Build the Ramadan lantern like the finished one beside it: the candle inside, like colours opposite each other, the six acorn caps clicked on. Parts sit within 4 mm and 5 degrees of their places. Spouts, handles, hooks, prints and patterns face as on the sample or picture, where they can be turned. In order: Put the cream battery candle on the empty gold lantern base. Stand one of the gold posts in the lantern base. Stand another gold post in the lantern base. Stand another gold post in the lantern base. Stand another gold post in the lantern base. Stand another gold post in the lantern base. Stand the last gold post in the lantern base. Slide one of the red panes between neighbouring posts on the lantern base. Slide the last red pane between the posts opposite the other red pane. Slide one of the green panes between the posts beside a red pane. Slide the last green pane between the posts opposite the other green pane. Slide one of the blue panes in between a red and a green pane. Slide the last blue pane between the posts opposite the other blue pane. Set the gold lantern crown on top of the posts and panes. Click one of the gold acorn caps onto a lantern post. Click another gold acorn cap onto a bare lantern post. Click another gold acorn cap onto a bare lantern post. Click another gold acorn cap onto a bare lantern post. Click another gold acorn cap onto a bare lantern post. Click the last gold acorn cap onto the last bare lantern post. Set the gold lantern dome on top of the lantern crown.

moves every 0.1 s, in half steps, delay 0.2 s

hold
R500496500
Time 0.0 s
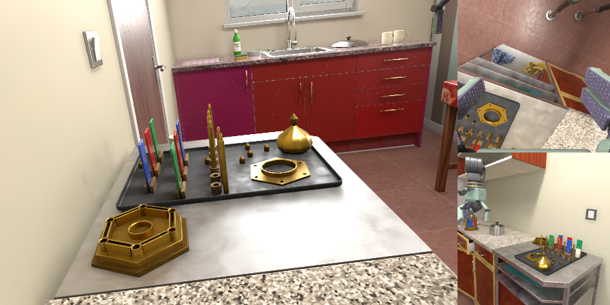C521 R623516434500600500546500411120e603498358

R500490500e500490500
R500486500e500484500
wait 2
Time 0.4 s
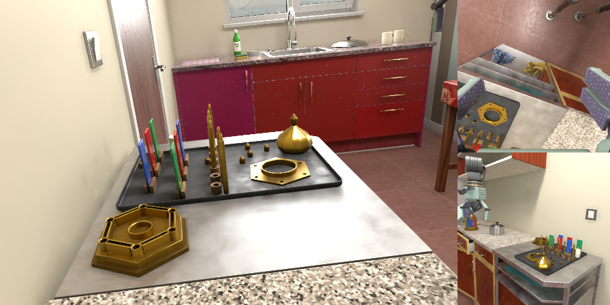C521 R623514434500600500545500411120e603496358

R500500500
hold
hold
hold
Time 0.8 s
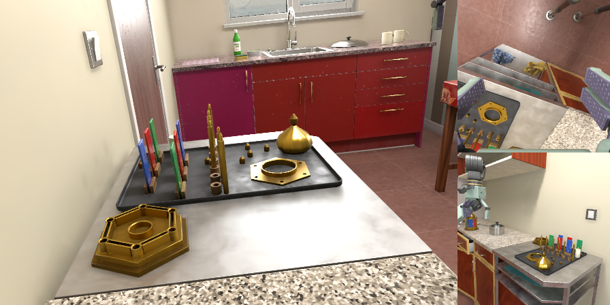C521 R623514434500600500546500411120e603496358

B505497495
B513492487
B524485476
B533479467
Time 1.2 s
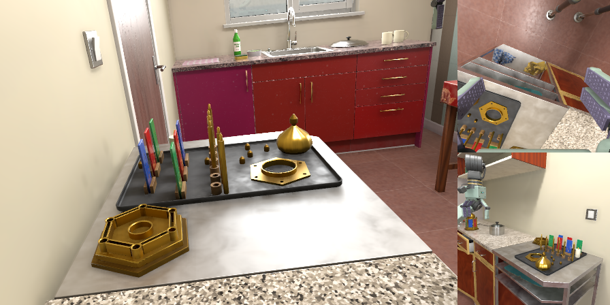C521 R621513436499600500544500410120e600496360

B541474458
B547469452
B552465447
B554464445
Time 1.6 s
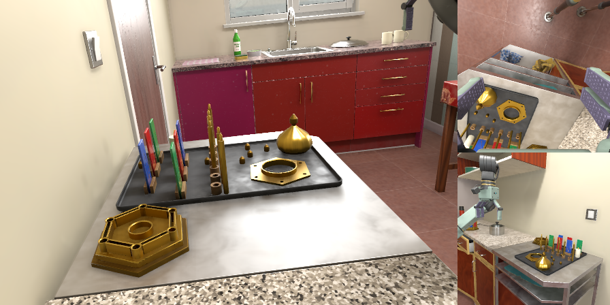C521 R604514453499600500531500405120e576496378

B555463443
B553465445
B550467448
B545471453
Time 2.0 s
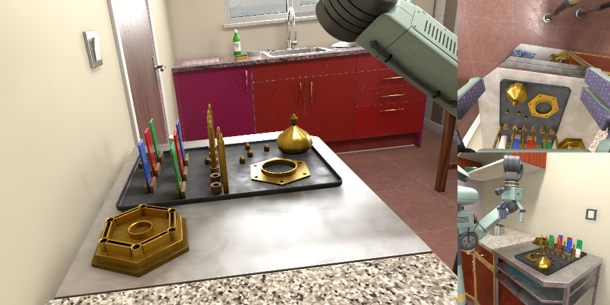C521 R588514476500600500515500401120e548496407

B538476461
B528482471
B519487480
B509494490
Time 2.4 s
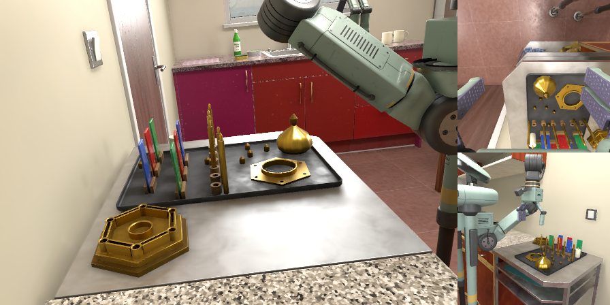C521 R579514493500600500504500400120e530496430

hold
hold
hold
hold
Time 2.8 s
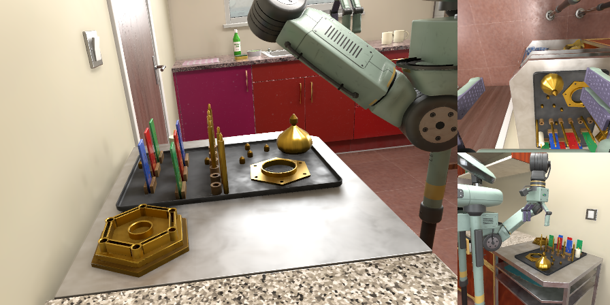C521 R579513494499600500503500400120e528496434

hold
hold
hold
R486504499502502500460
R468506496506502503460
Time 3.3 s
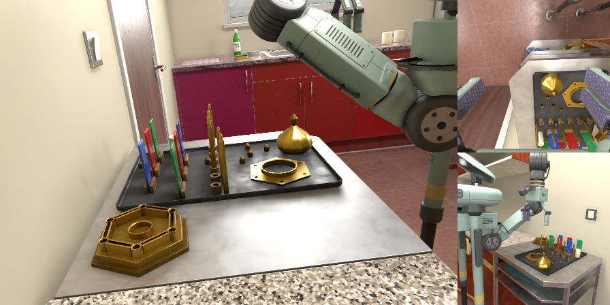C521 R579514494499600500503500400120e528496434

R443512491509504504460e475522461
R421520489509506504460e468532445
R405526488506506503460e470532442
R400528489498508502460e478526445
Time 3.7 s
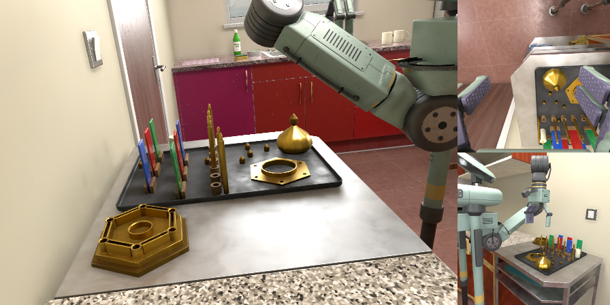C521 R570516493498600505500505400101e523501426

R398530489494508499466e485518448
R400532489492508499500e488516455
R400532489492506499500e491516462
R402530490494506499500e492516468
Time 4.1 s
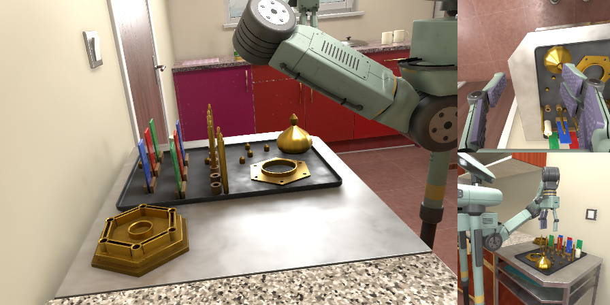C521 R546523491499600503494503400060e519506415

R398530489496508499500e491520470
R400530489500508500500e491522474
R398532489500508500500e492520476
R400530489500508502500e500504476
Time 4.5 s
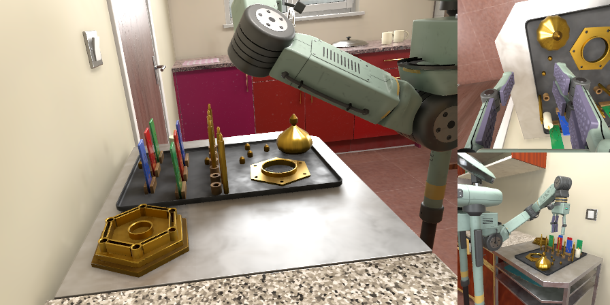C521 R524530488500600500488500401053e517511409

R398532489502508502500e500504480
R400530489502506502500
R398530489500506502500
R400530491500508502500
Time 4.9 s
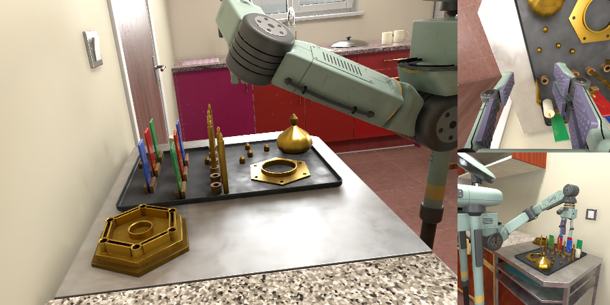C521 R505536486501600500483500401053e516514405

R402530492500508502500e499502508
R402530490502508502500e500496512
R402528490502508502500e494508521
R402530492502508502500
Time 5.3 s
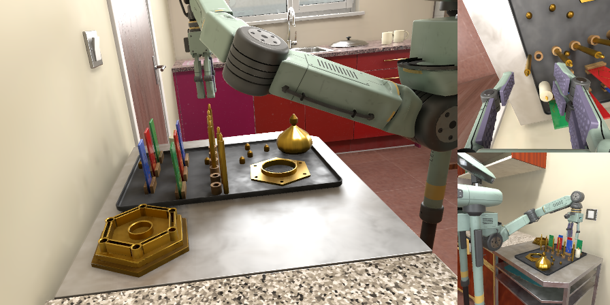C521 R483542484501600499478500403053e515516407

R421528495500506502500
R444526496
R469532500
R486540501
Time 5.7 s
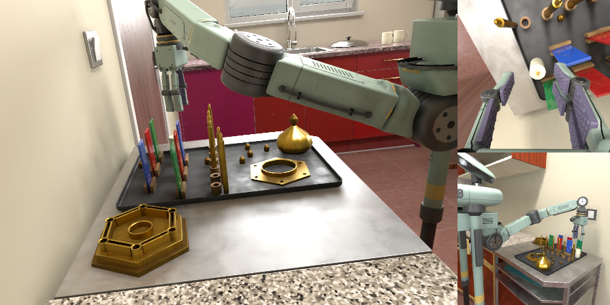C521 R463549481501600500472500404053e513519413

R495540503502502502500
R500532502
R502516500
hold
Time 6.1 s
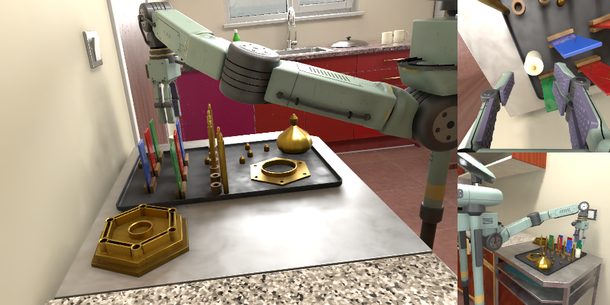C521 R461557481500600500472500404053e512523412

hold
R500500500
R500504500
R500516500
R498530500
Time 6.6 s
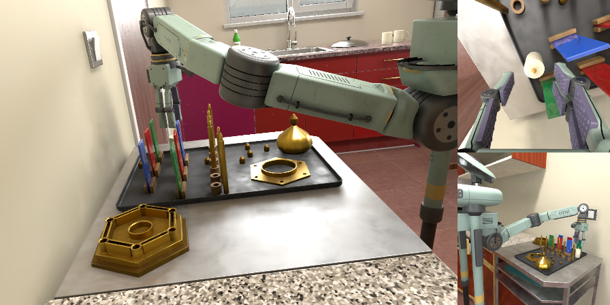C521 R461558482500600500472500404053e511524411

R498548500
R500558500500498500494
R500548500
R500532500
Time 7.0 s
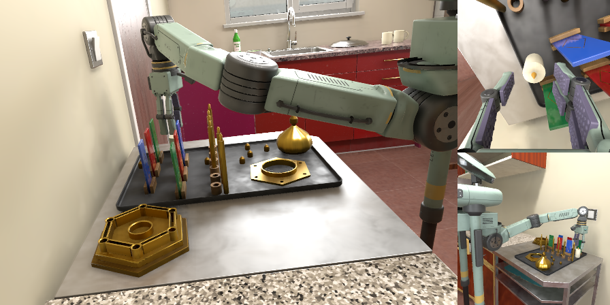C521 R461566482500600500472500404053e510528409

R500516500
hold
hold
R500498500500500500484
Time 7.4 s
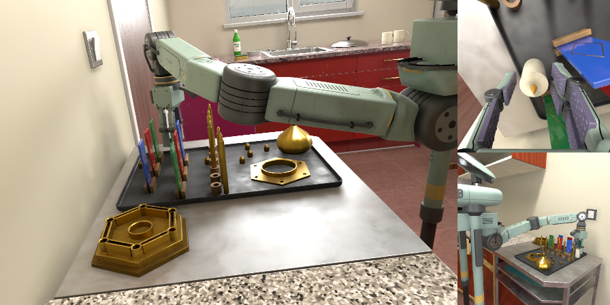C521 R461572481500600500472500404047e510531408

hold
hold
hold
hold
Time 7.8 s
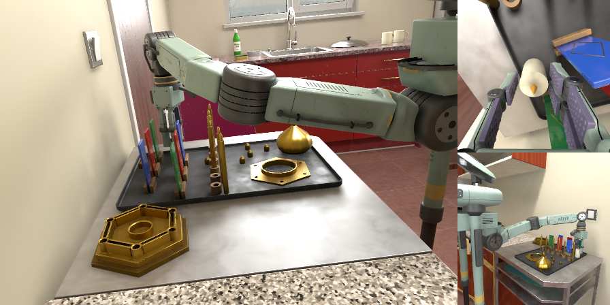C521 R461572481500600500472500404035e510530408

hold
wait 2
R500486500
R500470500
R502444500
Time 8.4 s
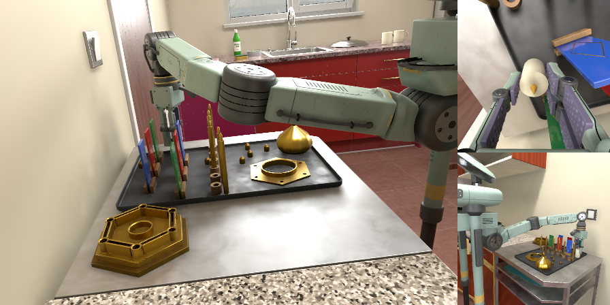C521 R461571481500600500472500404034e510530408

R502426500
R500412502
R498412498
R500420488500498500500
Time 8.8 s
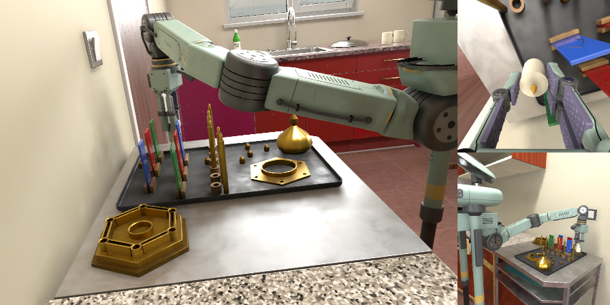C521 R461554482500600500472500404034e512523412

R499428471500494500500
R498446445500490500500
R499464420500486500500
R498484402498482500500
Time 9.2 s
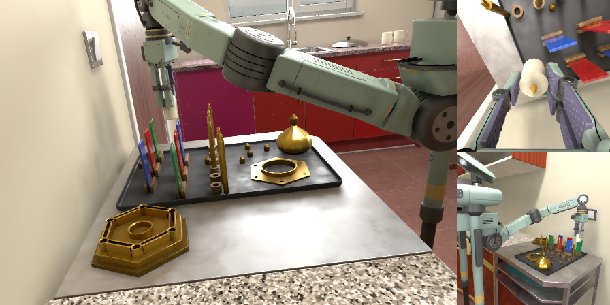C521 R461541475500600500476500403034e515515412

R497496396498478500500
R498500394500478498500
R500500394500480498500
R498500390500478500500
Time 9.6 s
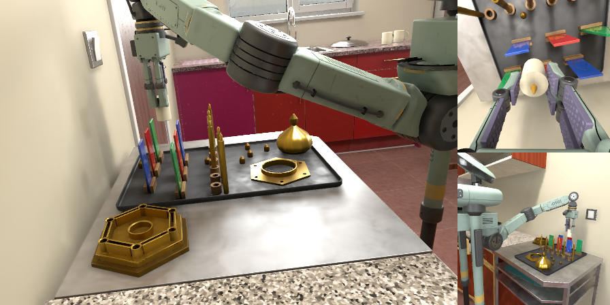C521 R461538453500600500491500400034e518514394

R498500392500478500500
R498502392500478500500
R500508394498478498500
R499522396498480498500
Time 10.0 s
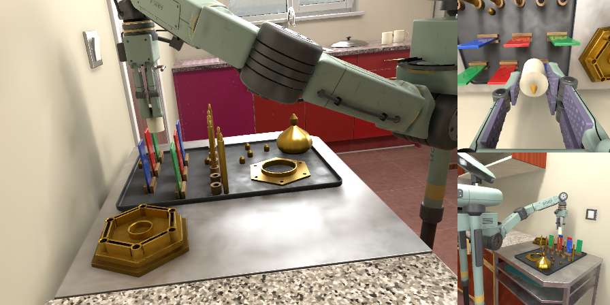C521 R460539430499600501507501400034e523515377

R498536402500482500500
R497544406500482500500e540504440
R499548406498482500500e541502447
R500550404498480500500e538514448
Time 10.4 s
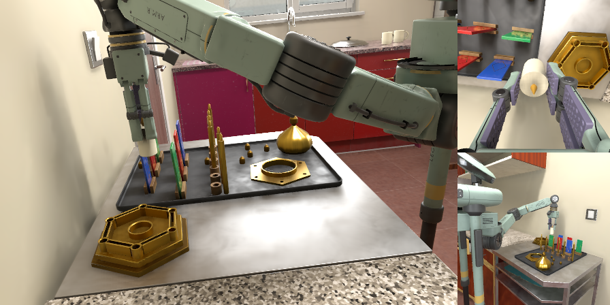C521 R460546408500600501522501402034e531518363

R499552408500482500500
R497548416500482500500
R500542427500484500500
R499532449500490500500
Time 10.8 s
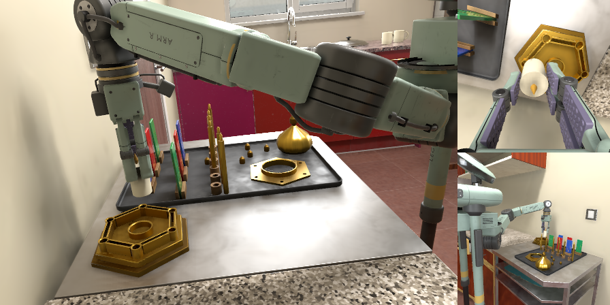C521 R459558386500600500537500407034e538522353

R499524471
R500512490498498500500
hold
hold
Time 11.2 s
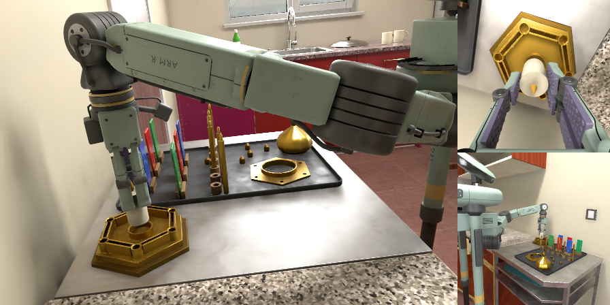C521 R459562381500600500540500409034e540525349

R500500500
hold
R500506500
R502510502
R502516500
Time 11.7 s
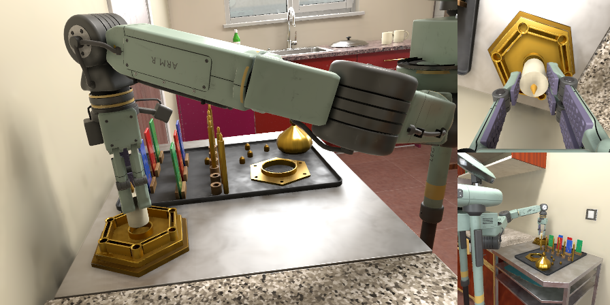C521 R459562381500600500540500408034e540525349

R500518500
R498520500
R500518500
R500512500
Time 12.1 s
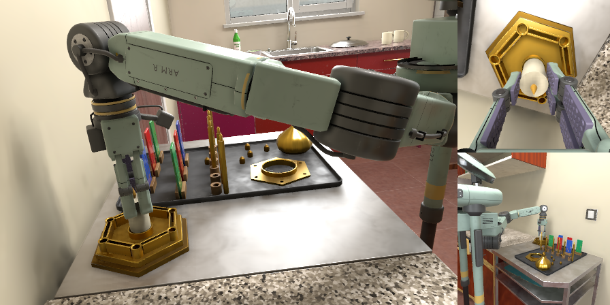C521 R459566381500600500540500408034e540527349

hold
hold
R500504500500500500512
hold
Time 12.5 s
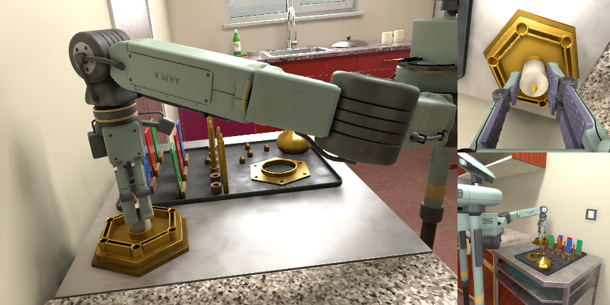C521 R459567381500600500540500408034e541528348

R500502500
hold
hold
hold
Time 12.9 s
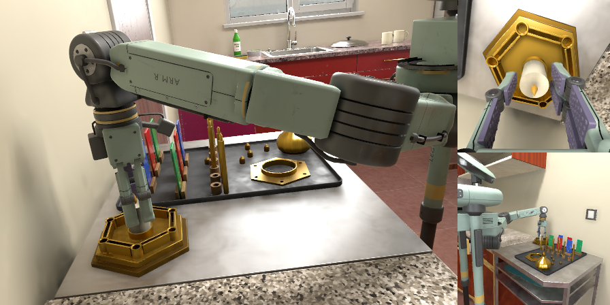C521 R459568381500600500540500408046e541528348

R500492500
R500480500
R500466500
R500458500
R499454504500500500484
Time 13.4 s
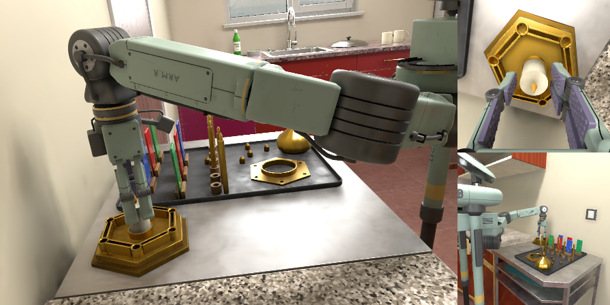C521 R459564381500600500540500409046e541526349

R502454509
R510460524500494500500
R519468548500486500500
R527474574500480500500
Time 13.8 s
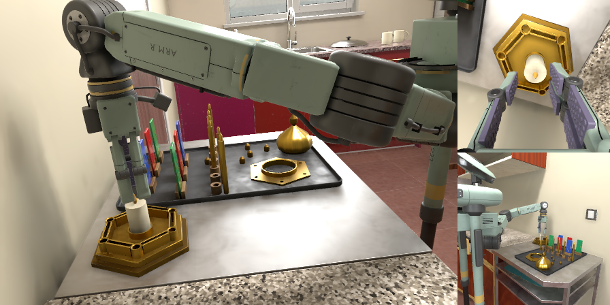C521 R460554383500600500542500409031e540521351

R532478591500476500500
R536480600500474500500
R536480598502474498500
R536480600502474498500
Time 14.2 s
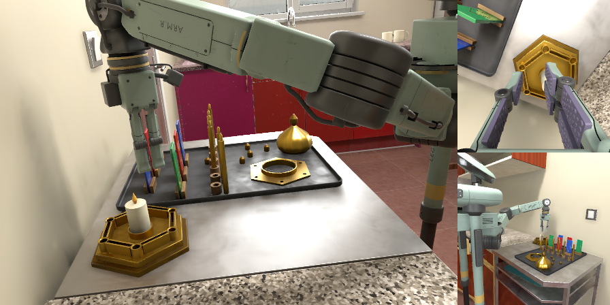C521 R466550399500600499555500416030e539516355

R536484598500474500500
R538486601500472500500
R536486600502472498500
R536486598502474498500
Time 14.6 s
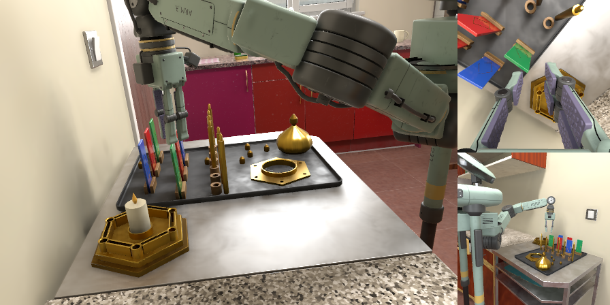C521 R475546423500600499572500431030e536510362

R538488603500474500500e471490547
R536494598500474500500e468496549
R533500594502476498500e472494550
R527500574502480500500e472506542
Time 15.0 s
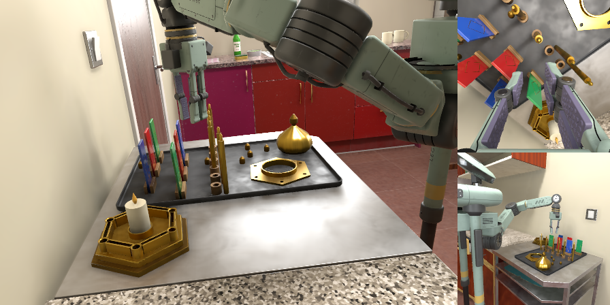C521 R482543442500600499583500444030e531507372

R521500553502486500500e476512532
R511500529500492500500e486510518
R502500511e495504507
hold
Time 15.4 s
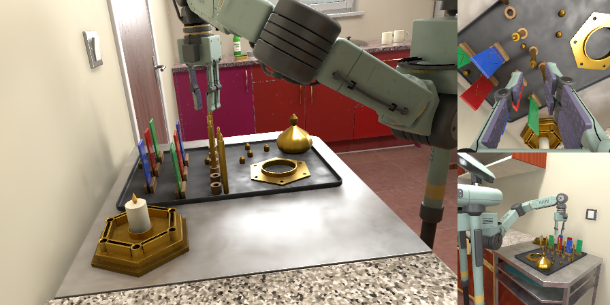C521 R488543457500600499590500456030e526508380

hold
hold
hold
R500512500
R500524500
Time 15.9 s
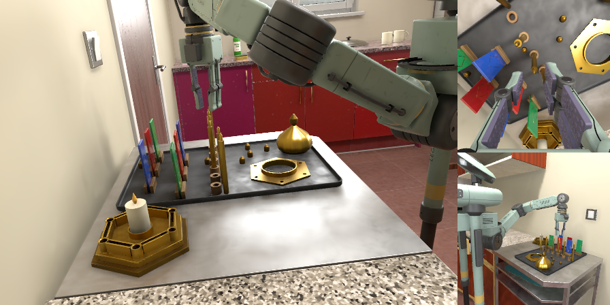C521 R488543457500600500590500456030e526508380

R500540500
R500550500
R500554500
R500550500502500500492
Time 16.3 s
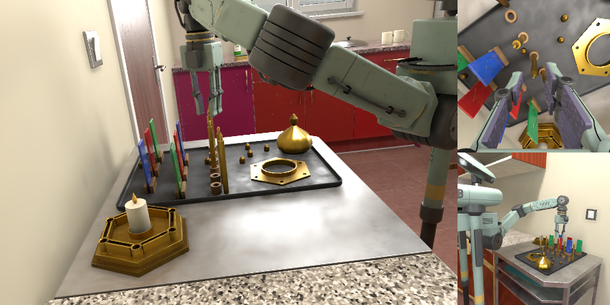C521 R488550457500600499590500456030e525512378

R500538500
R500526500
hold
R500504500
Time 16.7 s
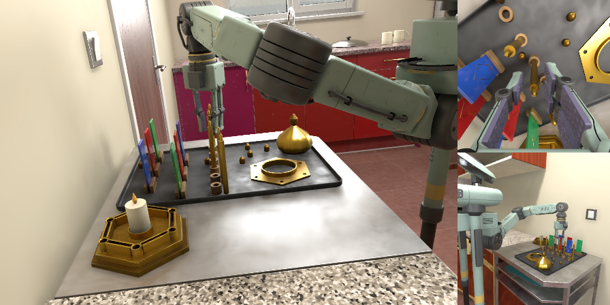C521 R488559457500600500590500456023e524516376

hold
R500500500500500500486
hold
hold
hold
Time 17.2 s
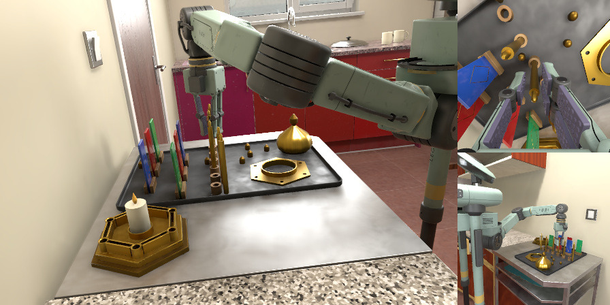C521 R488560457500600500590500456020e524516376

hold
hold
hold
hold
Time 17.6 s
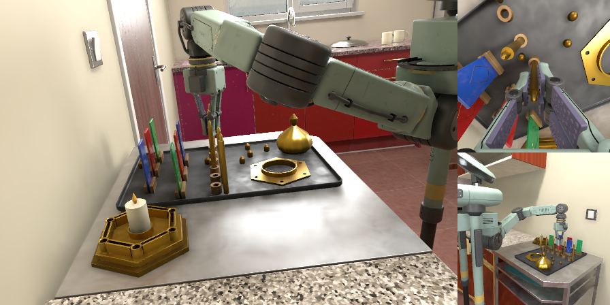C521 R488560457500600500590500456009e524516376

R500486500
R500472500
R500462500
R500456498
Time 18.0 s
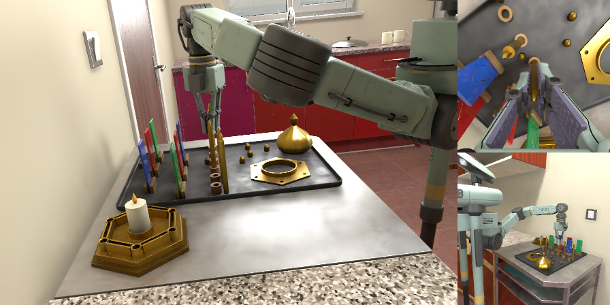C521 R488556457500600500590500456009e524515376

R497452495
R494452489
R483450472
R470444452
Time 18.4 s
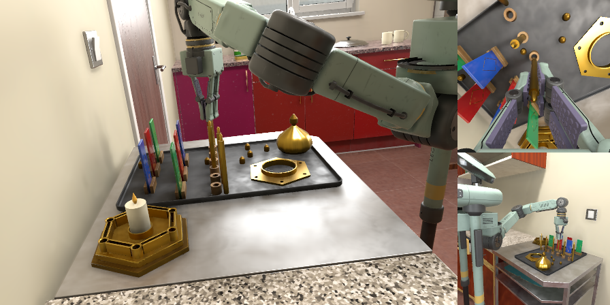C521 R487546455500600500590500456009e526510378

R463438438
R460436431
R457442425
R458452421
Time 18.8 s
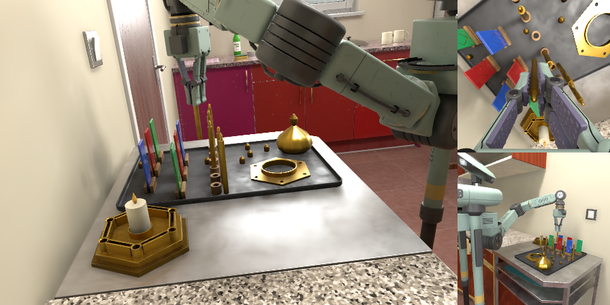C521 R479532442500600501590500456009e529507376

R459470413
R459488403
R462502399
R466506400
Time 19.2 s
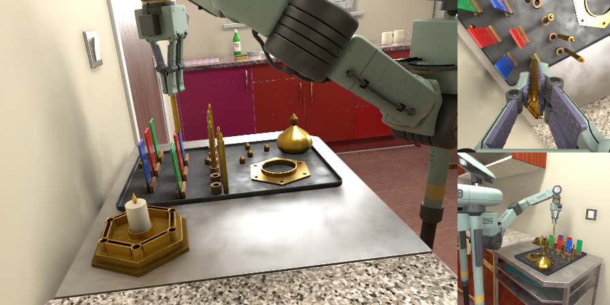C521 R471527425500600501590500456009e531507372

R471508397
R476512398
R481514397
R485516397e522506470
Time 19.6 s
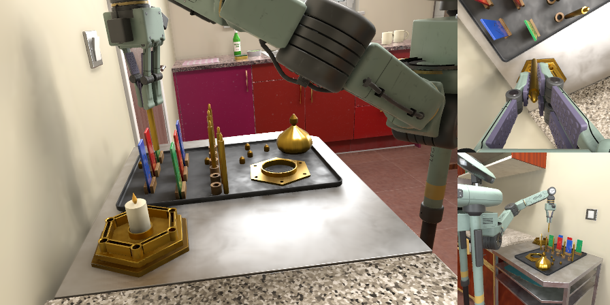C521 R464529403500600501590500456009e535509364

R489518396
R493522397
R498538402
R502556415
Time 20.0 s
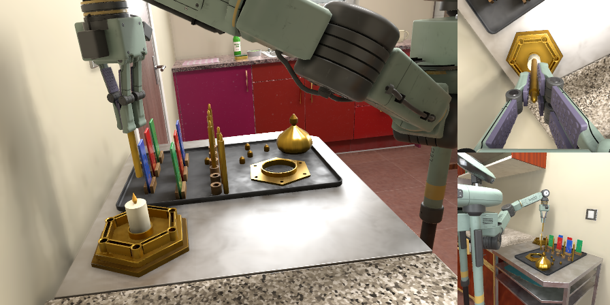C521 R461533380500600501590500456009e539512358

R502562437
R501554462
R500546480
R500534492
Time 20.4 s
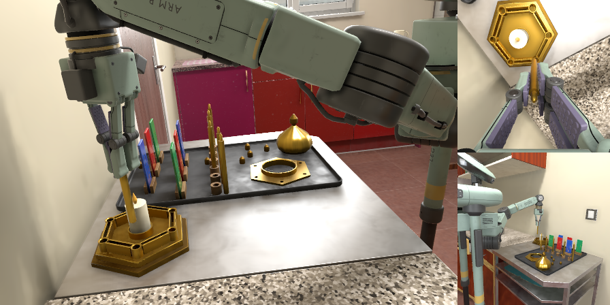C521 R462545366500600500590500456009e543518350

R500518498
hold
hold
hold
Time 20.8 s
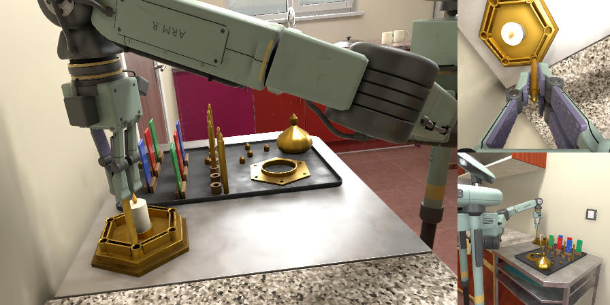C521 R462549365500600500590500456009e544521348

R500504500
R500510500
R500514500
R500518500e505496497
R500520500e507490497
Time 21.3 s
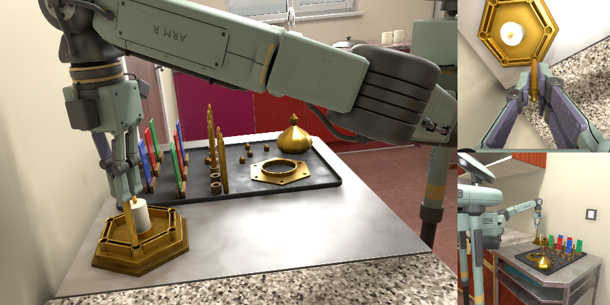C521 R462551365500600500590500456009e544522347

R500518500e507492497
R500518500
R500516500
hold
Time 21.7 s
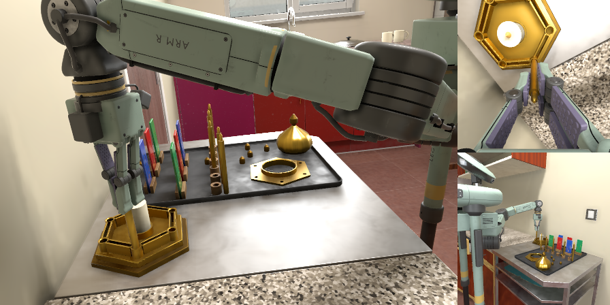C521 R462556365500600500590500456009e546521346

R500508500
hold
hold
R498508500500500498520
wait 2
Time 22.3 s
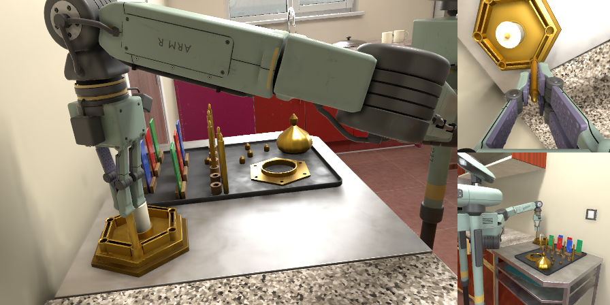C521 R462556365500600500590500456009e546521346

hold
R502498500
hold
R500492500
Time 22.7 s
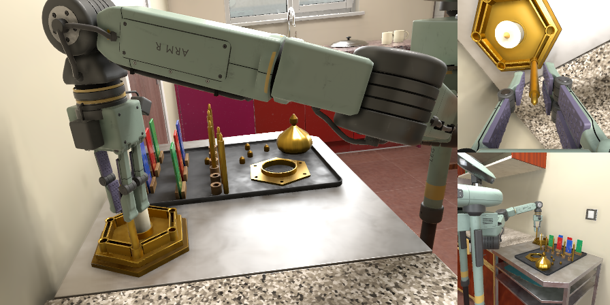C521 R462557365500600500590500456029e546522346

R500480500
R501468504500498500500
R504458509
R514452525500492500500
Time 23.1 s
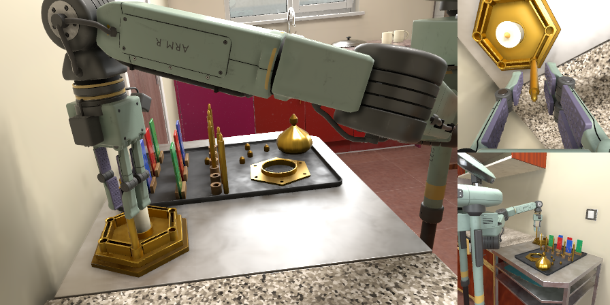C521 R462553365500600500590500457029e546520347

R528450546500484500500
R540458567500476500500
R548478582500470500500
R549494588500466500500
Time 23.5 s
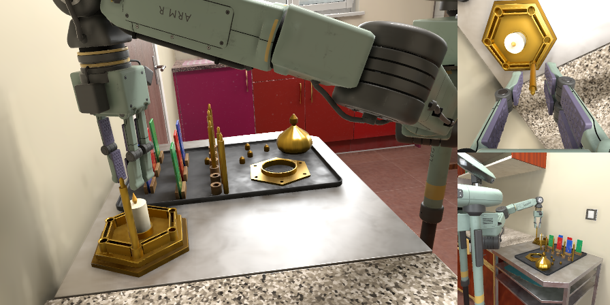C521 R466544372500600500593500464029e548514349

R552500593500462500500
R549500595500460498500
R549500599502458498500
R546500600502456498500e489490514
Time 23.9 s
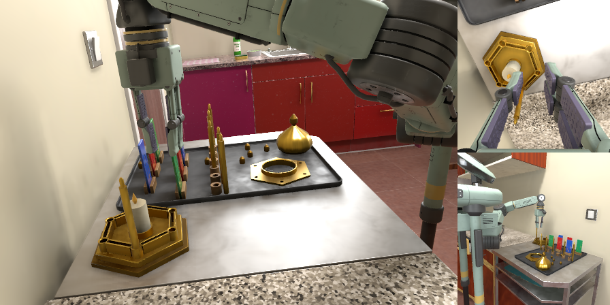C521 R478542394499600499600500493029e551509349

R543502598502452498500e481496517
R535502594502452498500e470502521
R532502591502450498500e469498527
R525500586500450500500e464502532
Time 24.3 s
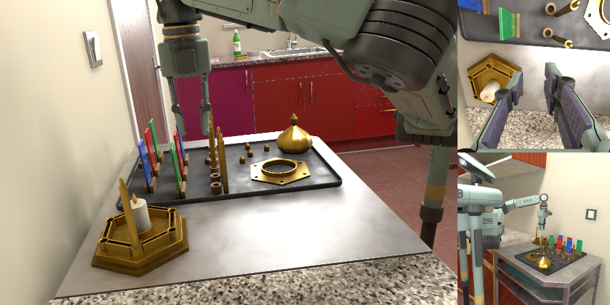C521 R487542415500600499596500528029e548507353

R516500578500450500500e463500536
R506502568502452498500e461506533
R499502557502452498500e469500533
R495504550500452500500e474498532
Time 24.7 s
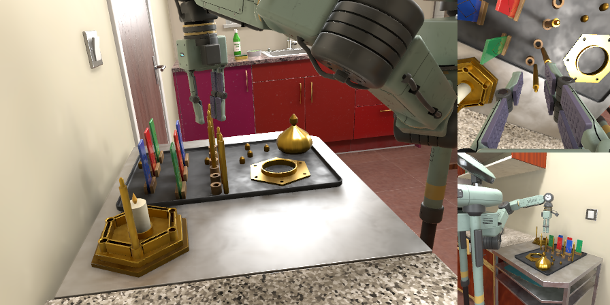C521 R491542430500600499582501557029e540507361

R491502549500448500500e469502535
R488502544502452500500e474500532
R490504533502464500500e481500525
R494502519500478500500e485506515
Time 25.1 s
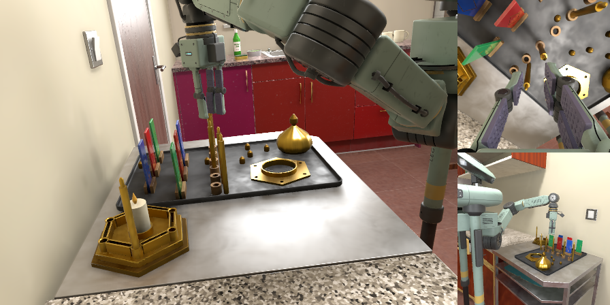C521 R490543441500600500556500583029e534506368

R498500510500490500500
hold
hold
hold
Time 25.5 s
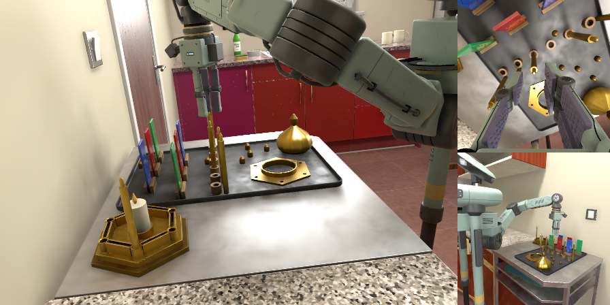C521 R489543445500600500543500590029e532507370

R500512498
R500524498
R500540498
R500552500
R500554500
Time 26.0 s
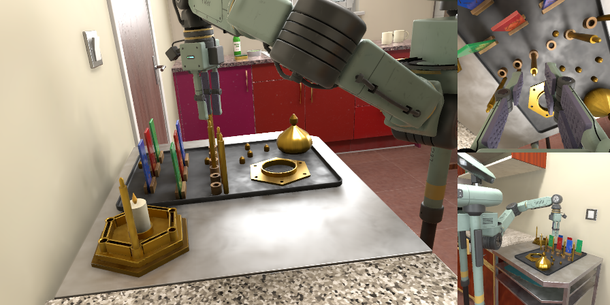C521 R489547445500600500544500590029e532509369

R500552500500500500492
R500538500
R500524500
R500510500
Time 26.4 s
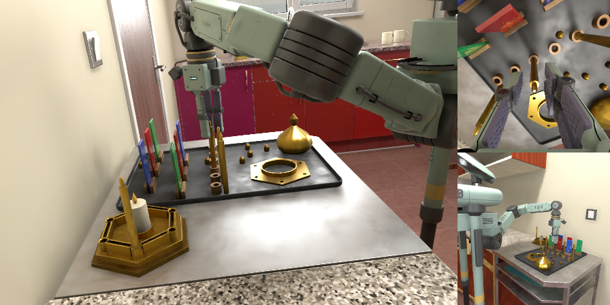C521 R489558445500600500544500590027e531513367

hold
hold
R500500500500500500487
hold
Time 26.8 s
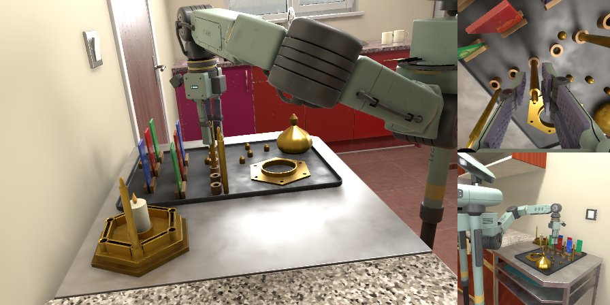C521 R489560445500600500544500590021e530514366

hold
hold
hold
hold
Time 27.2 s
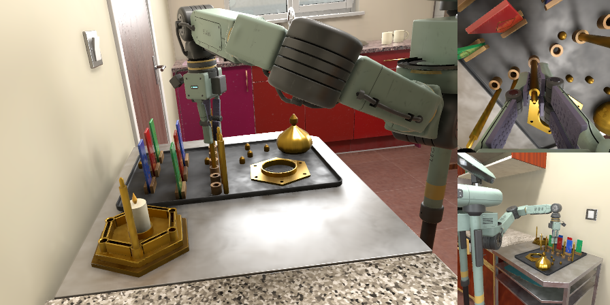C521 R489560445500600500544500590009e530514366

R500500500500500500497
hold
hold
hold
hold
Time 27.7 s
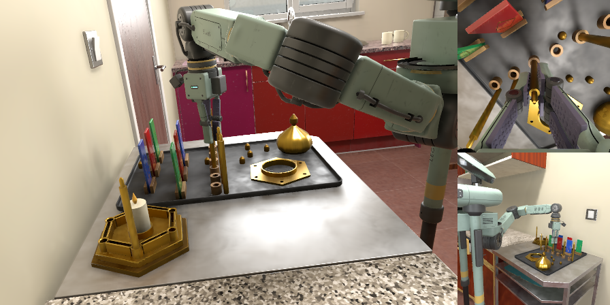C521 R489560445500600500544500590009e530514366

R500486500
R500474500
R500462500
R500456500
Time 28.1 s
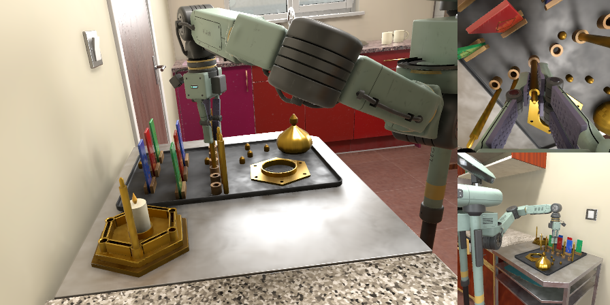C521 R489558445500600500544500590009e531513367

R499452496500498500500
R494452489500494500500
R483450470500478500500
R474448454500462500500
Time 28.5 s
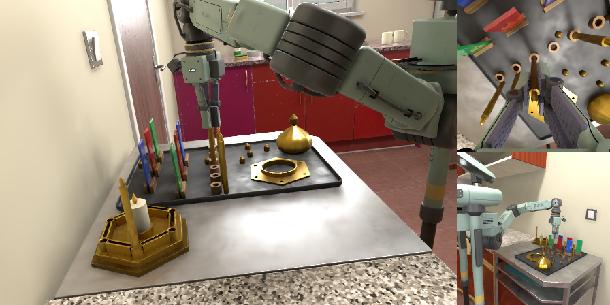C521 R488547444500600500542500591009e532509368

R468444443500452500500
R467442439500448500500e513488494
R465444436498448500500e503500496
R463452436498448500500
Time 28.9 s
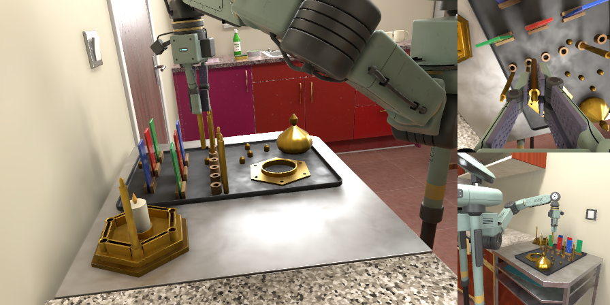C521 R482535432500600501510499600009e537504367

R463466436498448500500
R465478435500448500500
R465494435500448502500
R463502436498448502500
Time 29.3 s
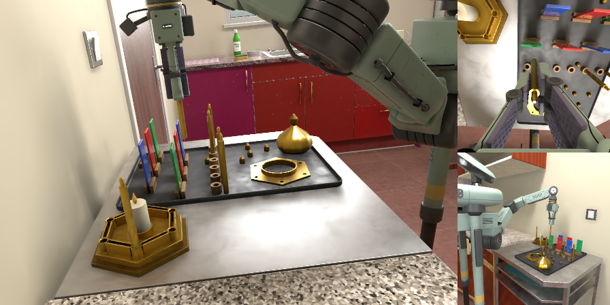C521 R475528420501600500476500597009e539502367

R465506438498450500500
R465510436500448500500
R464512434500448500500
R465510436500448500500
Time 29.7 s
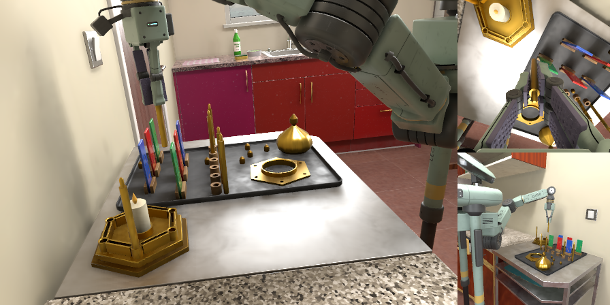C521 R466528405500600500437500577009e540501365

R465512436498448502500
R465512435498448502500
R465514438500450500500
R463520438500448500500
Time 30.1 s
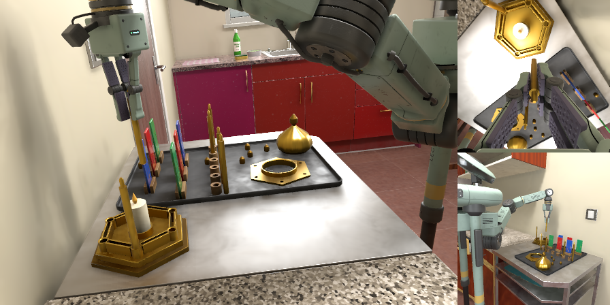C521 R459531391500600500412500547009e539502366

R465536438498448502500
R465552436498450502500
R470560443500456500500
R474558456500462500500
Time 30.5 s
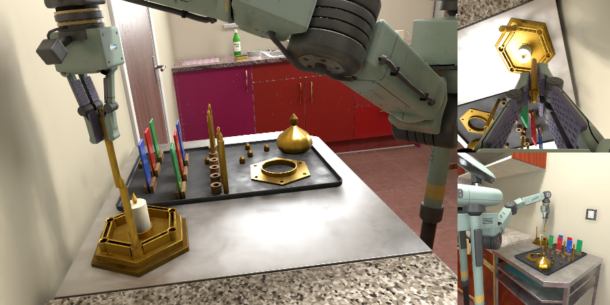C521 R451538377500600500401500510009e535507366

R486546475498478502500
R494532489
R498516498
R500506500
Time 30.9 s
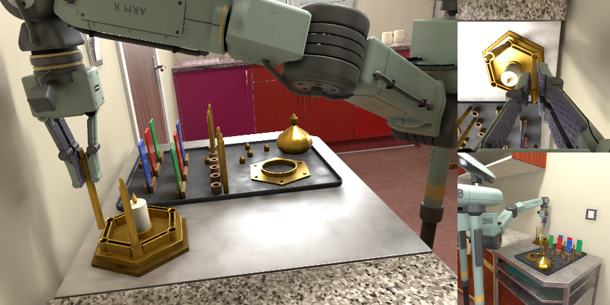C521 R447548371500600500400500492009e534511364

hold
hold
R500498500
hold
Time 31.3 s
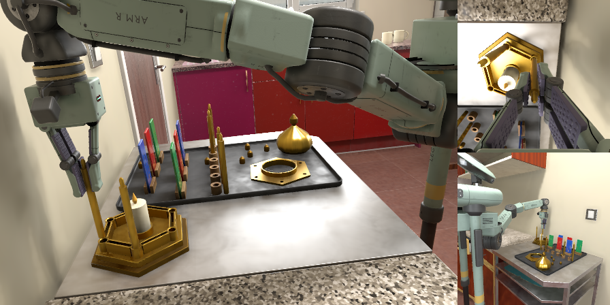C521 R447549371500600500400500493009e534512363

R500502500
R500506502
R500512502
R500516500
R500520500
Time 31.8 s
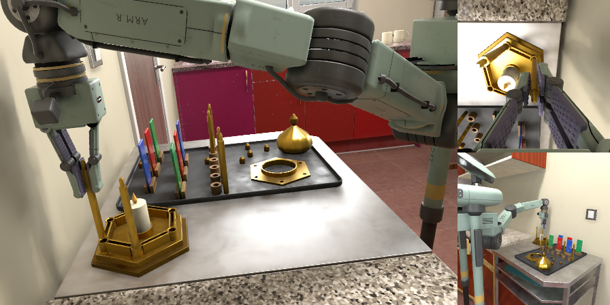C521 R447551371500600499400500493009e534512363

R500520500
R500520500
R500518500502500498500
R500512500
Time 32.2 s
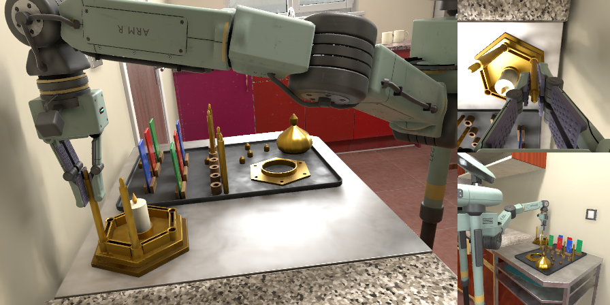C521 R447555371500600499400500493009e535514361

R500506500500500500500
hold
hold
R500506500500500500521
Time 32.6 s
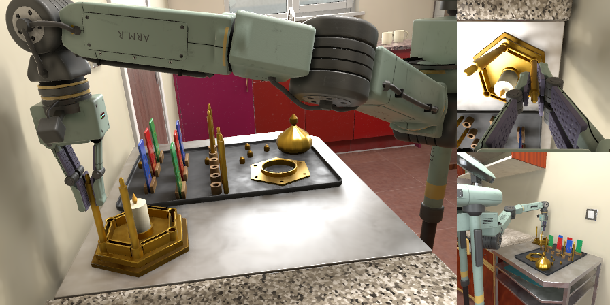C521 R447556371500600500400500493009e535514361

hold
hold
hold
R500500500
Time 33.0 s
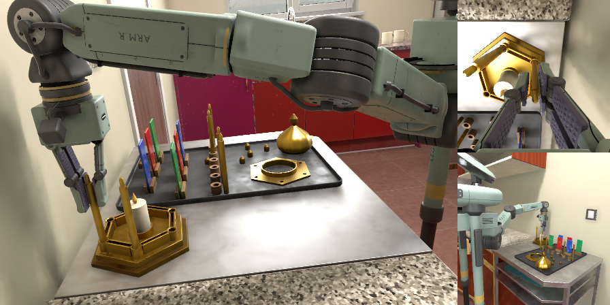C521 R447557371500600500400500493020e535514360

hold
R500498500
R500486500
R500472500
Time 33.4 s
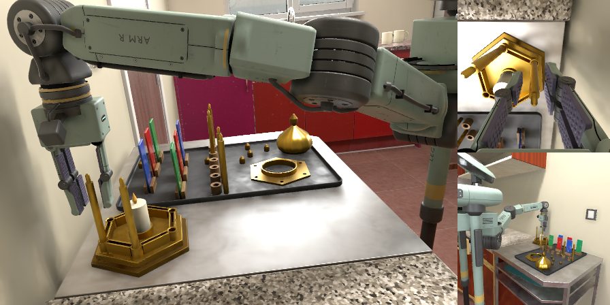C521 R447556371500600500400500493030e535514360

R500460500
R500456500
R500452500
R500452502
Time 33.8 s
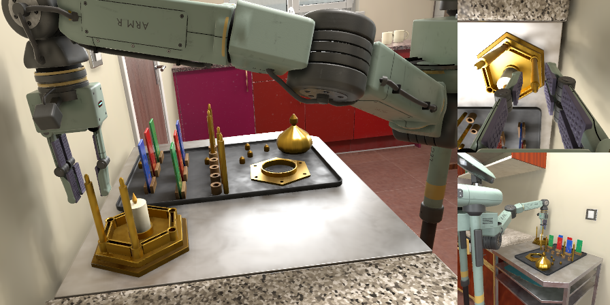C521 R447549371500600500400500493030e534511363

R501458506
R505466515500502500500
R515480537500508500500
R525492562500512500500
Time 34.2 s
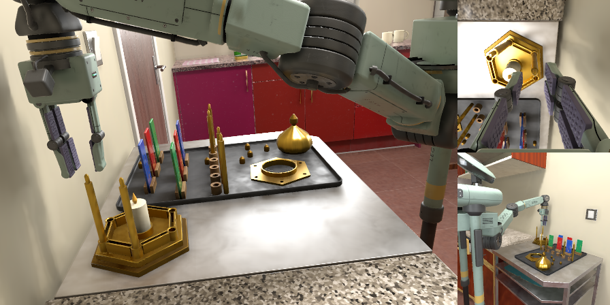C521 R448540372500600500400500493030e533508368

R534500582500516498500
R539502595500520498500
R542504601500522500500e508500489
R540504599500520500500e497512493
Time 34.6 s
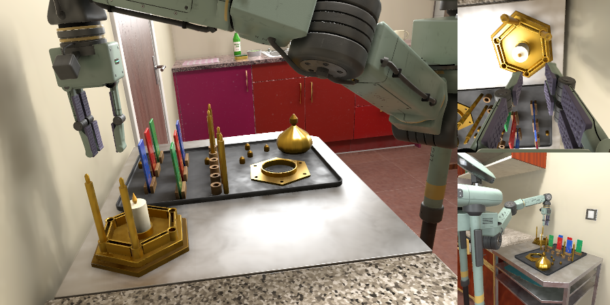C521 R455539389500600500400500505030e537504365

R538504599502520498500e493508503
R540504603502522498500e492498511
R540504601502520498500
R540504599502520498500e480508519
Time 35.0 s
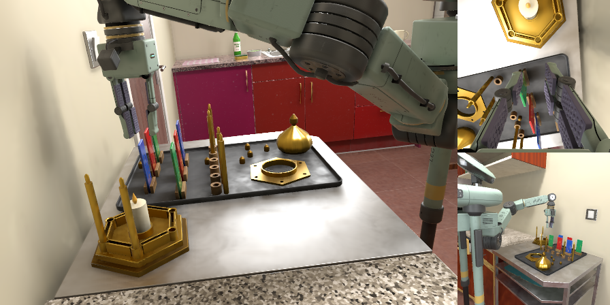C521 R465540414500600499403500523030e537505365

R540504601500520500500e469520523
R540504601500520500500
R540504601502520500500
R540504601502522498500
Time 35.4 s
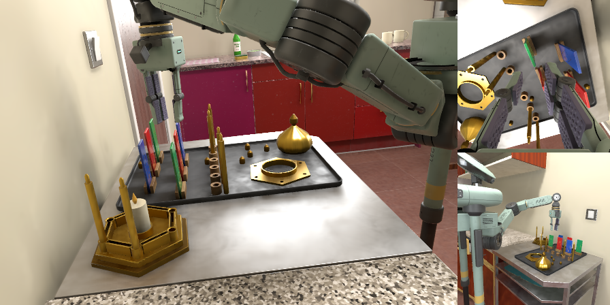C521 R472541432500600499406500535030e532507370

R540504601500522498500
R539506597500520500500
R539508595500518500500
R535508586502516500500
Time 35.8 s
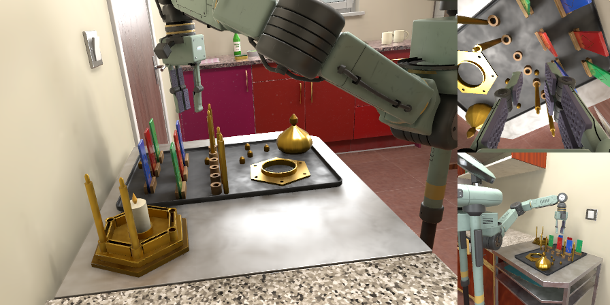C521 R482542457500600499414500551030e527505381

R526506566502514498500
R515504539500508498500
R507502518500504500500
hold
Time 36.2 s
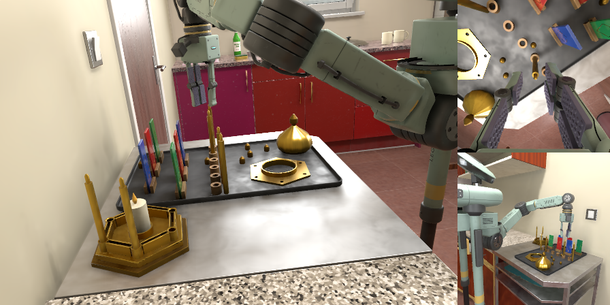C521 R487543469500600499419501558030e524505390

R500498500502500500500
hold
R500502500
R500512498e494512497
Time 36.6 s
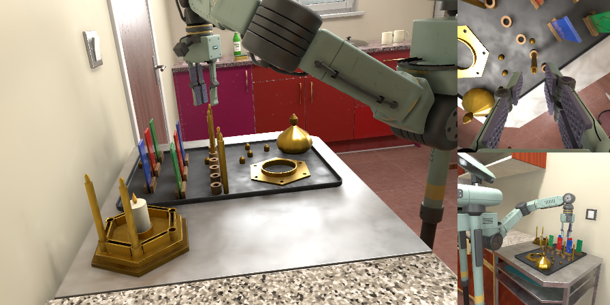C521 R487543469500600500419500558030e524505390

R500524498
R498540500
R498550500
R500554500
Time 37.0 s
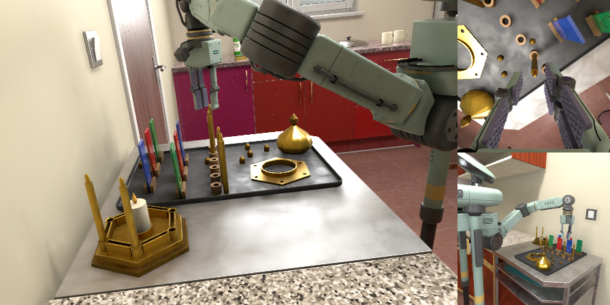C521 R487548469500600500419500558030e523508389

R500550500500500500492
R500536500
R500524500
R500512500
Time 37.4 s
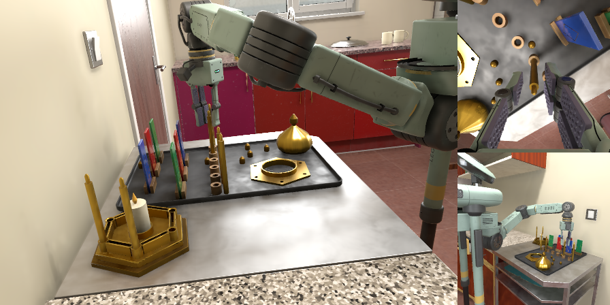C521 R487559469500600500419500559024e521512387

hold
hold
R500500500500500500486
hold
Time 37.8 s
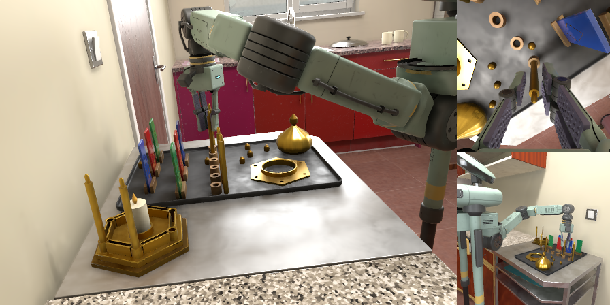C521 R487560469500600500419500558022e521512386

hold
hold
hold
hold
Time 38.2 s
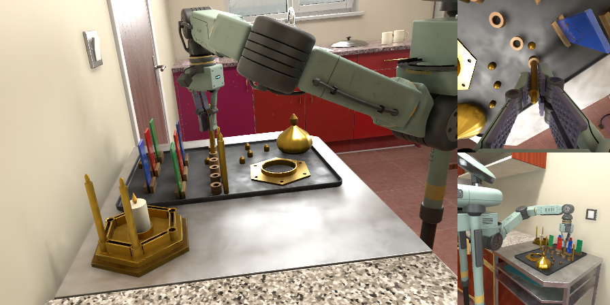C521 R487560469500600500419500558010e521512386

R500498500500500500497
hold
hold
hold
hold
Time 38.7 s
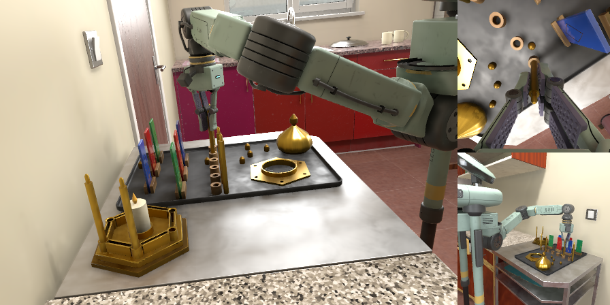C521 R487560469500600500419500558009e521512386

hold
R500486500
R500472500
R502460500
R500454498
R498454489
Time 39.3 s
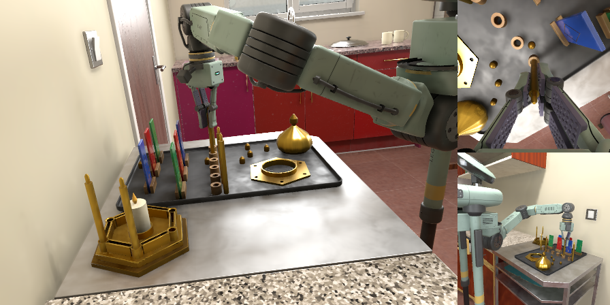C521 R487555469500600500419500558009e522510387

R497460475
R492476446
R489490417
R488498400e526514428
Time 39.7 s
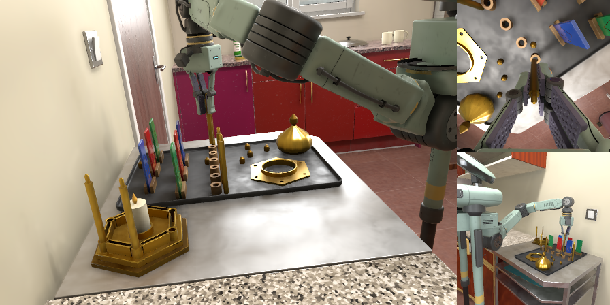C521 R487547465500600500419500559009e525507384

R486498392e530518424
R484500389e536518427
R486500392
R486500392
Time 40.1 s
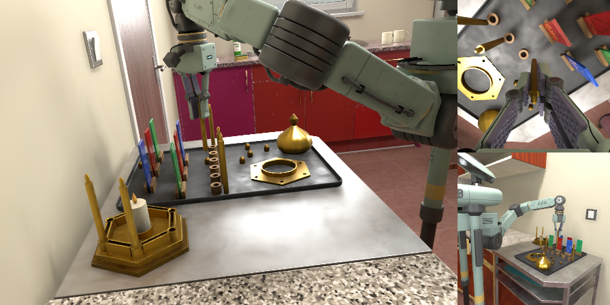C521 R483546440500600500419500558009e532510368

R486498392
R486498392
R484500389
R486500390
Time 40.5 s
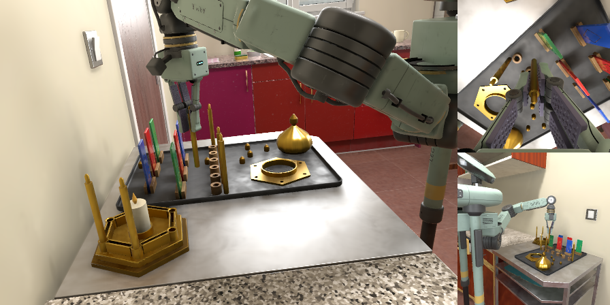C521 R480546419500600500419500559009e541513355

R486500392e534520462
R486500390
R485500393
R487500406
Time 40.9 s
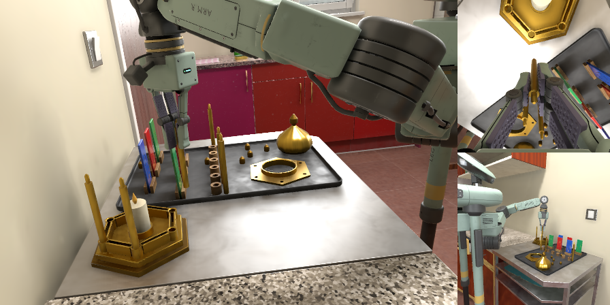C521 R477546392500600500419500559009e548517347

R490504423
R493514450
R496520477e512502492
R499514494e511496496
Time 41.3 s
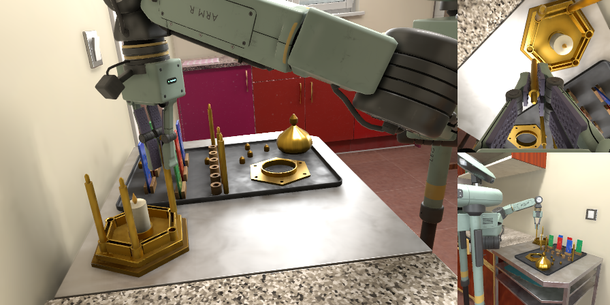C521 R475547376500600500419500558009e552519343

hold
hold
R500504502
R500510502
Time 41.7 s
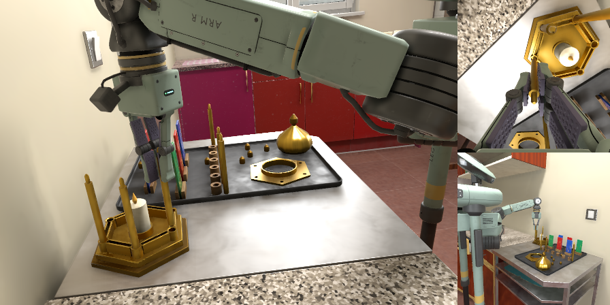C521 R474549375500600500419500558009e553519343

R500516502
R500518500
R500518500
R500520500
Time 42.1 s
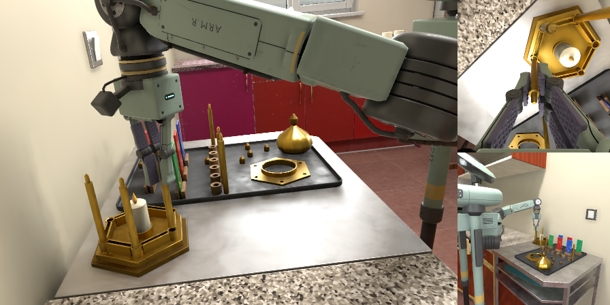C521 R474552375500600500419500558009e553520342

R500518500
R500516500
hold
hold
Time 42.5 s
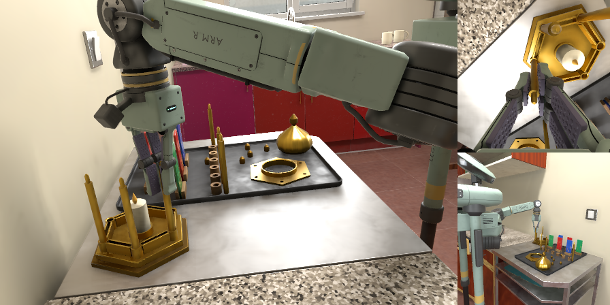C521 R474556375500600500419500558009e553522341

R500504500500500500520
hold
hold
hold
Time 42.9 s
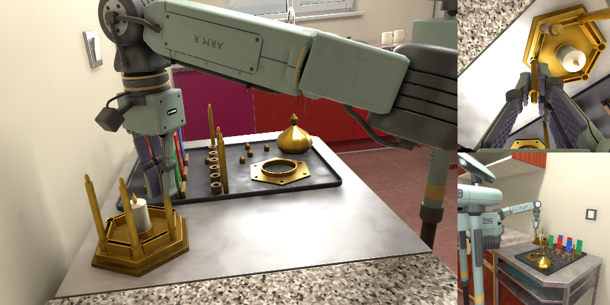C521 R474556375500600499419500558012e554522341

hold
hold
R500498502
R500486502
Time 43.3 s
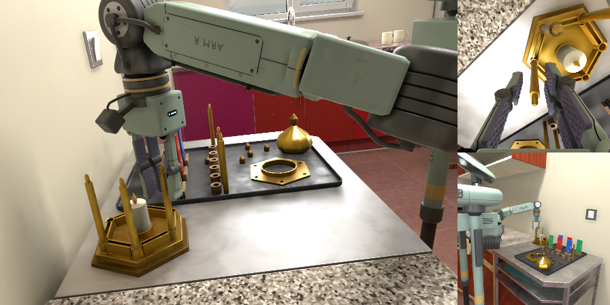C521 R474557375500600500419500558030e554522341

R502472502
R505460505
R508452514502498500500
R516452536500496500500
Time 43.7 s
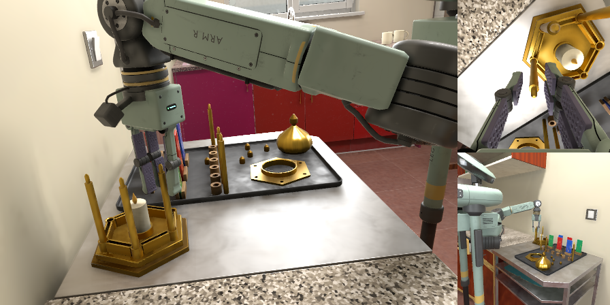C521 R475551376500600500419500558030e553519342

R528456558500494500500
R539472583500492500500
R545490594500488500500
R548498603500488498500
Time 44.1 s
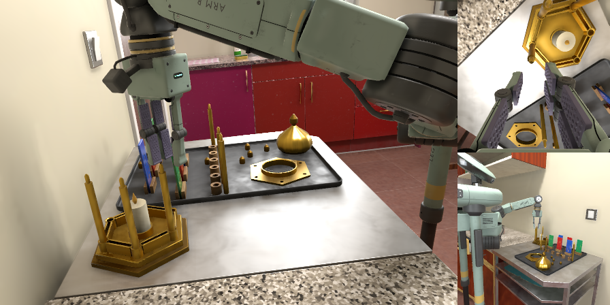C521 R479543384500600500417500556030e554513345

R550502603500488498500e491482517
R547504596502488498500e488484518
R543504587502490498500e488484518
R532504567502494500500
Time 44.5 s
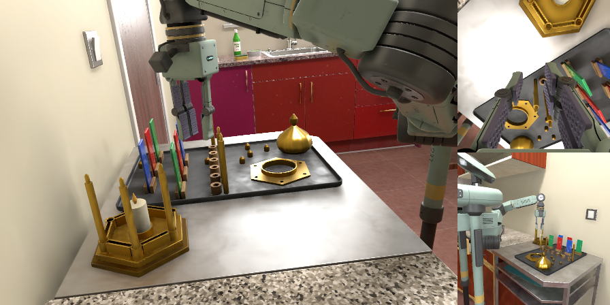C521 R490543406500600499412500548030e553509349

R522504545500496500500
R508502520
R501502504502498498500
hold
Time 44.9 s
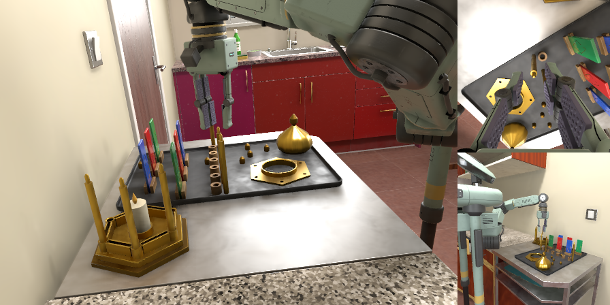C521 R496543419500600499410500544030e551506352

R500500498
hold
hold
hold
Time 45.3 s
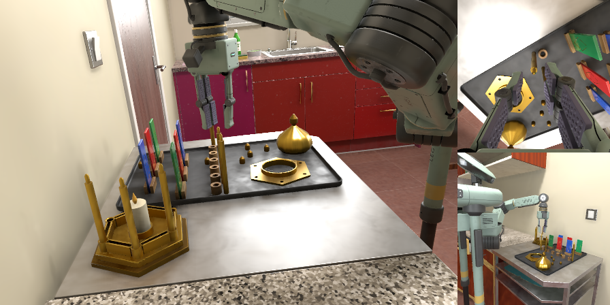C521 R496543419500600500410500543030e551506351

R500510500
R500524500
R500540500
R500552500
R500554500
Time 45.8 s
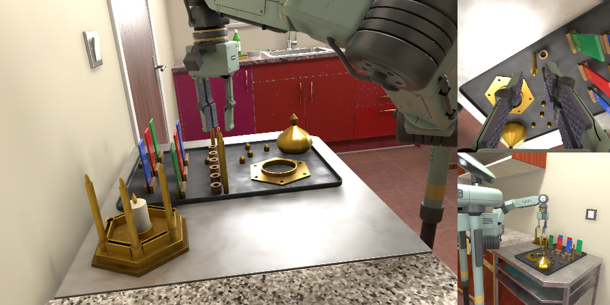C521 R496548419500600500410500543030e551508350

R500550500500500500492
R500538500
R500524500
R500510500
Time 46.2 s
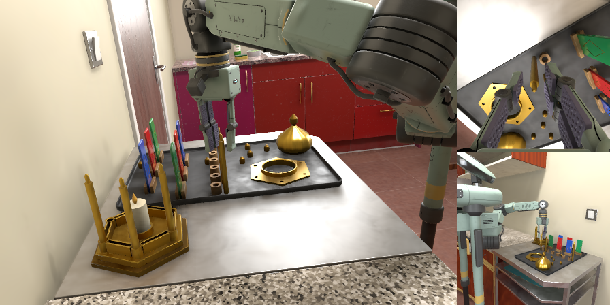C521 R496558419500600500410500543028e550512348

R500504500
hold
R500500500500500500486
hold
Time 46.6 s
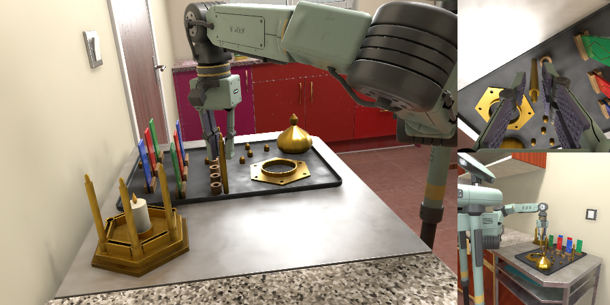C521 R496560419500600500410500543022e550512348

hold
hold
hold
hold
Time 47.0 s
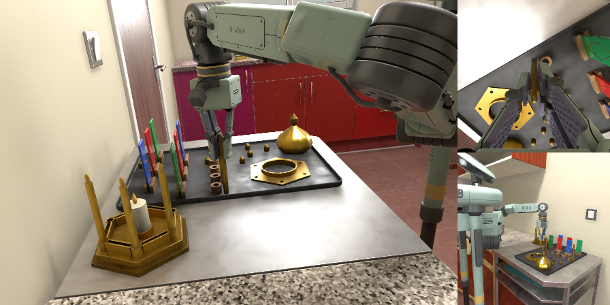C521 R496560419500600500410500543010e550512348

hold
hold
R500488500
R500474500
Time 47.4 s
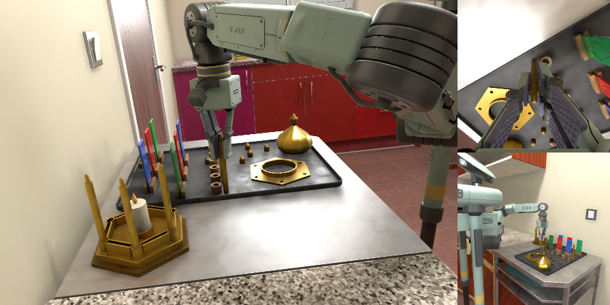C521 R496560419500600500410500543009e550512348

R496464497
R489462494e497492507
R467468480500498500500e491498506
R447478468500494500500e486502508
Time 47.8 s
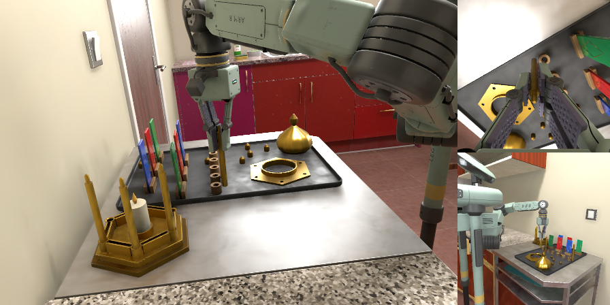C521 R495553418500600500410500543009e550510349

R429484454500492500500
R420488448500492500500
R413490445500492502500
R413490443498492502500
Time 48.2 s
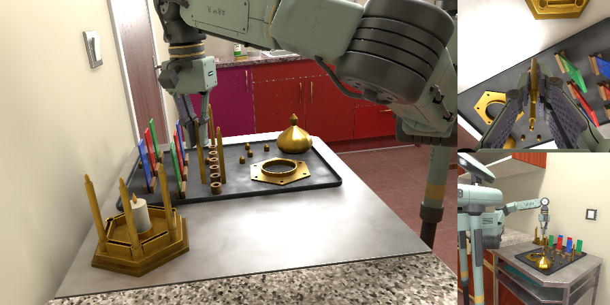C521 R481549409501600501408500539009e546511351

R413492443498492502500
R415492445500492502500
R413494445500492502500
R415496445498492502500
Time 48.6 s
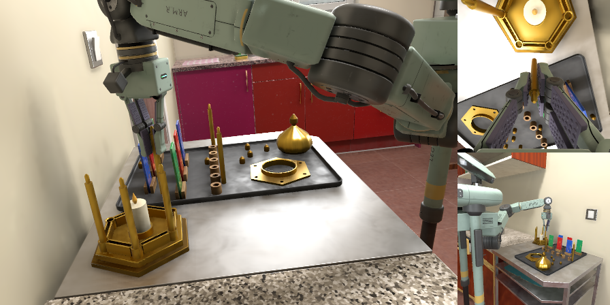C521 R460547396501600501405501532009e539512358

R429498456498492502500
R443502465498494502500
R465510479
R483518491
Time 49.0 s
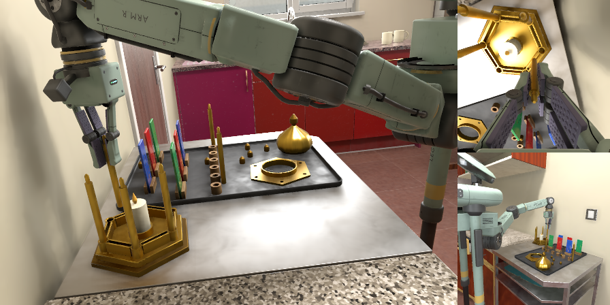C521 R447547388501600501404501528009e529514368

R494514497
R498504500500498502500
hold
hold
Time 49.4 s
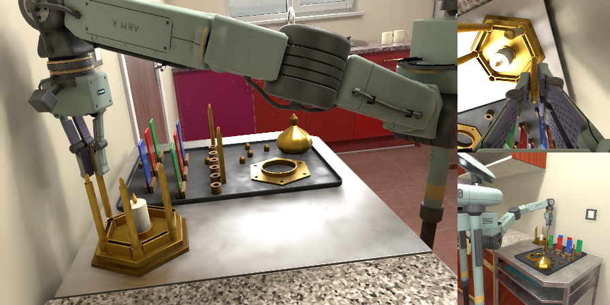C521 R445550386501600500404501527009e528515368

R500504500
R500510500
R500514500
R500518500
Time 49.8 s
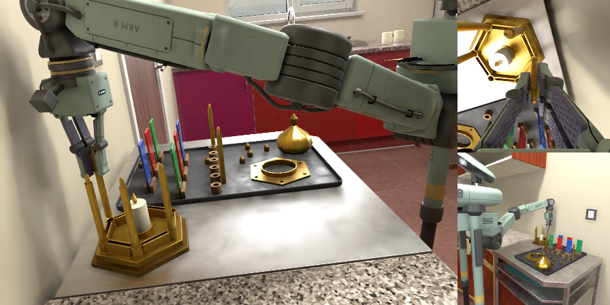C521 R445551386500600500404500527009e529516367

R500520500
R500520500
R500518500
R500516500
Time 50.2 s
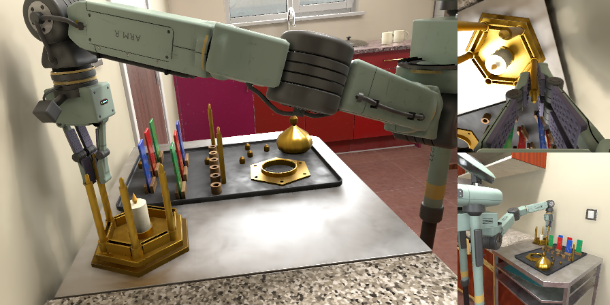C521 R445555386500600500404500527009e529518366

hold
R500506500
hold
hold
R500508500500500498520
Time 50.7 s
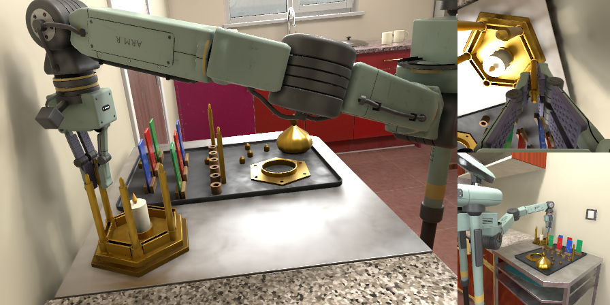C521 R445556386500600500404500527009e529518365

hold
hold
hold
hold
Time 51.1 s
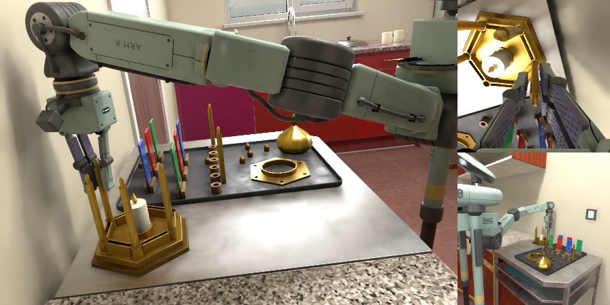C521 R445557386501600500404501527023e529519365

R500498500
R500492500
R500480500
R500468500
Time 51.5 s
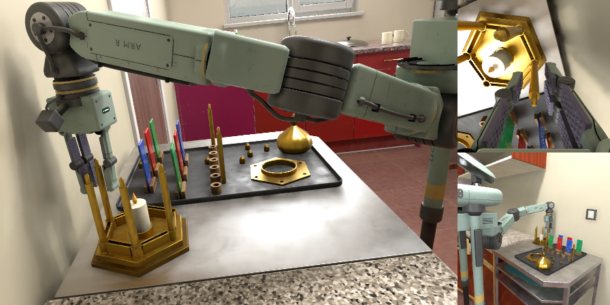C521 R445556386501600500404501527029e529518365

R500458500
R500454500
R500452500
R502456502
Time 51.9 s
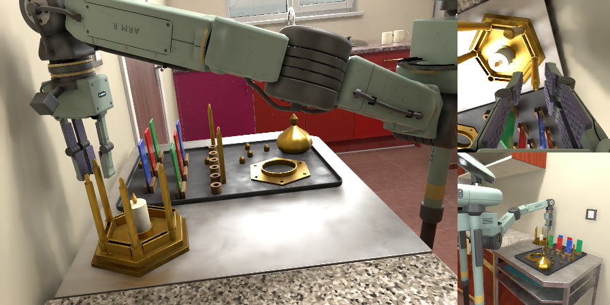C521 R445548386501600500404501527029e528515369

R505462505
R517470517500502502500
R535484531500504500500
R551494544500506500500
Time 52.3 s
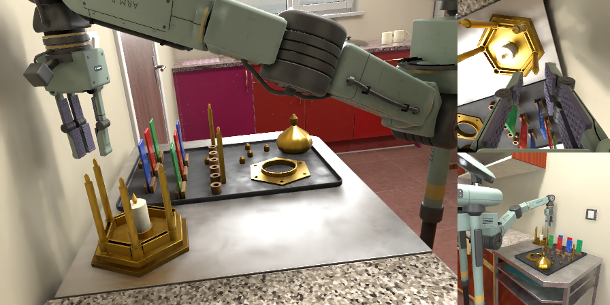C521 R447539389500600500404500528029e529511371

R565502557500506500500
R573506567500508500500
R578506572500508498500e530496469
R578506572502508498500
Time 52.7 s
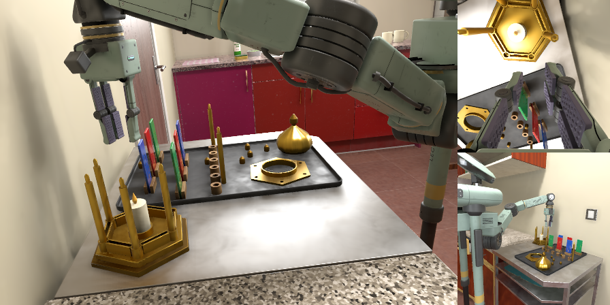C521 R462540402499600499406500533029e537508363

R578508572502508498500
R578508572502508498500
R578508572500508498500
R577508569500508498500
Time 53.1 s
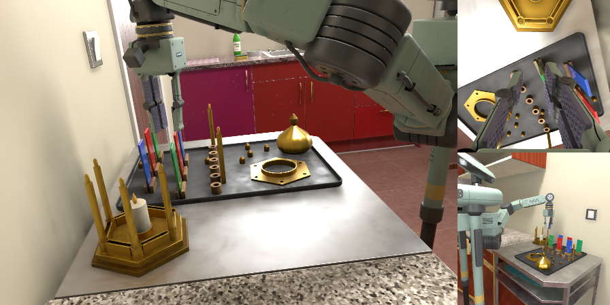C521 R476541415499600500407499538029e542506359

R573510567502508498500e494510497
R559510554502506498500e482528497
R542508538e484520501
R521504520
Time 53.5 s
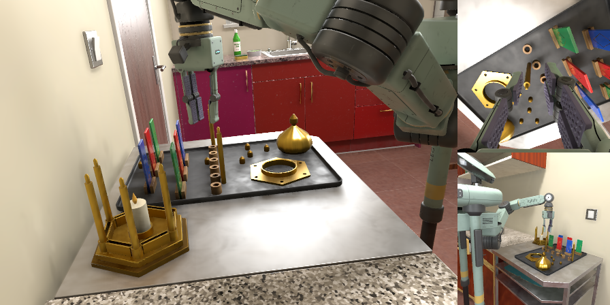C521 R493543429499600499410500543029e542508358

R508500510
R502500502
hold
hold
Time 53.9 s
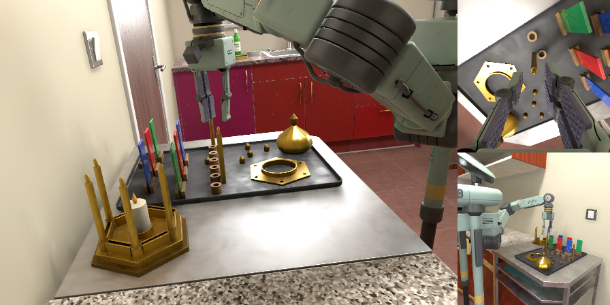C521 R495543431500600500410500543029e541508358

hold
R500512500
R500524500500502500500
R500540500
R500552502
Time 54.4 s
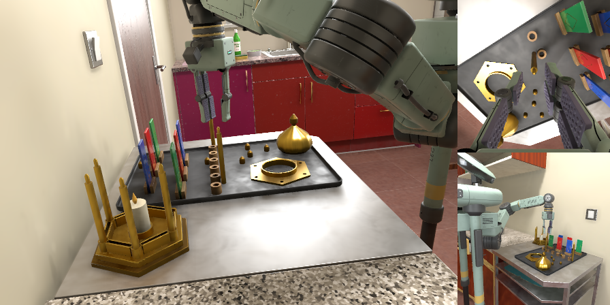C521 R495545431500600500410500543029e541509358

R500556500
R500550500500500500492
R500536500
R500524500
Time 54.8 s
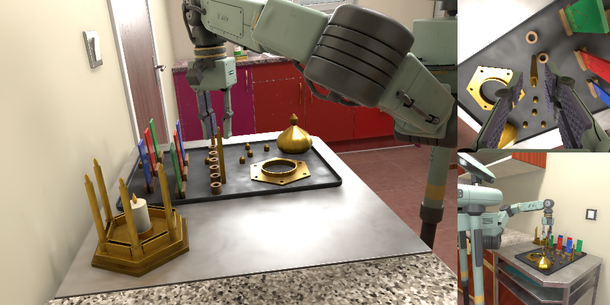C521 R495556431500600500410500544029e540513355

R500510500
hold
R500500500
R500500500500500500486
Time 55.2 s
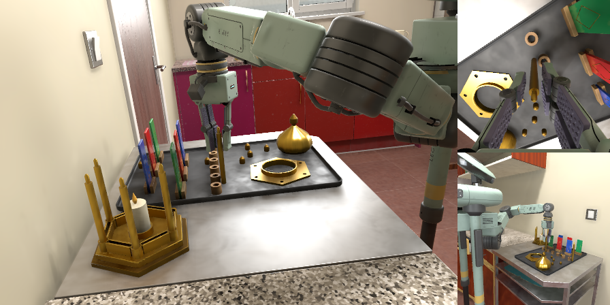C521 R495560431500600500410500544021e540515355

hold
hold
hold
hold
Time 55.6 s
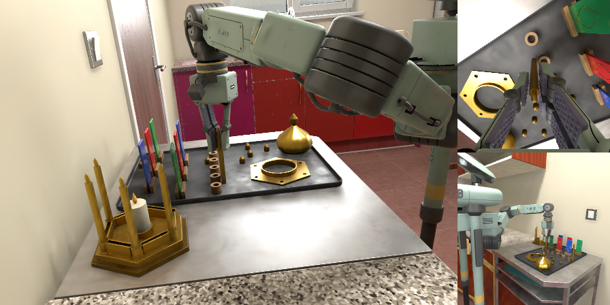C521 R495560431500600500410500544009e540515355

hold
hold
hold
R500488500
R500474500
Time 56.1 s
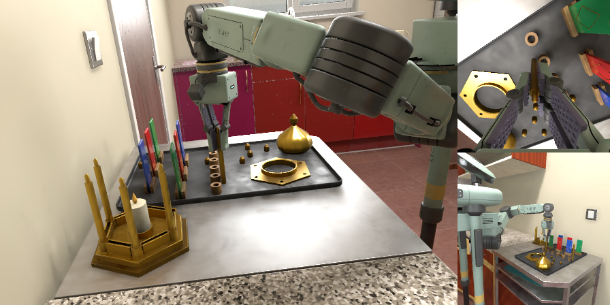C521 R495560431500600500410500544009e540515355

R500460500
R500456498e501488506
R498456491
R493460482
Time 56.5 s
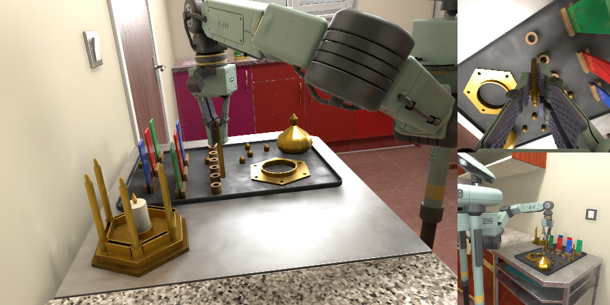C521 R494554431500600500410500544009e541512356

R483474458
R474488432
R461496415
R447498413
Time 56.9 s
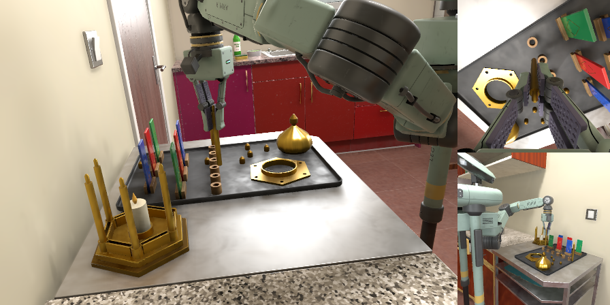C521 R492547425500600500410500544009e544511353

R434498420
R424500429
R415500441
R409502454
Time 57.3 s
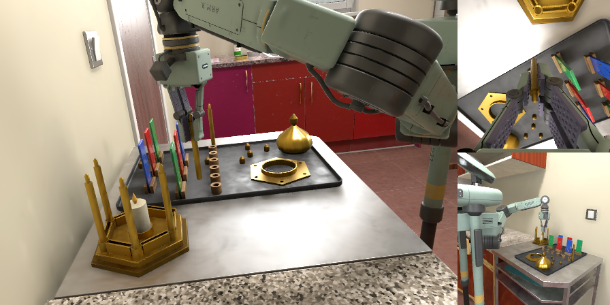C521 R480546407501600501410500544009e544514351

R414502468
R431506479
R457512488
R478518496
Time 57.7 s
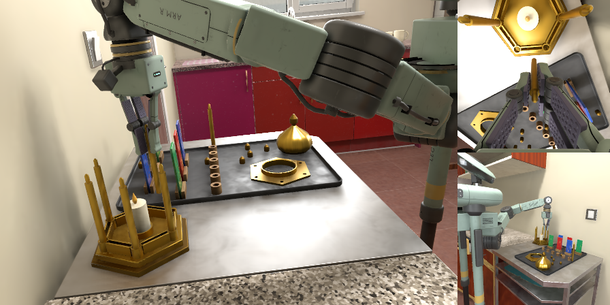C521 R460547397501600501410501544009e536516359

R492514500e496514497
hold
hold
hold
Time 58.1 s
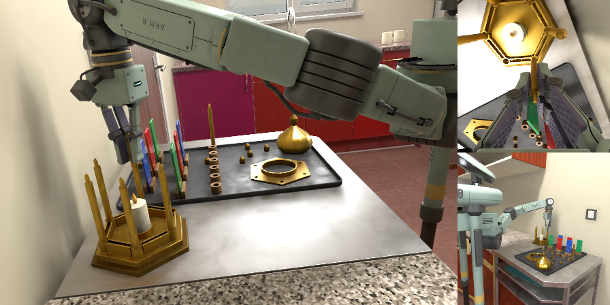C521 R457549396500600500410500544009e534518359

R500504500
R498510502
R500516502
R500518502
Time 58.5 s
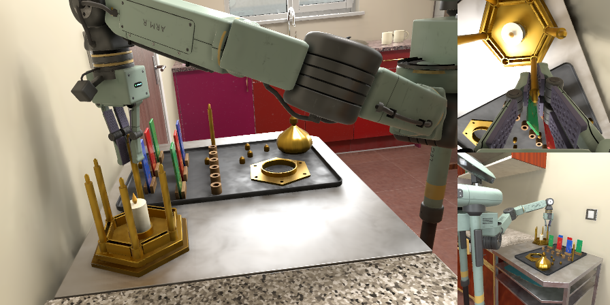C521 R457550396500600500410500544009e534518359

R500520500
R500520500
R500518500
R500514500
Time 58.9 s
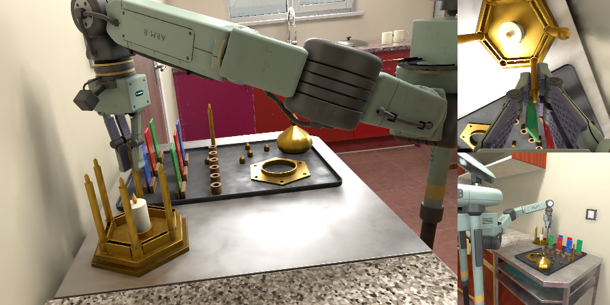C521 R457554397500600500410500544009e534520358

R500508500
hold
hold
R500506500500500500521
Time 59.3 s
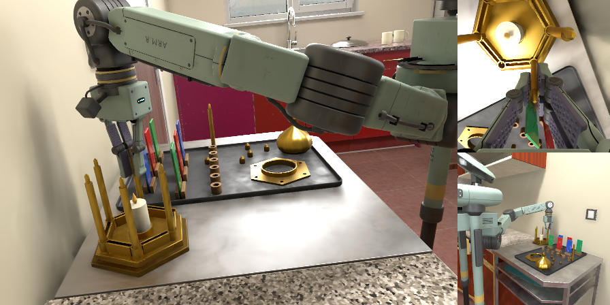C521 R457556397500600500410500544009e534521357

hold
hold
hold
hold
hold
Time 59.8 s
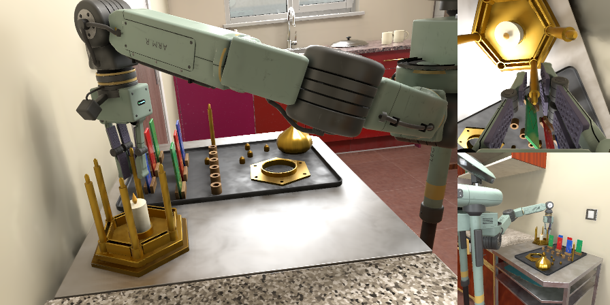C521 R457557397500600500410500544027e534521357

R500494500
R500480500
R501466504
R502456509
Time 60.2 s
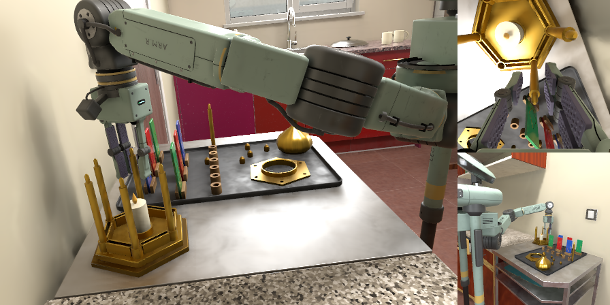C521 R457555396500600500410500544030e534520358

R508450524
R515452548500502500500
R523462572500504500500
R528480591500506500500
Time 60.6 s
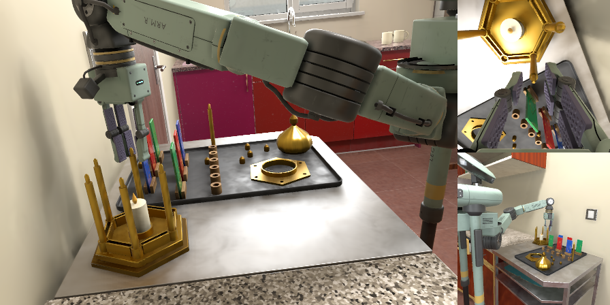C521 R458546400500600500410500544030e534515362

R530494599500506500500
R533500608500506500500
R535500608500506498500
R535500604500506498500
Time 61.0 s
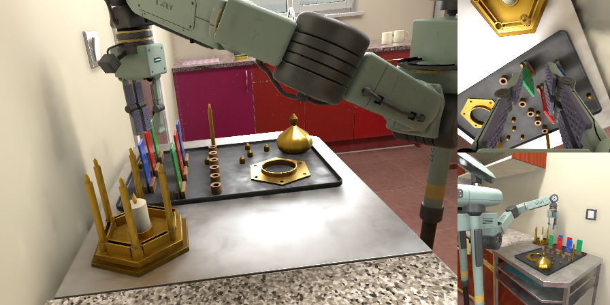C521 R465542423499600500412500548030e531512368

R533502606502506500500e475498544
R531502604502506500500e475500548
R534500602e476496554
R535500604500506498500
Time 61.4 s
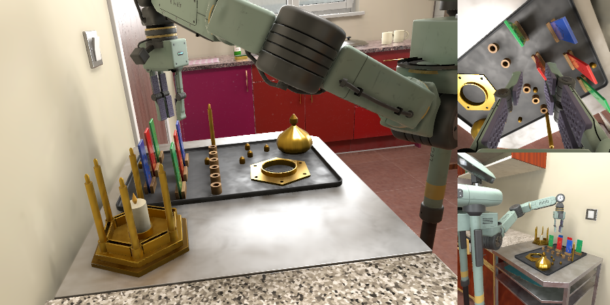C521 R472542443499600500414500552030e525510378

R533502604500506500500
R531502604500506500500
R532502600502506500500
R531504595502506500500
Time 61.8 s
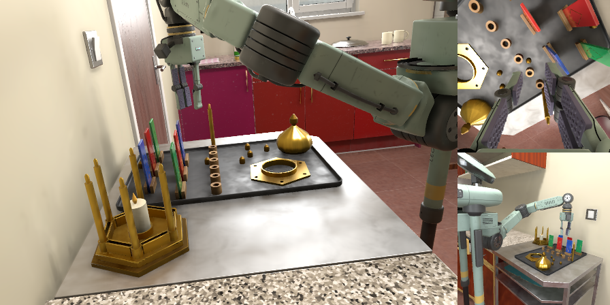C521 R480543466500600499416500555030e521508393

R526504580
R516504556500502500500
R509502530
R504500511
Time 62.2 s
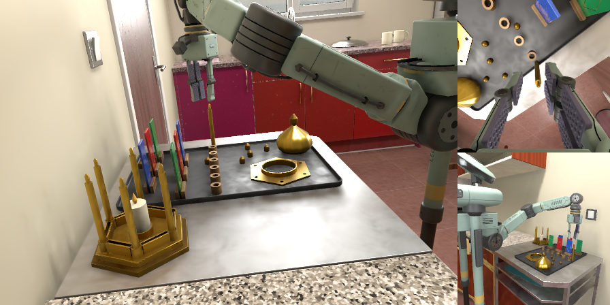C521 R486543485500600499418500558030e519508406

hold
hold
hold
R500512500
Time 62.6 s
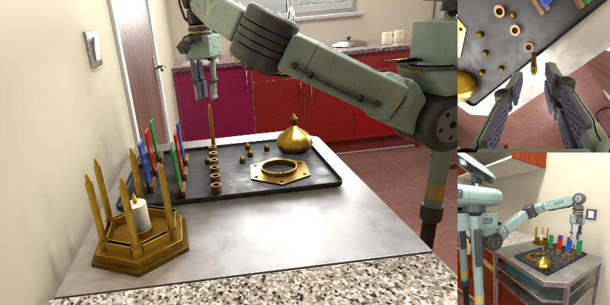C521 R487543487500600500419500558030e519508407

R500524500
R500540500
R500552500
R500556500
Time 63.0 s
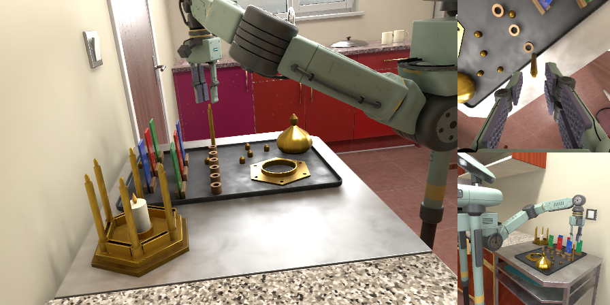C521 R487550487500600500419500558030e518509406

R500548500500500500492
R502538500
R502524500
R500512500
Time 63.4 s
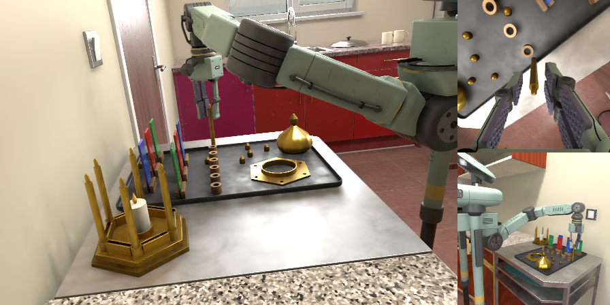C521 R487559487500600500419500558025e516514404

hold
hold
R500498500500500500486
hold
R500500500
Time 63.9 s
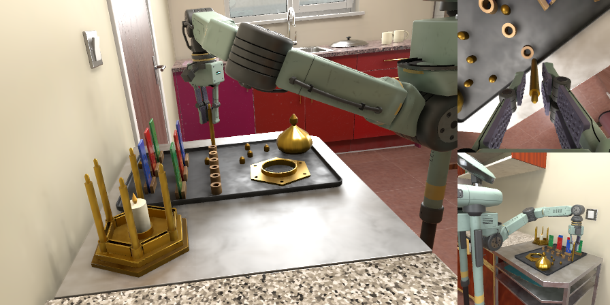C521 R487560487500600500419500558022e516514403

hold
hold
hold
hold
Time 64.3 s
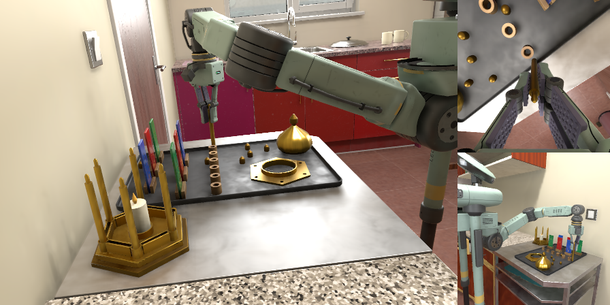C521 R487560487500600500419500558009e516514403

hold
R500486500
R500472500e502496502
R500458498
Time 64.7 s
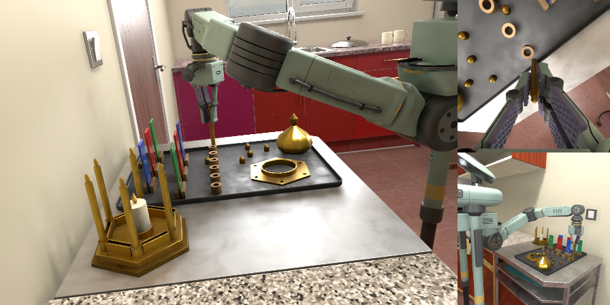C521 R487559487500600500419500558009e516514403

R501454494
R504460478
R507472454
R508484424
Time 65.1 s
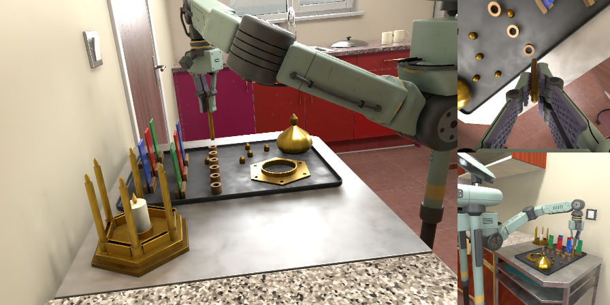C521 R487550485500600500419500558009e517511403

R510492404
R510496392
R507496387e532512404
R501496388
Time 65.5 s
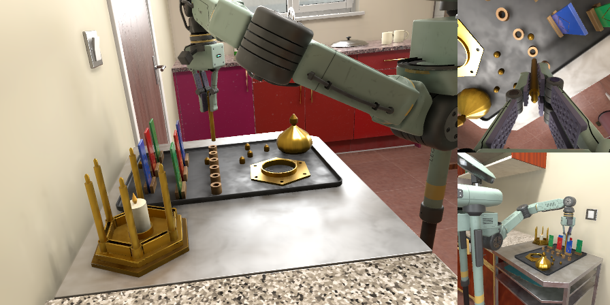C521 R489548466499600500419500558009e523510385

R494498389
R490498390
R486498390
R482498391
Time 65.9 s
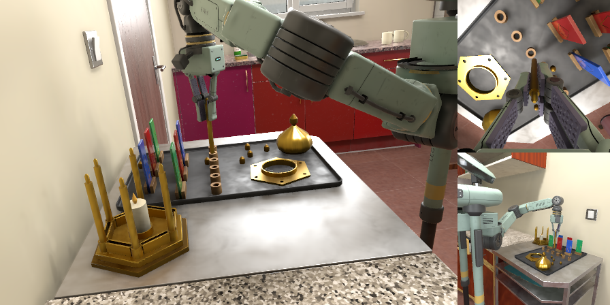C521 R488547442500600500419500558009e531513366

R476496390e537522446
R471496393
R467498396
R463498395e532500469
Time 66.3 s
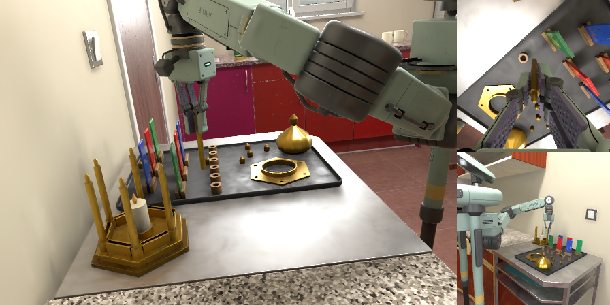C521 R482547415500600500419500558009e539517354

R460500401500500500500e530486479
R461500413
R467502429
R480512456
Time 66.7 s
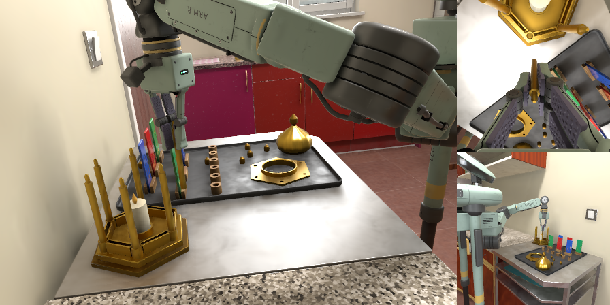C521 R474547395501600501419500558009e545516349

R490518478
R497512495
hold
hold
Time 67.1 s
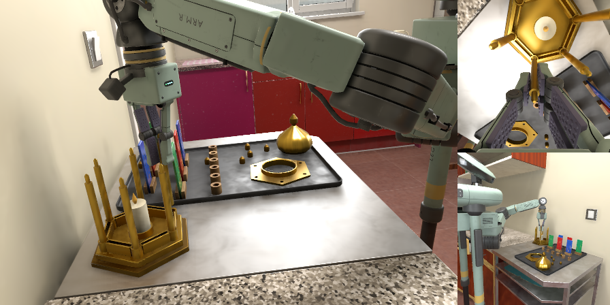C521 R472549390500600500419500558009e546518348

hold
R500506500
R500510500
R500516500
R500518500
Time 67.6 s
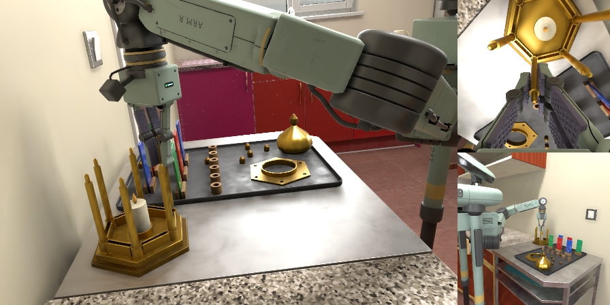C521 R472550390500600500419500558009e546519348

R500520500
R502520502
R502518502
R500514500
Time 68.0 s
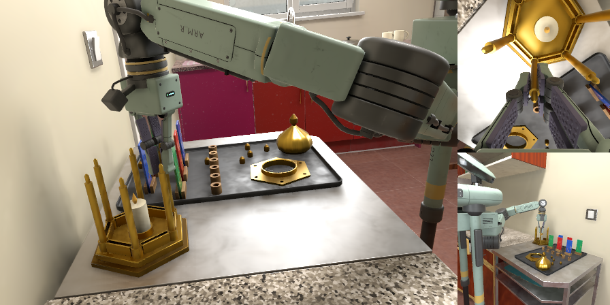C521 R472554390500600500419500558009e546521347

R500508500
hold
hold
R498506500500500500521
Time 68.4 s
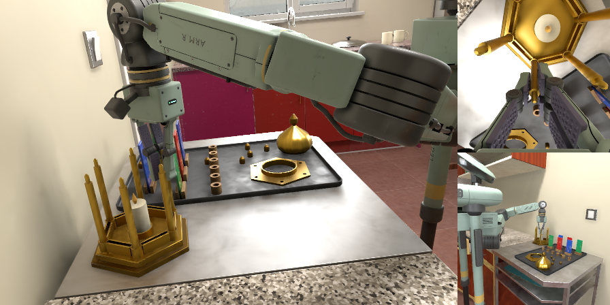C521 R472556391500600500419500558009e546521346

hold
hold
hold
hold
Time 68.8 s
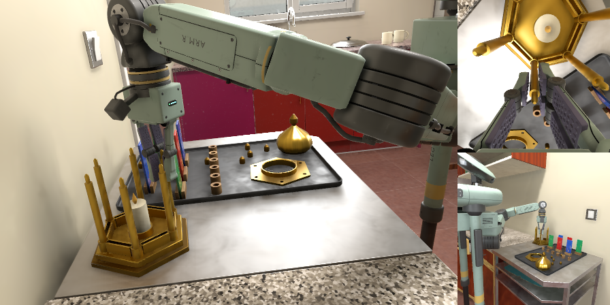C521 R472557391500600500419500558019e546522346

hold
R500498500
R500486500
R500474500
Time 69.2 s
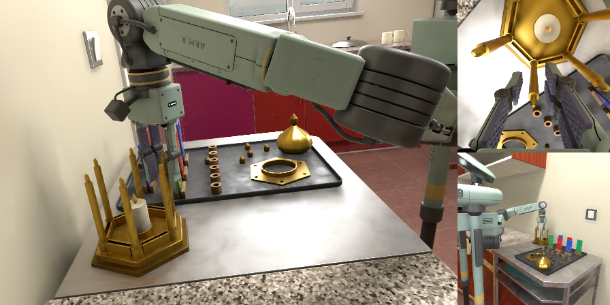C521 R472557390500600500419500558030e546522346

R500462500
R502456500500502500497
R505452507500506500500
R510452514500510500500
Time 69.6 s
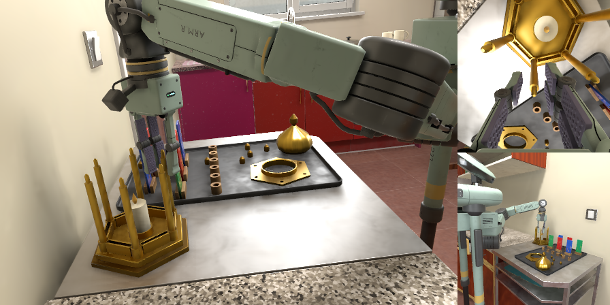C521 R472551390500600500419500558030e546518348

R518458532500522500500
R528466548500534500500
R534484559500544500500
R533500561500550500500
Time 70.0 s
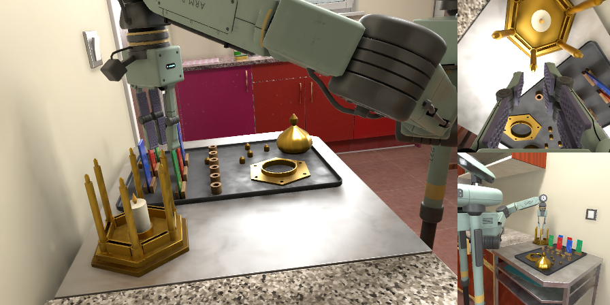C521 R475541395500600500427500568027e545514350

R529508560500552498500
R526510558500552498500e486502512
R524510557500552500500e491490515
R520508555500550500500e487496514
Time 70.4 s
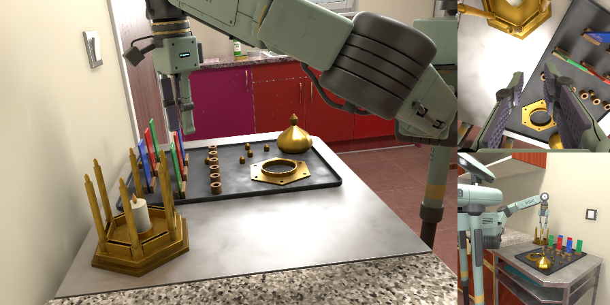C521 R482541409500600500457500590027e543514352

R515506550500548500500e479506516
R510506545502548500500
R506508542502548498500
R503508539500550498500
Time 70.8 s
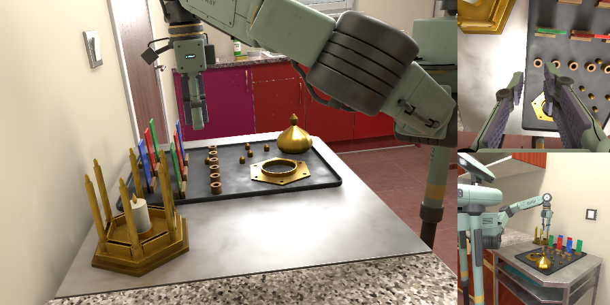C521 R486542421500600500498500600027e539515356

R499506538500552500500e484492521
R495506538500552500500e490486521
R491506535500552500500
R485508534502552500500
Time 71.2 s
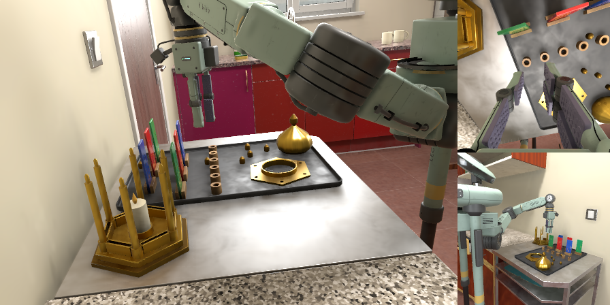C521 R486544429500600500536500593027e535515361

R478508528502552500500
R473506525500552500500
R472508521500552502500e485496524
R470508519500552502500e490490522
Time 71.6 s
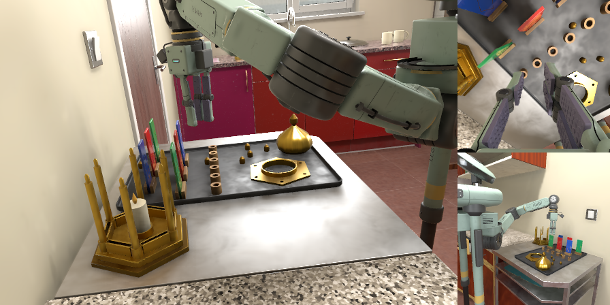C521 R483545435501600500566500576027e528518367

R468506516500552500500e483500525
R468506518502554500500
R468508518502552502500
R470508519500550502500e485502526
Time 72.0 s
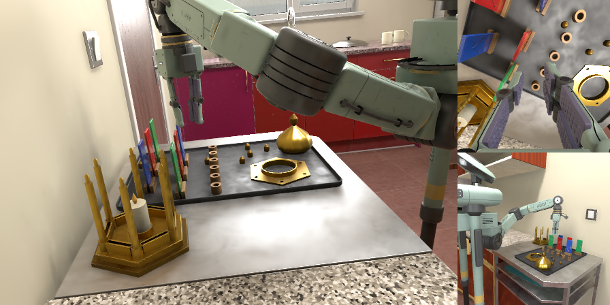C521 R475547440501600500592499540027e525518372

R475506516500540500500e496486522
R482502511500530500500e497488516
R491500504500516502500
hold
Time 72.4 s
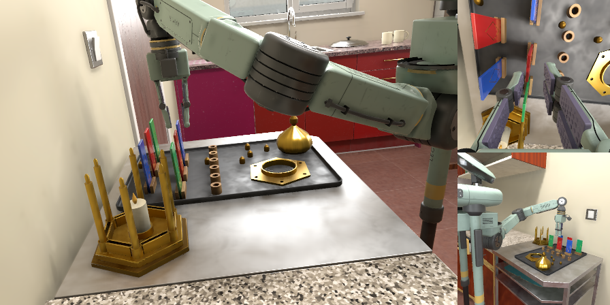C521 R470548443501600500600499510027e523517377

hold
hold
R500516500
R500532500
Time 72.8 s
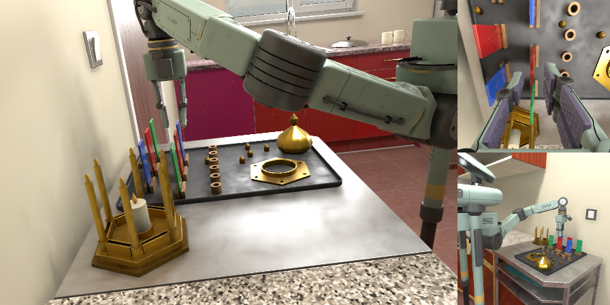C521 R469548444500600500600500508027e522517377

R500548500
R502556500500500500490
R502548500
R500532500
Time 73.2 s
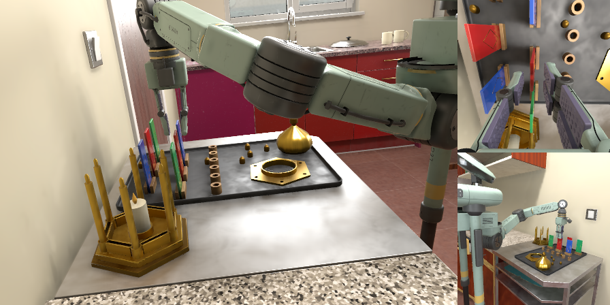C521 R469556444500600500600500508027e522521375

R500514500
R500504500
hold
R500500500500500500483
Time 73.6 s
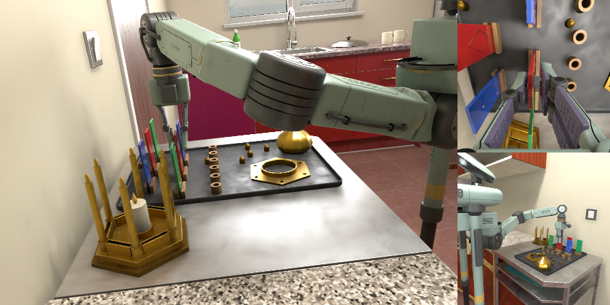C521 R469562444500600500600500508017e522523374

hold
hold
hold
hold
hold
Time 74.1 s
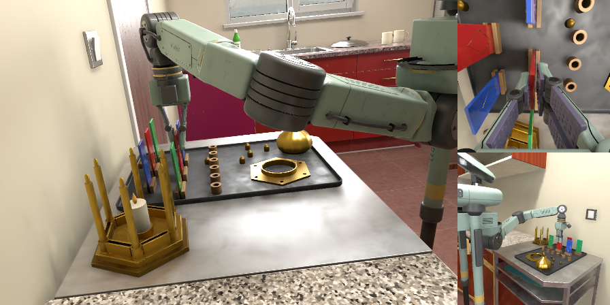C521 R470562444500600500600500508005e522523374

hold
hold
R500486500
R500472500
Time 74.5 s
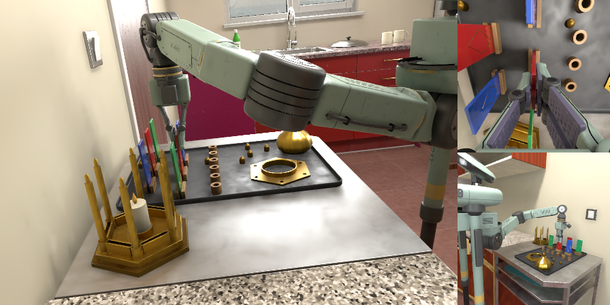C521 R470562444500600500600500508004e522523374

R500460500
R498454498500502500500
R497450495
R492452490500508500500
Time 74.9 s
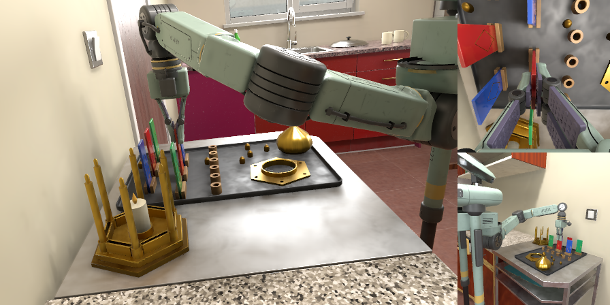C521 R469556444500600500600500508004e522520375

R479450472500524500500
R466448453500540500500
R465444436500546500500
R473444428500546502500
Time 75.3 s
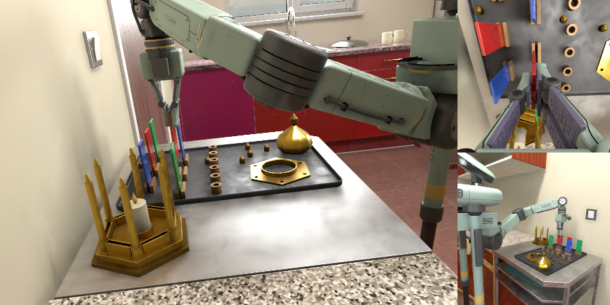C521 R465543438500600500600500490004e523516377

R483440417497542504500
R494438413497538504500e532462480
R506436414496534509500e545460466
R514438413497532514500e549470454
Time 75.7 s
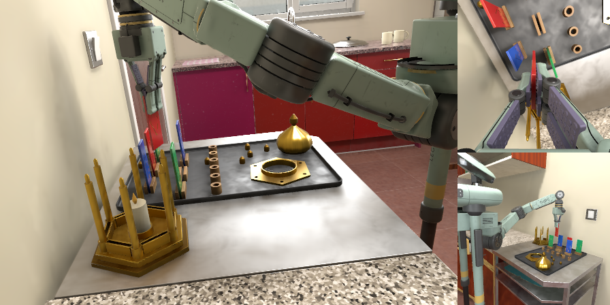C521 R461532423499600500593501463004e527511374

R518450406496530511500e552482449
R519466400497528507500e548488450
R520484396495528503500e548494450
R520494394494528501500e545498454
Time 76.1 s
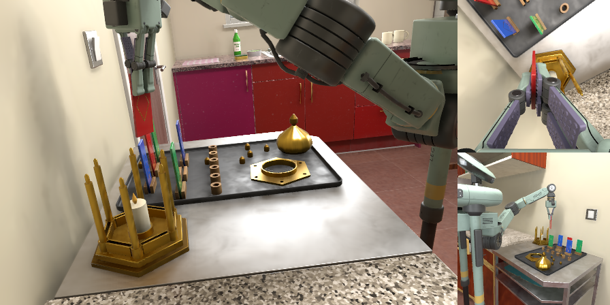C521 R464520403491600499581507442004e538506364

R522500396494526499500e544500459
R520504404494524497500e539500467
R512512423497518495500e527500477
R504524444499512494500
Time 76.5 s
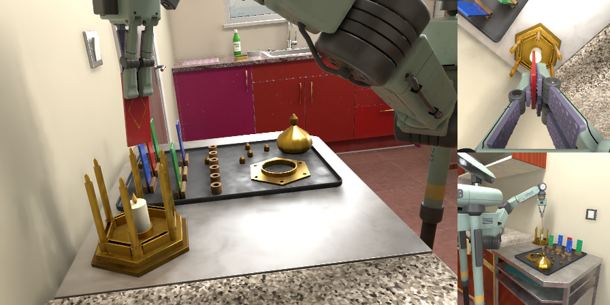C521 R468519380490599498568506427004e547506354

R496548469502506488500
R490568486505502485500e485526495
R491578496504500489500e492532486
R496576499e502534476
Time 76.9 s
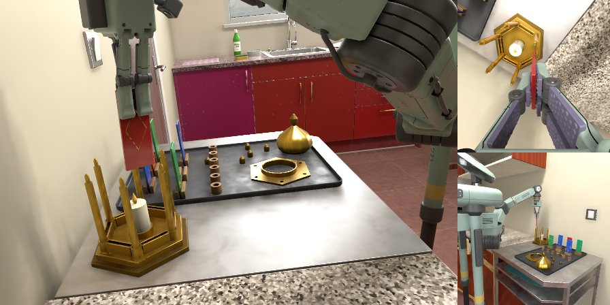C521 R469526370496600499562502422004e547510352

R500576500
R502578500
R500560500
R500538502
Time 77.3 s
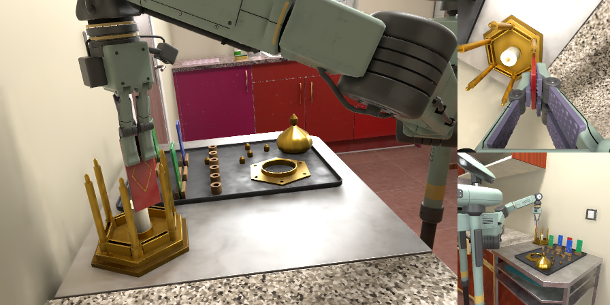C521 R468546370500600500562500422004e549518346

R500518500
hold
hold
hold
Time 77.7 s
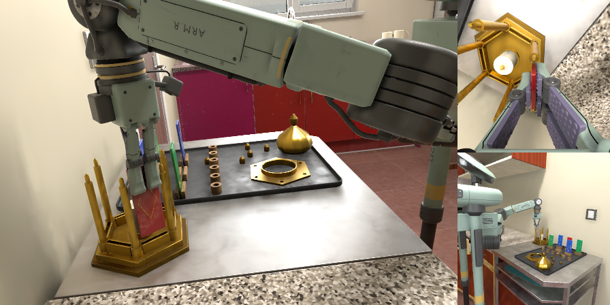C521 R468551370500600501562501422004e549520344

R502504500
R502510500
R500514500
R500516500
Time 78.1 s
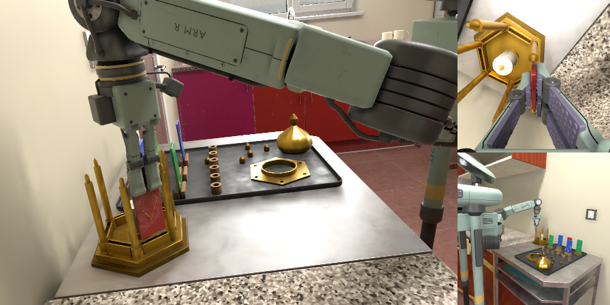C521 R468552370500600501562501422004e550521344

R500520500
R500520500
R500518500
R500514502
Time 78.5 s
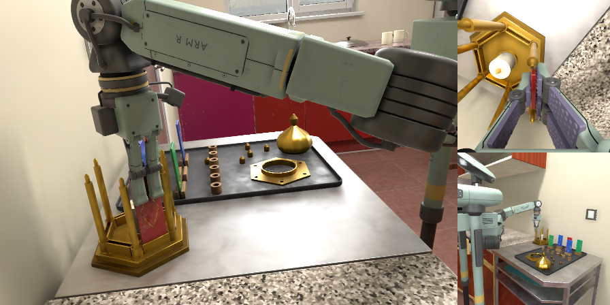C521 R468556370500600501562501422004e550523343

R500508500
hold
hold
R500502500500500500510
R500502500500500500506
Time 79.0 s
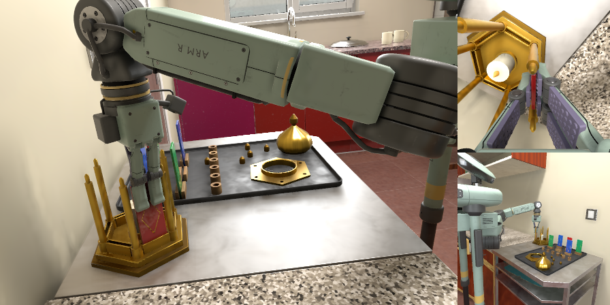C521 R468557370499600501562501422004e550524342

hold
hold
R500492500
R500478500
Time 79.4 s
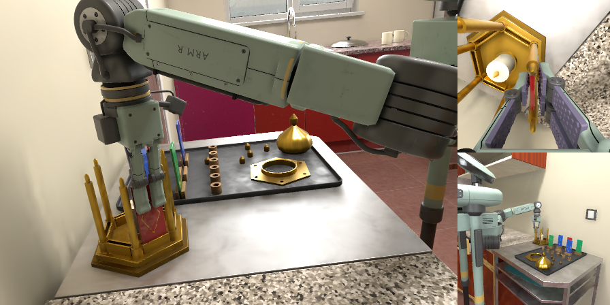C521 R468558370499600501562501422012e550524342

R500456500
R500432500
R499426506500498500515
R497436516498496500500
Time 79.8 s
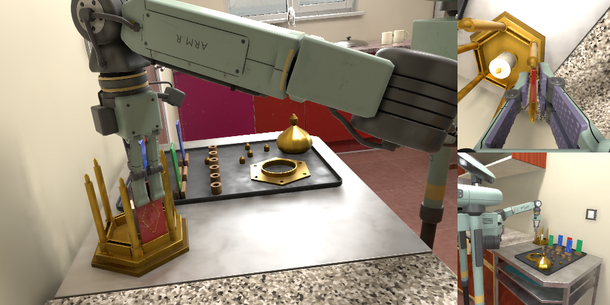C521 R468549370499600501562501422012e549519345

R491458537498490498500
R484478566500478500500
R481494588500468500500
R480498598500466500500
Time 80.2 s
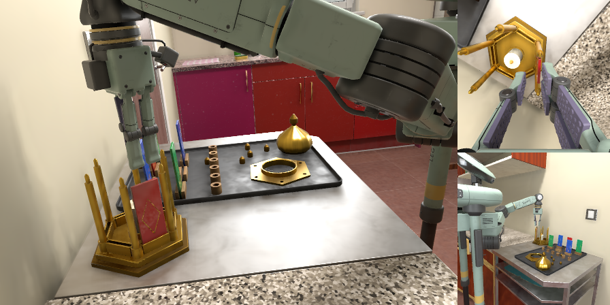C521 R466539378500600500569501428027e545513351

R476500605500466500500
R475502609500464500500
R478506608500464500500
R478512604500464500500
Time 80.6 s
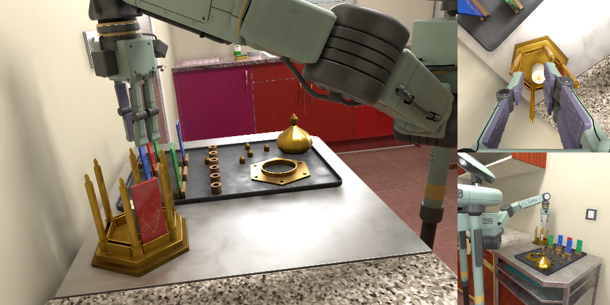C521 R461539400500600500586500448027e536511362

R477516601502466500500
R477518603502466500500
R476520605500464500500
R477520603500464502500
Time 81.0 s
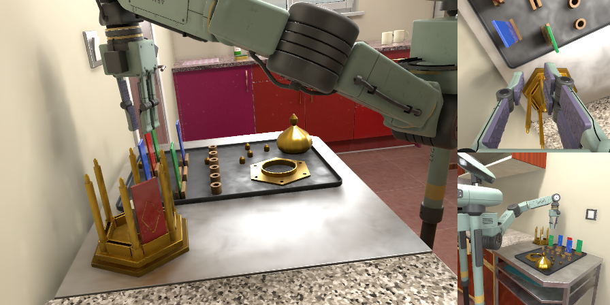C521 R457541420500600500595500470027e527510375

R478522604500466502500
R480522596500468500500
R483518580502472500500
R487512557502482502500
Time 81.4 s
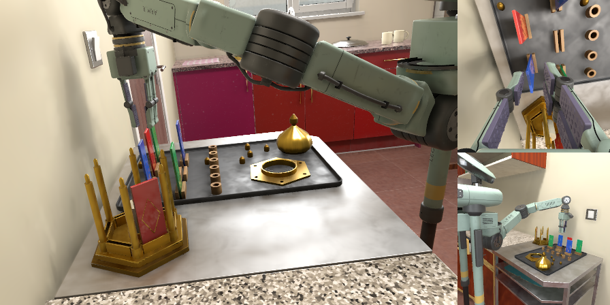C521 R453546443500600499600500495027e520511392

R493506527500490502500
R498502510
hold
hold
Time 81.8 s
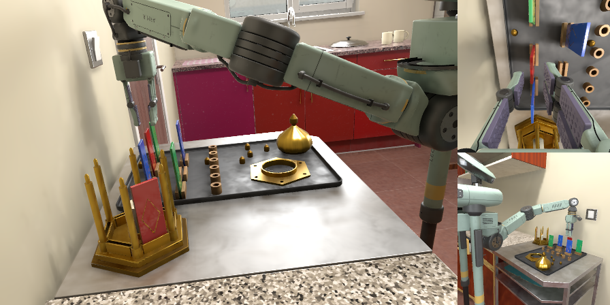C521 R450548453500600499600500508027e517512399

hold
hold
R500516500
R500532500
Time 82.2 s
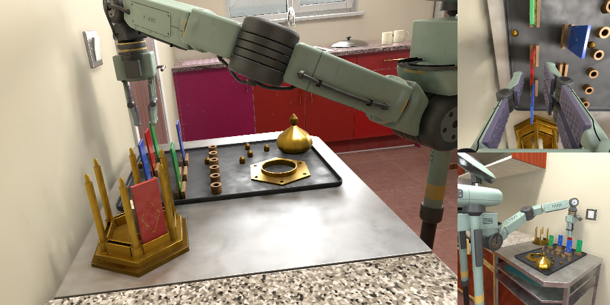C521 R450549453500600500600500508027e518512398

R500548500
R500556500500500500490
R500548500
R500530500
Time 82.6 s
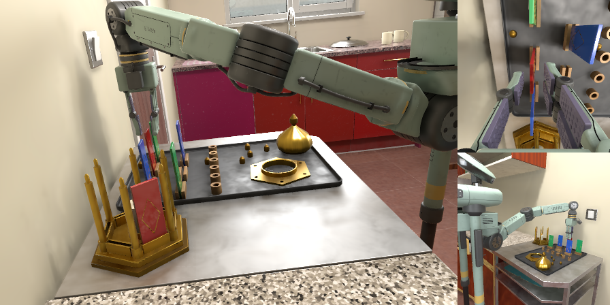C521 R450559453500600499600500508026e517516395

R500512500
R500504500
hold
R500500500500500500483
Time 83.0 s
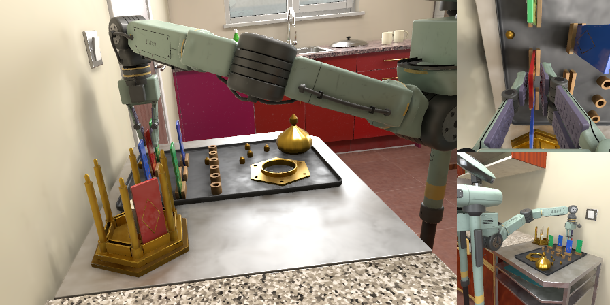C521 R450562453500600500600500508017e516518394

hold
hold
hold
hold
hold
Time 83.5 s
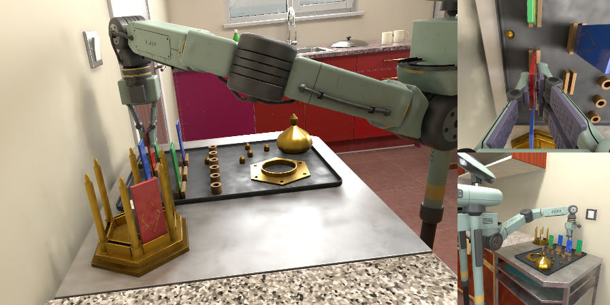C521 R450562453500600500600500508004e516518394

hold
hold
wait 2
R500488500
R500472500
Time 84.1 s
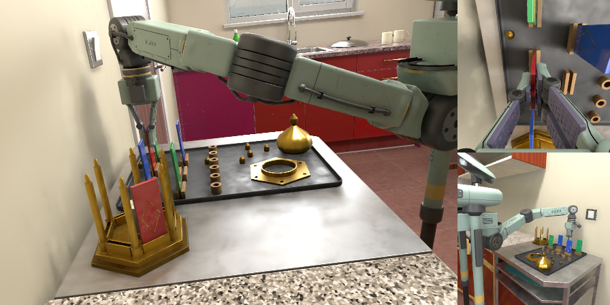C521 R450562453500600500600500508004e516518394

R500460502
R500454500
R503452494500502500500
R506450489500506500500
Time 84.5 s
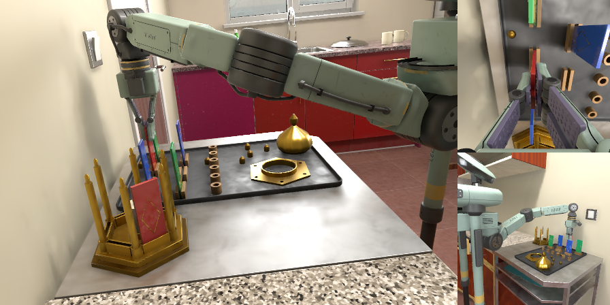C521 R450556453500600500600500508004e517515396

R515444474500522500500
R523436455500536500500
R530428440500546500500
R533426433500550500500
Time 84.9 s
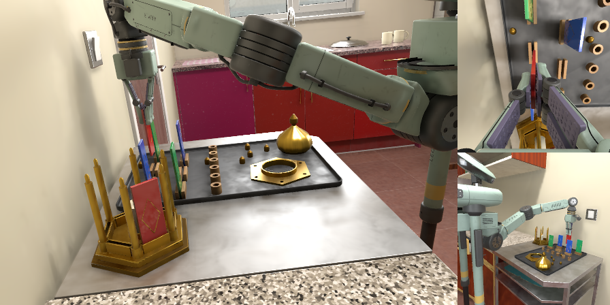C521 R453544449500600500600500496004e520509393

R527436424500550500500
R517446412500548502500e534478451
R504460401499544506500
R495468397497540507500
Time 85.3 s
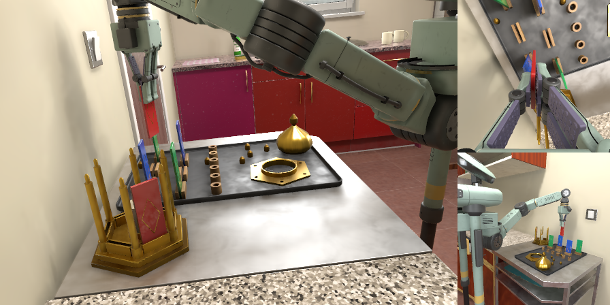C521 R459528431498600501590502457004e527504383

R489474396497536507500
R487474398496534509500
R484476403496530509500
R482484411497526506500
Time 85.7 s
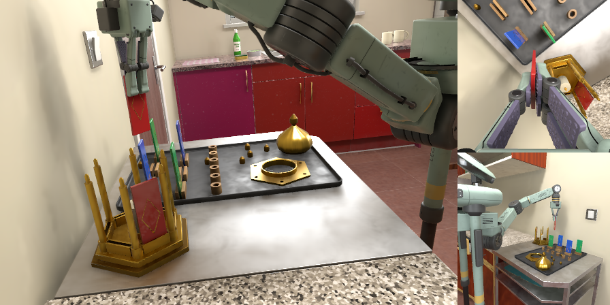C521 R457522411493600500576506436004e533503373

R483504430496520499500
R481524448497514495500
R482546474500506490500
R484566489501502484500
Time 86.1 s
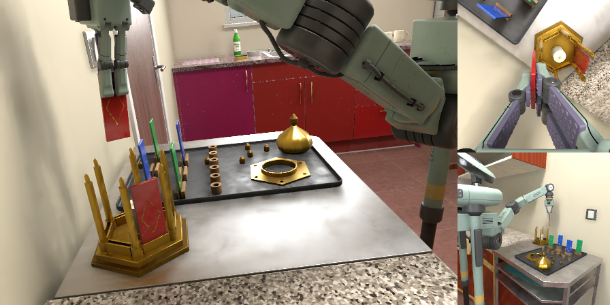C521 R454521394491600500564506423004e534505370

R490576498500500488500
R496578499501500496500
R500578498
R500576500
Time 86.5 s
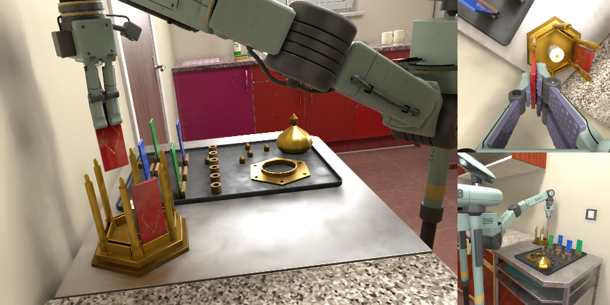C521 R451537391499600500562501422004e530512368

R500560502
R500540500
R500518500
hold
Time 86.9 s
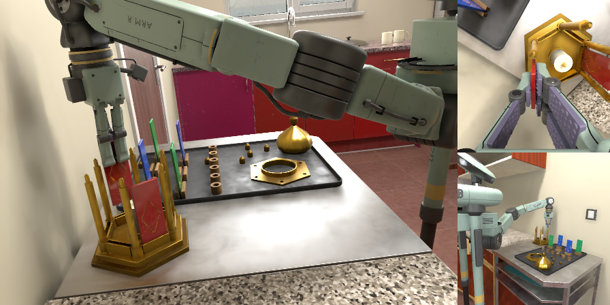C521 R451550391499600501562501422004e531519362

hold
hold
hold
R500504500
R500510500
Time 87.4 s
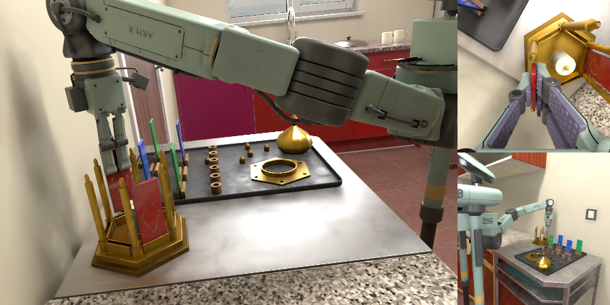C521 R451551391499600501562501422004e531519362

R500514500
R500516500
R500518500
R500520500
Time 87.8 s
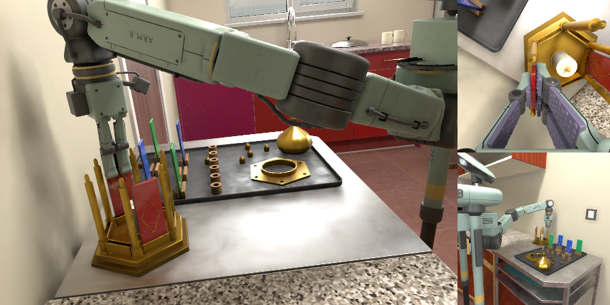C521 R451554391499600501563501422004e531521361

R500518500
R502516500
hold
R500502500
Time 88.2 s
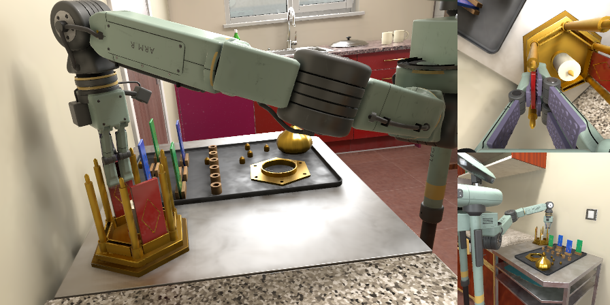C521 R451557391499600501562501422004e532522359

hold
hold
R500502500500500500510
R500502500500500500506
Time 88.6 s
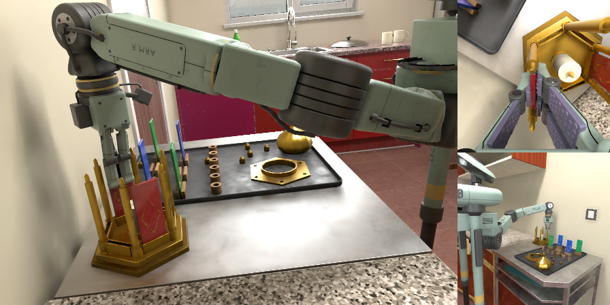C521 R451557391499600501562501422004e532522359

hold
hold
R500492500
R500478500
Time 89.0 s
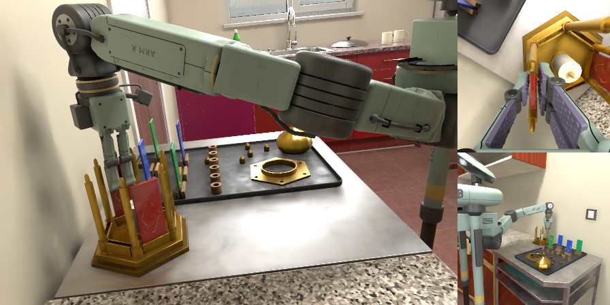C521 R451558391499600501562501422012e532523359

R500454500
R500430502
R503426507500496500515
R510436514500490500500
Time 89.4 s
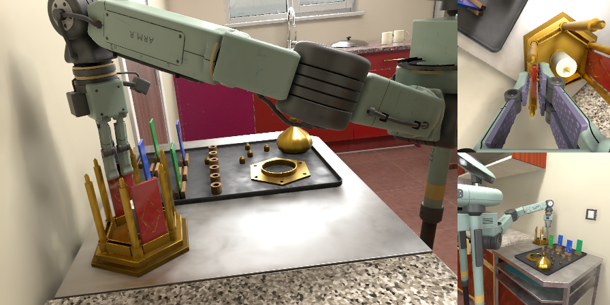C521 R451549391499600501562501422012e531518362

R517460528500478498500
R529480542498460498500
R535496553498450500500
R538504558500446500500
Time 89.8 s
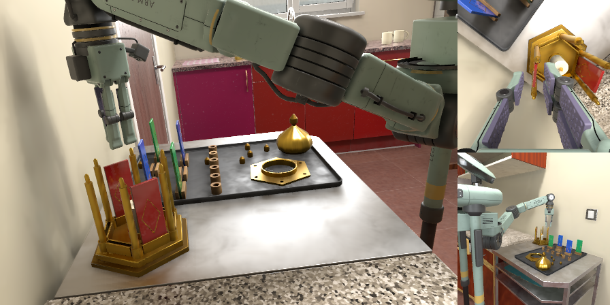C521 R454539397500600501575501434027e532513365

R538510558500446498500
R540522560500444498500
R540530560500444498500
R540532558502446498500e511488496
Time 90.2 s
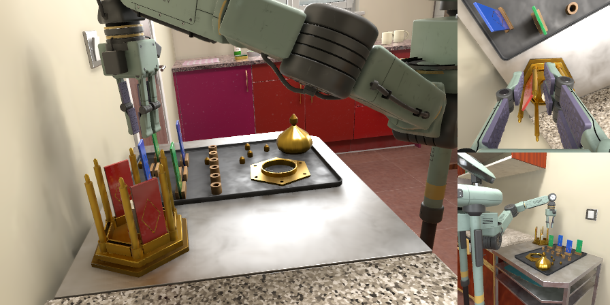C521 R464542412500600500597500474027e535510364

R533530551502452500500
R525524539500464500500
R516514521500478498500e494510499
R506504509
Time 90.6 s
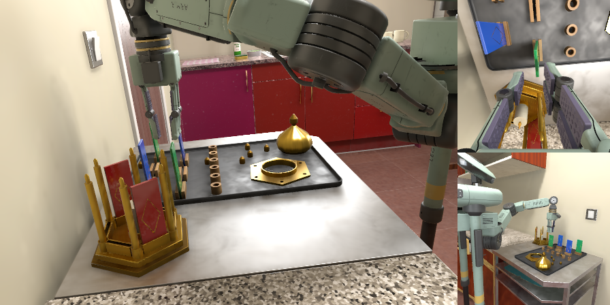C521 R471548421500600499600500505027e537508363

hold
hold
hold
R500516500
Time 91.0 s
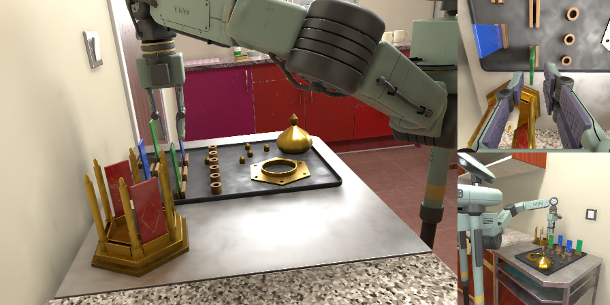C521 R471548422500600500600500507027e536509363

R500532500
R500548500
R500556500500500500490
R500548500
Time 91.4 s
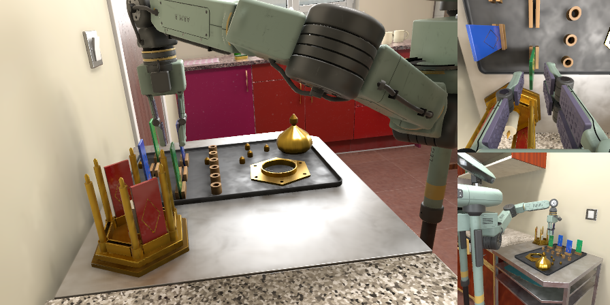C521 R471554422500600500600500507027e535512362

R500530500
R502514500
hold
R500500500
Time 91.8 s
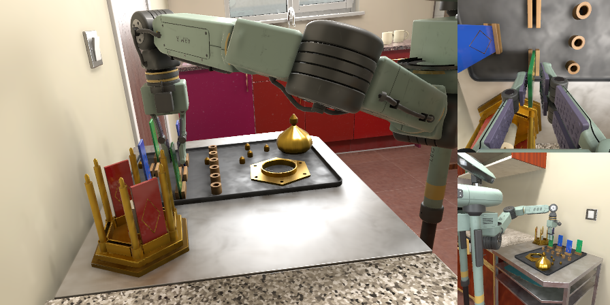C521 R471562422500600500600500507017e535515360

R498500500500500500483
hold
R500500500
hold
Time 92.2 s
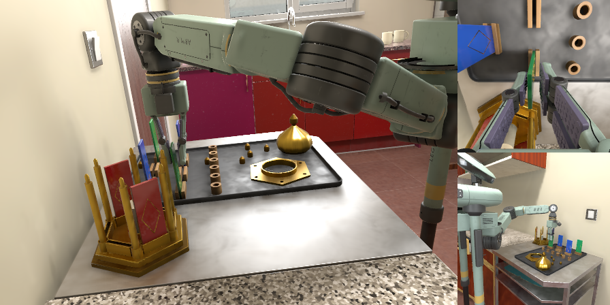C521 R471562422500600500600500507011e535515360

hold
hold
hold
hold
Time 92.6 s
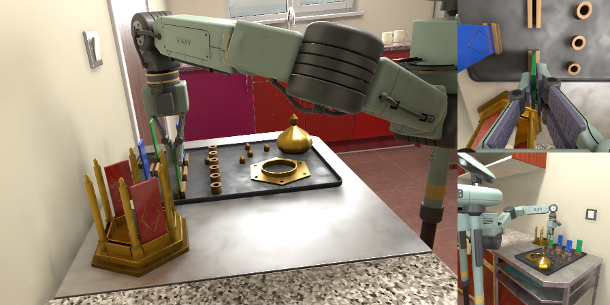C521 R471562422500600500600500507004e535515360

R500486500
R500468500
R500444500
R500426500
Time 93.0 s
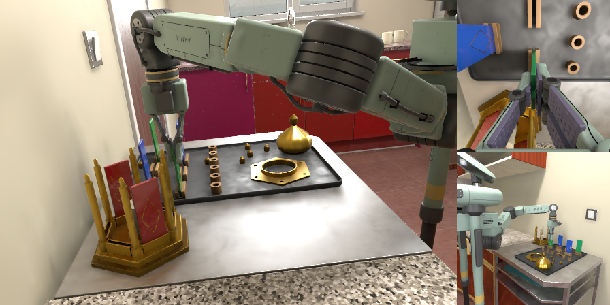C521 R471557422500600500600500507004e535514361

R497414495
R494416487500500502500
R486418467499498506500
R477418447498496510500
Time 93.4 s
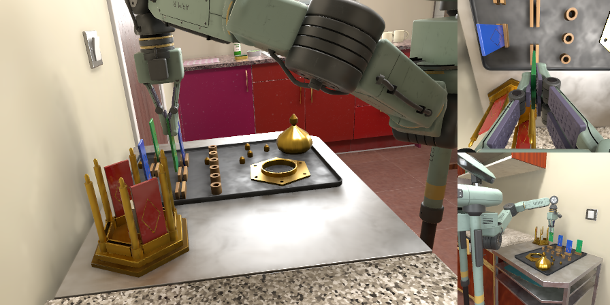C521 R470542421500600500600500507004e536507365

R471424436500496510500
R468426433500496512500
R467440429498496510500
R463458426497496507500
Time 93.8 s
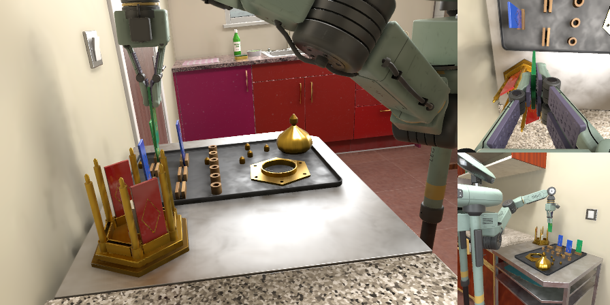C521 R465524408492600500599508510004e539502366

R457480425497496504500
R453496424498496502500
R452504422498496500500
R455508426498496500500
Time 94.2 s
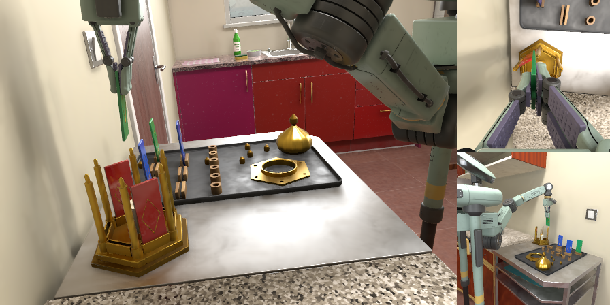C521 R456518392489599499599511513004e538501369

R466516445
R476528465498498500500
R481548482500498490500
R483568493503500482500
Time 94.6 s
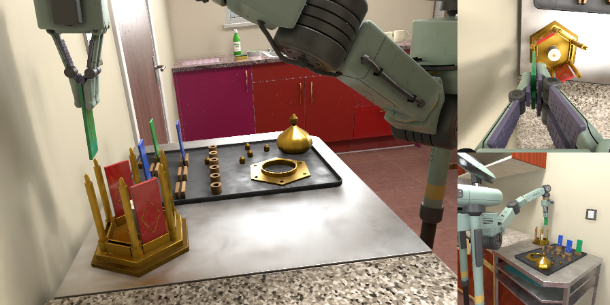C521 R448522379490600498598510515004e533504372

R486578499503500486500
R494578499
R500576498
R502574500
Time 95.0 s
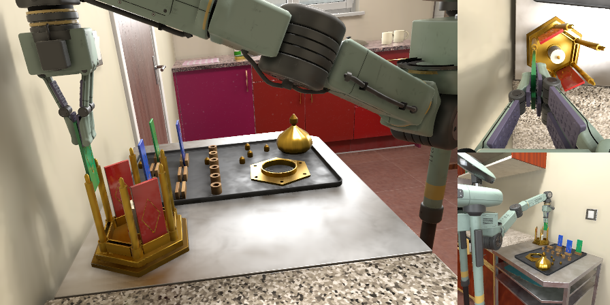C521 R446539378499600499599501515004e529511371

R500558502
R500540500
R500518500
hold
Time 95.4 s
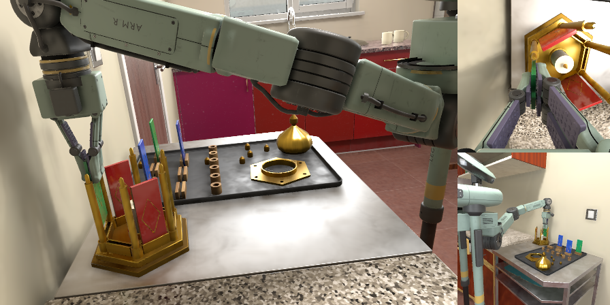C521 R446550379499600500599501515004e531517364

hold
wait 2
R502504500
R502510500
R500514500
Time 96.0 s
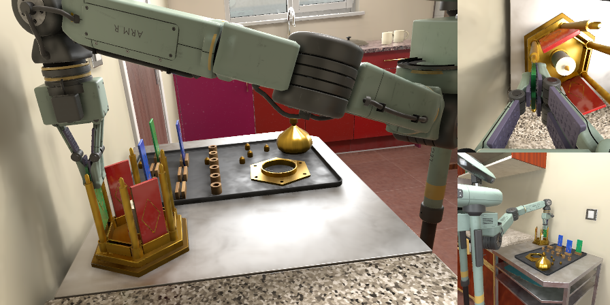C521 R446551379499600500599501515004e531518363

R500516500
R500518500
R500520500
R500518500
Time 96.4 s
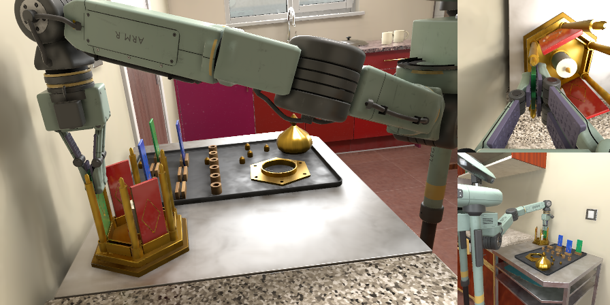C521 R446554379499600500599501515004e531519362

R500516498
hold
R500504500
hold
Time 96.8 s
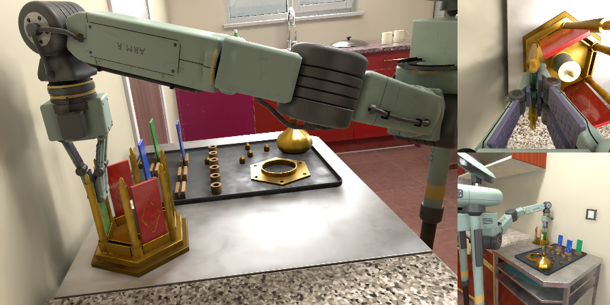C521 R446557378499600500599501515004e532521361

hold
R500504500500500500510
R500504500500500500506
hold
hold
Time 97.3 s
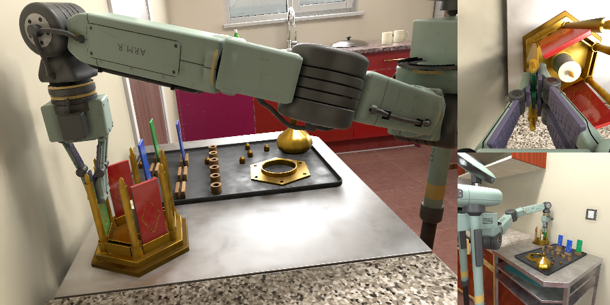C521 R446558378499600500599501515012e532521360

R500490500
R500478500
R500456500
R500432500
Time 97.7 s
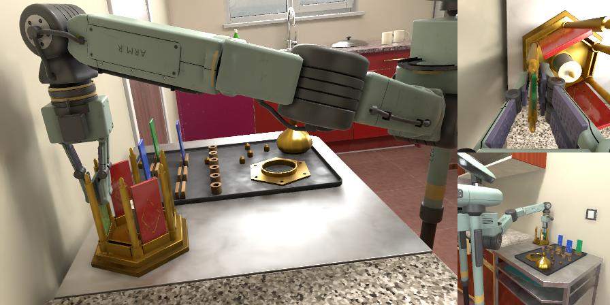C521 R446557378499600500599501515012e531520361

R499426506500500500515
R501436516
R501458537
R502480565500502498500
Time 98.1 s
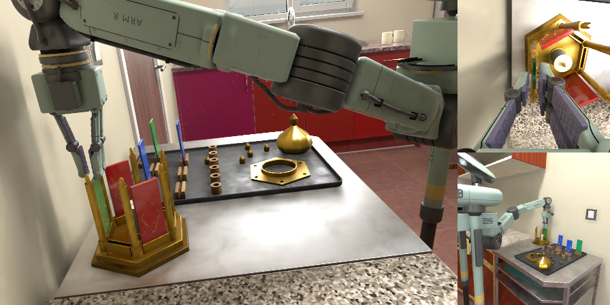C521 R446543379499600500599501515015e530513368

R502494588
R501500604500504500500
R502502606
R502506608500502500500
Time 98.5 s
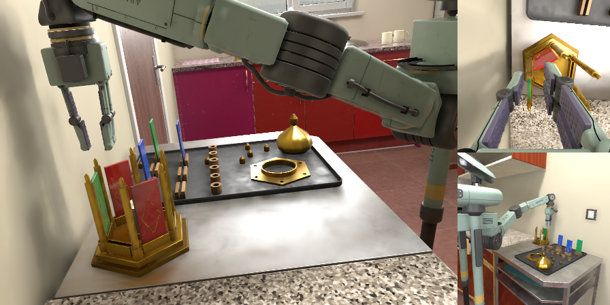C521 R446539397500600500599500514027e527512374

R502510608500502500500
R503514604500502500500
R503514604500504500500
R502514606
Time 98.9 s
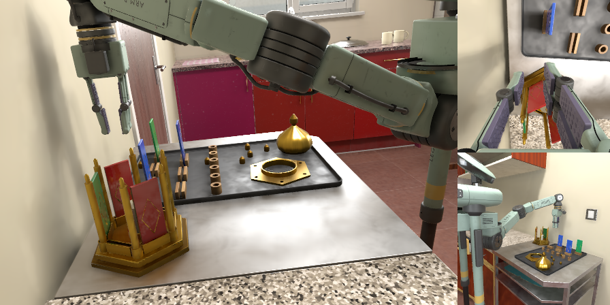C521 R447541421499600500599501512027e523512383

R502514606502502498500
R502514608502502498500
R502514606500502500500
R502514606
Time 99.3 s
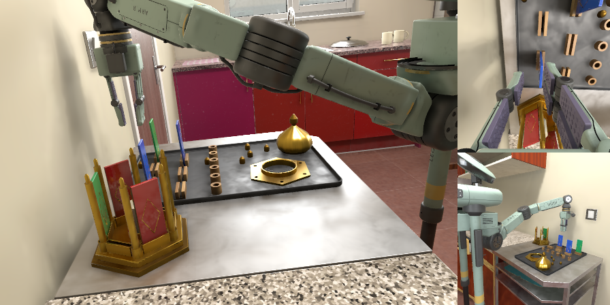C521 R448544444500600500599500510027e518513396

R503514604500504500500
R502516598
R503514584
R502510555
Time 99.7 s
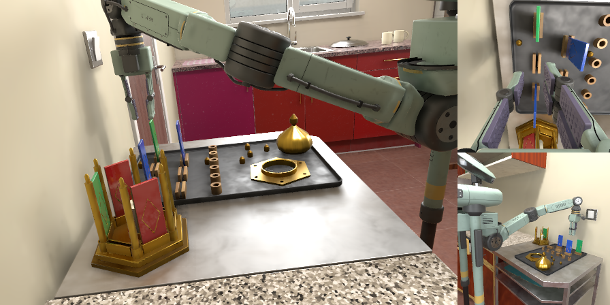C521 R448546464501600500600499508027e515515414

R501504529
hold
R499500504
hold
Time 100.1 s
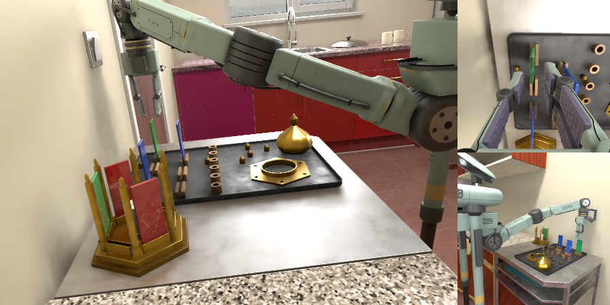C521 R449548475501600500600499508027e514516421

hold
R500514498
R500530500
R500548500
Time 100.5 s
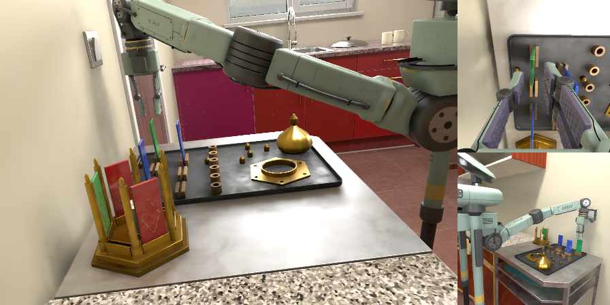C521 R449549475500600500600500508027e514516420

R500556500500502500490
R500546500
R502530500
R500516500
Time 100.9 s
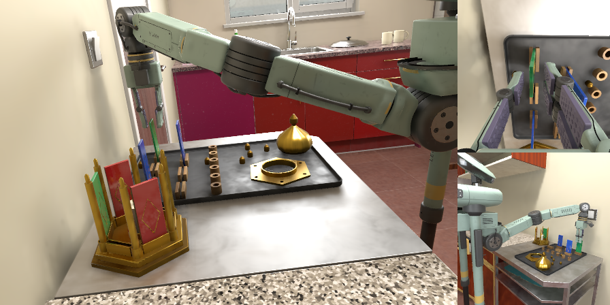C521 R449559475500600500600500507026e512521415

hold
R500500500
R502500500500500500483
hold
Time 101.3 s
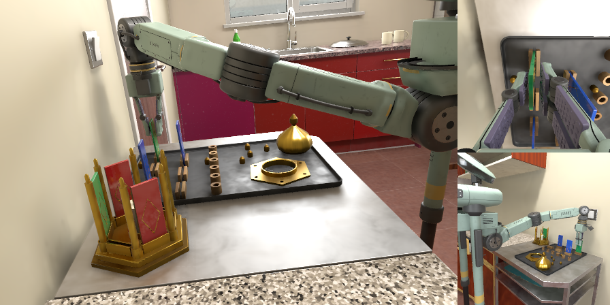C521 R449562475500600500600500507017e512522414

hold
hold
hold
hold
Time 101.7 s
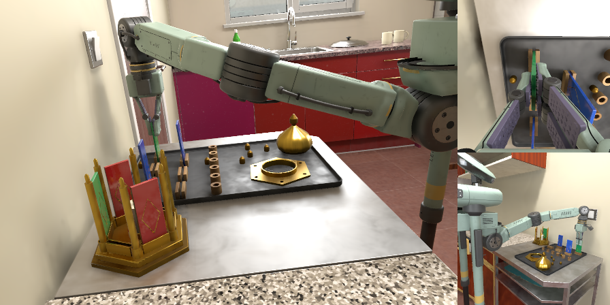C521 R449562475500600500600500507004e512522414

hold
hold
R498486500
R498470500
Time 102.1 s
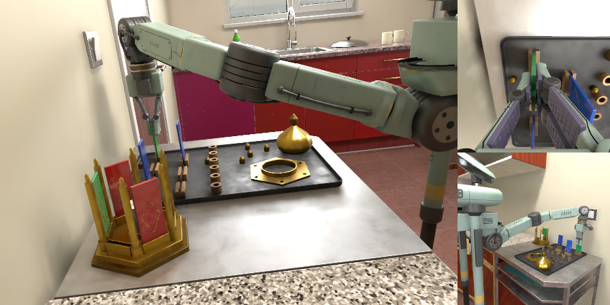C521 R449562475500600500600500507004e512522414

R500458500
R502454498
R504454491
R506454479
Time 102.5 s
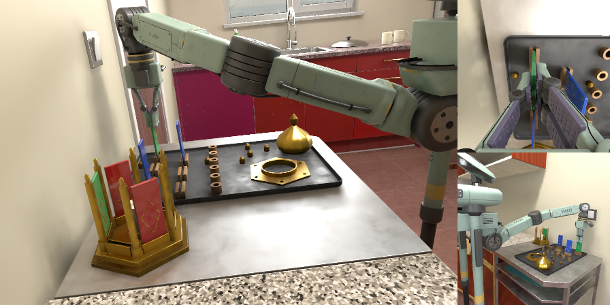C521 R449554475500600500600500507004e513518417

R513458452500498500500
R518460424
R524462407500498500500
R527462401500498498500
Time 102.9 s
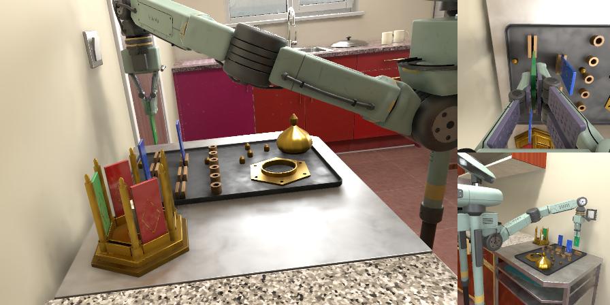C521 R451545465500600500600501508004e516513409

R527462399500496498500
R527460397
R527462399500498500500
R527462399498498500500e541476432
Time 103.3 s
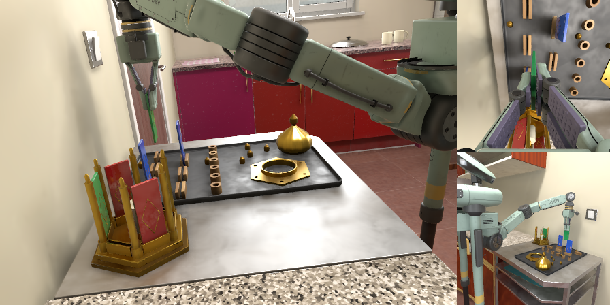C521 R457536443499600500599501510004e522509389

R527462401e544476441
R528460404500498500500
R532460404499496506500
R535460403498496510500
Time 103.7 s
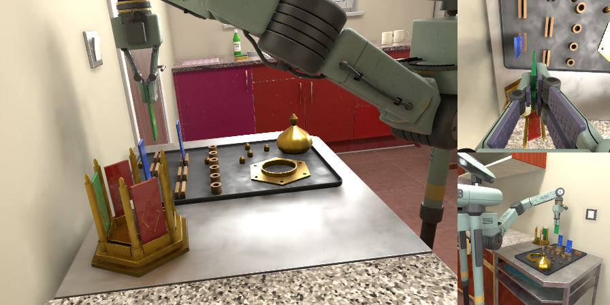C521 R464527419498600500599502512004e531504375

R537464403498498512500
R535468401498498512500
R531482402497498506500
R526494405498498500500
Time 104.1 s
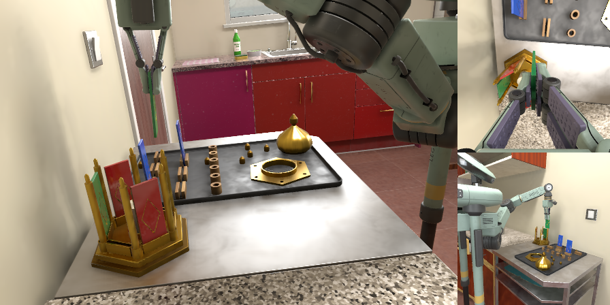C521 R471520400490599499599510513004e545501360

R516508426499498494500
R505522450500498490500
R495546475503498486500
R492566490503500486500
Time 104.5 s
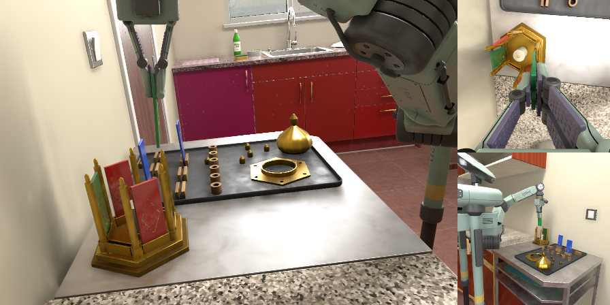C521 R474522383494600499599506515004e551503353

R493578497502500490500
R496580501
R500580500
R502576500
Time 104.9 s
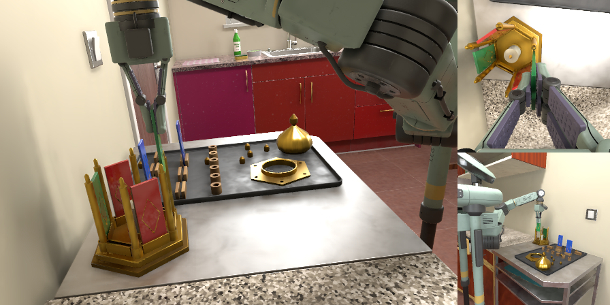C521 R473537383500600500599500515004e549511349

R500562500
R500540500
R500520500
hold
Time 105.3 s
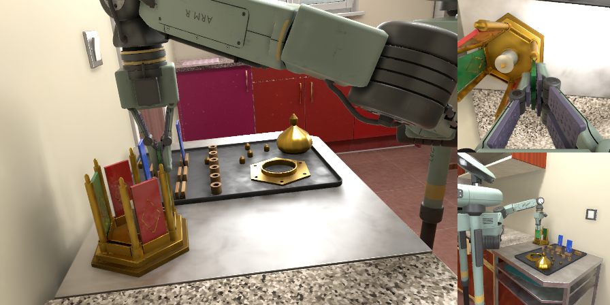C521 R473550383500600500599500515004e550517345

hold
hold
R500504500
R500508500
R500514500
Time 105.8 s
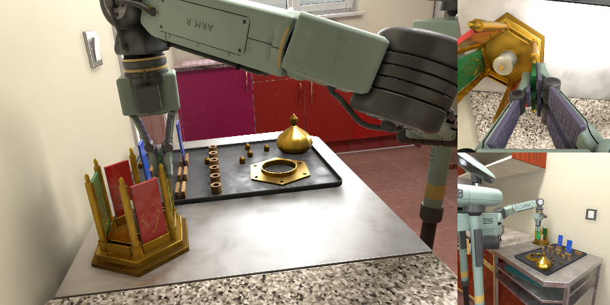C521 R473551383500600500599500515004e550518345

R500518500
R500520500
R502518500
R502516500
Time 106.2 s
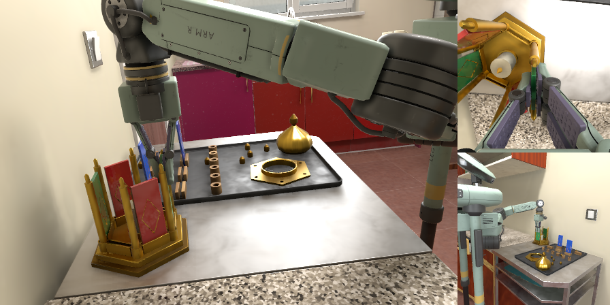C521 R473555383500600500599500515004e550520344

R500514500
R500508500
hold
hold
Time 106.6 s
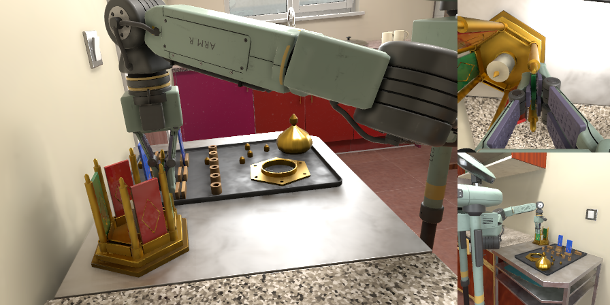C521 R473558383500600500599500515004e551521343

R500502500500500500510
R500502500500500500506
hold
hold
R500492500
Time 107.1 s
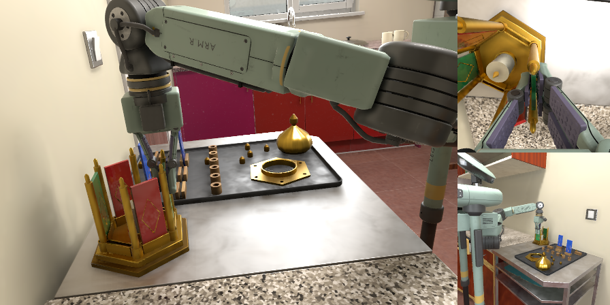C521 R473558383500600500599500515012e551521343

R500480500
R500462502
R500440500
R498430502500500500515
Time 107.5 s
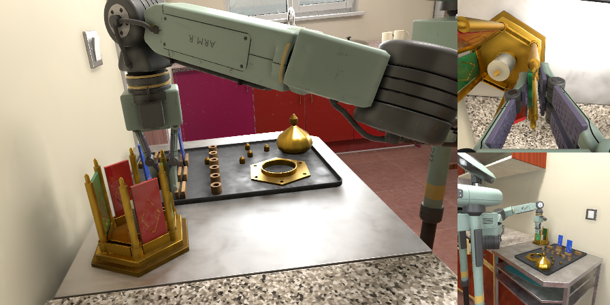C521 R473554383500600500599500515012e550519344

R497434507
R490452522500502500500
R479474545
R471490566500502500500
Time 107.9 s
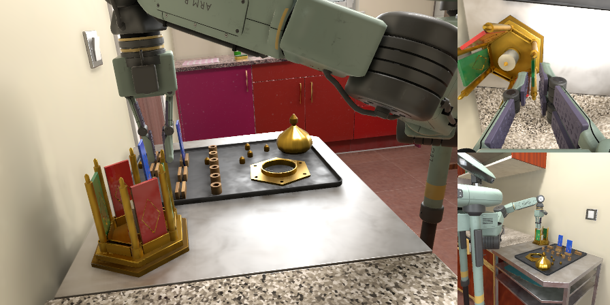C521 R473541384500600500599500515021e548513349

R464498581500504500500
R461506588500504500500
R461514590500504500500
R461522590500504500500
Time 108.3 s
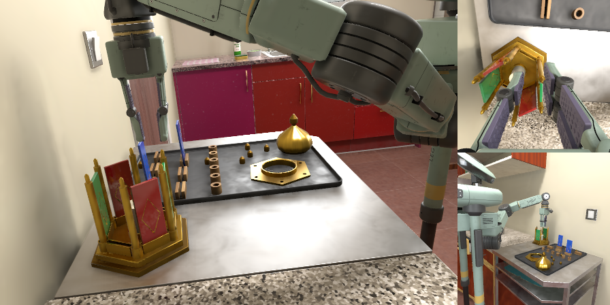C521 R466539399500600500599500513027e538511360

R461528590500504500500
R461530586500504502500
R464528581500504502500
R474522564
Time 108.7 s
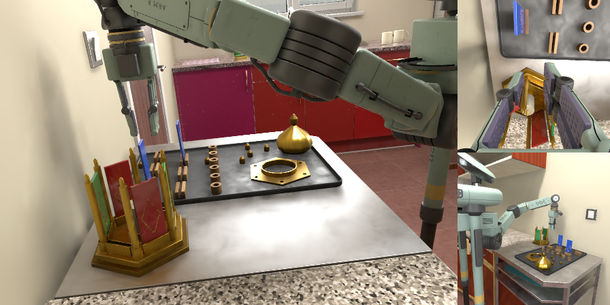C521 R456545421501600500600499509027e527513373

R482516543502502500500
R490508522502502500500
R497502507
hold
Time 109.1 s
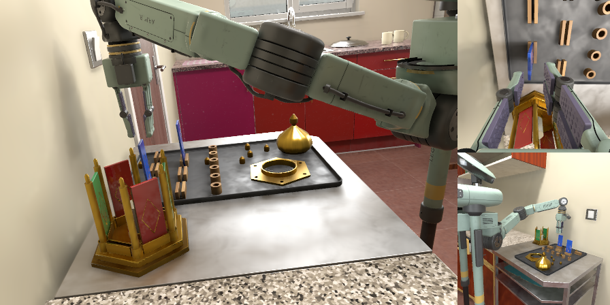C521 R452548431501600500600499507027e522515381

R500500500
hold
hold
R500514500
R500532500
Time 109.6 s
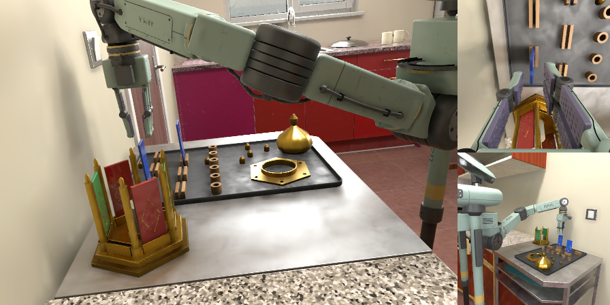C521 R452548431500600500600500507027e522515381

R500548500
R500556500500500500490
R500548500
R500530500
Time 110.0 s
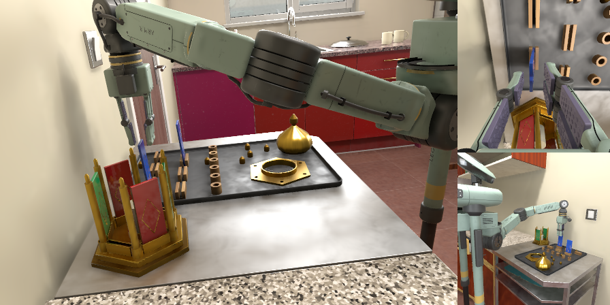C521 R452556432500600500600500507027e521519378

R500514500
hold
R500500500
R500500500500500500483
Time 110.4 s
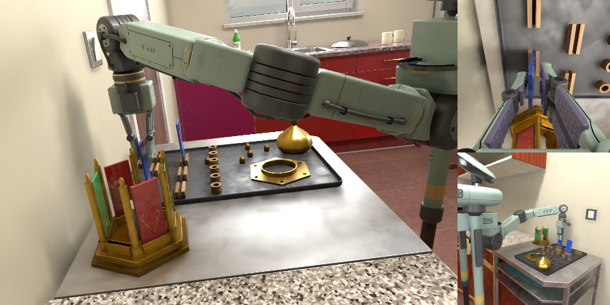C521 R452562432500600500600500507017e521521377

hold
hold
hold
hold
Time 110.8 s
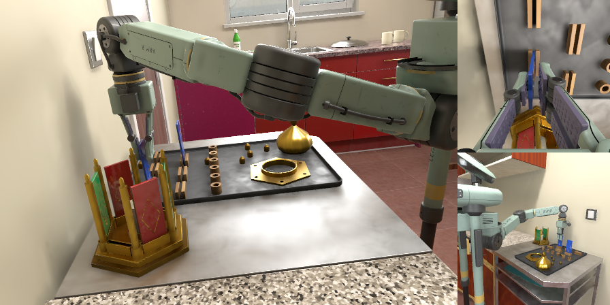C521 R452562432500600500600500507005e521521377

hold
hold
hold
R500486500
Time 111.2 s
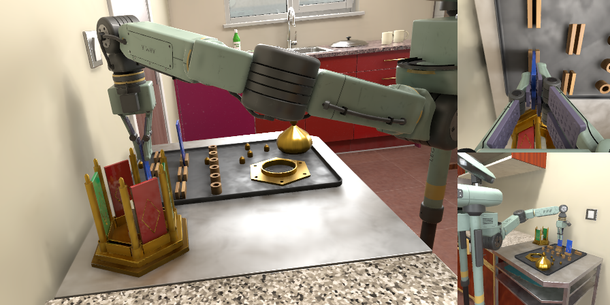C521 R452562432500600500600500507004e521521377

R500472498
R502458500
R502452500
R503452496500496500500
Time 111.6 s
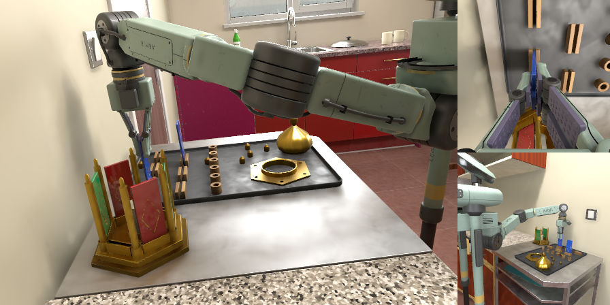C521 R452556431500600500600500507004e521519378

R508450487500488500500
R521448473500472500500
R534446460500456500500
R536444450500450502500
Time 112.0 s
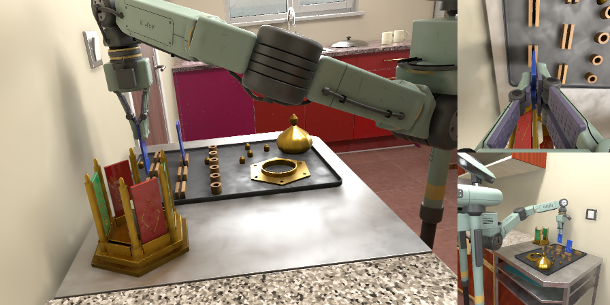C521 R454547430500600500599500514004e524513378

R529442442500450502500
R521438431501452504500
R515432419502454509500
R512430413500456512500
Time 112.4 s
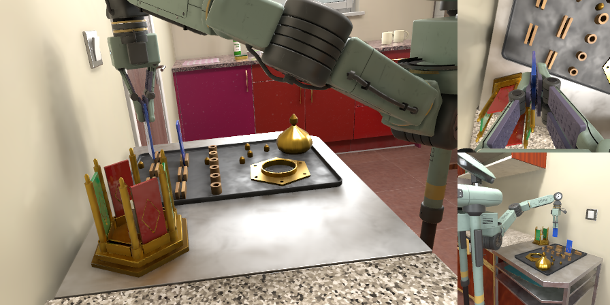C521 R460535418498600500588501548004e533506371

R510434412498456512500
R502456415499462506500
R492478415502468502500
R483500407500468500500
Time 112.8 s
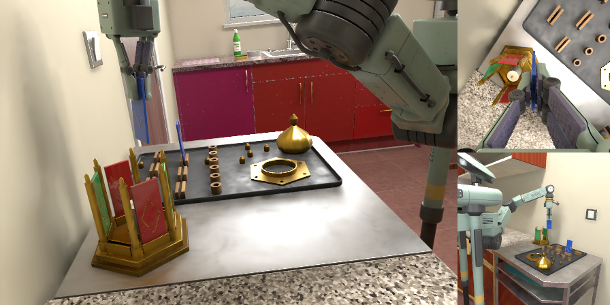C521 R463520397490599499564507576004e542499365

R478512400500466498500
R476520402501468496500
R476526412501472494500
R480538443501484494500
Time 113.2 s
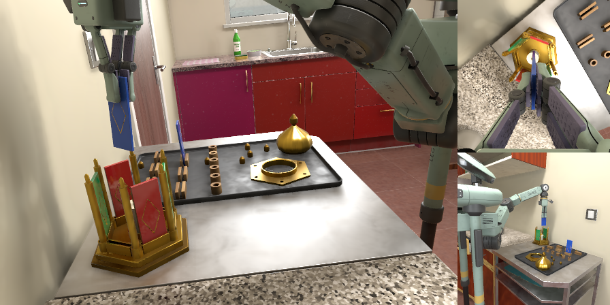C521 R459521379492600498546506588004e542501363

R485552471501492492500
R488566488501498492500
R493576495501500492500
R496580499
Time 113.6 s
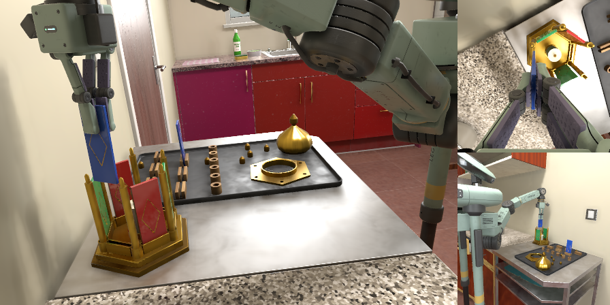C521 R455530368497600499536502593004e538507362

R500578500
R500564500
R500540500
R500520502
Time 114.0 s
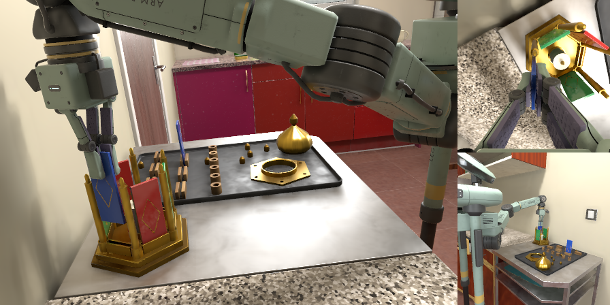C521 R454547368500600499536501593004e540514356

hold
hold
hold
R500504500
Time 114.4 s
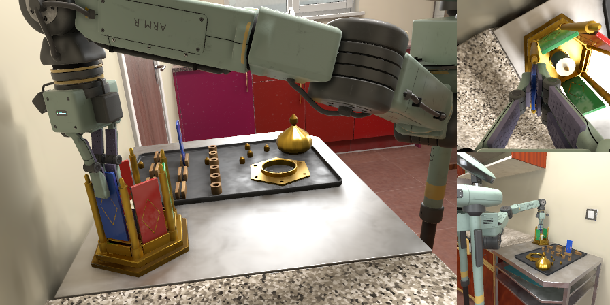C521 R454551368500600499536501593004e540515355

R502508500
R502514500
R500516500
R500518500
R500520500
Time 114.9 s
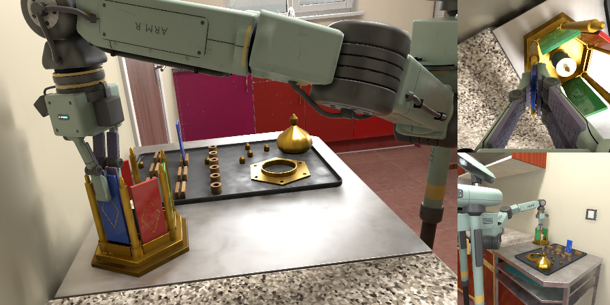C521 R454554368500600499536501593004e540516354

R500518500
R500514500
R500508500
hold
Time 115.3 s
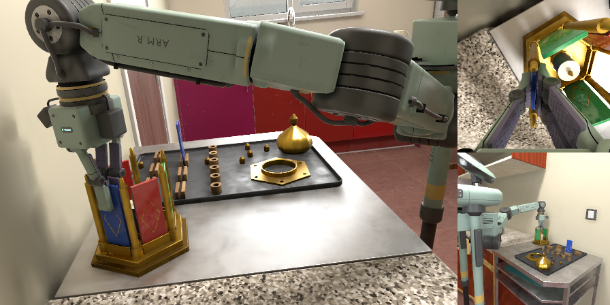C521 R454557368500600499537501593004e541518352

hold
R500502500500500500510
R500502500500500500506
hold
hold
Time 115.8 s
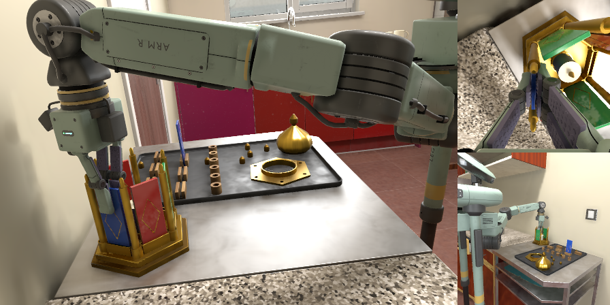C521 R454558368500600499537501593007e541518352

R500492500
R500478500
R500456500
R500432500
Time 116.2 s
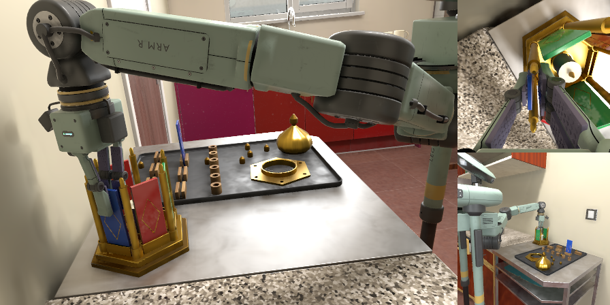C521 R454557368500600499537501593012e541517353

R500426508500502500515
R501436516500504500500
R505458540500512500500
R507480569500522500500
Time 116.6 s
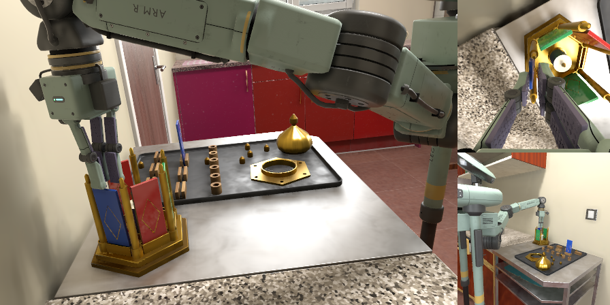C521 R455543369500600500537500593015e539511358

R512494590500530500500
R513498604500536500500
R514500608500536498500
R516500611500536498500
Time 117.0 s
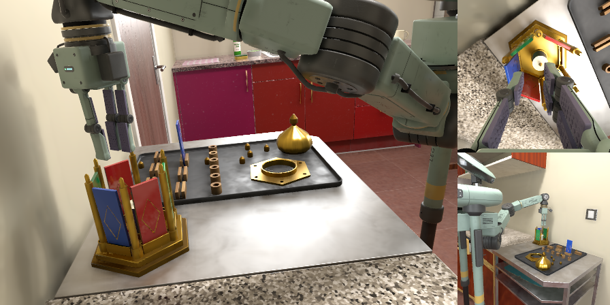C521 R457539387499600500556501583027e538509361

R515504613500536500500
R514508608502536500500
R515514607502536498500
R513516606500536498500
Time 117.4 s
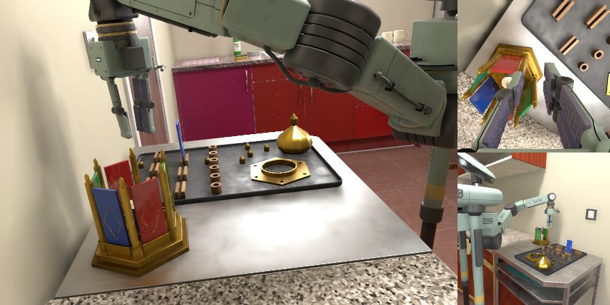C521 R460540411500600499576501565027e533508367

R514516610500536500500
R514516608502534500500
R515516607502536500500
R513516606502536500500
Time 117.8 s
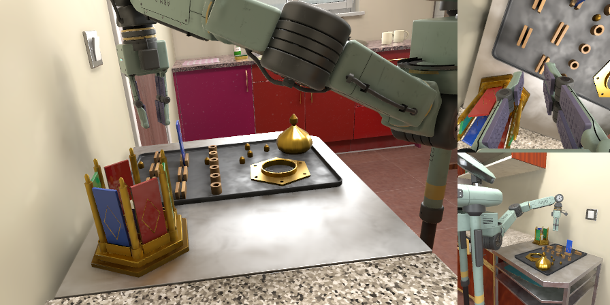C521 R463543432500600499589500545027e526510377

R513518604502534500500
R514518598500532500500
R511516581500526500500
R507510558500520500500
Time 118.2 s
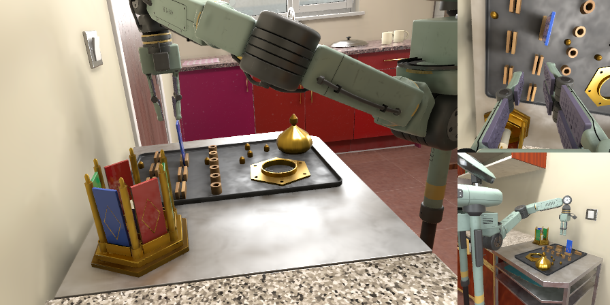C521 R466546454500600500598500520027e520512389

R503504529502510500500
R502502511
hold
hold
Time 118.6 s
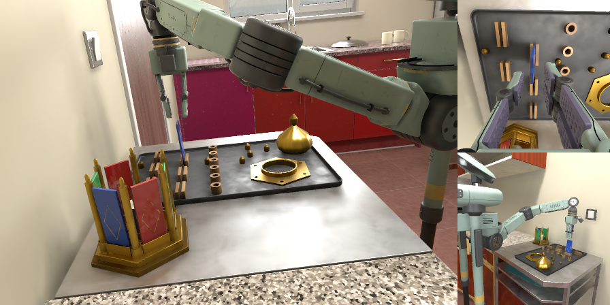C521 R468548465500600500600500508027e518513395

hold
R500514500
R500530500
R500548500
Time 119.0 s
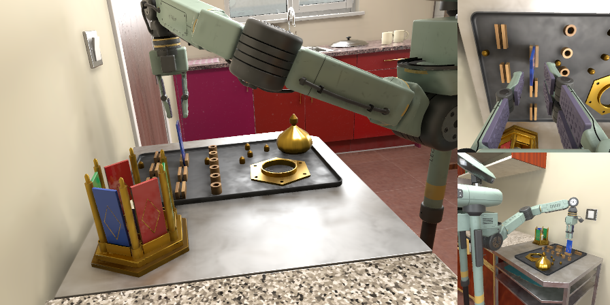C521 R468549466500600500600500508027e518513394

R500556500500502500490
R500548498
R500532498500500500500
R500514500
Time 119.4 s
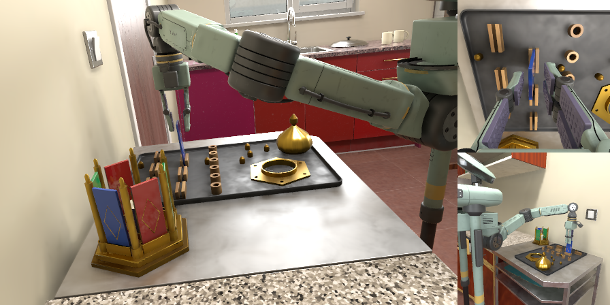C521 R468560465500600500600500507024e516518392

hold
hold
R500500500500500500483
hold
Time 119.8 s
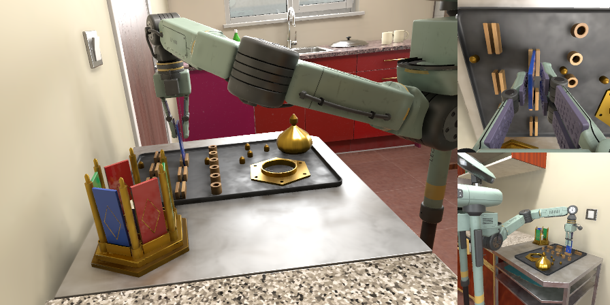C521 R468562465500600500600500507016e516519391

hold
hold
hold
hold
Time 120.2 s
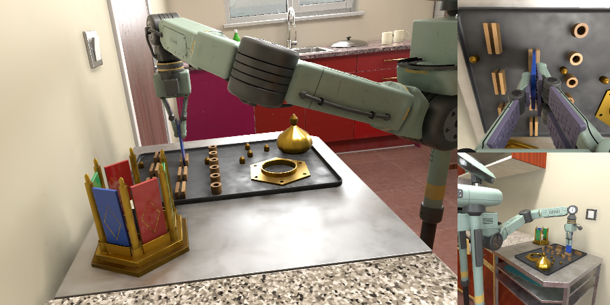C521 R468562465500600500600500507004e516519391

hold
hold
R500486500
R500470500
R500458500
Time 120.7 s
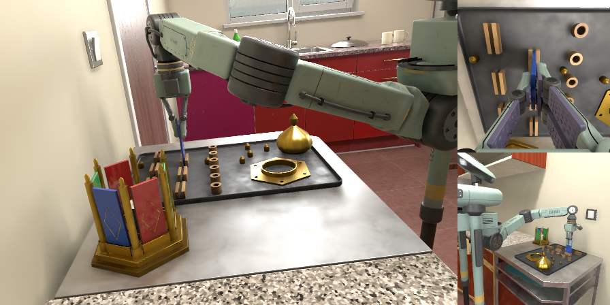C521 R468562465500600500600500507004e516518392

R500452498500498500500
R505452493500494500500
R514456482500486500500
R523462466500468500500
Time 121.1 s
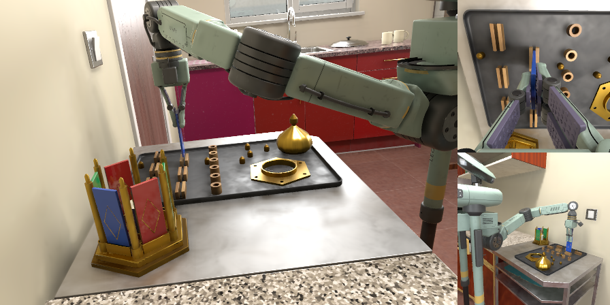C521 R468552465500600500600500509004e518514393

R530468451500454500500
R528472438500450500500
R522470427500448498500
R510468412498450498500
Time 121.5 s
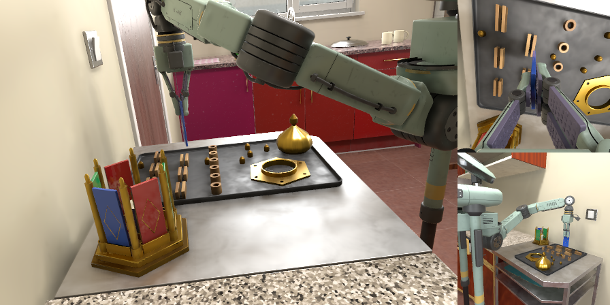C521 R473545457499600500594501533004e524508384

R500464400498450500500
R493464397500456500500
R487464396500460500500
R482464399498464500500
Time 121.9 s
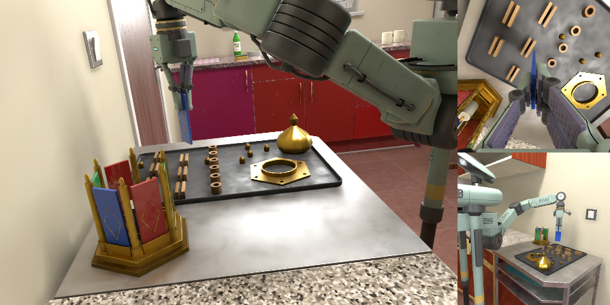C521 R474536434499600500573501569004e533504372

R479462396498466500500
R478462398499468504500
R478464398499470506500
R479470408499474506500
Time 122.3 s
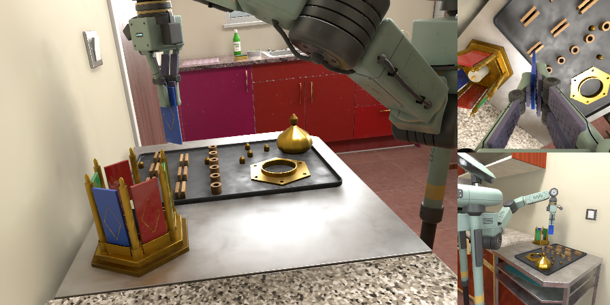C521 R471529415499600500555501584004e540501365

R479482419497478504500
R484512444498486500500
R489542470498492498500
R492564488
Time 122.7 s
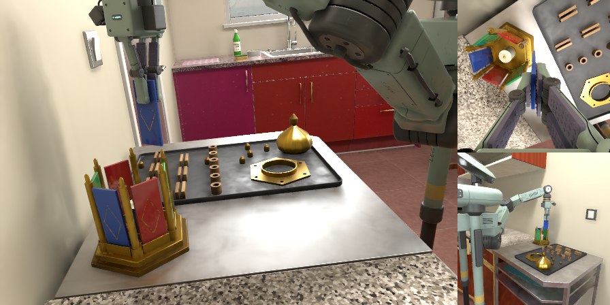C521 R466524396496600499538502592004e544501362

R496576497501500496500
R498580500
R498580500
R498560502500500498500
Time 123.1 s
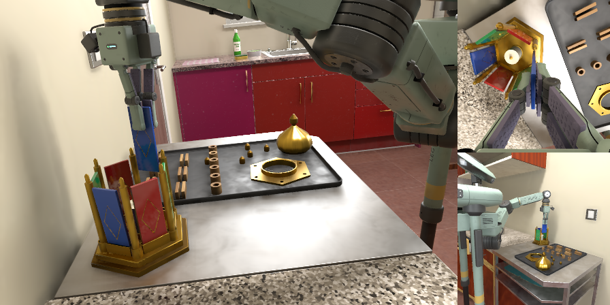C521 R465539393499600499537502593004e543507357

R500540502
R500520500
hold
hold
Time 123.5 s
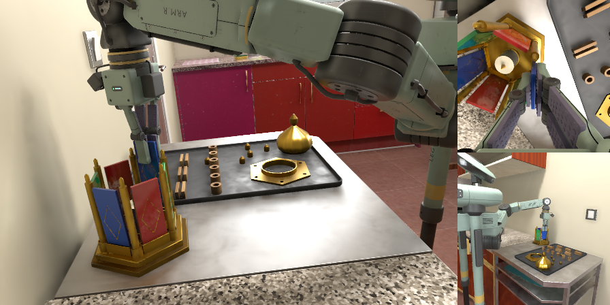C521 R464551394500600499537501593004e543511354

hold
R500504502
R502510502
R502514502
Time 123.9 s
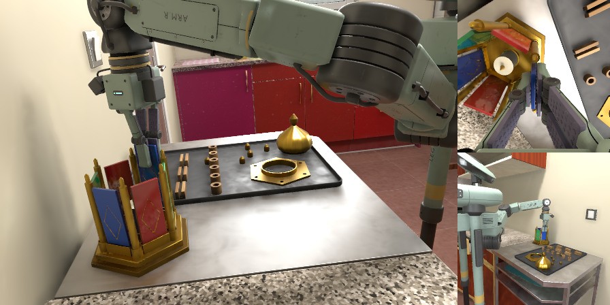C521 R464551393500600499537501593004e543511354

R500518500
R498518500
R500518500
R500518500
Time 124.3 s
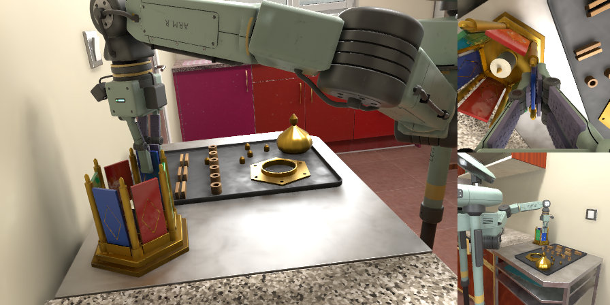C521 R464555394500600499537501593004e543513353

R500516500
hold
hold
R500502500500500500510
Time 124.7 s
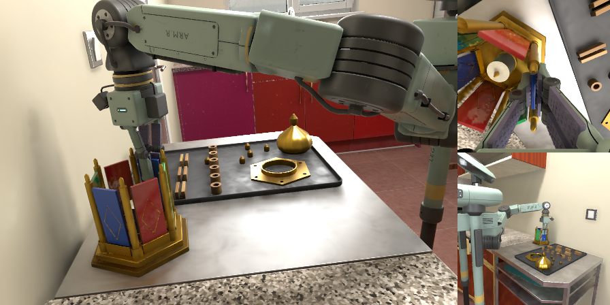C521 R465558394500600499537501593004e543514353

R500502500500500500506
hold
hold
R500498500
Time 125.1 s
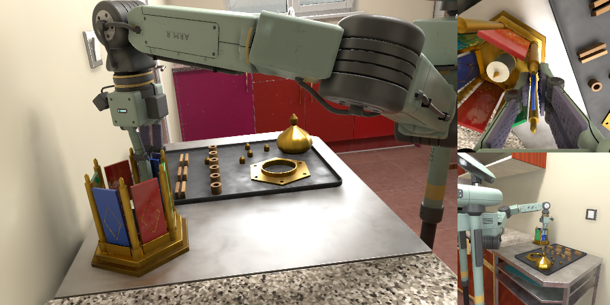C521 R465558394500600499537501593012e543514352

R500486500
R500468500
R500444502
R502428502500500500540
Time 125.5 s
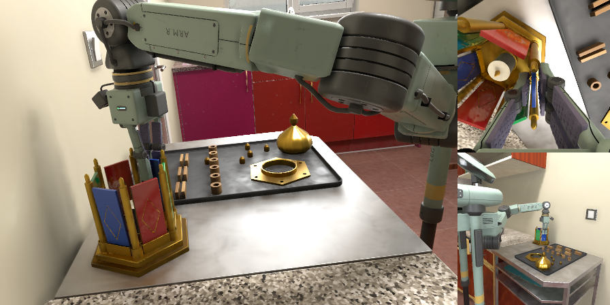C521 R464555394500600499537501593012e543513353

R509430506500500500540
R520446514500500500540
R539470530500504500540
R561488546500506500540
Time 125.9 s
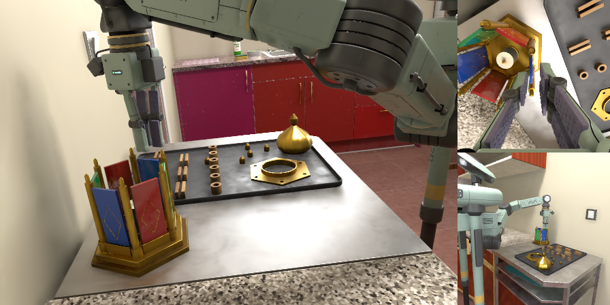C521 R468540396499600499537501593027e544507357

R576500559500506498540e524500478
R582508564500506498540e515516476
R584526565500508498540e515518476
R580538560502508498540
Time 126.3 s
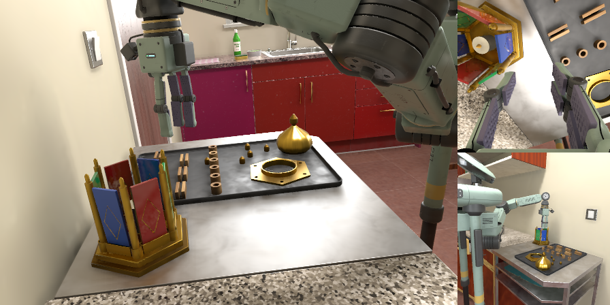C521 R482540407499600499541501591058e549506353

R580544562502506498534
R578548561502506498500
R580550562500508498500e492524490
R579548558500506498500e477538494
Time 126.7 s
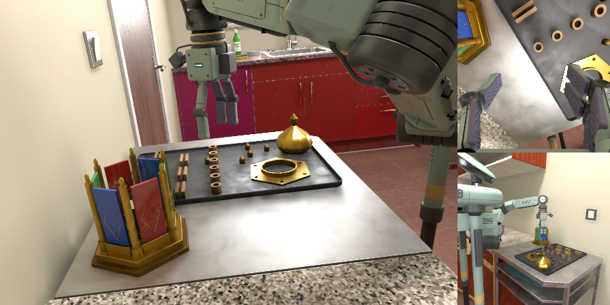C521 R501550421499600499546501589098e552508349

R576548559502506498500e478528500
R576548561502506498500
R575546557502506498500e479506512
R568544551502506498500e461532515
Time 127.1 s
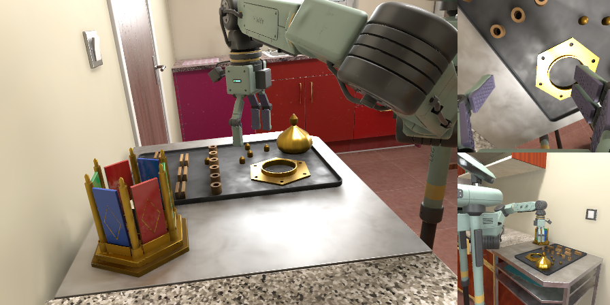C521 R516559432499600499550501587101e548512349

R550536538e461536515
R528522524500504498500e477514512
R516510511500502498500
R505502505
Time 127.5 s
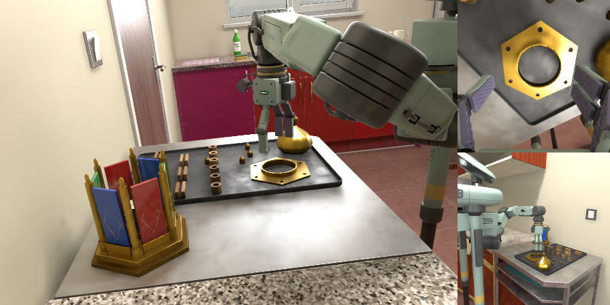C521 R526567441499600499553501585101e541517352

hold
hold
R500510500
R500520500
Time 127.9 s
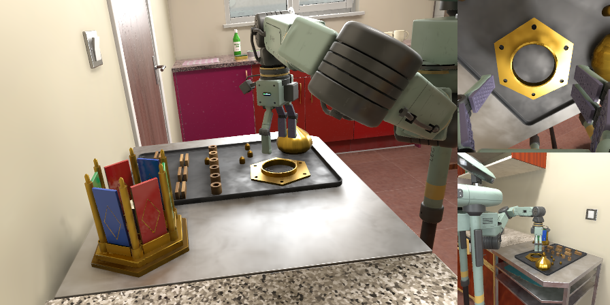C521 R527567441500600500553500585101e541516353

R500534500
R500544498500500500496
R500548500
R500542500
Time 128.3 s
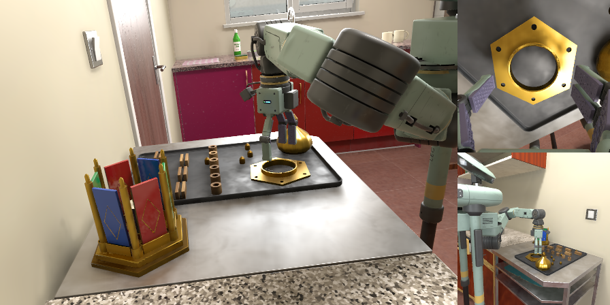C521 R527574441500600500553500585100e540519352

R500532500
R500520500
R500510500
hold
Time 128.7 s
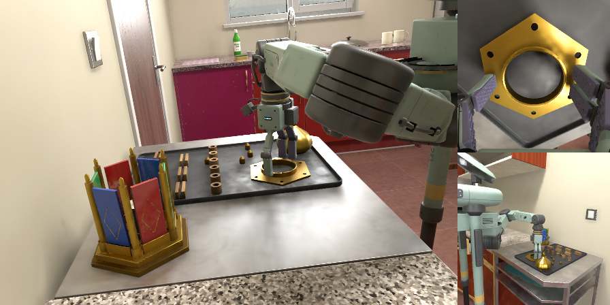C521 R527581441500600500553500585097e539522352

hold
R500500500500500500480
hold
hold
hold
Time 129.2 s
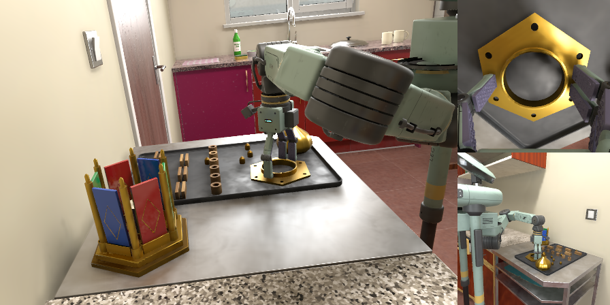C521 R527581441500600500553500585089e539522352

hold
hold
hold
hold
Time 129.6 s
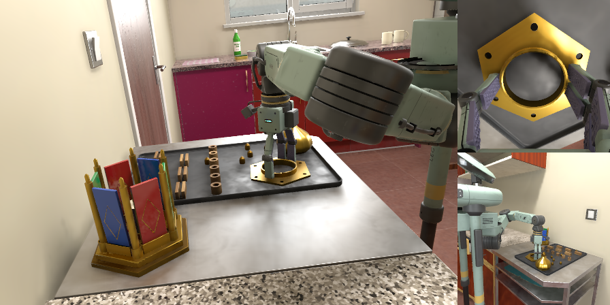C521 R527581441500600500553500585086e539522352

R500488500
R500472498
R496460497
R491452492
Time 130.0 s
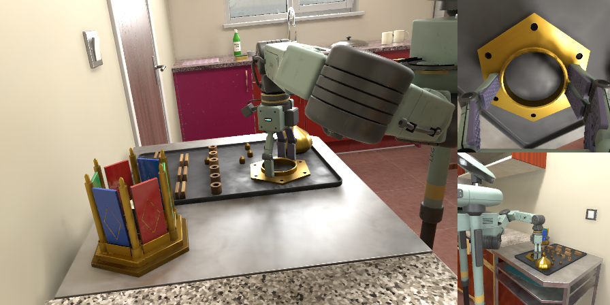C521 R527579441500600500553500585086e540521352

R474448477500498500500
R456446461500496500500
R443444449500496500500
R436442441500496500500
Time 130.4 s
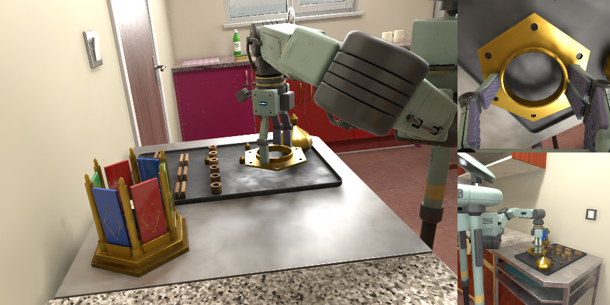C521 R522568436500600500552500586086e544519349

R432440438500494500500
R432440440498494502500
R432440440498494502500
R432440438500494502500
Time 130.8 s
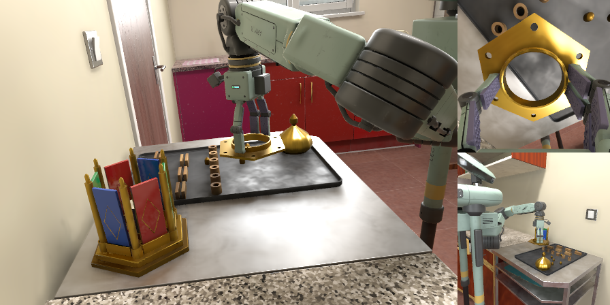C521 R506554422501600500548500588086e548518346

R432442438500494502500
R430444438498494502500
R426452437498494502500
R423466433498494502500
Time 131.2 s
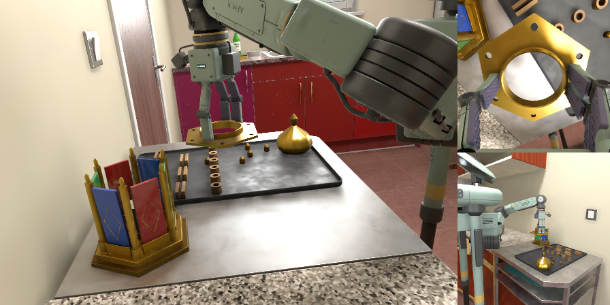C521 R491542409501600500544499590086e548515347

R420480428498494502500
R420492430500494502500
R418496430500494502500
R420498430498494502500
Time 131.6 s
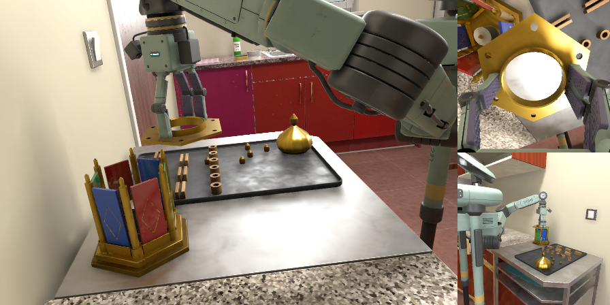C521 R476538395501600501541499591086e545514351

R430500438498494502500
R446504453498496502500
R465512471
R484518489498498502500
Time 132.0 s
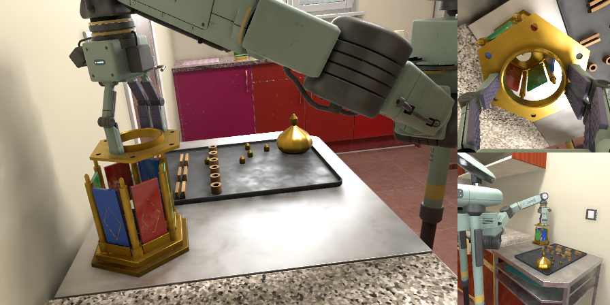C521 R461538382501600501537499593086e539515356

R494514497
hold
hold
hold
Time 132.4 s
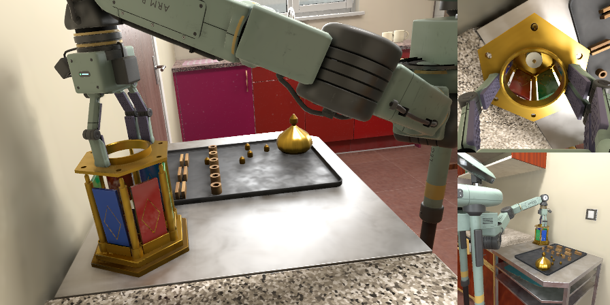C521 R459541380501600500536500593086e538516356

R500502502
R502508502
R502512502
R500514500
R500514500
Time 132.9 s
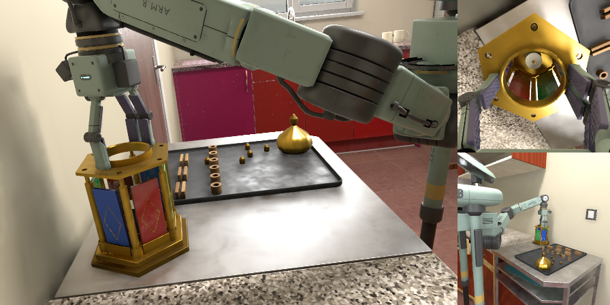C521 R459543381500600500536500593086e538517355

R500514500
R500512500
R500510500
hold
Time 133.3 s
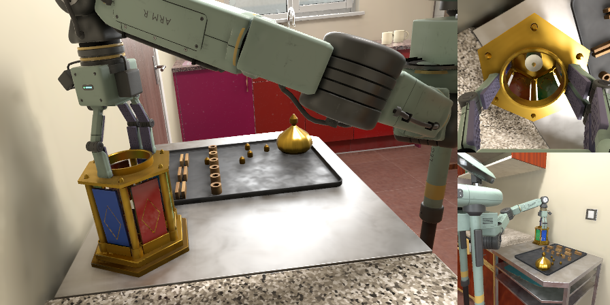C521 R459546381501600500536500593086e538519354

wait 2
R500502500
R500502500500500500510
hold
R500500500
hold
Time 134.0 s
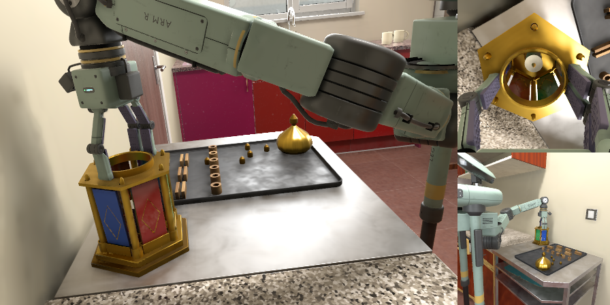C521 R459547381501600500536500593091e538519354

hold
R500488500
R500474502
R501462504
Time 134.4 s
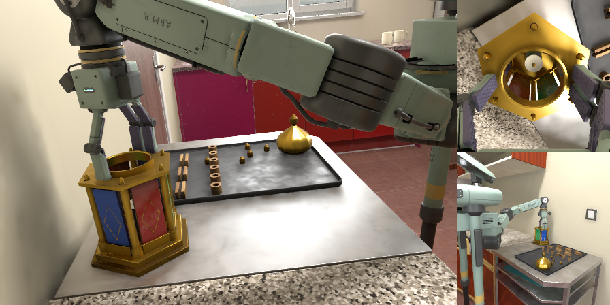C521 R459546381501600500536500593096e538518354

R503460507500502500495
R508468522500506500500
R517484542500512500500
R526498566500522500500
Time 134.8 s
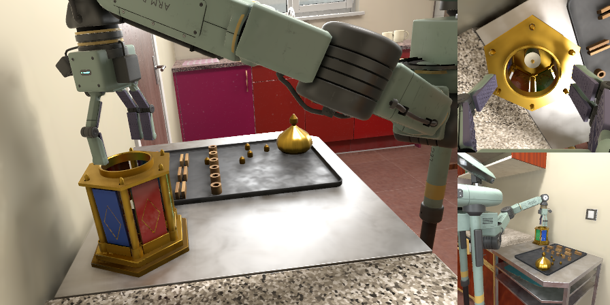C521 R460538382500600500537500593095e538514357

R531508583500530500500
R536512592500532500500
R535514594500530500500
R535522596502530500500
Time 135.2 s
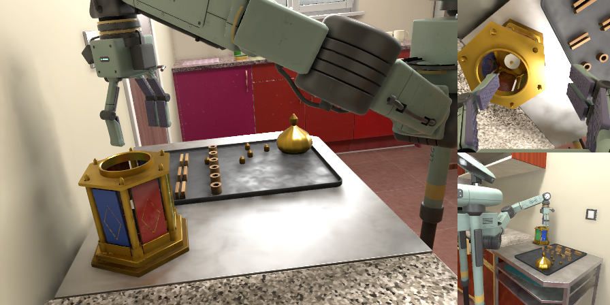C521 R466539397500600499553500585091e537515358

R534532592502530498500
R534542588500528498500
R532548587502528498500
R533548584502528498500
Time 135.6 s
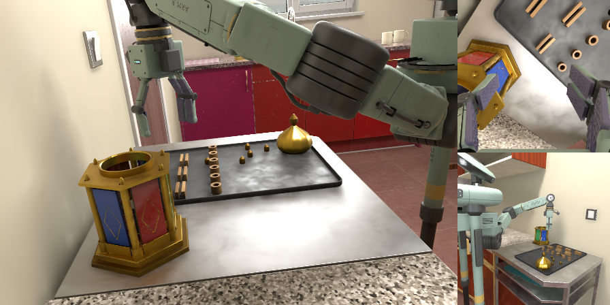C521 R474546420500600499573501569091e533517360

R533550586502528500500
R532550587500528500500
R533550586500528500500
R533550584502528500500
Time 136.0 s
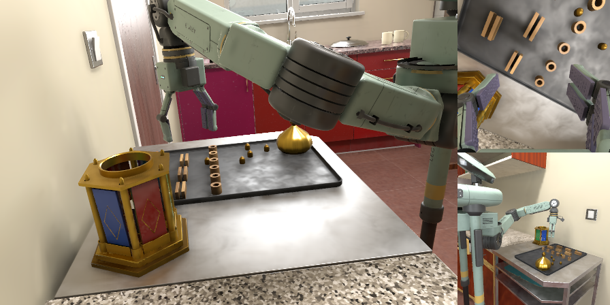C521 R481556438500600499586501552091e527521366

R533550584502528498500
R530548579502526498500
R526544570500522500500
R519532550500516500500
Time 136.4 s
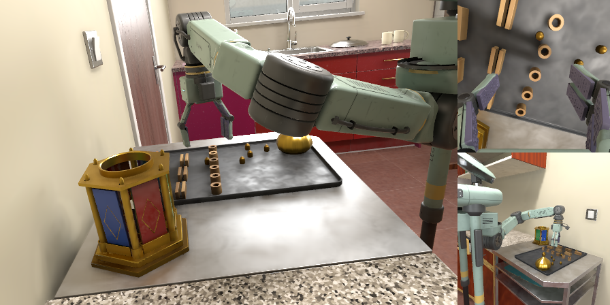C521 R489567456500600500594500533091e520526374

R513520531502510500500
R506510513
hold
hold
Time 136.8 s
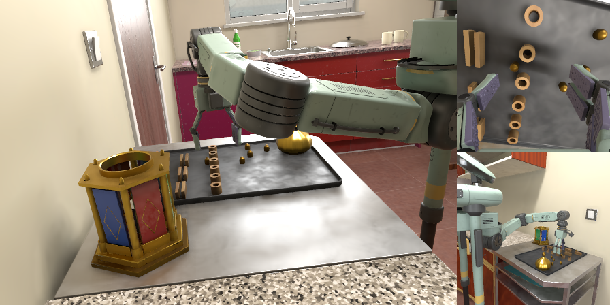C521 R492572464500600500597500525091e518528379

R500508500
R500518500
R500528500
R500534500
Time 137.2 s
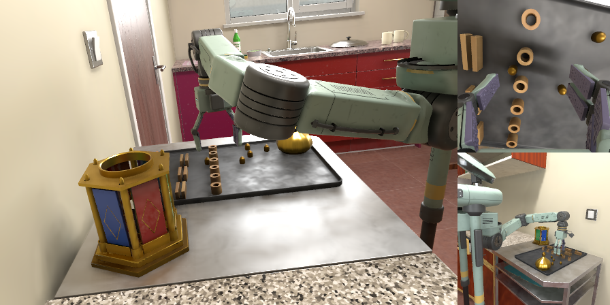C521 R492574464500600500597500525091e517529379

R500530500
R500520500
R500510500
hold
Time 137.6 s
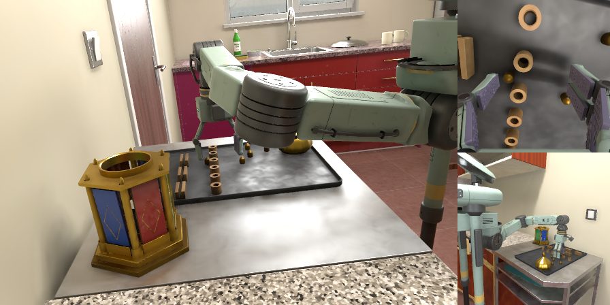C521 R492580464500600500597500525091e517532378

hold
R500500500500502500460
R500500500500502500460
R500500500500500500460
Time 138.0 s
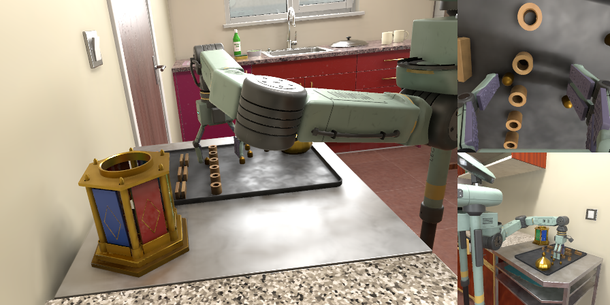C521 R492581464500600500597500524088e517532378

R500500500500500500460
R500500500500500500460
R500500500500500500460
R500500500500500500460
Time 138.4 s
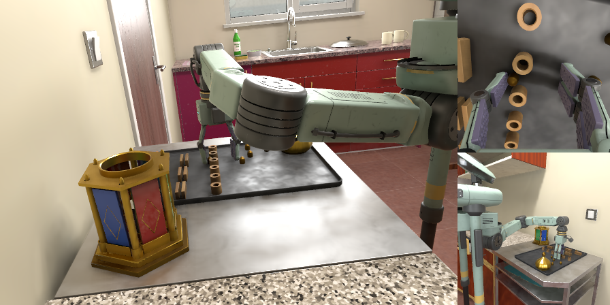C521 R492581464500600500597500524060e517532378

R500500500500500500460
R500500500500500500460
R500500500500500500467
hold
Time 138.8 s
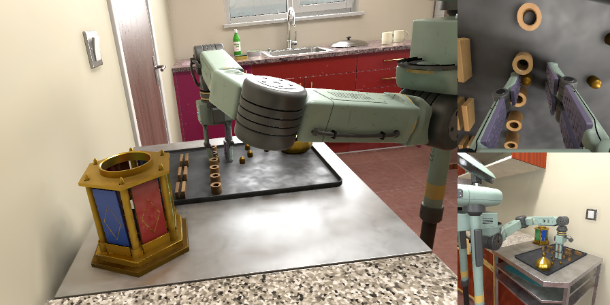C521 R492581464500600500597500524024e517532378

hold
hold
hold
hold
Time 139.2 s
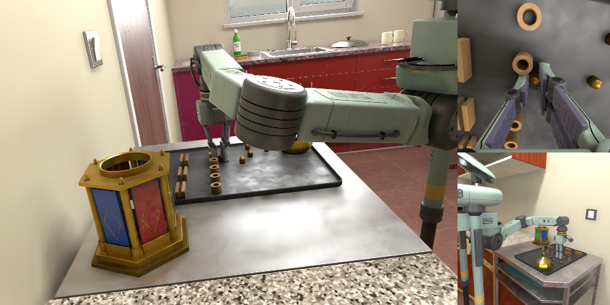C521 R492581464500600500597500524012e517532378

hold
R500486500
R500470500
R500458500
R500452498
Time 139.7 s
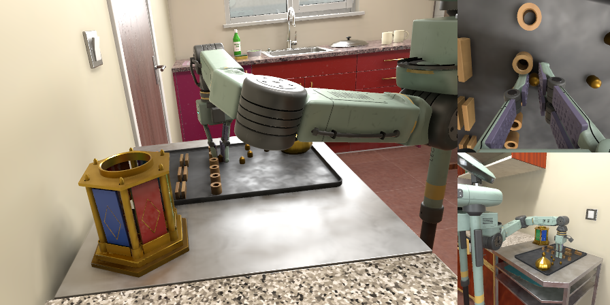C521 R492579464500600500597500524012e517530378

R496452487
R491452472500504500500
R484456446500508500500
R476456420500512500500e534478451
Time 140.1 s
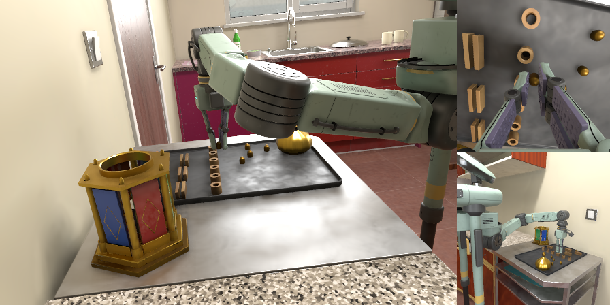C521 R491569462500600500597500524012e519526377

R473458405500514500500e545468443
R470456401498516500500
R470456401498516500500
R470456401498514500500
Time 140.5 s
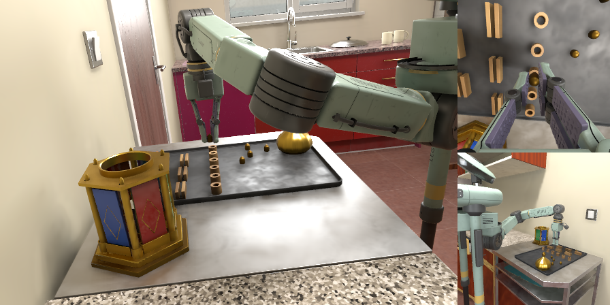C521 R485558442500600500599500513012e527521366

R470456399500514500500e540480463
R471456403500514500500e542468469
R471456403498514500500e535476476
R469456403498516502500e526488480
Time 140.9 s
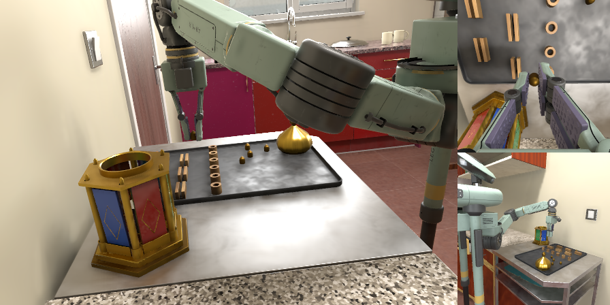C521 R479548421500600501600500502012e536517358

R468460398500516502500
R470466399498514500500
R470478399498514500500e520486490
R467488394498516502500e524480490
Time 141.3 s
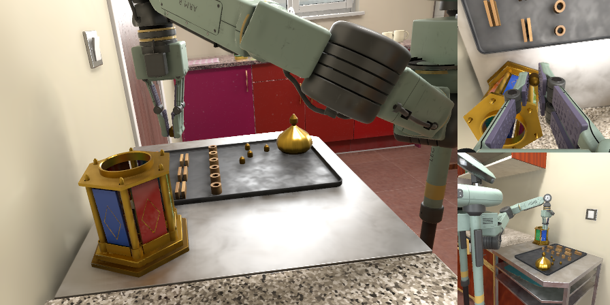C521 R473540402500600501600500492012e540516354

R467494392498518502500e516490493
R469496394500516502500
R472500409500514500500
R476504424498512500500
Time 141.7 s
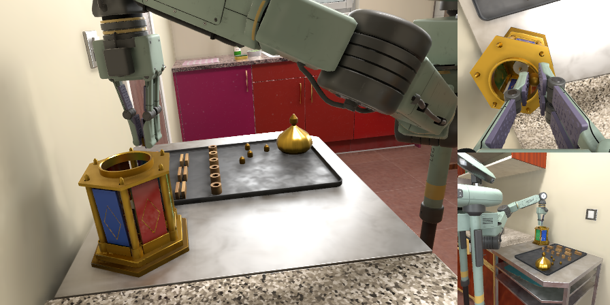C521 R466537379500600501598500480012e544514352

R484512454498508502500
R492520480
hold
R498506500
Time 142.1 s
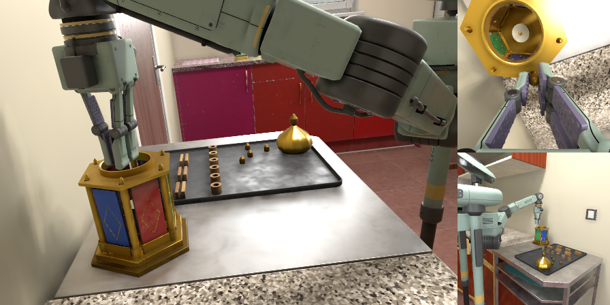C521 R462539365500600501596500473012e543516352

hold
hold
R500506500
R500512502
R500514500
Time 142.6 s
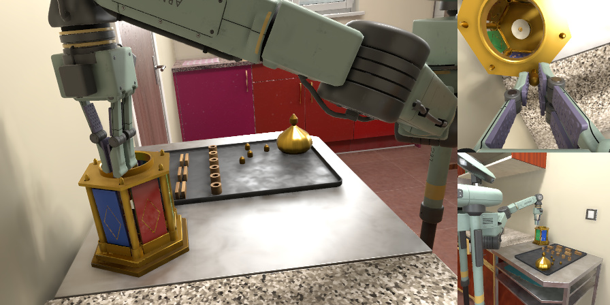C521 R461540365500600500596500473012e543516351

R502516500
R502514500
R500512500
R500508500
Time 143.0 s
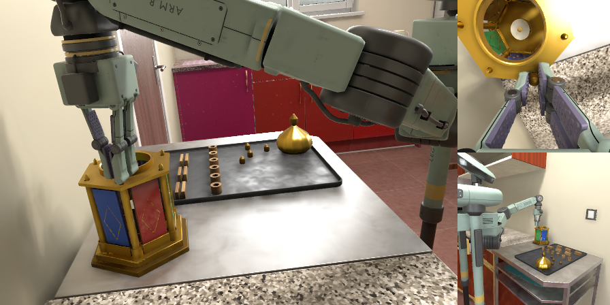C521 R462544365500600500596500473012e544518350

R500504500
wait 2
R498506500
R498512500
R498516500
R498520498
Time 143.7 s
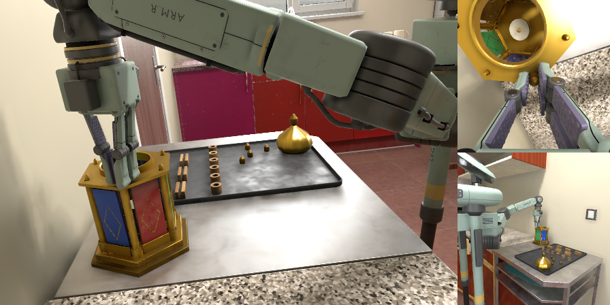C521 R462545365500600500596500473012e544518350

hold
hold
R498516500
R498510502
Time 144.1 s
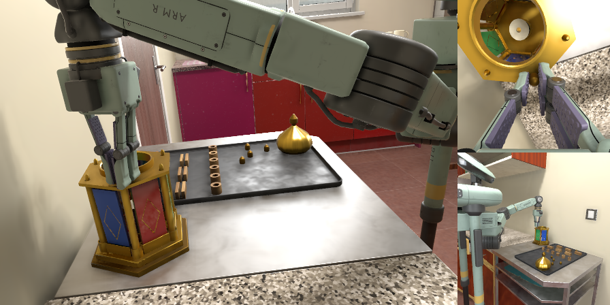C521 R462545365499600500596501473012e544518349

R498506500
R498504500
R500502500
hold
hold
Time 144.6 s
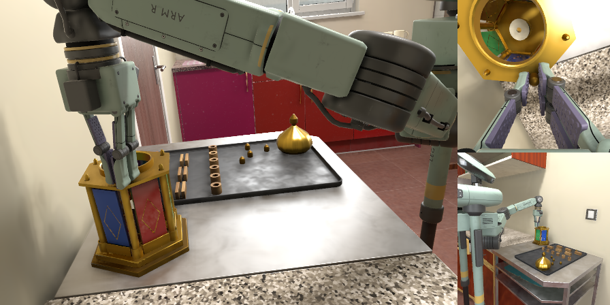C521 R462545365500600500596500473012e544518350

R500500500
R500498500
hold
hold
R500498500
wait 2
R500498500
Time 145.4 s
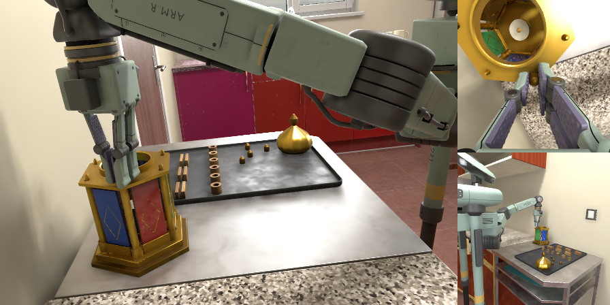C521 R462544365500600500596500473012e544518350

R500496500
R500502500
R500508500
R500508500
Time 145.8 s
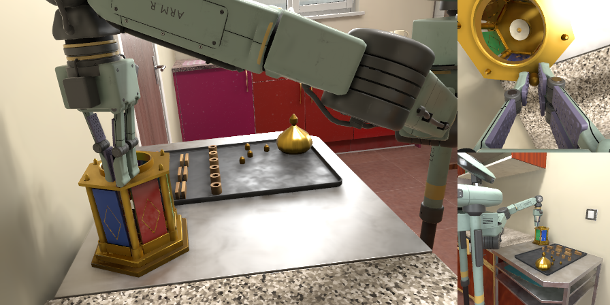C521 R462544365500600500596500473012e544518350

hold
hold
R498512500
R498522498
R497532495
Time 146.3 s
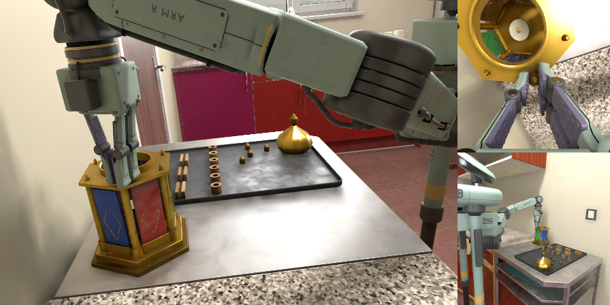C521 R462545365500600500596500473012e544518349

R495540495
R495542495
R494540497
R494528497
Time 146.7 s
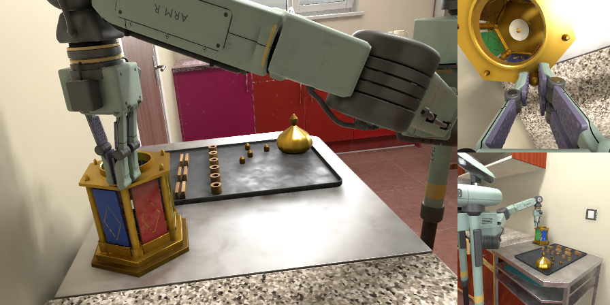C521 R462545365499600500596501473012e544519349

R496518499
R498508500
R498502500
R498500500
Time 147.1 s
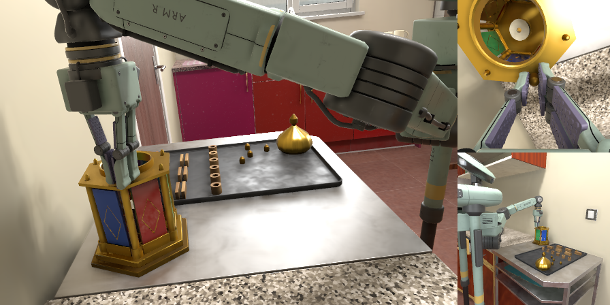C521 R462545365500600500596500473012e544518350

R500500500
hold
hold
hold
R500502500
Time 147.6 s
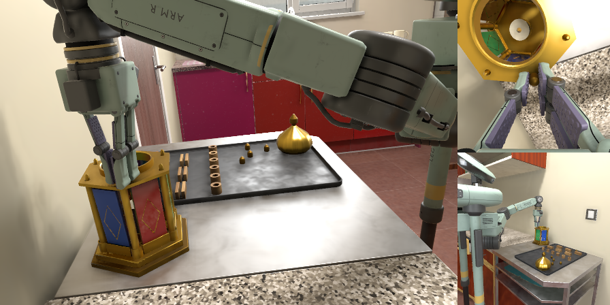C521 R462545365500600500596500473012e544518350

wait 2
R500508500
R498516500
R498524498
R497534495
R495540495
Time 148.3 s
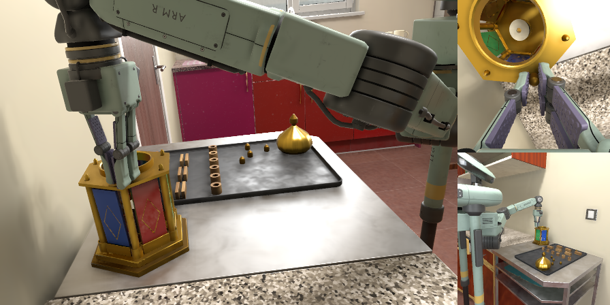C521 R462545365499600500596501473012e544518349

R495546495
R495548495
R495546495
R494538497
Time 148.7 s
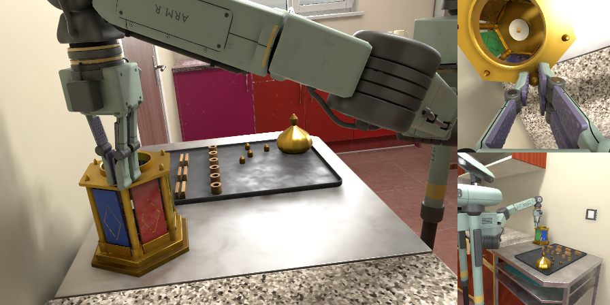C521 R462545365498600500596502473012e544519349

R494530497
R496520499
R498508500
R498502500
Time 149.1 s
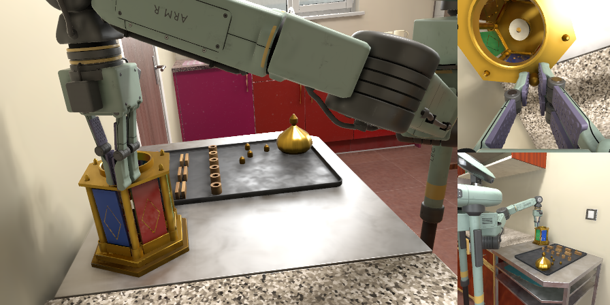C521 R462545365499600500596501473012e544519349

R500498500
hold
R500498500
hold
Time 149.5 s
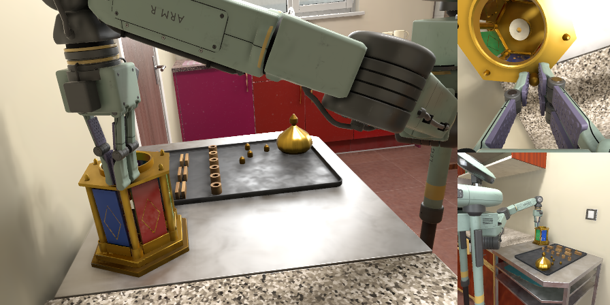C521 R462545365500600500596500473012e544518349

hold
R500498500500500500512
hold
hold
hold
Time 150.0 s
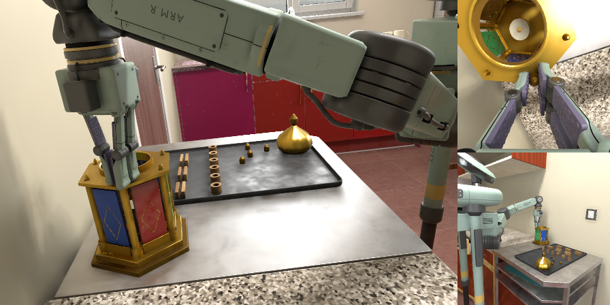C521 R462545365500600500596500473015e544518350

hold
hold
R500500500
R500488500
R500476502
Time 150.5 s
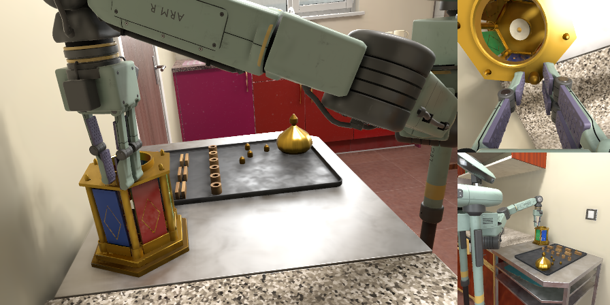C521 R462544365500600500596500473024e544518350

R502466502
R503462505500498500500
R510472520500492500500
R517486540498486500500
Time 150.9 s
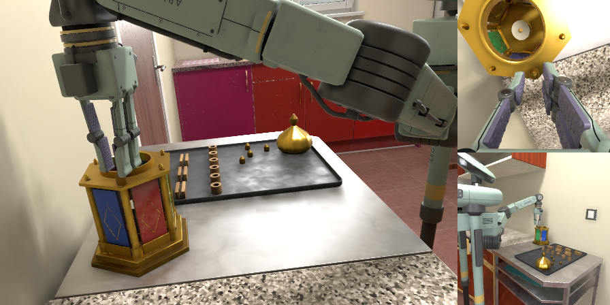C521 R462538365500600501596500473024e543515352

R527498562498476500500
R538506580500468500500
R544510590502462498500
R545510596502460498500
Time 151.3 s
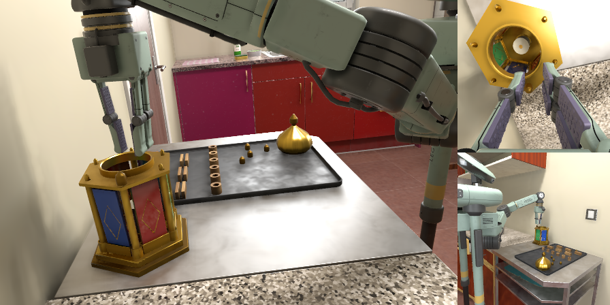C521 R469537380500600499600500494024e546513351

R545512596502460500500
R543518594502462500500
R544530592500464498500
R540540589500464498500
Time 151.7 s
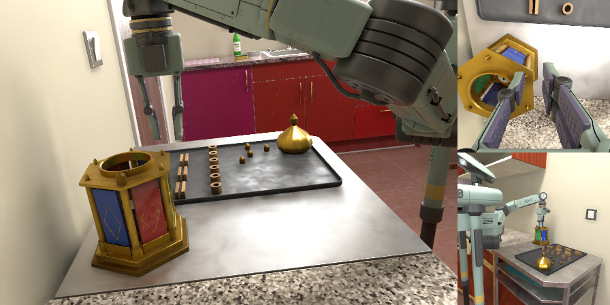C521 R479540401499600499597501522024e548510351

R540546589502464498500
R542548589502464498500e484506509
R540548589502466500500e471518511
R539548587502466500500e470514517
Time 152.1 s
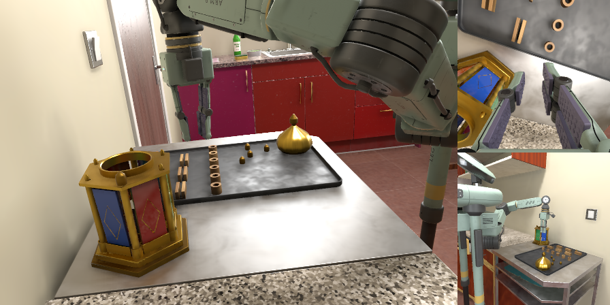C521 R487549417500600499589500545024e546509353

R539548585502464498500e461522521
R541548587502464498500e456524528
R541548587502466500500e451530534
R539548583500466500500e454522538
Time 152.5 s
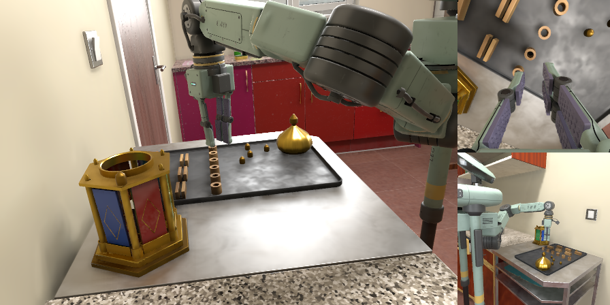C521 R495560436500600500575500566024e538513358

R538546580500466500500e459510543
R535542576500470498500e455524544
R526532556502478498500e465526534
R516520534502486500500e482512521
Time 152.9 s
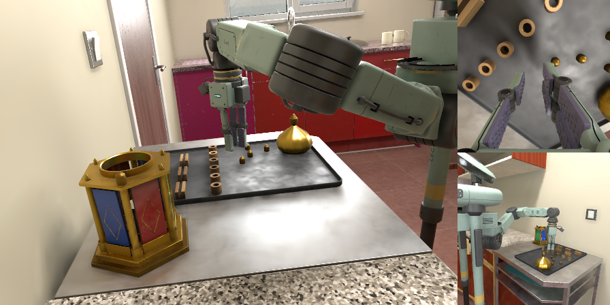C521 R504570455500600499555500583024e528517368

R508508514
hold
hold
R500500500
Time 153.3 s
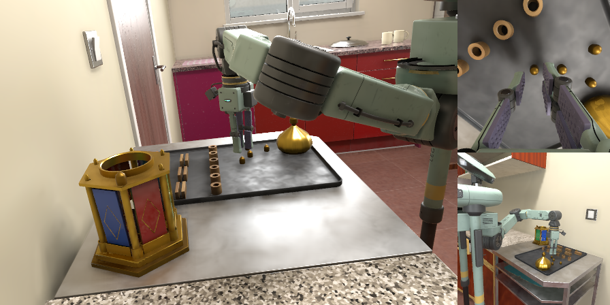C521 R506572458500600500552500586024e525519370

R500502500
R500508500
R500518500
R500528500
R500534500
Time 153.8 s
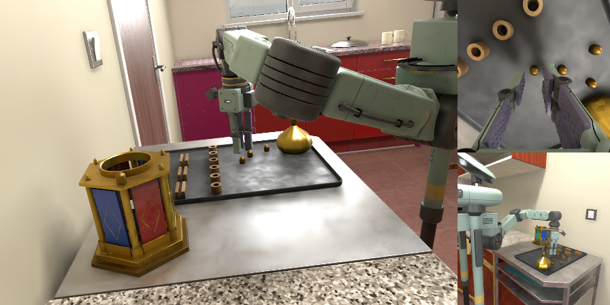C521 R506574458500600500552500586024e525520370

R500530500
R500520502
R500510500
hold
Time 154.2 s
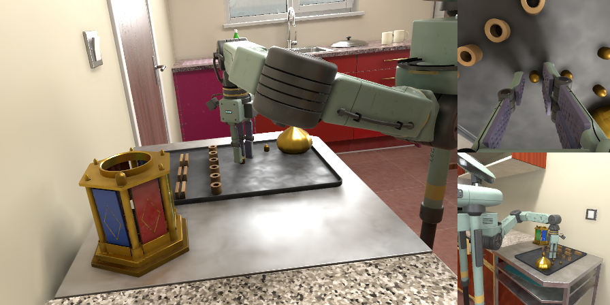C521 R506580458500600500552500586024e524522370

hold
R500500500500500500476
hold
hold
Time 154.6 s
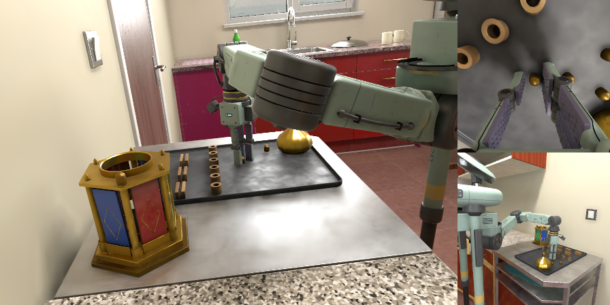C521 R506581458500600500552500586023e524523370

hold
hold
hold
hold
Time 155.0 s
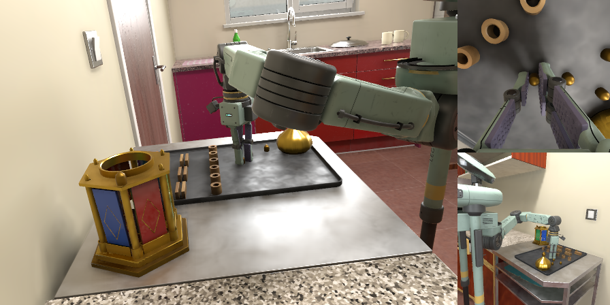C521 R506581458500600500552500586013e524523370

hold
R500488500
R500472500
R499460496500498500500
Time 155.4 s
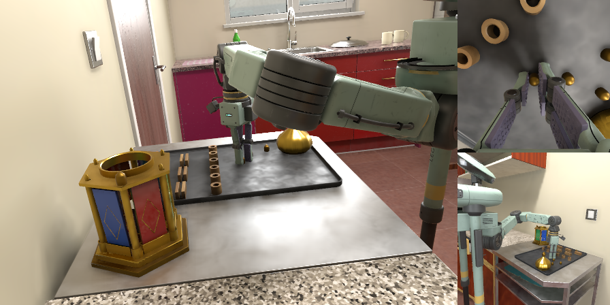C521 R506580458500600500552500586012e524522370

R492456488500494500500
R478456467500480500500
R463456446500466500500
R452456428500456498500
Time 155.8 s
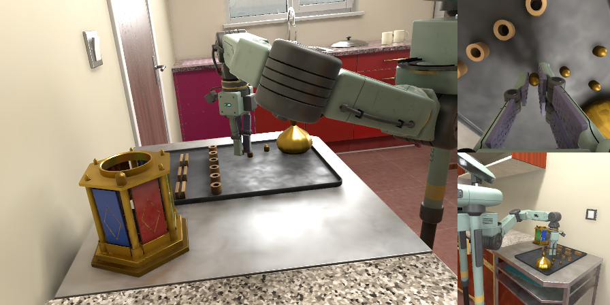C521 R505572456500600500549500587012e527518368

R446454419498452500500
R444454416498450500500
R446454419498450500500
R446456421500452500500
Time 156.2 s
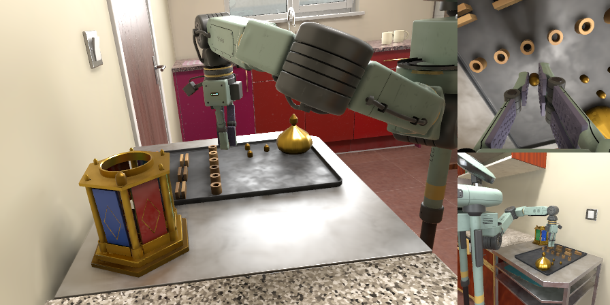C521 R494562441500600500517500599012e536513360

R446456419500452502500
R446454419498452502500
R446454417498452500500
R446456419498452500500
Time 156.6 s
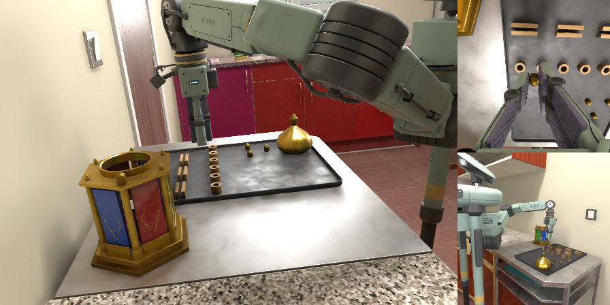C521 R482552423500600501480499598012e542509357

R444456416498450502500
R446458419500450502500
R444466418500450502500
R441478414498448502500
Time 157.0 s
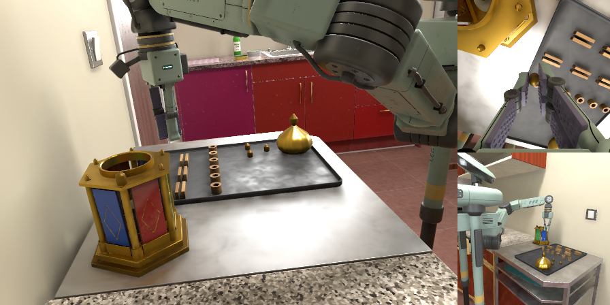C521 R469541403501600501442500582012e544505358

R441488412498448500500
R443494416498448500500
R442498418498450502500
R449502425498454502500
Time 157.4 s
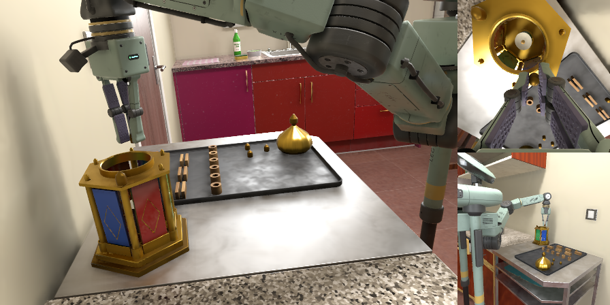C521 R458537386501600501418500557012e539505363

R458504439498462502500
R474512465498478502500
R486520485
R495516495
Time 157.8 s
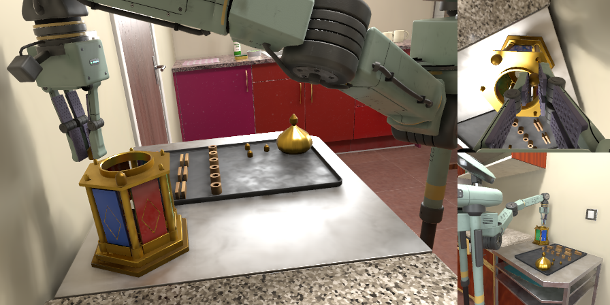C521 R448538372500600501404500529012e533508369

R498506500500500500500
hold
hold
R500504502
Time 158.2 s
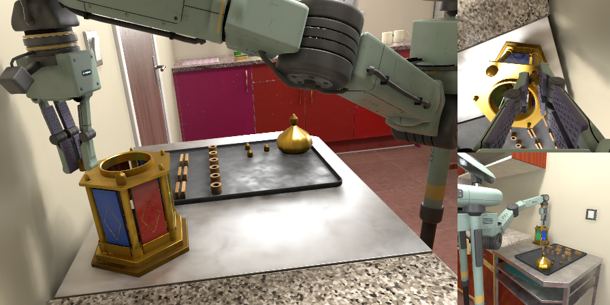C521 R447540370500600500404500527012e532509368

R500510502
R500514502
R500516500
R500516500
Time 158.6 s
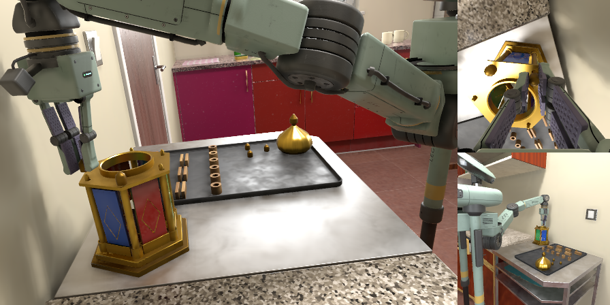C521 R447542371500600500404500527012e533510367

R500514500
R500508500
hold
hold
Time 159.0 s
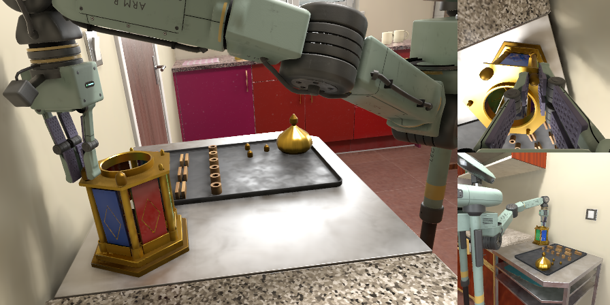C521 R447544371500600500404500527012e533510366

R498510500
R498516498
R498526498
R496534497
R494542497
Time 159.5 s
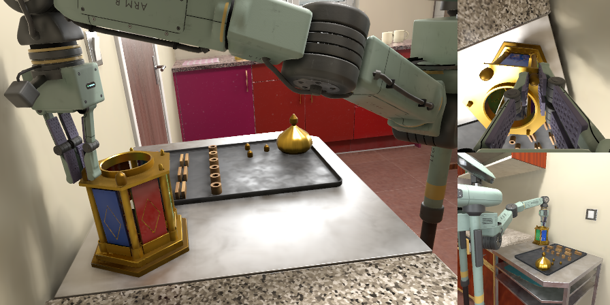C521 R447544371499600500404499527012e534510365

R495546495
R495548495
R494544497
R494538497
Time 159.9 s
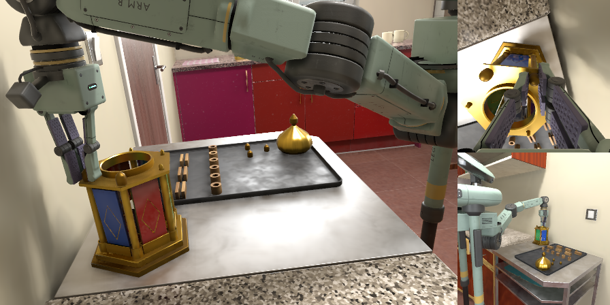C521 R447545371498600500404498527012e534511365

R496530499
R498518500
R498508500
R498502502
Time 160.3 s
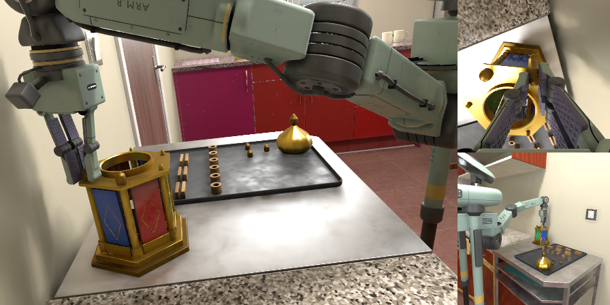C521 R447545371499600500404499527012e534511365

R500498502
hold
R500496500
hold
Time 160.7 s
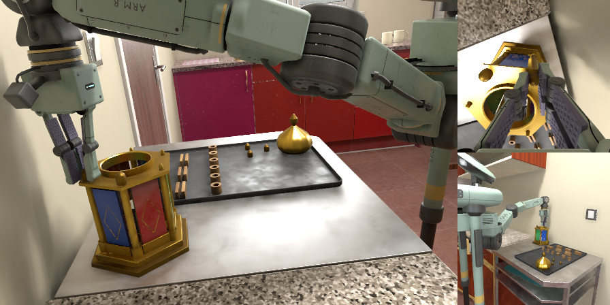C521 R447545371500600500404500527012e533511366

hold
hold
R502500500
R502502500500500500512
hold
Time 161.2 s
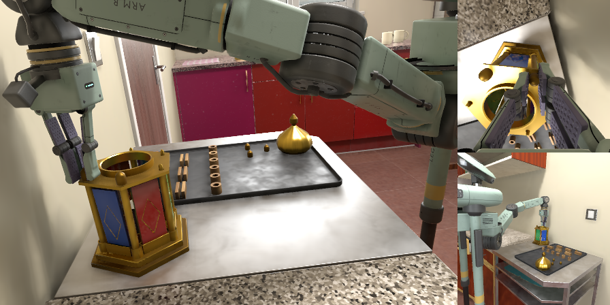C521 R447544371500600500404500527012e533510366

hold
hold
R498498500
R500488500
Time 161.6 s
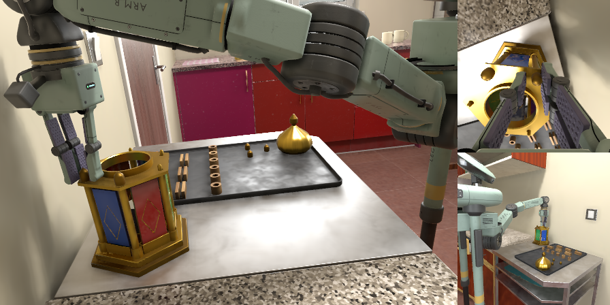C521 R447545371500600500404500527025e533510366

R500476500
R502464502
R505460507
R516470525500504500500
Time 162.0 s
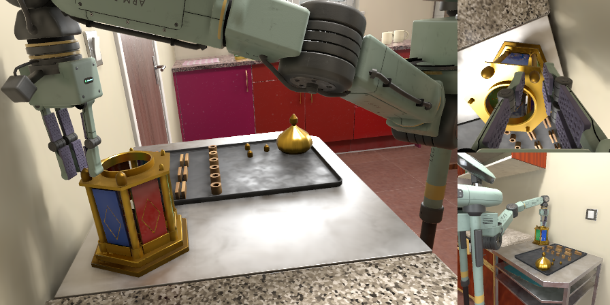C521 R447540371500600500404500527025e532509368

R529484542500506500500
R542498561500510500500
R550506579500512500500
R557512588500514498500e529500467
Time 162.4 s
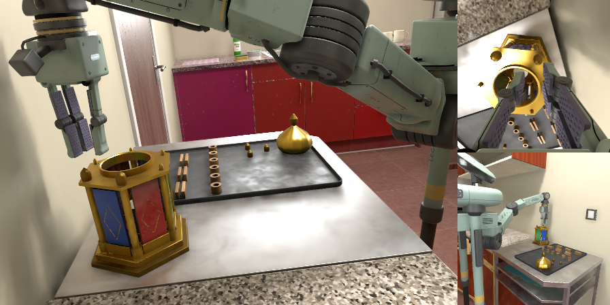C521 R453536379500600500405500532025e537505366

R561514589500514498500e516514468
R557518586502512498500e512512478
R557522588502514498500
R555528586502514498500
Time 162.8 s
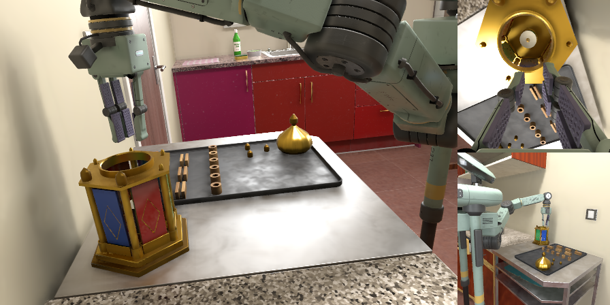C521 R464538396500600499408500540025e542505359

R554536583502512498500e490528488
R554540583502512498500e481536490
R554542583500514498500e482522501
R556540584500514500500e486508508
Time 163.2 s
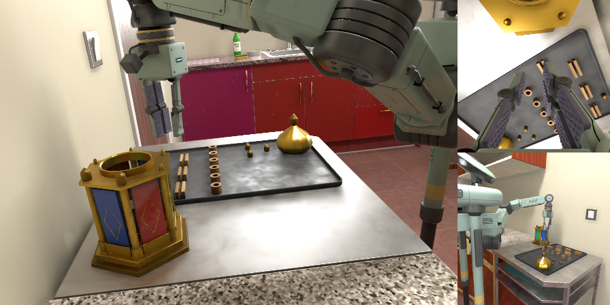C521 R477546416500600500413500550025e541509357

R555540586502512500500
R554540583502512498500e477512516
R554540583500512498500e459534521
R552540581500512498500e456534526
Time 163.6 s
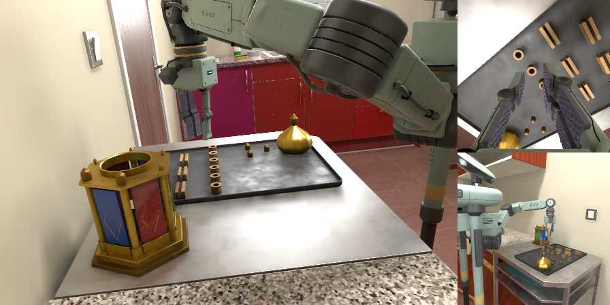C521 R488554432499600500418500557025e538511360

R552540581502514498500e464518532
R554540581502514500500e468506539
R552540579500512500500e468504543
R551540577500512498500
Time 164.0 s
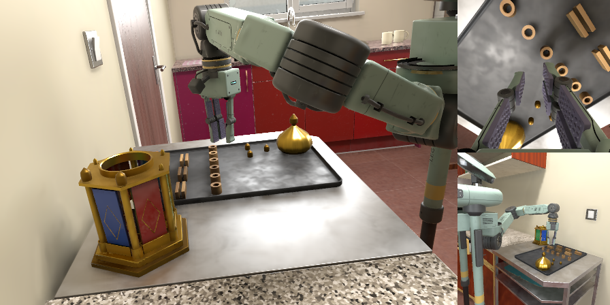C521 R499562450500600500424500565025e529515367

R546536570502510498500e463522546
R535528551502508500500e465536536
R520518532e475530524
R508508514
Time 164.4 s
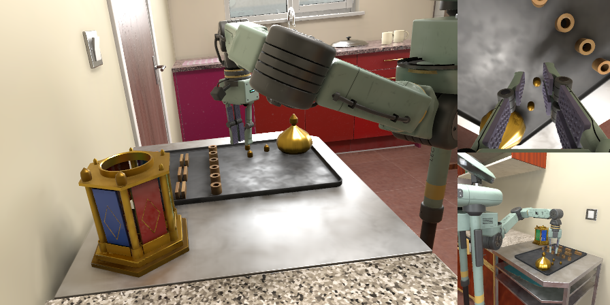C521 R510571465500600500429500571025e522519377

hold
hold
hold
R500508500
R500518500
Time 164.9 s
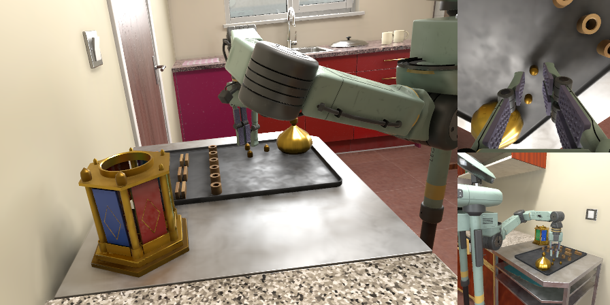C521 R512572468500600500430500571025e520521379

R500530500
R500534500
R500530500
R500520500
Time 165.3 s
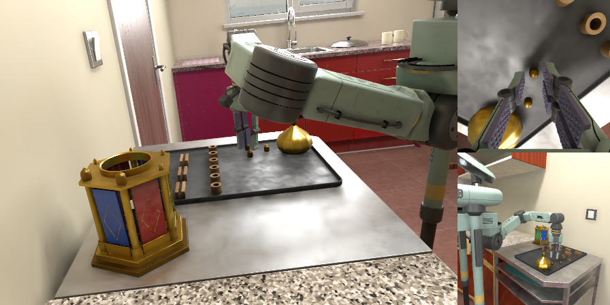C521 R512577468500600500430500571025e520523378

R500510500
R500504500500502500500
hold
hold
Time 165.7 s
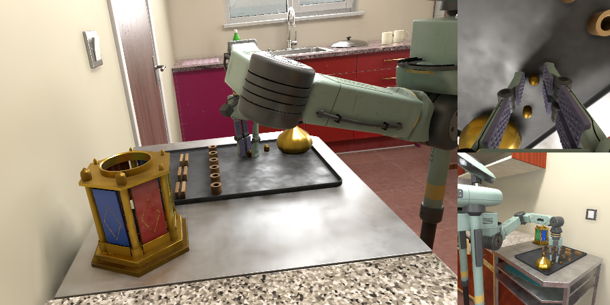C521 R512581468500600500430500571025e519524378

R500498500500500500475
hold
R500500500
hold
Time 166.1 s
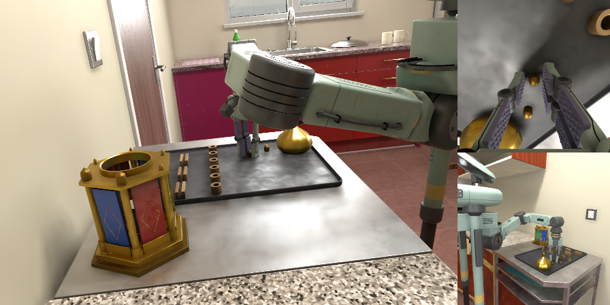C521 R512581468500600500431500572019e519524378

hold
hold
hold
hold
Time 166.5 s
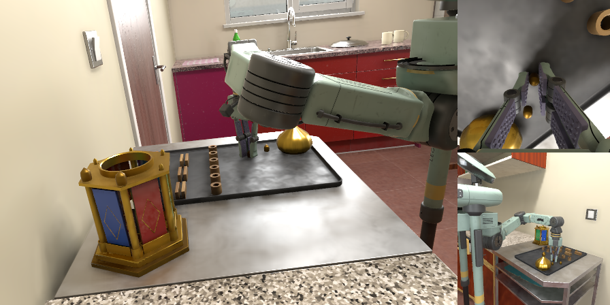C521 R512581468500600500431500572013e519524378

R500488500
R500474500
R497462495500498500500
R492456488500496500500
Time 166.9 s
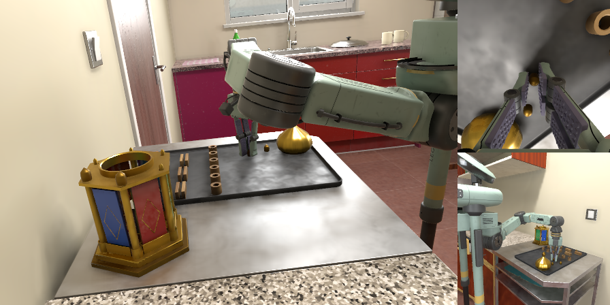C521 R512578468500600500431500572013e520523378

R475456471500484500500
R459460449500472500500e523490466
R447460435500462500500
R439458425500458500500
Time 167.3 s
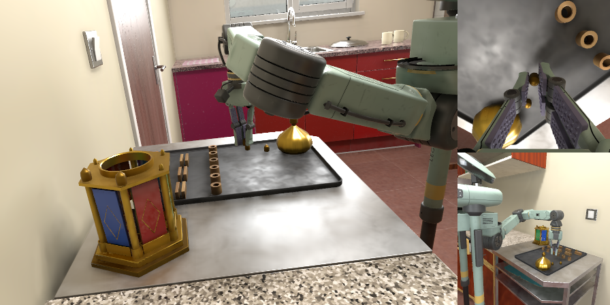C521 R505568460500600500421500561013e523519374

R437458423498458500500
R437460423498458500500
R439460423500458500500
R437460423500456500500
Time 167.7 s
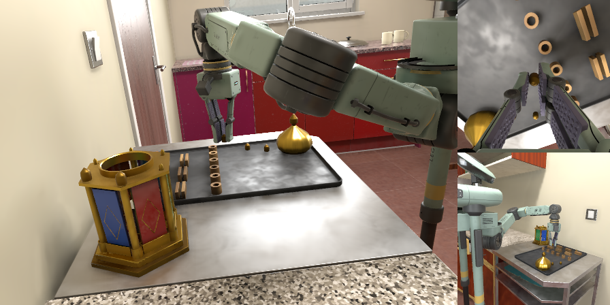C521 R493560446500600500407500536013e530516365

R437460423498458502500e519486485
R435458423498458502500
R437458423500458500500
R437460421500456500500
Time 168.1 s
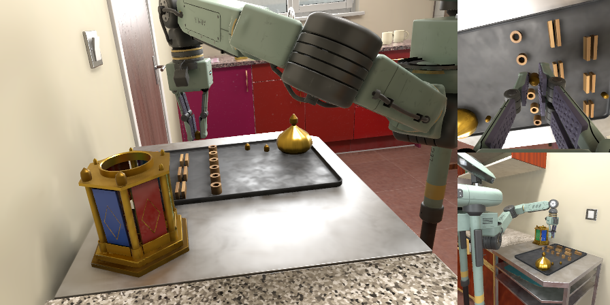C521 R478550427500600500400500501013e535512361

R437460421498456502500
R435460423498458502500
R435466423498458502500
R434474420498456502500
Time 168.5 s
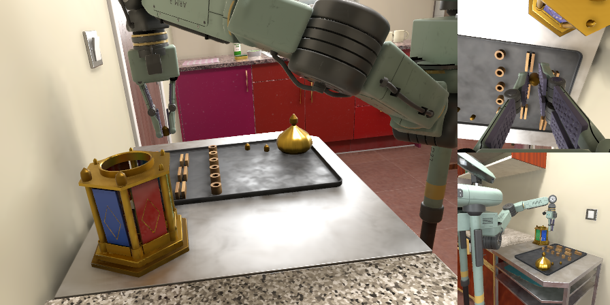C521 R466542412501600501404501473013e536509363

R434484420498456502500
R436490421498456502500
R442496430498460502500
R453502446498468502500
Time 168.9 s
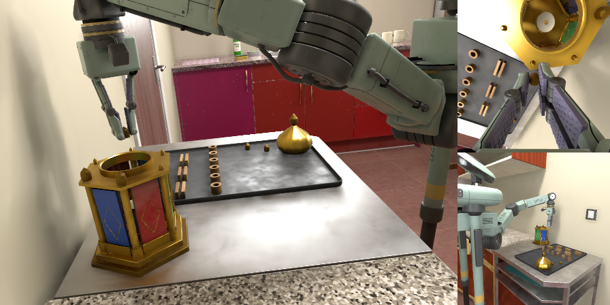C521 R450537393501600500420501439013e532508369

R471512468498482502500
R486520487500492502500
R494516497
R498506500500500500500
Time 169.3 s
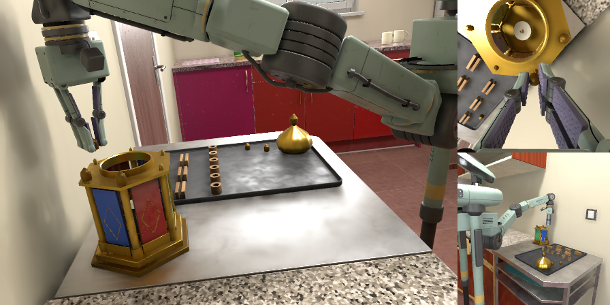C521 R445540386500600500429500430013e528510373

hold
hold
R500506502
R500512502
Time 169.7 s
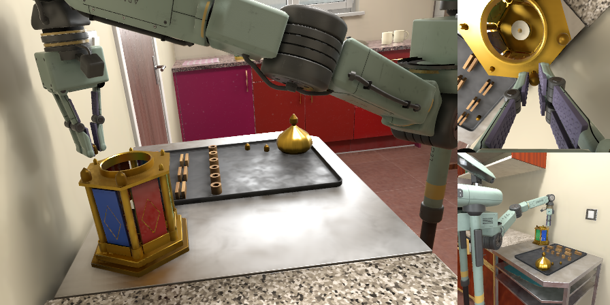C521 R445540386500600500428500430013e528510373

R500514502
R500516500
R500516500
R500514500
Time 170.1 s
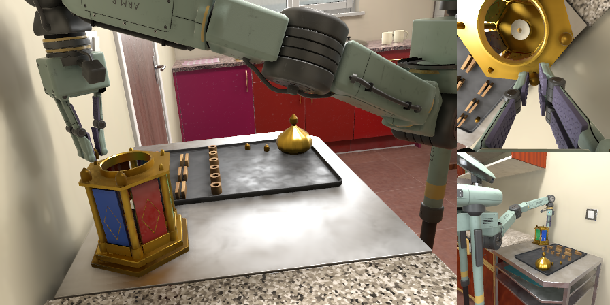C521 R445543387500600500428500430013e529511371

hold
R500504500
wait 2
R498510500
R498518500
R496526497
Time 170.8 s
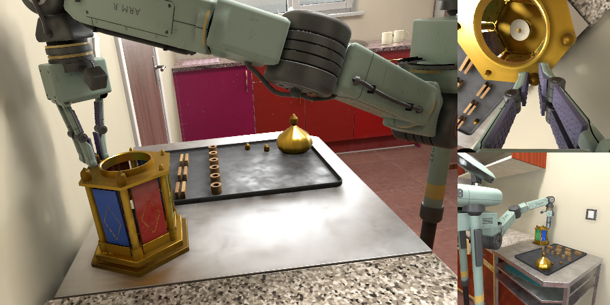C521 R445544387500600500428500430013e529512370

R497534495
R495542495
R494546497
R493548497
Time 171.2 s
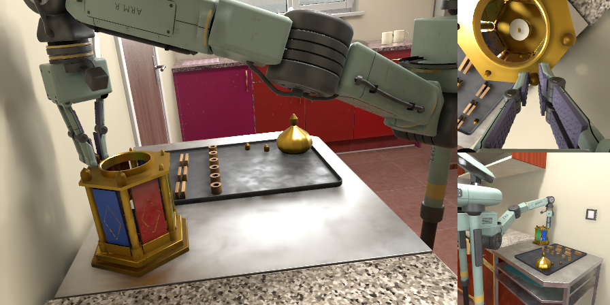C521 R445544387499600500428499430013e529512369

R494544497
R494538497
R494530497
R496518499
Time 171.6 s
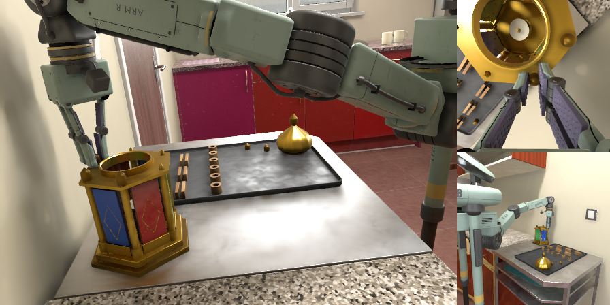C521 R445545387498600500428499430013e529512369

R498508500
R500502500
R500498500
R500496500
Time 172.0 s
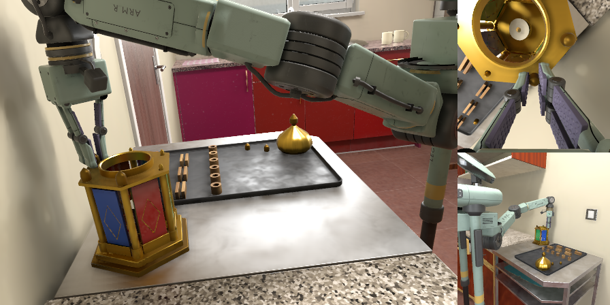C521 R445545387500600500428500430013e529512370

hold
hold
hold
R500500500
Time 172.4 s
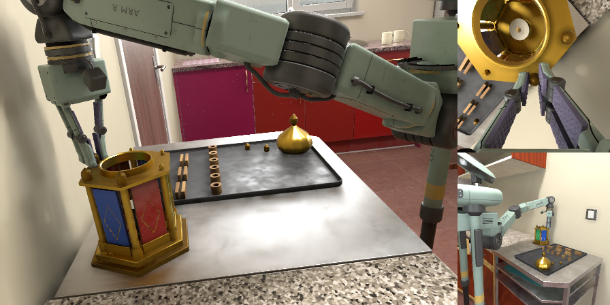C521 R445545387500600500428500430013e529512370

R500502500500500500512
hold
hold
hold
R500500500
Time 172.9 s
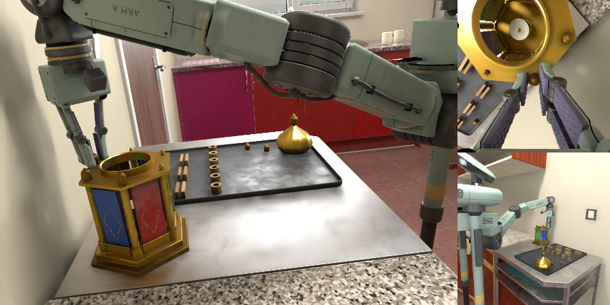C521 R445545387500600500428500430021e529512370

R500488500
R500474500
R502464502500502500500
R505462505500504500500
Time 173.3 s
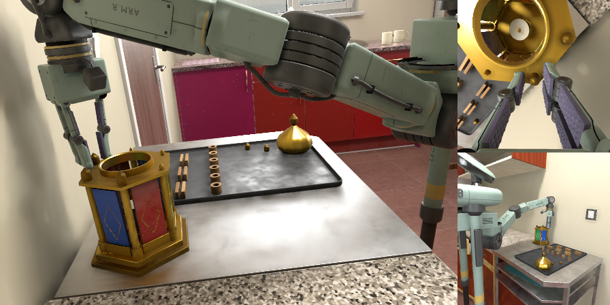C521 R445542387500600500428500430025e528511372

R517472517500510500500
R528486534500520500500
R543498551500532500500
R555506563500544500500e527500462
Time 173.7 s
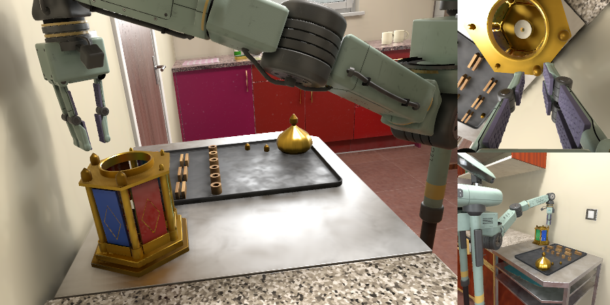C521 R447536390500600500424500434025e530508372

R564512571500550500500
R567518576500552498500
R569524578500554498500
R568532580502554498500
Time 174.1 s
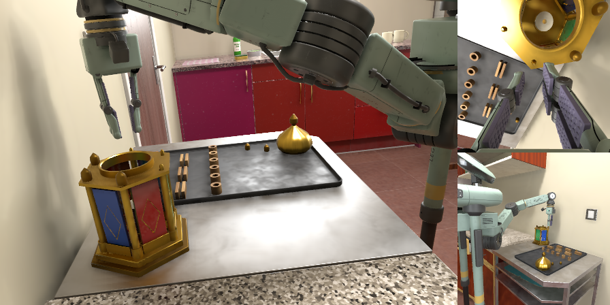C521 R461538405499600499406499467025e536508365

R567536578502552498500
R570538580500554498500
R570536580500552498500
R568538580502552498500e482526501
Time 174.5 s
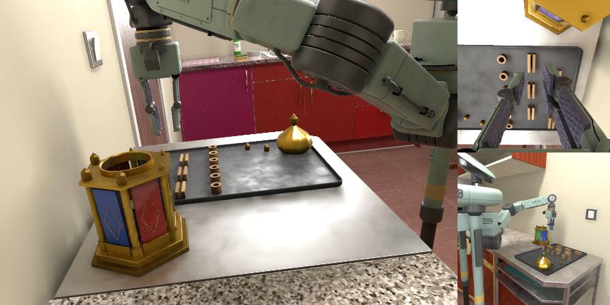C521 R474545420499600499400499502025e537510361

R568540582502554498500e476528508
R566538580500554498500e475522516
R569536578500552498500e472520521
R569536578502552498500
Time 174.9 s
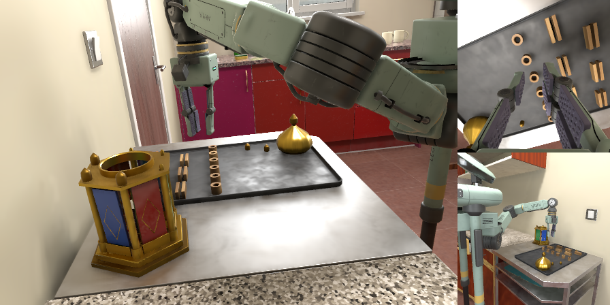C521 R489553437499600499408500540025e533514363

R568538580502552498500
R568538580500552498500
R567536578500552500500
R567538576502552500500
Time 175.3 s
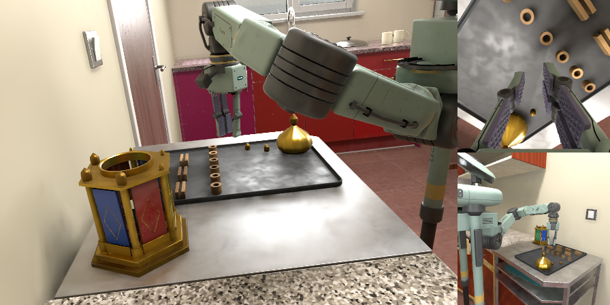C521 R504561454500600500431500572025e526518370

R564538573502548498500e463522558
R558536568500544498500e464522560
R542526549500532498500e475516546
R527516529502520500500
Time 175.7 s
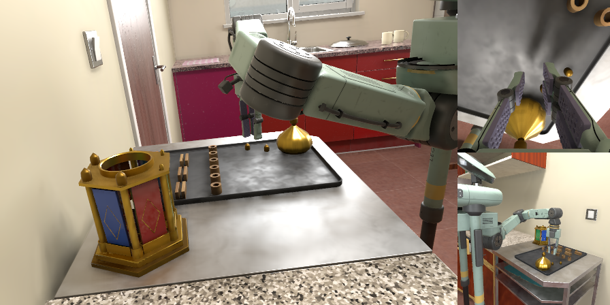C521 R520570472500600499466501594025e518522383

R512506514502510500500
R503502505
R500500500
hold
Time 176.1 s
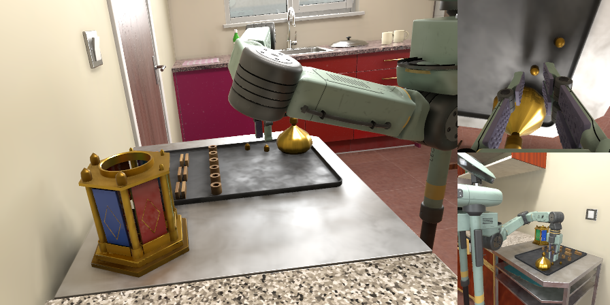C521 R524572476500600500476500597025e516523387

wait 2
R500508500
R500518500
R500530500
R500536500
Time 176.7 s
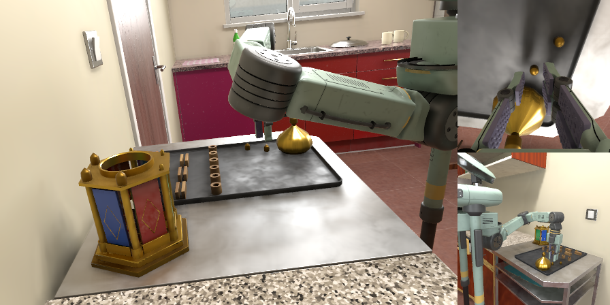C521 R524573476500600500475500597025e516523387

R500530500
R500520500
R500510500
hold
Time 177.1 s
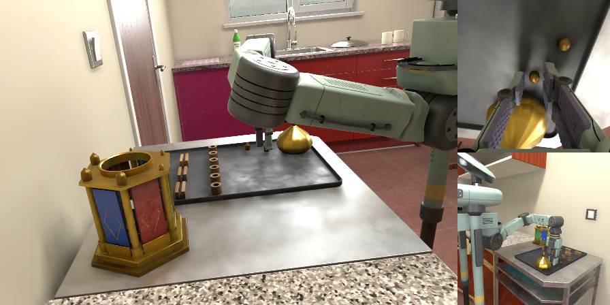C521 R524580476500600500475500597025e515526386

hold
R500500500500500500475
hold
hold
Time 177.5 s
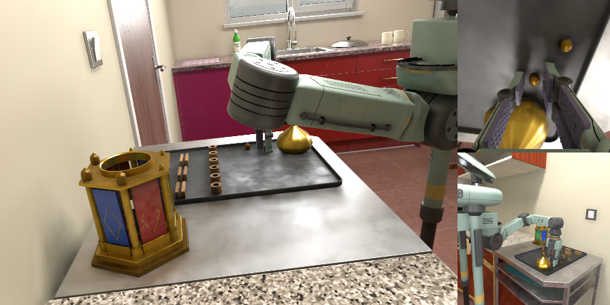C521 R524581476500600500475500597023e515526386

hold
hold
hold
hold
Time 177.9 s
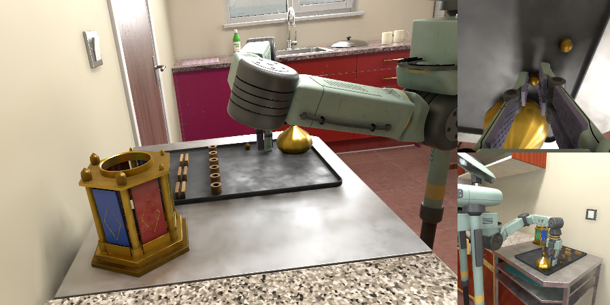C521 R524581476500600500475500597013e515526386

hold
R500488500
R500474500
R498462498
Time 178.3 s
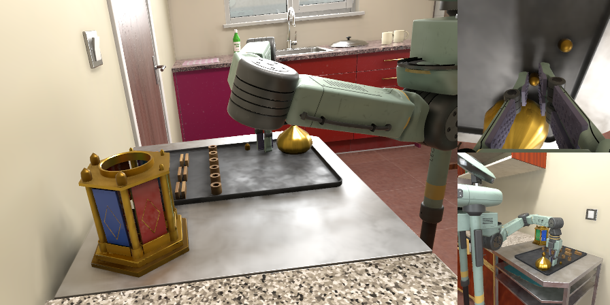C521 R524579476500600500475500597013e515526386

R496458489500502500500
R487460473500508500500
R476466453500514500500e514508460
R466468433500520500500e519518443
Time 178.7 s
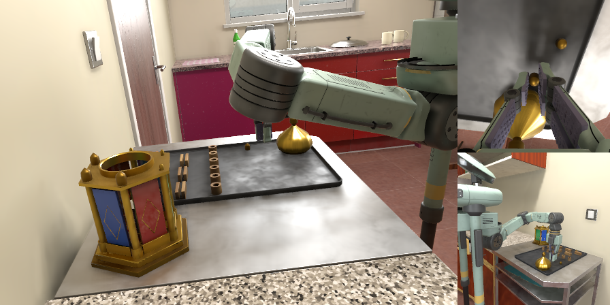C521 R522571473500600500478500598013e517523384

R459468417500526500500e536500427
R458468411498526500500e547486425
R460468411498526500500e547490432
R457468413498526500500e553482437
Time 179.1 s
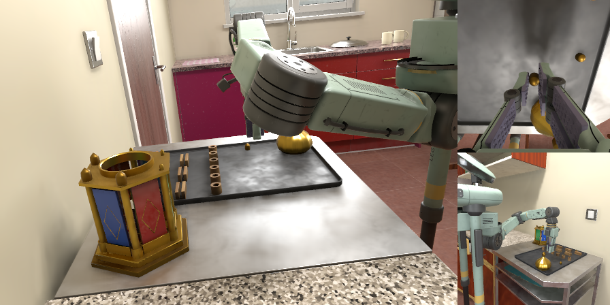C521 R514564457500600501495499600013e524523369

R455468412500526500500e549490444
R456468410500528502500e550490448
R456468408498528502500e550488452
R458468411498526502500e550478463
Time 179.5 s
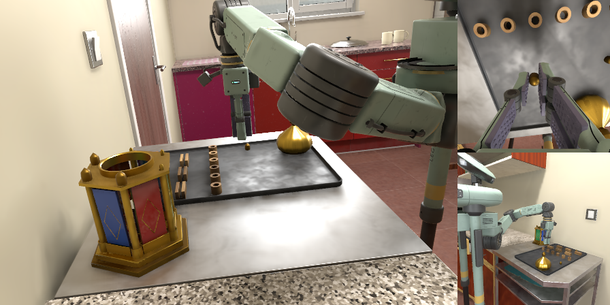C521 R503556435500600501518499598013e535522356

R456468408500526500500e549478466
R456468408500528500500
R456470410500528502500e532492480
R457470413498526502500e533482486
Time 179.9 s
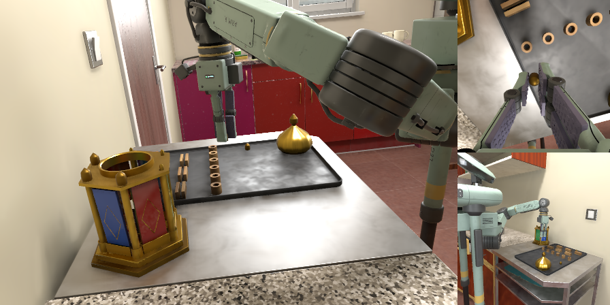C521 R494549415501600501537499593013e545519348

R457468413498526502500e522488490
R456468410498528502500e520484493
R456470410500528500500e519480497
R456472408498526500500e510488500
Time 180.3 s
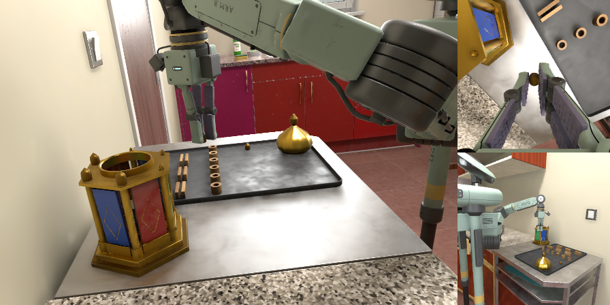C521 R486543398500600500553499585013e551516345

R456476410498526502500
R463486426500524502500
R470494442500520502500
R482508466498512502500
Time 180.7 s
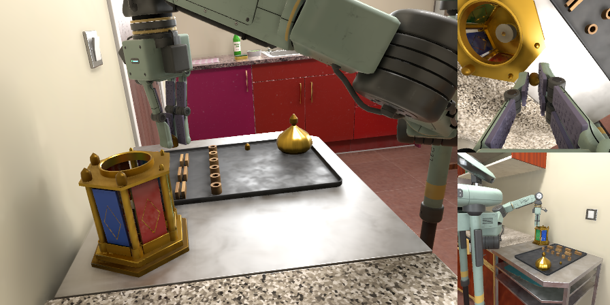C521 R477538379500600501568499573013e551515346

R490516486e504498499
R497514495e506494499
Re502496500
hold
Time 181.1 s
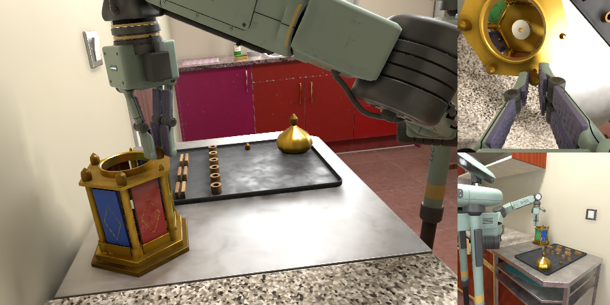C521 R474540374500600500572500570013e552515345

hold
R500506502
R500512502
R500514500
R500516500
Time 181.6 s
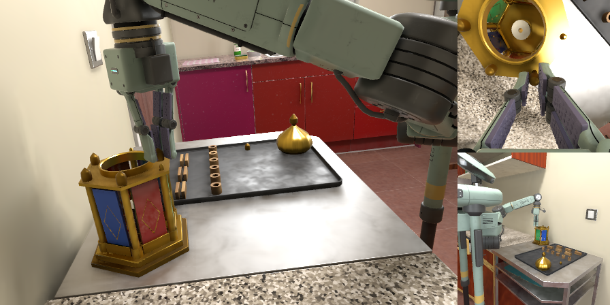C521 R474541375500600500572500570013e552516345

R500516500
R500512500
R500506500
hold
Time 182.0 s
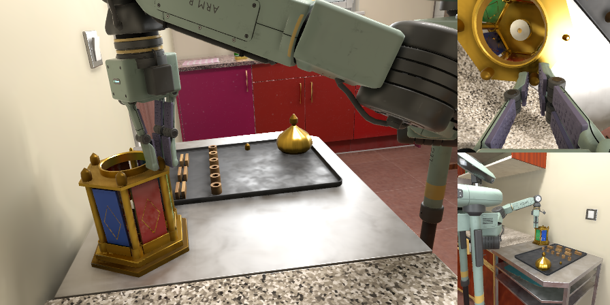C521 R474544375500600500572500570013e552517344

R500504500
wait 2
R500510500
R498516500
R498526498
R496534497
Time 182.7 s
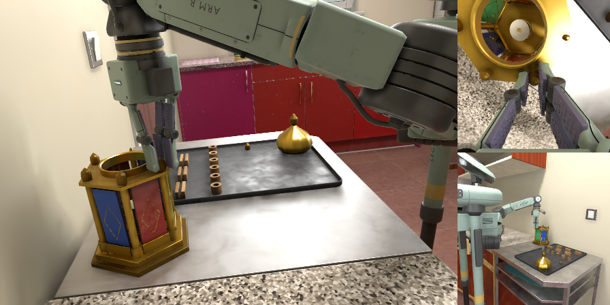C521 R474544375499600500572501570013e552517344

R497542495
R495546495
R495546495
hold
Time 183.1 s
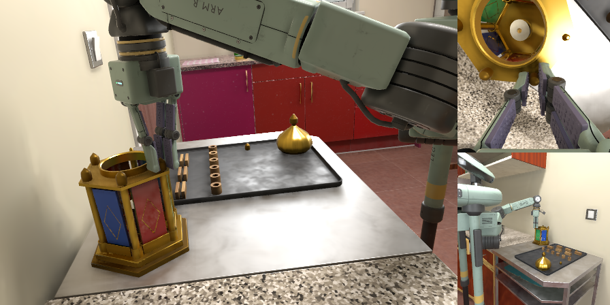C521 R474545375498600500572501570013e552518343

R496538497
R496530499
R498520500
R498510500
R500504500
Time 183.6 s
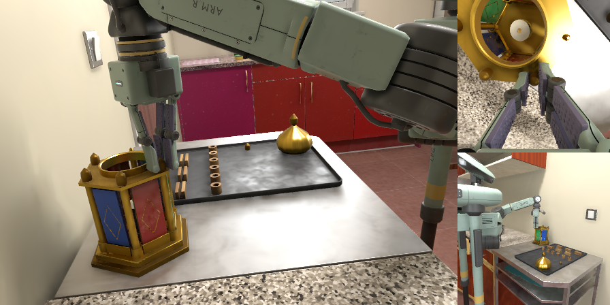C521 R474545375499600500572501570012e552517344

R500500500
hold
hold
hold
R500498500500500498512
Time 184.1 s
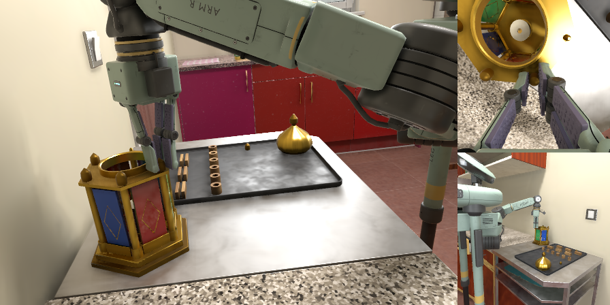C521 R474545375500600500572500570013e552517344

hold
hold
hold
R502500500
hold
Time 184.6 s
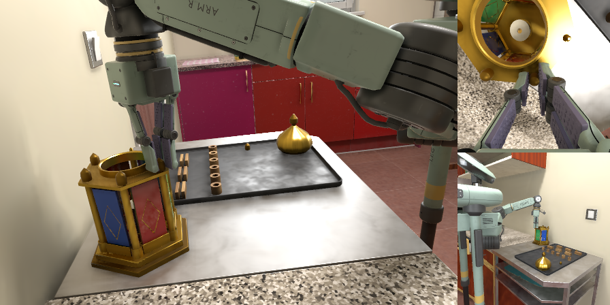C521 R474545375500600500572500570015e552517344

hold
hold
R500494500
R500480500
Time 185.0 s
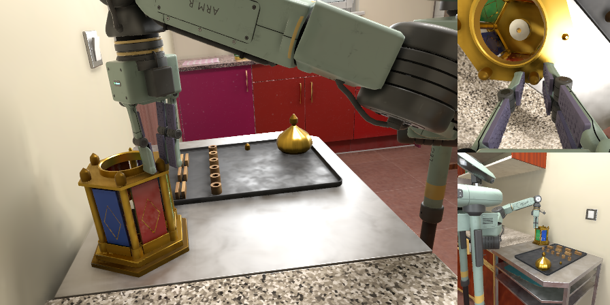C521 R474545375500600500572500570025e552517344

R500468502
R500462502
R504468513500504500500
R510480532500506500500
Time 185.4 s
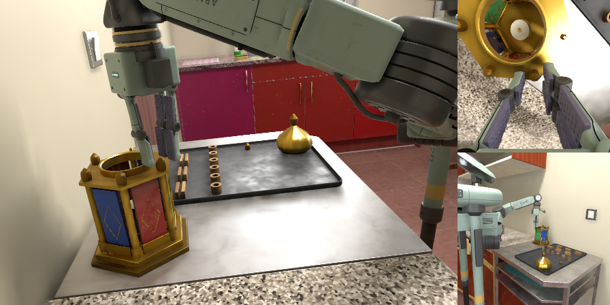C521 R474539375500600500572500570025e551514346

R517494552500508500500
R522504567500512500500
R526512576500514500500
R526520580500516500500
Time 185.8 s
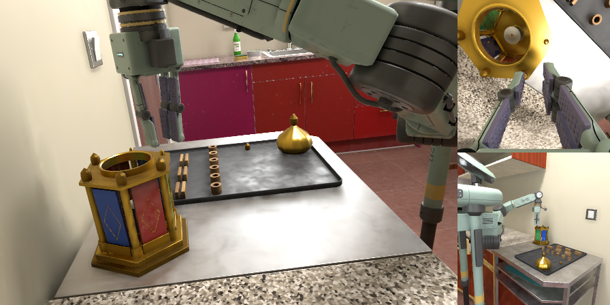C521 R477536383500600500575500566025e551512347

R527526582500516500500
R530532589502516500500
R531534593502518500500
R531536595500518498500
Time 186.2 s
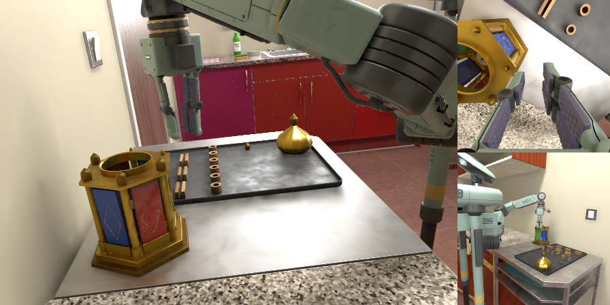C521 R484542403499600500583501556025e548513349

R531536593500518498500
R531536597502518498500
R531534595502518500500
R533536598502518500500
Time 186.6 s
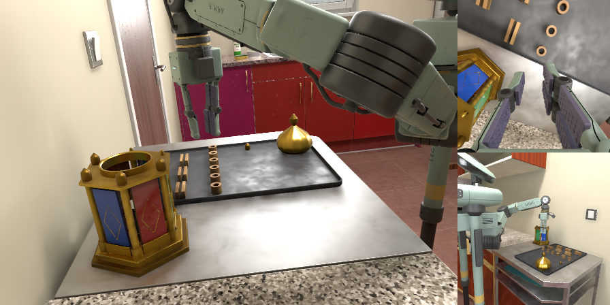C521 R491550424500600499590500544025e541514354

R531536595500518500500
R529534593500518498500
R531534593502518498500
R531536593502516500500
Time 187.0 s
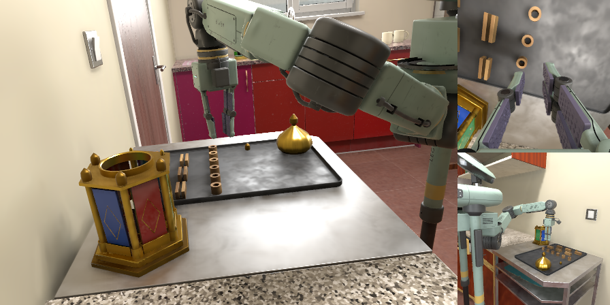C521 R497557442500600499595500532025e532515364

R533536596502518500500
R531536595502518500500
R530536591502516500500
R528536587500516500500
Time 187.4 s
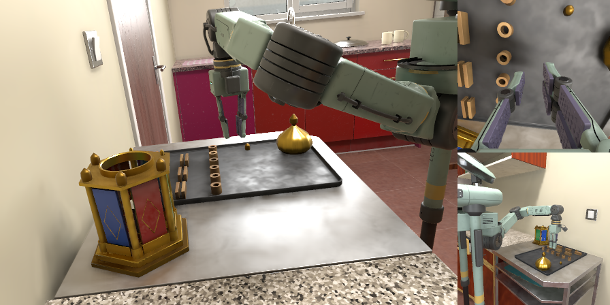C521 R504564463500600500598500519025e523516378

R523530572500514500500
R517520550502510500500
R509510526
R502504509
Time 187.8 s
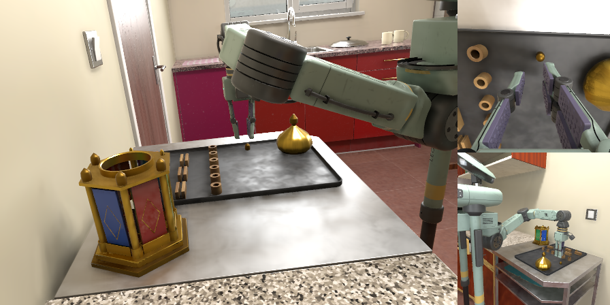C521 R510572481500600499600500508025e517517391

hold
hold
hold
R500508500
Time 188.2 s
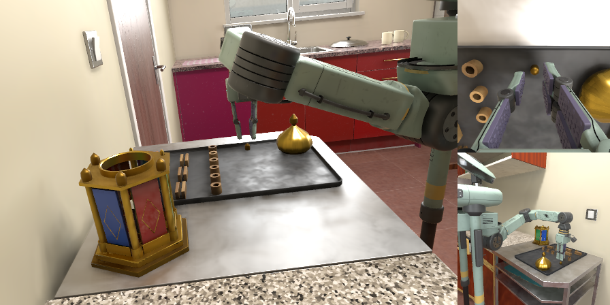C521 R510572482500600500600500507025e517517392

R502518500
R502530500
R500534500
R500530500
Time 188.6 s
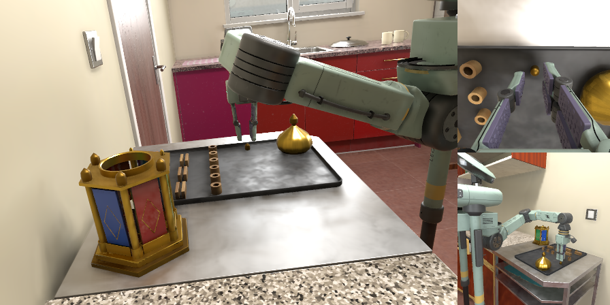C521 R510576482500600500600500508025e516519392

R500520500
R500510500
hold
R500500500
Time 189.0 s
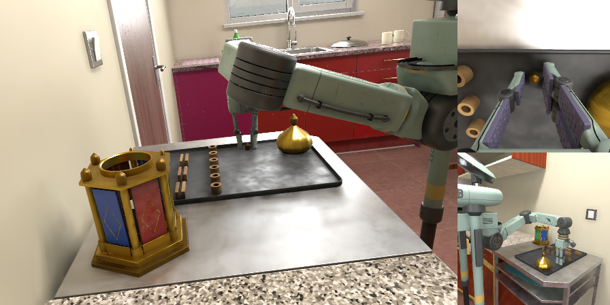C521 R510581482500600500600500507025e515521392

R500500500500500500475
hold
hold
hold
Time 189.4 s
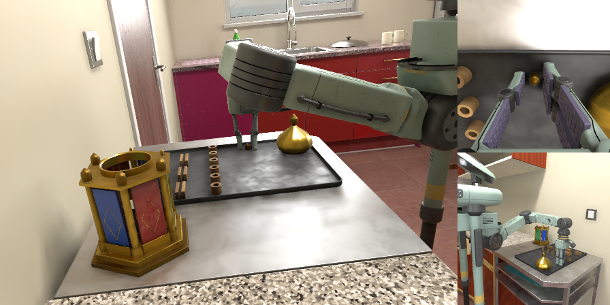C521 R510581482500600500600500507017e515521392

hold
hold
hold
hold
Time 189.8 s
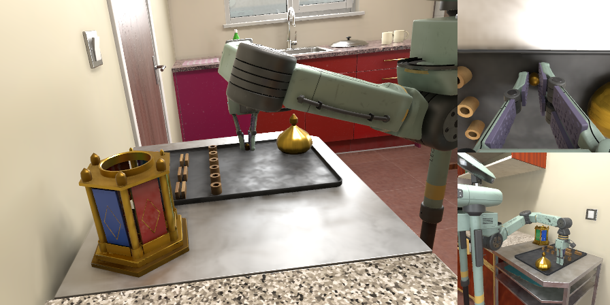C521 R510581482500600500600500507012e515521392

R500488500
R500474500
R498464498
R494458489
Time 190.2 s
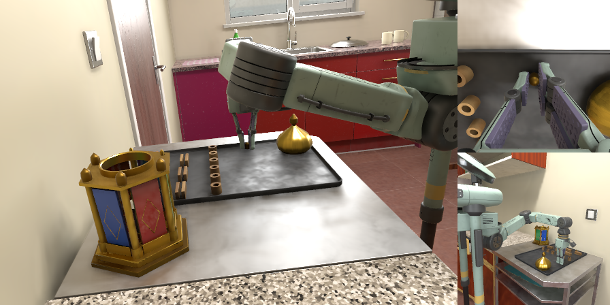C521 R510577482500600500600500507012e516520392

R480460468500496500500
R467462449500492500500
R458466431500490500500
R452464422498488500500
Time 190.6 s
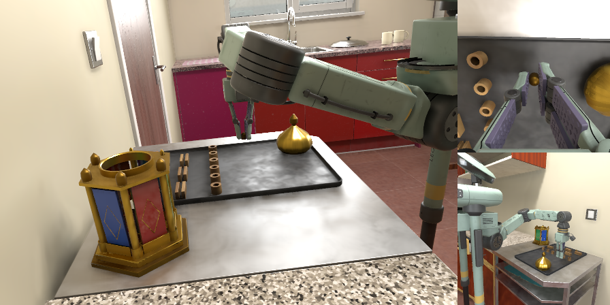C521 R505569474500600501599500511012e519517386

R447464415498488500500
R448466417500488500500
R447466415500488500500
R450464417498488500500
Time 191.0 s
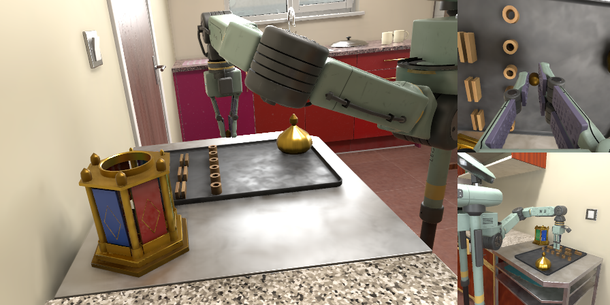C521 R494561456500600501598500520012e525516374

R450466419498488500500
R448466417498488502500
R449464415500488502500
R448464417500488500500
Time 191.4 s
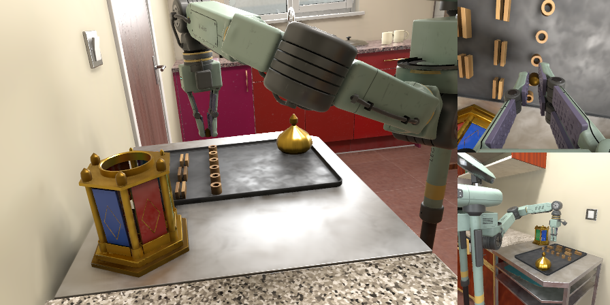C521 R484554440500600500596500528012e531515366

R448466417498488500500
R448466419498488502500
R448464417498488502500
R449466415500488500500
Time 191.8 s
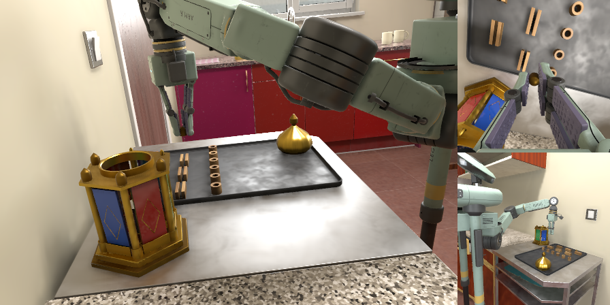C521 R473546422500600500593499537012e534514362

R448470419500488500500
R450472421498488502500
R458480431498488502500
R467490447498492502500
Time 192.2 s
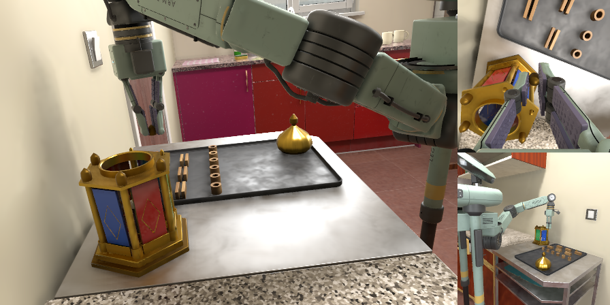C521 R462539404501600501589499545012e534512363

R479506470498496502500
R490516488
R496514497
hold
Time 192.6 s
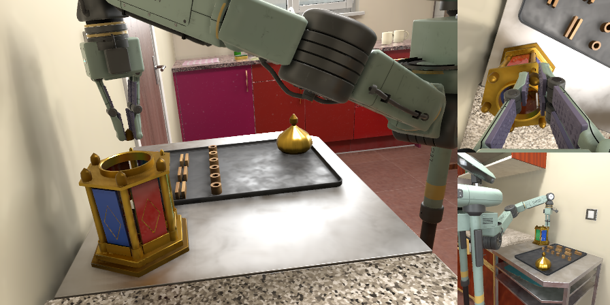C521 R457540396500600500587500549012e534513363

hold
R500500500
hold
R502504500
R502510500
R500514500
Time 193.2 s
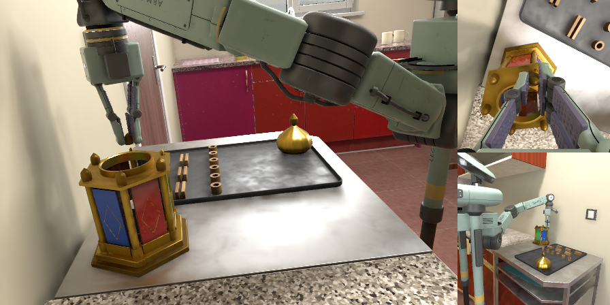C521 R457540396500600500587500549012e534513363

R500516500
R500516500
R500514500
hold
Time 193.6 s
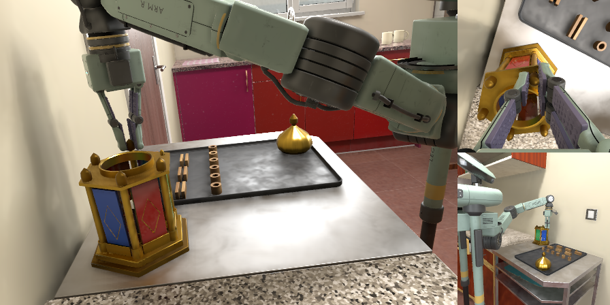C521 R457544396500600500587500549012e534514361

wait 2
R500510500
R498516500
R496526497
R496534497
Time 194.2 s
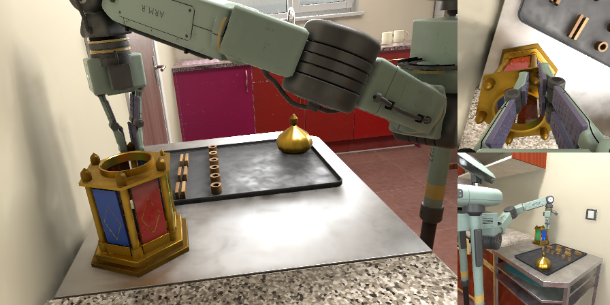C521 R457544396500600500587500549012e534515361

R496542497
R495546495
R493546495
hold
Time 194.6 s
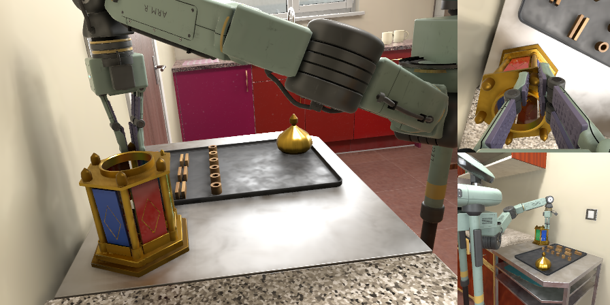C521 R457545396498600500587501548012e534515361

R496538497
R496530497
R498518498
R498508500
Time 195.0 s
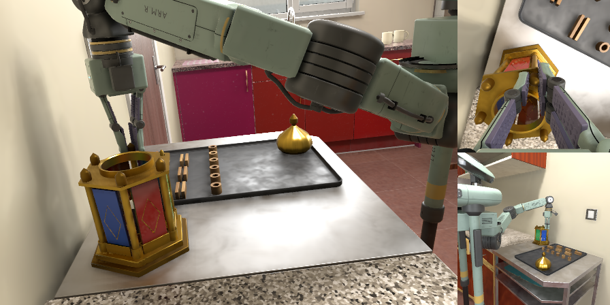C521 R457545396499600500587501548012e534515361

R500502500
R500496500
hold
hold
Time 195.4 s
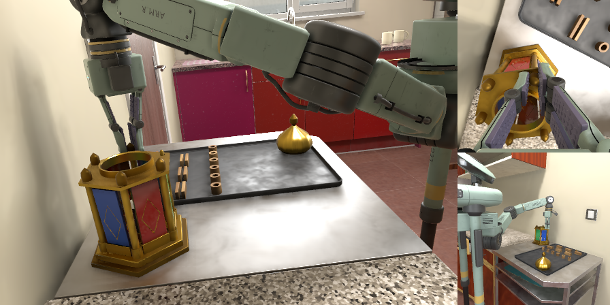C521 R457545396500600500587500549012e534515361

hold
R502498500500500500512
hold
R500498500
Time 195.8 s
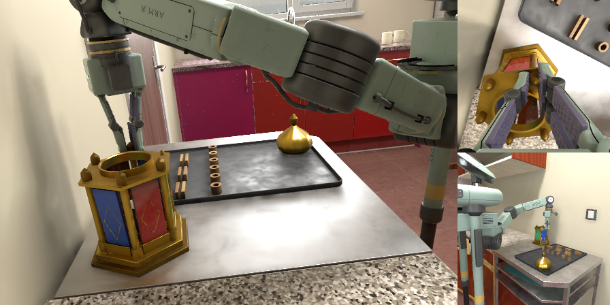C521 R457545396500600500587500549012e534515361

hold
hold
hold
R500494500
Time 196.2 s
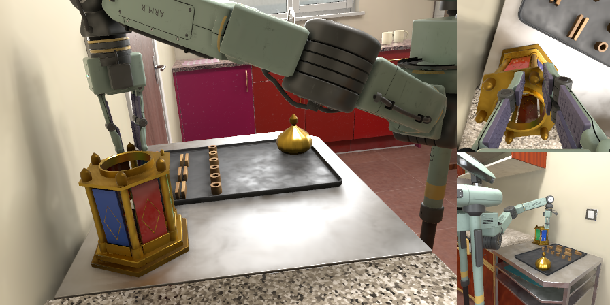C521 R457544396500600500587500549024e534515361

R500482500
R500468500
R500458500
R498462510500506498496
R496474522498514498500
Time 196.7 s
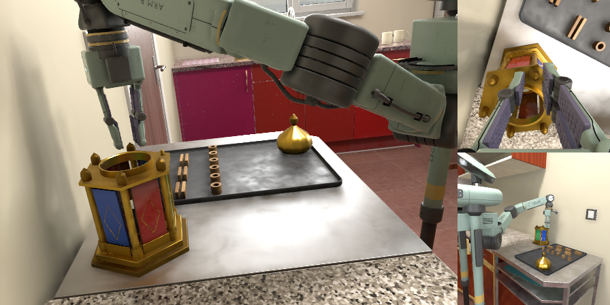C521 R457539396500600500587500549024e534512364

R491492535494528499500
R488506543490542498500
R486518550488548498500
R486526554490550498500
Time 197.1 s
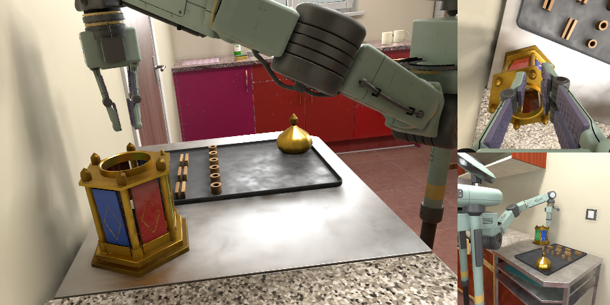C521 R455535403501600496595500530020e530510371

R485532556490550498500
R485534556490550500500
R485534556489550502500
R485536558489552502500
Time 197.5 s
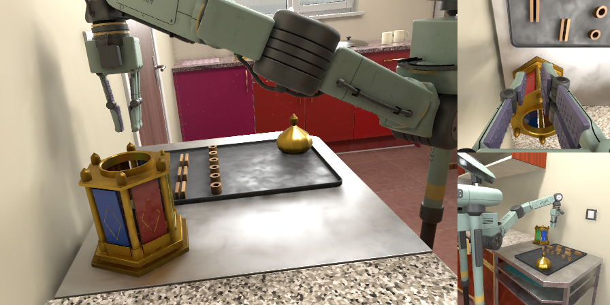C521 R453541413500599489600500498020e525512378

R485534558491550502500
R485534558491552504500
R485536558491552504500
R483536556493550507500
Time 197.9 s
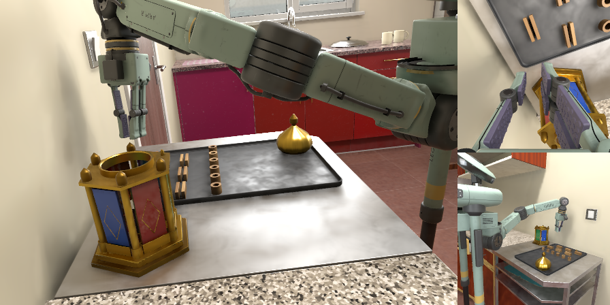C521 R449548426493598483592500460020e521515383

R483534558493550507500
R485534558493550507500
R485536560494552509500
R483536558496552509500
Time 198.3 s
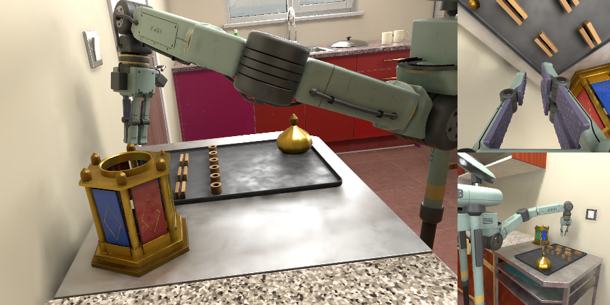C521 R446557440480596481567499426020e518518387

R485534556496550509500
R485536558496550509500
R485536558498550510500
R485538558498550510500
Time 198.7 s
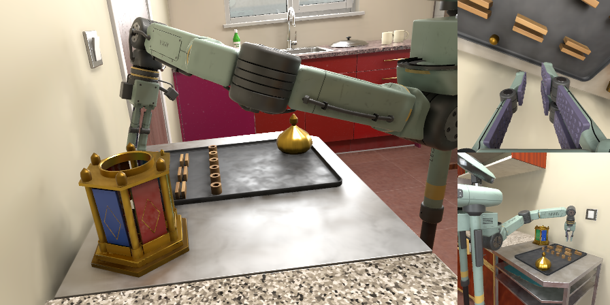C521 R442564453468594488534500406020e516522389

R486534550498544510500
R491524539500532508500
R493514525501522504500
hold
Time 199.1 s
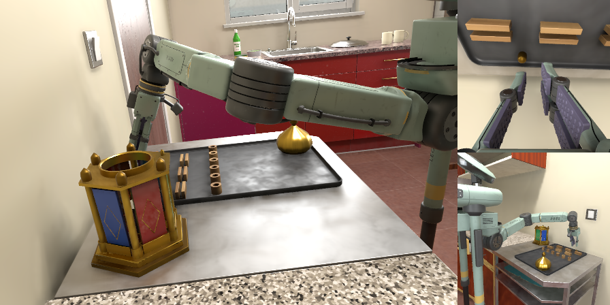C521 R439572464459591498503499400020e514527390

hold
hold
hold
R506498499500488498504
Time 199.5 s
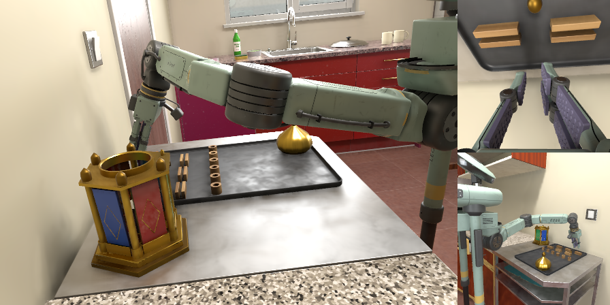C521 R439572465459591500498500400020e514528390

R513496498501476494500
R518494499502462490500e492496529
R523496498503452486500
R524500500503450486500
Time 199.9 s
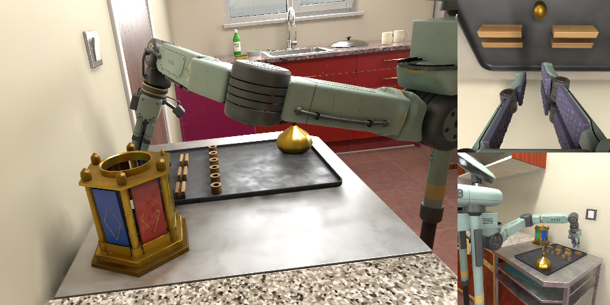C521 R442571464465593493520501402020e513527393

R521500498505450487500
R519500497507448487500
R519502497507448487500
R518502499508448489500
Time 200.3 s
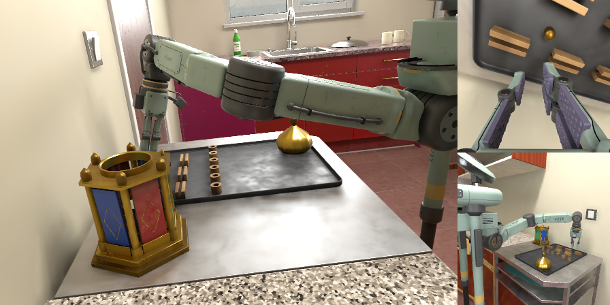C521 R446571464477596487551501414024e512526399

R518502501508448489500
R518502499510448490500
R520502500512448492500
R518502499511448494500
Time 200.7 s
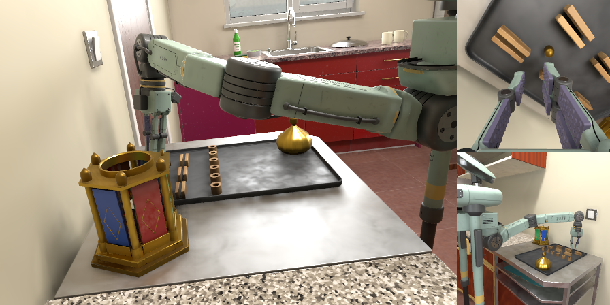C521 R451572464491599487583500444024e511527402

R518502499513448494500
R518502499513450494500
R518502501513450494500
R514502501511458498500
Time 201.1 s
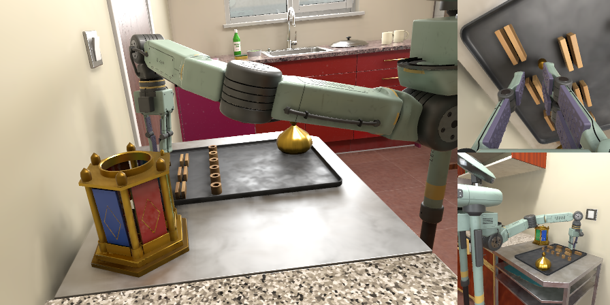C521 R455572464499600495598500480024e511528399

R510502500508470500500
R506500501506484499500
hold
hold
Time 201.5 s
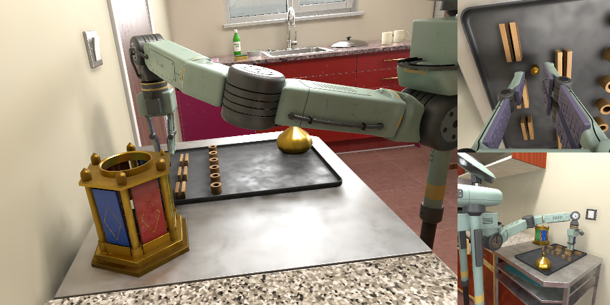C521 R457572464500600500600500498024e512529395

R500508500
R500520500
R500530500
R500534500
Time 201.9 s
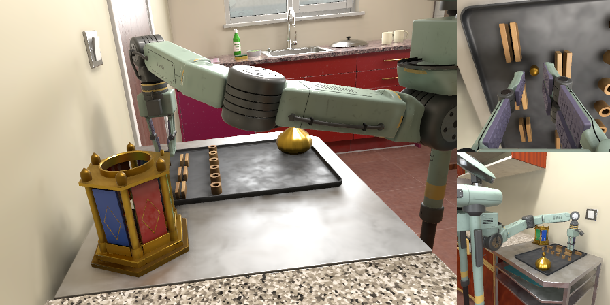C521 R457574464500600500600500499024e512530395

R500530500
R500520500
R500510500
hold
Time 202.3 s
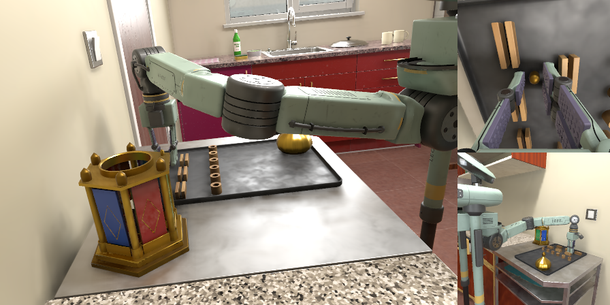C521 R457580464500600500600500498024e511533394

hold
R500500500500500500476
hold
hold
hold
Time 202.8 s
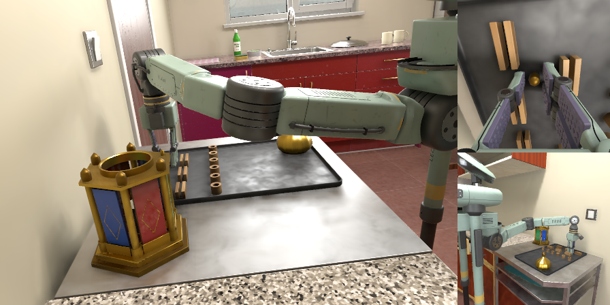C521 R457581464500600500600500498020e511533394

hold
hold
hold
hold
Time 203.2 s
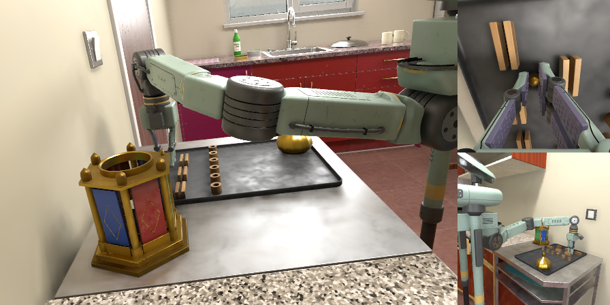C521 R457581464500600500600500498012e511533394

R500488500
R500474500
R503464496
R504460489
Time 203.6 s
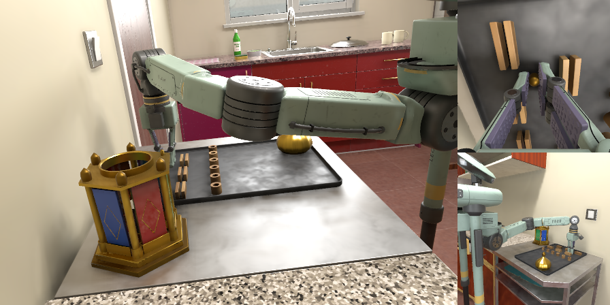C521 R457579464500600500600500498012e512532394

R506456469500504500500
R510454445500510500500
R514452425500514500500
R518454416500514500500e526486438
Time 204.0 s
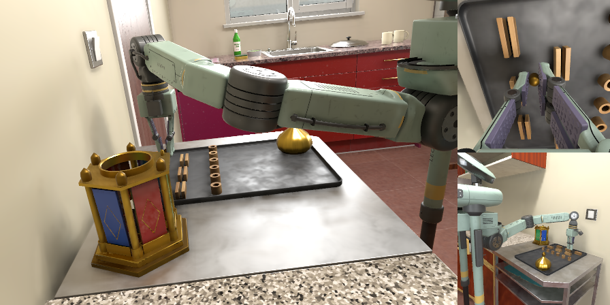C521 R458570460500600500600500496012e514528389

R519452410498516498500e534476437
R519452412498516498500e541460443
R519452412498514500500e543464445
R519454412500514500500
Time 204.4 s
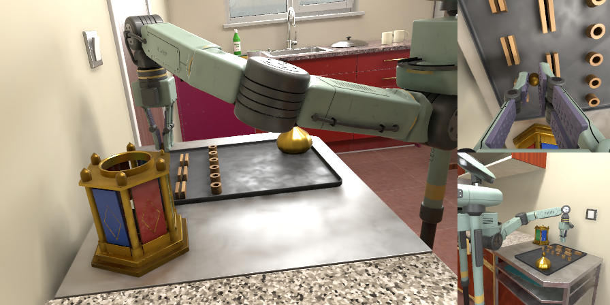C521 R461560441500600500599500485012e521522375

R517454412500516498500
R517452410500516498500
R519452412498514500500
R519454412498514500500
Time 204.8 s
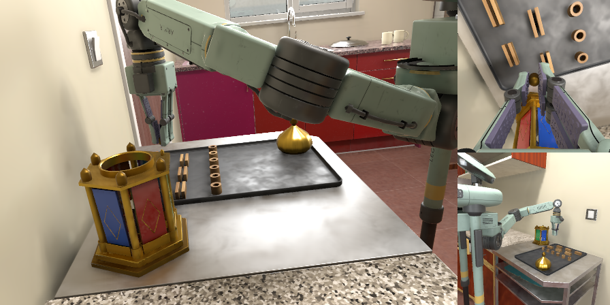C521 R466548419500600501596500472012e530518364

R519458408500516500500
R517466410500516500500
R515478419498514500500e542478471
R513492439498510500500e537476478
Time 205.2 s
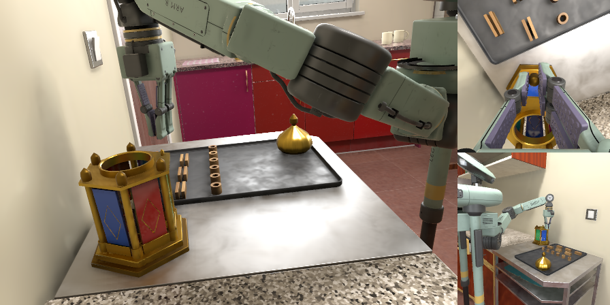C521 R470539400500600501592501461012e539516355

R509506465498506500500e523492484
R503516484
R499514496
hold
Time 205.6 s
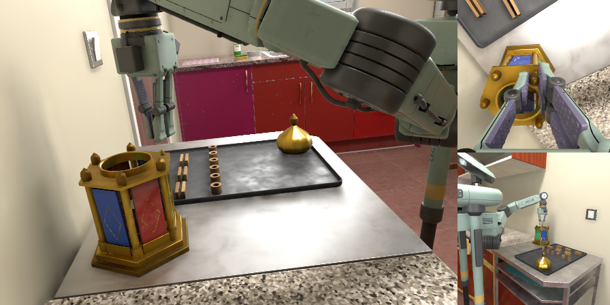C521 R472539391500600500590500456012e545514351

hold
R500506500
R502512500
R502514500
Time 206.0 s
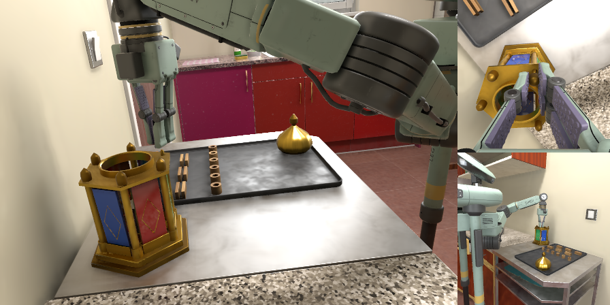C521 R472541391500600499590500456012e545514351

R500514500
R498516502
R500514500
R500508500
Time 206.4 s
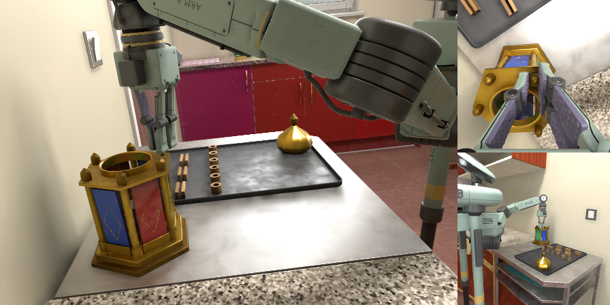C521 R472544391500600500590500456012e545516350

hold
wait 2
R500508500
R500516498
R498524498
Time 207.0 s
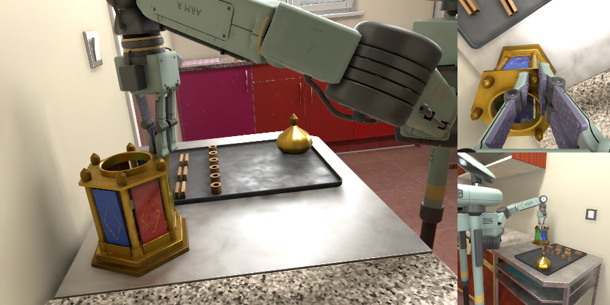C521 R472545391500600500590500456012e545516350

R496534497
R495542495500500498500
R495546495
R494546497
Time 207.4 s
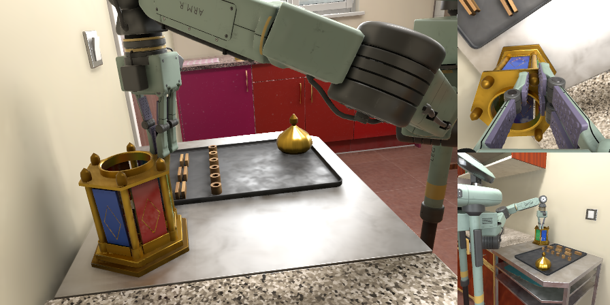C521 R472545391499600500590501456012e545517349

R494544497
R494538497
R496528497
R498518500
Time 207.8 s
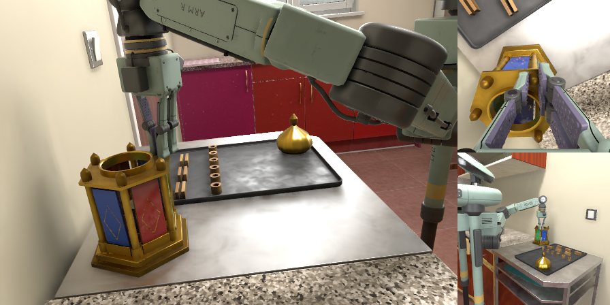C521 R472545391499600500590501456012e545517349

R498506500
R500500500
R500496500
hold
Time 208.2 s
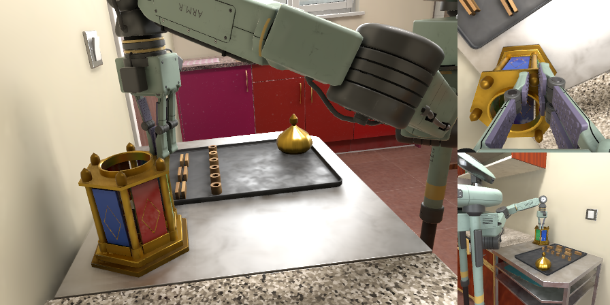C521 R472545391500600500590500456012e545517349

hold
hold
hold
R502500500500500500512
R502502500
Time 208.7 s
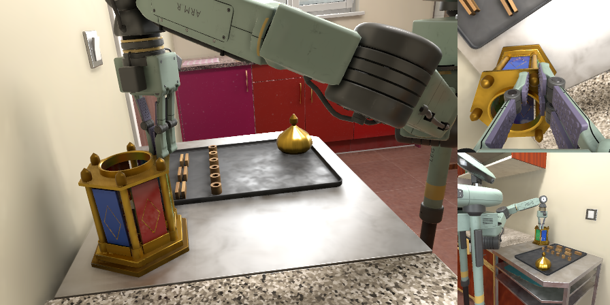C521 R472545391500600500590500456012e545517349

R500500500
hold
R500500500
R500488500
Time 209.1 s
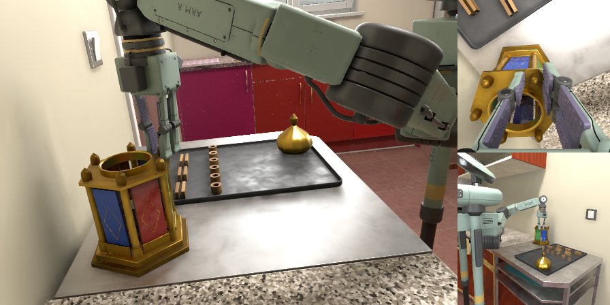C521 R472545391500600500590500456024e545517349

R500474500500500500516
R502464502
R503460505
R512470514
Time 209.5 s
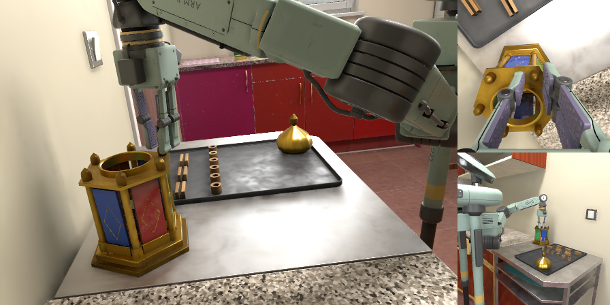C521 R472539391500600500590500456034e545514351

R523486529500498500500
R542502549500496500500
R557508566500496500500
R565512577500496500500
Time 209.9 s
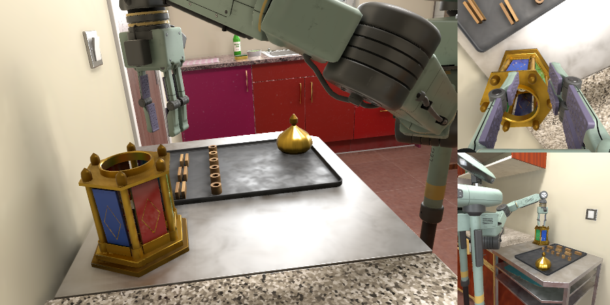C521 R477536397500600500591500458040e546512351

R566514582500494498500
R568516582502494498500
R568516582502494498500
R570516584e502480513
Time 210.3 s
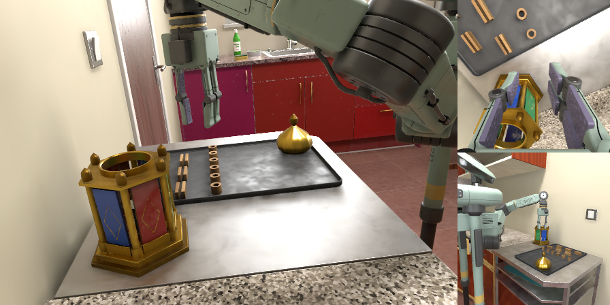C521 R491539414499600499592500461040e548510351

R568516584500496498500
R570516584500494498500e480494521
R570516584502494498500e465508524
R568516584502496498500e464502530
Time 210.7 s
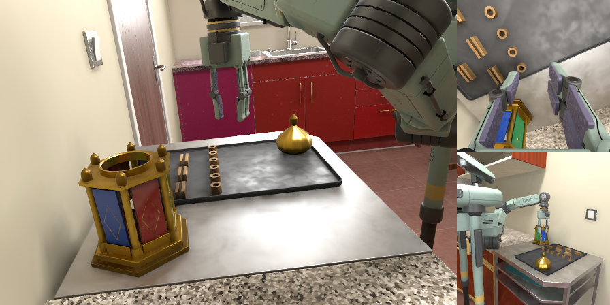C521 R508543434500600499594500465040e546506355

R568516582500496498500e456506539
R570516584500494500500e452504548
R568518584502494500500e447510555
R566516582502496498500e441516564
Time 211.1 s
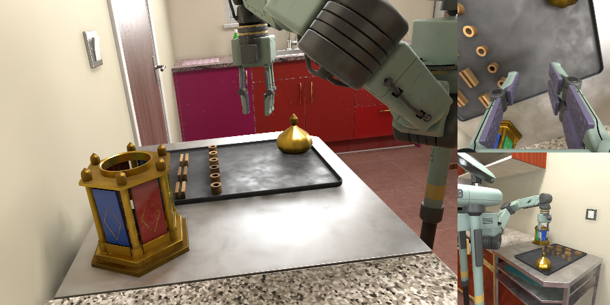C521 R523547451499600499595500469040e537507364

R566518582502496498500e444512573
R563518577500494498500e451510576
R560516570e457510577
R545512553e470504560
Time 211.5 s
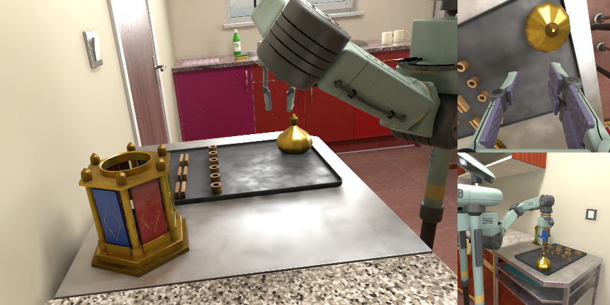C521 R537551468500600499596500472040e526509379

R526508533502498500500e480508539
R512504514e486512520
R503502505e493508505
hold
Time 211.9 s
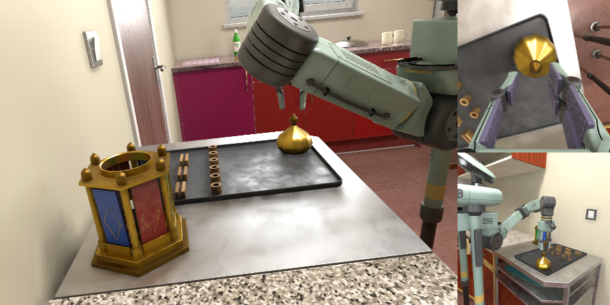C521 R542552474500600500596500474040e521510389

hold
R500510500
R500524500500502500500
R500536500
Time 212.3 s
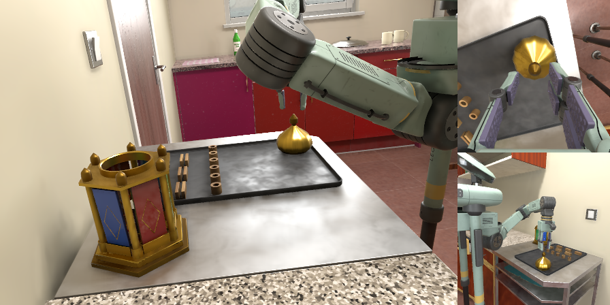C521 R542553475500600500596500473040e521511389

R500542500500500500492
R500538498500500500500
R500524500
R502512500
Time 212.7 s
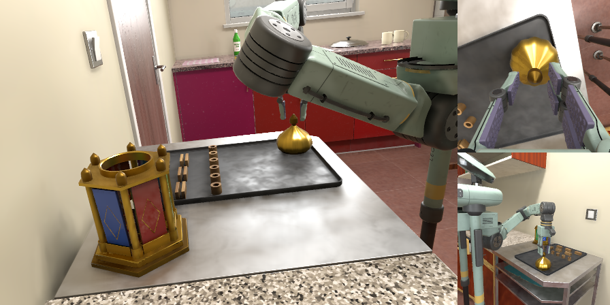C521 R542561474500600500596500473033e519514388

hold
hold
R498498500500500500480
hold
R500500500
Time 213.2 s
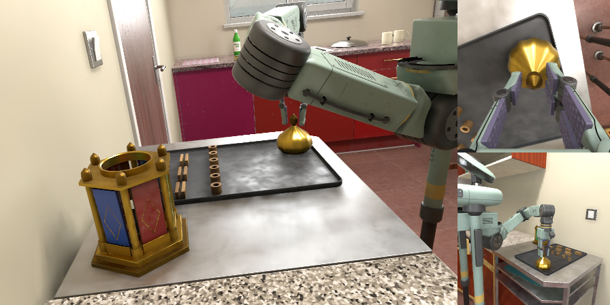C521 R542563474500600500596500473032e519514388

hold
hold
hold
hold
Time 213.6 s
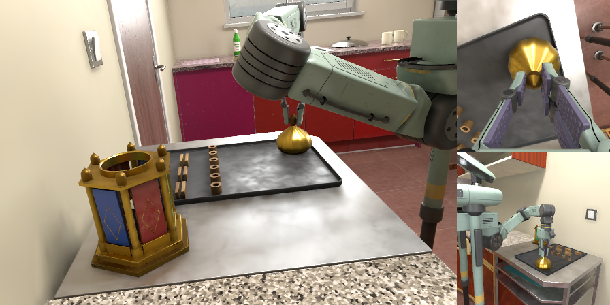C521 R542563474500600500596500473020e519514388

R500500500500500500491
hold
hold
hold
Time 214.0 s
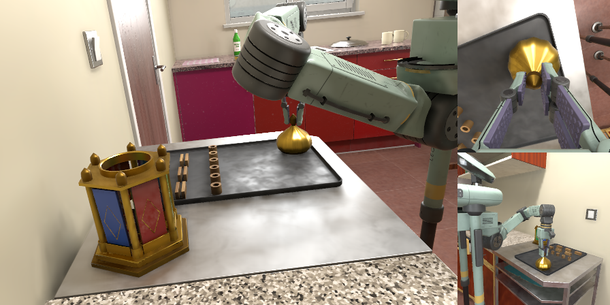C521 R542563474500600500596500473020e519514388

hold
R500486500
R500472500
R498460500
R495456495
R482456478
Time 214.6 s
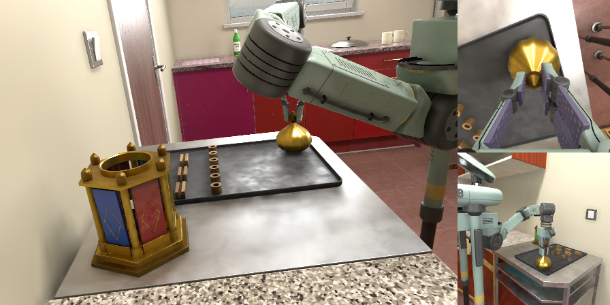C521 R542559474500600500596500473020e520512388

R467460461500502500500
R450462444
R438462429500502500500
R433464422
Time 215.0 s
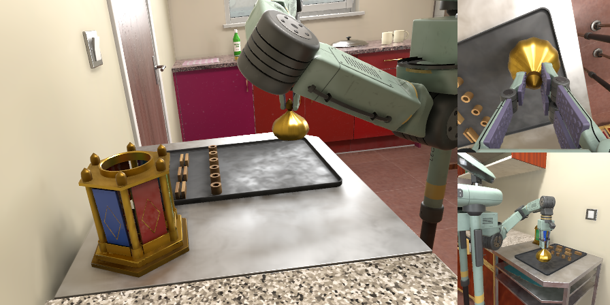C521 R537549469500600500596500472020e523513381

R433464422498502500500e538498438
R433464424e546484441
R433464424498502502500e550476448
R429464422500504502500e543486455
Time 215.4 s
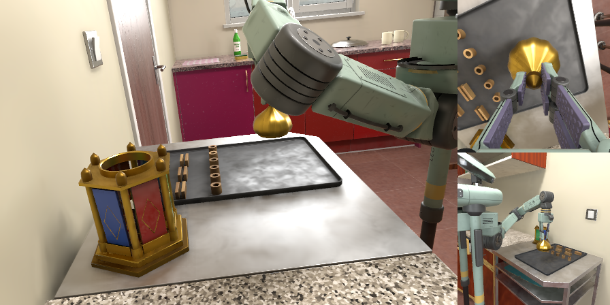C521 R522541452501600501596499471020e530515367

R432464420e542484463
R433464422500502502500e538480472
R433462424e526486480
R431462422497502504500e523486486
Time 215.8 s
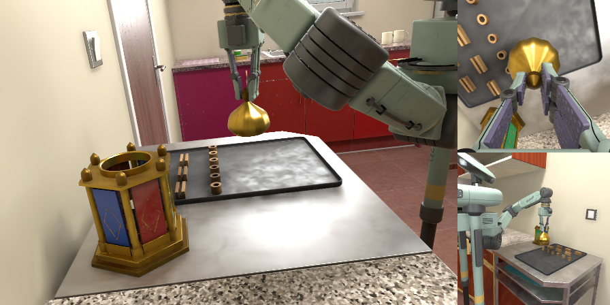C521 R506533433501600501595500468020e539511359

R435464423497504504500e528476491
R436462421499502508500e532472492
R437460421498502512500e528476493
R437462421497502514500e521482496
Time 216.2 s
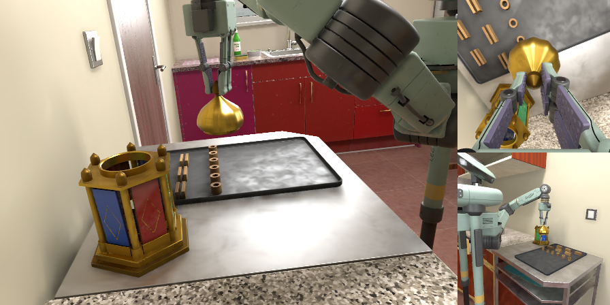C521 R493525418499600500594501467019e544507356

R436466421497502514500e513488498
R432478416496502511500e502496500
R432492420497502507500e493500507
R429502422497502504500
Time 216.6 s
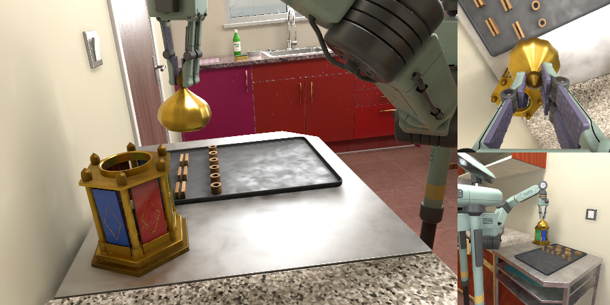C521 R479517401491600499593509465019e547504356

R432508428496502501500
R445516445496502499500
R460520466499502496500
R473520483502500488500e480484531
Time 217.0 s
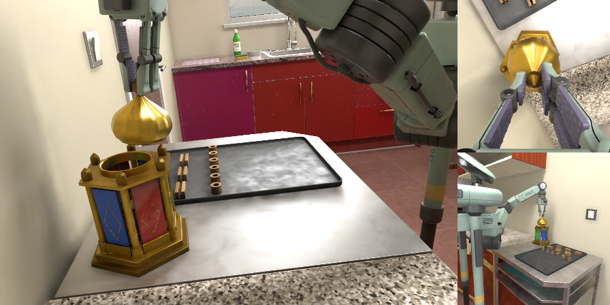C521 R464518383490599498593509463019e542506359

R479516492503500482500e481468547
R488504500502500488500e487476536
R496500501e495492515
Re502498500
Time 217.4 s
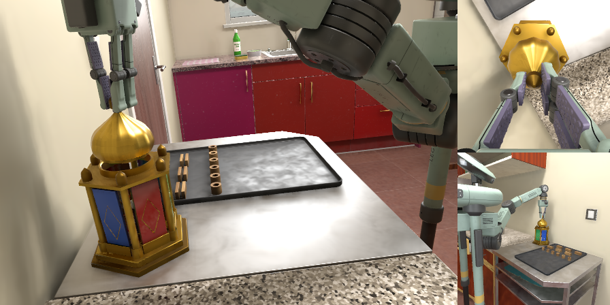C521 R459522381500600500593500463019e538502367

hold
hold
R500504502
R500508502
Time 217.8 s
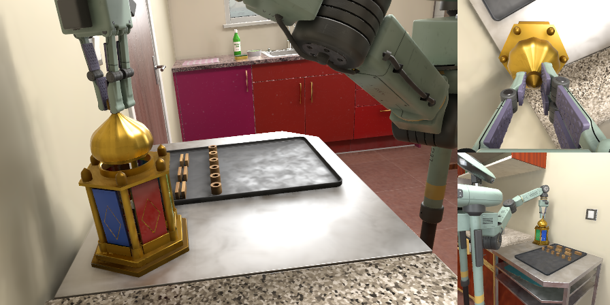C521 R459522381500600500593500463019e539502367

R500514500
R500516500
R500516500
R500514500
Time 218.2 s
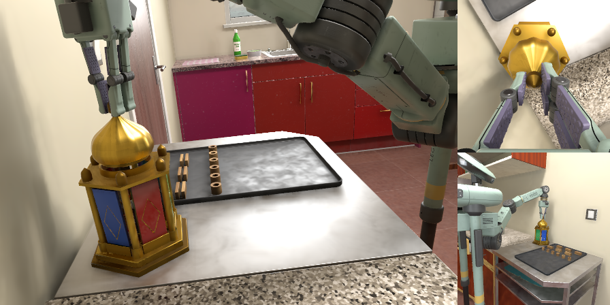C521 R459524381500600500593500463019e539503365

hold
R500504500
hold
hold
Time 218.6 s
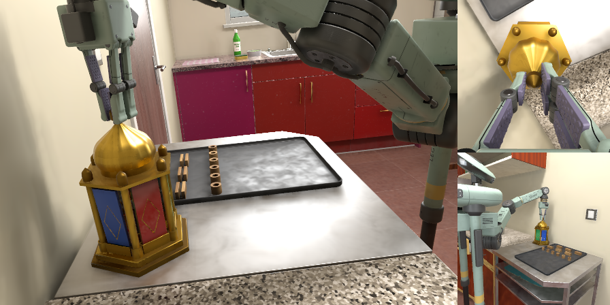C521 R459526381500600500593500463019e539503364

R500504500500500500516
hold
hold
hold
hold
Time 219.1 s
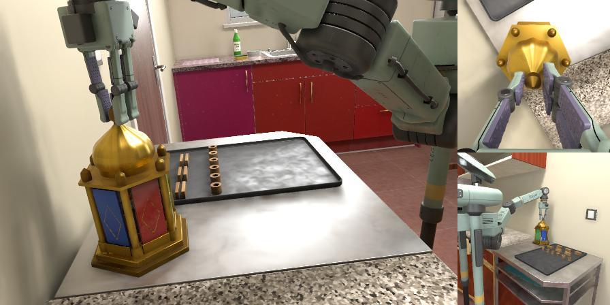C521 R459526381500600500593500463035e539504364

hold
R500494500
R500482500499500504500
R500470500498500510500
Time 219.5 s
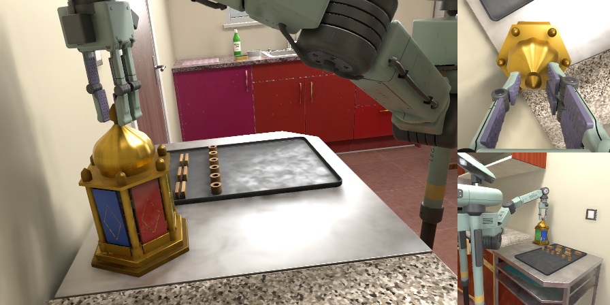C521 R459526381500600500593500463036e539503364

R502460500497500518500
R509460504496500520500
R521466508497500516500
R536480517498500510500e536494472
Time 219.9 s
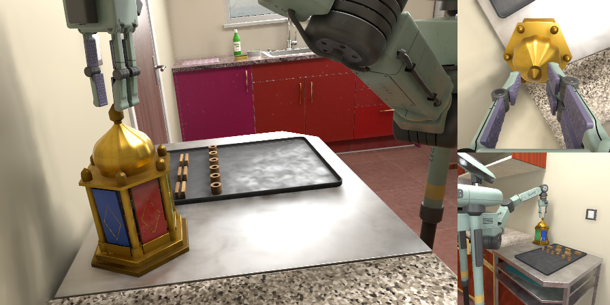C521 R460518381489599498592509463036e544500362

R556492529e541498467
R571500536500500498500e543498467
R582506542501500494500
R580512541504500491500
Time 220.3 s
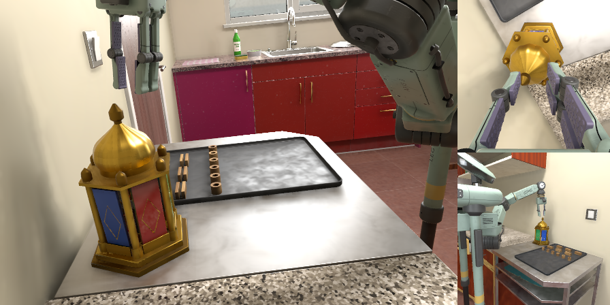C521 R474516388485599496592513463036e553498356

R578518539505500487500
R565518533505500487500
R546514525504500489500
R524508513
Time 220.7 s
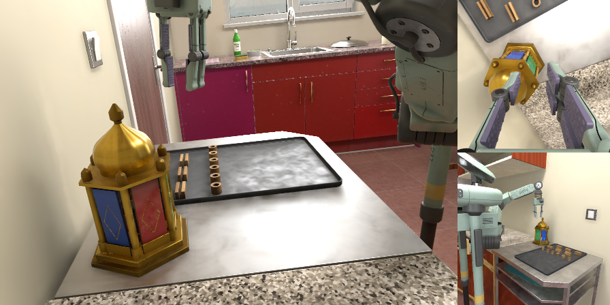C521 R488519395491600498593508463036e560498351

R507502503501500496500
R502500500
hold
hold
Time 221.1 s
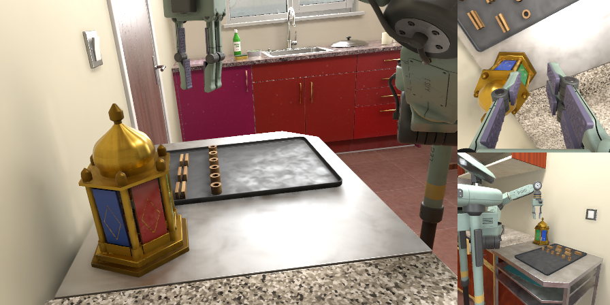C521 R491520397494600499593505463036e561498350

hold
hold
hold
hold
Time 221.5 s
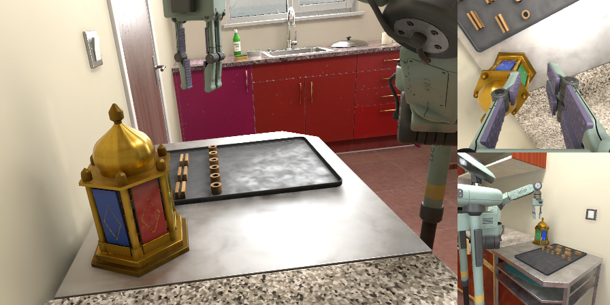C521 R491520396494600499593505463036e561498351

hold
hold
hold
hold
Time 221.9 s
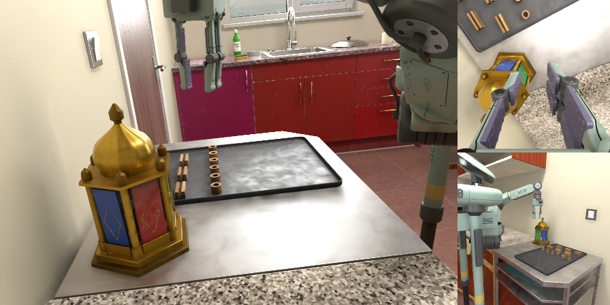C521 R491520396494600499593505463036e561498351

done
